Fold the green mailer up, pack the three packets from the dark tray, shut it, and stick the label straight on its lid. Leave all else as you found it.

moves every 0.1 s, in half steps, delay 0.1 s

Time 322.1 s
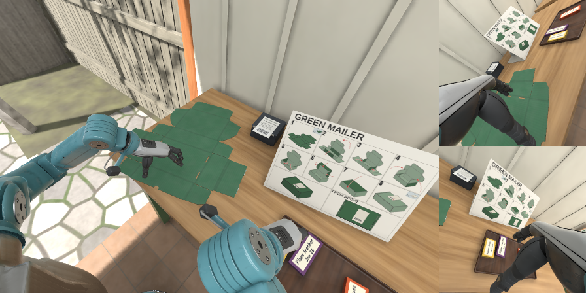C549 R528614278500600500591500542096t515488623i521606624m504606625e528577199 L456634343500600500409500457096t515512623i521394624m504394625e372624331

hold
Lm500502500
Li498500500m500519499
Li496500500m500544485
Li495500500m501556462
Li496500500m502543456
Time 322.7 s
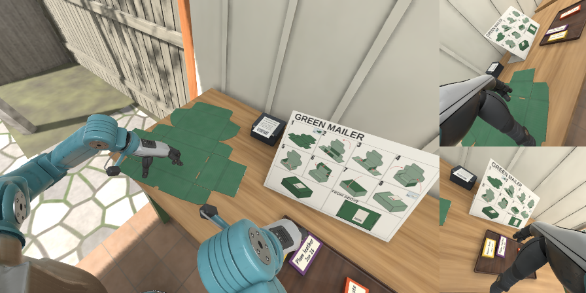C549 R528614278500600500591500542096t515488623i521606624m504606625e528577199 L456634343500600500409500457087t515512623i519395624m504425619e372624331

Lm502520467
hold
Lm501502493
Lm500500495
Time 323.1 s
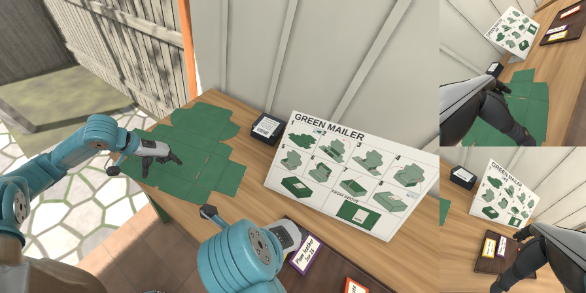C549 R528614278500600500591500542096t515488623i521606624m504606625e528577199 L456634343500600500409500457072t515512623i516395624m506456579e372624331

Rm500498500
Ri498500500m500481499
Ri496500500m500456485
Ri495500500m501444462
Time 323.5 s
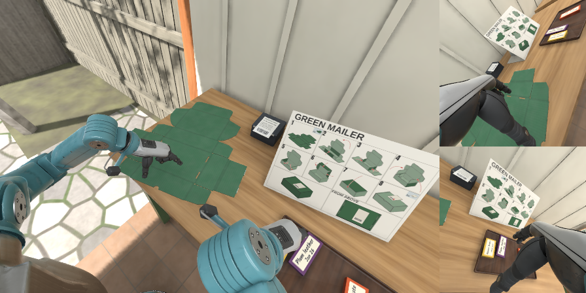C549 R528614278500600500591500542096t515488623i520606624m504596625e528577199 L456634343500600500409500457072t515512623i516395624m506456574e372624331

Ri496500500m502457456
Rm502480467
hold
Rm501498493
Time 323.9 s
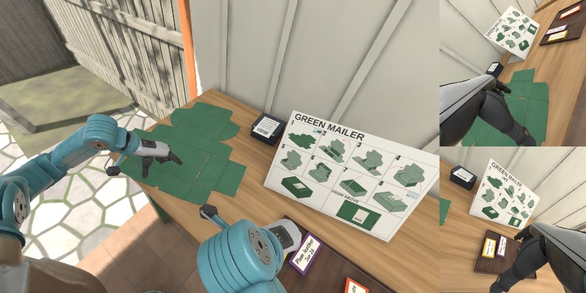C549 R528614278500600500591500542072t515488623i516605624m506544580e528577199 L456634343500600500409500457072t515512623i516395624m506456574e372624331

Rm500500495
R500492500e497512503 L500494500
R498476499e489524507 L500478500e497476501
R498462499e480522510 L498460499e495458503
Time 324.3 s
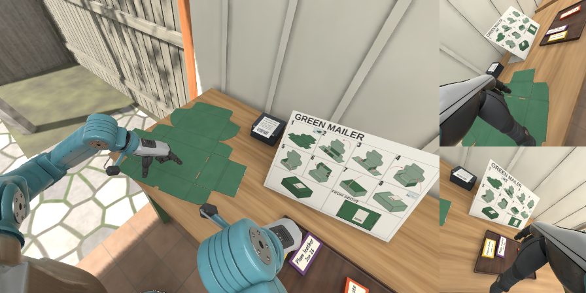C549 R528613279500600500591500542072t515488623i516605624m506544575e528578199 L456633343500600500409500457072t515512623i516395624m506456574e372623331

R498452499501500498500e475512511 L498450499e494446504
R498452499e473508512 L500450500e494444506
R502458501e470508513 L502458501e494448504
R502474501e470516515 L502472501e494462500
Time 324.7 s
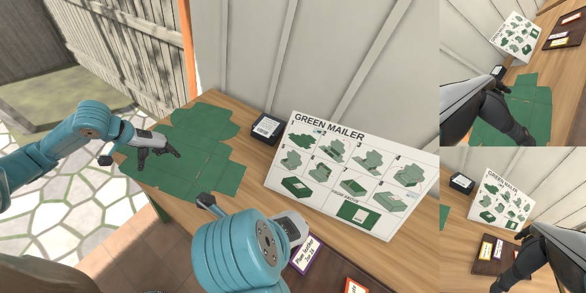C549 R528602278500600500590499543072t515488623i516605624m506544574e523581201 L456623342500600500409500457072t515512623i516395624m506456574e371613332

R502492501e476528515 Le496482499
R502500501500500500500e486524510
hold
R500498500500500500500
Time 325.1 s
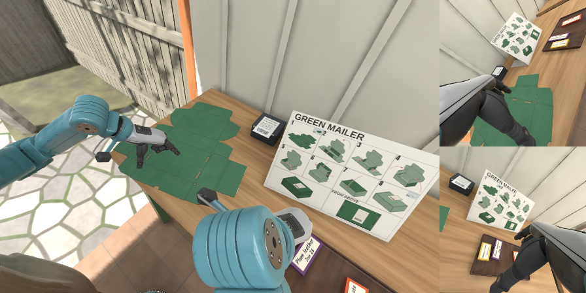C549 R528600279500600500591500542072t515488623i516605624m506544574e518585204 L456621343500600500410500457072t515512623i516395624m506456574e370608332

hold
hold
B501502503
B505506512
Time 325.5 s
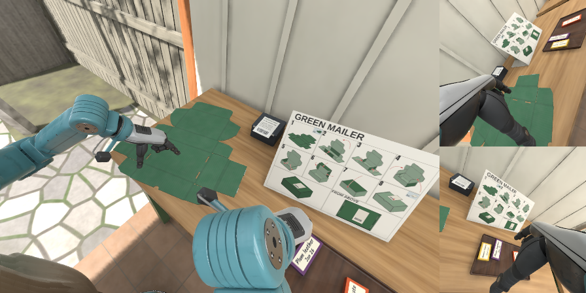C549 R528600279500600500590500543072t515488623i516605624m506544574e518585204 L456621343500600500410500457072t515512623i516395624m506456574e371608332

B509512524
B514519536
B518525547
B521530556
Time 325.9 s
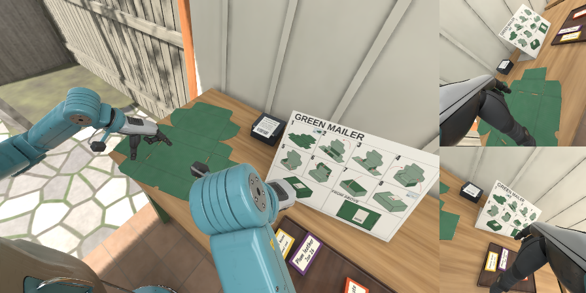C549 R525600292500600500587500549072t515488623i516605624m506544574e520585217 L449621351500600500413500451072t515512623i516395624m506456574e364608335

B523533563
B525536569
B526539573
B527540575
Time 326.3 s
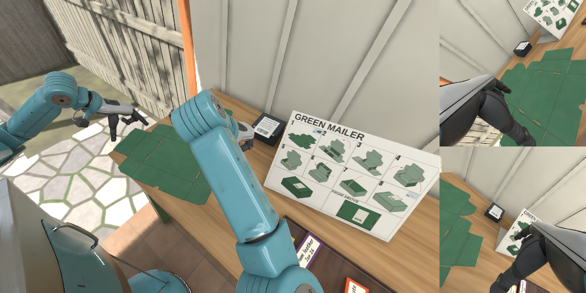C549 R509600334500600500575500566072t515488623i516605624m506544574e521585255 L422621375500600500425500434072t515512623i516395624m506456574e345608341

B527540575
B526539573
B525537569
B523533564
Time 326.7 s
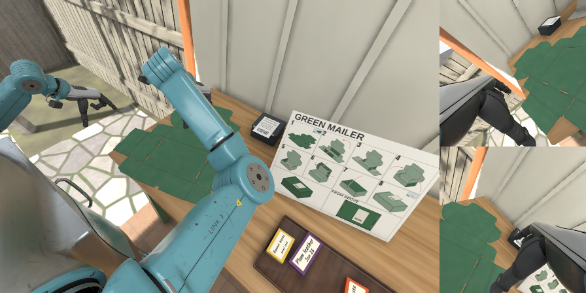C549 R482600374500600500558500582072t515488623i516605624m506544574e512585299 L388621394500600500442500418072t515512623i516395624m506456574e321608343

B520529556
B517524547
B513519536
B509513525
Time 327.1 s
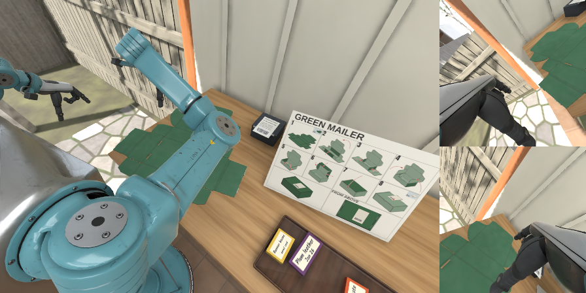C549 R458600398500600500544500590072t515488623i516605624m506544574e499585331 L362621402500600500456500410072t515512623i516395624m506456574e303608341

B505507513
hold
hold
hold
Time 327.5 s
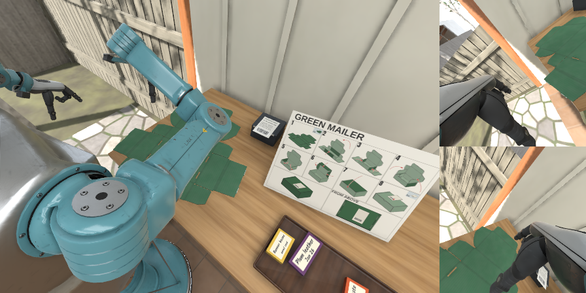C549 R452600402500600500540500591072t515488623i516605624m506544574e494585340 L356621403500600500460500409072t515512623i516395624m506456574e298608339

hold
hold
hold
R505506497496496501500
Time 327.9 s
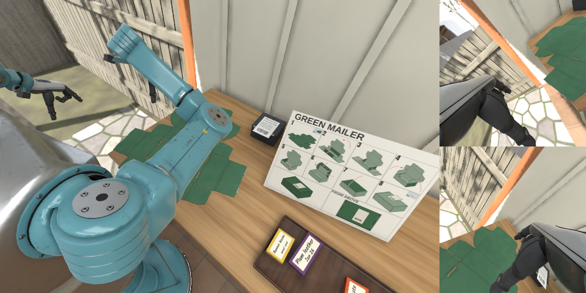C549 R453600402500600500540500591072t515488623i516605624m506544574e494585339 L356621403500600500460500409072t515512623i516395624m506456574e298608339

R511516498491490501500
R520528496487482502500
R528538493482474502500e521524482
R536546487480468504500e525532477
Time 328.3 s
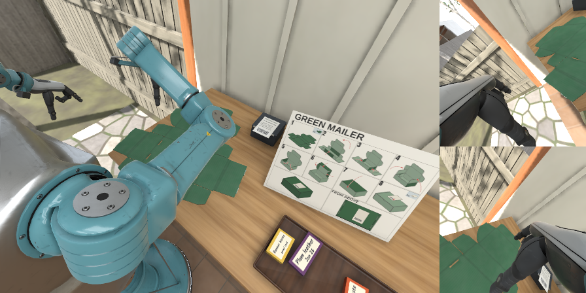C549 R456604401500600493532507595072t515488623i516605624m506544574e497587338 L356621403500600500460500409072t515512623i516395624m506456574e298608340

R541552484478460507500e531534470
R549556481480454510500e536534464
R556560479483450513500e538536456
R560562474488448517500e540538450
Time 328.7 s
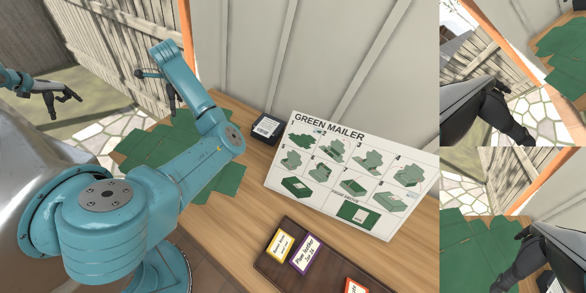C549 R465616397499597478501522597072t515488623i516605624m506544574e503593332 L356621403500600500460500409072t515512623i516395624m506456574e298608340

R564562473494448519500e542538445
R567558472502450520500e541536440
R571554471510452520500e538532437
R573548472517456518500e537530434
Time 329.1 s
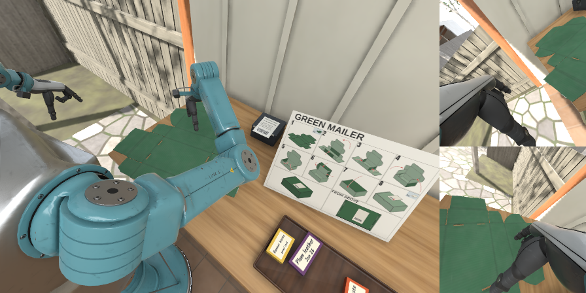C549 R478628391495596474463522590072t515488623i516605624m506544574e511601321 L356621403500600500460500409072t515512623i516395624m506456574e298608340

R573544472524462517500
R572538474527466513500
R571530478528472510500
R566524480530478506500
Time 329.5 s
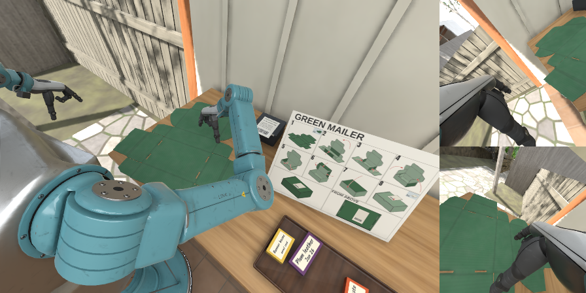C549 R493637386488599489438502579072t515488623i516605624m506544574e519607307 L356621403500600500460500409072t515512623i516395624m506456574e298608340

R561520481527484503500
R554516484523488499500e519500458
R544510488520492498500
R533506490515494499500
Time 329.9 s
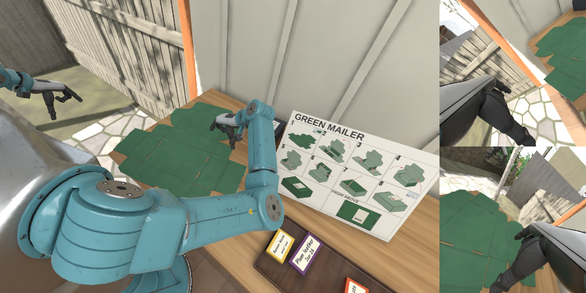C549 R505641383487599506430486570072t515488623i516605624m506544574e523609297 L356621403500600500460500409072t515512623i516395624m506456574e298608340

R519504494509496499500
R509502499
hold
hold
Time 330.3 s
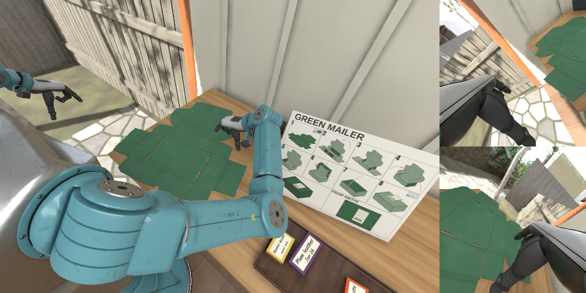C549 R509641382487599512428483568072t515488623i516605624m506544574e524609294 L356621403500600500460500409072t515512623i516395624m506456574e298608340

hold
R499504502t500504501i500491501 L523512508501512498500t500496501i500509501
R501510504t500510501i500485501 L547526516501524496500t500490501i500515501
R504518508t500511501i500484497 L578540526504538495500t500489501i500516497
R505522510t500512500i500487490 L598550533504550493500t500488500i500513490
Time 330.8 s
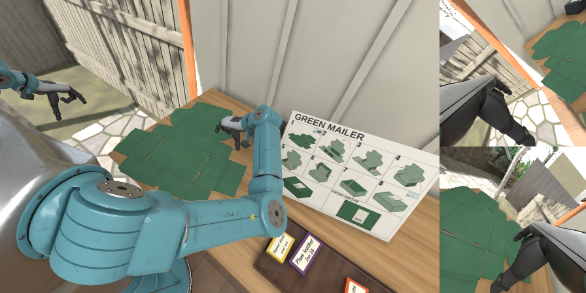C549 R509642383487599511428483568063t515492624i516597625m506544574e524609294 L361623405501600500452501412064t515508624i516403625m506456574e299608342

R505524510502502501500t500511496i500487483 L608554537505554491500t500489496i500513483e546520558
R505524510t500512489i501489486 L610556537505556491500t500488489i501511486e563532557
R505524510t500512483i500497492 L612556536505556491500t500488483i500503492e576536557
R505524510t500509486i500497498 L612556536505556491500t500491486i500503498e584532556
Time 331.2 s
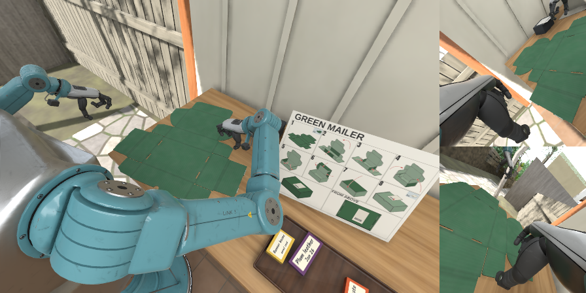C549 R510646385487598512429482568041t515505623i516580612m506544574e522610296 L379633411505600501427505432042t515495623i516420612m506456574e308611354

R505524510t500506495 L612558538505556491500t500494495e593530555
R505524510t500502504i501492498m500500499 L612556538506556489500t500498504i501508498m500500499
R505524510t500500499i500498500m500499500 L612556538506556489500t500500499i500502500m500501500
R505522510t500501496 L610554535505554491500t500499496m500501500
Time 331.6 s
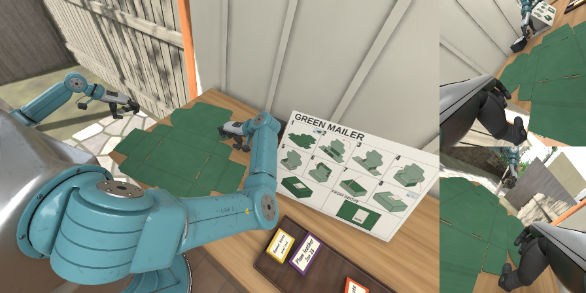C549 R511652387487598512429482568027t516517610i516574607m506544574e520611299 L405646420512599501405512471028t516483610i516426607m506456574e327617366

R503518510t500501495 L592544529504546493500t500499495m500500501
R504514508t500502498 L567530521504534495500t500498498
Ri500501500m500501500 L535516510503518497500i500499500
R500502500t501501500 L512506502t501499500
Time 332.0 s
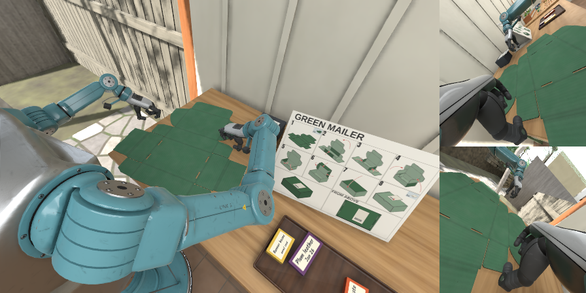C549 R512656389487598512429482568025t516518607i516574608m506543574e519611301 L424656426517599498401517504026t516482607i516426608m506457575e348615376

hold
hold
hold
hold
hold
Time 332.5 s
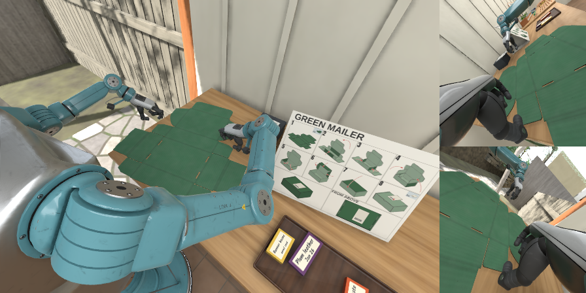C549 R512656389487598512429482568025t517519607i516575608m506544574e519611301 L426656426517598499402517506025t517481607i516425608m506456575e350615376

hold
R503500499
hold
R500500500
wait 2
R500522500 L502522501
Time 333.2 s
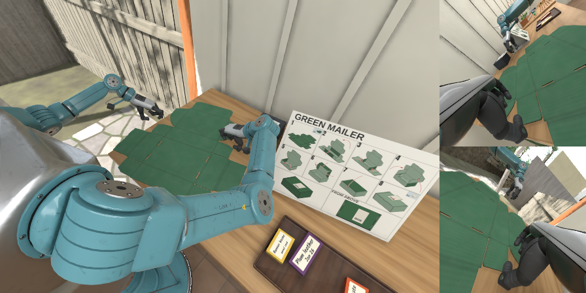C549 R512656389487598512429482568025t517519607i516575608m506544574e519611301 L426656426517598499402517506025t517481607i516425608m506456575e350615376

R498546499 L502546501
R497558501 L503558499
R497554501 L503554499
R497542501 L503542499
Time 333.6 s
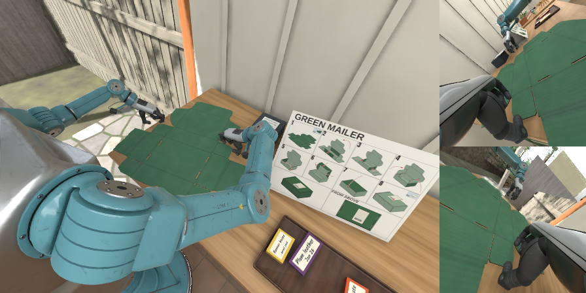C549 R512664389487598512429482568025t517519607i516575608m506544574e516613302 L426664426517598498402517506025t517481607i516425608m506456575e353616375

R497530501 L503528499
R492514504 L508514496
R490506505 L510506495
R488504504 L513504494
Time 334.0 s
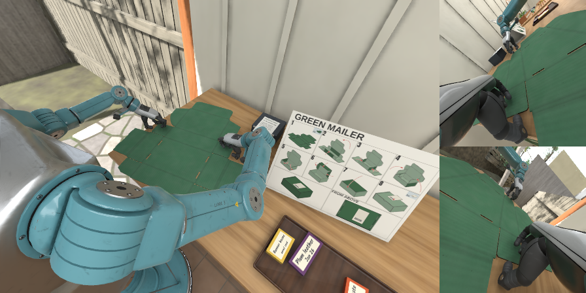C549 R511670389487598513429482568025t517519606i516575608m506544574e514614304 L427670426517598499402517506025t517481606i516425608m506456575e355617374

R488502504 L513502494
R490496503 L508496494t501499500
R491488501t501501500 L508488496
R492480504503506503500 L508478496499500496500
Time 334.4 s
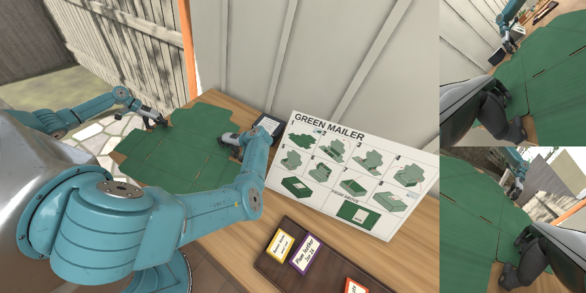C549 R510670390488599512429483568026t516518607i516575608m506544574e514614304 L428670425517599499402517506027t516482607i516425608m506456575e355618374

R492472504506514506500t501503499 L508472496499500491500
R492470504513518513500 L508470494499500483500t501497499
R490470503520518517500t502504498 L510470495498500474500
R490470505521518520500 L510470495497498472500
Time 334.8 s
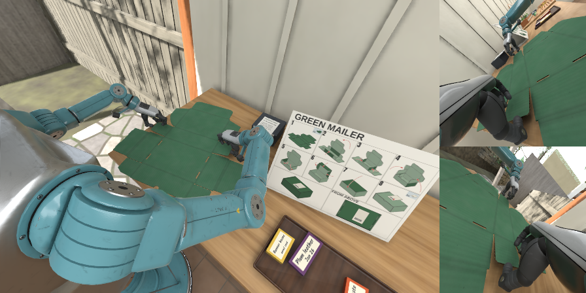C549 R510665391485597518435477572027t515517607i516575608m506544574e515616300 L429665425522597499403522507027t516482607i516425608m506456575e353618374

R488472504523516518500t503504498 L511472493497498472500t502496498
R485474506525518519500t504504499 L513472492498500470500
R488474504525520519500t501501500e484526459 L513472494498500468500t501498499
R487472506524512517500t499499501 L513474494498500470500t499501501
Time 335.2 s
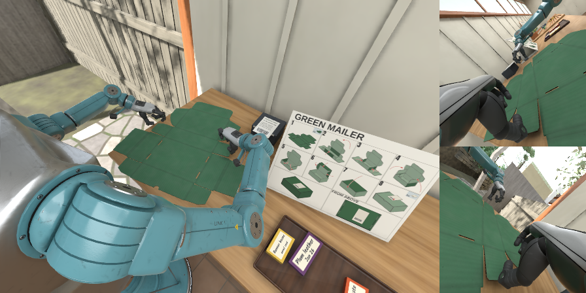C549 R507659392476591535448457574023t518521605i516575608m506544574e513621291 L431659424542591497409542506024t517479606i516425608m506456575e352621371

R484476509521504511500t498498501 L519478494498500476500
R475480517515500507500 L528482493499500485500
R471484522505500504500 L535484489
R461490523 L544490483
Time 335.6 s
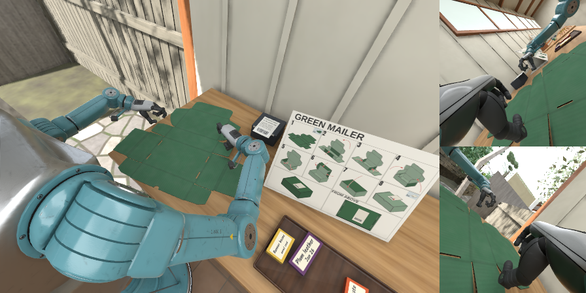C549 R504653395471582549457443570024t517520606i516575608m506544574e510624288 L436653423557582496418557505024t517480606i516425608m506456575e354623368

R454496523 L549496481
R450504523 L549504479
R448508522 L552508478
R448514522 L550514477
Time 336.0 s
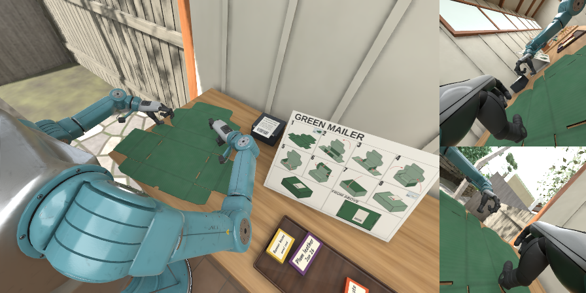C549 R495652400470582549457442570024t517520606i516575608m506544574e507625292 L446652419557582496418557505024t517480606i516425608m506456575e359624367

R451518521 L548518476
R458524519 L542524481
R463528515 L537528485
R473530512 L527530488
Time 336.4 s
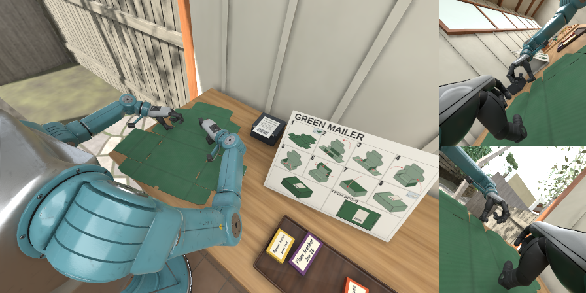C549 R484656404470582549457442570024t517520606i516575608m506544574e501627295 L456656414557582496418558505024t517480606i516425608m506456575e365624365

R480526508 L520526490
R487520506 L512520496
R492516504 L508514496
L503508499
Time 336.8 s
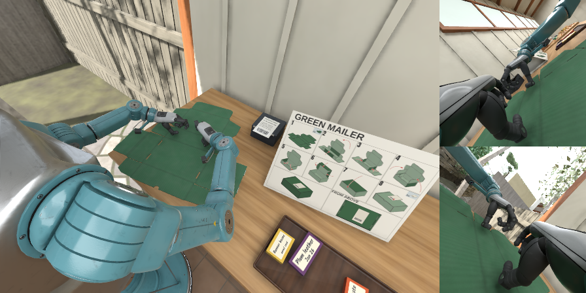C549 R480661406470582549457442570024t517520606i516575608m506544574e497628297 L460662412557582496418558505024t517480606i516425608m506456575e370624364

hold
hold
hold
hold
R513498494495496496500 L487498506500500506500
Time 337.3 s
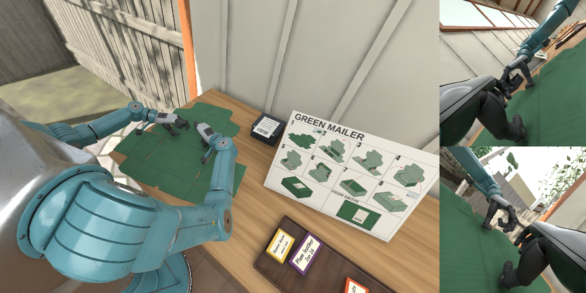C549 R479662406470582549457442570024t517520606i516575608m506544574e497629298 L461663412557582496418557505024t517480606i516425608m506456575e371624364

R528494486489492490500 L470494513501500515500
R548488478482486485500 L451488521502500524500
R559486469477482482500 L439486526502500530500
R564484467475482481500 L433486528502500532500
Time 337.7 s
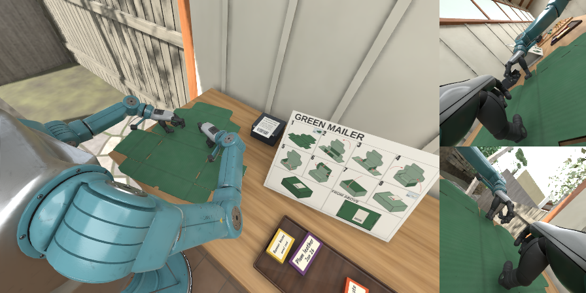C549 R487661402474588539448453571024t517520606i516575608m506544574e502625298 L453661415547588497412547506024t517480606i516425608m506456575e366624366

R564486467473482480500 L433486530502500532500
R566488467473480480500 L430486531502500532500
R568492466477482482500 L430492531500500530500
R570506467484488486500 L430506531501500522500
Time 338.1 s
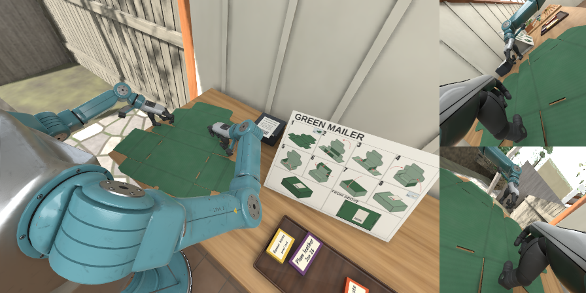C549 R501659394483597519433475570024t517520606i516575608m506544574e513617301 L438659422525597499403525506024t517480606i516425608m506456575e357619372

R567520470490492492500 L433522528501500511500
R542530481 L456530517501500504500
R515532494 L485532506499500502500
R500532500 L499530502
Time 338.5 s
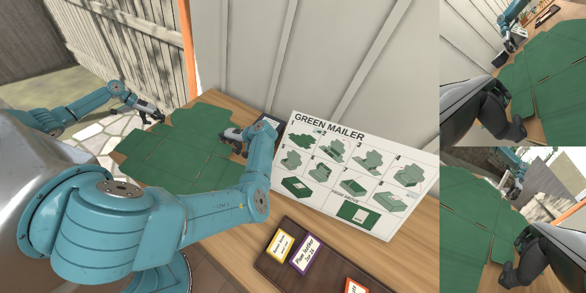C549 R512663389487598512428482568024t517520606i516575608m506544574e517612302 L426663426517598499402517506024t517480606i516425608m506456575e352617375

R497530501 L502530501
R497528501 L503528499
R497524501 L503524497
R492514504 L505514497
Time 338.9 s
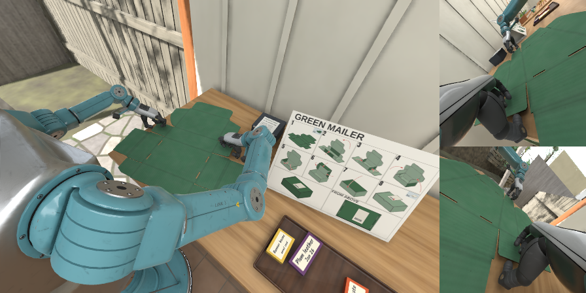C549 R512669389487598512428482568024t517520606i516575608m506544574e515613304 L427669426517599499402517506024t517480606i516425608m506456575e354618374

R490506505 L510506497
R488504504 L515504494t500501500
R488502504 L513502494
R490494503 L510494495
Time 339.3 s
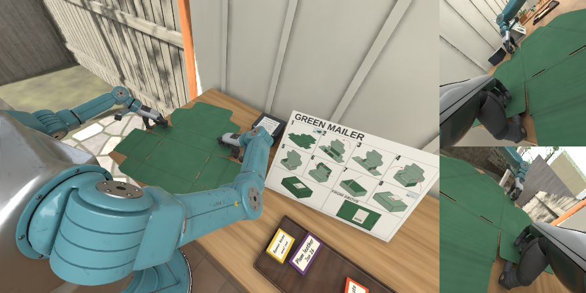C549 R510670390487598512429482568024t516520606i516575608m506544574e513614305 L428670425517599499402517506025t516480606i516425608m506456575e356618374

R493486502501502503500 L508486496499500497500
R495478503506506506500 L506478496499500491500t502499500
R495474503511512510500 L506474496499500483500
R495470503519516519500e505516460 L506470496499500472500
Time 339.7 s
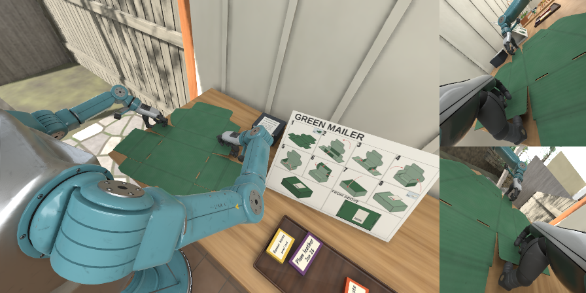C549 R509667390486598515431479569025t516519607i516575608m506544574e514614303 L429667425520598499402520506026t516482607i516425608m506456575e355618373

R495470503528518524500 L506470496497500465500t502498500
R495472503530518525500t501501500 L506472496496500461500
R491472501530518525500 L506474494496500461500
R489472502534518524500 L508472494497500459500
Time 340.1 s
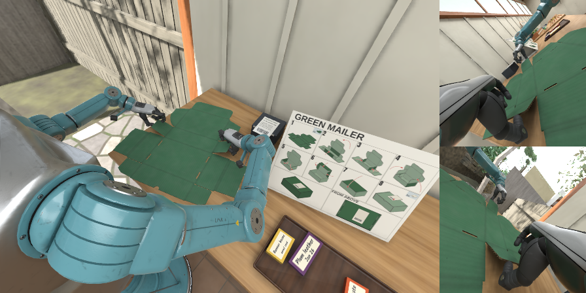C549 R508661392474590535445456571025t516519606i516575608m506544574e514619295 L431661424544590497410544505026t517482607i516425608m506456575e353621370

R489472502535518522500t501501500 L511472493497500459500
R487476506524514517500t501501500 L515476492499500472500t501498499
R483478511512506508500 L522478493500500487500
R477480518t501501500 L528480493t500498499
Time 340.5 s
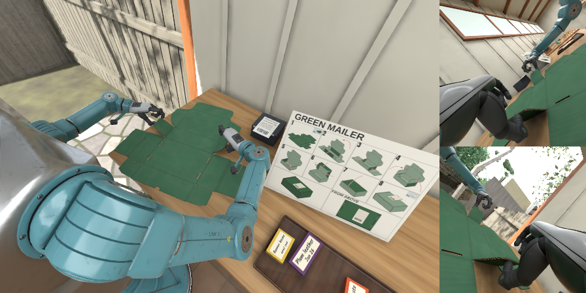C549 R505655393467577554460436566025t517519607i516575608m506544574e508625288 L434655423563578496423563505025t518481606i516425608m506456575e354624367

R471484522498500499500 L535484491499500502500
R463490523493500496500 L543490485499500508500e509496503
R454496524489500494500 L549494481501500511500
R449502525491500495500 L552502478501500511500t499500500
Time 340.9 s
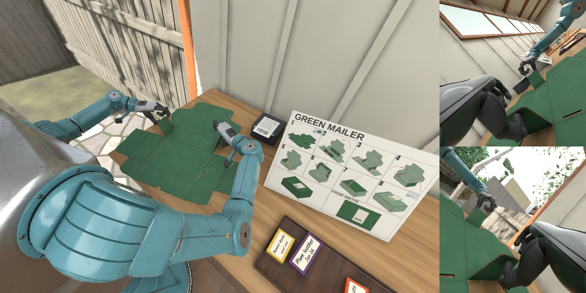C549 R499652398468579552459439567025t517519607i516575608m506544574e507625290 L442652420561579496421561505024t518480606i516425608m506456575e357624367

R447508524495500496500 L553508476500500506500
R451514521 L552514478
R451516521498500499500t501500499 L549518479t500501501
R456524519 L542524481502500501500
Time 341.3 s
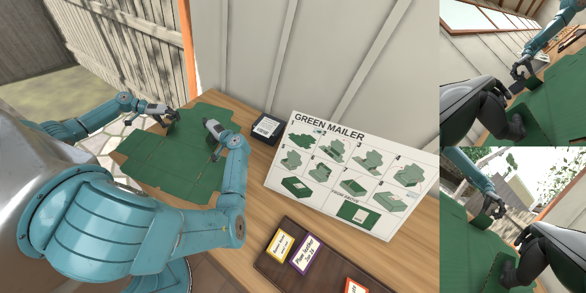C549 R488654402470582550457442570025t517520606i516575608m506544574e504626293 L453654416557582496418558505024t517480606i516425608m506456575e362624366

R463528517 L537528483t500501501
R473530512 L527530488
R482526509 L520528492t499500500
R487522506 L512522496t499500500
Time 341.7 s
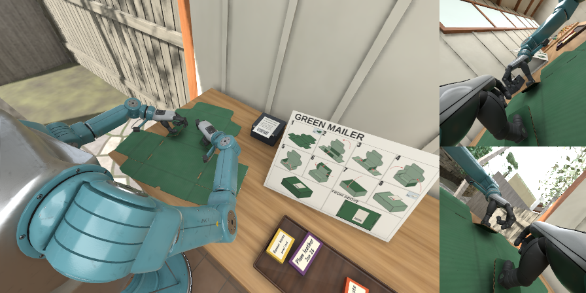C549 R481659405470582549457443570025t518519606i516575608m506544574e499628296 L459659413557582496418557505025t517481607i516425608m506456575e368624365

R492516504t501500500 L508516496
R496508501 Lt500501500
R500504500 Lt501500500
R500502500t502499501
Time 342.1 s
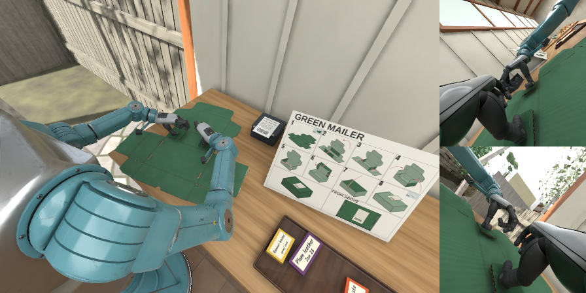C549 R480662406470582549457443570024t518520606i516575608m506544574e497628298 L461662412557582497418557505025t516481607i516425608m506456575e370624364

Lt502500500
hold
hold
R504502499 L506502500t502500500
R509500499 L509500499
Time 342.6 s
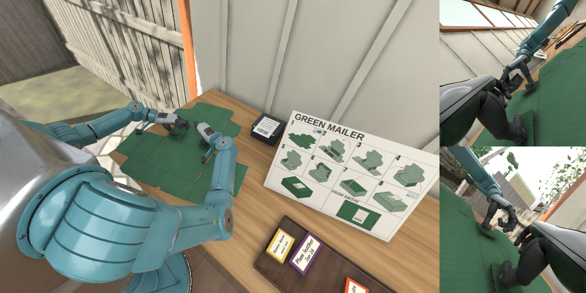C549 R480662406470582549457443570025t519519606i516575608m506544574e497628298 L461663412557582497418557505025t517481606i516425608m506456575e370624364

R514490496 L502488501
R519476494t500499500 L490476505500498500500t501500499
R527466488t499499500 L475466513
R537462483 L463462517
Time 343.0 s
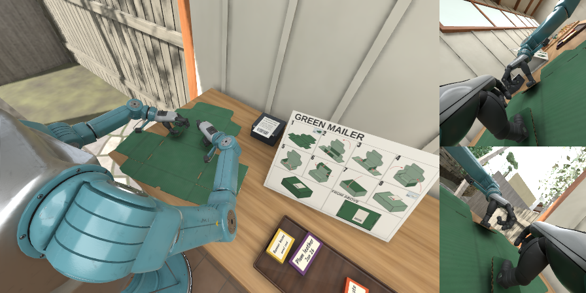C549 R483659405470582549457443570025t520519606i516575608m506544574e499628297 L460659413557582497418557505025t519481606i516425608m506456575e369624364

R549468479t497500500 L451468521t499500500
R559476476502500501500 L440476526t498500501
R565484469505498504500t497501500 L433484528498500493500
R565486463509498505500 L430486525498500489500t498500501
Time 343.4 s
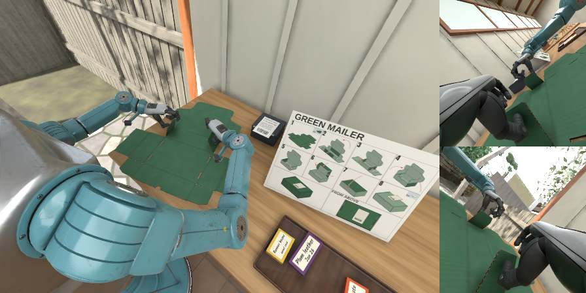C549 R494653400470581550457442569025t517519606i516575608m506544574e505626293 L449653418557582497418557505025t518481606i516425608m506456575e362624366

R547480442506498502500e529494446 L427480496500502494500t499500500
R521472419499496497500 L427470460501504503500
R497482404491486490500 L430482432502508513500
R482500399484478484500 L437500419503510522500e412504468
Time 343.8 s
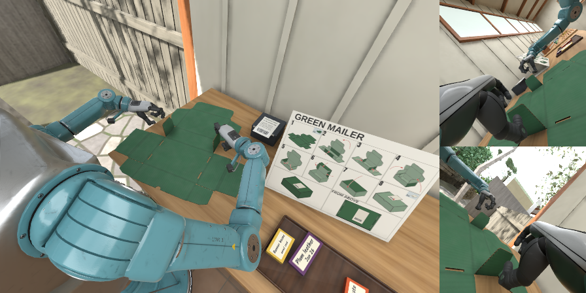C549 R502648387469581550455441567024t516520606i516575608m506544574e511624282 L434648414559581496419559506025t517481606i516425608m506456575e349626363

R477514399480472483500 L442514417504512527500
R474520396479470480500 L443518413504514527500
R474520396477470480500 L443518413503514528500
R474520396477470480500 L443518413505514529500
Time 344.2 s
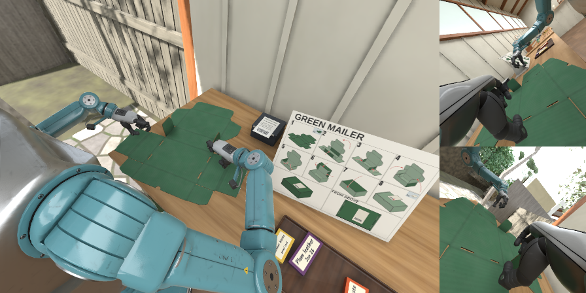C549 R497651364473590533436457563024t516520606i516575608m506544574e518619267 L421651396542591495411542515025t517481606i516425608m506456575e332626356

R473520398477472480500 L441520412505514529500
R473520400479472480500 L444520416503514528500
R477516418482476483500 L454514431503512522500
R485512440487482489500 L466510450501508517500
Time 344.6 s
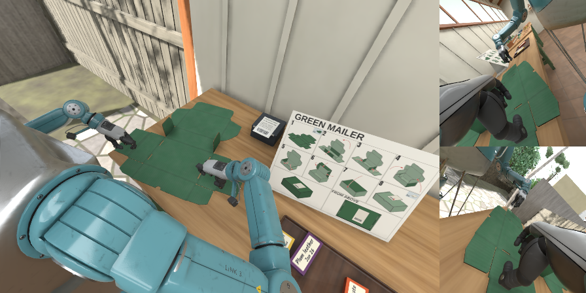C549 R492655342482597515419477554024t516520606i516575608m506544574e523611256 L408655378522597495406523524025t517481606i516425608m506456575e318622351

R493506470 L484508473
R498502489496496499500 L494504492499502504500
L500500500
R499500502500500500500
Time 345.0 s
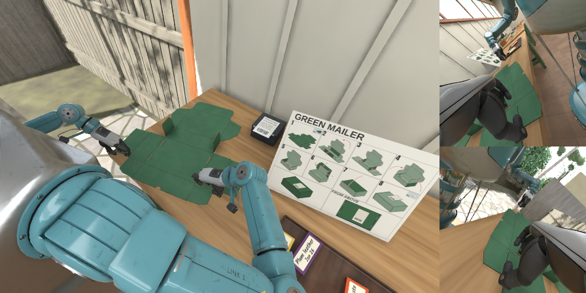C549 R491656336485598509415483550024t516520606i516575608m506544574e525608253 L405656373516599495405517527025t517481606i516425608m506456575e314620349

hold
hold
R500524500 L502522501
R497546501 L503546499
R497556501 L503558497
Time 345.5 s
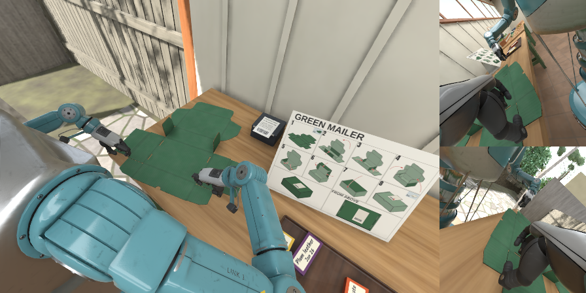C549 R491658337485598509415482550024t516520606i516575608m506544574e525609253 L405658374516599495405517527025t517481606i516425608m506456575e315620349

R497554501 L503554499
R497544501 L502542501
R497528501 L503528499
R495514503 L508514496
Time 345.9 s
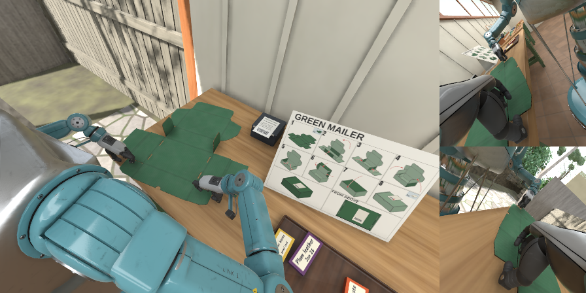C549 R490669337485598509415482550024t516520606i516575608m506544574e521613254 L405669373516599495405517527025t517481606i516425608m506456575e317623346

R490506505t501500500 L510504495
R485504506 L512504496
R485502506t501499501 L512502496
R490496503 L508494494
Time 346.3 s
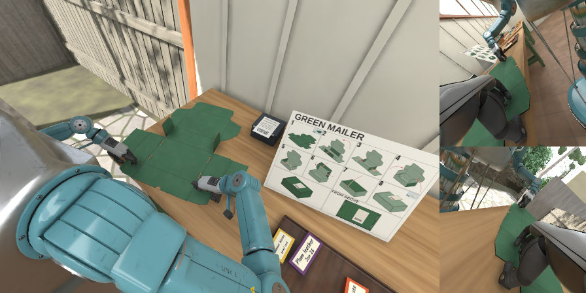C549 R489670338485598509415483550024t516520606i516575608m506544574e520614255 L407670373516599495405517527025t516481606i516425608m506456575e318624346

R491488501 L508486496499500497500
R494478500504500508500 L508478496497500490500
R494472500508500515500t501502499 L506472496495500484500
R493470502515500524500t501503499 L506470496493500472500t501497499e490500480
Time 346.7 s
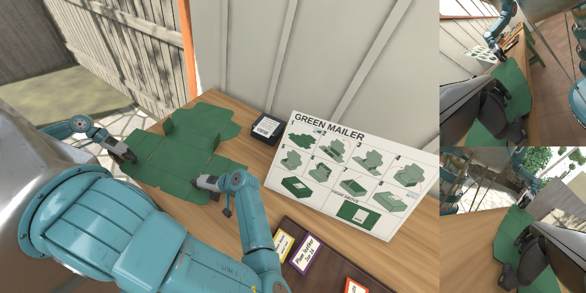C549 R488668338484598510415481550027t516517608i516575608m506544574e521614254 L408668372518598495406519527027t516483607i516425608m506456575e318623346

R491470501519500532500t501504498 L506468496491500465500e493504472
R489472502520500534500 L508470494489500463500t501496498
R489474502519500536500t501505498 L511474493488500462500
R486474504521500537500t500505498 L511474493486500459500
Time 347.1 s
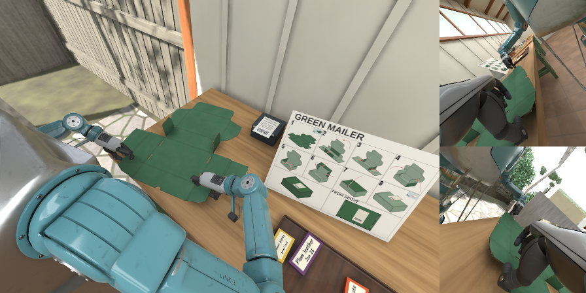C549 R487661338466592521421460546027t517517607i516575608m506544574e519615251 L409661372538592489412540526027t517483607i516425608m506456575e316623342

R481476506521500537500 L516476491486500459500t500496499
R476480509514500526500t500503499 L523480489491500471500
R471484511506498515500 L527484488494502485500
R465488516501498504500 L534488486499502496500
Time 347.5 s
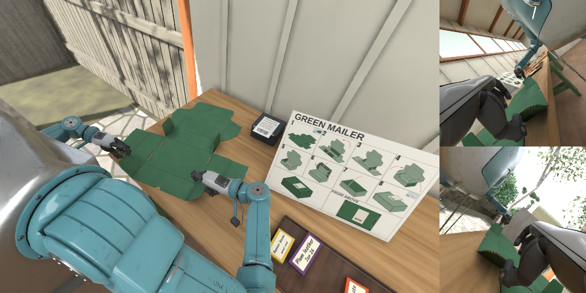C549 R484655339447578532432438540022t517522604i516575608m506544574e514619250 L411655371560578483425562522023t517479605i516425608m506456575e317626336

R459490520498500499500t501498502 L541490484499500502500t501501501
R454498524497500495500t501496503 L551496481502500507500t501504502
R447506524494500492500t500493503e501506517 L556504479503500510500t500506503
R445506526496500494500t499494503 L558508478502500507500t500507503
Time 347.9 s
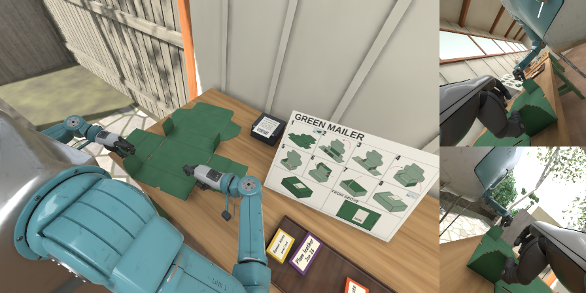C549 R477652343448579532432439540020t517524605i516575608m506544574e513620252 L419651368559579483424561522020t517476604i516425608m506456575e320627338

R448504522497500495500t499496501 L553506476501500504500t499504501
R448512522 L551512475
R451518521 L549518479t499501500
R456524519 L544524481
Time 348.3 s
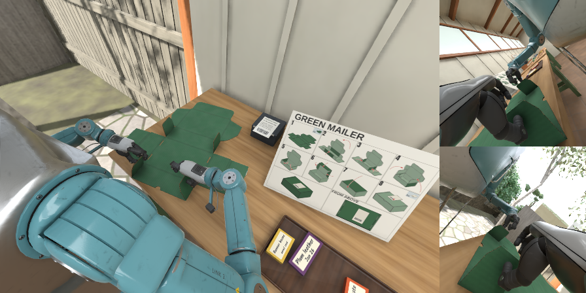C549 R466654348451582529429443541027t517517607i516575608m506544574e511623256 L430654363555582484422558523027t517483607i516425608m506456575e327631339

R463528517t500501500 L537528483t500499500
R473528512 L527528488t501499500
R480526508t501501500 L520526492
R487522506t501501499 L512522496t502499500
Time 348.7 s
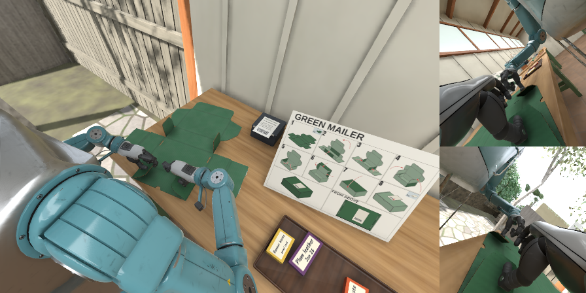C549 R458659351451582529429443541026t516518607i516575608m506544574e507627260 L438659359555582484422558523027t516482607i516425608m506456575e334634338

R492516504t502501499 L508516496t502499499
hold
L501504498t501499499
R500502500t501501500
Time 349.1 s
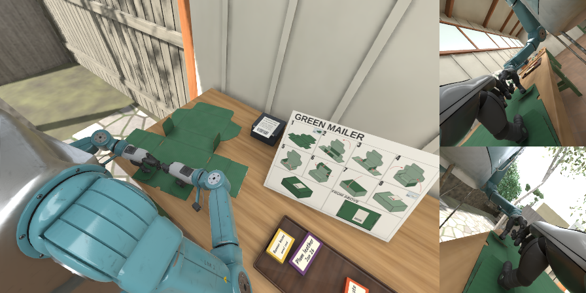C549 R456662352451582529429443541025t518519606i516575608m506544574e505628261 L440662359555582484422558523026t518481606i516425608m506456575e336634337

Lt500499500
Rt502501500 Lt501499500
hold
L500500500500500500500
Lt501500500
hold
Rt498494503i499506502 Lt499496501i501505500
R496502499t498489510i499508507 L500502500500500500500t498496501
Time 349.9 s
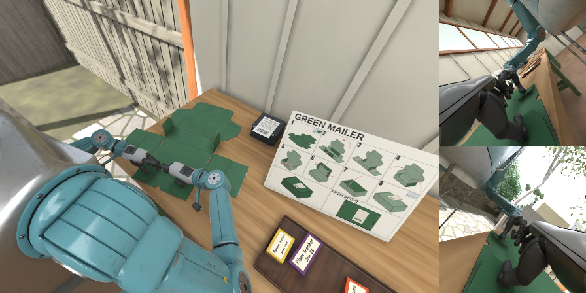C549 R456663352451582529429443541024t519520606i516575608m506544574e505628261 L440662359555582484421557523025t519480606i516425608m506456575e336634337

R501496496t497487510 L496496501i501505500
R511484493t496488507i500504504 L488484504t499497500i500505500
R522474491t496490503i500501501 L477472511i500505500
R532464488t496493501 L465466516t500498500i500505500
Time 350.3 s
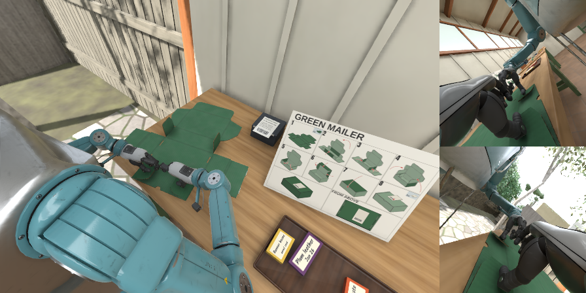C549 R457661351451582529429443541038t516510616i515583614m506544574e506627260 L439661359555582484421557523017t517476607i517431608m506456575e335634337

R544464481t496498500 L453468520t500498500i501505500
R555472476 L442476522t500497500i501505500
R562482472501500504500t502504498 L443486519499502502500t500497500i500505500
R567488470504500508500t504505498 L452494505501506504500t500496500i500505500
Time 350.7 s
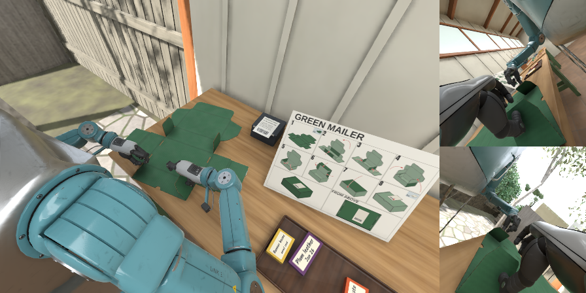C549 R466654348451582530429443541044t511504617i515583615m506544574e511623256 L429655363555582484421557523012t517473607i518437608m506456575e327630339

R559474493 L467500493504508512500t500496500i500505500
R538444538499498497500t502503499 L479504482507506523500t501496500i501505500
R506434582489496482500 L487508483511502531500t501496500i501505500
R478452609479492461500 L492510487511500535500t501496500i501505500
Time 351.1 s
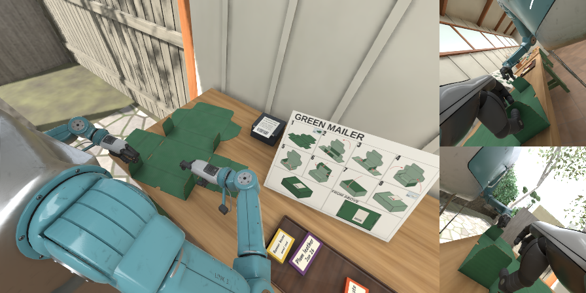C549 R477647347449580530431440540039t515509615i515583615m506544574e516619256 L421654362546587484417549528004t517469607i518443608m506456575e320627341

R460474619475490449500 L493508489511500535500t500496500i501505500
R451486625472490444500 L494510494513500536500t500496499i500504499
R449508618474492447500 L495510496511500535500i500501499m500500501
R451538602477492454500 L494512498509500535500t500497499
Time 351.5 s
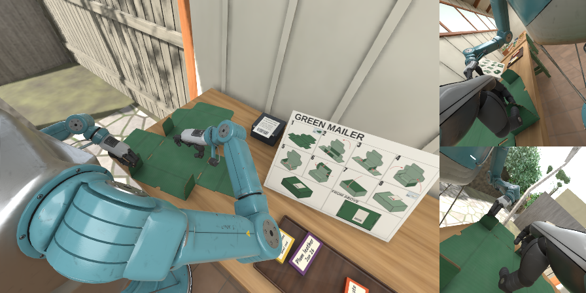C549 R471641370476596512413473542038t516510614i515583615m506544574e520615289 L419656360523597493408524531000t518464607i519447609m506456573e322625347

R455572576486494468500 L494512498508500526500t500496500
R464598551495498484500 L496512499504500514500
R473604529500500494500 Lt500498498i500504498m500500503
R480596514 Lt501492494i502510494m500500501
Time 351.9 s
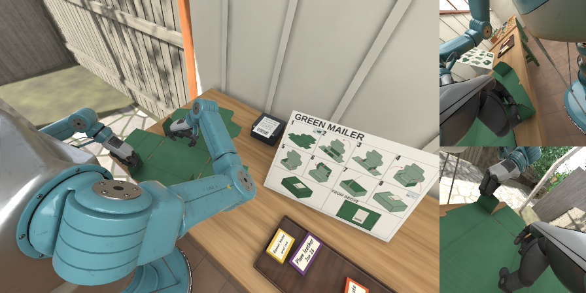C549 R463654387499600500408499540038t516510614i515583615m506544574e508612313 L418656361506600499405506531000t518461607i519446608m506457571e327626351

R489572509 Lt502486490i503516489m500500498
R492546504 Lt502484489i504517488m500500497
R497524501 L497510497m500500497
Rt499500500 Lm500500497
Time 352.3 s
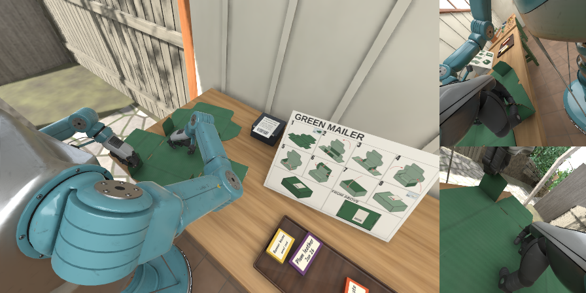C549 R461668390500600500408500540038t516510614i515583615m506544574e502616314 L418656361505600499405505531000t518461606i519447607m506456569e327626352

Lm500500497
Lm500500497
hold
Rt498501501i499501501 L498508499
L501504504m500499498
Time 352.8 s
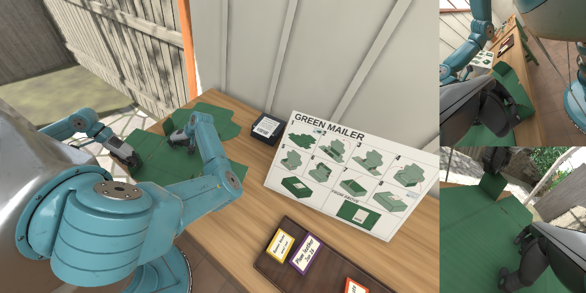C549 R461668390501600501408500540038t516510613i515583614m506544574e502616314 L418657361505600499405505531000t518461605i519447608m507456565e327626352

L504496512
L509488524
Ri500501502 L516484535
L519484542
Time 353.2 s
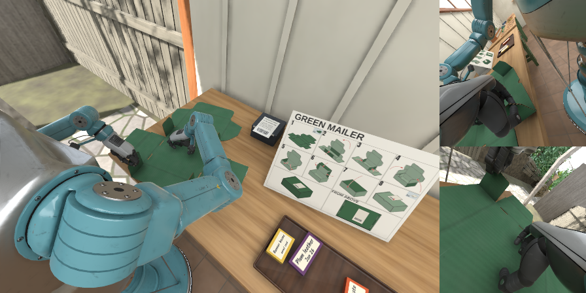C549 R460668390501600501409500540038t515510613i514583614m506544574e502616314 L418655362505600498405505531000t518461606i519447608m507456563e328626353

L521486545
Rt499501501i501501501 L522490552
L523498556e533500522
Rt500501501 L523508556
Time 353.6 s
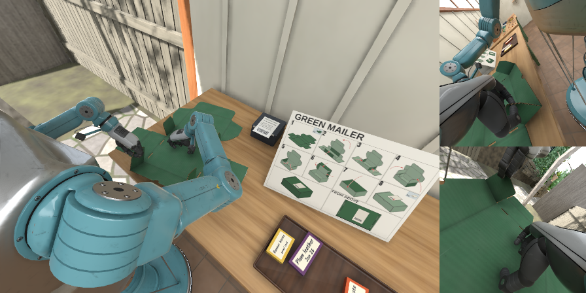C549 R460668390500600502409499541038t514510614i514583615m506544574e502616314 L422652370505600498405505532000t517461605i519447608m507456563e334624359

L524518553
L523526550t503484492m500499500
Ri502501501 L519532544
L515534537
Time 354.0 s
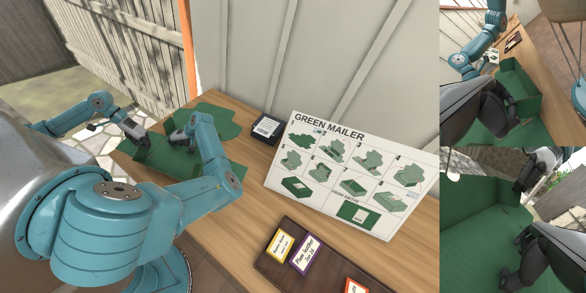C549 R460668390500600502409500541038t514510614i514583615m506544574e502616314 L426652381505600498405505532000t516461604i519447608m507455563e340624364

L512534527
L510532520
Rt500501502 L508530515
L504522508
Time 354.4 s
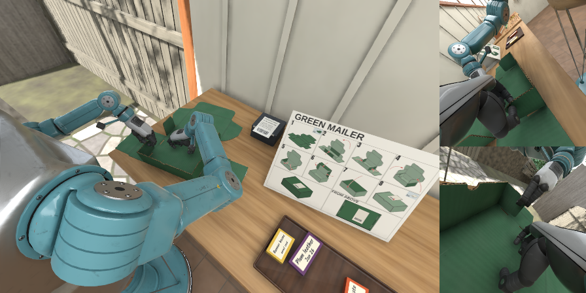C549 R461668390500600502409500541038t515510614i515583615m506544574e502616314 L429657387505600498405505531000t515461605i519448608m507455563e344624365

L501516503
hold
hold
Lt506484491
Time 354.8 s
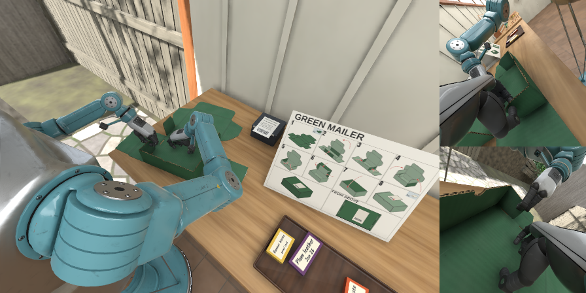C549 R461668390501600501409500541038t515511614i516583615m506544574e502616314 L429659389505600498405505531000t515461605i519448608m507455563e345624365

Ri500501500
R500520494
Rt501500501
hold
L499508496t503491496i502509494
L498504493t499500500i500501500
L498494493t500501500i500499500
Rt501500500 L501478498t500502500i500498500
L506454515t501503500i500497500
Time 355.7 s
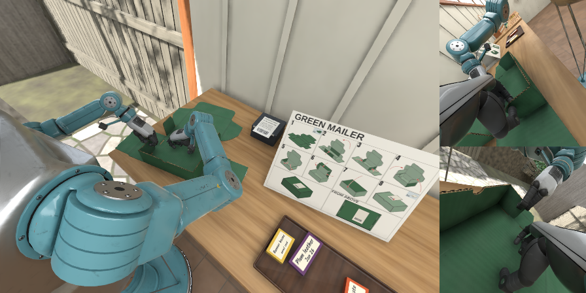C549 R460668390501600501409500540038t515510614i515584615m506544574e502616315 L429658388505600498405505531000t515462605i519447608m507455563e344624365

L514430532t500503500i499497500
Ri500500501 L527436558t501508501i499490500m500501504
L540464587t500514501i498485500m500502507
Rt502500501 L549488610t501509500m500502507
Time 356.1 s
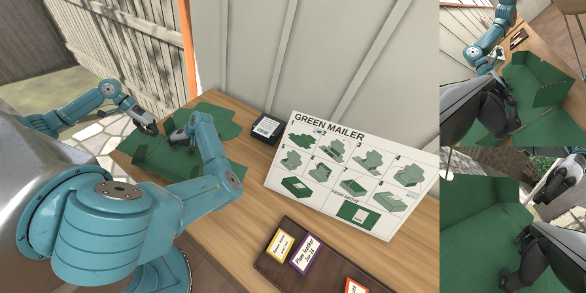C549 R461668390501600502408500540038t515511614i515584615m506544574e502616314 L432646394505600498405505531002t515466605i518443608m507455563e349619372

L551500617t501506501m500501507
L547502605
L538504582m500500504
L524504553
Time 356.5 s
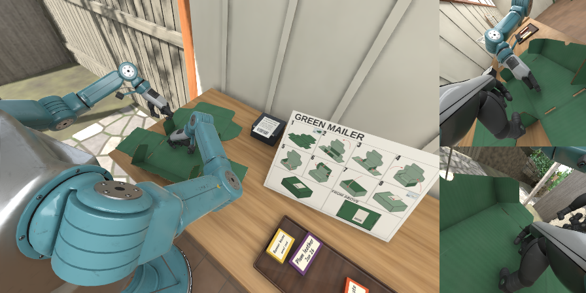C549 R460668390500600502408500540038t515510614i515583615m506544574e502616314 L442645417505600497405505532017t516476606i517430608m507457572e366608382

L511504525
hold
hold
hold
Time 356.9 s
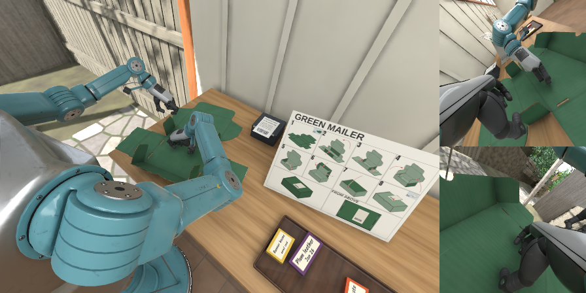C549 R460668390501600502408500540038t515510614i515583615m506544574e502616314 L445645424505600498405505532018t517476607i517430608m507457574e373602384

hold
Rt502501502
hold
Ri499500501 L501502503
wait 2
Rt503501501
hold
L501506503t500497500i500503500
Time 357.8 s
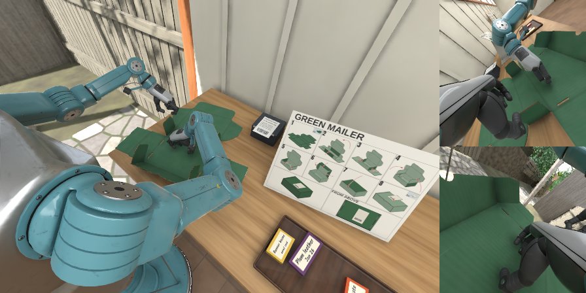C549 R460668390501600501408500540038t515510614i515583615m506544574e502616315 L445645424505600498405505531018t517476607i517430608m507457574e373602384

L504524506500502500500t501495500i501505500
L508542509500506500500i501505500
Ri500501500 L506550508i501505500
L503548505i500505500
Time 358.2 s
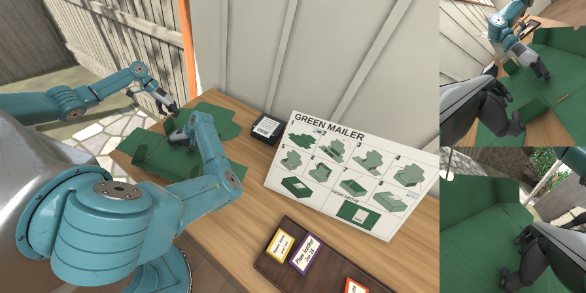C549 R460668390501600501408500540038t515510614i515583615m506544574e502616315 L446651425505600498406505534011t517472607i518435608m507457574e376601384

L499538502t500499500i500505500
Rt503501501 L500526500t500498500i500505500
L502514501t500497500i501505500
Lt500496500i501505500
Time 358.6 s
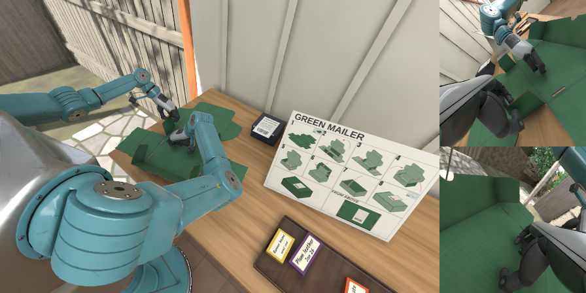C549 R460668390501600501408500540038t515510614i515583615m506544574e502616315 L446658425505600498406505534006t518470607i518440608m507457574e379602383

Rt504501501 Lt500496500i501505500
Lt500496500i500505500
Lt500501500i500505500
Lt500497498i500503498m500500499
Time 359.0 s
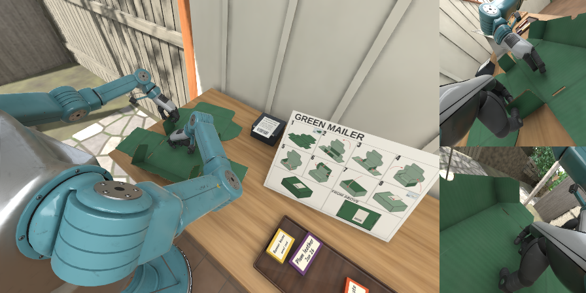C549 R460668390501600501408500540038t515510614i515583615m506544574e502616315 L446658425505600498406505534000t517466607i519446608m507457574e379601383

Ri501500501 Lt501491494i502507494m500500497
L500500500t502484491i503512490
Ri500500501 L497494495t502484490i502512491m500500497
L494488487t502486493i502510494m500500497
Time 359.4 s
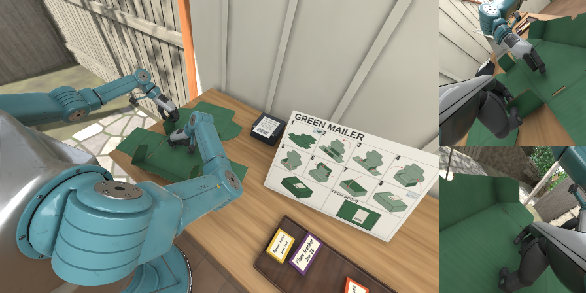C549 R461668390501600501408500540038t515510614i516583615m506544574e502616315 L446658425505600498406505534000t518464605i520450605m507456572e379602383

L491482478t501488494i501509495m500500497
L485480470m500500497
Rt503502501 L482482464t502487492i503512492m500500497
L482484460t502486491i502514490m500500497
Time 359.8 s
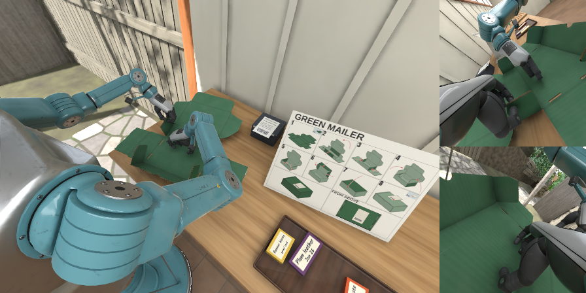C549 R460668390500600501408500540037t517511614i516583615m506544574e502616315 L443655420505600499406505534000t517463606i520449607m507456569e372607381

Rt501501501 L481488456t503484489i503515488m500500497
L478494452t503484490m500500497
Rt499500501 L479504451t504482489i504517486m500500497
L479512451
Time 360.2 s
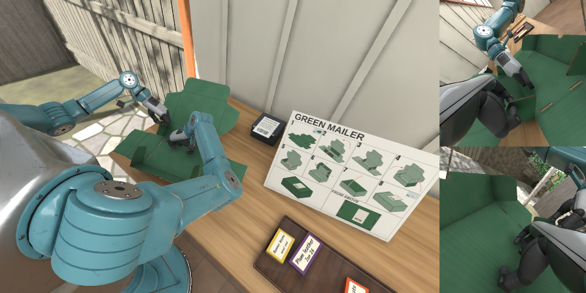C549 R460668390500600501408500540037t518512614i516583615m506544574e502616314 L439652411505600499406505534000t516463606i519449608m507456565e363613378

Ri499499500 L479522455
Rt498499500 L481528458i504518486m500499499
L482534464
Rt498499501 L486534472
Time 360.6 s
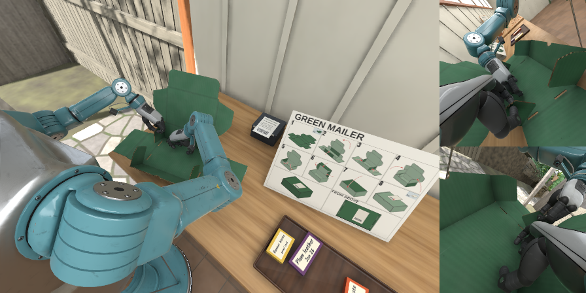C549 R460668390500600501408500540037t517512613i515583615m506544574e502616314 L435654402506600499406506534000t517463606i519449608m507455563e355618373

Rt498499501 L489534482
Rt498499501i500500501 L492530487
L494524494
Rt497499501 L498520499t503483490
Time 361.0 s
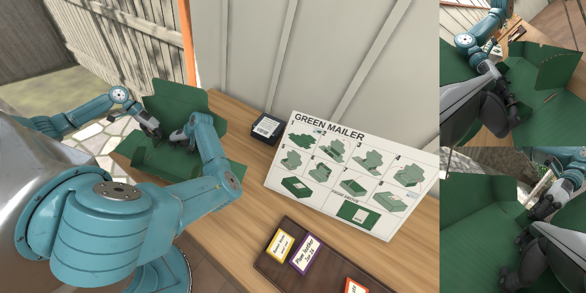C549 R460668390500600501408500540037t516511613i515583614m506544574e502616314 L433658397506600499406506534000t518463606i519449608m507455563e352621370

L498518499
Ri500500502 L498520499
hold
Ri501500502
hold
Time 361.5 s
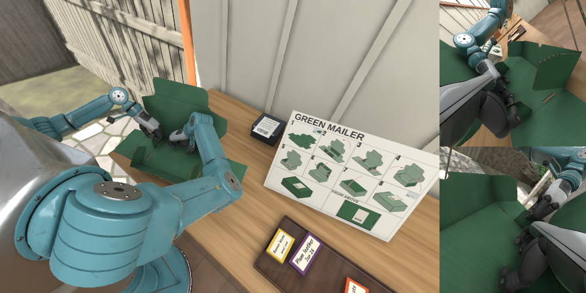C549 R460668390500600502409499541037t516511613i514583615m506544574e502616314 L433659397506600499406506534000t518463605i519449608m507455563e351621369

hold
R506494494t497500500
R508466490i501501501 Lt502483491i504518485
R504424489t500499500
R503394484499500504500t502499501i500500499
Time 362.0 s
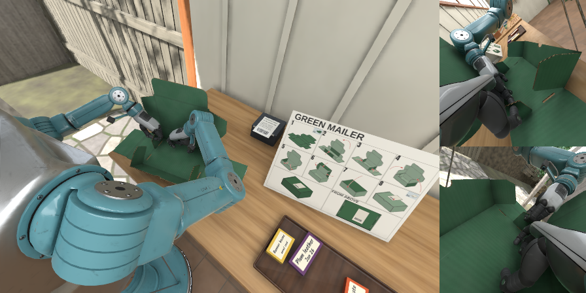C549 R461663388500600501409500540038t513511613i515583616m506544574e503616313 L433659397506600499406506534000t518463605i519449608m507455563e351622369

R508386475497508514500
R513396467495518526500t501500500
R519426458495528540500
R521456450493536552500
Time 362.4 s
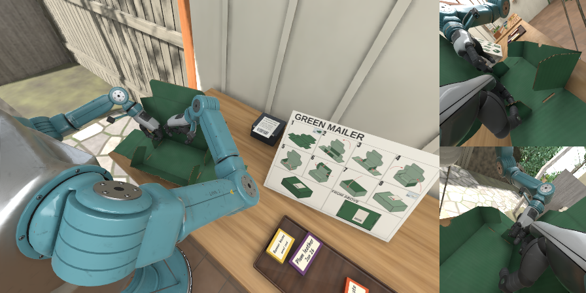C549 R462641382488599501413489548038t515510614i515583615m506544574e511612310 L433659397506600499406506534000t518463605i519449608m507455563e351621369

R524480449493542559500
R523492451492542561500
R523498451492542561500
R521500450495542559500
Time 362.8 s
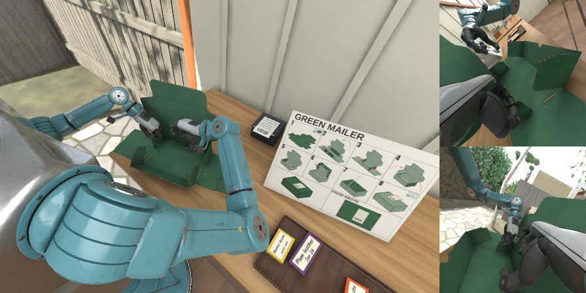C549 R465636372450586505441462571038t515510614i515583615m506544574e516619289 L433659397506600499406506534000t518463605i519449608m507455563e351621369

R519502450495542559500 Lt502483492i504518484
R519502450493544559500
R519502450492544561500
R517502449494542561500
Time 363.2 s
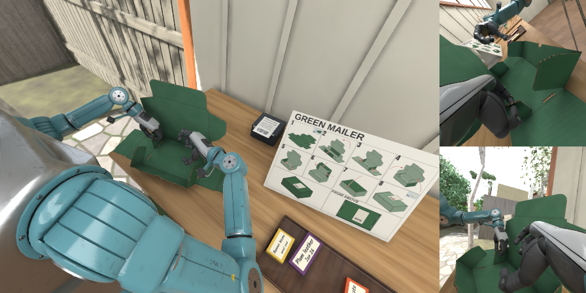C549 R468634362423560522485449585038t515510614i515583615m506544574e510625264 L433659397506600499406506534000t518463605i520449607m507455563e351621369

R515504448495542559500
R515512450493542557500
R515536463494536549500
R514558477495528539500
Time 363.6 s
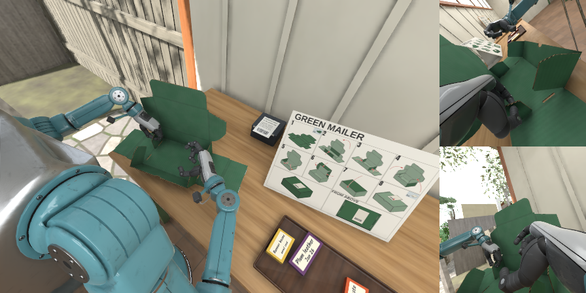C549 R471634352415527545531456584038t515510614i515583615m506544574e492629244 L433659397506600499406506534000t518463606i520449607m507455563e351621369

R509560492497516522500
R505550504
R506532515
R508518520e510506520
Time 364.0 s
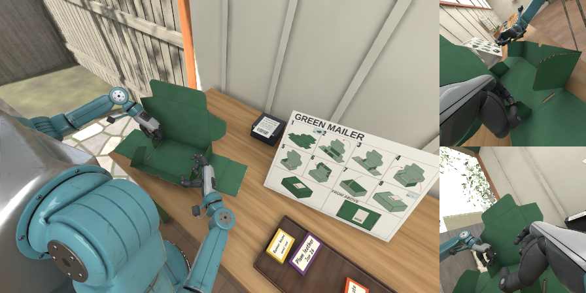C549 R473645351417516553545462581038t515510614i515583615m506544574e478632242 L433659397506600499406506534000t518463606i520449607m507455563e351621369

R512508527e519506524
R516504535496500501500 Lt502484493
R517504542492500504500
R519510544489500507500
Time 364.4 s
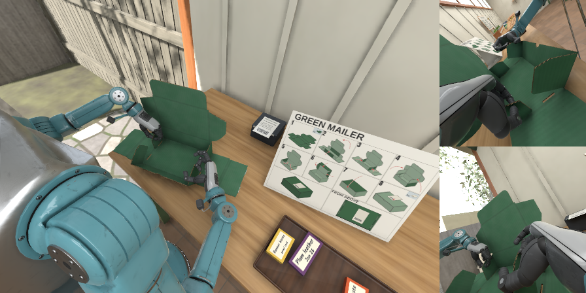C549 R475646357416516552545464582038t517510614i515583615m506544574e482633247 L433659397506600499406506534000t518463606i520449607m507455563e351621369

R518514546485502508500
R517518544483502507500t495501500 Li504519483
R514524541482500509500t493501500
R511528535479500512500t492501500
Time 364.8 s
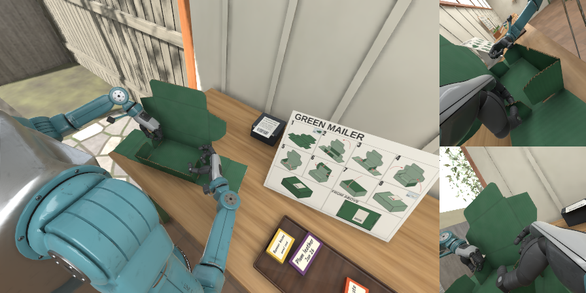C549 R479647366415517551547477585038t520511614i515583615m506544574e489634253 L433659397506600499406506534000t518463606i520449607m507455563e351621369

R507530528475500513500t491500500
R502530520474500514500t490499500
R498526512482500511500t489499499
R494526506487500506500t490501499
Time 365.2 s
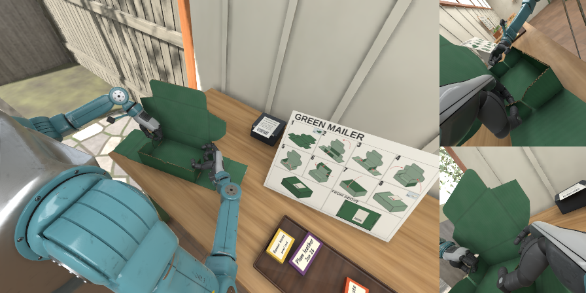C549 R481650371414517548548497588039t518509614i515583615m506544574e498631258 L433659397506600499406506534000t518463606i520449607m507455563e351621369

R490522505
Rt488503499m500500501
R493518502
Rt488503499i498500499
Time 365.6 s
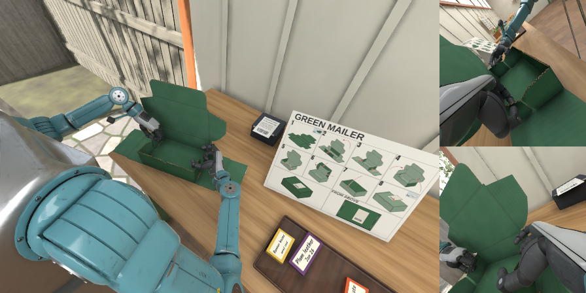C549 R481651371414518547548502587040t518509614i516583615m506544574e501630258 L433659397506600499406506534000t518463606i520449607m507455563e351621369

Rt487504499
Lt501492497i502511492
Rt487504499 Lt500500499i500501500
Rt486504498m500499500 L496506501t500501500i500499500
Ri497501500 L494486500t500502500i500498500
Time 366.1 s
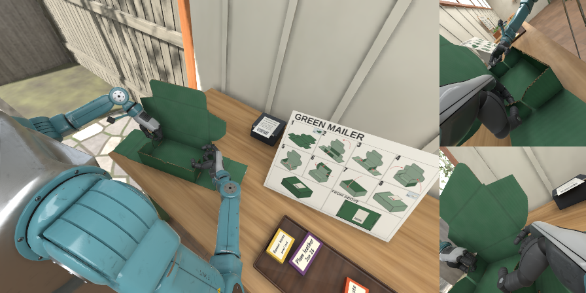C549 R480651371414518547548502588038t517510614i516583615m506544574e501630258 L433659397505600499406506534000t517464605i520449607m507455563e351621369

Rt486504498 L482456504498496499500t500503501i500497500
L463426509499490496500t501503501i500497500
Rt486503499m500501500 L430428519499480491500t500508501i499489500m500501504
Rt486503499 L393452529496470486500t499513500i498484500m500501506
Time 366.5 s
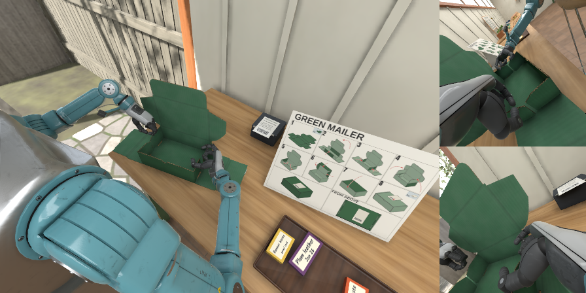C549 R480651372413518547548502588037t516511613i515583615m506543574e501630258 L427648397507600499405507529002t518467606i520446607m507455563e347620370

L373490537494468485500t497515501i497482500
R496522501 L374532542496474488500t498509500i498487500m499500506
Ri498500500 L396558539498484493500t500504500m499500506
L428562531t501500499
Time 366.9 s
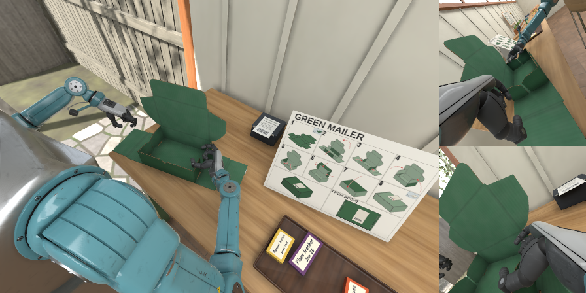C549 R480651372413518547548502588038t516510614i515584615m506544574e501630258 L402648404517599499402517509025t516481607i517427607m506456570e324618362

L459548520
L483524511
hold
hold
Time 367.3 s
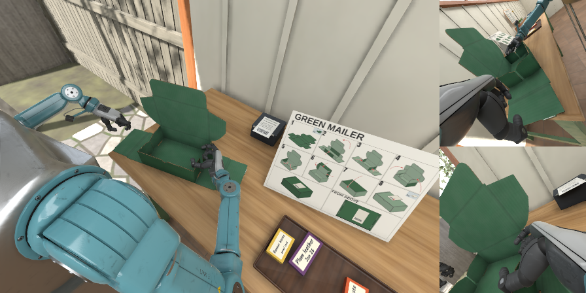C549 R480651372414518547548502588038t516510614i515583615m506544574e501630258 L394656407518598499402518508025t517481606i517425607m506456574e319618358

Ri498500500
Rt486503499
Rm500499500
hold
Ri498500500 L503502503
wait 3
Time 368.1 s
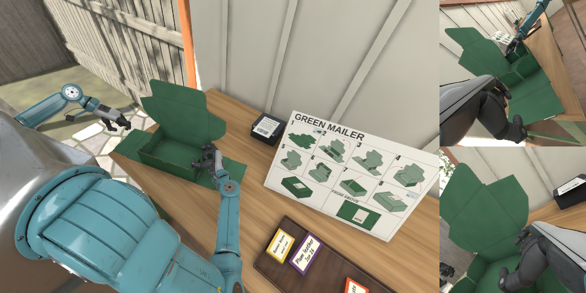C549 R480651372414518547548502588038t516510614i515583615m506543574e501630258 L395656408517598499402517508025t517481606i517425607m506456574e319618358

Rm500501500 L503526503
L503550503
L503562503
L503560503
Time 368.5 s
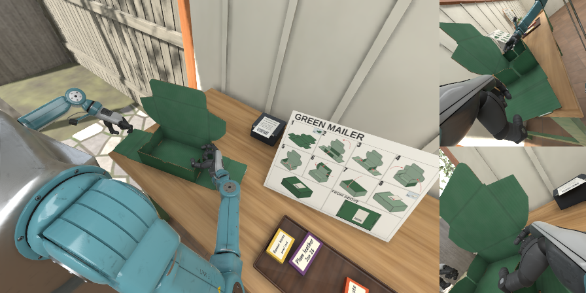C549 R480651372414518547548502588038t516510614i515583615m506544574e501630258 L395662408518598499402518508025t517481606i517425607m506456574e321619358

L501546503
Rt486504498 L503530503
L508514501
L514506496
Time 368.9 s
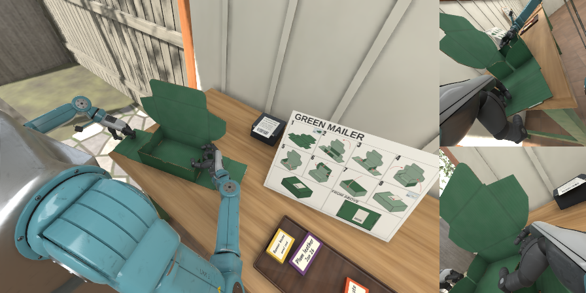C549 R480651372414518547548502588038t516510614i515583615m506544574e501630258 L395671408517598499402517508025t517481606i517425607m506456574e323622356

L516502495
L516500497
Rt486503499 L511492498499500491500
L510486497496500480500t501499500
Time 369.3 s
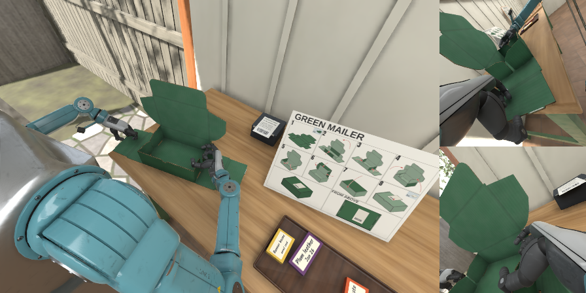C549 R480651372414518547548502588038t516511614i515583615m506544574e501630258 L398671407518598499402518508027t516482607i517425607m506456574e325622356

L508482496496500469500
L508478496495500465500t502497499
L508478496496500461500
Ri499499499 L508478496496500461500
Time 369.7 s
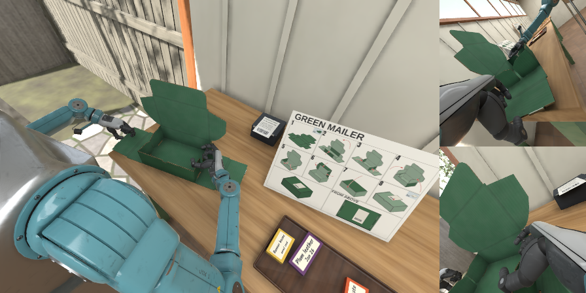C549 R480651372414518547548502588038t516510614i515583615m506544574e501630258 L398666407538592497408539507027t516483607i517425607m506456574e324624353

L510478495496500461500t502496499
Rm500499500 L510480495496500461500
L511482493495500460500t503496499
R496522499504500501500i498500500 L513484494495500460500t503496499
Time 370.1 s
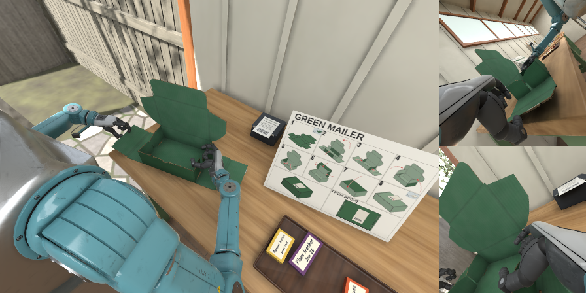C549 R480651372414518547548502588038t516510614i515583614m506544574e501630258 L399660407562578496422562506026t516481606i517425607m506456574e326627349

L515484492496500461500
L513484494497500465500
L507484498497500472500
L509486499497500478500t500499500
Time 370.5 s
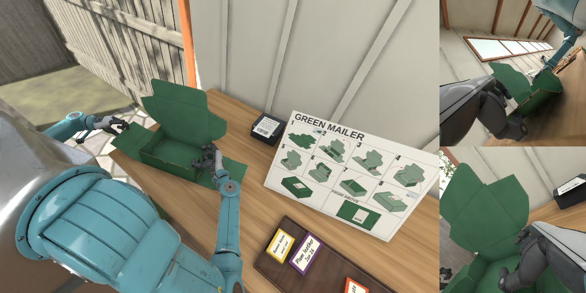C549 R480651372413518547548502588038t516510614i515584615m506543574e501630258 L401656405580559494441580505023t518479605i517425607m506456574e332630347

L511486498498500487500
Ri498499500m500501500 L514486496498500493500t499500501
L520482496499500496500t500501501
L527478496499500496500t499501501
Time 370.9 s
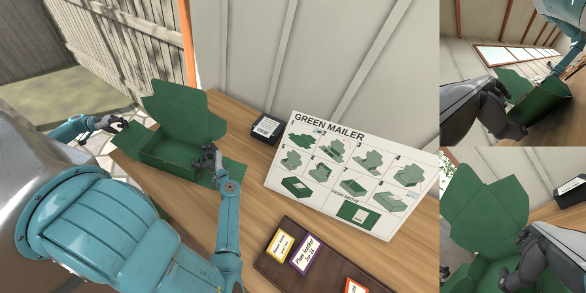C549 R480651372413518547548502588038t516510614i515584615m506543574e501630258 L404652404585552493449586504024t518479606i517425607m506456574e335631347

Rt486504498 L529474495501502498500
L528472493499504502500
L531468489501506504500
Ri498498500 L532470488501508504500t499501500
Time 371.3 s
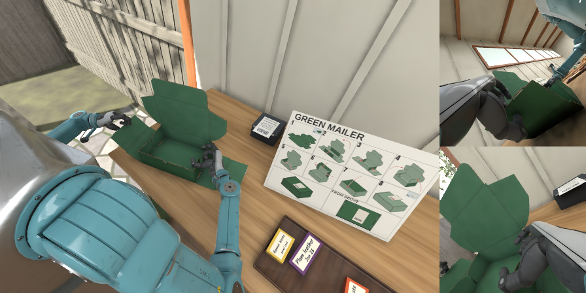C549 R480651372413518547548502588038t516510614i515584615m506544574e501630258 L409647402585551491449586505025t517480606i517425607m506456574e336632346

Rm500500499 L523482493
hold
Rt486503499 L504502501m501501500
Rm500499500 Lm501501501
hold
Rt486503499 L516492497499502502500t501499500
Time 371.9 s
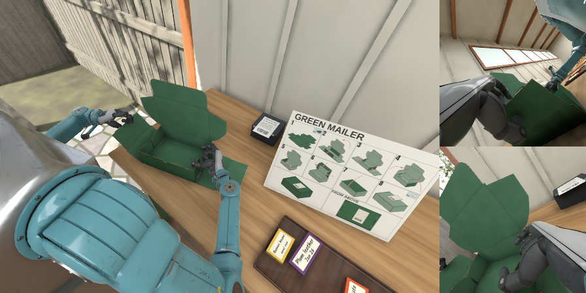C549 R480651372413518547548503588038t516510614i515583615m506544574e501630258 L413643401584553489448585507026t516481606i517425607m506456574e336632346

R496522499 L535472489499506504500
L554460483501510504500
R497522501 L563458477499510502500t502499499
Rm500500501 L568464474498510499500m499501500
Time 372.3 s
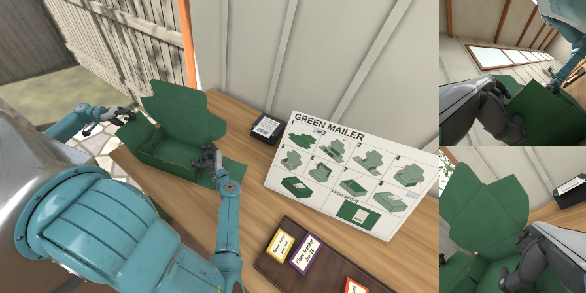C549 R480651372413518547548503588038t516510614i515583615m506543574e501630258 L418638398582555486446584510026t516482607i517425607m507456575e337632348

L574472470499512497500t503498498
Ri499500500 L571482471499514496500t502498499m499501498
L561494474497514495500m500500499
Rt487504498 L553506482497510490500t501499500
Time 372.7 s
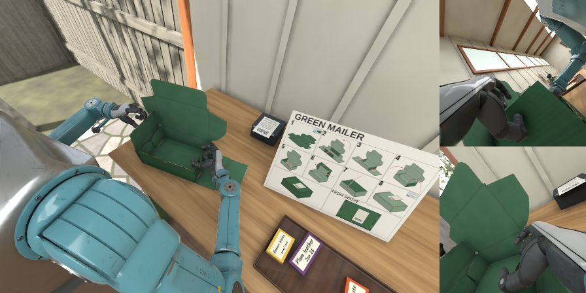C549 R480651372413518547548503588038t516510614i515583615m506543575e501630259 L433632392581554479448584514025t519481606i517425607m506457575e345632350

Rm500501500 L546516488496506488500
R498518499 L528526499495502490500
R498512499502500501500i498500499 L497538514497500495500
R497506501499500502500e498500499 L474548527500498500500t499501500
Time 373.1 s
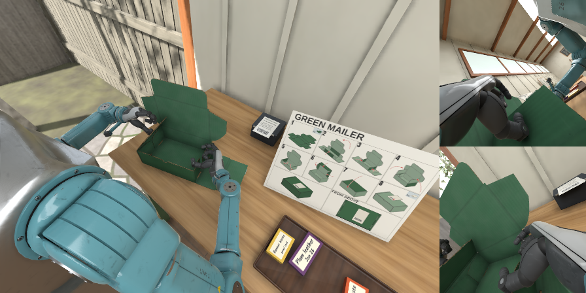C549 R480651372413518547548503588038t516510614i515583615m506544575e501630259 L441633389584547473455588514023t520479605i517425607m506457574e353633351

R497500501e503498499 L467554529503498505500
R499500502501500503500t490503499i499500500m500499499 L475556523506500515500t498503501
L490558516508500526500t499505501
Rt495502500 L502550507509500535500
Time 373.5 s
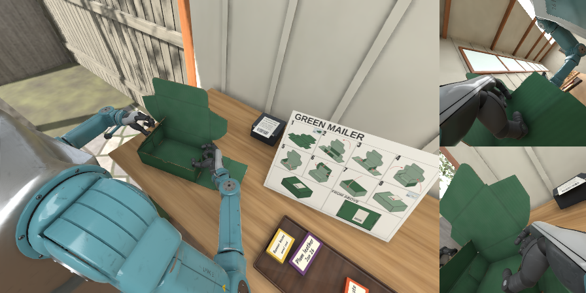C549 R480649372413518547548505588037t509512613i514583614m506544575e504628258 L436643394582551474451586516022t519477605i517425607m506457574e351632353

R498506499t497501500 L508534503511500537500t500505501e475488517
Rt499501500i500499500 L506520500512500538500t498502501
Rt501501500i501499500m500500501 L504514499512500538500t498497500i500504500m500500499
Rt501501500 L504512499512500538500t498495499i500505499m500500497
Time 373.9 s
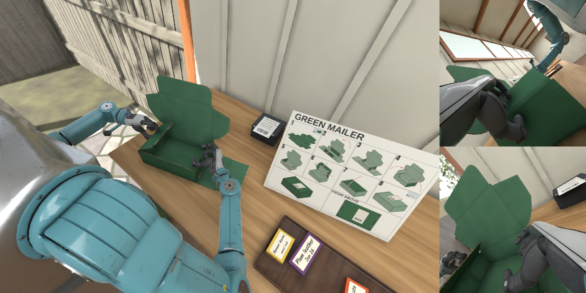C549 R480649372413518547548505588037t508511614i514584615m506543574e504628258 L436650395566572478432570522027t518483606i517424607m506457574e348630357

Rt502501500m500501501 L504510499512498538500t499494499i500505499
Rt502500500 L504510499512498538500t500497500m500500497
Rt502500500 L504512499513500536500t500498500m500500497
Rt502500500 L504512499513500536500
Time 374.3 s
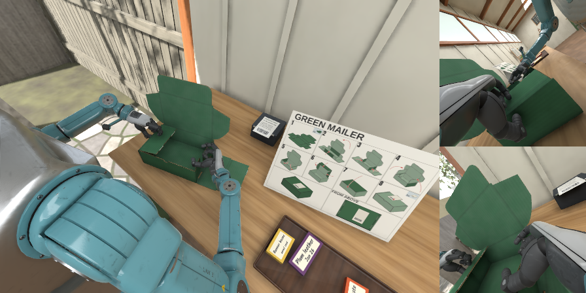C549 R480650372413518547548504588037t512511614i515584615m506544575e504628258 L436653394545588486416547527023t516479606i517427606m506457571e345626362

Rt502500500i500499501m500500499 L503514499512500538500i500502501m500500497
Rt502500500 L502514501511500537500t500497499i500502501
L502516501511500537500t500498500i500501502m500499498
Rt501499500i499498500 L500514500509500530500
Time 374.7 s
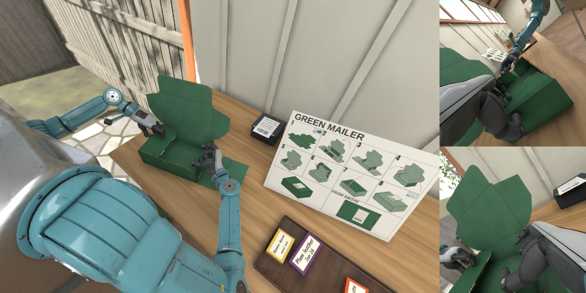C549 R480650372413517547548504588038t514511614i516584615m506544574e503629258 L436654395520598494407521530020t516478606i517430605m506457568e348622368

L500510500505500516500t500500501i499498502m501500500
Lm500500502
Lt500501500
Ri499498499 Lm500500503
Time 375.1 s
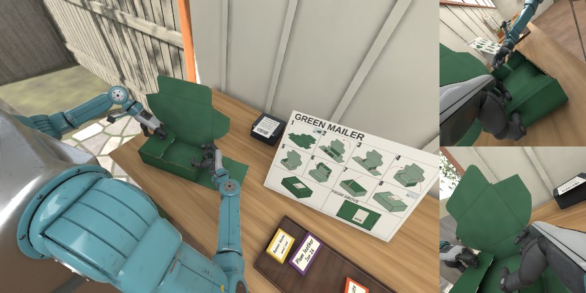C549 R480650372413517547548504588038t515511614i516583616m506544574e503629258 L436656395507600498405507530020t516478606i517429606m507456567e350620371

Lm500500503
hold
L500506500502500507500t500497499i500502500
Ri498500500 L504510501506502519500
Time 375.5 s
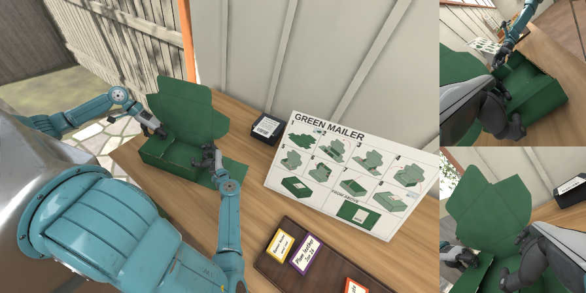C549 R480650372413517547548504588037t515511614i515582615m506544574e503629258 L436656395507600498405507530021t516478606i517429606m506456571e350620371

Rm500499501 L505514504509502529500
L501520504510502533500
L497526503510500533500t500496500i500502501m500500499
Ri499500500 L495530503509500530500t500495500i500502501
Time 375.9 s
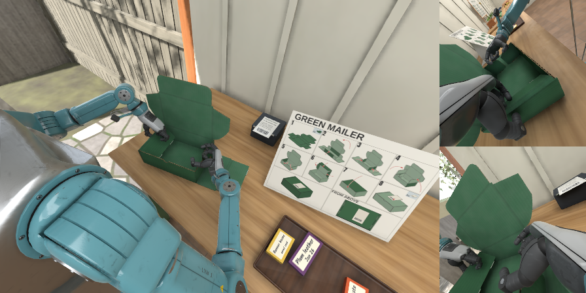C549 R480650372413517547548504588037t515510614i515583615m506543575e503629258 L436658396490599504406489531019t517477605i517431605m506456571e356618374

L493532502506500525500i500503500
L493532502503500516500t501494499i501503499m500501501
Rm500501499 L493528502502500507500t501492498i500504499
L493522502t501492498i500504499
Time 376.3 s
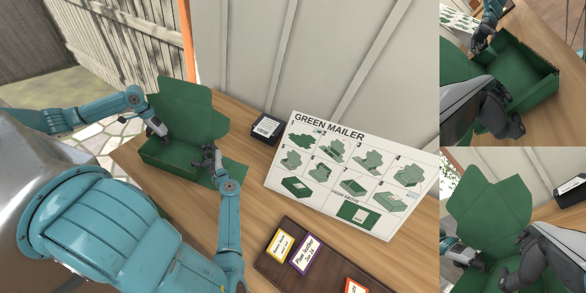C549 R480650372413517547548504588038t516510614i515583615m506543575e503629258 L435662396473596509409472530016t516476606i518434606m506455568e361616375

Rt499500500 Lt501491498i500504499m500501501
Ri500500499 L494518500497498501500
Rt498500500 Lt501491498i500502500m500501501
Li500502500
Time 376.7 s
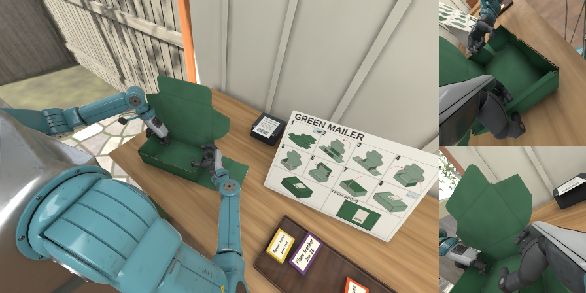C549 R480650372413517547548504588038t516510614i515583615m506544574e503629258 L434663396473596510409471530013t517474606i518438605m506454566e362616375

R501500503500500500500t498501500i500500501 L501502503500500500500t501491497
Lt501490497i500503499m500502501
Rm500499500 Lt501490496i501504498
R500502500 Lt501490495
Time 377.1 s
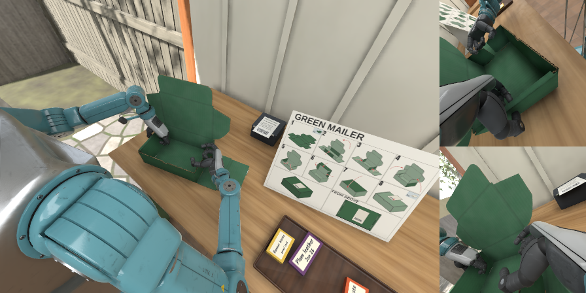C549 R480650372413518547548504588038t515510614i515584615m506544574e503629258 L434662397472595511410470531012t517473607i518438605m506454568e362616376

Lt501489495i501504498
Lt501489494
L498506499t501488494i500505498m500501499
L494514498496498499500
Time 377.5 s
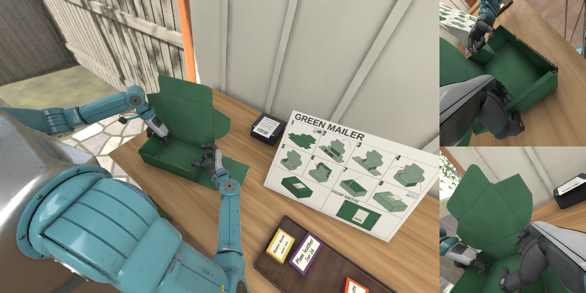C549 R480650372413518547548504588038t515511614i515584615m506543574e503629258 L434662397472595511410470531011t517472607i519439605m506453568e362616376

L491524497494496498500i501506498
L491526497t502488494i501506498
Lt502487494i501506498
R499502502i499499499 Lm500502500
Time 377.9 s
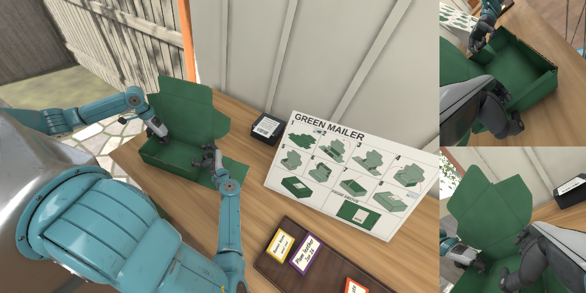C549 R480650372413518547548504588037t515511614i515584615m506543574e503629258 L434662396474596510409472530011t517471606i519439604m506452566e361616375

Lt502486493i501507498
Rm500501500 Lm500502500
hold
Rt499499501 Lt502485492i502508497m500502500
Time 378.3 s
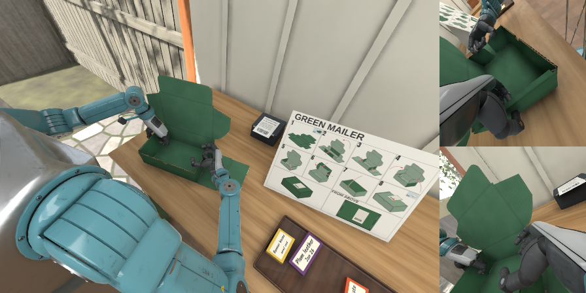C549 R480649372413518547548504588037t515511614i515583614m506543574e503629258 L434663396473596510409472530010t517471606i519440604m506452566e361616375

hold
Rm500500501
Ri500500501 Lt502486493m500502500
Rt500501500 Li500507498
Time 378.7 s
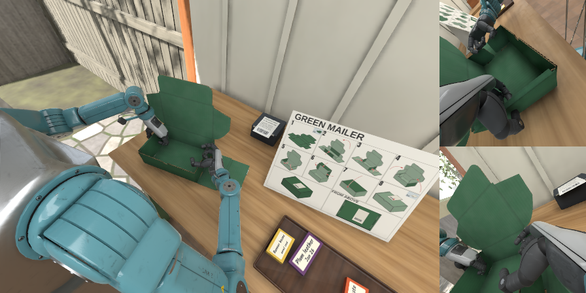C549 R480649372413518547548504588039t515510615i515583614m506544574e503629258 L434663396473596510409471530009t517470605i520441603m506451565e361616375

R502496501t500501499
R503478497
R502460494504496495500
R493448496512486483500
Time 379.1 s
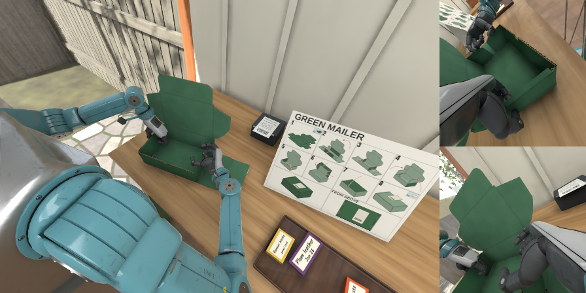C549 R480646371413518546548503588038t515511614i515583615m506544575e505628257 L434663397473596510409471530006t518468605i519443604m506451565e361616375

R481452500521476469500
R465474503529468457500
R455494508536462451500
R450504510536460449500
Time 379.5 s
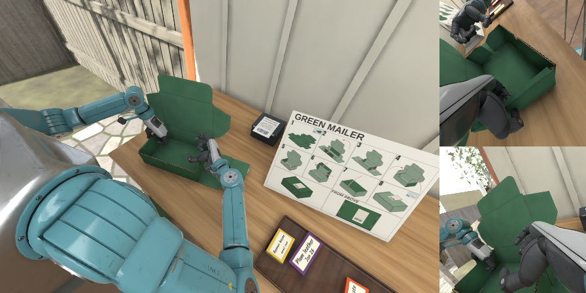C549 R475640370412533534528478593038t515511614i515583615m506544575e508626259 L434663397473596510409471530005t518467605i519444603m506451565e361616375

R450506510537460447500
R451504509537460447500
R451504507534460448500
R449506506534460448500
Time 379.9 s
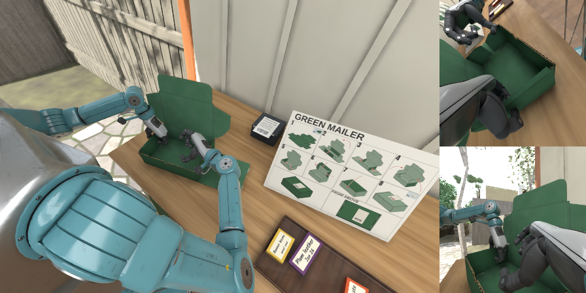C549 R464641371421558522487450586038t515511614i515583615m506544575e507628269 L434663397473596510409471530005t518467605i519444603m506451565e361616375

R447506505537460447500
R445506507537460447500e511488548 Lm500502500
R442516508534462450500
R437534512531466453500m500500499
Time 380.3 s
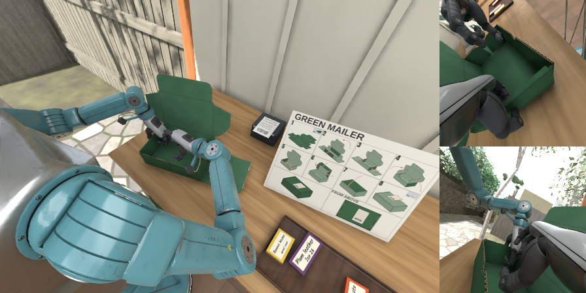C549 R453643372442579521445443561038t515511614i515583615m506544575e508627279 L434663397473596510409471530004t518467605i519445603m506451565e361616375

R434554515525474464500
R440568520513486481500
R454574518504494493500
R465564516
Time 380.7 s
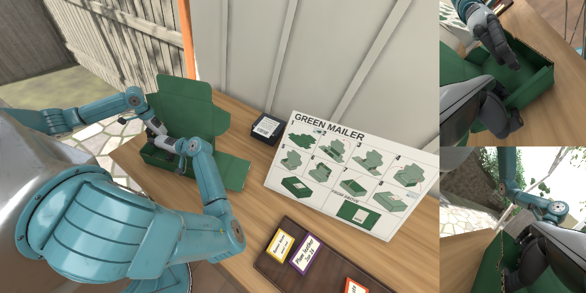C549 R441656376456586524425450543038t515511614i515583615m506544574e503628288 L434663397473596510409471530004t518467605i519445603m506451565e361616375

R477550511
R490534505
R496524501
Ri501503500
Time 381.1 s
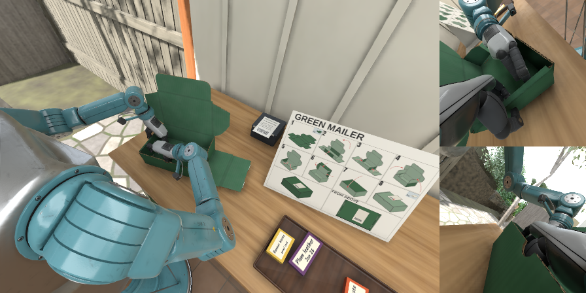C549 R438664377456586525425449542035t515512613i514581615m506544574e497631290 L434663397473596510409471530004t518467605i519445603m506451565e361616375

Rt501497501i501504500
Rt501496501
Ri501505500
R493512502t500495501 Lt500491495i500502499m500502500
Rt500494502i501506500 L499514497t500496499i500501500m500501500
L503506499t500501500i500499500m500500501
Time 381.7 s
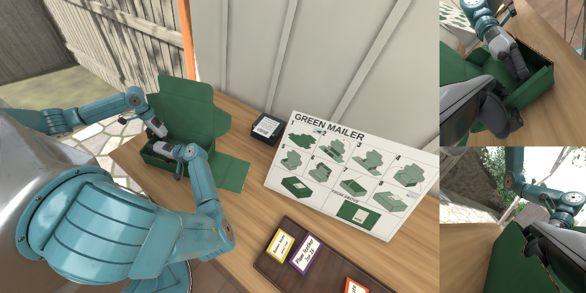C549 R438664377456586525425449542034t515513613i515580615m506544574e497631290 L434663396472596510409471530004t518467605i519445603m506451565e361616375

Rt500493502i501507501 L505504497
Ri501508501 L508500496t500502500i500498500
Rt499492502 L510484495t500502500i499497500
Rt499491501i501509500 L510462495t500504499i499494501m500501501
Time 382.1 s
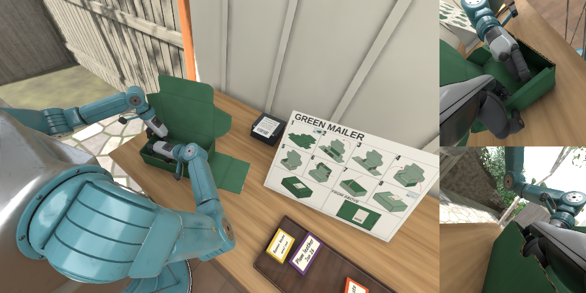C549 R438664377456586525425449542034t516513614i515581615m506544574e497631290 L434662396472596509409471530008t518470607i519443603m506451566e362616375

Rt498490501 L512446496499500497500t499509499i498488503m500503504
Ri500509500 L514442496497498495500t499509499i498488504m500502504
Rt498489501 L519458494497496490500t498507499m500503505
Rt498488501 L522480491494492485500t498503498i499495502
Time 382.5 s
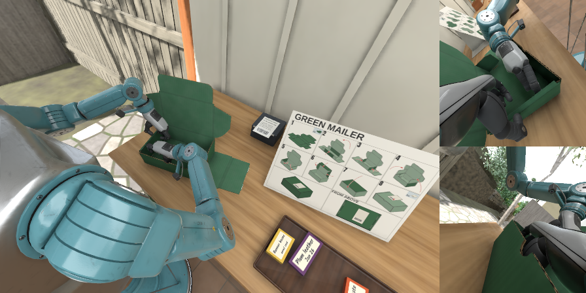C549 R438664378456586525425450542034t516514614i515583615m506544574e497631290 L437652395475596508408474529023t517480607i517431606m506453569e363614377

Rt498486500 L515502494496494488500t500498499m500502503
L507514498497496495500m500502503
Rt498485500 L500520500t501497500
L497522501
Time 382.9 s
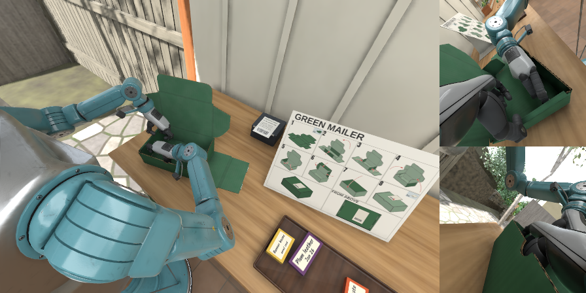C549 R437664378457587525424450542035t515514613i515583615m506544574e497631290 L440652394481598505405480526022t517479606i517428608m506456573e362615376

Rt498485500 L495526503t500499501
L493532502
Rt499487499 L493534502t500500502
Rt499487499 L490538503
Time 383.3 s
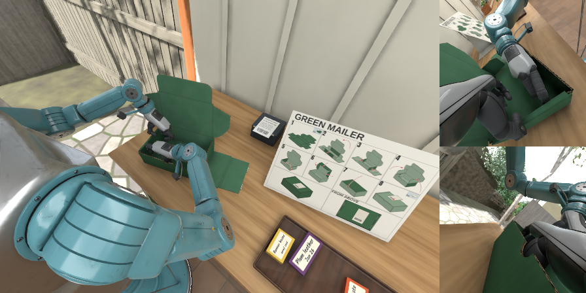C549 R437664377457587525424450542037t514512613i515583615m506544574e497631290 L440653394480598506405480526020t517477604i517428608m506457574e363615376

Rt499489498 Lt500501503
Rt500489499
Lt499502504
Rt501489500
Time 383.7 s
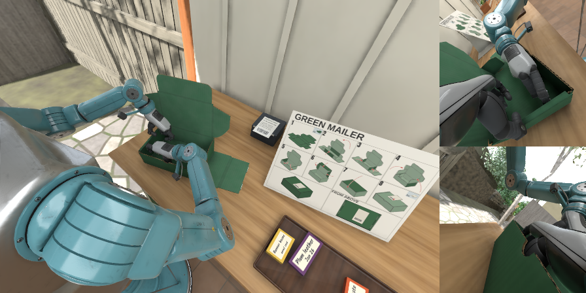C549 R437665377457587525424450542038t514511611i515584615m506544574e497631290 L440653394480598506406479525020t517477604i517428608m506457574e363615376

Lt498502505
Ri500506500 Lt498503505
Rt502489500
Lt498503505
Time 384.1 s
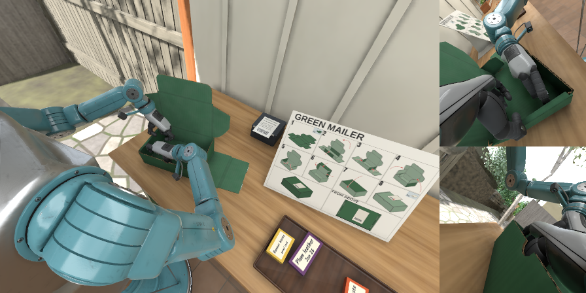C549 R437665377457587525424450542038t514511611i515584615m506544574e497631290 L440653394479598506406478525020t517477605i517428608m506457574e363615376

Lt498503505
Ri500505500 L490528503
Rt502489500 L492514504t498503505
Rt503489500 L494500504t499503505
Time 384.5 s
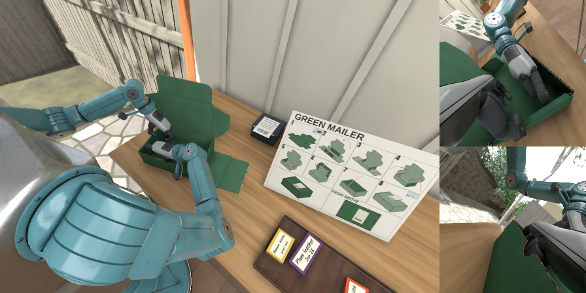C549 R437665377457587525424450542038t514511611i515584615m506544574e497631290 L440653394479598506406478525021t516478606i517428608m506457574e364615376

L495486503
R503504497t503489501 L497482503
R508494494i500504500 L499488502t500501499
R527482494495500496500 L500496500t501498497
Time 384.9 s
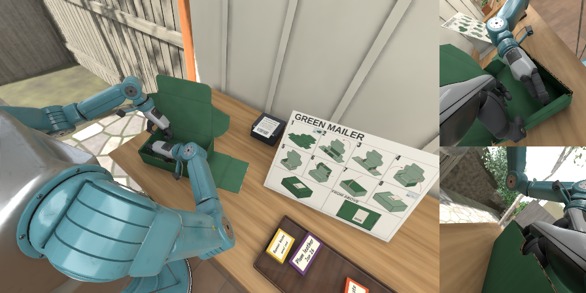C549 R438664378457587525424450542042t516508611i515586615m506544574e497631290 L440651394480598505406480526023t515481611i517428608m506457574e363615376

R555470500491498489500t500495500i500499500 Lt501498496
R578466507488498479500t499505501i500496500 Lt501498497
R588472513486496472500t498509502
R592478516483494469500t498509502i500497500
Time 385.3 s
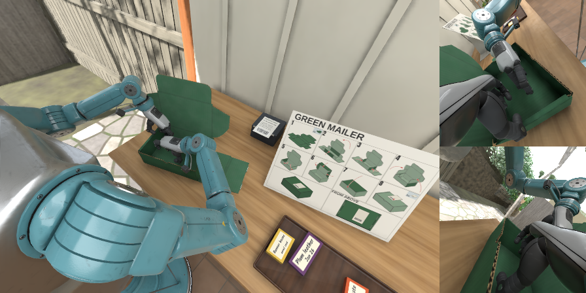C549 R450659378467592519419462544046t517503613i515586615m506544574e505626292 L440650394481598505405480526021t517478607i517428608m506457574e363615376

R594478517481494468500
R582482515484496471500
R564486511488496479500
R540492507492498487500
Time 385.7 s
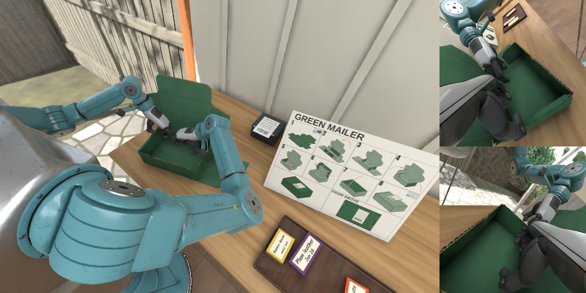C549 R469655381486599507411485543038t515510614i515584615m506544574e513617300 L440650394481598505405480526021t517478607i517428608m506457574e363615376

hold
R502500501
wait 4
R497502501 L498500499
hold
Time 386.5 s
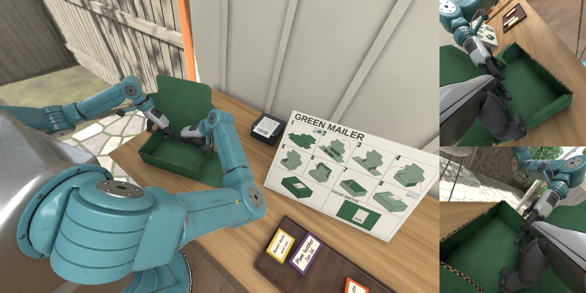C549 R473654381490599504410489543038t515510614i515584615m506544574e515614303 L440650394481598505405480526021t517478607i517428608m506457574e363615376

hold
hold
R503480499t500503495i500496495 L502502494499502491500t500498500i500502500
R507456498t501505493i501495493 L507506485496502482500t500497499i500503499m500500499
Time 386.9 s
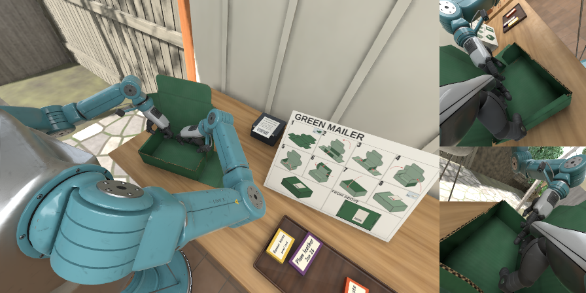C549 R472654381490599504410489543038t515510614i515584615m506544574e514614303 L440650394481598505405480526021t517478607i517428608m506457574e363615376

R521432488502502501500i501495493 L520518473493502472500t500499500i500502500m500499500
R540424476502508501500t501504496i501496496 L531534464490500467500t500498499i500503499
R572446455501514503500t501504499i500499500 L527560471491500476500t501493498i501507497m500500497
R596476440503518505500t500505499i500496499m500500499 L513584486496500488500t500499500i500501500m500501500
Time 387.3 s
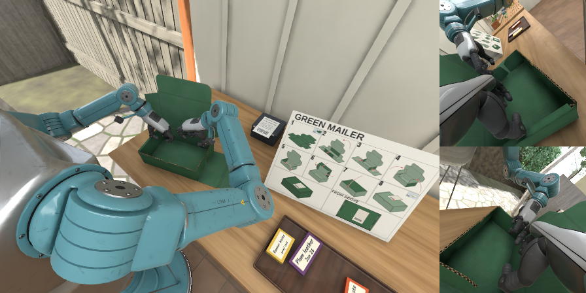C549 R477642379490599506412489545030t516516607i516578608m506544574e520610300 L444654389498600500404498527018t517476606i517431607m506456574e359620371

R610494432502520507500t500501500i500498500m500500501 L506586496t500501501i499498501m500500501
R609502434502520507500t500504499i501495499m500499500 L501574498501500498500i499496502
R606518443503518505500t500509498i501491498m500500497 L500552500
R602538454501514503500t501500500i500500501m500499500 L500532500
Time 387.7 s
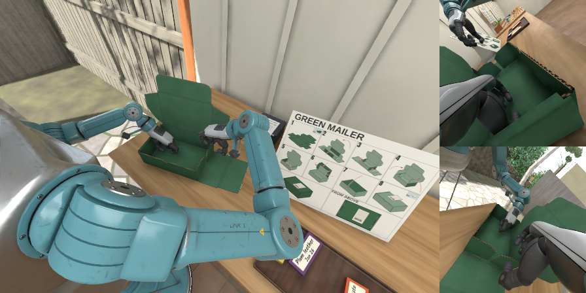C549 R498638366487599509419484557025t516519607i516574607m506544574e529606281 L446670387504600498404504527016t517475606i517431607m506456574e359625365

R596562473499508502500t500498501i499503501m500500501 L497532497
R584576488t500495501i499505501 Li500499501
R565570497500502500500 Lt501502504
R545552498 Lt500502503
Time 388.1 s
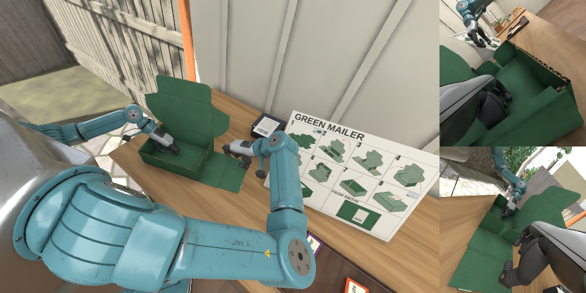C549 R518649359486598511424482562023t516520607i516574608m506543574e530605273 L446671387505600499404505527016t517474604i517431606m506456574e359625365

R523528499 Lt500500502i500502500m500500499
R508510503 Lt500497502i500504500m500500497
Lt500496501i500505499
Lm500500497
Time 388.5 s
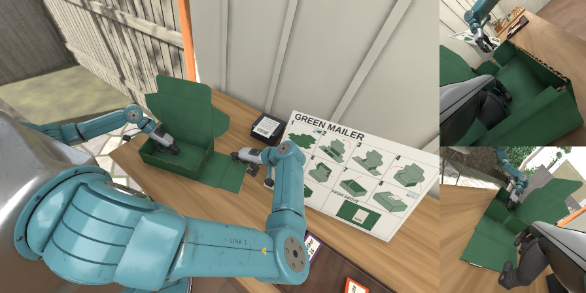C549 R523656358486598511424482563024t516520607i516574607m506543574e529607274 L446671387504600499404504527015t517474603i517432606m506456573e359625365

L499528497i500503500m500500497
Lt501499503i500500501m500500497
R503502503 Lt501501504i500499502m500500497
R504502506 Lm500500497
Lt500503504i499498503
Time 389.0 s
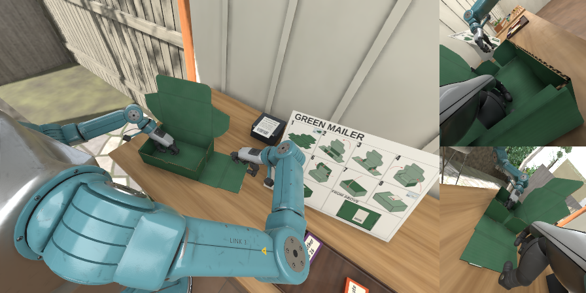C549 R523656358487598511424482563024t516520606i516574607m506543574e529607274 L446671387504600499404505527011t517471602i518434605m506456569e359625365

R503500503 Li499497502m500500501
Lt500504504
Lm500500503
Lm500500503
R502516501
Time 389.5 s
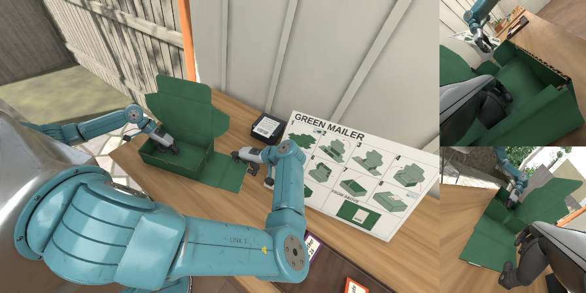C549 R524656359486598511424482563024t516520606i516574607m506543574e529607275 L447671387505600499404505527011t517472602i518435605m506456569e359625365

R502540501 Lm500500502
R501558503 Lm500500502
R501562503
R501554503
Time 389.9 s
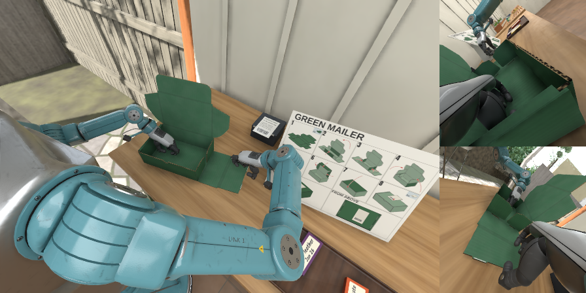C549 R524663359486598511424482563024t516520606i516574607m506543574e527609276 L447671387504600499404505527012t517472602i518435605m506456571e359625365

R501538503
R499522504
R492510506 Lm500500501
R485510508
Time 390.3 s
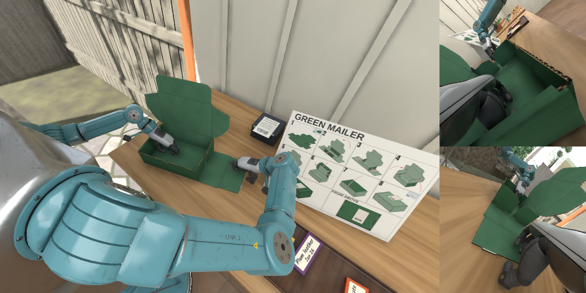C549 R524670359487598511424482563024t517520606i516574607m506543574e525612278 L447671387505600499404505527012t517472602i518435605m506456572e359625365

R482510509
R484506505503498505500
R489498502508498513500t501499501
R490490503516500522500
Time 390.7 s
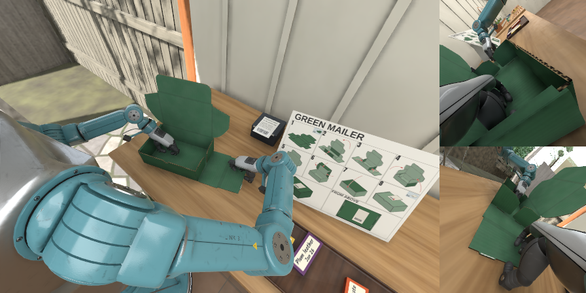C549 R522670360487598512424482562025t515519606i516574607m506543574e524613278 L447671387504600499404505527012t517472602i518435605m506456573e359625365

R492484504522500529500
R493478502525500532500t503502499e491510497
R490476503525500532500
R489478502525500532500t504504498
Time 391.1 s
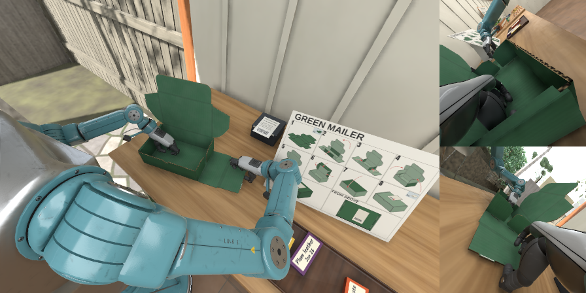C549 R521666360470592525429461558027t514516608i516574607m506543574e523614277 L447671387504600499404504527012t517472603i518435605m506456573e359625365

R488480504525500532500t504505498
R485482506525500532500t505505498
R483482507525498532500
R481486506523498533500t505504499
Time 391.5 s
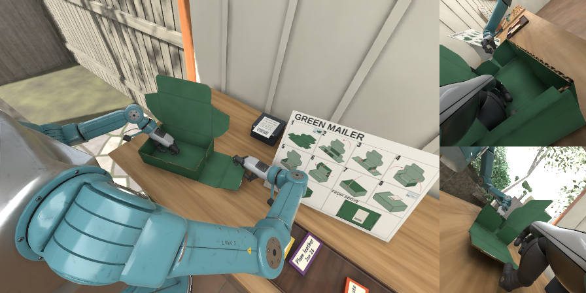C549 R521661360455580539438440551026t515517607i516574607m506543574e521617279 L447671387504600499404504527012t517472603i518434605m506456573e359625365

R478488507521500530500
R477492507520500528500
R476494509516500522500t504499501
R475496511511500517500t505498502
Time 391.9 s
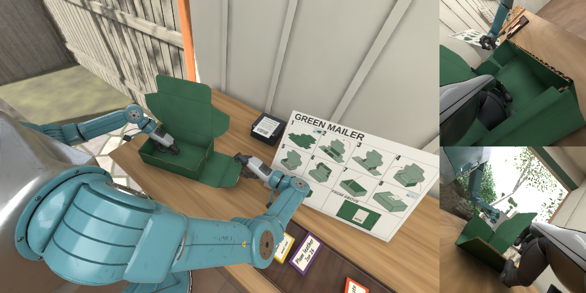C549 R519655360438560551453420538021t516523604i516574607m506543574e518618284 L447671387504600499404504527012t517472603i518434605m506456573e359625365

R475496511507500511500t505497502
R473496512504498508500t504495503
R470490515502498507500t503493504
R466484518t502491504
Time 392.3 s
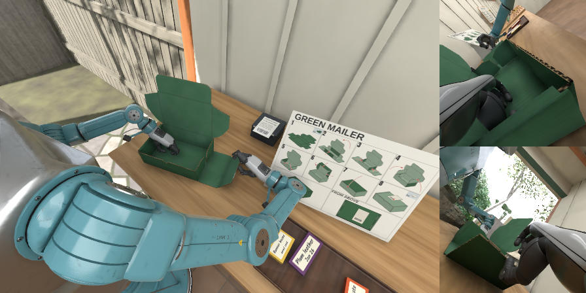C549 R516652362434552554459415532018t518526604i516574607m506543574e516620285 L447671387504600499404504527012t517472603i518434605m506456573e359625365

R473472516502498501500t500494502
R475468513499496497500t499497501
R470468515497494497500t499499500e506500483
R473474512499494497500t499501500
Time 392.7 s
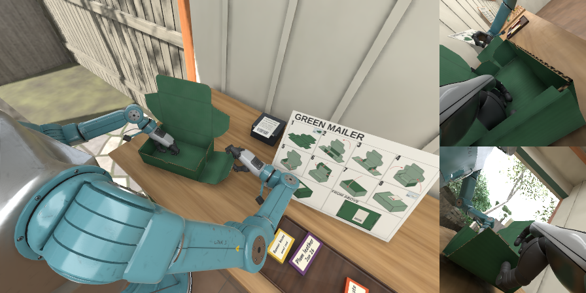C549 R510647364433552553459414532028t519516608i516574607m506543574e514622282 L447671387504600499404504527012t517472602i518434605m506456573e359625365

R487488508500496500500t499502499
hold
Rt500502499
Rt500502499
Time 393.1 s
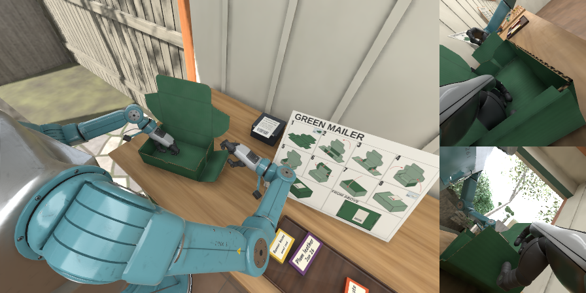C549 R506643365432553550457415531027t518517607i516574607m506543574e515622280 L447671387504600499404505527012t517472602i518434605m506456573e359625365

R499498504t500502499
R482482511498496499500t500502499
R460464518497492497500t500502499
R445458524499490497500
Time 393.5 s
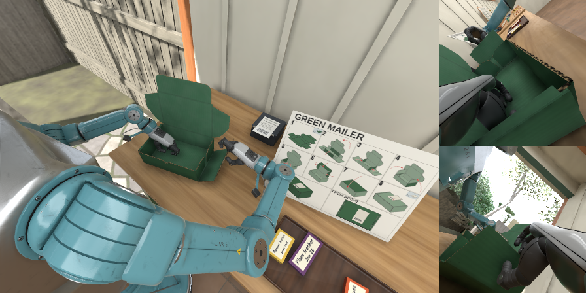C549 R503641367431554549456416531025t518519606i516574607m506543574e515622280 L447671387504600499404504527012t517472602i518434605m506456573e359625365

R439460526500490500500t501501499
R433468530500490500500
R428476531499488502500
R433488528503486505500e485506531
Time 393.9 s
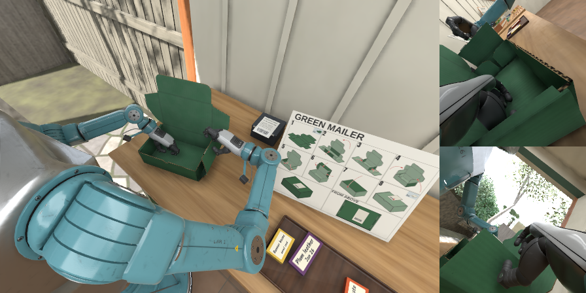C549 R490633371428555543453416528024t519520605i516574607m506543574e513623281 L447671387504600499404505527012t517472602i518434605m506456573e359625365

R444500523504486508500
R457512521505492510500
R470522521504496512500t500500501
R498534512504500508500t501499501
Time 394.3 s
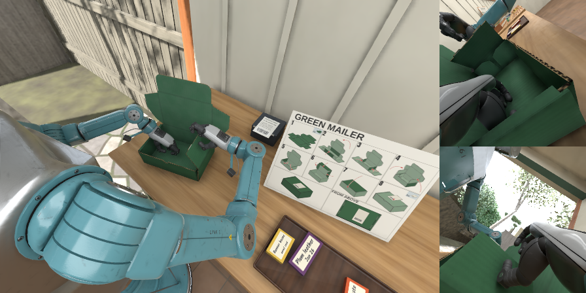C549 R478633376422549539456413522023t519520605i516574607m506543574e509624288 L447671387504600499404505527012t517472602i518434605m506456573e359625365

R528542503
R543550498499500497500
R540556499494500492500t500497500
R525560502489500482500t499496501
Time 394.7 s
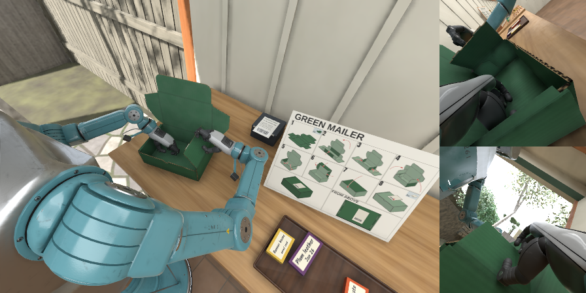C549 R484640376421548539457412521022t520522605i516574607m506543574e508624292 L447671387504600499404505527012t517472602i518434605m506456573e359625365

R511556506484500471500t498495501
R499544508482500466500t498494501
R493528508482500464500t498496501
R494516506482500464500
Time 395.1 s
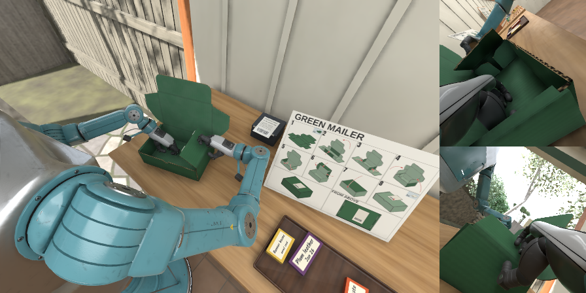C549 R486650377433567533440425529026t518518606i516575607m506543574e510622293 L447671387505600499404505527012t517472602i518434605m506456573e359625365

R496512505482502464500t498503500i500497500m500500499e528482486
R496512505482502464500t499505499i501496499m500500497
R498512506482500464500t499506499
R498512506482500464500t500504499i500497500m500500497
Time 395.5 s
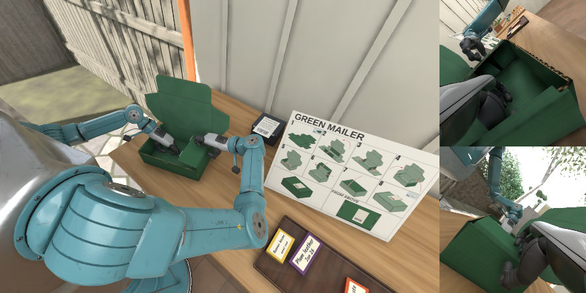C549 R485652377452585524424447537024t517519606i517574606m506544573e515619291 L447671387504600499404505527012t517472602i518434605m506456573e359625365

R496512505482500464500m500500497
R497514503482500466500m500500497
R497514503482500466500t500503500i500499501m500500497
R497514503482500466500t500501500i500500501m500500497
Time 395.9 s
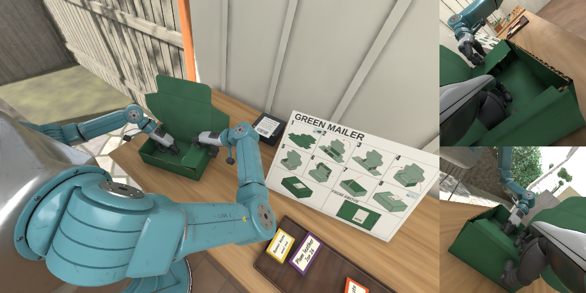C549 R486654377475596512414472542021t516521606i517571606m506544569e519615293 L447671387504600499404505527012t517472602i518434605m506456573e359625365

R499512504484500467500i499501501
R499510502488500479500t500499500m500501500
R501508503494500492500i499502501m500500502
Rm500500503
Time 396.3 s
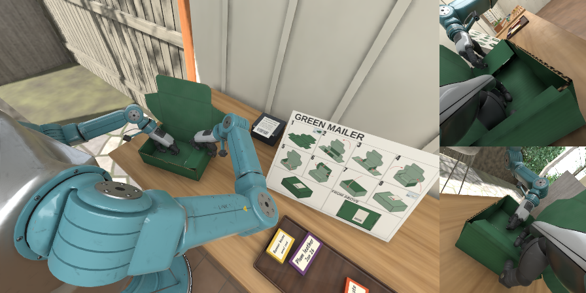C549 R486656377493600503411493544021t516521606i517571606m506544567e520611297 L447671387505600499404505527012t517472602i518434605m506456573e359625365

hold
R502504501m500500502
Rm500500502
Rt500499501m500500502
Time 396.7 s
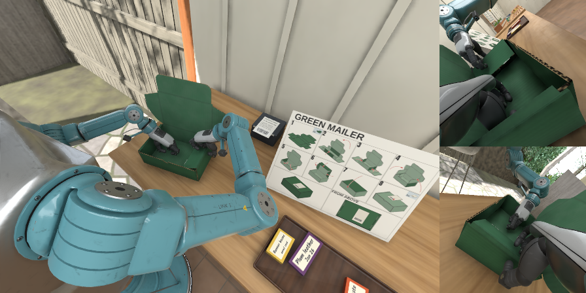C549 R486656377494600503410493544022t516521606i517573606m506544570e520611298 L447671387505600499404505527012t517472602i518434605m506456573e359625365

Rm500500502
R502506501499500497500t500501500i500499500
R502508501494500487500t500504499i500497500
R502514501489500477500m500500499
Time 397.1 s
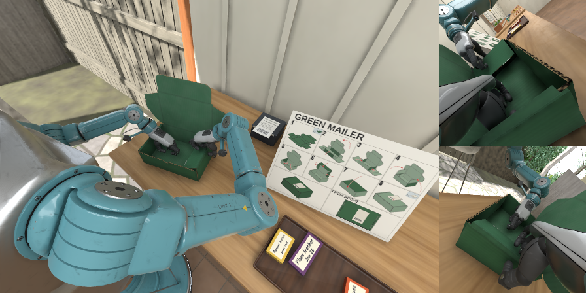C549 R486656377495600503410495544022t516520606i517572606m506544572e520611298 L447671387504600499404505527012t517472602i518434605m506456573e359625365

R504520499484500471500i500497500
R507524498482500471500t500504500i500497500
R507528498484500471500
R507530498487500475500t501505500i500497500m500500501
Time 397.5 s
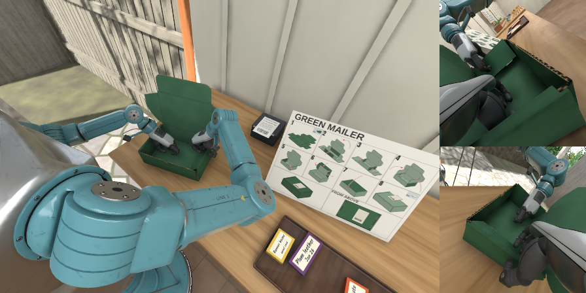C549 R487659376515599493412517543019t516522606i517569606m506544569e519609303 L447671387505600499404505527012t517472602i518434605m506456573e359625365

R507532498491500482500t501506499i500497500m500500501
R507530498492502491500t501507498i500496499m500499500
R507524498t501507498i501496499m500499500
R508522496t501508499i501496499m500499501
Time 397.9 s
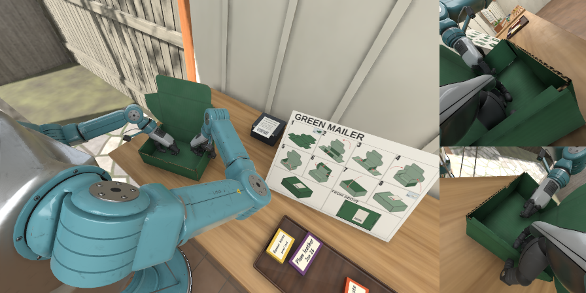C549 R488663376526596488414529542015t516525605i518565606m506545567e517609307 L447671387505600499404505527012t516472602i518434605m506456573e359625365

Rt501508498i500496499
Rt501509498i500497499m500499502
hold
R501502503500500500500t501509497i500498499m500498501 L501502503500500500500
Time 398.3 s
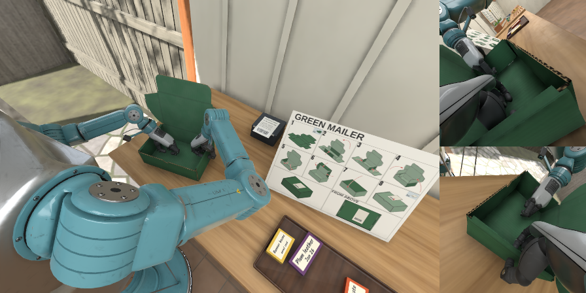C549 R488663376527596488414530542011t517527606i518561605m506546566e517609307 L447671387505600499404505527012t516472602i518434605m506456573e359625365

Ri500497499m500498501
Rt501509496
R502506501t501509496i501497499 Li500499501
Rt501510495i501496498m500498499
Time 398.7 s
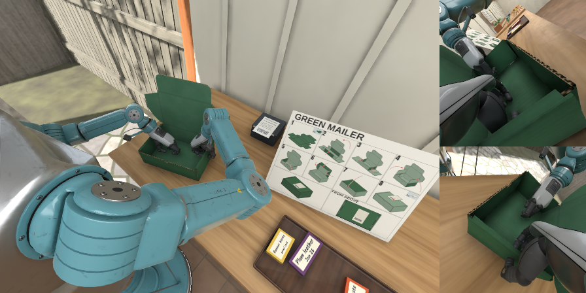C549 R488662376528595488414530542010t517528607i518561605m506546567e517609307 L447671387505600500404504527014t517473605i517432607m506456573e359625365

hold
R502510501499502504500t501511494i501495498m500499499
R503518497498504506500t501511494
R504522495t501512494
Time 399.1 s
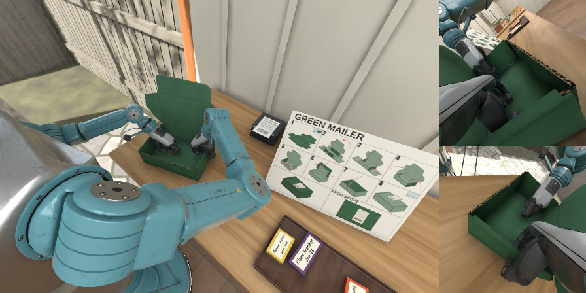C549 R488663376527595488414530542009t517529607i519560604m506547567e517609307 L447671387505600500404505527015t517473605i517431607m506456573e359625365

R504522495i500495498
R504522495497502503500
Rt501512495i500494498m500498500
Rt501512495i501494498
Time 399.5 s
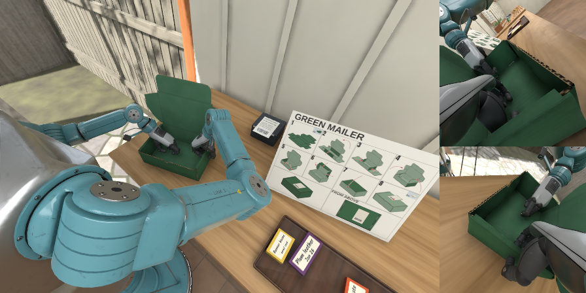C549 R489663376526596488414529542008t517530605i519559604m506548566e517609306 L447671387505600500404505527014t517473605i517431607m506456573e359625365

Rt501513494
Ri501493497m500498500 L499498502t500504503i499498502
L500484500t499508505i499492505
R501520496t502514493 L509470492497500495500t497511507i498487506m500500501
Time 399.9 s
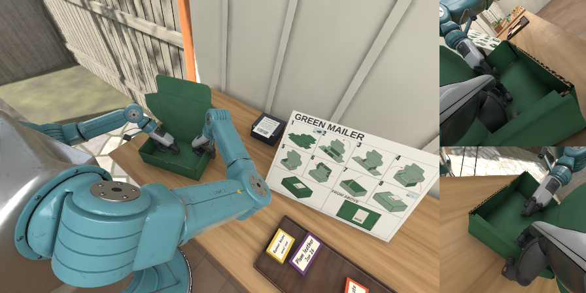C549 R489663376526596487414529542008t517531605i519559604m506549566e517609306 L447670387505600499404505527017t517475607i517430609m506456573e359625365

Rm500498500 L522460478494500485500t498513506i499488505
L536468462491500476500t499510504
L549480449490500467500
L555490443489498463500
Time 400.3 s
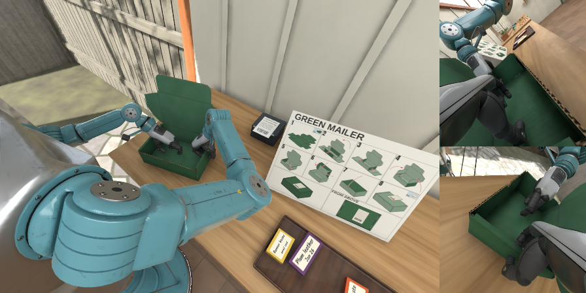C549 R489663376526596487414529542008t517531605i519559604m506549566e517609306 L453663381517598495405518527037t515488613i515417615m506456574e359626364

Rm500498500 L556492441488498460500
L555496445489500465500e505516468
L555504451491500470500e512510477
L548512464494500481500
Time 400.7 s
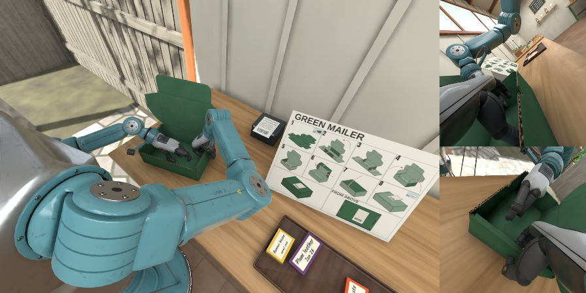C549 R489663375526596487414529542008t517531605i519559604m506549566e517609306 L465661369542590488413544524038t515490614i515417615m506456574e360631355

L540522476497500490500
L527524488
L511522498
L502520501
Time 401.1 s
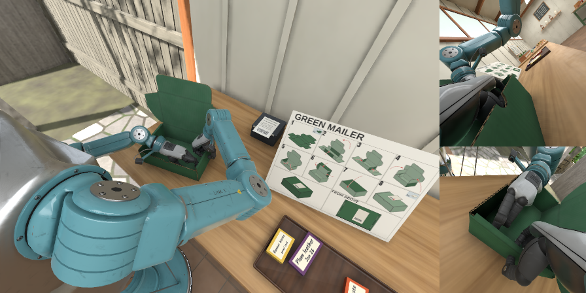C549 R489663375526596487414529542007t517532605i519559604m506549566e517609306 L473664364549586487417550523037t515489614i516418614m506456574e365632351

Ri501493496 Lt500501501i499498501
L504516499499500502500i499498501
L504516499t500502502
Lt500503502i500498500
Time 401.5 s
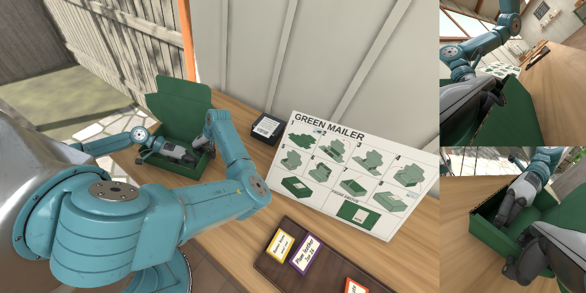C549 R489663375526596487414529542007t517532605i519559604m506549566e517609306 L472664364548587487417550523036t515488613i515418615m506456574e365632351

R499516497t501508498i501495498m500499500 Li500497500
R497510501t500502499i500499499m500500501 Lt500504502
R497506503t500499500i500501500
R494504504t500498500i500501500
R492496506t500498499i500502500 Lt500505502i500496500
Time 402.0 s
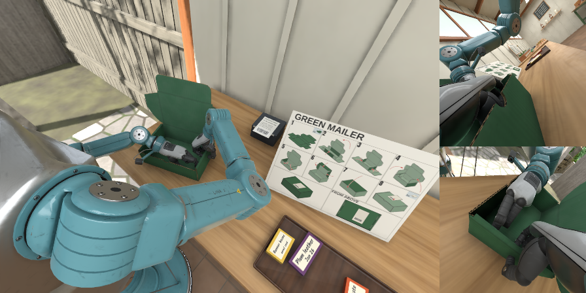C549 R489663376526596487414529542009t517530606i519559604m506550566e517609306 L472664364548587487416550523036t515488613i515418615m506456574e365632351

R490476505t500498499i500503500
R490454505t499494499i498508501m500499501 Lt500506502
R489442507501500503500t499493499i498509502m500497504 Li500495500
R485448508503500505500t499494499i498508503m500495506
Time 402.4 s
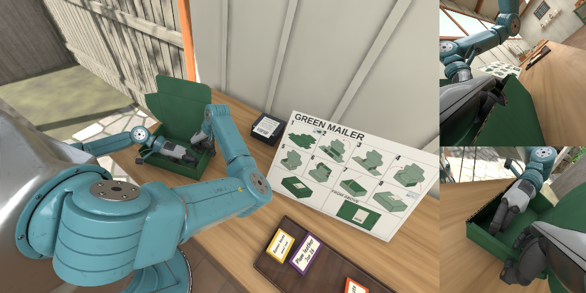C549 R488657376525596487414528543018t517524607i518565605m506549567e518608307 L473664364548587487416550523036t516488614i515418615m506456574e365632351

R480466508505502510500t500497499i499505502 Lt499507502
R481488506506502515500m500498503 Lt499508502
R488506504t500501499m500499502
R493518502503500505500t501503499 Lt499509501
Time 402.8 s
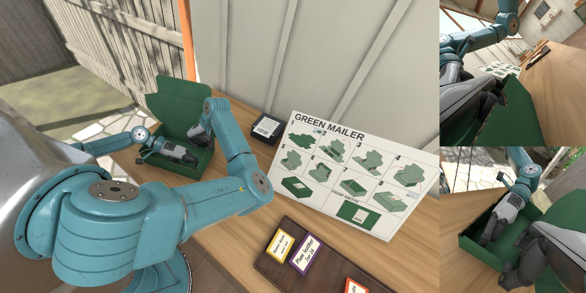C549 R484651377519598490413521545025t516517607i517571607m506544573e518606307 L473664364548587487416550522035t516487614i515418615m506456574e365632351

R496526501t501504499 Li499495500
R496532499t501505499 Li500495501
R498536499 Lt500508501
R498540499t501504500 Li500496501
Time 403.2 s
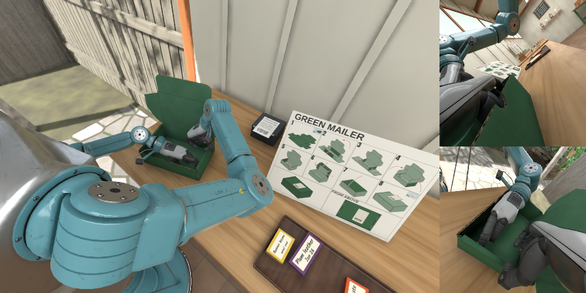C549 R484652378518598491413520545022t517520606i517571607m506544574e518607307 L473664364548587487416550523037t514488613i515416615m506456574e365632352

R503540497t500503500 Li500497500
R502542494t500503501
R501542496t499503501 Lt501509500i500498499
hold
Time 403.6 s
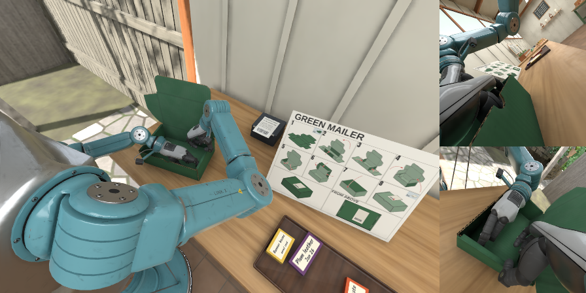C549 R484653378519598492413521545020t518522604i517572607m506544574e518607307 L473664364548587488416550523037t514488613i515416616m506456574e365632352

Rt499502502
Rt498501502
Rt498501503
Lt502508500i501498500
Rt497501503
R499544496t497501504 Lt502507500
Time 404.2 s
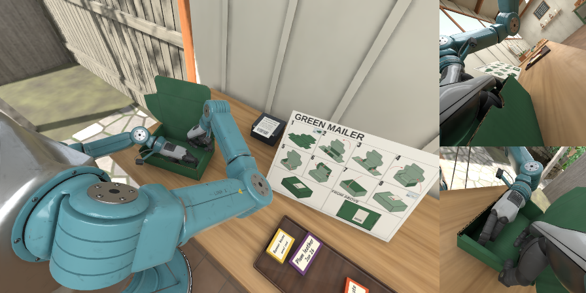C549 R484653378519598492413521545020t518522604i517572607m506544574e518607307 L473664364549586487417550523037t514489612i515416615m506456574e365632351

R501546496 Lt502508500
R501550496
R501552496496498505500t497501504 Lt502509500
R503504505500500500500t497500505i500501500 L503504505500500500500t502510500
hold
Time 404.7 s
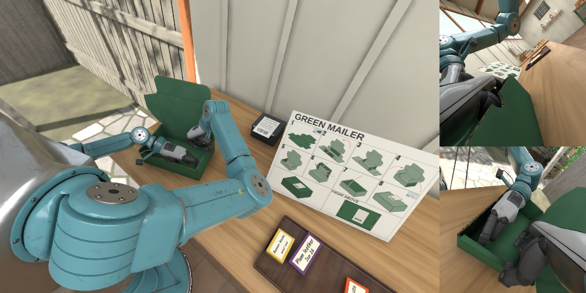C549 R484653378520598492414521545020t517522605i517572607m506544574e518607307 L473664364549586487417551523038t514489611i515416615m506456574e365632351

R504506506501500504500t498500504 Lt501510500
L497506501499500502500
hold
R503514499499498504500t499499501
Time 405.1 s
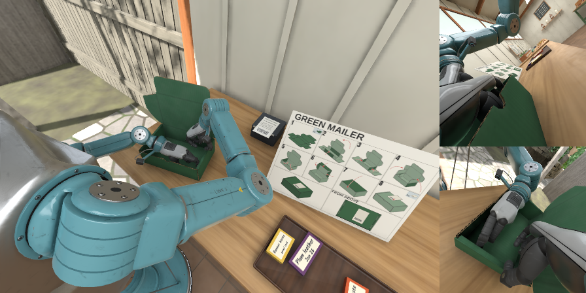C549 R484652378520598492414522546020t515522608i517572607m506544574e518607307 L473664364549586487417551522041t516493611i516417615m506456574e365632351

R500520494498496506500 Lt499508500
R499516491t500499500
R498500493497498503500 Li499498501
R499492496t503499501 L495502503
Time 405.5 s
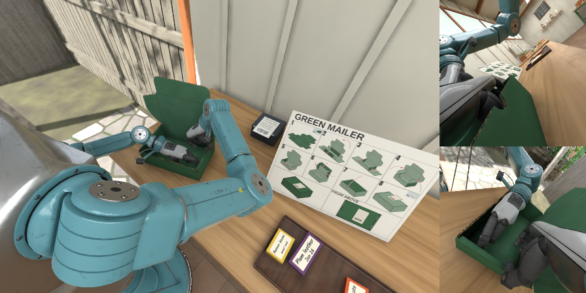C549 R484652378518598492413520544022t514521607i517572607m506544574e518607307 L473664364549586487417551522042t516494611i516417615m506456574e365632352

Rt503499500 L487488506
R502496501t502500498 L470476526503500510500t499507500i499499500
L447466556507502523500t500497501i500501499
L433468581511504537500t500492502
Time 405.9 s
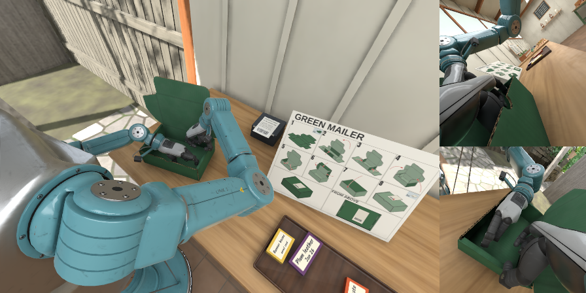C549 R483651377518598490412520543022t516521608i517572607m506544574e518607307 L471661367547588488415548523050t515500611i515415616m506456574e363632353

L426472593512504546500t500491502
L432478587511502544500t500493502i500501500
L447484569507502534500t500496501
L466492543505502523500
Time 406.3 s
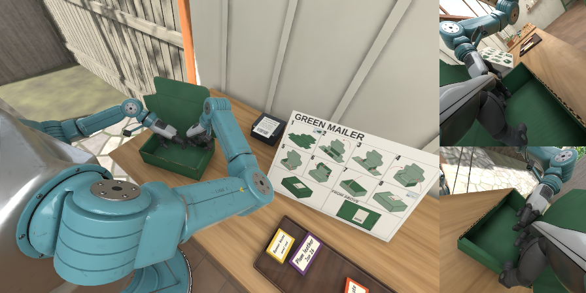C549 R484651377517598490412520543022t517521606i517572607m506544574e518607307 L455656384519598494406520527041t515492614i515416615m506456574e359622369

L485496520
hold
hold
hold
hold
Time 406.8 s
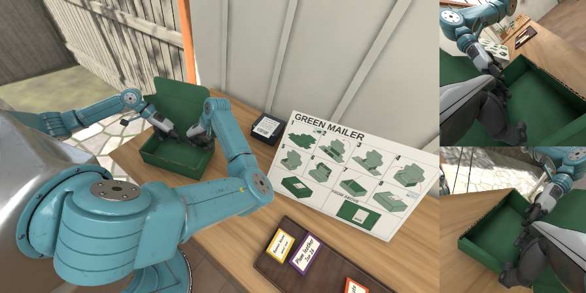C549 R484651377517598490412520543022t517521606i517572607m506544574e518607307 L450654390509599496405510529038t515490614i515417615m506456574e359618373

R499500497
hold
R499502497
hold
hold
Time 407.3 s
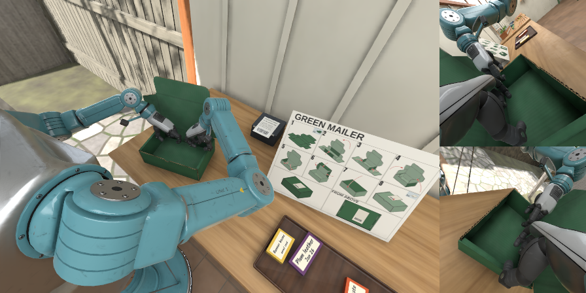C549 R483651377517598491412520543022t517521606i517572607m506544574e518607307 L450654390509599496405510529038t515490614i515417615m506456574e359618373

hold
R506468481503508503500 L499484497
R515438461506522506500 L497466495
R539436435511546510500 L497452495
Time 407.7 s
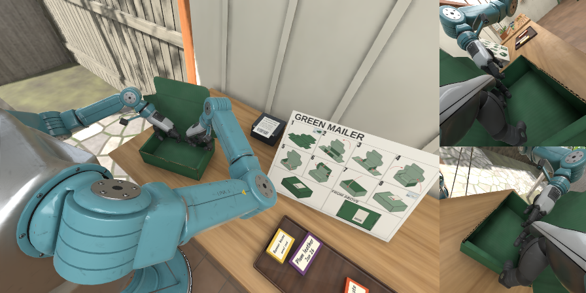C549 R484647375516598491414518547022t517521606i517572607m506544574e520607305 L450652390510599496405510529038t515490614i515417615m506456574e359618373

R562452417516566516500 L494450494500498500500
R575462409519578519500 L486452497500494500500
R581468409518580517500 L477454499500492500500
R585478417513578513500 L467460504500488500500
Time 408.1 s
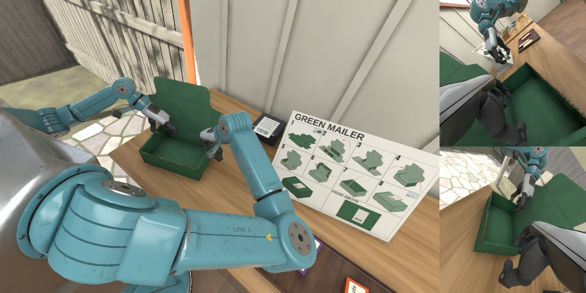C549 R497637358502600499445502583022t517521606i517572607m506544574e531603278 L448642389510599497404510526038t515490614i515417615m506456574e358616375

R591486425509574510500 L459468507500486500500
R590492435506566506500 L459478507500484500500
R584498446503556503500 L461482508501484498500
R581502454499550502500e507324492 L463486509499486497500e477500494
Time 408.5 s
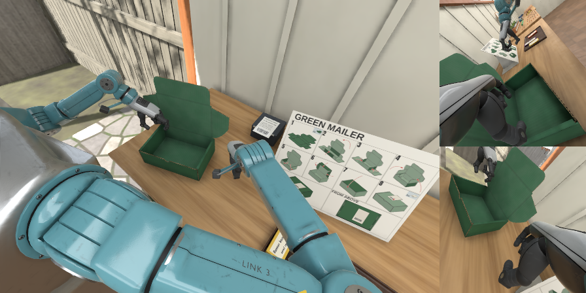C549 R515634343498600506493494600022t517521606i517572607m506544574e537579249 L440635390511599498402511516038t515490614i515417615m506456574e350615376

R591504451497554503500e492368497 L458486511499484497500e458500492
R615504440497568501500 L449484512501480498500e446494490
R627508429497576501500 L443480512501478498500e441492488
R632508429497580501500 L440478514501478498500e443492487
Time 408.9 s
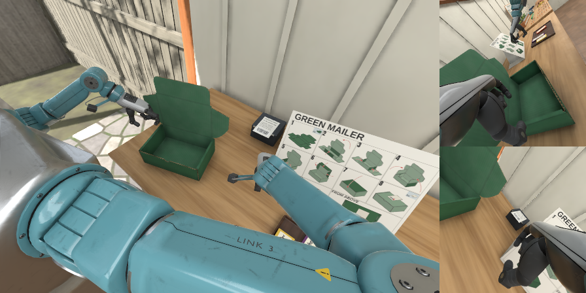C549 R536635332499600505535495593022t517521606i517572607m506544574e537550247 L430632393513599500401513503038t515490614i515417615m506456574e340615374

R634510429497580503500 L440480514500478500500
R633510431495580503500 L442480514500476500500
R634510429496580501500 L443478512501476498500
R631510430496580501500 L443478512499478497500
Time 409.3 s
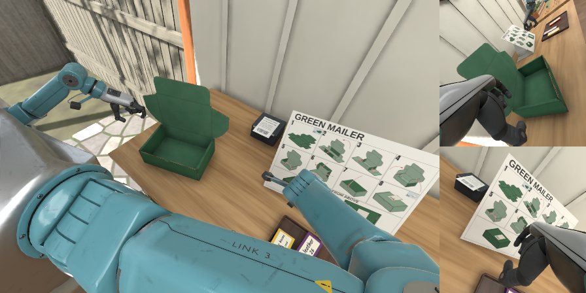C549 R564636317499600504580498560022t517521606i517572607m506544574e534545243 L418627395513599503402514486038t515490614i515417615m506456574e328613371

R631510430496580501500 L442480514499478497500
R631510430495580503500 L442480514501478498500
R633510431497580503500 L440480514500476500500
R633510431497578501500 L443478512500476500500
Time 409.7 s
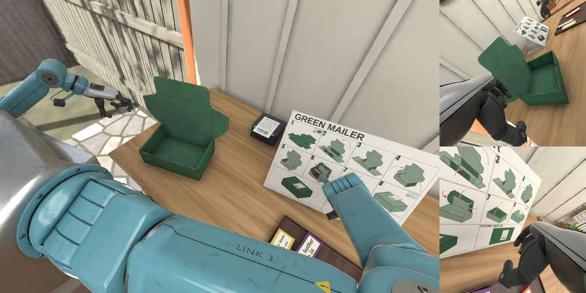C549 R592637303500600502600500507022t517521606i517572607m506544574e536551244 L406623398515599505406516470038t515490614i515417615m506456574e316609366

R616512438496570501500 L449482512501480498500
R587512449497556503500 L461486510501484498500
R551512469497538503500 L475492506500490500500
R521508488 L489496502
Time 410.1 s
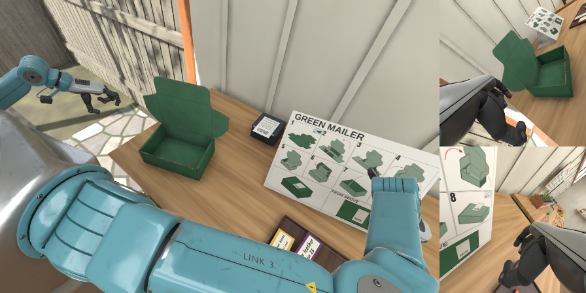C549 R615638291499600501593501462022t517521606i517572607m506544574e539571250 L396619400515599507411517457038t515490614i515417615m506456574e307603361

hold
R497504501
hold
hold
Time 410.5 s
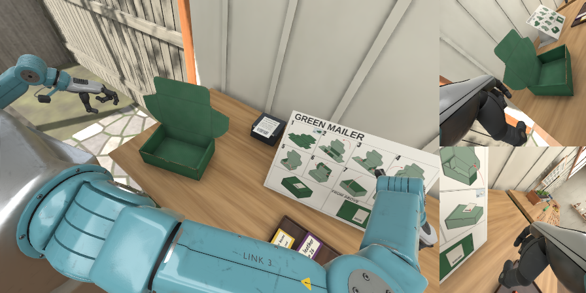C549 R616639290499600500591501459022t517521606i517572607m506544574e539575253 L395619401515599507411516457038t515490614i515417615m506456574e306602361

hold
hold
R497502501
hold
hold
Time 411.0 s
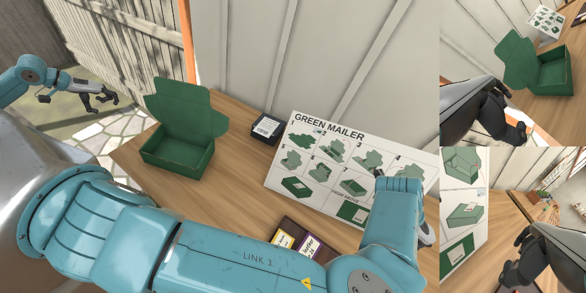C549 R616640290499600500591501459022t517521606i517572607m506544574e539576253 L395619401515599507411516457038t515490614i515417615m506456574e306602361

hold
Li500499501m500500501
Lt501505505i501493506m499499512
Lt502512509i503485510m498486535
Lt501518509i504484509m498463547
Lt499517504i505488504m499443538
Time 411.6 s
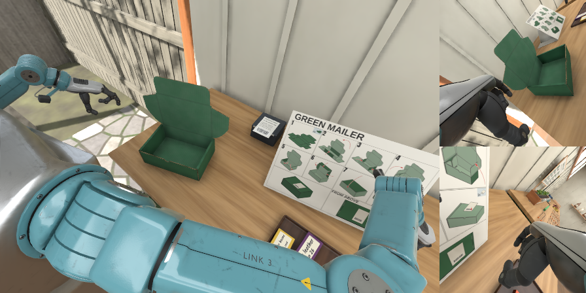C549 R616640290499600500591501459022t517521606i517572607m506544574e539576253 L395619401515599507411516457054t517498621i516405623m505452597e306603361

Lt499511500m500456518
Lt499505499i503496499m500474503
Lm500487499
hold
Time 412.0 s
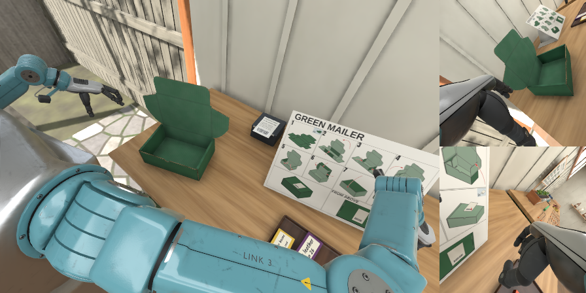C549 R616640290499600500591501459022t517521606i517572607m506544574e539576253 L395619401515599507411516457096t515512623i521396625m504401625e306603361

hold
Rt500499502i500502504m500500502
Rt501493511i500510513m499501516
Rt501482517i501522517m498516537
Rt498472515i503528512m498547547
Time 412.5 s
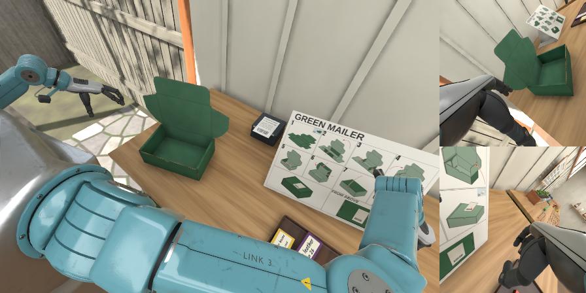C549 R616640290499600500591501459025t517519609i516576613m506543578e539576253 L395619401515599507411516457096t515512623i521395624m504394625e306603361

Rt500474507i505519505m499559535
Rt499483500m500541515
Rt499493498i502504499m500522501
Rm500510499
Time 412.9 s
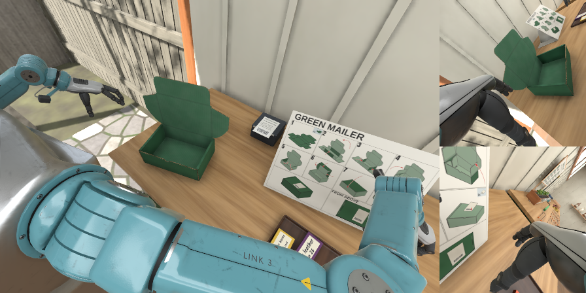C549 R616640290499600500591501459094t517490624i521603625m504597626e539576253 L395619401515599507411516457096t515512623i521395624m504394625e306603361

hold
hold
B495503496
B484511488
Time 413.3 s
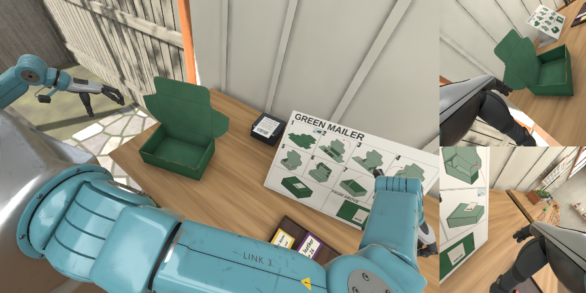C549 R616640290499600500591501459096t515488623i521606624m504606625e539576253 L395619401515599507411516457096t515512623i521395624m504394625e306603361

B471520479
B462527472
B459530470
R500500500 B462527472
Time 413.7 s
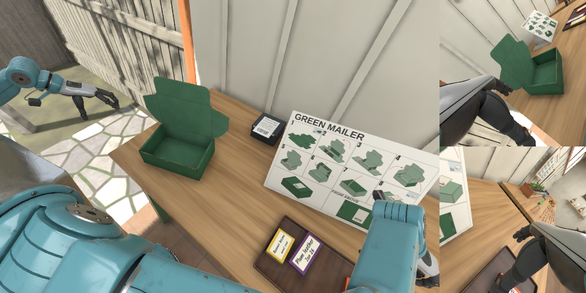C549 R604640271499600500588501453096t515488623i521606624m504606625e526576238 L391619394515599506409516462096t515512623i521395624m504394625e299602360

B471521478
B483512487
hold
hold
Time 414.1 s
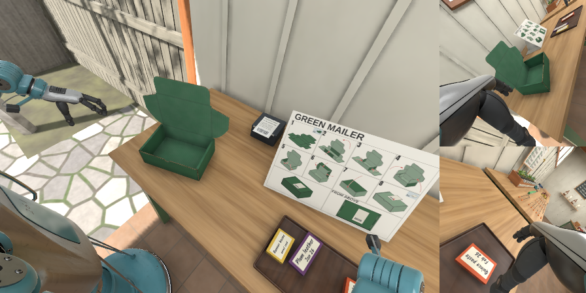C549 R589639250499600500585501448096t515488623i521606624m504606625e508575222 L384619387516599506407517468096t515512623i521395624m504394625e290603358

hold
hold
hold
hold
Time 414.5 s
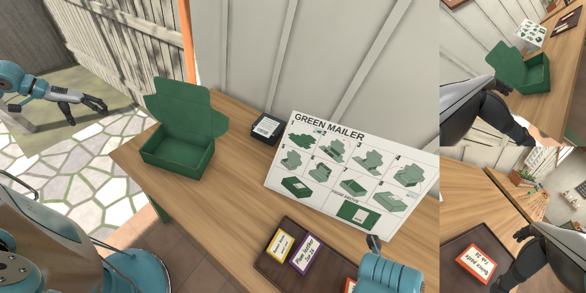C549 R589640250499600500585501448096t515488623i521606624m504606625e509576223 L384619387515599505407516468096t515512623i521395624m504394625e290603359

hold
hold
hold
hold
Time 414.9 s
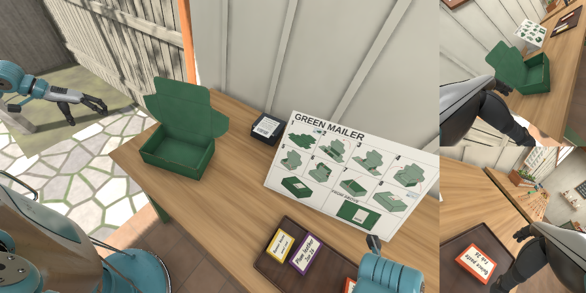C549 R589640250499600500585501448096t515488623i521606624m504606625e509576222 L384619387515599505407516468096t515512623i521395624m504394625e290603359

hold
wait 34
R501516509t500508501i500494501m500497500 Lt500498501i500502501m500503501
R502536518t500513501i500487501m500492500 Lt500493501i500508501m500509500
R503558528501500498500t500516501i500484501m500487500 Lt500489501i500512501m500512500
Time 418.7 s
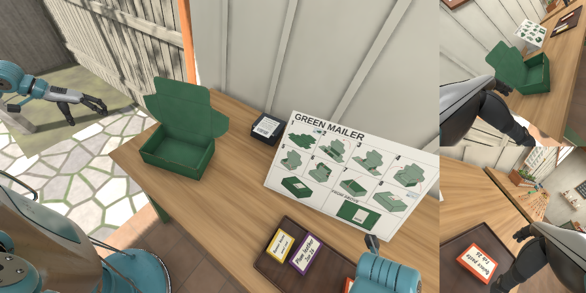C549 R589642251499600500585501447096t515492623i521602625m504605625e509577223 L384619387515599505407516468096t515512623i521396625m504396625e290602359

R506568534t500508500i500494500m500487500 Lt500487501i500513500m500511500
R504570531t500505500i500495500m500494500 Lt500489501i500511500m500512500
R503562522499502497500t500510500i500494500 Li500511500m500512500
R501554511t500502500i500497500m500498500 Li500512500m500512500
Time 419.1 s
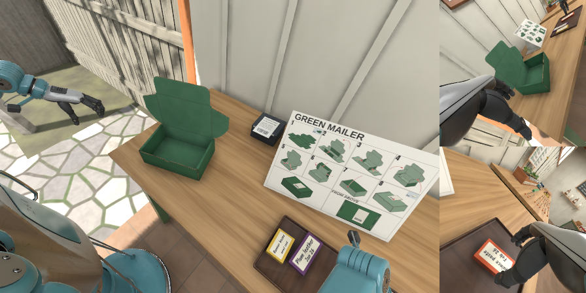C549 R590655257499600500585501447073t515503624i521591625m504592625e508587231 L384619387515599505407516468071t515497627i521412626m504410625e290603359

R501548504m500496500 Lt500499498i500511500m500512500
R499536502 Lt500494499i500512500m500512500
R500526500 Lt500492499i500512500m500512500
R501514498 Lt500490500i500506500m500510500
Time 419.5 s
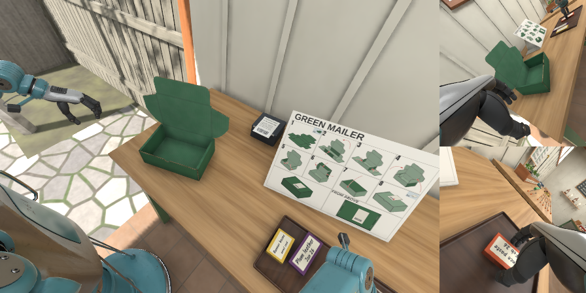C549 R590664258500600500585500447068t515506624i521588625m504589625e508593237 L384619387515599505407516468056t515494625i521424626m504424625e290603359

Lt500489500i500506500m500505500
Lt500488500m500503500
Lt500488500
Lt500497499i500504499m500502499
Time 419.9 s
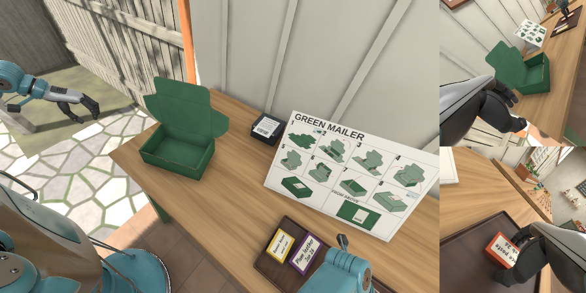C549 R590665258500600500585499447068t515505624i521588625m504589625e507594238 L384619387515599505407516468032t515480625i521433626m504433625e290602359

Lt501488497i499509497m500505498
Rt500507500i500494500m500494500 Lt500497500i500499500m499500500
Rt500513500i500488500m500489500 Lt500492499i500503499m500502500
Rt500513500i500487500m500488500 Lt499503501i500495501m500498501
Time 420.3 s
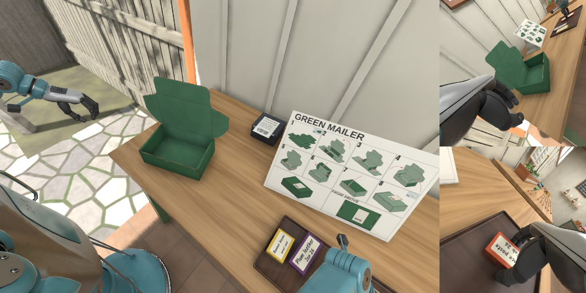C549 R590665258500600500585499447063t515508624i521586625m504586625e507594238 L384619387515599505407516468020t516471623i521437624m504435624e290603359

Rt500512500i500488500m500488500 Lt499502501i500497501
R500502500t500500501i500499500m500501500
Rt501513499i500493499m500498499
Rt502527495i500485497m500494498
Rt503535491i499479495m500489497
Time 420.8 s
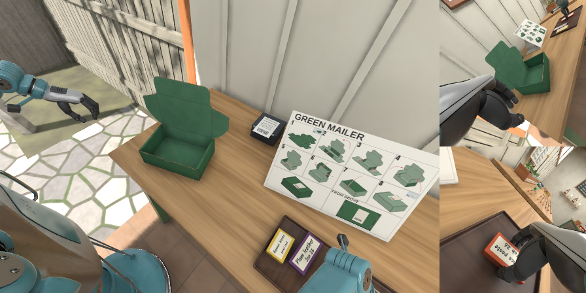C549 R590665258500600500585500447051t515513625i521579625m504580625e507594238 L384619387515599505407516468025t515473625i521434626m504434625e290603359

hold
Rt503535491i499476495m500487498
hold
hold
Rt503535490m500487497
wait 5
R500492500
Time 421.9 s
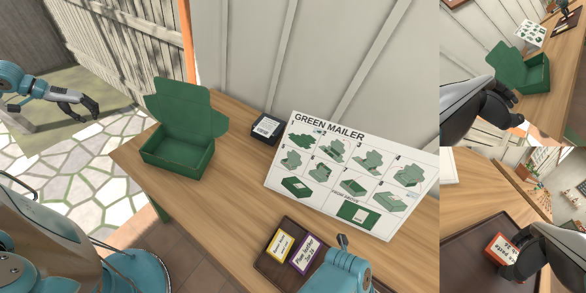C549 R590665258500600500585500447048t515515624i521578625m504579625e507594238 L384619387515599505407516468025t515473625i521434626m504434625e290603359

R500474500
R500446500
R497420501500498500500
R481412519502492501500
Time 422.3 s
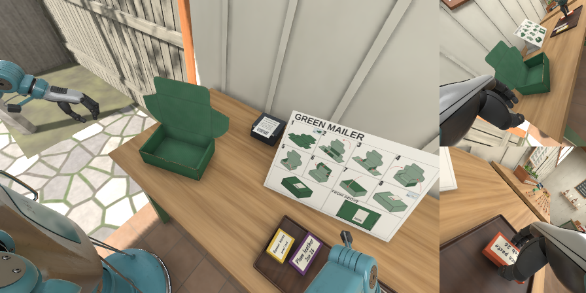C549 R590658258500600500585499447048t515515624i521578625m504579625e508591235 L384619387515599505407516468025t515473625i521434626m504434625e290603359

R453420545502480501500
R425440572499468502500
R404466590499460502500
R392484601499456502500
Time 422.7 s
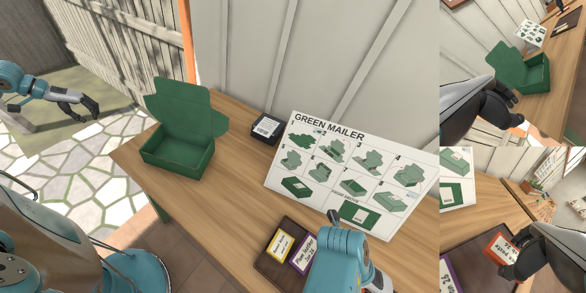C549 R579643269501600500592499462048t515515624i521578625m504579625e508580224 L384619387515599505407516468025t515473625i521434626m504434625e290602359

R389490602499456502500e500486494
R391490603501456503500e503500505
R391488603501456503500
R391488604501454503500
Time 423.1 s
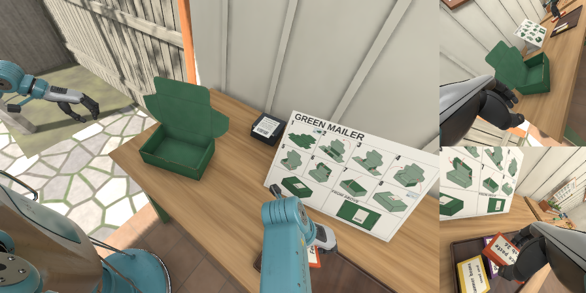C549 R556641290501600500600499493048t515515624i521578625m504579625e508577223 L384619387515599505407516468025t515473625i521434626m504434625e290603359

R391488604502454501500
R391490603502456501500t502535491
R392490601499458502500
R392492601499458502500
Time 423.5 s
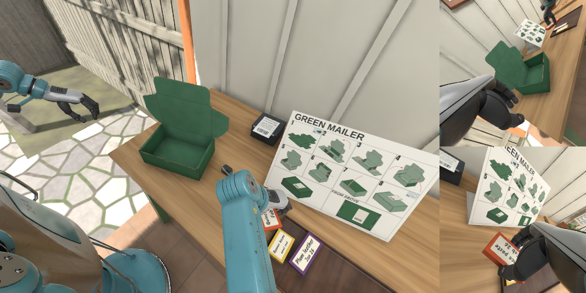C549 R533638311500600500597500525048t515515624i521578625m504579625e508587230 L384619387515599505407516468025t515473625i521434626m504434625e290603359

R393494603500458500500e492552580
R391498603502460501500e488546587
R391498603502462501500e481544593
R392500601499464502500e475542599
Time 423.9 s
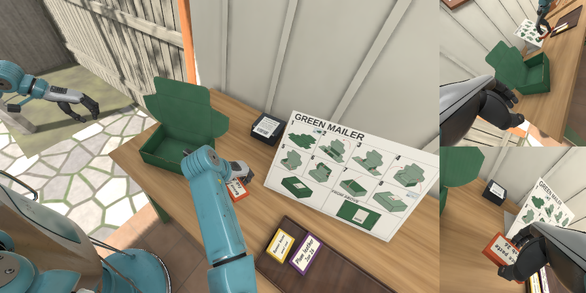C549 R510638332500600500585500552048t515515624i521578625m504579625e506598246 L384619387515599506407516468025t515473625i521434626m504434625e290602359

R392500601500464500500e470534602
R392502601500464500500e464526600
R392502601502464501500e458518598
R392500601502464501500e455510597
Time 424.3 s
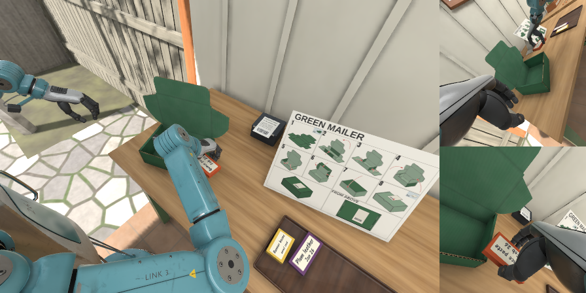C549 R487638354500600499569500572048t515515624i521578625m504579625e500605268 L384619387515599505407516468025t515473625i521434626m504434625e290603359

R392502601502464501500e449504595
R394504599502464501500e444500591
R398510596501464503500e439496585
R412528580499470502500e442500565
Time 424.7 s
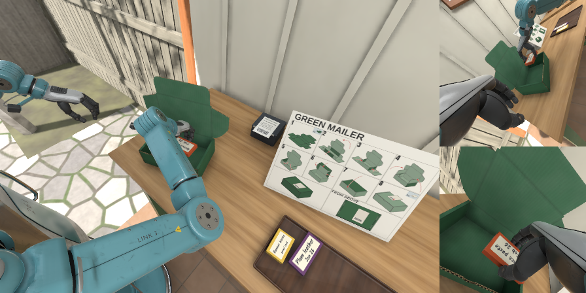C549 R464639375500600500548500588048t515515624i521578625m504579625e489607288 L384619387515599505407516468025t515473625i521434626m504434625e290602359

R435556556502480501500e449510540
R459580533502490501500e459522514
R478590516e469530498
R490584505t501535490m501488497e477528492
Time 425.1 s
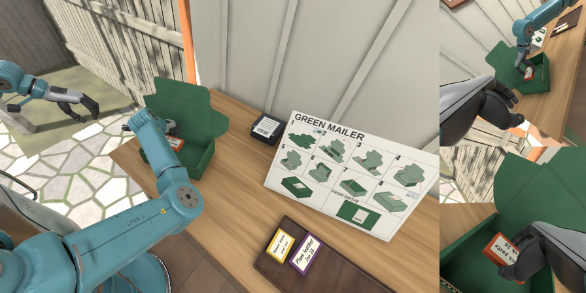C549 R452651386500600499536501593048t515515624i521578625m504579625e478608298 L384619387515599506407516468025t515473625i521434626m504434625e290602358

R496570501
R499550497
R501534498
R500518500
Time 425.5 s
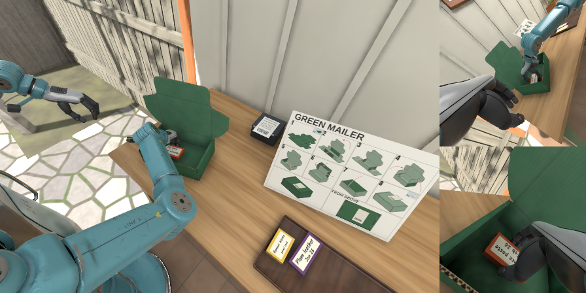C549 R450664386500600500536500593048t514515624i521578625m504579625e474613297 L384619387515599505407516468025t515473625i521434626m504434625e290603359

hold
R500500500
hold
hold
Rt504535491m500487497
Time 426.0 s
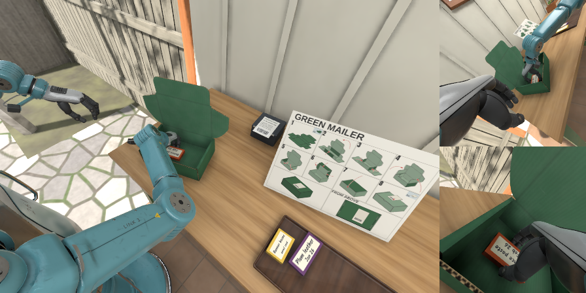C549 R450666386500600500536500593048t514515624i521578625m504579625e473613297 L384619387515599505407516468025t515473625i521434626m504434625e290603359

hold
R503498499
hold
hold
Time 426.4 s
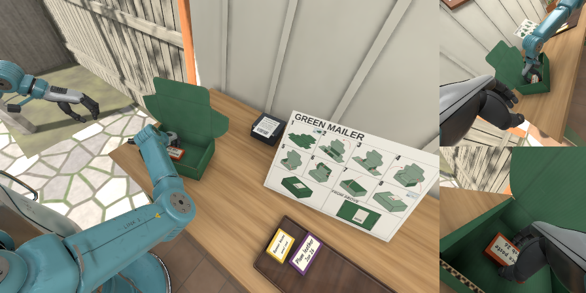C549 R451666386500600500536500593049t514515624i521578625m504579625e473613296 L384619387515599505407516468025t515473625i521434626m504434625e290603359

hold
Rt502518497i500488498m500493499
Rt499500500i500499500m500499500
Rt500499500i500501500m500501500
Rt500499500i500502500m500502500
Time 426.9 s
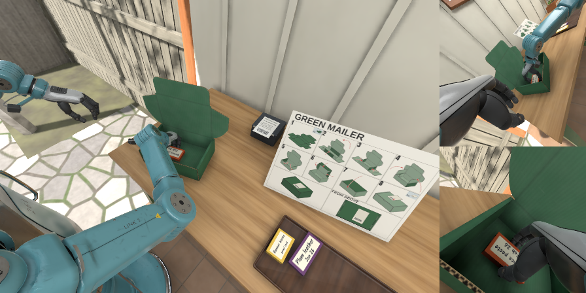C549 R451665386500600500536500593051t514513625i521579625m504579626e473613296 L384619387515599505407516468025t515473625i521434626m504434625e290603359

Rt500499500i500503500m500503500
Rt500498500i500503500m500503500
Rt500492499i500508500m500508500
Rt501489500i500512500m500512500
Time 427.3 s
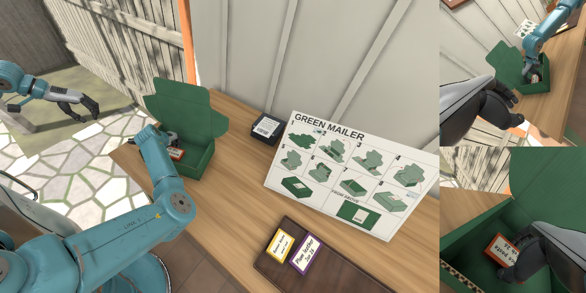C549 R451665386500600500536500593056t514511625i521582626m504583626e473613296 L384619387515599505407516468025t515473625i521434626m504434625e290603359

Rt501486500i500515500m500516500
Rt501485500i500514500m500518500
Rt500487499i500510500
Ri500507499
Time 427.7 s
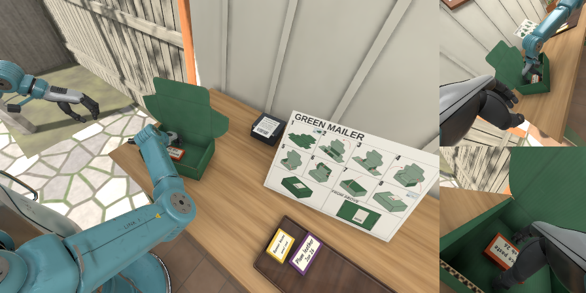C549 R451665386500600500536500593092t515494625i521600626m504602626e473613296 L384619387515599505407516468025t515473625i521434626m504434625e290603359

Rt500497499m500502499
hold
hold
hold
R500492500
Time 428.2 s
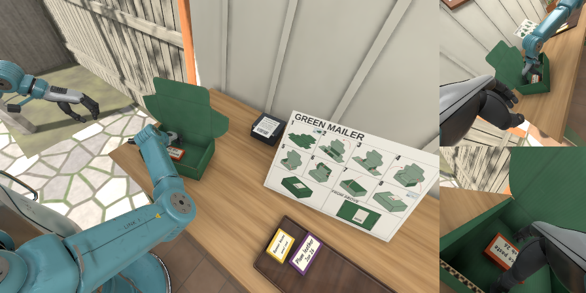C549 R451665386500600500536500593096t515489623i521605625m504606625e473613296 L384619387515599505407516468025t515473625i521434626m504434625e290603359

R500480500
R502452501
R505420497
R519398487e539466503
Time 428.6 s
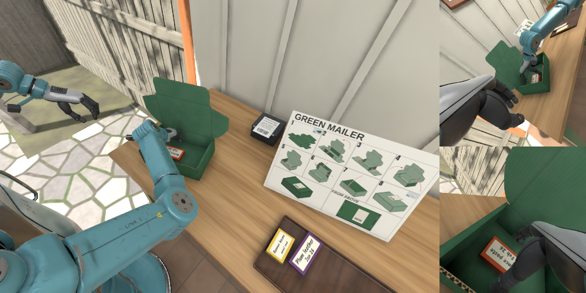C549 R451658386500600500536500593096t515489623i521605625m504606625e474612297 L384619387515599505407516468025t515473625i521434626m504434625e290603359

R539390471499502497500e553460493
R567410445497504497500
R594452416496508494500
R612484399496510492500
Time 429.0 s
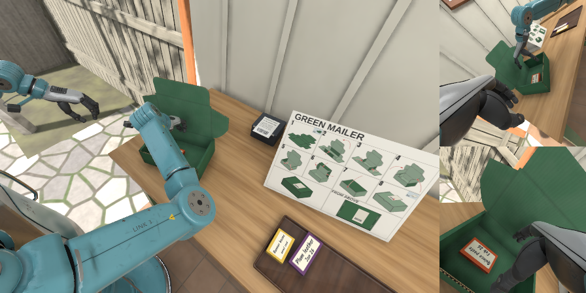C549 R461638378502600500538500593096t515489623i521605625m504606625e485606294 L384619387515599505407516468025t515473625i521434626m504434625e290602358

R619496392496510492500
R619498391494510494500e570476382
R618500390494510494500e562464380
R618500390494510492500
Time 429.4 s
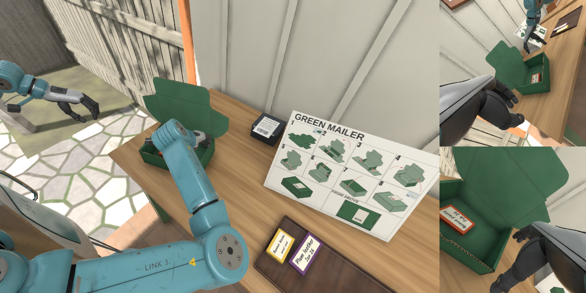C549 R486637355507600497545500590096t515489623i521605625m504606625e500603272 L384619387516599505407516468025t515473625i521434626m504434625e290602358

R617498392494510492500
R617498392494510492500
R616498394494510492500
R616498394494512492500
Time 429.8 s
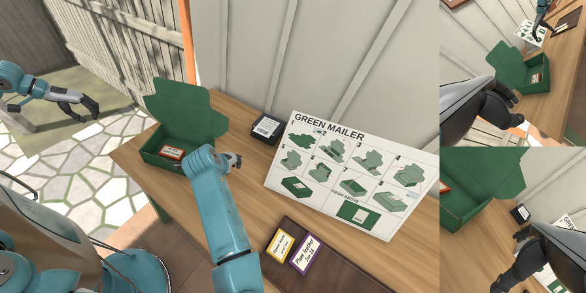C549 R511637332512599493551500586096t515489623i521605625m504606625e509593246 L384619387516599505407516468025t515473625i521434626m504434625e290603358

R616498394492512491500
R616496394492512491500
R616496394494512492500
R604496404496510494500
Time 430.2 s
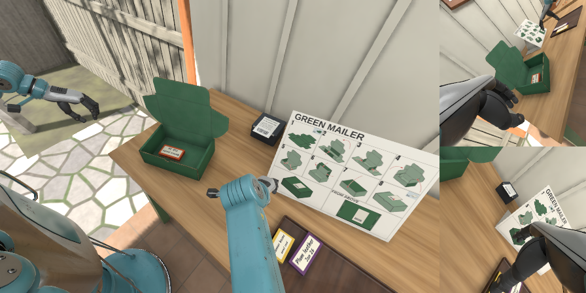C549 R536636310518598487558500582096t515489623i521605625m504606625e509578226 L384619387515599505407516468025t515473625i521434626m504434625e290602358

R581498424496508494500
R551500454497506497500
R524500481
hold
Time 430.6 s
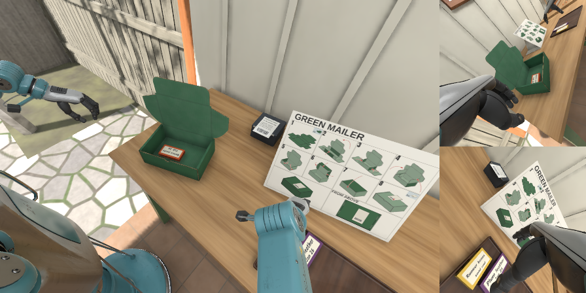C549 R551636296520597484562500579096t515489623i521605625m504606625e507566218 L384619387515599505407516468025t515473625i521434626m504434625e290602358

hold
hold
hold
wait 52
R497520497t500501500i500499500m500499500
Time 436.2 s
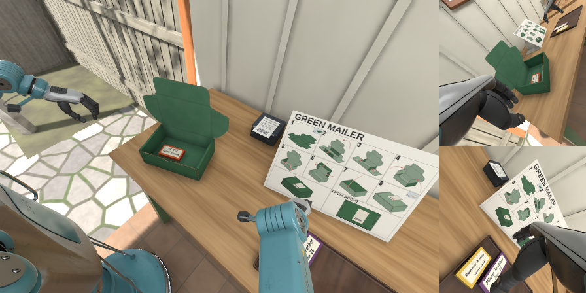C549 R551636296520597484562500579096t515489623i521605625m504606625e507566218 L384619387515599505407516468025t515473625i521434626m504434625e290602359

R494542494i499500500
R491566489i499500500
R492580487t500499500i500501500
R492582487t500499500
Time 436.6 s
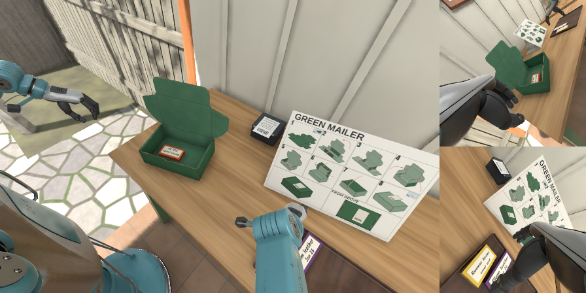C549 R550643295520597484562500579096t515490623i521605624m504605625e508568218 L384619387515599505407516468025t515473625i521434626m504434625e290602358

R492574491
R496562494
R499552497
R500538500
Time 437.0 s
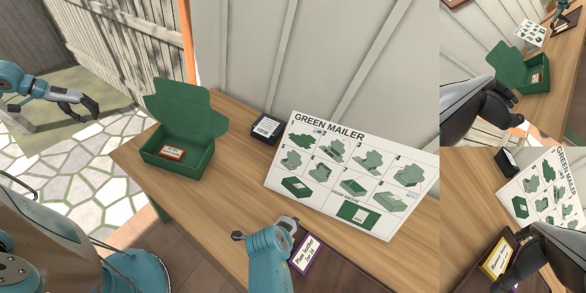C549 R548659293520597484562500579096t515489623i521605624m504605625e508576220 L384619387515599505407516468025t515473625i521434626m504434625e290602358

R500528500
hold
hold
R500500500
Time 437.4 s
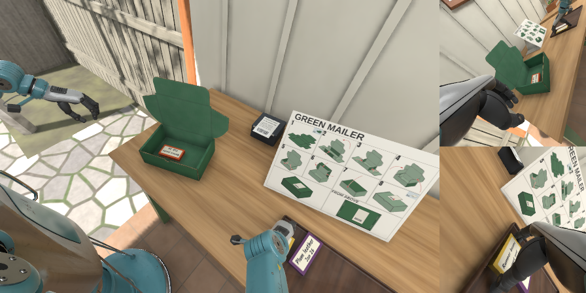C549 R548665293520597484562500579096t515489623i521605624m504605625e507580222 L384619387515599505407516468025t515473625i521434626m504434625e290602359

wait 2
Rt500509501i500495501m500493500
Rt500515501i500489501m500488500
Rt500515501i500487501m500487501
Rt500512500i500488500m500487500
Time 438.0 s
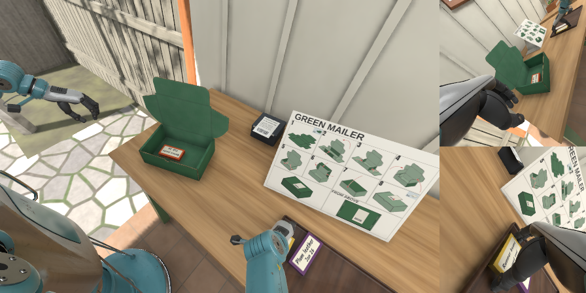C549 R548665293520597484562500579088t515496624i521600625m504599625e507580222 L384619387515599505407516468025t515473625i521434626m504434625e290602359

Rt500502500i501500500m500499500
Rt500516501i500494501m500496500
Rt500530499i500485502m500492500
Rt501539496i499477501m500487499
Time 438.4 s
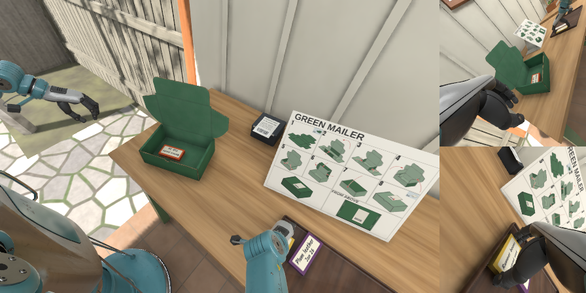C549 R548665293520597484562500579080t516500624i521596625m504596625e507580221 L384619387515599505407516468025t515473625i521434626m504434625e290602359

Rt502537496
Rt502537496i499476500m500485499
hold
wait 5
R500492500
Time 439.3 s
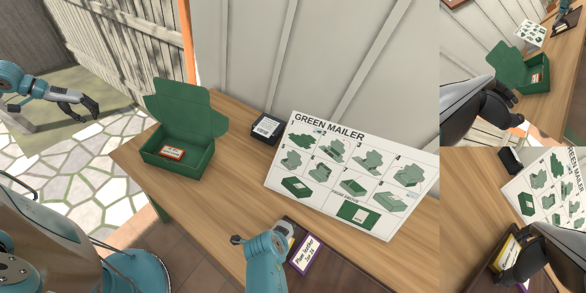C549 R548665293520597484562500579078t515502625i520596625m504596625e507580221 L384619387515599505407516468025t515473625i521434626m504434625e290602358

R500474500
R499444502
R497420503
R482410521500498500500
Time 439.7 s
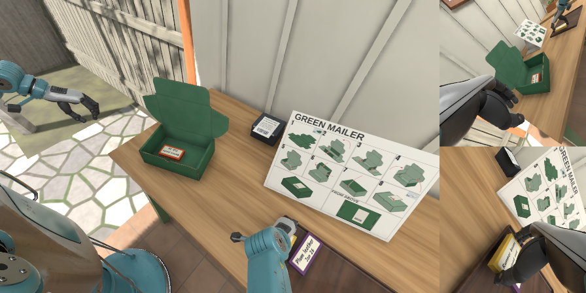C549 R548657293520597484562500579078t515502625i520595625m504596625e507576220 L384619387515599505407516468025t515473625i521434626m504434625e290603358

R457418551500494500500
R433438581500490500500
R413462599500488500500e512556553
R406476610500488500500e512574572
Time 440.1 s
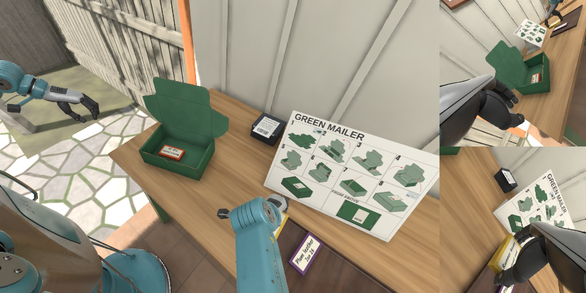C549 R538642305521597485558500581078t515502625i520595625m504596625e508573221 L384619387515599505407516468025t515473625i521434626m504434625e290602359

R404480615500488500500e507582591
R403484613500488500500e500578606
R403486613500488500500e492568616
R403492613500488500500e484560623
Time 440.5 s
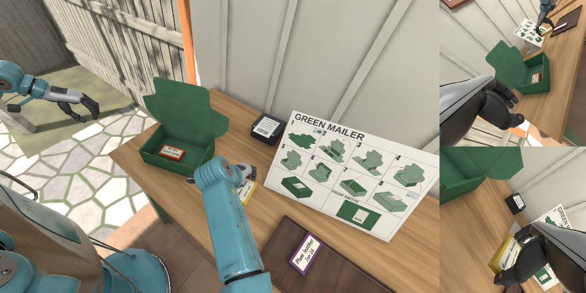C549 R517638329522597487551500586078t515502625i520595625m504596625e510589239 L384619387515599505407516468025t515473625i521434626m504434625e290603359

R402496615500488500500
R402498615500488500500
R403500613500488500500
R403506611500488500500
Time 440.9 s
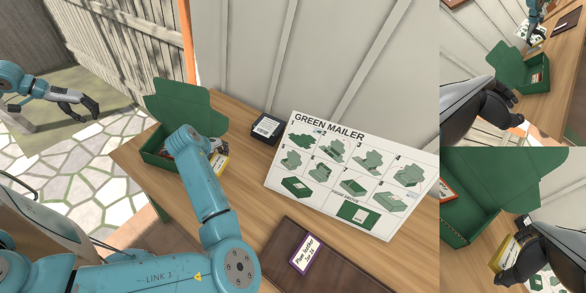C549 R497637353523597488543501590078t515502625i520595625m504596625e504600266 L384619387515599505407516468025t515473625i521434626m504434625e290603359

R404510609503490499500e437510610
R418528593503492499500e441508588
R438556565502494501500
R460582537502496501500
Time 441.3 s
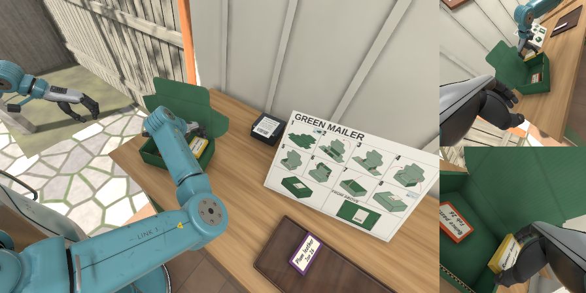C549 R478642374524596490537500593078t515502625i520595625m504596625e491603289 L384619387515599505407516468025t515473625i521434626m504434625e290602359

R477592518
R488586504
R496572501
R498552499
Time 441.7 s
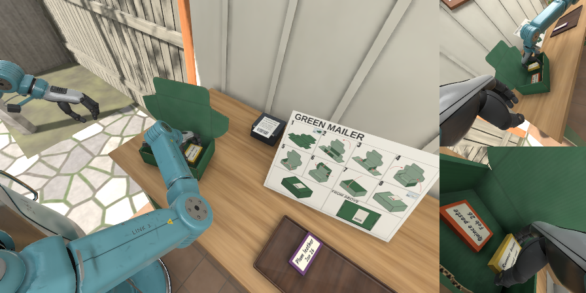C549 R474659377524596490536500593078t515502625i520595625m504596625e483610292 L384619387515599505407516468025t515473625i521434626m504434625e290603359

R501532498
R501518498
hold
R500502500t501537495
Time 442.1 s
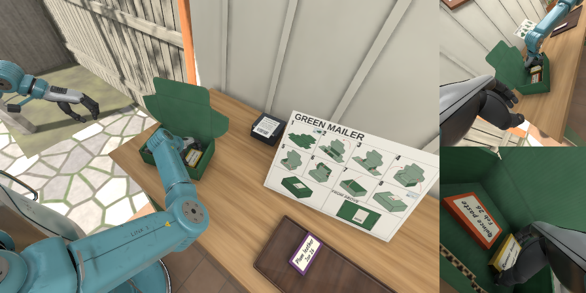C549 R474665377524597491536500593078t515502625i520595625m504596625e481612291 L384619387515599505407516468025t515473625i521434626m504434625e290603359

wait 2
Rt500528498i500482501m501489500
Rt500509501i500494501m500496500
Rt500499500i500501500m500501500
Ri500502500
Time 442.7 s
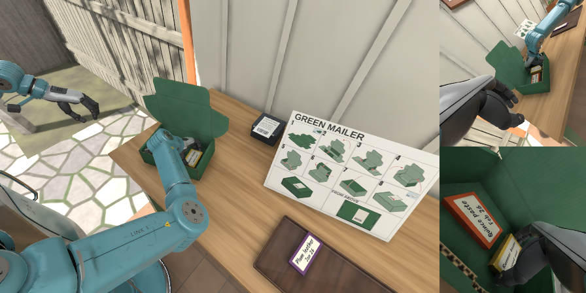C549 R473665377524597491536500593079t515501624i521595625m504596625e481612291 L384619387515599505407516468025t515473625i521434626m504434625e290603359

Rt501499500i500502500m500502500
Rt500499500i500502500m500503500
Rt500494500i500504500m500506500
Rt500494500i500504500m500504500
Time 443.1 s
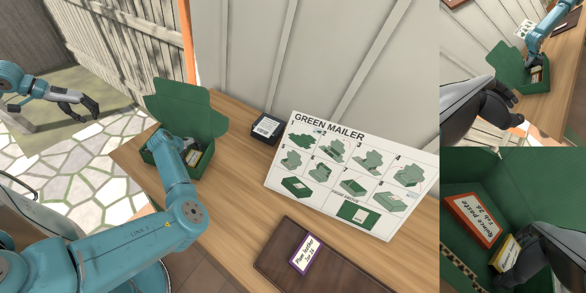C549 R473665377524597491536500593084t515499624i521598625m504598625e481612291 L384619387515599505407516468025t515473625i521434626m504434625e290603359

Ri500501500m500501500
Rt500499500
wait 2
R500498500
R500486500
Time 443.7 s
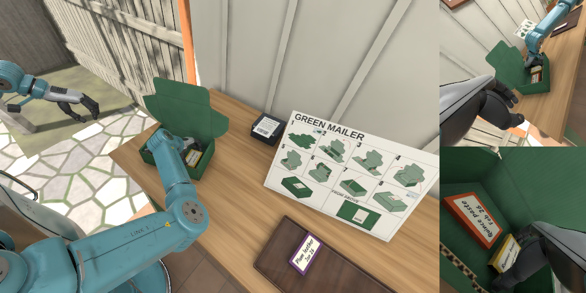C549 R474665377524597491536500593092t515493624i521600625m504601625e481612291 L384619387515599505407516468025t515473625i521434626m504434625e290603359

R500468500
R504438499e521474505
R510410495
R526392479499508502500
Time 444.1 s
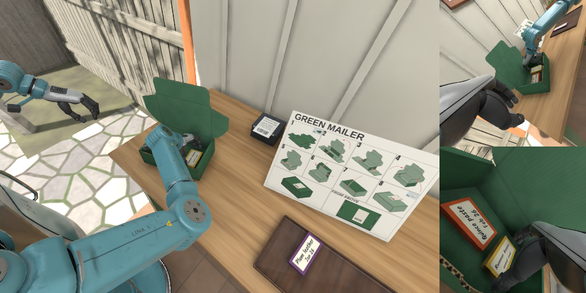C549 R474658377524597491536499593092t515493624i521601625m504601625e483610291 L384619387515599505407516468025t515473625i521434626m504434625e290603359

R546394457501520503500
R574430426503538503500
R597470400503554505500e550496428
R609492385504562506500e548500415
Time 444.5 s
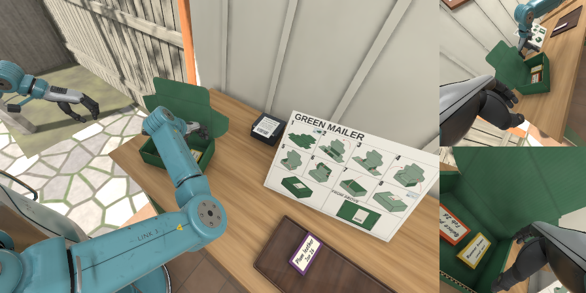C549 R483638368521597490549498587092t515493624i521601625m504601625e492604286 L384619387515599505407516468025t515473625i521434626m504434625e290602358

R610496381504564506500e542498409
R610500381504566506500e535494408
R610500381504566506500
R611500379505568504500
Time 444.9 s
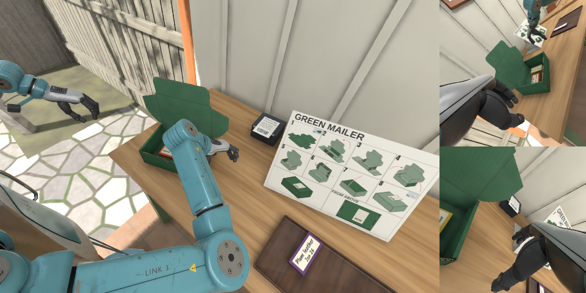C549 R505637344511598486582499557092t515493624i521601625m504601625e501604268 L384619387515599505407516468025t515473625i521434626m504434625e290602358

R610498381508570503500
R608500380508572501500
R608500380507574498500e514472429
R606498382508574496500
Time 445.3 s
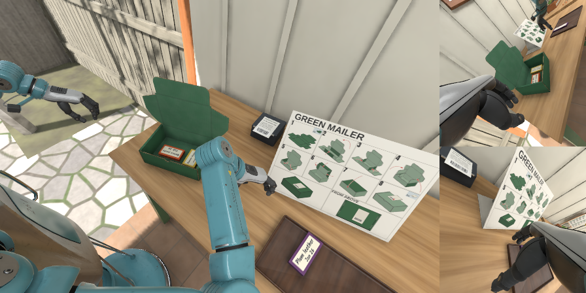C549 R528637319502599489599499511092t515493624i521601625m504601625e505601250 L384619387515599505407516468025t515473625i521434626m504434625e290603358

R606498382510576497500
R606500382510576497500
R602500385508574496500
R585498404506560496500
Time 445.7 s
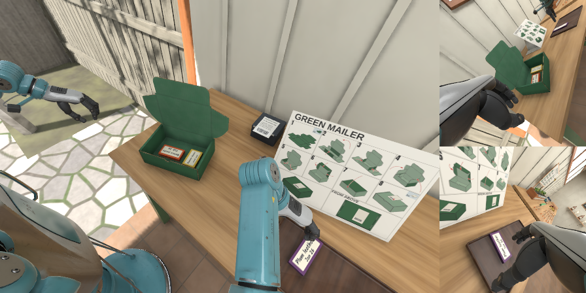C549 R550637295499600496590499457092t515493624i521601625m504601625e507595238 L384619387515599505407516468025t515473625i521434626m504434625e290602358

R561498432505544497500e505484491
R531500464503524499500
hold
hold
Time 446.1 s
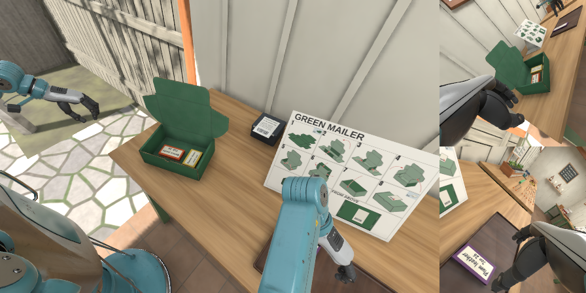C549 R564636280499600500570501429092t515493624i521601625m504601625e508592235 L384619387515599505407516468025t515473625i521434626m504434625e290603358

hold
hold
hold
R504518508t500506500i500494500m500494500
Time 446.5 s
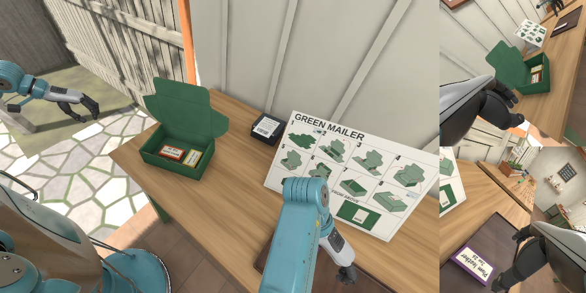C549 R564636280500600500570500429092t515493624i521601625m504601625e508592235 L384619387515599505407516468025t515473625i521434626m504434625e290603359

R507540517t500512500i500489500m500489500
R512564527i500489500m500488500
R514576532t500508500i500496500m500497500
R512578527t500501500m500499500
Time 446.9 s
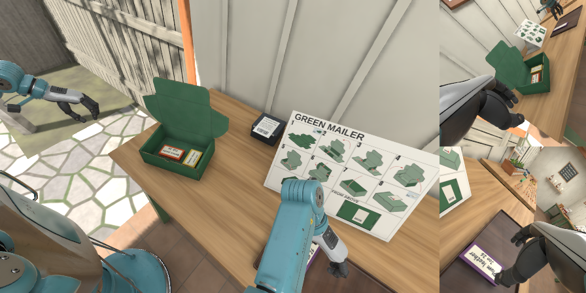C549 R565646284499600500570501429071t515504624i521590625m504590625e507596240 L384619387515599505407516468025t515473625i521434626m504434625e290603359

R508572520t500507500i500496500m500498500
R506560513t501516500i500489500m500493500
R502552507t500501500i501500500m500499500
R499540502t500495500i500502500m500499500
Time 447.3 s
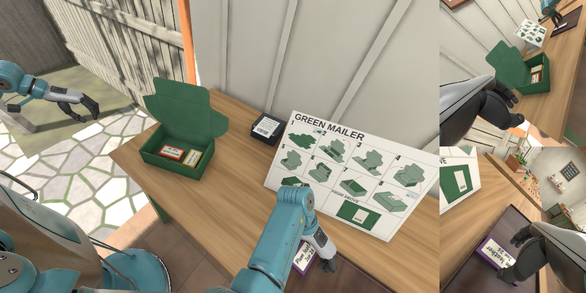C549 R567660288499600500570500429056t515514625i521583626m504587625e504602248 L384619387515599505407516468025t515473625i521434626m504434625e290603359

R500528500m500501500
R500514500
hold
hold
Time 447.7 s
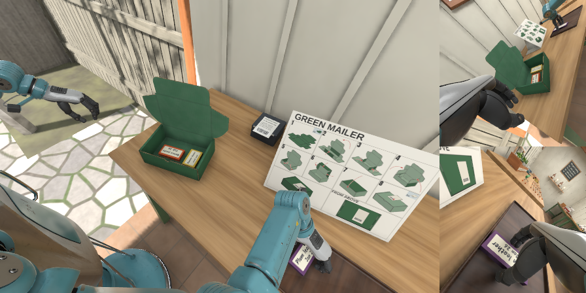C549 R567665288500600500570500429066t515506625i521588626m504588625e503604250 L384619387515599505407516468025t515473625i521434626m504434625e290603359

hold
Rt500506500i500496500m500494500
Rt500511500i500490500m500489500
Rt500512500i500489500m500488500
Rt500511500i500489500m500488500
Rt500505500i500488500m500488500
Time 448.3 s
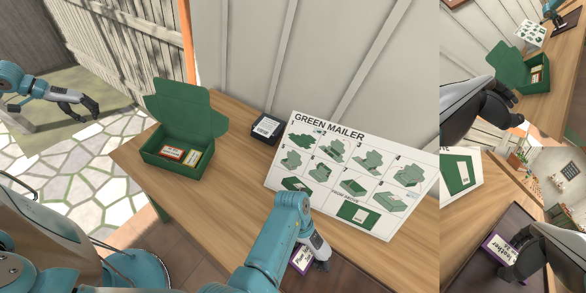C549 R567665288500600500570500429049t515514625i521580626m504578625e503604250 L384619387515599505407516468025t515473625i521434626m504434625e290603359

Rt500503499i500497499m500498499
R500502500t501518497i500491498m501496498
Rt502533492i500485496m501494497
Rt503535490i500481495m501490497
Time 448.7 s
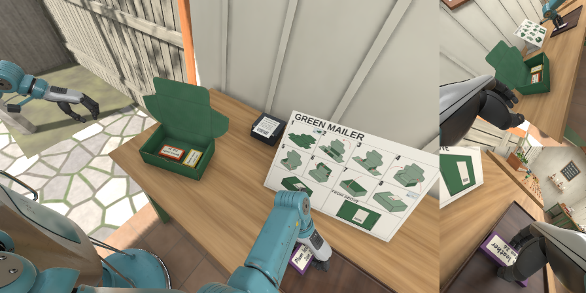C549 R567665288500600500571500429046t515514624i521575625m504575625e503604250 L384619387515599505407516468025t515473625i521434626m504434625e290603359

Rt503536490i499478495m500487497
Rt503535490i499477494m500486496
hold
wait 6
R500490500
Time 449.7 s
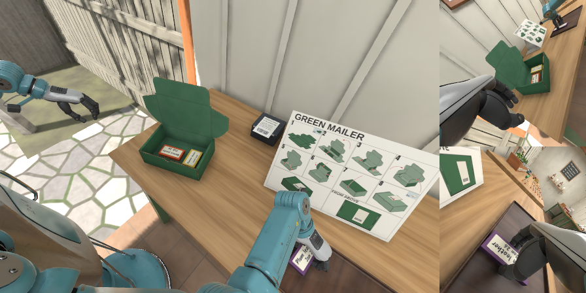C549 R567665288500600500571500429044t515517624i521575625m504576625e503604250 L384619387515599505407516468025t515473625i521434626m504434625e290603359

R500472500
R499444502500498500500
R496418505500496500500
R478410520500486500500e517468474
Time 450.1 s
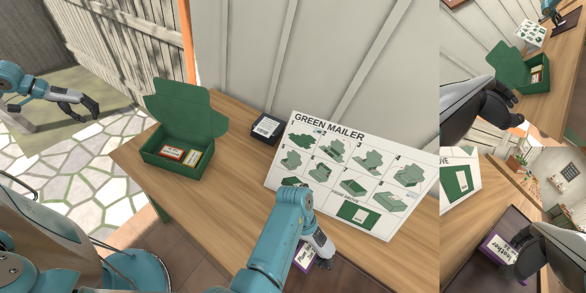C549 R567657288500600500571500430044t515517624i521575625m504576625e504603248 L384619387515599505407516468025t515473625i521434626m504434625e290603359

R448420548500468500500
R418442574500450500500
R399466592499438502500
R389480602499432502500
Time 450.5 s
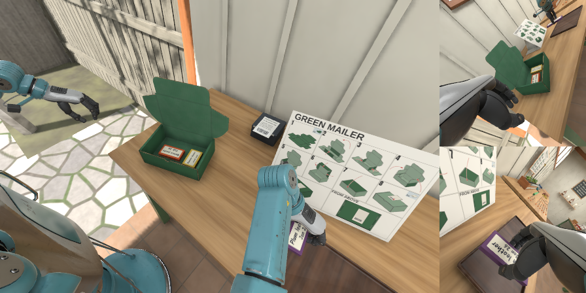C549 R555642299501600500587499451044t515517624i521575625m504576625e506598243 L384619387515599505407516468025t515473625i521434626m504434625e290603359

R386486605499430502500e495510521
R386486605499430502500e496510530
R386486605501430503500
R386490607501432503500
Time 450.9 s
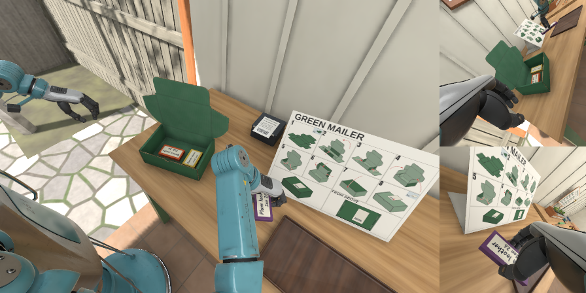C549 R531639320501600499600499499044t515517624i521575625m504576625e505600247 L384619387515599505407516468025t515473625i521434626m504434625e290602358

R386492605502434501500
R386494605502436501500
R389496604502438501500e482512572
R389500604499440502500e478508577
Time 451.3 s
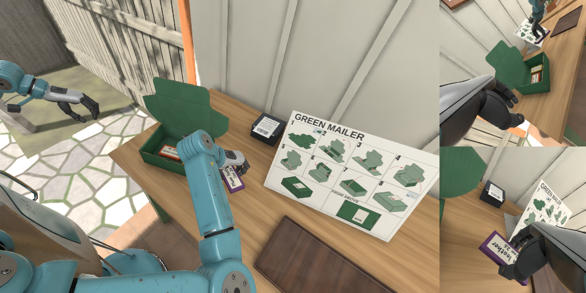C549 R507637342501600500589500545044t515517624i521575625m504576625e502605259 L384619387515599505407516468025t515473625i521434626m504434625e290603359

R387502603499442502500e470508581
R387502603502444501500e464506583
R387502603502444501500e462502582
R393512599502446501500e457500576
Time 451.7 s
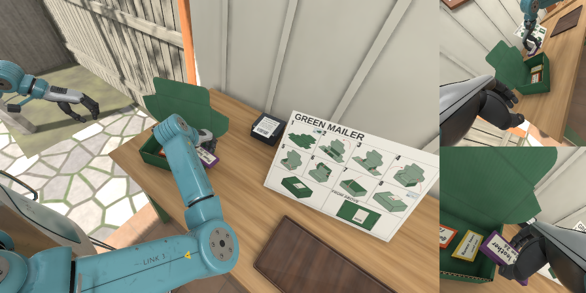C549 R484638364501600499563500577044t515517624i521575625m504576625e496607276 L384619387515599506407516468025t515473625i521434626m504434625e290602359

R403526587501452503500
R425548565501466503500
R451572538502482501500
R475580517502492501500
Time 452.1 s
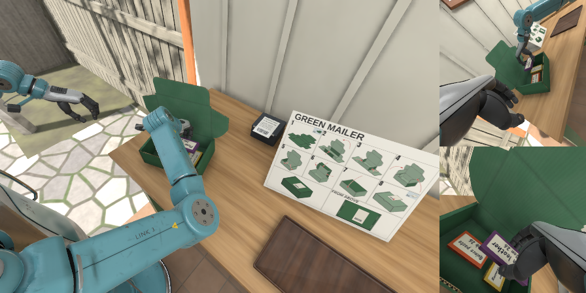C549 R465645380500600499537501593044t515517624i521575625m504576625e486607290 L384619387515599505407516468025t515473625i521434626m504434625e290602358

R490572505
R497554501
R501536498
R501520498
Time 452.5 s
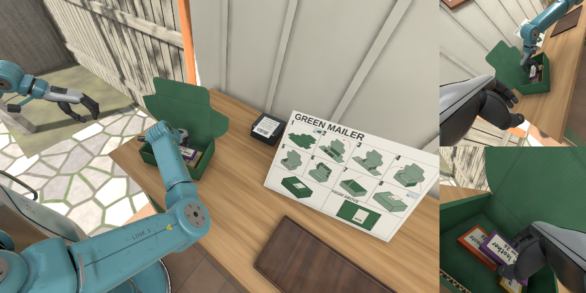C549 R463658381500600500535500594044t515517624i521575625m504576625e482612290 L384619387515599505407516468025t515473625i521434626m504434625e290602358

Rt504535490
hold
hold
Rt501518497i500488498m500493499
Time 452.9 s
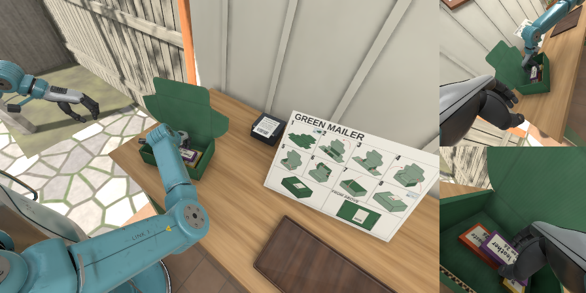C549 R463660381500600500536500593043t516516624i521575625m504575625e481613290 L384619387515599505407516468025t515473625i521434626m504434625e290602358

Rt499500500i500499500m500501500
Rt499499500i500501500
Rt499499500i500502500m500502500
Rt500499500i500502500m500502500
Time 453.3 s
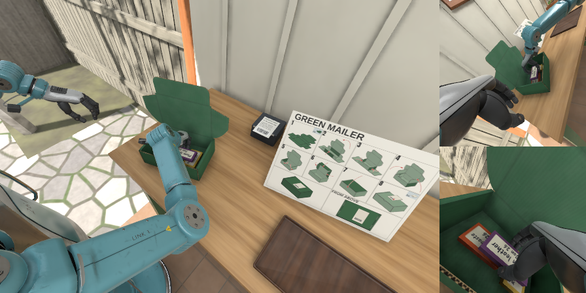C549 R463660381500600500536500593048t515514625i521576626m504577626e481613290 L384619387515599505407516468025t515473625i521434626m504434625e290602358

Rt500498500i500503500m500503500
Rt500493500i500508500m500508500
Rt500495500i500506500m500506500
hold
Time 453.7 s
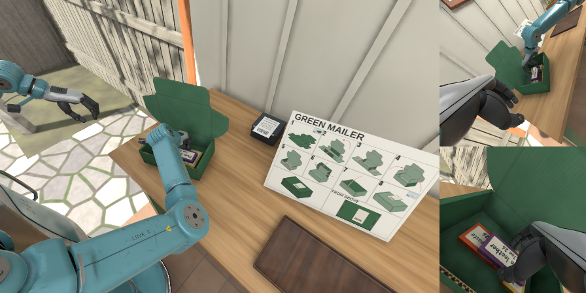C549 R463660381500600500536500593057t515510625i521582626m504582626e481613290 L384619387515599505407516468025t515473625i521434626m504434625e290602358

Rt500500499
Rt500501500
hold
R500492500
R500480500
R504452499e516480508
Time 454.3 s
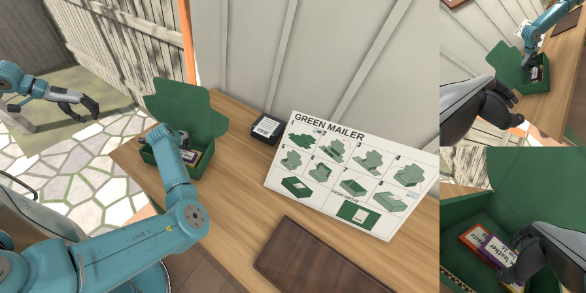C549 R463658381500600500536500593059t515509625i521584626m504584626e481613290 L384619387515599505407516468025t515473625i521434626m504434625e290602358

R510418497e527468509
R520400479505502510500
R536402451511504529500
R550418420519504549500
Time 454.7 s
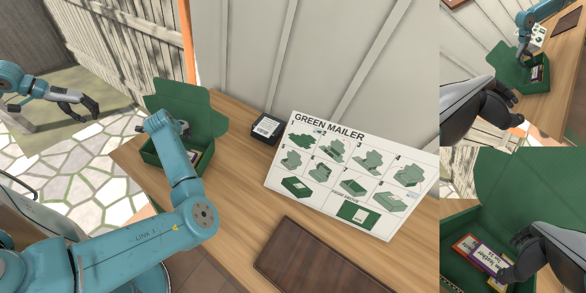C549 R466642378495600503537499593059t515510625i521584626m504584626e487608289 L384619387515599505407516468025t515473625i521434626m504434625e290602358

R559436402526506561500
R560450392528506567500
R561456390529506569500
R554460402527506564500
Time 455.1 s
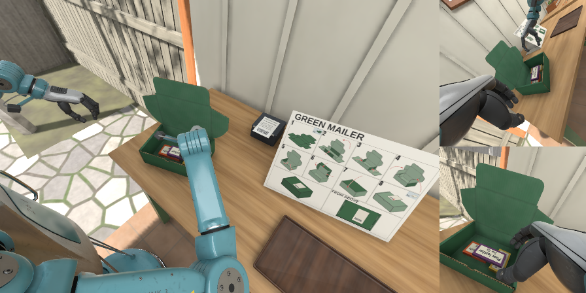C549 R476628359454586521540499592059t515510625i521584626m504584626e500608261 L384619387516599505407516468025t515473625i521434626m504434625e290602358

R543468424521506549500
R527480452514504532500e505474428
R513492479
hold
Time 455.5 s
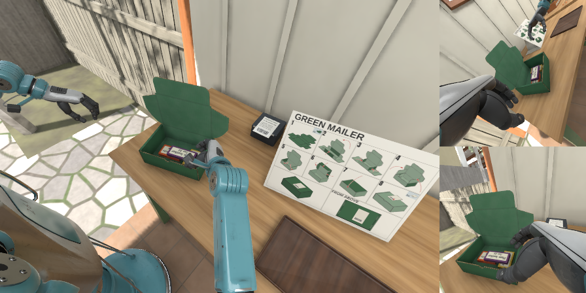C549 R483621345432565533544500590059t515510625i521584626m504584626e503602236 L384619387515599505407516468025t515473625i521434626m504434625e290603358

R502500501499500502500
R500502500
hold
hold
hold
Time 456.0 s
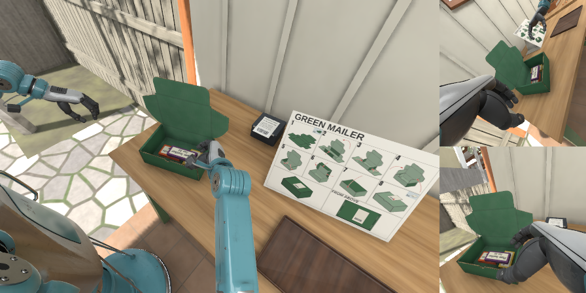C549 R483621345431564533544500590059t515510625i521584626m504584626e503602235 L384619387515599505407516468025t515473625i521434626m504434625e290603359

B501496503
B504485511
B509470522
B513457531
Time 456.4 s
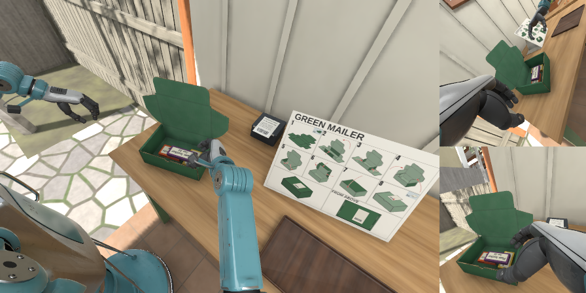C549 R484621346431564532542500591059t515510625i521584626m504584626e506602236 L384619386516599506407517467025t515473625i521434626m504434625e292603357

B514451536
B514451537
B512456533
B509467524
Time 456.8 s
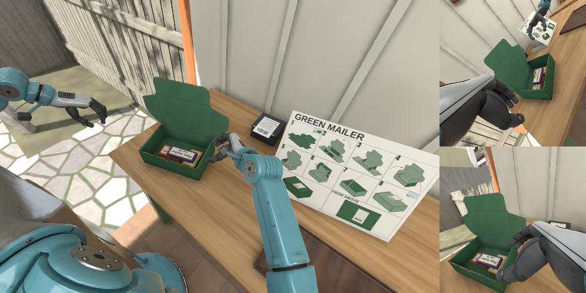C549 R498622352427564524531500595059t515510625i521584626m504584626e529602244 L394619381515599507412516456025t515473625i521434626m504434625e303603342

B505482513
hold
hold
hold
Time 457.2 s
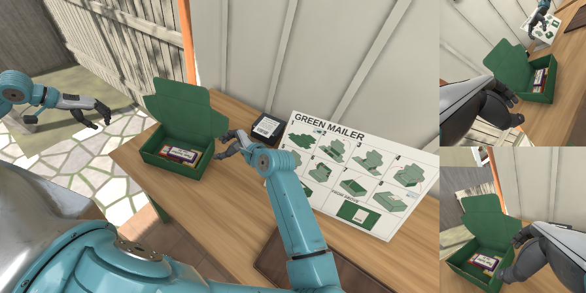C549 R502622354426564521528500596059t515510625i521584626m504584626e540602249 L398619379514599508413516453025t515473625i521434626m504434625e310603336

hold
hold
hold
hold
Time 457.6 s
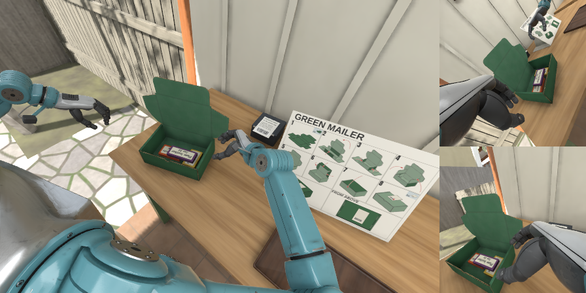C549 R501622354426564521528500596059t515510625i521584626m504584626e539602249 L397619379514599508413516453025t515473625i521434626m504434625e309603336

R506498506500504500500t500505500i500495500m500494500 L504498514494490494500i500499500m500498500
R513494513500508500500t500510500i500489500m500489500 L509496529484480484500
R518490523500512500500t500511500i500488500m500488500 L516494546475468475500m500499500
R522488529500516500500t500511500i500488500m500488500 L519492557469460466500
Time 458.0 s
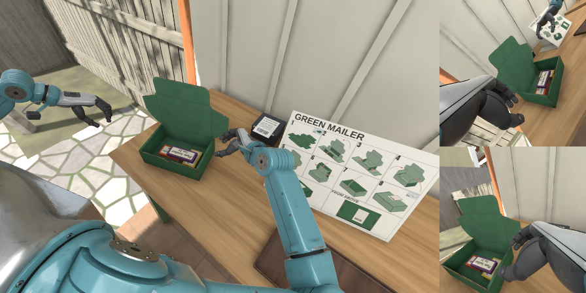C549 R503621356427564524532500595047t515515625i521577626m504577626e539602250 L399618383521598502419519444026t515473625i521433626m504433625e311604336

R526486530500520500500t500509500i500494500m500494500 L521492564468454464500
R528486531500520500500t500503500i500495500m500495500 L521494564465454465500
R528486531500520500500i500499500m500499500 L521494562465454465500
R526486530500518500500t500505499i500495499m500497499 L521494562468454464500
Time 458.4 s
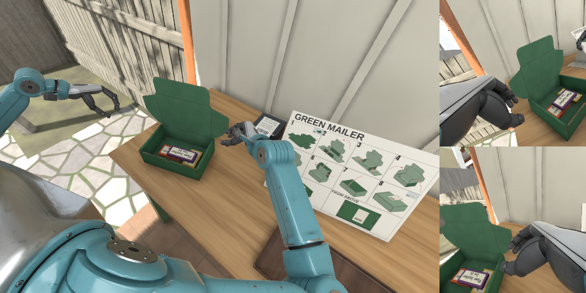C549 R509618363431564534544500590029t515524625i521568626m504568626e539603253 L404617396547588489447518417026t515473625i521433626m504433625e319611338

R526486530501518498500t500502500i500499500m500499500 L521494562468454464500
R526486530501518498500t500502500 L521494558467456466500
R521488524500516500500i500502500 L518496546474462472500
R515492518500512500500i500501500 L512498534482472479500
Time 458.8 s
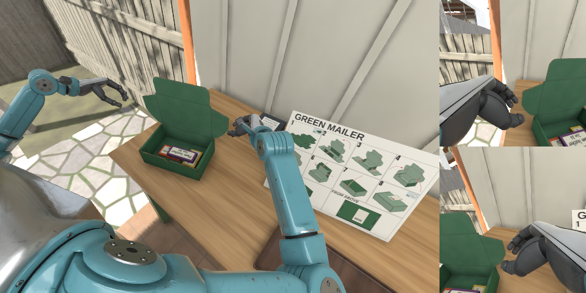C549 R514615369436565542555500583025t515526625i521566626m504567626e538604258 L409615408571570489480505402026t515473625i521433626m504433625e329617339

L507498517491486489500
L503500505497494497500
L500500500
hold
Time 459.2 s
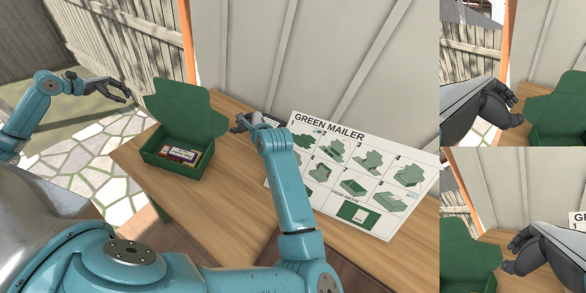C549 R516614371438564545559500581026t515526625i521567625m504567626e538604260 L411614411576564492490500401026t515473625i521433626m504433625e333620340

hold
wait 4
R496504511501502503500 L508502507499500497500
R494506523503504503500 L518506515499498496500
R492510537504506506500 L532508524501496492500
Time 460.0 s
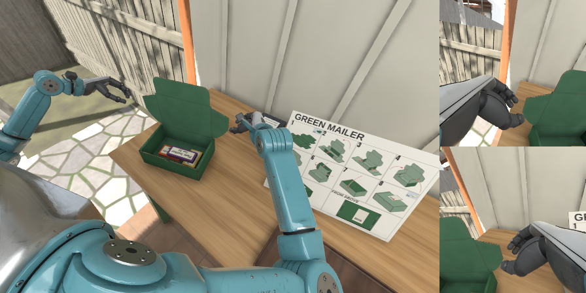C549 R515614372438564545559500581026t515526625i521567625m504567626e537605260 L411614412576564492490500401026t515473625i521433626m504433625e334620340

R488510547506506508500 L539512528499494491500
R484512547506506508500 L542514527499494491500
R480516540504504506500 L540516520501496492500
R478518528503504503500 L537518508
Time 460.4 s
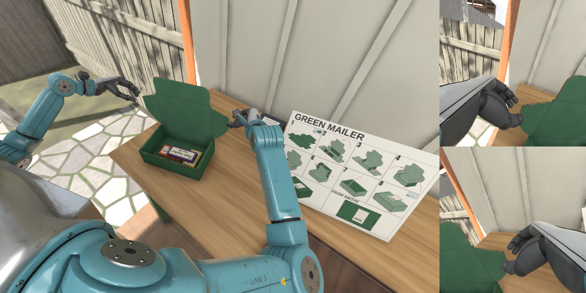C549 R513616381436559550562501579026t515526625i521567625m504567626e533609267 L419616417580559494493500400026t515473625i521433626m504433625e341622342

R476518521 L532518498501498498500
R478516514 L527516494
R482512509 L518512496
L510506497
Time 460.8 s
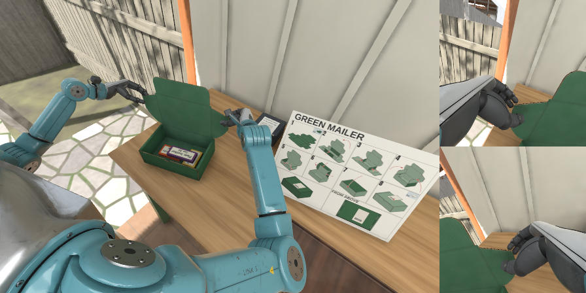C549 R508620386436558552563500578026t515526625i521567625m504567626e529613272 L426620418582557495494500400026t515473625i521433626m504433625e346624341

R497502501
hold
hold
Rt500506500i500495500m500494500 Lt500494500i500506500m500504500
hold
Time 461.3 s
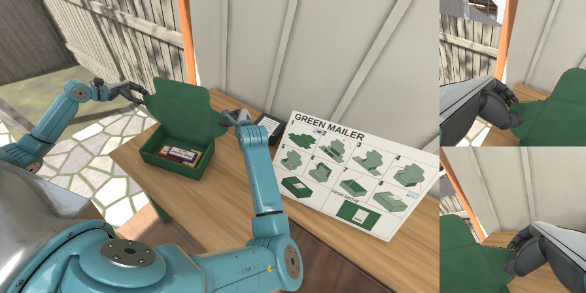C549 R507621386437558552563500577026t515526625i521567625m504567626e528614272 L427621418582557496495500400026t515473625i521433626m504433625e347624341

Rt500506500i500495500m500494500 Lt500494500i500506500m500505500
Rt500505500i500494500m500494500 Lt500495499i500506499m500505500
Rt500505500i500495500m500494500 Lt500495500i500506500m500505500
Rt500505500i500494500m500494500 Lt500495500i500506500m500505500
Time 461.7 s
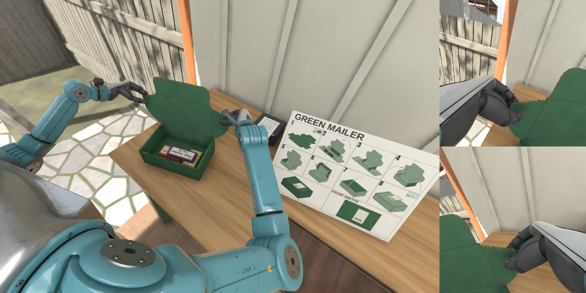C549 R507621386437558552563500577011t515533625i521560626m504559626e528614272 L427621418582557496495500400012t515466624i521441625m504439625e347624341

Rt500505500i500494500m500494500 Li500505500m500505500
Rt500505500i500494500m500494500 Lt500495500i500506500m500505500
Rt500502500i500494500m500499499 Lt500500499i500505500m500505500
Rt501513495i499493496m500495496 Lt500494498i500504498m500502499
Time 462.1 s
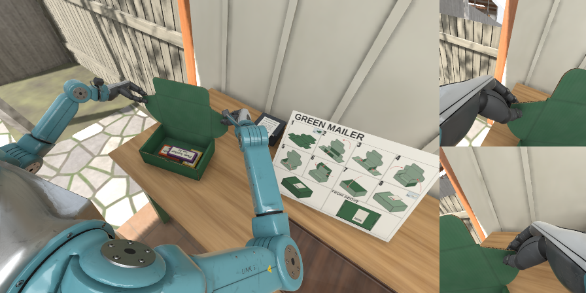C549 R507621386437558552563500577002t515537625i521554626m504554627e528614272 L427621418582557496495500400002t515462625i521447626m504444626e347624341

Rt503525489i499486493m501491494 Lt502482493i499511495m500505497
Rt504533483i498482489m501487493 Lt504470486i498516491m500508495
Rt504531484 Lt504467484i498519490m500510495
Ri497481490m501486493
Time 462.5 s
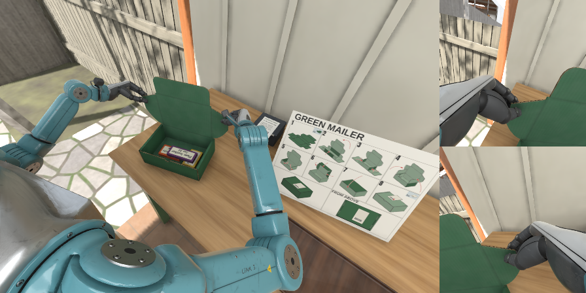C549 R507621386436558551563500578000t515540624i522551625m504554625e528614272 L427621417582558496494500400000t515460624i524449625m504445625e347624341

hold
Li497519490
Lm502511494
hold
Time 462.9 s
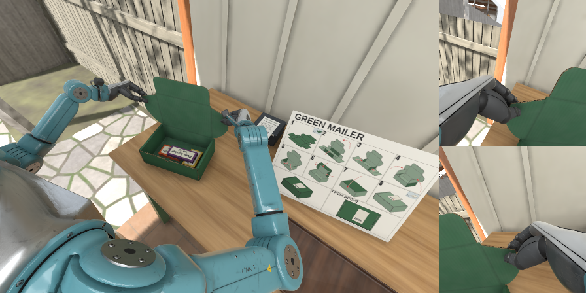C549 R507621386436558551563500578000t516541624i522552625m509554625e528614272 L427621417582557496494500400000t514459624i521449625m503445625e347624341

hold
hold
R501500498500506500500 L498500499500492500500
R499500497500520500500 L499500497500480500500
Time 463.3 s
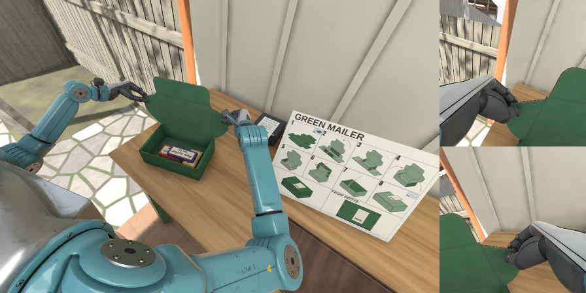C549 R507621386437558552563500577000t516541624i522552625m509554625e528614272 L427621418582557496495500400000t514459624i521448625m505445625e347624341

R496500494500530500500t505530484i497482490m496486492 L499500491500470500500
R494500487500534500500 L497500484500466500500
R489498482500532500500 L496500480500466500500
R486498480500532500500 L496500475500468500500
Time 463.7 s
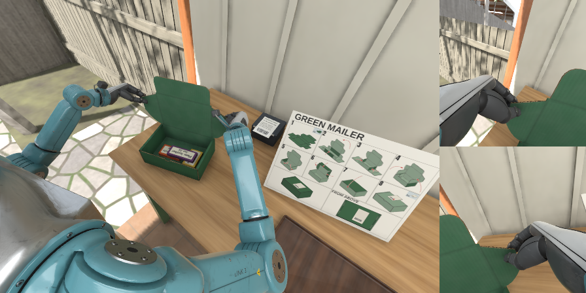C549 R506621385449558563578501563000t516541624i523551624m509554626e522619271 L427621416581557513516500401000t514459624i521449625m505445625e352629335

R482500479501530498500 L499500472500472500500t506470485
R478500478500526500500i497483491m496484491 L502500469500474500500e518514470
R473500480500522500500 L506500468500476500500e509510480
R469500485500520500500t507529485i497482491 L511500468500480500500t507471485m500514493e513508481
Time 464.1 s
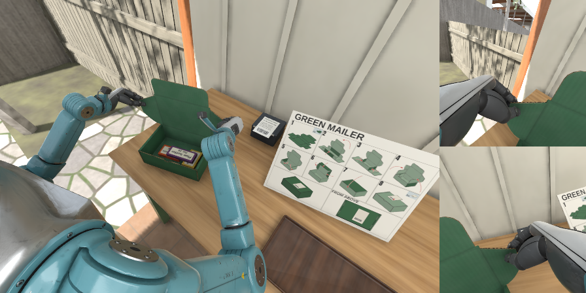C549 R504621381463558573589500545000t514542623i521552624m505556626e513626270 L426621411576557530536500407000t514459623i521448625m505444625e357633327

R466502488500518500500m502485492 L515500469500484500500e519508481
R465502490499516502500t509529485m503487493 L521500469500486500500e520506484
R464502494499512502500 L525500470498488499500i498522489e520504490
R463502498500508500500 L526502473498490499500e519502494
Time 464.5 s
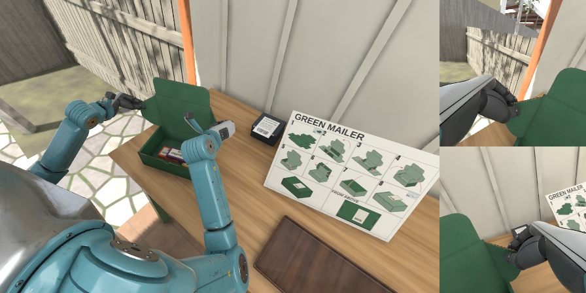C549 R498620378473558577595500532000t516541623i522553625m504553625e505631271 L428620405572557540548501412000t515458623i521447625m504446624e360635323

R468502500500506500500 L524502481500494500500m500509495e513502498
Ri498480489m501491496
hold
hold
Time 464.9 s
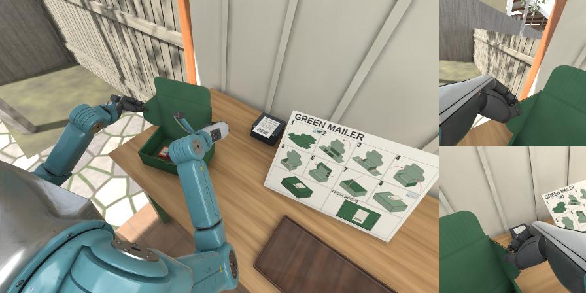C549 R495620378478557579596500527000t517541624i521553625m503551624e499633273 L430620403569557543553500415000t517459624i522447626m504448623e363635323

hold
R488502498500482500500t502516494i500489496m501496499 L508502490500518500500t501484494i498512495m501503499e470494513
R485502493500468500500t501500500i501500500m500499500 L508502484500532500500t501500500i500501500m500501500e444490521
R481502494498462499500t500499500i500501500m500501500 L510502482500538500500t500501500i500499500m500499500e439486524
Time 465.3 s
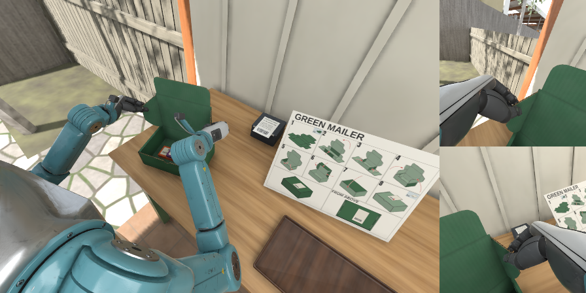C549 R494620377473557577594499534000t517540624i520554625m503551624e501632272 L430620402572557539547501412000t517460624i521446626m504448623e361635323

R478502497497458501500t500499499i500501499m500502499 L512502483498540499500t500501500i501499500m499498500
R477502499499456502500t499499499i500500499m500502499 L513500486498542499500t499500499i500499499m500496500
R479504499499456502500t499500499i500499499m500502499e558470484 L515500488500544500500t499500499i500500499m500496500
R478504501500458500500t498495499i501503499m500510501e559464488 L517502489500544500500t497505499i500493499m500490501
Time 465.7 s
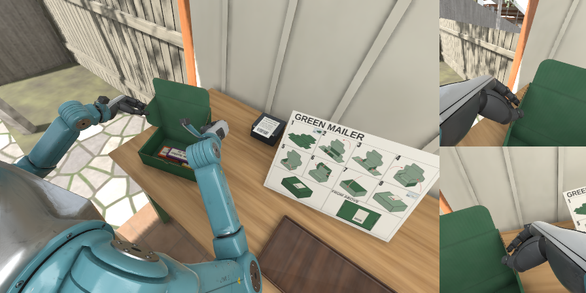C549 R491620375453557567582500557009t518534625i520563626m503553624e511629267 L432620398580557519523500403009t518466625i522439627m503446623e349632328

R478504501500458500500t496490499i501507498m500515501e555462493 L517502489500544500500t496510498i500489498m500486501
R480504502499458502500t495491499i502506498m501513502e549462498 L514502490498542499500t496510498i499492497m500488502
R489502502499464502500t497493500i502506499m501508501 L508500494500534500500t498507499i499493497
R494500500500478500500t500498500 L505500497500522500500t500502500
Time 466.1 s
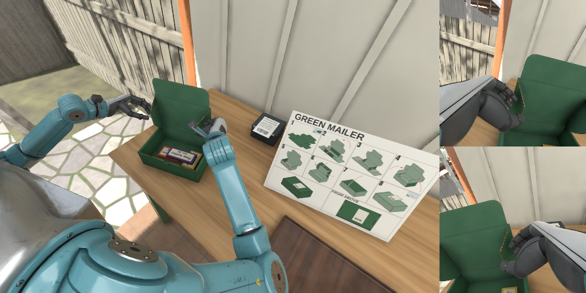C549 R487621375437557552563500578030t515524624i521571625m503567625e522621266 L434621395582557495494500400031t515476624i521428625m503432625e339626335

R501500498500490500500t501501500 L500500500i500499499
R517500493500496500500 L483500507i500502501m501499500
R538502488500496500500 L465502516500504500500t500499501i500503501
R561504481500494500500i500499501 L440506526500506500500i500504501
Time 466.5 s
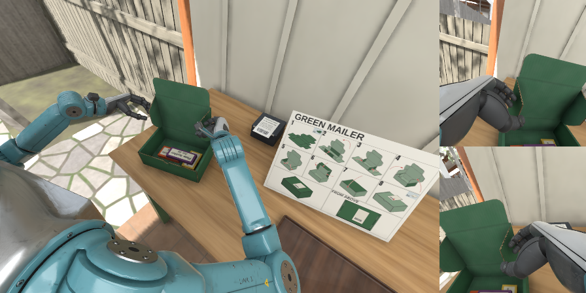C549 R488621374433557547557500582032t515524624i522573624m504569625e526618265 L432621396581557490487500401033t515476624i521426624m504431625e336623337

R577506478500492500500 L427506534500508500500i500504501
R582508488500490500500i499497501 L431508546500510500500
R578510507500490500500i499497500 L451510557500510500500
R559510537500492500500 L481510568500508500500
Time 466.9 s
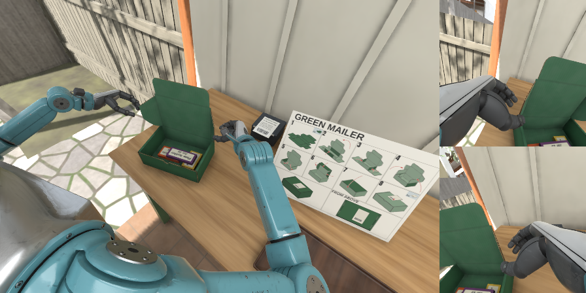C549 R504622371430558543552500586031t515524624i521571626m504569625e535609258 L419622404580557485481500402031t515476625i521430625m504430625e324615338

R538512555500492500500 L508510568500508500500
R524510555 L519510555
R516508539500496500500 L516508539500504500500
R508504520 L508504520
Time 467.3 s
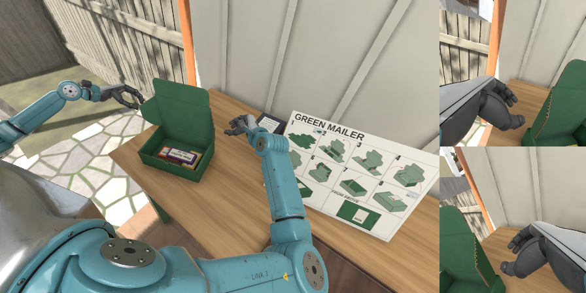C549 R512624381428557539547500588030t515524624i521570625m504569625e535607267 L420624416580557480476500403030t515476625i521431625m504430625e329612346

hold
hold
L498500499
hold
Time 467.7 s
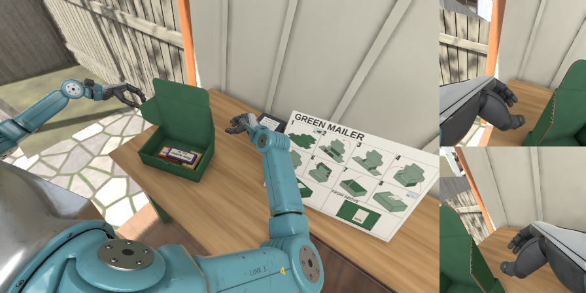C549 R512625382428557539547500588030t515524624i521570625m504569625e534607270 L420625418580557480475500403030t515476625i521431625m504430625e332612348

R490500499 L506500494
R474500495 L521500482
R456500500500502500500 L539500471
R439500511 L555500468
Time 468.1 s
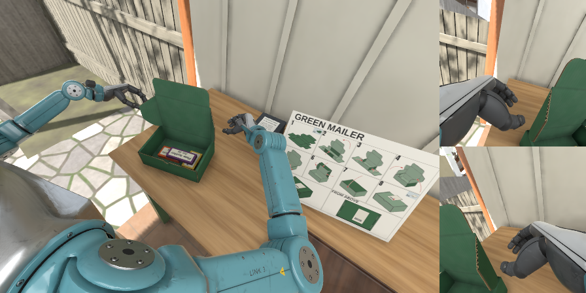C549 R509625382428557539547500588030t515524624i521570625m504569625e534608269 L423625415579557480475500403030t515476625i521431625m504430625e332613347

R431500523 L568500468
R432500527 L571500471
R446500522 L556498479t501500500
R471500509 L529500489
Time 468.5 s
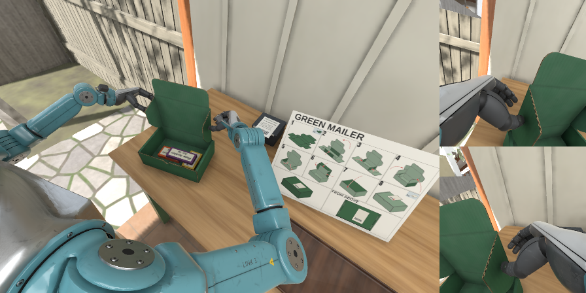C549 R495625386428557539548500588029t515525624i521570625m504569625e529611274 L436625409579557480475500403030t514475624i521431625m504430625e339616347

R490500503t501499501
Lt503501500
L501500498
Rt502499501 Lt504502500
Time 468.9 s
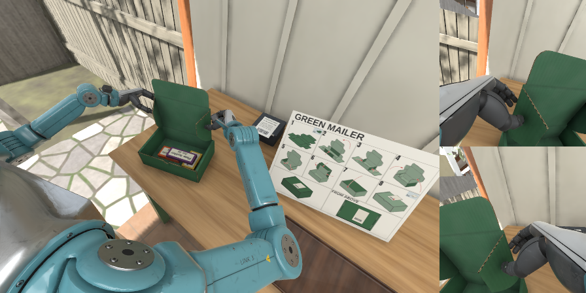C549 R493625387428557539548500588030t514524624i521570625m504569625e528612276 L438625408579557480475500403029t513475624i521431625m504430625e341617348

R497500501t502503500i500498500m500497500 L503500499t503498500i501502500m500503500
R487500506t501506500i500496500m500495500 L515500494t502496500i501504500m500505500
R475500513t501506500i500496500m500495500 L528500493i500504500
R471500518t501505500i500495500m500494500 L534502493t501497500i500504500m500505500
R471502518t501499500i500495500m500500499 L534502494t501502500i500504500m500505500
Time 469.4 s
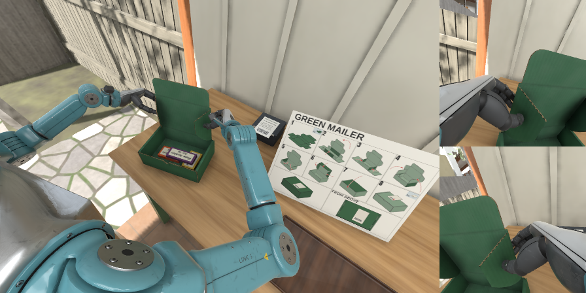C549 R491624388428557539548500588022t514529624i521566625m504566626e527613277 L441624408579557480475500403023t514472624i521434625m504434625e343618348

R473502516i500495500 L529500495i500504500m500505500
R478500516i500497500 L527500496i500504500m500500499
R482500515t503514497i500494498m501494499 L522502497i500504500
R485500514t505528491i499487495m501490497 L520502498t502500500i500505500
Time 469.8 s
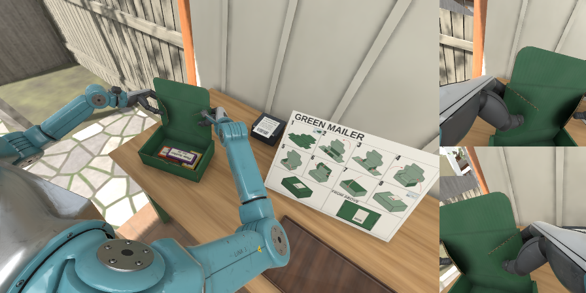C549 R486624391428557539548500588021t513527624i521562626m504565625e523614281 L447624407580557480475500403021t513474624i521438625m504438626e348619348

R488500511t506535485i499481492m501487496 L516500501t502494499i500503499m500503500
R492498510t504525488 L512500502t503481495i499510496m500507498
Ri500482492m500490496 L506500502t504470490i499516492m500511496
R499500504t503518492i500484493 L503500503t504472489i499517492m500510496
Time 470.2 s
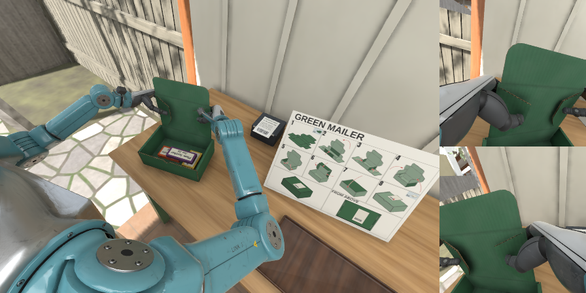C549 R483625394428557539548500588003t515541622i520558624m505560624e521615284 L450625407579557480475500403014t514470623i521443624m504440625e351619349

Rt502512496i499489496m500493498 Lt503479492i499516493
Rt502515494i498488495 Lt502486496i499512496m500505499
Rt502519492i498487495m500492497 Lt502483494i498514494m500506498
Rt503522490i499485494m500491496 Lt503479492i498516493m500507497
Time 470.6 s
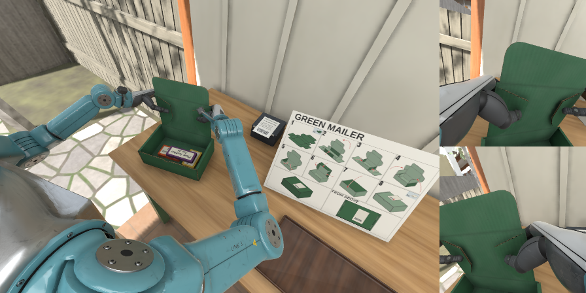C549 R484625394428557539548500588004t514539622i521557624m504559624e521615284 L451625407580557480475500403005t515465622i521445624m504444624e352619349

Rt503523489i499484493 Lt504476489i499517491m501508496
Rt503522490m501490495 Lt504479492i500516493m501507497
Rt503516495i500488496m501492497 Lt504486495i503512495m501504498
Lt504482493i503514494m500505497
Rt503519492i500486494m500491496 Lt504485495i503512495m500504498
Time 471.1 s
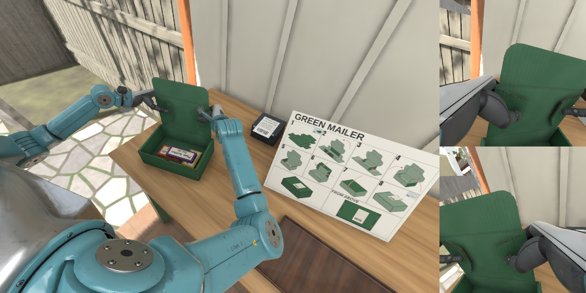C549 R483625394428557539548500588004t514539623i521557624m505558624e521615284 L451625407580557480475500403005t513465623i518446624m505444624e352619349

Rt503523490i499484493m500490495 Lt503482493i501513494m500506497
Rt503525488i499482492m500489495 Lt504479492i501515493m500507497
Lt504476489i500517491m500508496
Li499517492
Ri497483492m500489494 Lt504473489i499519492m501511496
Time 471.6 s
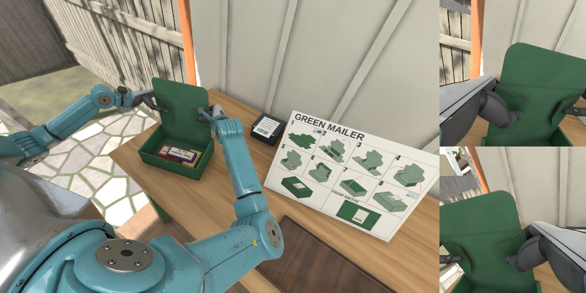C549 R484625394428557539548500588003t514539623i524556624m505558625e521615284 L451625407580557480475500403005t513465622i518446623m504444624e352619349

Li503520491
hold
hold
Rt501513495i498491496m500494497 L501500496t502486495i500510496m500505497
R497500497t501500500i501500500m501500500 Lt500500499i501500500m499500500
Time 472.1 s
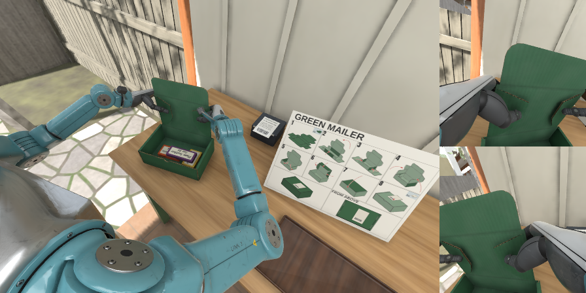C549 R484625394428557539548500588003t514539623i523556624m504558624e521615284 L450624407580557480475500403004t513465623i519446624m505445624e351619349

R497500495t500499500i500501500m500501500 L500500494t500501500i500499500m500499500
R501500492t500499500i501502500m500502500 L496502494t500501500i500498500m500498500
R510500489t500499500i500502500m500502500 L486500497t500501500i500498500m500498500
R522500484t500498500i500503500m500502500 L476500502t500502500i500497500m500497500
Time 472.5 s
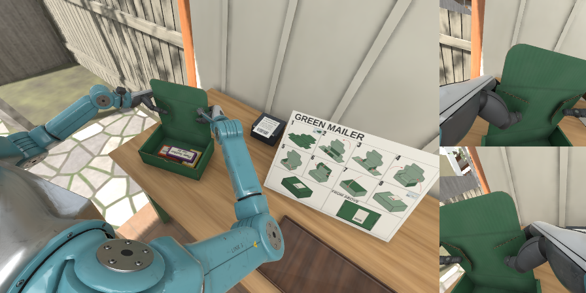C549 R483625393428557539548500588008t514536623i524559625m504561625e521615283 L450625406580557480475500403010t513468623i519444625m505443625e351619349

R537500479t501490500i500509500m500508500 L459500509t501508500i500489500m500489500
R549500474t501488500i500511500m500510499 L447500514t502510501i501486500m500487500
R561500470t502487500i497511500m500509499 L434500520t503509501
R568500466t501494501i497505501e539472458 L427500524t503506500i501495500m499497500
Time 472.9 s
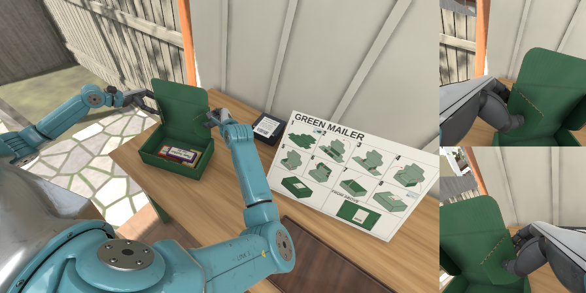C549 R492625388428557539548499588028t515526624i524569625m504570625e526614278 L441625408580557480476500403030t514477624i520432625m505431625e345618348

R570500467t500499501i498499501m500499501 L426500526t501500500i501500500
R565500471t500502500i499497500m500497501 L435500522t500497500
R539500484 L461500514
Rm500498500 L485500506t499497500
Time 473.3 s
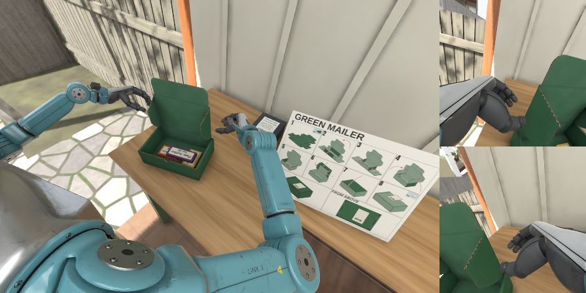C549 R505624382428557540548499588032t515523624i521570626m504571625e533609270 L426625413580557480476500403033t516478624i521430625m504430625e334614347

Rt500501500
R500500500 L500500500
hold
R499502497503496497500 L499486496503502505500t500496500i500503500m500504500
R497506490510486491500 L498464489508502515500
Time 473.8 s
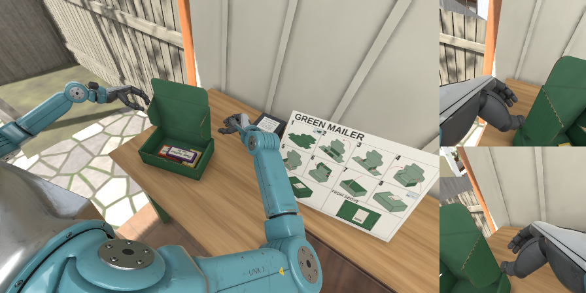C549 R506624382428557539548500588030t516524624i521569625m504570625e533608269 L426625413580557480475500403031t515476624i521430625m504430625e333614347

R495512484519474481500 L497434478516504527500m500504500
R493518477530464474500 L496404467523504537500t500497500i500503500m500504500
R493520472536458470500 L498386461527506545500t500497500
R491522470538456469500 L503382459528506548500i500503500
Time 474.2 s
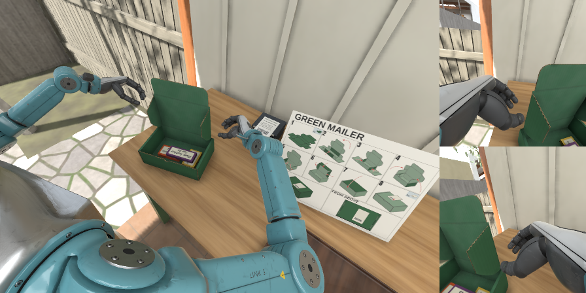C549 R505627378429561535531483593030t516525624i521569625m504570625e534608267 L425612409568572485473506404023t515472624i521434625m504435625e331607351

R491520471539456467500 L524392462526504547500t500498500i500501500
R491522471539454467500 L557410469527500545500t501490497i500505499m500503499
R491522470537454466500 L590432478526498543500t500499500i500499500m501500500
R491522470536454468500 L611456485524496536500t501493498i500504499m500502499
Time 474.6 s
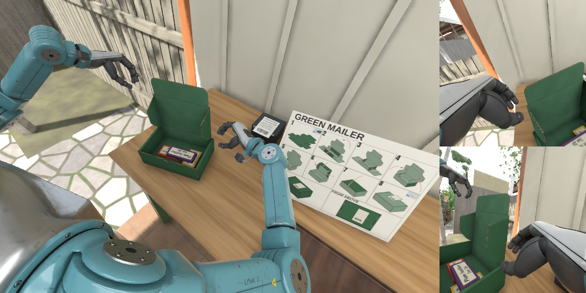C549 R503631372434568531494454589030t516525624i521569625m504570625e529614266 L429591402540592501467515407017t515468624i521436625m504437625e343592365

R489520469536454468500 L620472490522494529500t499505502i500499501m500498501
R487520470537456466500 L621480492519494525500t500499500i500501500m500501500
R479528474537456466500 L615488490516496522500t499505501i500498501m500498501e617434497
R472538478536456468500 L604504491513496517500e592442489
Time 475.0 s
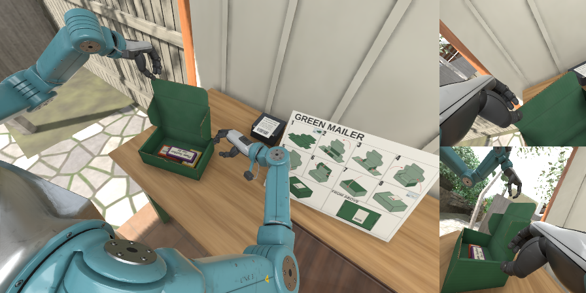C549 R501636365441575529456439566030t516525624i521569625m504570625e526616269 L452584400517597517467522408014t515467624i521438625m504438625e373580371

R461546489527466475500 L583522492509498510500t500503501e571470484
R454550504513482487500 L564536492
R461550510504494495500 L542544495
R478544509 L522546499
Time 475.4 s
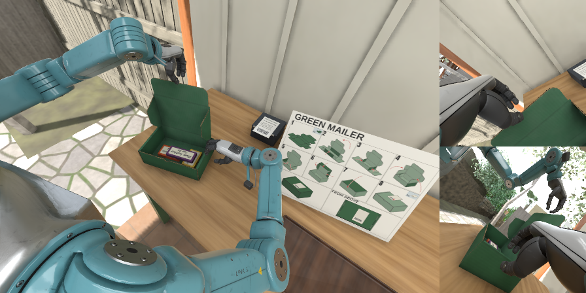C549 R494645363447579531433438540030t516525624i521569625m504570625e522619273 L470587399508597524466525409018t515470624i521437625m504437625e389572368

R492534504 L506540500
R497526501 L501530498
R498526499 L500520500
Rm500496500
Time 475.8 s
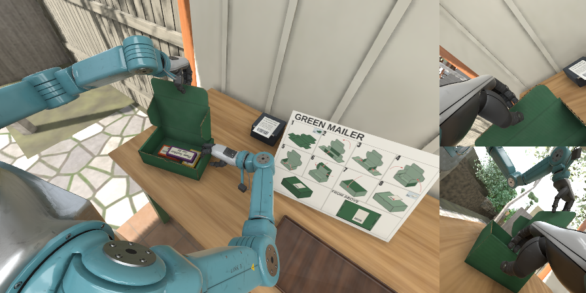C549 R491651364447578532432438539031t516525624i521570625m504572625e519621275 L473594398508597523466525409018t515470625i521437625m504436625e390577367

Ri500498500m500495501
Ri500497500m499494501
hold
Ri500497500m499493501
Ri500497500m500493501
Ri500497500m500492501 L502502507
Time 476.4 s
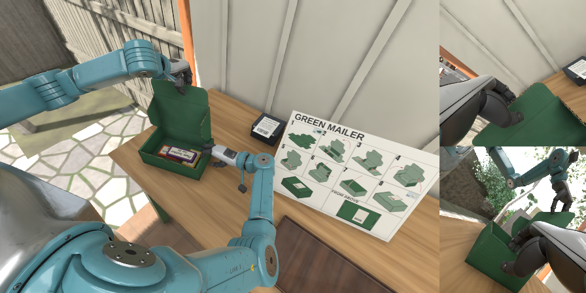C549 R491651364446577533433436538032t516524624i521570626m504572625e519621275 L473596398509597523466525409018t515470625i521437625m504436625e390577367

hold
Rm500492500
Ri500497499
Rm500492499
Rm500491499
Lt500496500i500502500m500503500
Lt500494500i500504500m500505500
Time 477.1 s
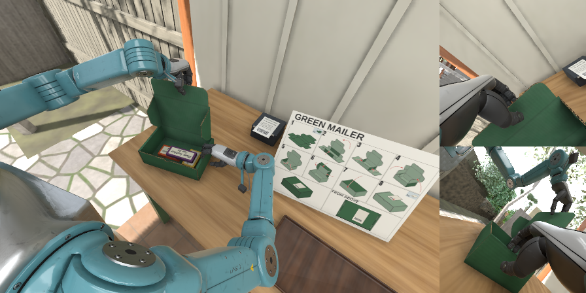C549 R491651364446577533433436538030t516524624i521569625m504571625e519621275 L473596398509597523466525409018t515469625i521437625m504437625e390577367

Li500505500m500505500
Rm499490499 Lt500495500i500505500m500505500
Lt500495500i500505500m500505500
Ri500498500 Lt500495500i500505500m500505500
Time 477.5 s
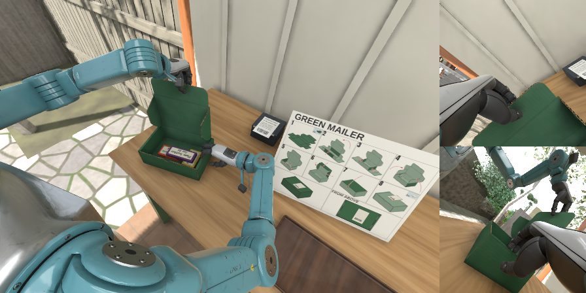C549 R491651364446577533433436538030t516524624i521569625m504571625e519621275 L473596398509597523466525409006t515463625i521442625m504442625e390577367

Rm500490499 L501502504t500495500i500505500m500505500
Lt500499500i500505500m500501500
Ri500499500 Lt500492497i500504498m500503498
Rm500489499 Lt502479491i499511494m500506496
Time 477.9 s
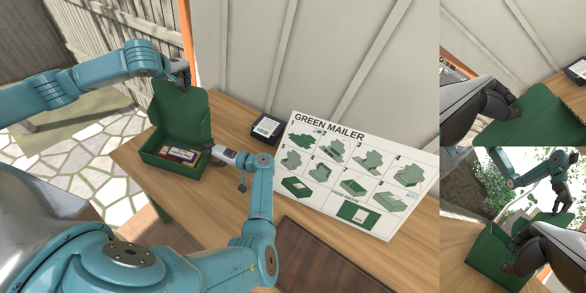C549 R491651364446577533433436538030t516524624i521569625m504571626e519621275 L473595398509597523466525409001t515461625i521446626m504445626e390577367

Lt504468484i498518490m501510494
Lt504467483i498520490m501511494
hold
hold
hold
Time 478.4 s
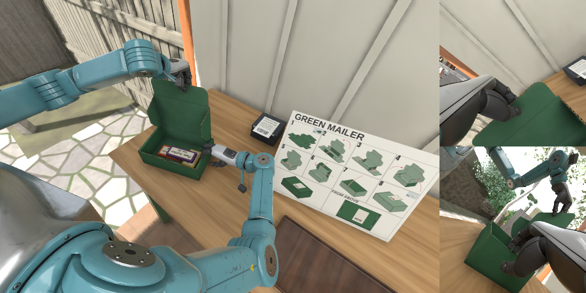C549 R491651364446577533433436538030t516524624i521569626m504570626e519621275 L473596399508597523466525409000t516458624i522446625m504446625e390577367

Rm501489498 Lm500512494
L501500503503500499500
L502500501512500496500
Ri500500499 L499500497522500491500
L496500492529500489500
Rm500488497 L495502490532500488500
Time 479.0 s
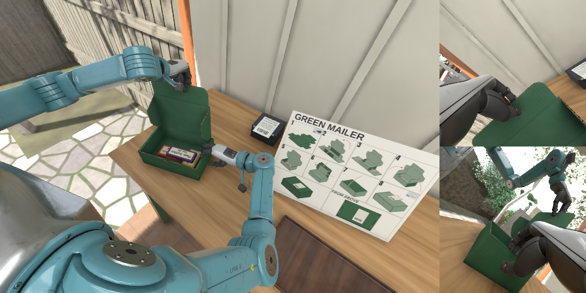C549 R491651364446577534433436538030t516524624i521569625m505570626e519621275 L473596398512594531467533412000t515458624i522446625m502446625e388579367

L494504485532500488500e482514502
Rm499488497 L493504483531500489500
Ri500500501 L492506480531500489500
L492510480532498488500
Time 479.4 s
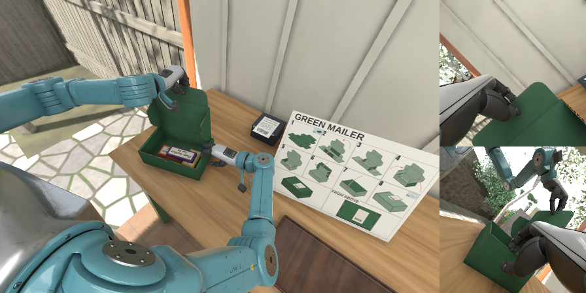C549 R491651364446577533433436538030t516524624i521569625m505570625e519621275 L472596396519584551470555422000t515458624i522446625m502446625e384583368

L492514480532498488500
L491516482532500488500t504469484i497521489
L493520483533500490500e493520496
Rm500487497 L493526483533500490500e498520493
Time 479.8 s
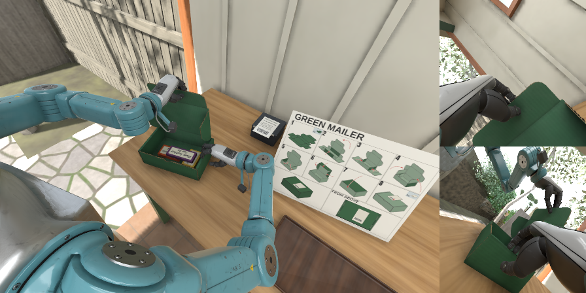C549 R491651364446577533433436538030t516524624i521569626m504570625e519621275 L470597391526568569477573436000t515458624i522445625m502445626e382588367

L494530485531500489500i497522489m503513493e499524491
L494534487531500489500
L495538490529500491500e499540483
Rm501487498 L498540493526500492500t504471485i497523488e497548478
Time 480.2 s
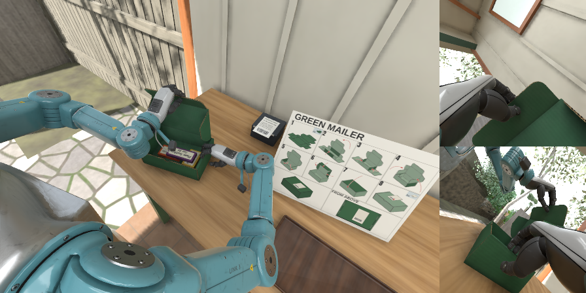C549 R491651364446577533433436538030t516524624i521569626m503570625e519621275 L468600387531547582484588455000t515457624i522445625m504445626e382592365

L499542496524500491500e496552473
L499542497522500493500e496550473
L500542500516500495500e498542476
L502538501513500498500e499534478
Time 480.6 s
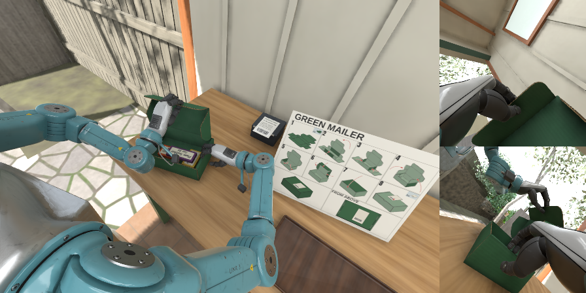C549 R491651364446577534433436538030t516524624i521569626m504570626e519621275 L468605385534528590491596473000t516457624i522445625m505445626e381602360

L503534503509500499500e498528480
L503530505504500499500e499524483
Rm501487497 L503522505
hold
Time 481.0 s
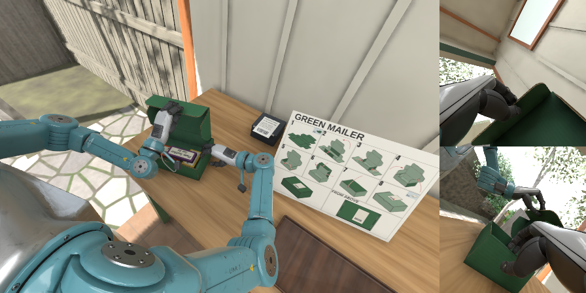C549 R491651364446577534433436538030t516524624i521569626m504570626e519621275 L467609384535520592494598482000t516458624i522446625m505446625e381608357

hold
hold
Ri500500499 L503514505495500503500t503477489i498516492m500509495
Rm500486496 L501518503492498504500t501492497i499506498m500503499
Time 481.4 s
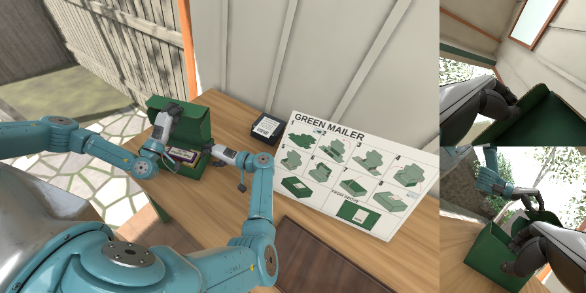C549 R491651365446577534433436538030t516524624i521569626m505570625e519621275 L467610384535519592494598482000t516458624i522446625m505446625e381608356

L501522503t500501500i500499500m500499500
L503524503492500504500i499498500m500498500
Ri500500501 L503522505492500504500t500501500i500498500m500498500
Rm500486497 L503520505492500506500t500502500i500499500m500499500
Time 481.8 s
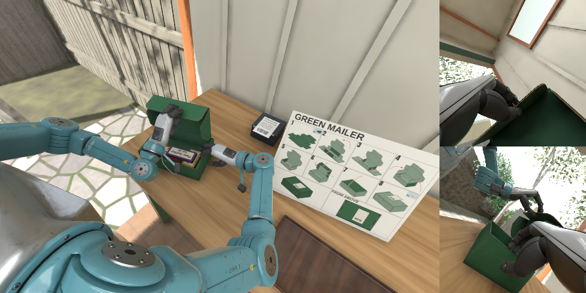C549 R491651365446577534433436538030t516524624i521569625m505570625e519621275 L467612384534522591493598479002t516460624i522444625m505443625e381609356

L501514503492500506500t500507500i500496500m500496500
L501506498487500506500t500512500i500489500m500489500
L493484477478500509500t499516500i500482499m499487499
Rm500486497 L487458458468500514500t499515500i499480498m499482498
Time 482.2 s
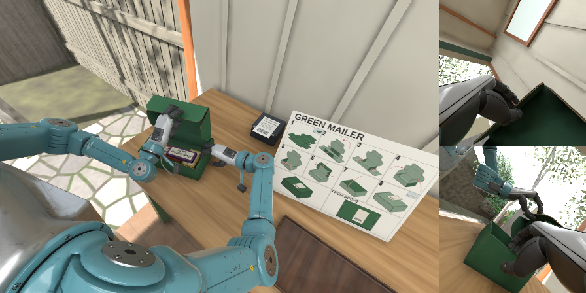C549 R491651365446577534433436538030t516524624i521569626m504570625e519621275 L467614383534528590490596474014t516466624i522437626m505437626e380610356

L493436464453502520500i498483498m499485498e499496504
L507426485443506525500t500505500i499497500m499489498
L521430507438510528500i500506501m500500501e535462516
Ri500499499 L530440523438512528500m500507502e547440524
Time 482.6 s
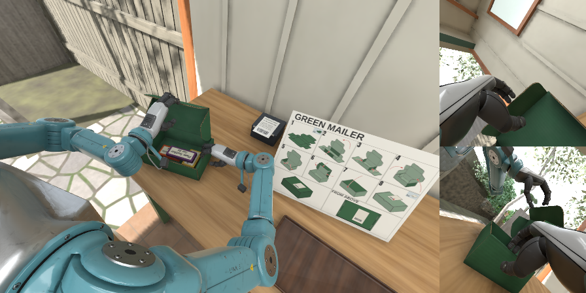C549 R491651364446577534433436538030t516524624i521570626m504570625e519621275 L465603376529559575478581446048t515480624i521417624m504418624e380608357

L538458536437510529500e552436520
L545476549437510529500e558438509
L552494560437510529500m500502500e559428507
L555506563439508530500e554408510
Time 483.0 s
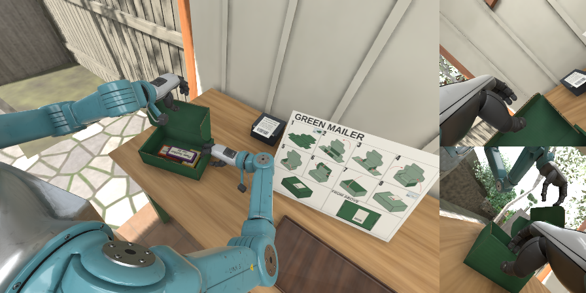C549 R491651364446577534433436538030t516524624i521569625m504570625e519621275 L472594381518590539460543419041t515481625i521425625m504424626e391595360

L547508556449506525500e546406507
L533506545464504518500e536422500
L518508527480502508500e520458498
L508506513
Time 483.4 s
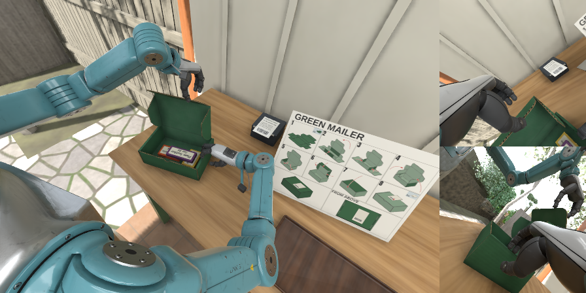C549 R491651364446577534433436538030t516524624i521569625m504570625e519621275 L481595390501600503451503413041t515481625i521425625m504425626e401577361

hold
hold
hold
Lt501499500
L502504507499500502500
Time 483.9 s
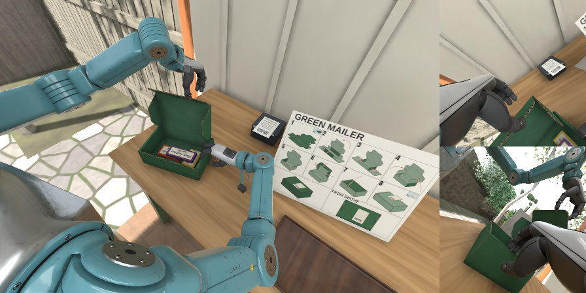C549 R491651364446577534433436538030t516524624i521569625m504570625e519621275 L481595391500600500451500413041t515481625i521425625m504425626e402575361

L508494520494498504500e512472496
Rm500486496 L514486532490494505500t501499499e524448491
L516504535487496506500e525450487
L512526527489498507500e519470487
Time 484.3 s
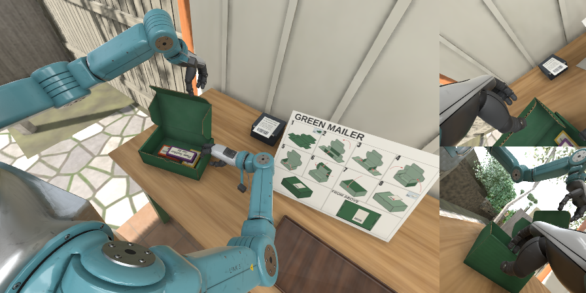C549 R491651364446577534433436538030t516524624i521569625m504570625e519621275 L482594395498600496452496412041t515481625i521425625m504425626e405570360

Ri500500501 L501530498496500501500e489496509
Rm500486497 L488524466506502496500t501498500e458514530
L480522447515504492500e437520538
L479524438521508488500e436528533
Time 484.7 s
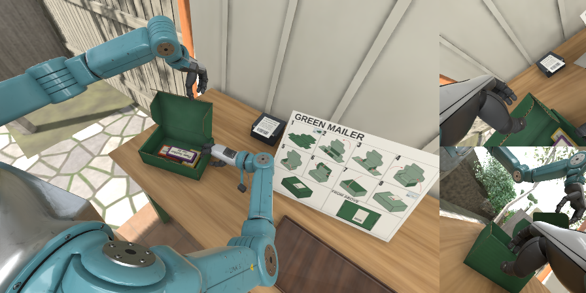C549 R491651364446577533433436538029t516524624i521569626m504569625e519621275 L482598392497600495452494412041t516481624i521425625m504425626e403567362

L478526433523510487500t500499501e443536525
Rm501486497 L477530431522512484500t499501501e449538519
Ri500500499 L475538430522512484500
L475546430522512484500
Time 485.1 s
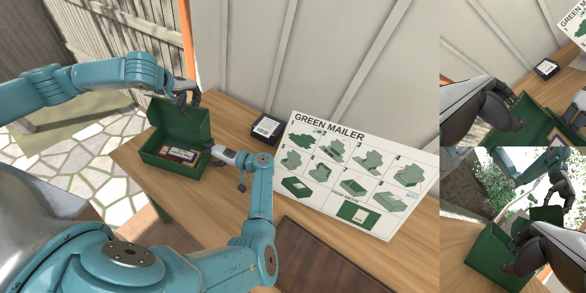C549 R491651364446577533433436538030t516524624i521569626m504570625e519621275 L477604379508599513446515417040t516480625i521425625m504425626e391574367

L476554433522512484500m500501500
L479560438522514484500
L482562447520512486500
Rm500486497 L485562457517510487500e477560486
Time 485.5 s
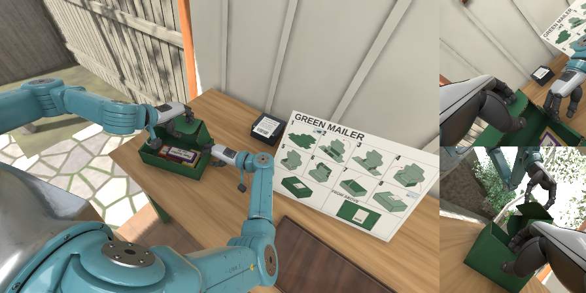C549 R491651364446577534433436538030t516524624i521569625m504570625e519621275 L472614366522593528442536427041t515481625i521425625m504426625e383584368

L491560471515506486500e482554485
L494556485515502486500
L499550497515500486500m501497501
Rm501486497 L502544507515500486500m501495502
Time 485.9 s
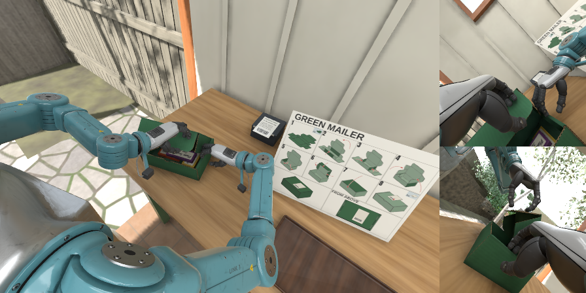C549 R491651364446577534433436538030t516524624i521569625m504570625e519621275 L470624360533586539445551434039t515481625i521425625m504429624e379594365

L504540514515500488500
L505536516515500488500m500492503
L504536518514500490500
Ri500500501 L504536518512500489500m499491504
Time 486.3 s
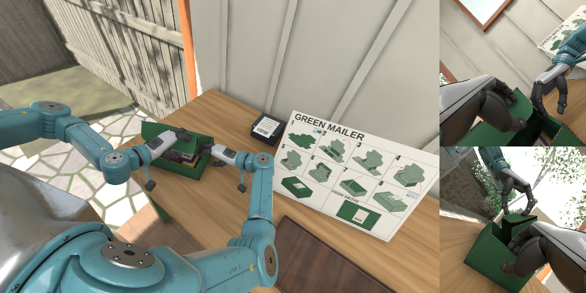C549 R491651364446577534433436538030t516524624i521569625m504570625e519621275 L471629361541577549450564441039t515481625i521425625m505429623e377600363

L503526516m499493503
Lm499493503
L504510514499498502500
Lm499492503
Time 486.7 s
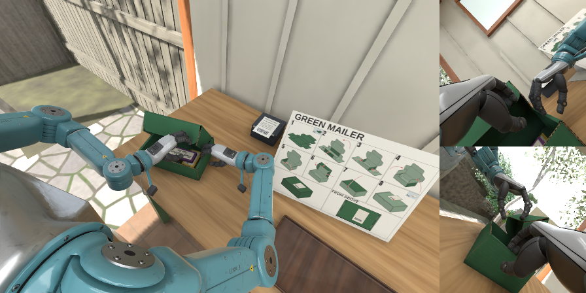C549 R491651364446577534433436538030t516524624i521569626m504570626e519621275 L471632361545573552453569445040t515481625i521425625m504427624e376603361

hold
Ri500500499 L499504510497498503500
Rm500485496 L491492501492498506500m499492504e497486508
L490476499486498510500m499493503e500478513
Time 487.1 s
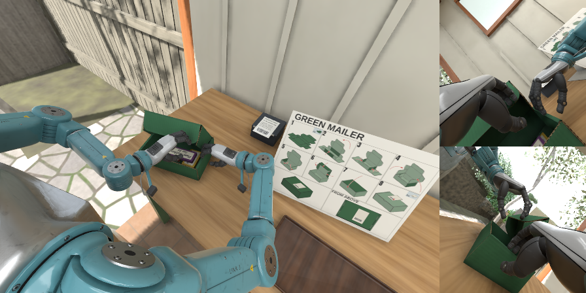C549 R491651364446577534433436538030t516524624i521569625m504570626e519621275 L470631361544574552452568444042t515481625i521425625m504423626e376603361

L497456503482494515500m499497501e513470513
L504440512476490519500m500501500e525462515
L513428523474490521500m500502499e530452517
L519424536474490521500m500503499e533446515
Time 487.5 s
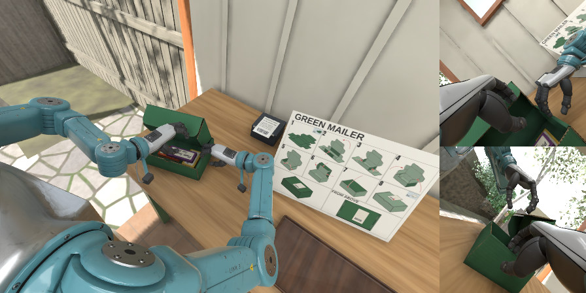C549 R491651364446577534433436538030t516524624i521569625m504570625e519621275 L469622361533584543449554433044t515481625i521425625m504420628e378597364

L525424551472488520500m500503499e536444512
L528430560473486518500m500503499e537444508
Ri500500501 L530440567473488516500m500503499e535446503
L529444569476492515500
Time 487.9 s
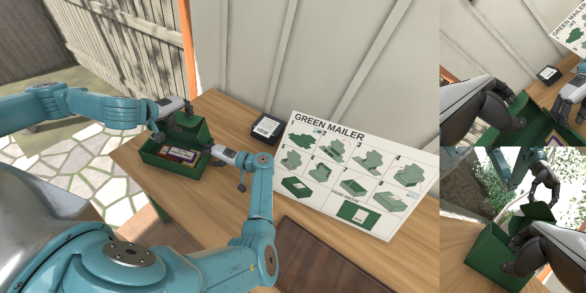C549 R491651364446577533433436538030t516524624i521569625m504569625e519621275 L474606371517595527449532420042t515481625i521425625m504424626e386586367

L528446562478494514500
L524450555479494512500
L519454551479494512500
L518466553482494511500
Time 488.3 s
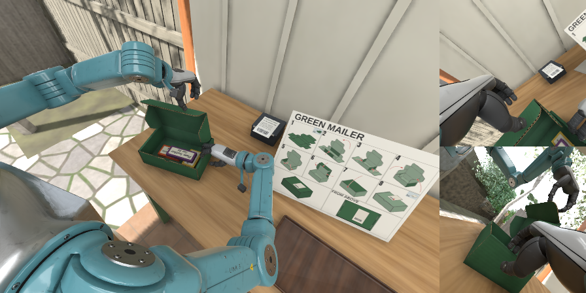C549 R491651364446577533433436538030t516524624i521570626m504570625e519621275 L478595382506599511451513414041t515481625i521425625m504425626e393575366

L520484553484498509500e529450491
Ri500499499m501486497 L519502549485500508500e524456491
L517516544487500506500e520468490
L512522534e513482494
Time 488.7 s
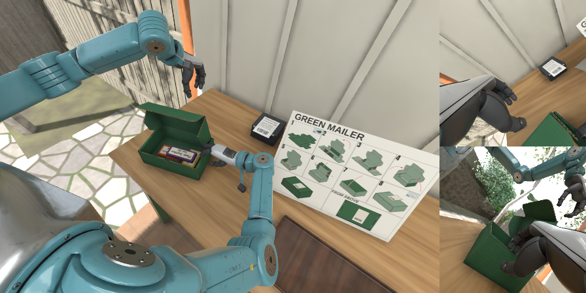C549 R491651365446577534433436538030t516524624i521569625m504570625e519621275 L481592392499600499452499412041t515481625i521425625m504425626e399565364

L506514519497500501500
hold
hold
hold
hold
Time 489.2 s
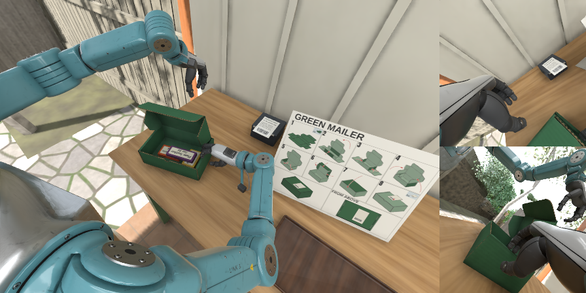C549 R491651365446577534433436538030t516524624i521569625m505570625e519621275 L482595395498600497452496413041t515481625i521425625m504425626e401563363

L503504503
hold
Rm500485496
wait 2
L494510475505508497500e471506516
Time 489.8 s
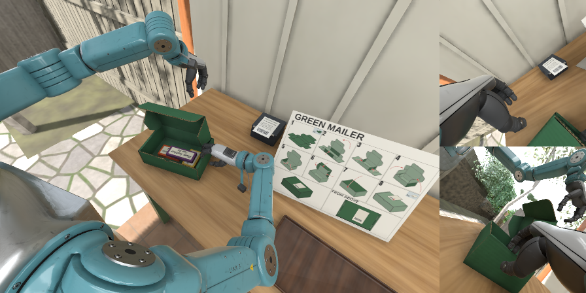C549 R491651365446577534433436538030t516524624i521569625m504570625e519621275 L483595395498600497452496412041t515481625i521425625m504425626e401563363

L484520446511514493500e451518528
Ri500500501 L479530438511510493500
L482532447511504493500
L488532462511502493500
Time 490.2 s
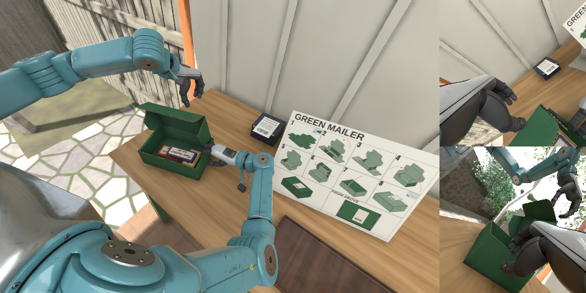C549 R491651365446577534433436538030t516524624i521569625m504569625e519621275 L479599385503600504446505416041t515481625i521425625m504425626e394566367

Rm500485497 L489532471511502491500
L484540459516504491500
L480548440521508488500
Ri500500499 L478556435524512485500
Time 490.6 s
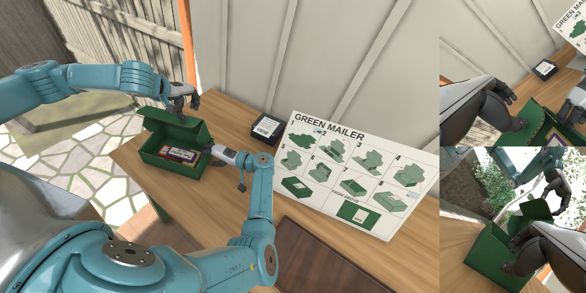C549 R491650365446577534433436538030t516524624i521569626m504569625e519621275 L476606376510598515445518419041t515481625i521425625m504425626e388572368

L477562437524514481500e470546500
Rm500485496 L480564447521512482500t500500499e473546497
L485560457518510485500e481544494
L491540476511506491500
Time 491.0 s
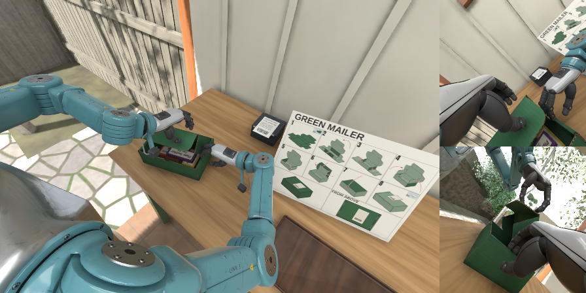C549 R491650364446577534433436538030t516524624i521569625m504569625e519621275 L472618364525592530442539428040t515480624i521425625m504425626e382582369

L498518493
hold
Lt500502501
hold
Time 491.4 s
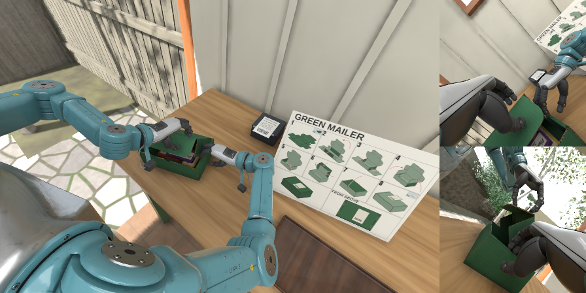C549 R491650364446577534433436538030t516524624i521569625m504569625e519621275 L471621362528590533442543431040t515480624i521425625m504425626e381586368

L500512500503500497500
Rm501486496 L498526493510500491500
L496536492515500488500
L497538497518500485500t501501500
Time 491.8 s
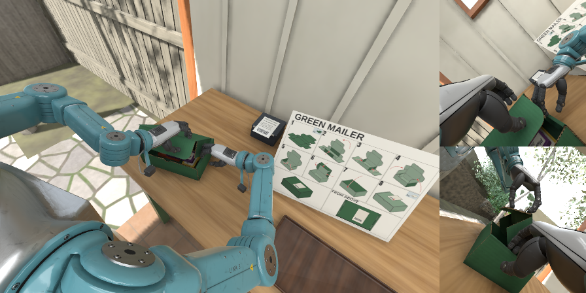C549 R491650365446577534433436538030t516524624i521569625m504569625e519621275 L471624361531587537444548433041t515481624i521425625m504425626e381588367

L499534504518500485500
Rm500486496 L501532509515500486500e496522492
L502530511515500488500
L503528510515500488500
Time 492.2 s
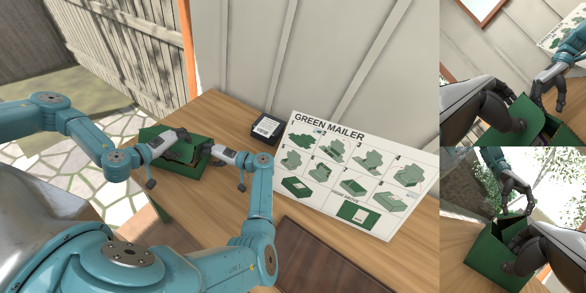C549 R491651365446577534433436538029t516524624i521569625m504569625e519621275 L471630361540579547449561440042t515482624i521425625m504425626e379594365

L502522507512500489500
hold
L502506507503500499500t500499500
Rm500487497
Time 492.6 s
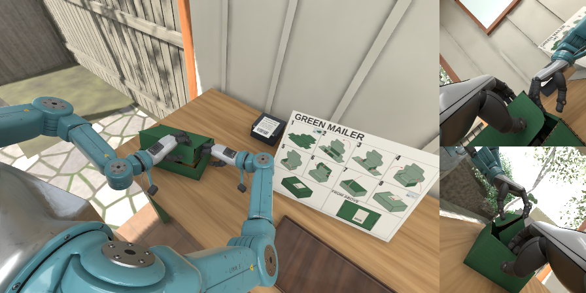C549 R491650365446577534433436538029t516524624i521569625m504569625e519621275 L471633362544573552453568444042t515482624i521425625m504425626e379597364

Lt500498500
L504504506503500499500
L507514504506500496500
L510526501510500491500
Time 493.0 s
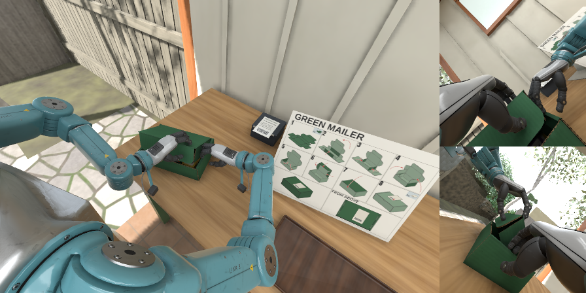C549 R491650364446577534433436538029t516524624i521569625m504569625e519621275 L471633362544573553453569445042t515482624i521425625m504425626e379598364

L508536496515500488500
L503538492515500488500t500498500
L499532491501500498500t500497500i499502500e506514489
Rm501488497 L498524493485500512500
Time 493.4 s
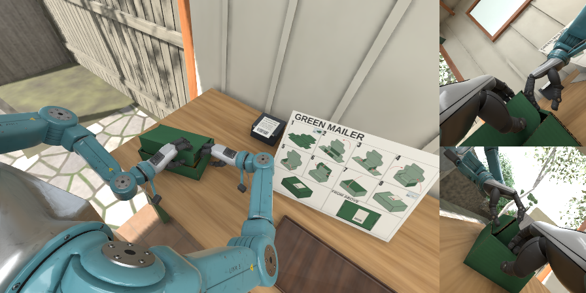C549 R491650364446577534433436538029t516524624i521569625m504569625e519621275 L472639360549565558458576451042t515482624i521424625m504425626e380603360

Rm501488497 L499516496478500520500m500501499
Rm501487497 L498516493475500523500t500499500i500505500
L498518493473500523500t500501500m501503499
L498522493476502521500i501507500e502488507
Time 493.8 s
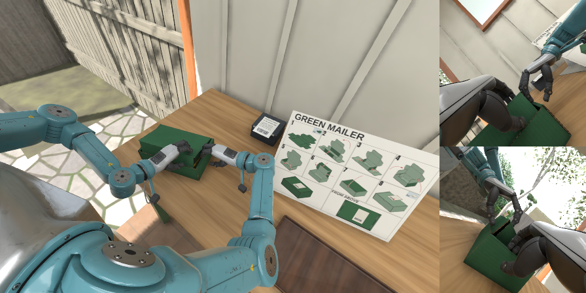C549 R491651364446577534433436538030t516524624i521569625m504570626e519621275 L471641358540578548450563440043t515479624i520422625m503423626e380602361

L497524495479502518500m501505499e504490506
L501518498483500513500i501505500m500502500
L501520498488500511500i500504500m499500500
Ri500501501 L501524498490500509500
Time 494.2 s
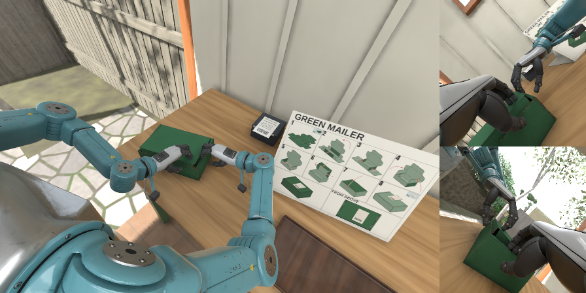C549 R491651365446577534433436538029t516524624i521569625m505570625e519621275 L470646356531588536443548433039t515480624i522427626m504426625e380600362

Ri500501501 L501526498
L500526500i500502499
Li500501499m501500500
hold
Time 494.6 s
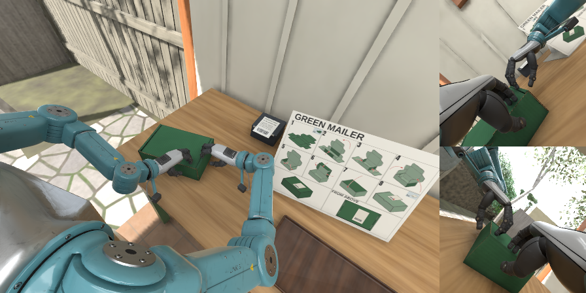C549 R491651365446577534433436538030t516524624i521570626m504570625e519621275 L470651356528590534442544432039t515481625i521428625m504426625e381602361

L501504503i499500500
hold
Li500499500
R503518497t500504500i500496500m500496499 Lt500495500i500505500m500504500
R508502494t500506499i500494499 L501500503
R516474495492504497500m500497499 L502492501t500495500
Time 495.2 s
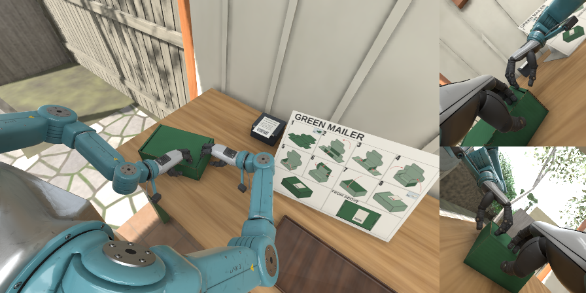C549 R491651364446578533433437538028t516526624i521569626m504570626e519621275 L470651356529590534442544432037t515479625i521428625m504426625e381602361

R531440496496510499500 L499482497t500495500i500506500m500505500
R542428501498524499500t500504499i500497499m500498500 L497466495t500495500i500505500m500504500e501480509
R549444512498542499500t500504499i500497499m500498500 L494454494i500505500m500504500e502474513
R550464521498554499500t500498500i500501500m500501500e522492446 L487450502497506501500t500495500i500505500m500505500
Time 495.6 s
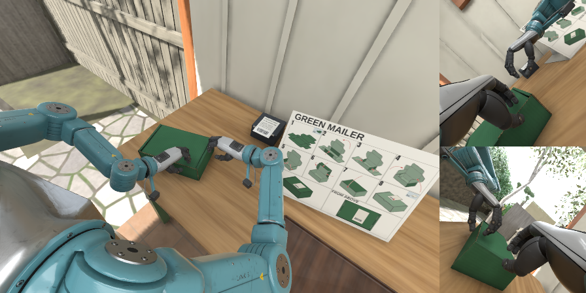C549 R498640365451579537437439548018t516531623i521563624m504566625e524619270 L469645355528590534442544432025t515473625i521435626m504432625e381601362

R550478526498558499500t500507499i500495499m500497499e519492450 L475456523496516505500t500496500i500505500
R548482527498560499500t499496502i500503502m500500501 L468464544496524507500t500495500i500505500m500504500
R545484528498560499500t500503500i500499500m500498500 L462474557495528509500t500495500i500506500m500505500
R545484528500558500500t500494502i500504501m500501501 L460482561494528511500t500495500i500506500
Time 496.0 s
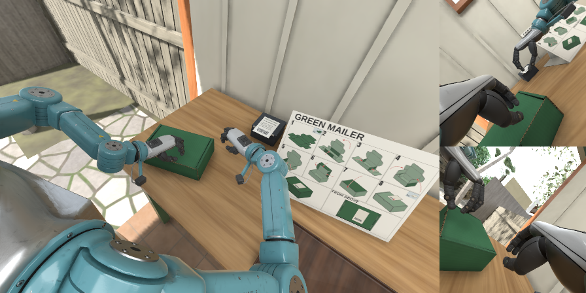C549 R510634371471580552463441571016t515533623i521562625m504565625e528616260 L464637361529592528432540438014t515468625i521441626m504437625e373592368

R543484527500554500500t500496501e490510492 L463484559495528509500t500495500i500506500m500505500
R541484529500554500500e456542511 L463484559495528509500t500495500i500506500m500505500
R542484531500558500500e425564529 L462484563495528509500t500495500m500505500
R549484531498560499500i500501500e406568548 L462486563495530509500t500495500m500505500
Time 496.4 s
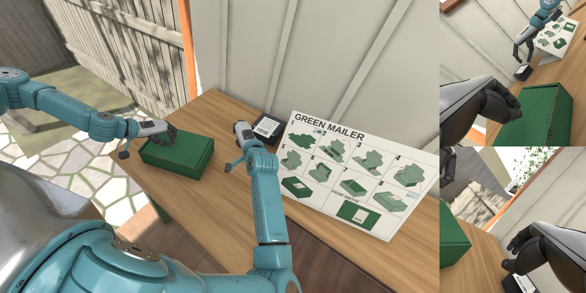C549 R519631377493581559493441580021t515529625i521565625m504565625e526618258 L456633373527594519418533453002t515462625i521447626m504443625e356579372

R551486530496562499500 L462484563492530510500t500495500m500505500
R551486530496562499500 L460484562492530510500m500505500e481402500
R549488531496562499500e409524581 L462484561493530508500t500492497i500506498m500501499e511382498
R541488529496556499500e440504572 L467484554494526506500t500495498i500504498e541374491
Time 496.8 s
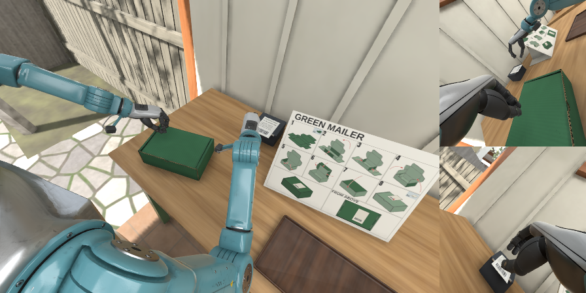C549 R530627383518581556527442577022t515528625i521565625m504565625e507630270 L447631385523597509408525471000t515459625i521448626m504448625e348562372

R529492520496540499500e470494551 L477486543496518505500m500499500
R521496513498526499500e487492532 L488488530499510504500t501495498
R514498509498518499500e494492523 L489494520499508504500t501495499e528468493
R506498508499512497500e497494516 L492498510499506504500e511488498
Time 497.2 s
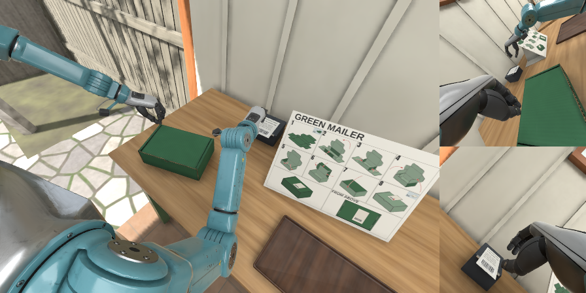C549 R537625387532582548546443567022t515528625i521565625m504565625e499630281 L443628394522597505404522482000t515457624i521448626m504447625e356542370

Re498498506 L495502503e504498499
R502500501500500500500
hold
Lt500497499
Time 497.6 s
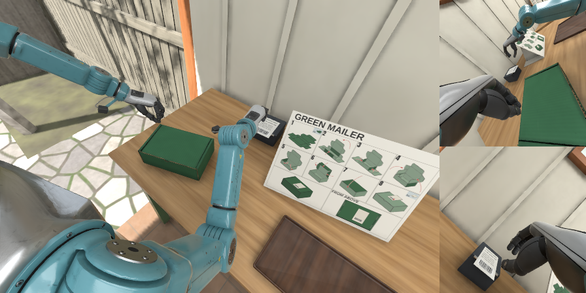C549 R538625388534582546548443566022t515528625i521565625m504565625e499629283 L442628394520598504404521483000t515457625i521448626m504447625e357540370

hold
Lt500497498i500504499
hold
L499500497
hold
L499498497
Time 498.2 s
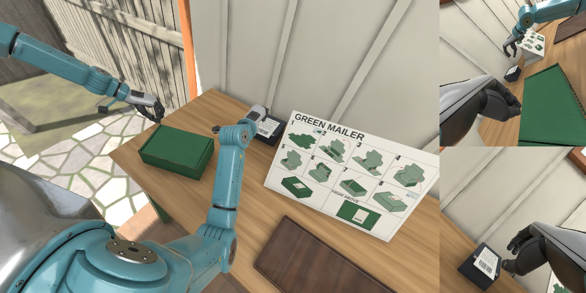C549 R538625388534582547548443566022t515528625i521565625m504565625e499629283 L442628394520598504404521483000t515457624i522448626m504447625e357540370

hold
L500500500
hold
hold
Re530492491
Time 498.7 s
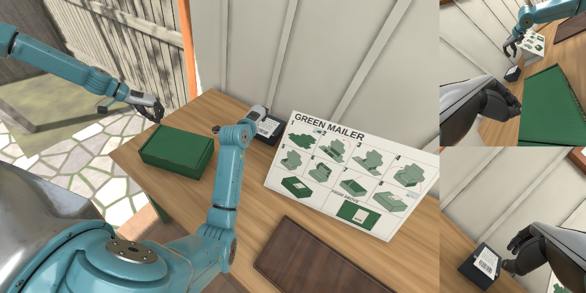C549 R538625388534582547548443566022t515528625i521565625m504565625e499629283 L442627394520598504404521483000t515458624i522448626m504447625e357540370

Re558480484
R500500500e572472482
Re568468485
Re565464488
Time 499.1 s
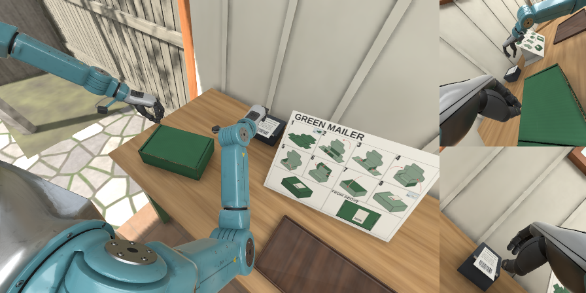C549 R538625388534582547548442566022t515528625i521565625m504565625e508626280 L442628394520598504404521483000t515458624i522448626m504447625e357540370

R500502500500500500500e561460489
R503518499508500494500e533482484
R503536499517500489500
R502556501525500483500
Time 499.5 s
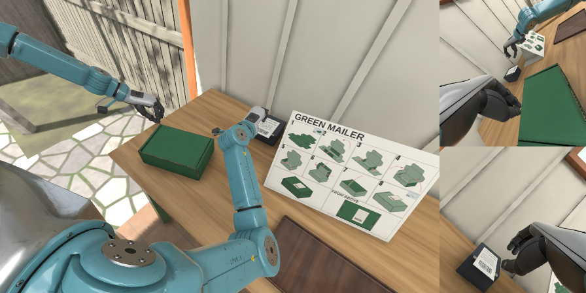C549 R538627388536579549547439564022t515528625i521565625m504565625e520619278 L442628394520598504404521483000t515458624i522448626m504447625e357540370

R502566501531500477500e452542473
R502576501534500476500e460532482
R506576508534500476500e472514507
R511572518531498477500e480500535
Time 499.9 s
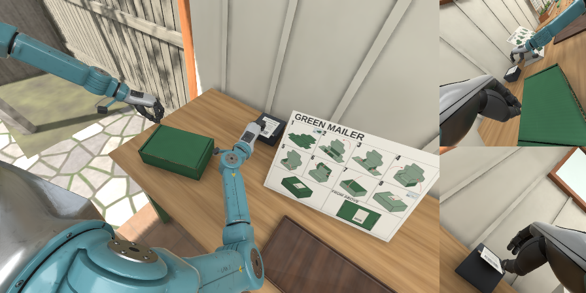C549 R539641388548560564536420548022t515528625i521565625m504566625e512627272 L442628394520598504404521483000t515458624i522448626m504447625e357540370

R514550526523498482500
R516528529514498490500
R519514530510500495500
R522510529506500496500
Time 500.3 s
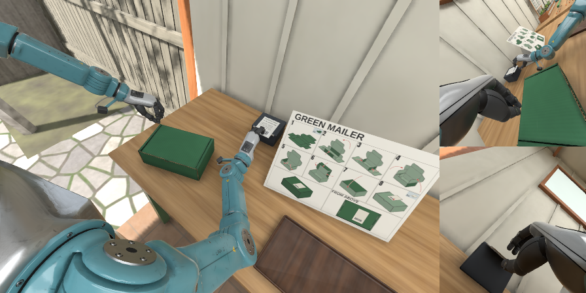C549 R543649394553544573526410536022t515528625i521565625m504566625e509625281 L442628394520598504404521483000t515458624i522448626m504447625e357540370

R517506525503500497500
R513504517503500499500
R508504509
hold
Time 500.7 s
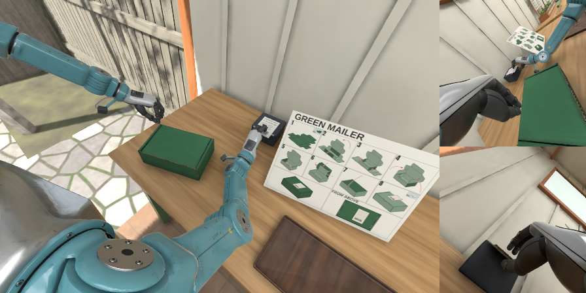C549 R546651399553541574524409533022t515528625i521565625m504566625e507621291 L442628394520598504404521483000t515458624i522448626m504447625e357540370

hold
hold
Rt501513499i500492500m500491501
hold
Ri500492500m500490500
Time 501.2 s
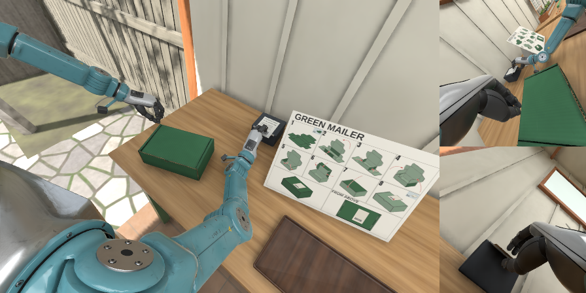C549 R546651399553541574524409533014t516533624i521562625m504562626e506621292 L442628394520598504404521483000t515458624i522448626m504447625e357540370

Ri500492499m500495499
hold
Rt500502500m500497498
Rt500503499i499494498m499495497
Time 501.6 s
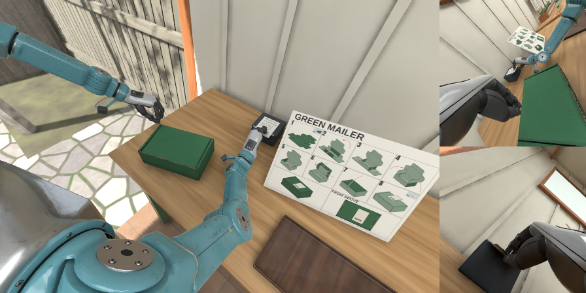C549 R546651399553541574524409533001t516540624i521555625m504556626e506621292 L442628394520598504404521483000t515458624i522448626m504447625e357540370

Rt499505499i499492497m499495497
Rt499506499i499490496m500495498
Rt499508498i499490495
Rt500510497i499490495m501497500
hold
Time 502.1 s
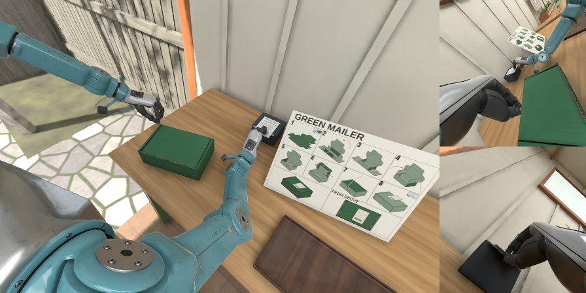C549 R546651399553541574524409533000t515539625i521552624m504553624e506621292 L442627394520598504404521483000t515458624i522448626m504447625e357540370

hold
R496498492t499503498i501500500m500502500
R489494483t499504497i502501501m500503500
R479490470t499505497m501504500
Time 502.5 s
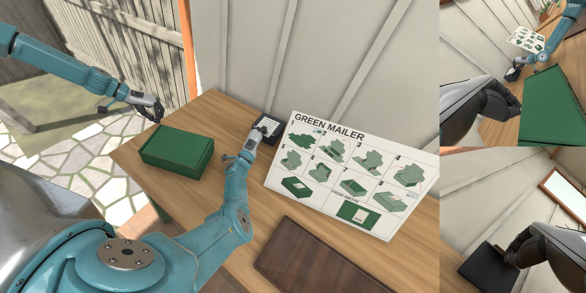C549 R546650399553541574524409533000t516540624i521553624m504554625e507621291 L442628394520598504404521483000t515458624i522448626m504447625e357540370

R470478458t499505497
R468470457t500505498i500497499
R468464457t500504499i499495498m500498500
R467456455
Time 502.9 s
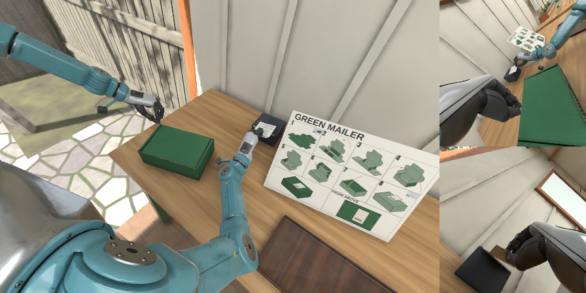C549 R540646390553541574524409533000t515543622i522554625m505558625e509626279 L442628394520598504404521483000t515458624i522448626m504447625e357540370

R469448456
R476436466
R478424478
R460424488501496498500
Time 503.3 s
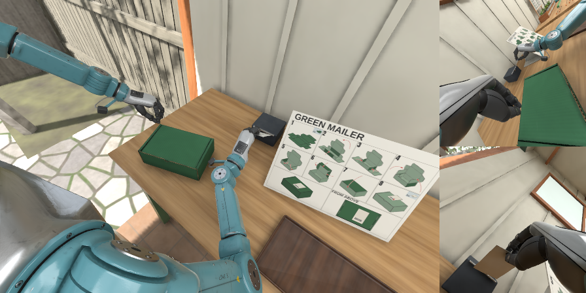C549 R534633382553541574524409533000t514542623i522553625m505557626e510629267 L442628394520598504404521483000t515458624i522448626m504447625e357540370

R432436494501492498500
R401462494503488499500
R379490489502486501500
R369504487500486500500e458522494
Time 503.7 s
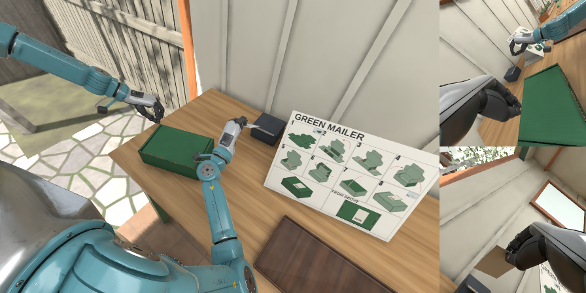C549 R517623380549541577522409534000t514542623i522553625m505557626e508631264 L442628394520598504404521483000t515458624i522448626m504447625e357540370

R367504487500486500500e456518498
R369504487500484500500
R369504487500484500500
R367506487500484500500
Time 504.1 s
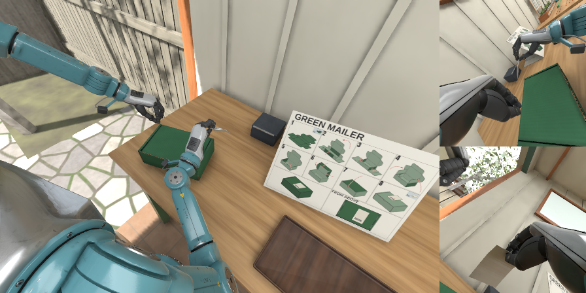C549 R489624377540541582518409537000t514542623i522553625m505557626e498635263 L442628394520598504404521483000t515458624i522448626m504447625e357540370

R371504488500486500500
R396504490500488500500
R424502493500490500500
R461502497
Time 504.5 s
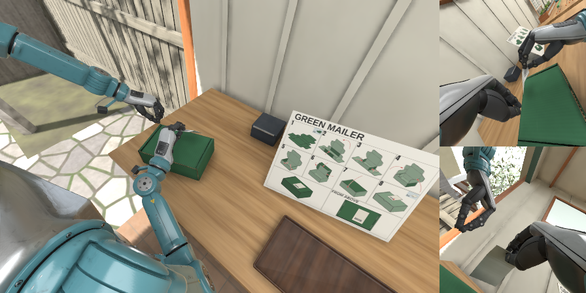C549 R465624375533541585514409538000t514542623i522553625m505557626e486638263 L442628394520598504404521483000t515458624i522448626m504447625e357540370

R487502500
hold
hold
R500512500
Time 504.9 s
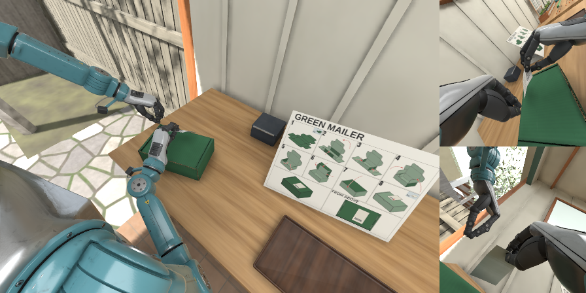C549 R461625375531541586514409539000t514542623i522553625m505557626e483638263 L442628394520598504404521483000t515458624i522448626m504447625e357540370

R500526500500502500500
R499538497
R496540494500502500500
R495538490
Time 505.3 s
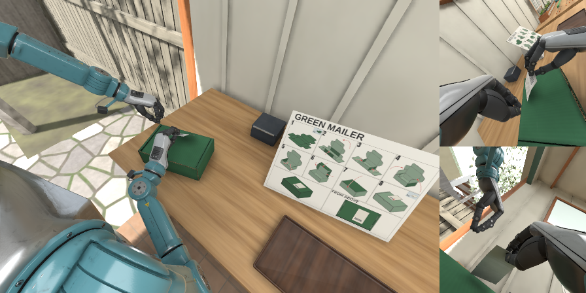C549 R461630374532541585514409538000t514542623i522553625m505557626e483638263 L442628394520598504404521483000t515458624i522448626m504447625e357540370

R496534488
R496530486 Lt501496499
R496530486
R496530488
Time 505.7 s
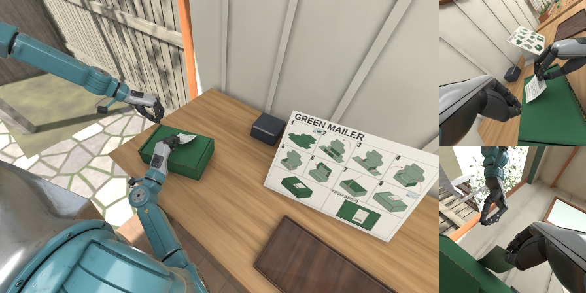C549 R460637372532541585514409538000t514542623i522553625m505557626e483638261 L442628394520598504404521483000t515457624i522448626m504447625e357540370

R495530490
R496524492
R497518495
R499510497
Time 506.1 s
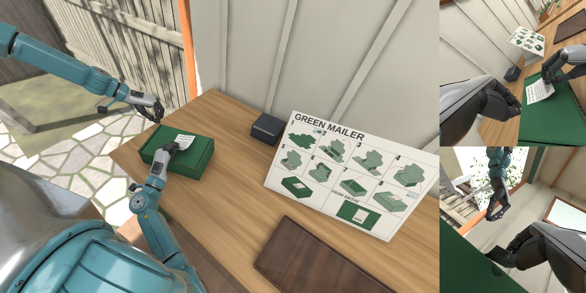C549 R459643370532541585514409538000t514542623i522553625m505557626e483639260 L442628394520598504404521483000t515457624i522448626m504447625e357540370

hold
hold
hold
R501490503
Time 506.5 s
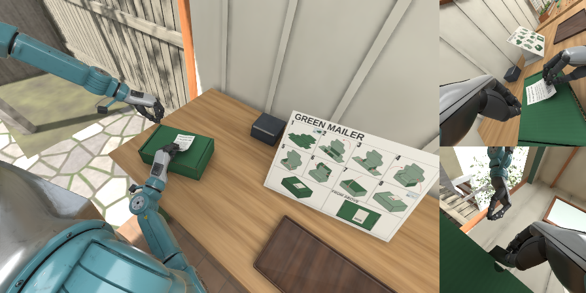C549 R459644369532541585514409538000t514542623i522553625m505557626e483639260 L442628394520598504404521483000t515457624i522448626m504447625e357540370

R504478508e508498507
R506464515500498500500
R508454520502498501500
R510450520503502505500
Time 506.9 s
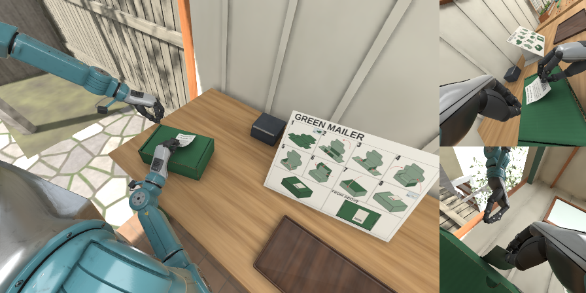C549 R460638372532541586514409538000t514542623i522553625m505557626e484638261 L442628394520598504404521483000t515457624i522448626m504447625e357540370

R508452515504506512500
R502472507508508520500
R500498500511510523500
R496520492509508518500
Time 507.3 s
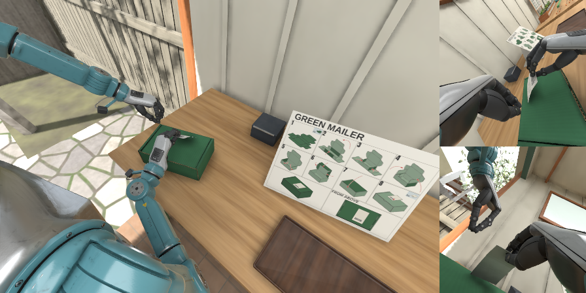C549 R461631374531541586525409534000t514542623i522553625m505557626e482638263 L442628394520598504404521483000t515457624i522448626m504447625e357540370

R496532488503506510500
R494536485
R493534483
R495532484
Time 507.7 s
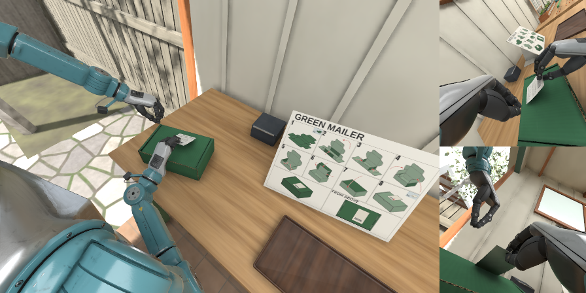C549 R460637372532540586532410530000t514542623i522553625m505557626e479639263 L442628394520598504404521483000t515457624i522448626m504447625e357540370

R496530486 Lt500497499
R497526490
R497518495
R499510497
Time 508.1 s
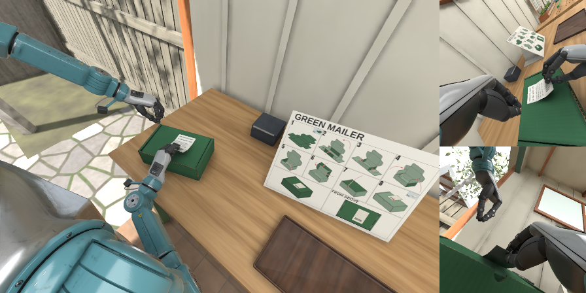C549 R459643369532540586532410530000t514542623i522553625m505557626e479639261 L442628394520598504404521483000t515457624i522448626m504447625e357540370

hold
hold
hold
L522512497
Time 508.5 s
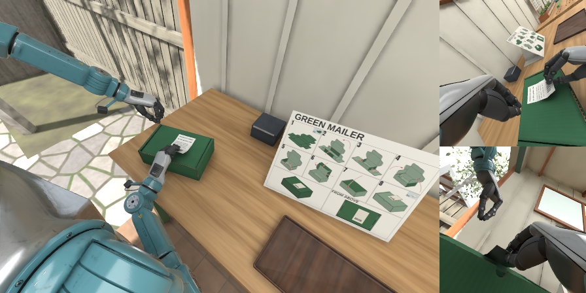C549 R459644369532540586532410530000t514542623i522553625m505557626e479639261 L442628394520598504404521483000t515457624i522448626m504447625e357540370

L547524493
L577538486
L594546485
L592554483
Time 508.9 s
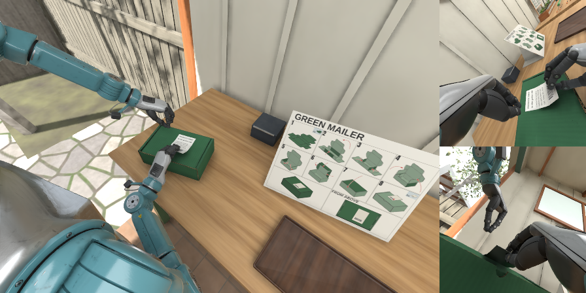C549 R459643369532540586532410530000t514542623i522553625m505557626e479639261 L453633392520598503403520484000t515458624i522448626m504447625e365545371

L577554486
L545552492
L520546498
L504536499
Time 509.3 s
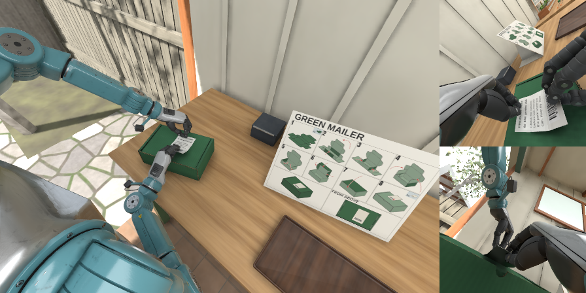C549 R459643369532540586532410530000t514542623i522553625m505557626e479639261 L466645390520598503403520483000t515458624i522448626m504447625e379556371

L500524500
L498522499t502486495i498511496m500504498
L499518497t503476488i498518491m500508495
L498504493t504470484i497522488m500510494
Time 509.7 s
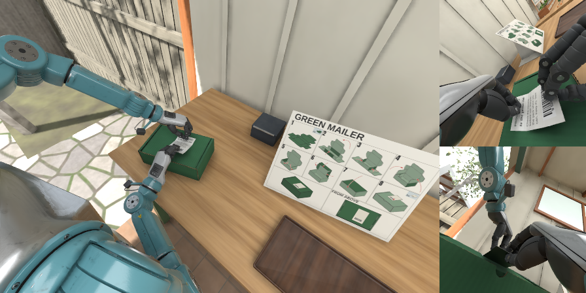C549 R459643369532540586532410530000t514542623i522553625m505557626e479639261 L466647390521598504404521483000t514455623i522448626m504448625e379561372

L496488486t505472484i499522488
L489482469t505477486i501519490m501507496
L483486458t504485491i500513494m501504498
L486506466t503493496i502507498m501501500
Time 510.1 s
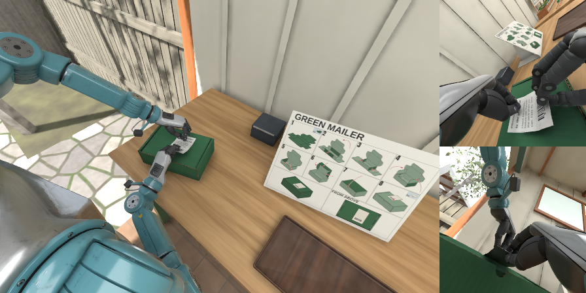C549 R459643369532540586532410530000t514542623i522553625m505557626e479639261 L465645385520598504404521483000t512452621i520449625m503449624e376559372

L493520483t502501499i502502500m500499501
L497524495t500506501i499496502m500498501
L499522497
R498498499502500501500 L498524499
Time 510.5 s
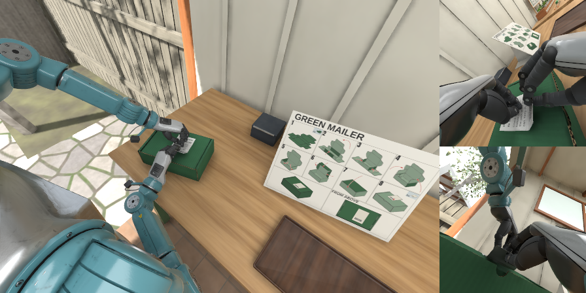C549 R460644369532541586532410531000t513541623i522552624m505556626e479639261 L464647382521598504404521483000t513455621i523451625m503447625e372563373

L497528501t502496499i500501499m500501500
L497528501t503484494i499510495m501505498
Lt505473487i497517490m501509496
Lt505473487
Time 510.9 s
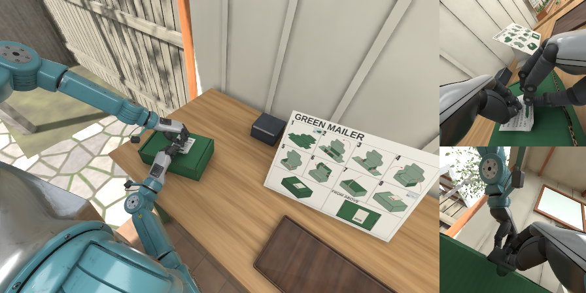C549 R459644369532540586532410530000t513540624i522552624m505556626e479639261 L464647382522598504404522483000t513452620i524453624m503448624e372564373

Li496514492
Li498515492
Rt501501500i499500500 Li499516492
R500496500t501500500i500499500 L493528502
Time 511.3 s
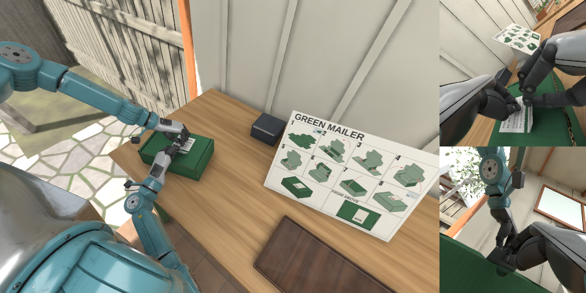C549 R459644369532540586532410530000t513540624i522552624m505556626e479639261 L464647381522598504404522484000t512448620i520454623m502447624e372565373

R500494500t500499500i500501500m500501500
R499494502t500499500i501502500m500502500 Lt505485492i500512494m502507497
R499494502t500499499i500504500m500504500 Lt504492496i501507498m502505499
R500496500t501499499i500504500m500504500 Lt502499499i502501500m502502500
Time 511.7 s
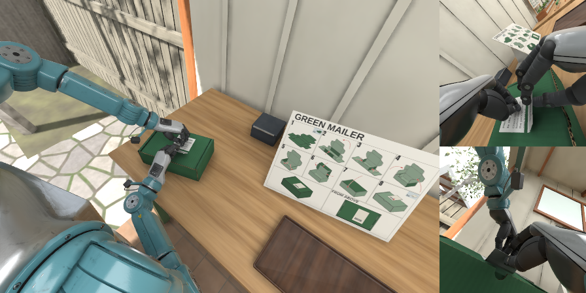C549 R459643369532540586532410530003t512536624i522553624m505557626e479639261 L464647381522598504404522484000t511448620i519454623m502447624e372565373

R499496497t502493499i500510501m500508500 Lt502506502i504496502m501500502
R496496492t503493500i500509501 Lt500506501
R494498487t504493500i500508501 Lt499505501
R492500485t505497499 Lm500499502
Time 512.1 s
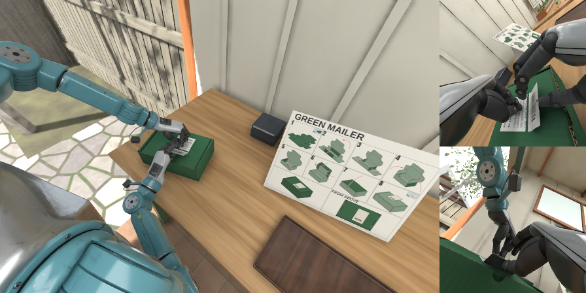C549 R459642368532540586532410530022t512526624i522562625m505564625e479639260 L464647382522597505404522484000t513451620i523455624m503447624e372565373

R490498480t505501499 Li502495502
R485496476t505503499
R484496471t504506499 Lt499503500m499497502
R482494466t503507499 Lt499504500i503494502
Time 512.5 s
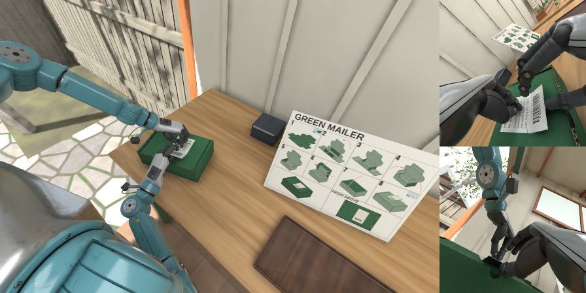C549 R458642365532539586532410529028t516522625i522565625m505565625e479639258 L464647381522598504404522484000t513452620i523455624m504449624e372565373

R488496468t499504500 Lm499496503
R491496476 Lt498504501
R506490475 L496528501m499496503
R533480471t499500500 Lt498503501
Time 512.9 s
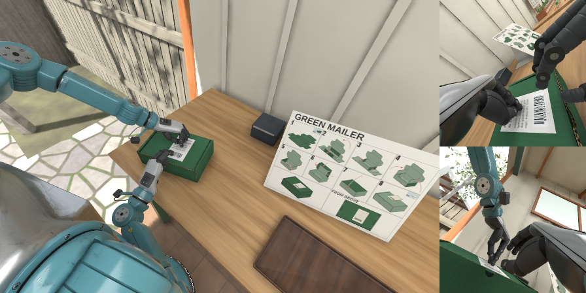C549 R455640358532540586532410530022t516528624i522565625m505565625e478639253 L464647381522598504404522484000t512453619i523455624m503449624e372565373

R554472472 Li503494502
R562470472 Lm499495503
R564470473 Lt499504500
R562470472500500500500
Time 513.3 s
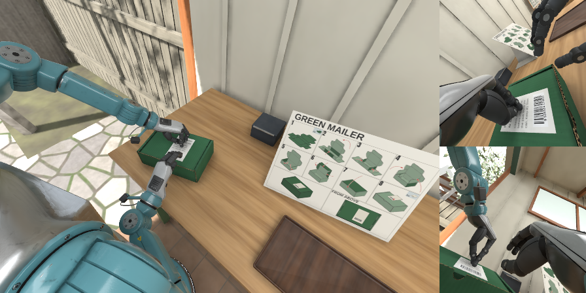C549 R466634351531540586532410530022t516528624i522565625m505565625e486638245 L464647382522598504404522484000t512453619i524455624m503449624e372565373

R555472474
R544478481 Li503493502
R529488491
R513496498
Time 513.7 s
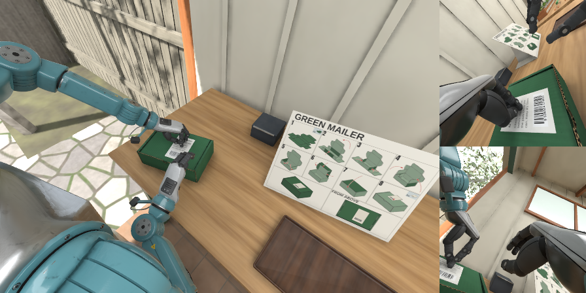C549 R476629346531540586532410530022t516528624i522565625m505565625e496634238 L464647382522598504404522484000t512454618i524455624m503449623e372565373

Lt499503501
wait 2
Lm498495504
hold
R503502505 Lt498503501
hold
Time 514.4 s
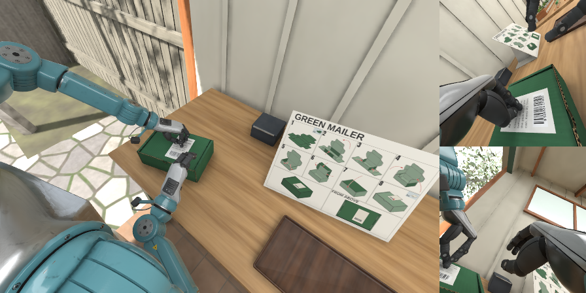C549 R477628346531540586532410530022t516528624i522565625m505565625e497634237 L464647381522598504404522484000t512455618i524455624m503449623e372565373

hold
hold
L493504496499502504500
L488484485499504504500
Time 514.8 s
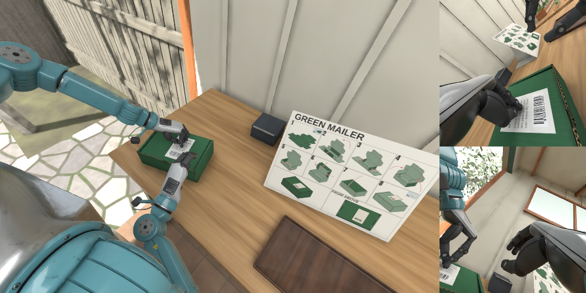C549 R477629346531540586532410530022t516528624i522565625m505565625e497634238 L464647381521598504404522484000t511455618i524454624m502448624e372565373

L478480452497504501500
L470486426t502489496i500503498m501503498
L474506439t504477491i497511495m502509495
L488520473t506473488i497515493m502511494
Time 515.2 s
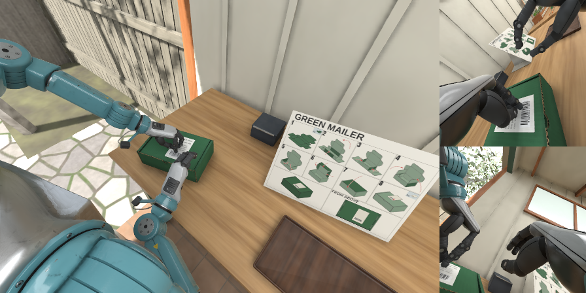C549 R477628346531540586532410530022t516528624i522565625m505565625e497634238 L459645371521598503403521486000t511453618i524455624m502445626e366563374

L498524493t504481491i497509495m502509495
L500520500t503490496i500502499m502507497
Lt502498500i504499500m503503499
Lt502505504i506492503m502502500
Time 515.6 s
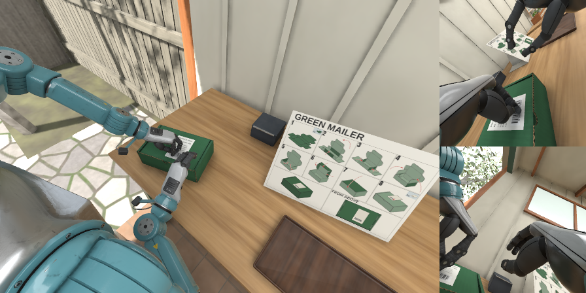C549 R477628346531540586532410530022t516528624i522565625m505565625e497634238 L458647369521598503403521486000t511448618i520459622m501445625e364568374

Lt500509505i503491503m502501501
Lt499509504
hold
hold
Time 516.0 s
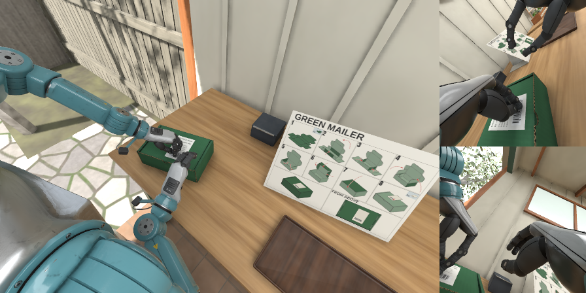C549 R477629346531540586532410530022t516528624i522565625m505565625e497634238 L459647369521598504403521486000t513451621i524452625m503446626e364568374

Lm500499500e490526499
Lm500499500e478542497
Le477552494
Le478554490
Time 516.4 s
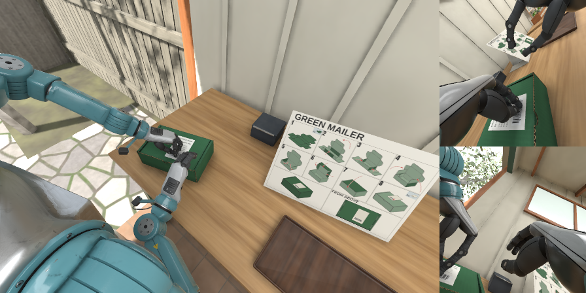C549 R477629346531540586532410530022t516528624i522565625m505565625e497634238 L459647369521598504403521486000t512454622i525450625m503446625e362572373

Lt500497499i499503498m500502500e479556489
Lt502485494i497511495m501506498e480560485
Lt504474486i496518490m501510495e480564483
Lt505475487i496516492m501510495e482566477
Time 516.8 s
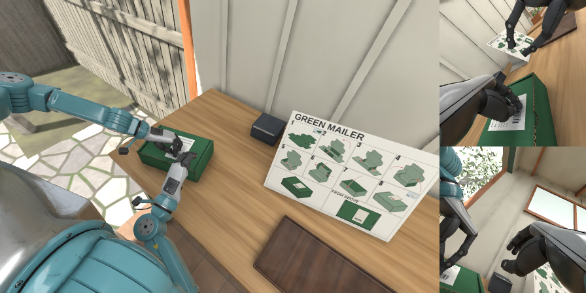C549 R477629346531540586532410530022t516528624i522565625m505565625e497634238 L459647369521598504403521486000t513450620i524455623m503446625e357582371

Le486568474
L498510499i500513493e489568469
Le493570466
Lm504512496e496570461
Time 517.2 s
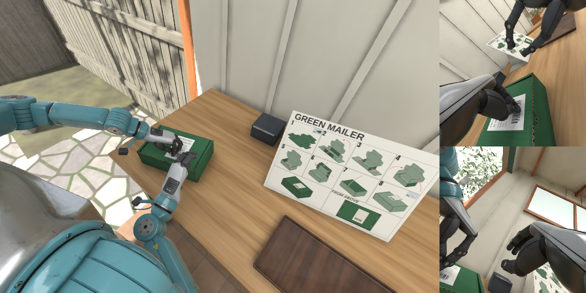C549 R477629346531540586532410530022t516528624i522565625m505565625e497634238 L459648369521598503403521486000t511447619i519458621m501445624e353596366

Lt507480489i500512494e501568458
Lt505485493i501508497m503509497e505568453
Rt499494500i499507500m499506500 L498500499t504490495i502504499m501506498e508556458
Rt499489500i499512500m499512500 L494484500t503509501i504488504m500494500e503528478
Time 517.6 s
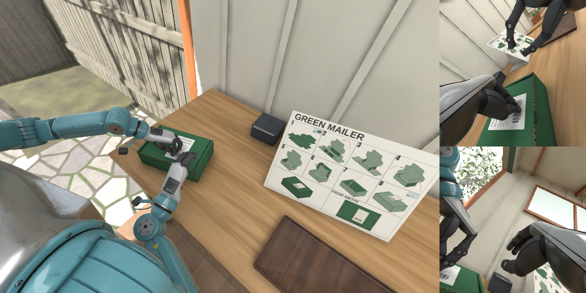C549 R477629346531540586532410530022t516528624i522565625m505565625e497634238 L458648369521598503403521486000t511447620i519458622m503445625e353609358

Rt500487500i500513500m500513500 L481458506t500528504i504468507m500486501e487496502
Rt500491500i500509500m500509500 L457432515t499534503i503466504m499477501
L427428522t500530503i502476502m501482501
L402440528t501519501i500487499m501488500
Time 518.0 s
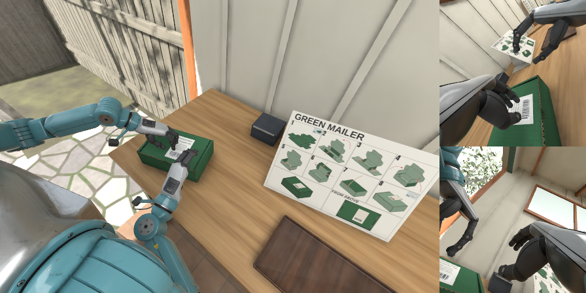C549 R477629346531540586532410530048t515515624i521578625m504579626e497634238 L452637371521598503403521486030t511473623i525429628m502428626e350610357

L388452532t502509500i498494499
L385456533m501498499
L397462529t502502500i498499499
L418470523
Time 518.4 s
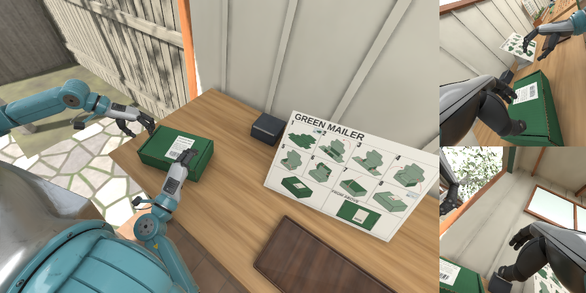C549 R477629346531540586532410530049t515515624i521579625m504579626e497634238 L429627377521598503403521486050t513485623i523421627m504420626e330600356

L448482516i499500499
L478492507t501500501
L495498503i499500500
Li499500500
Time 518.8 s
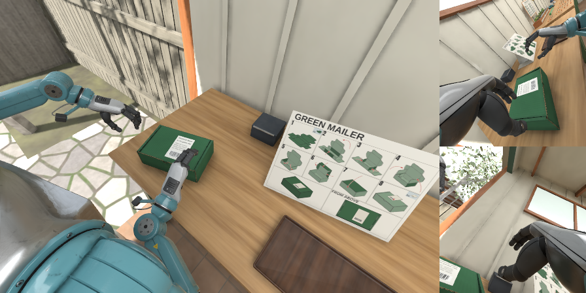C549 R477629346531540586532410530049t515515624i521579625m504579626e497634238 L420624380521598503403521486051t514486624i522421626m504420625e320594353

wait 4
R499498497
hold
hold
hold
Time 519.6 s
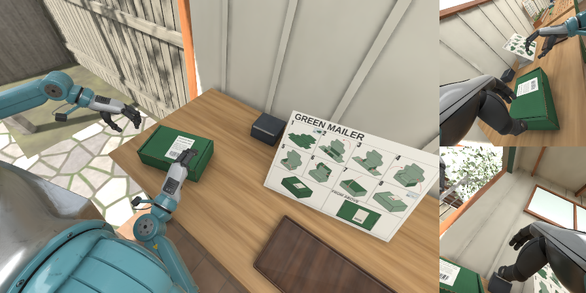C549 R477628346531540586532410530049t515515624i521579625m504579626e497634237 L420624380521598503403521486051t515486624i521421626m504420625e320594353

hold
hold
hold
hold
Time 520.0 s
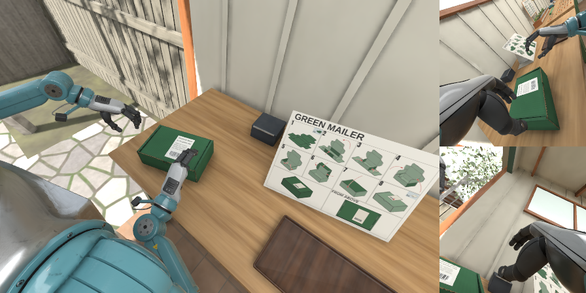C549 R477628346531540586532410530049t515515624i521579625m504579626e497634237 L420624380521598503403521486051t515486624i521421626m504420625e320594353

hold
hold
hold
hold
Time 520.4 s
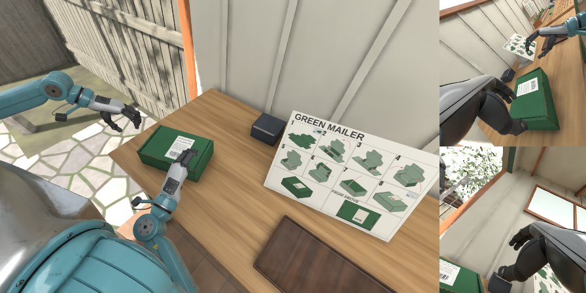C549 R477628346531540586532410530049t515515624i521579625m504579626e497634237 L420624380521598503403521486051t515486624i521421626m504420625e320594353

done
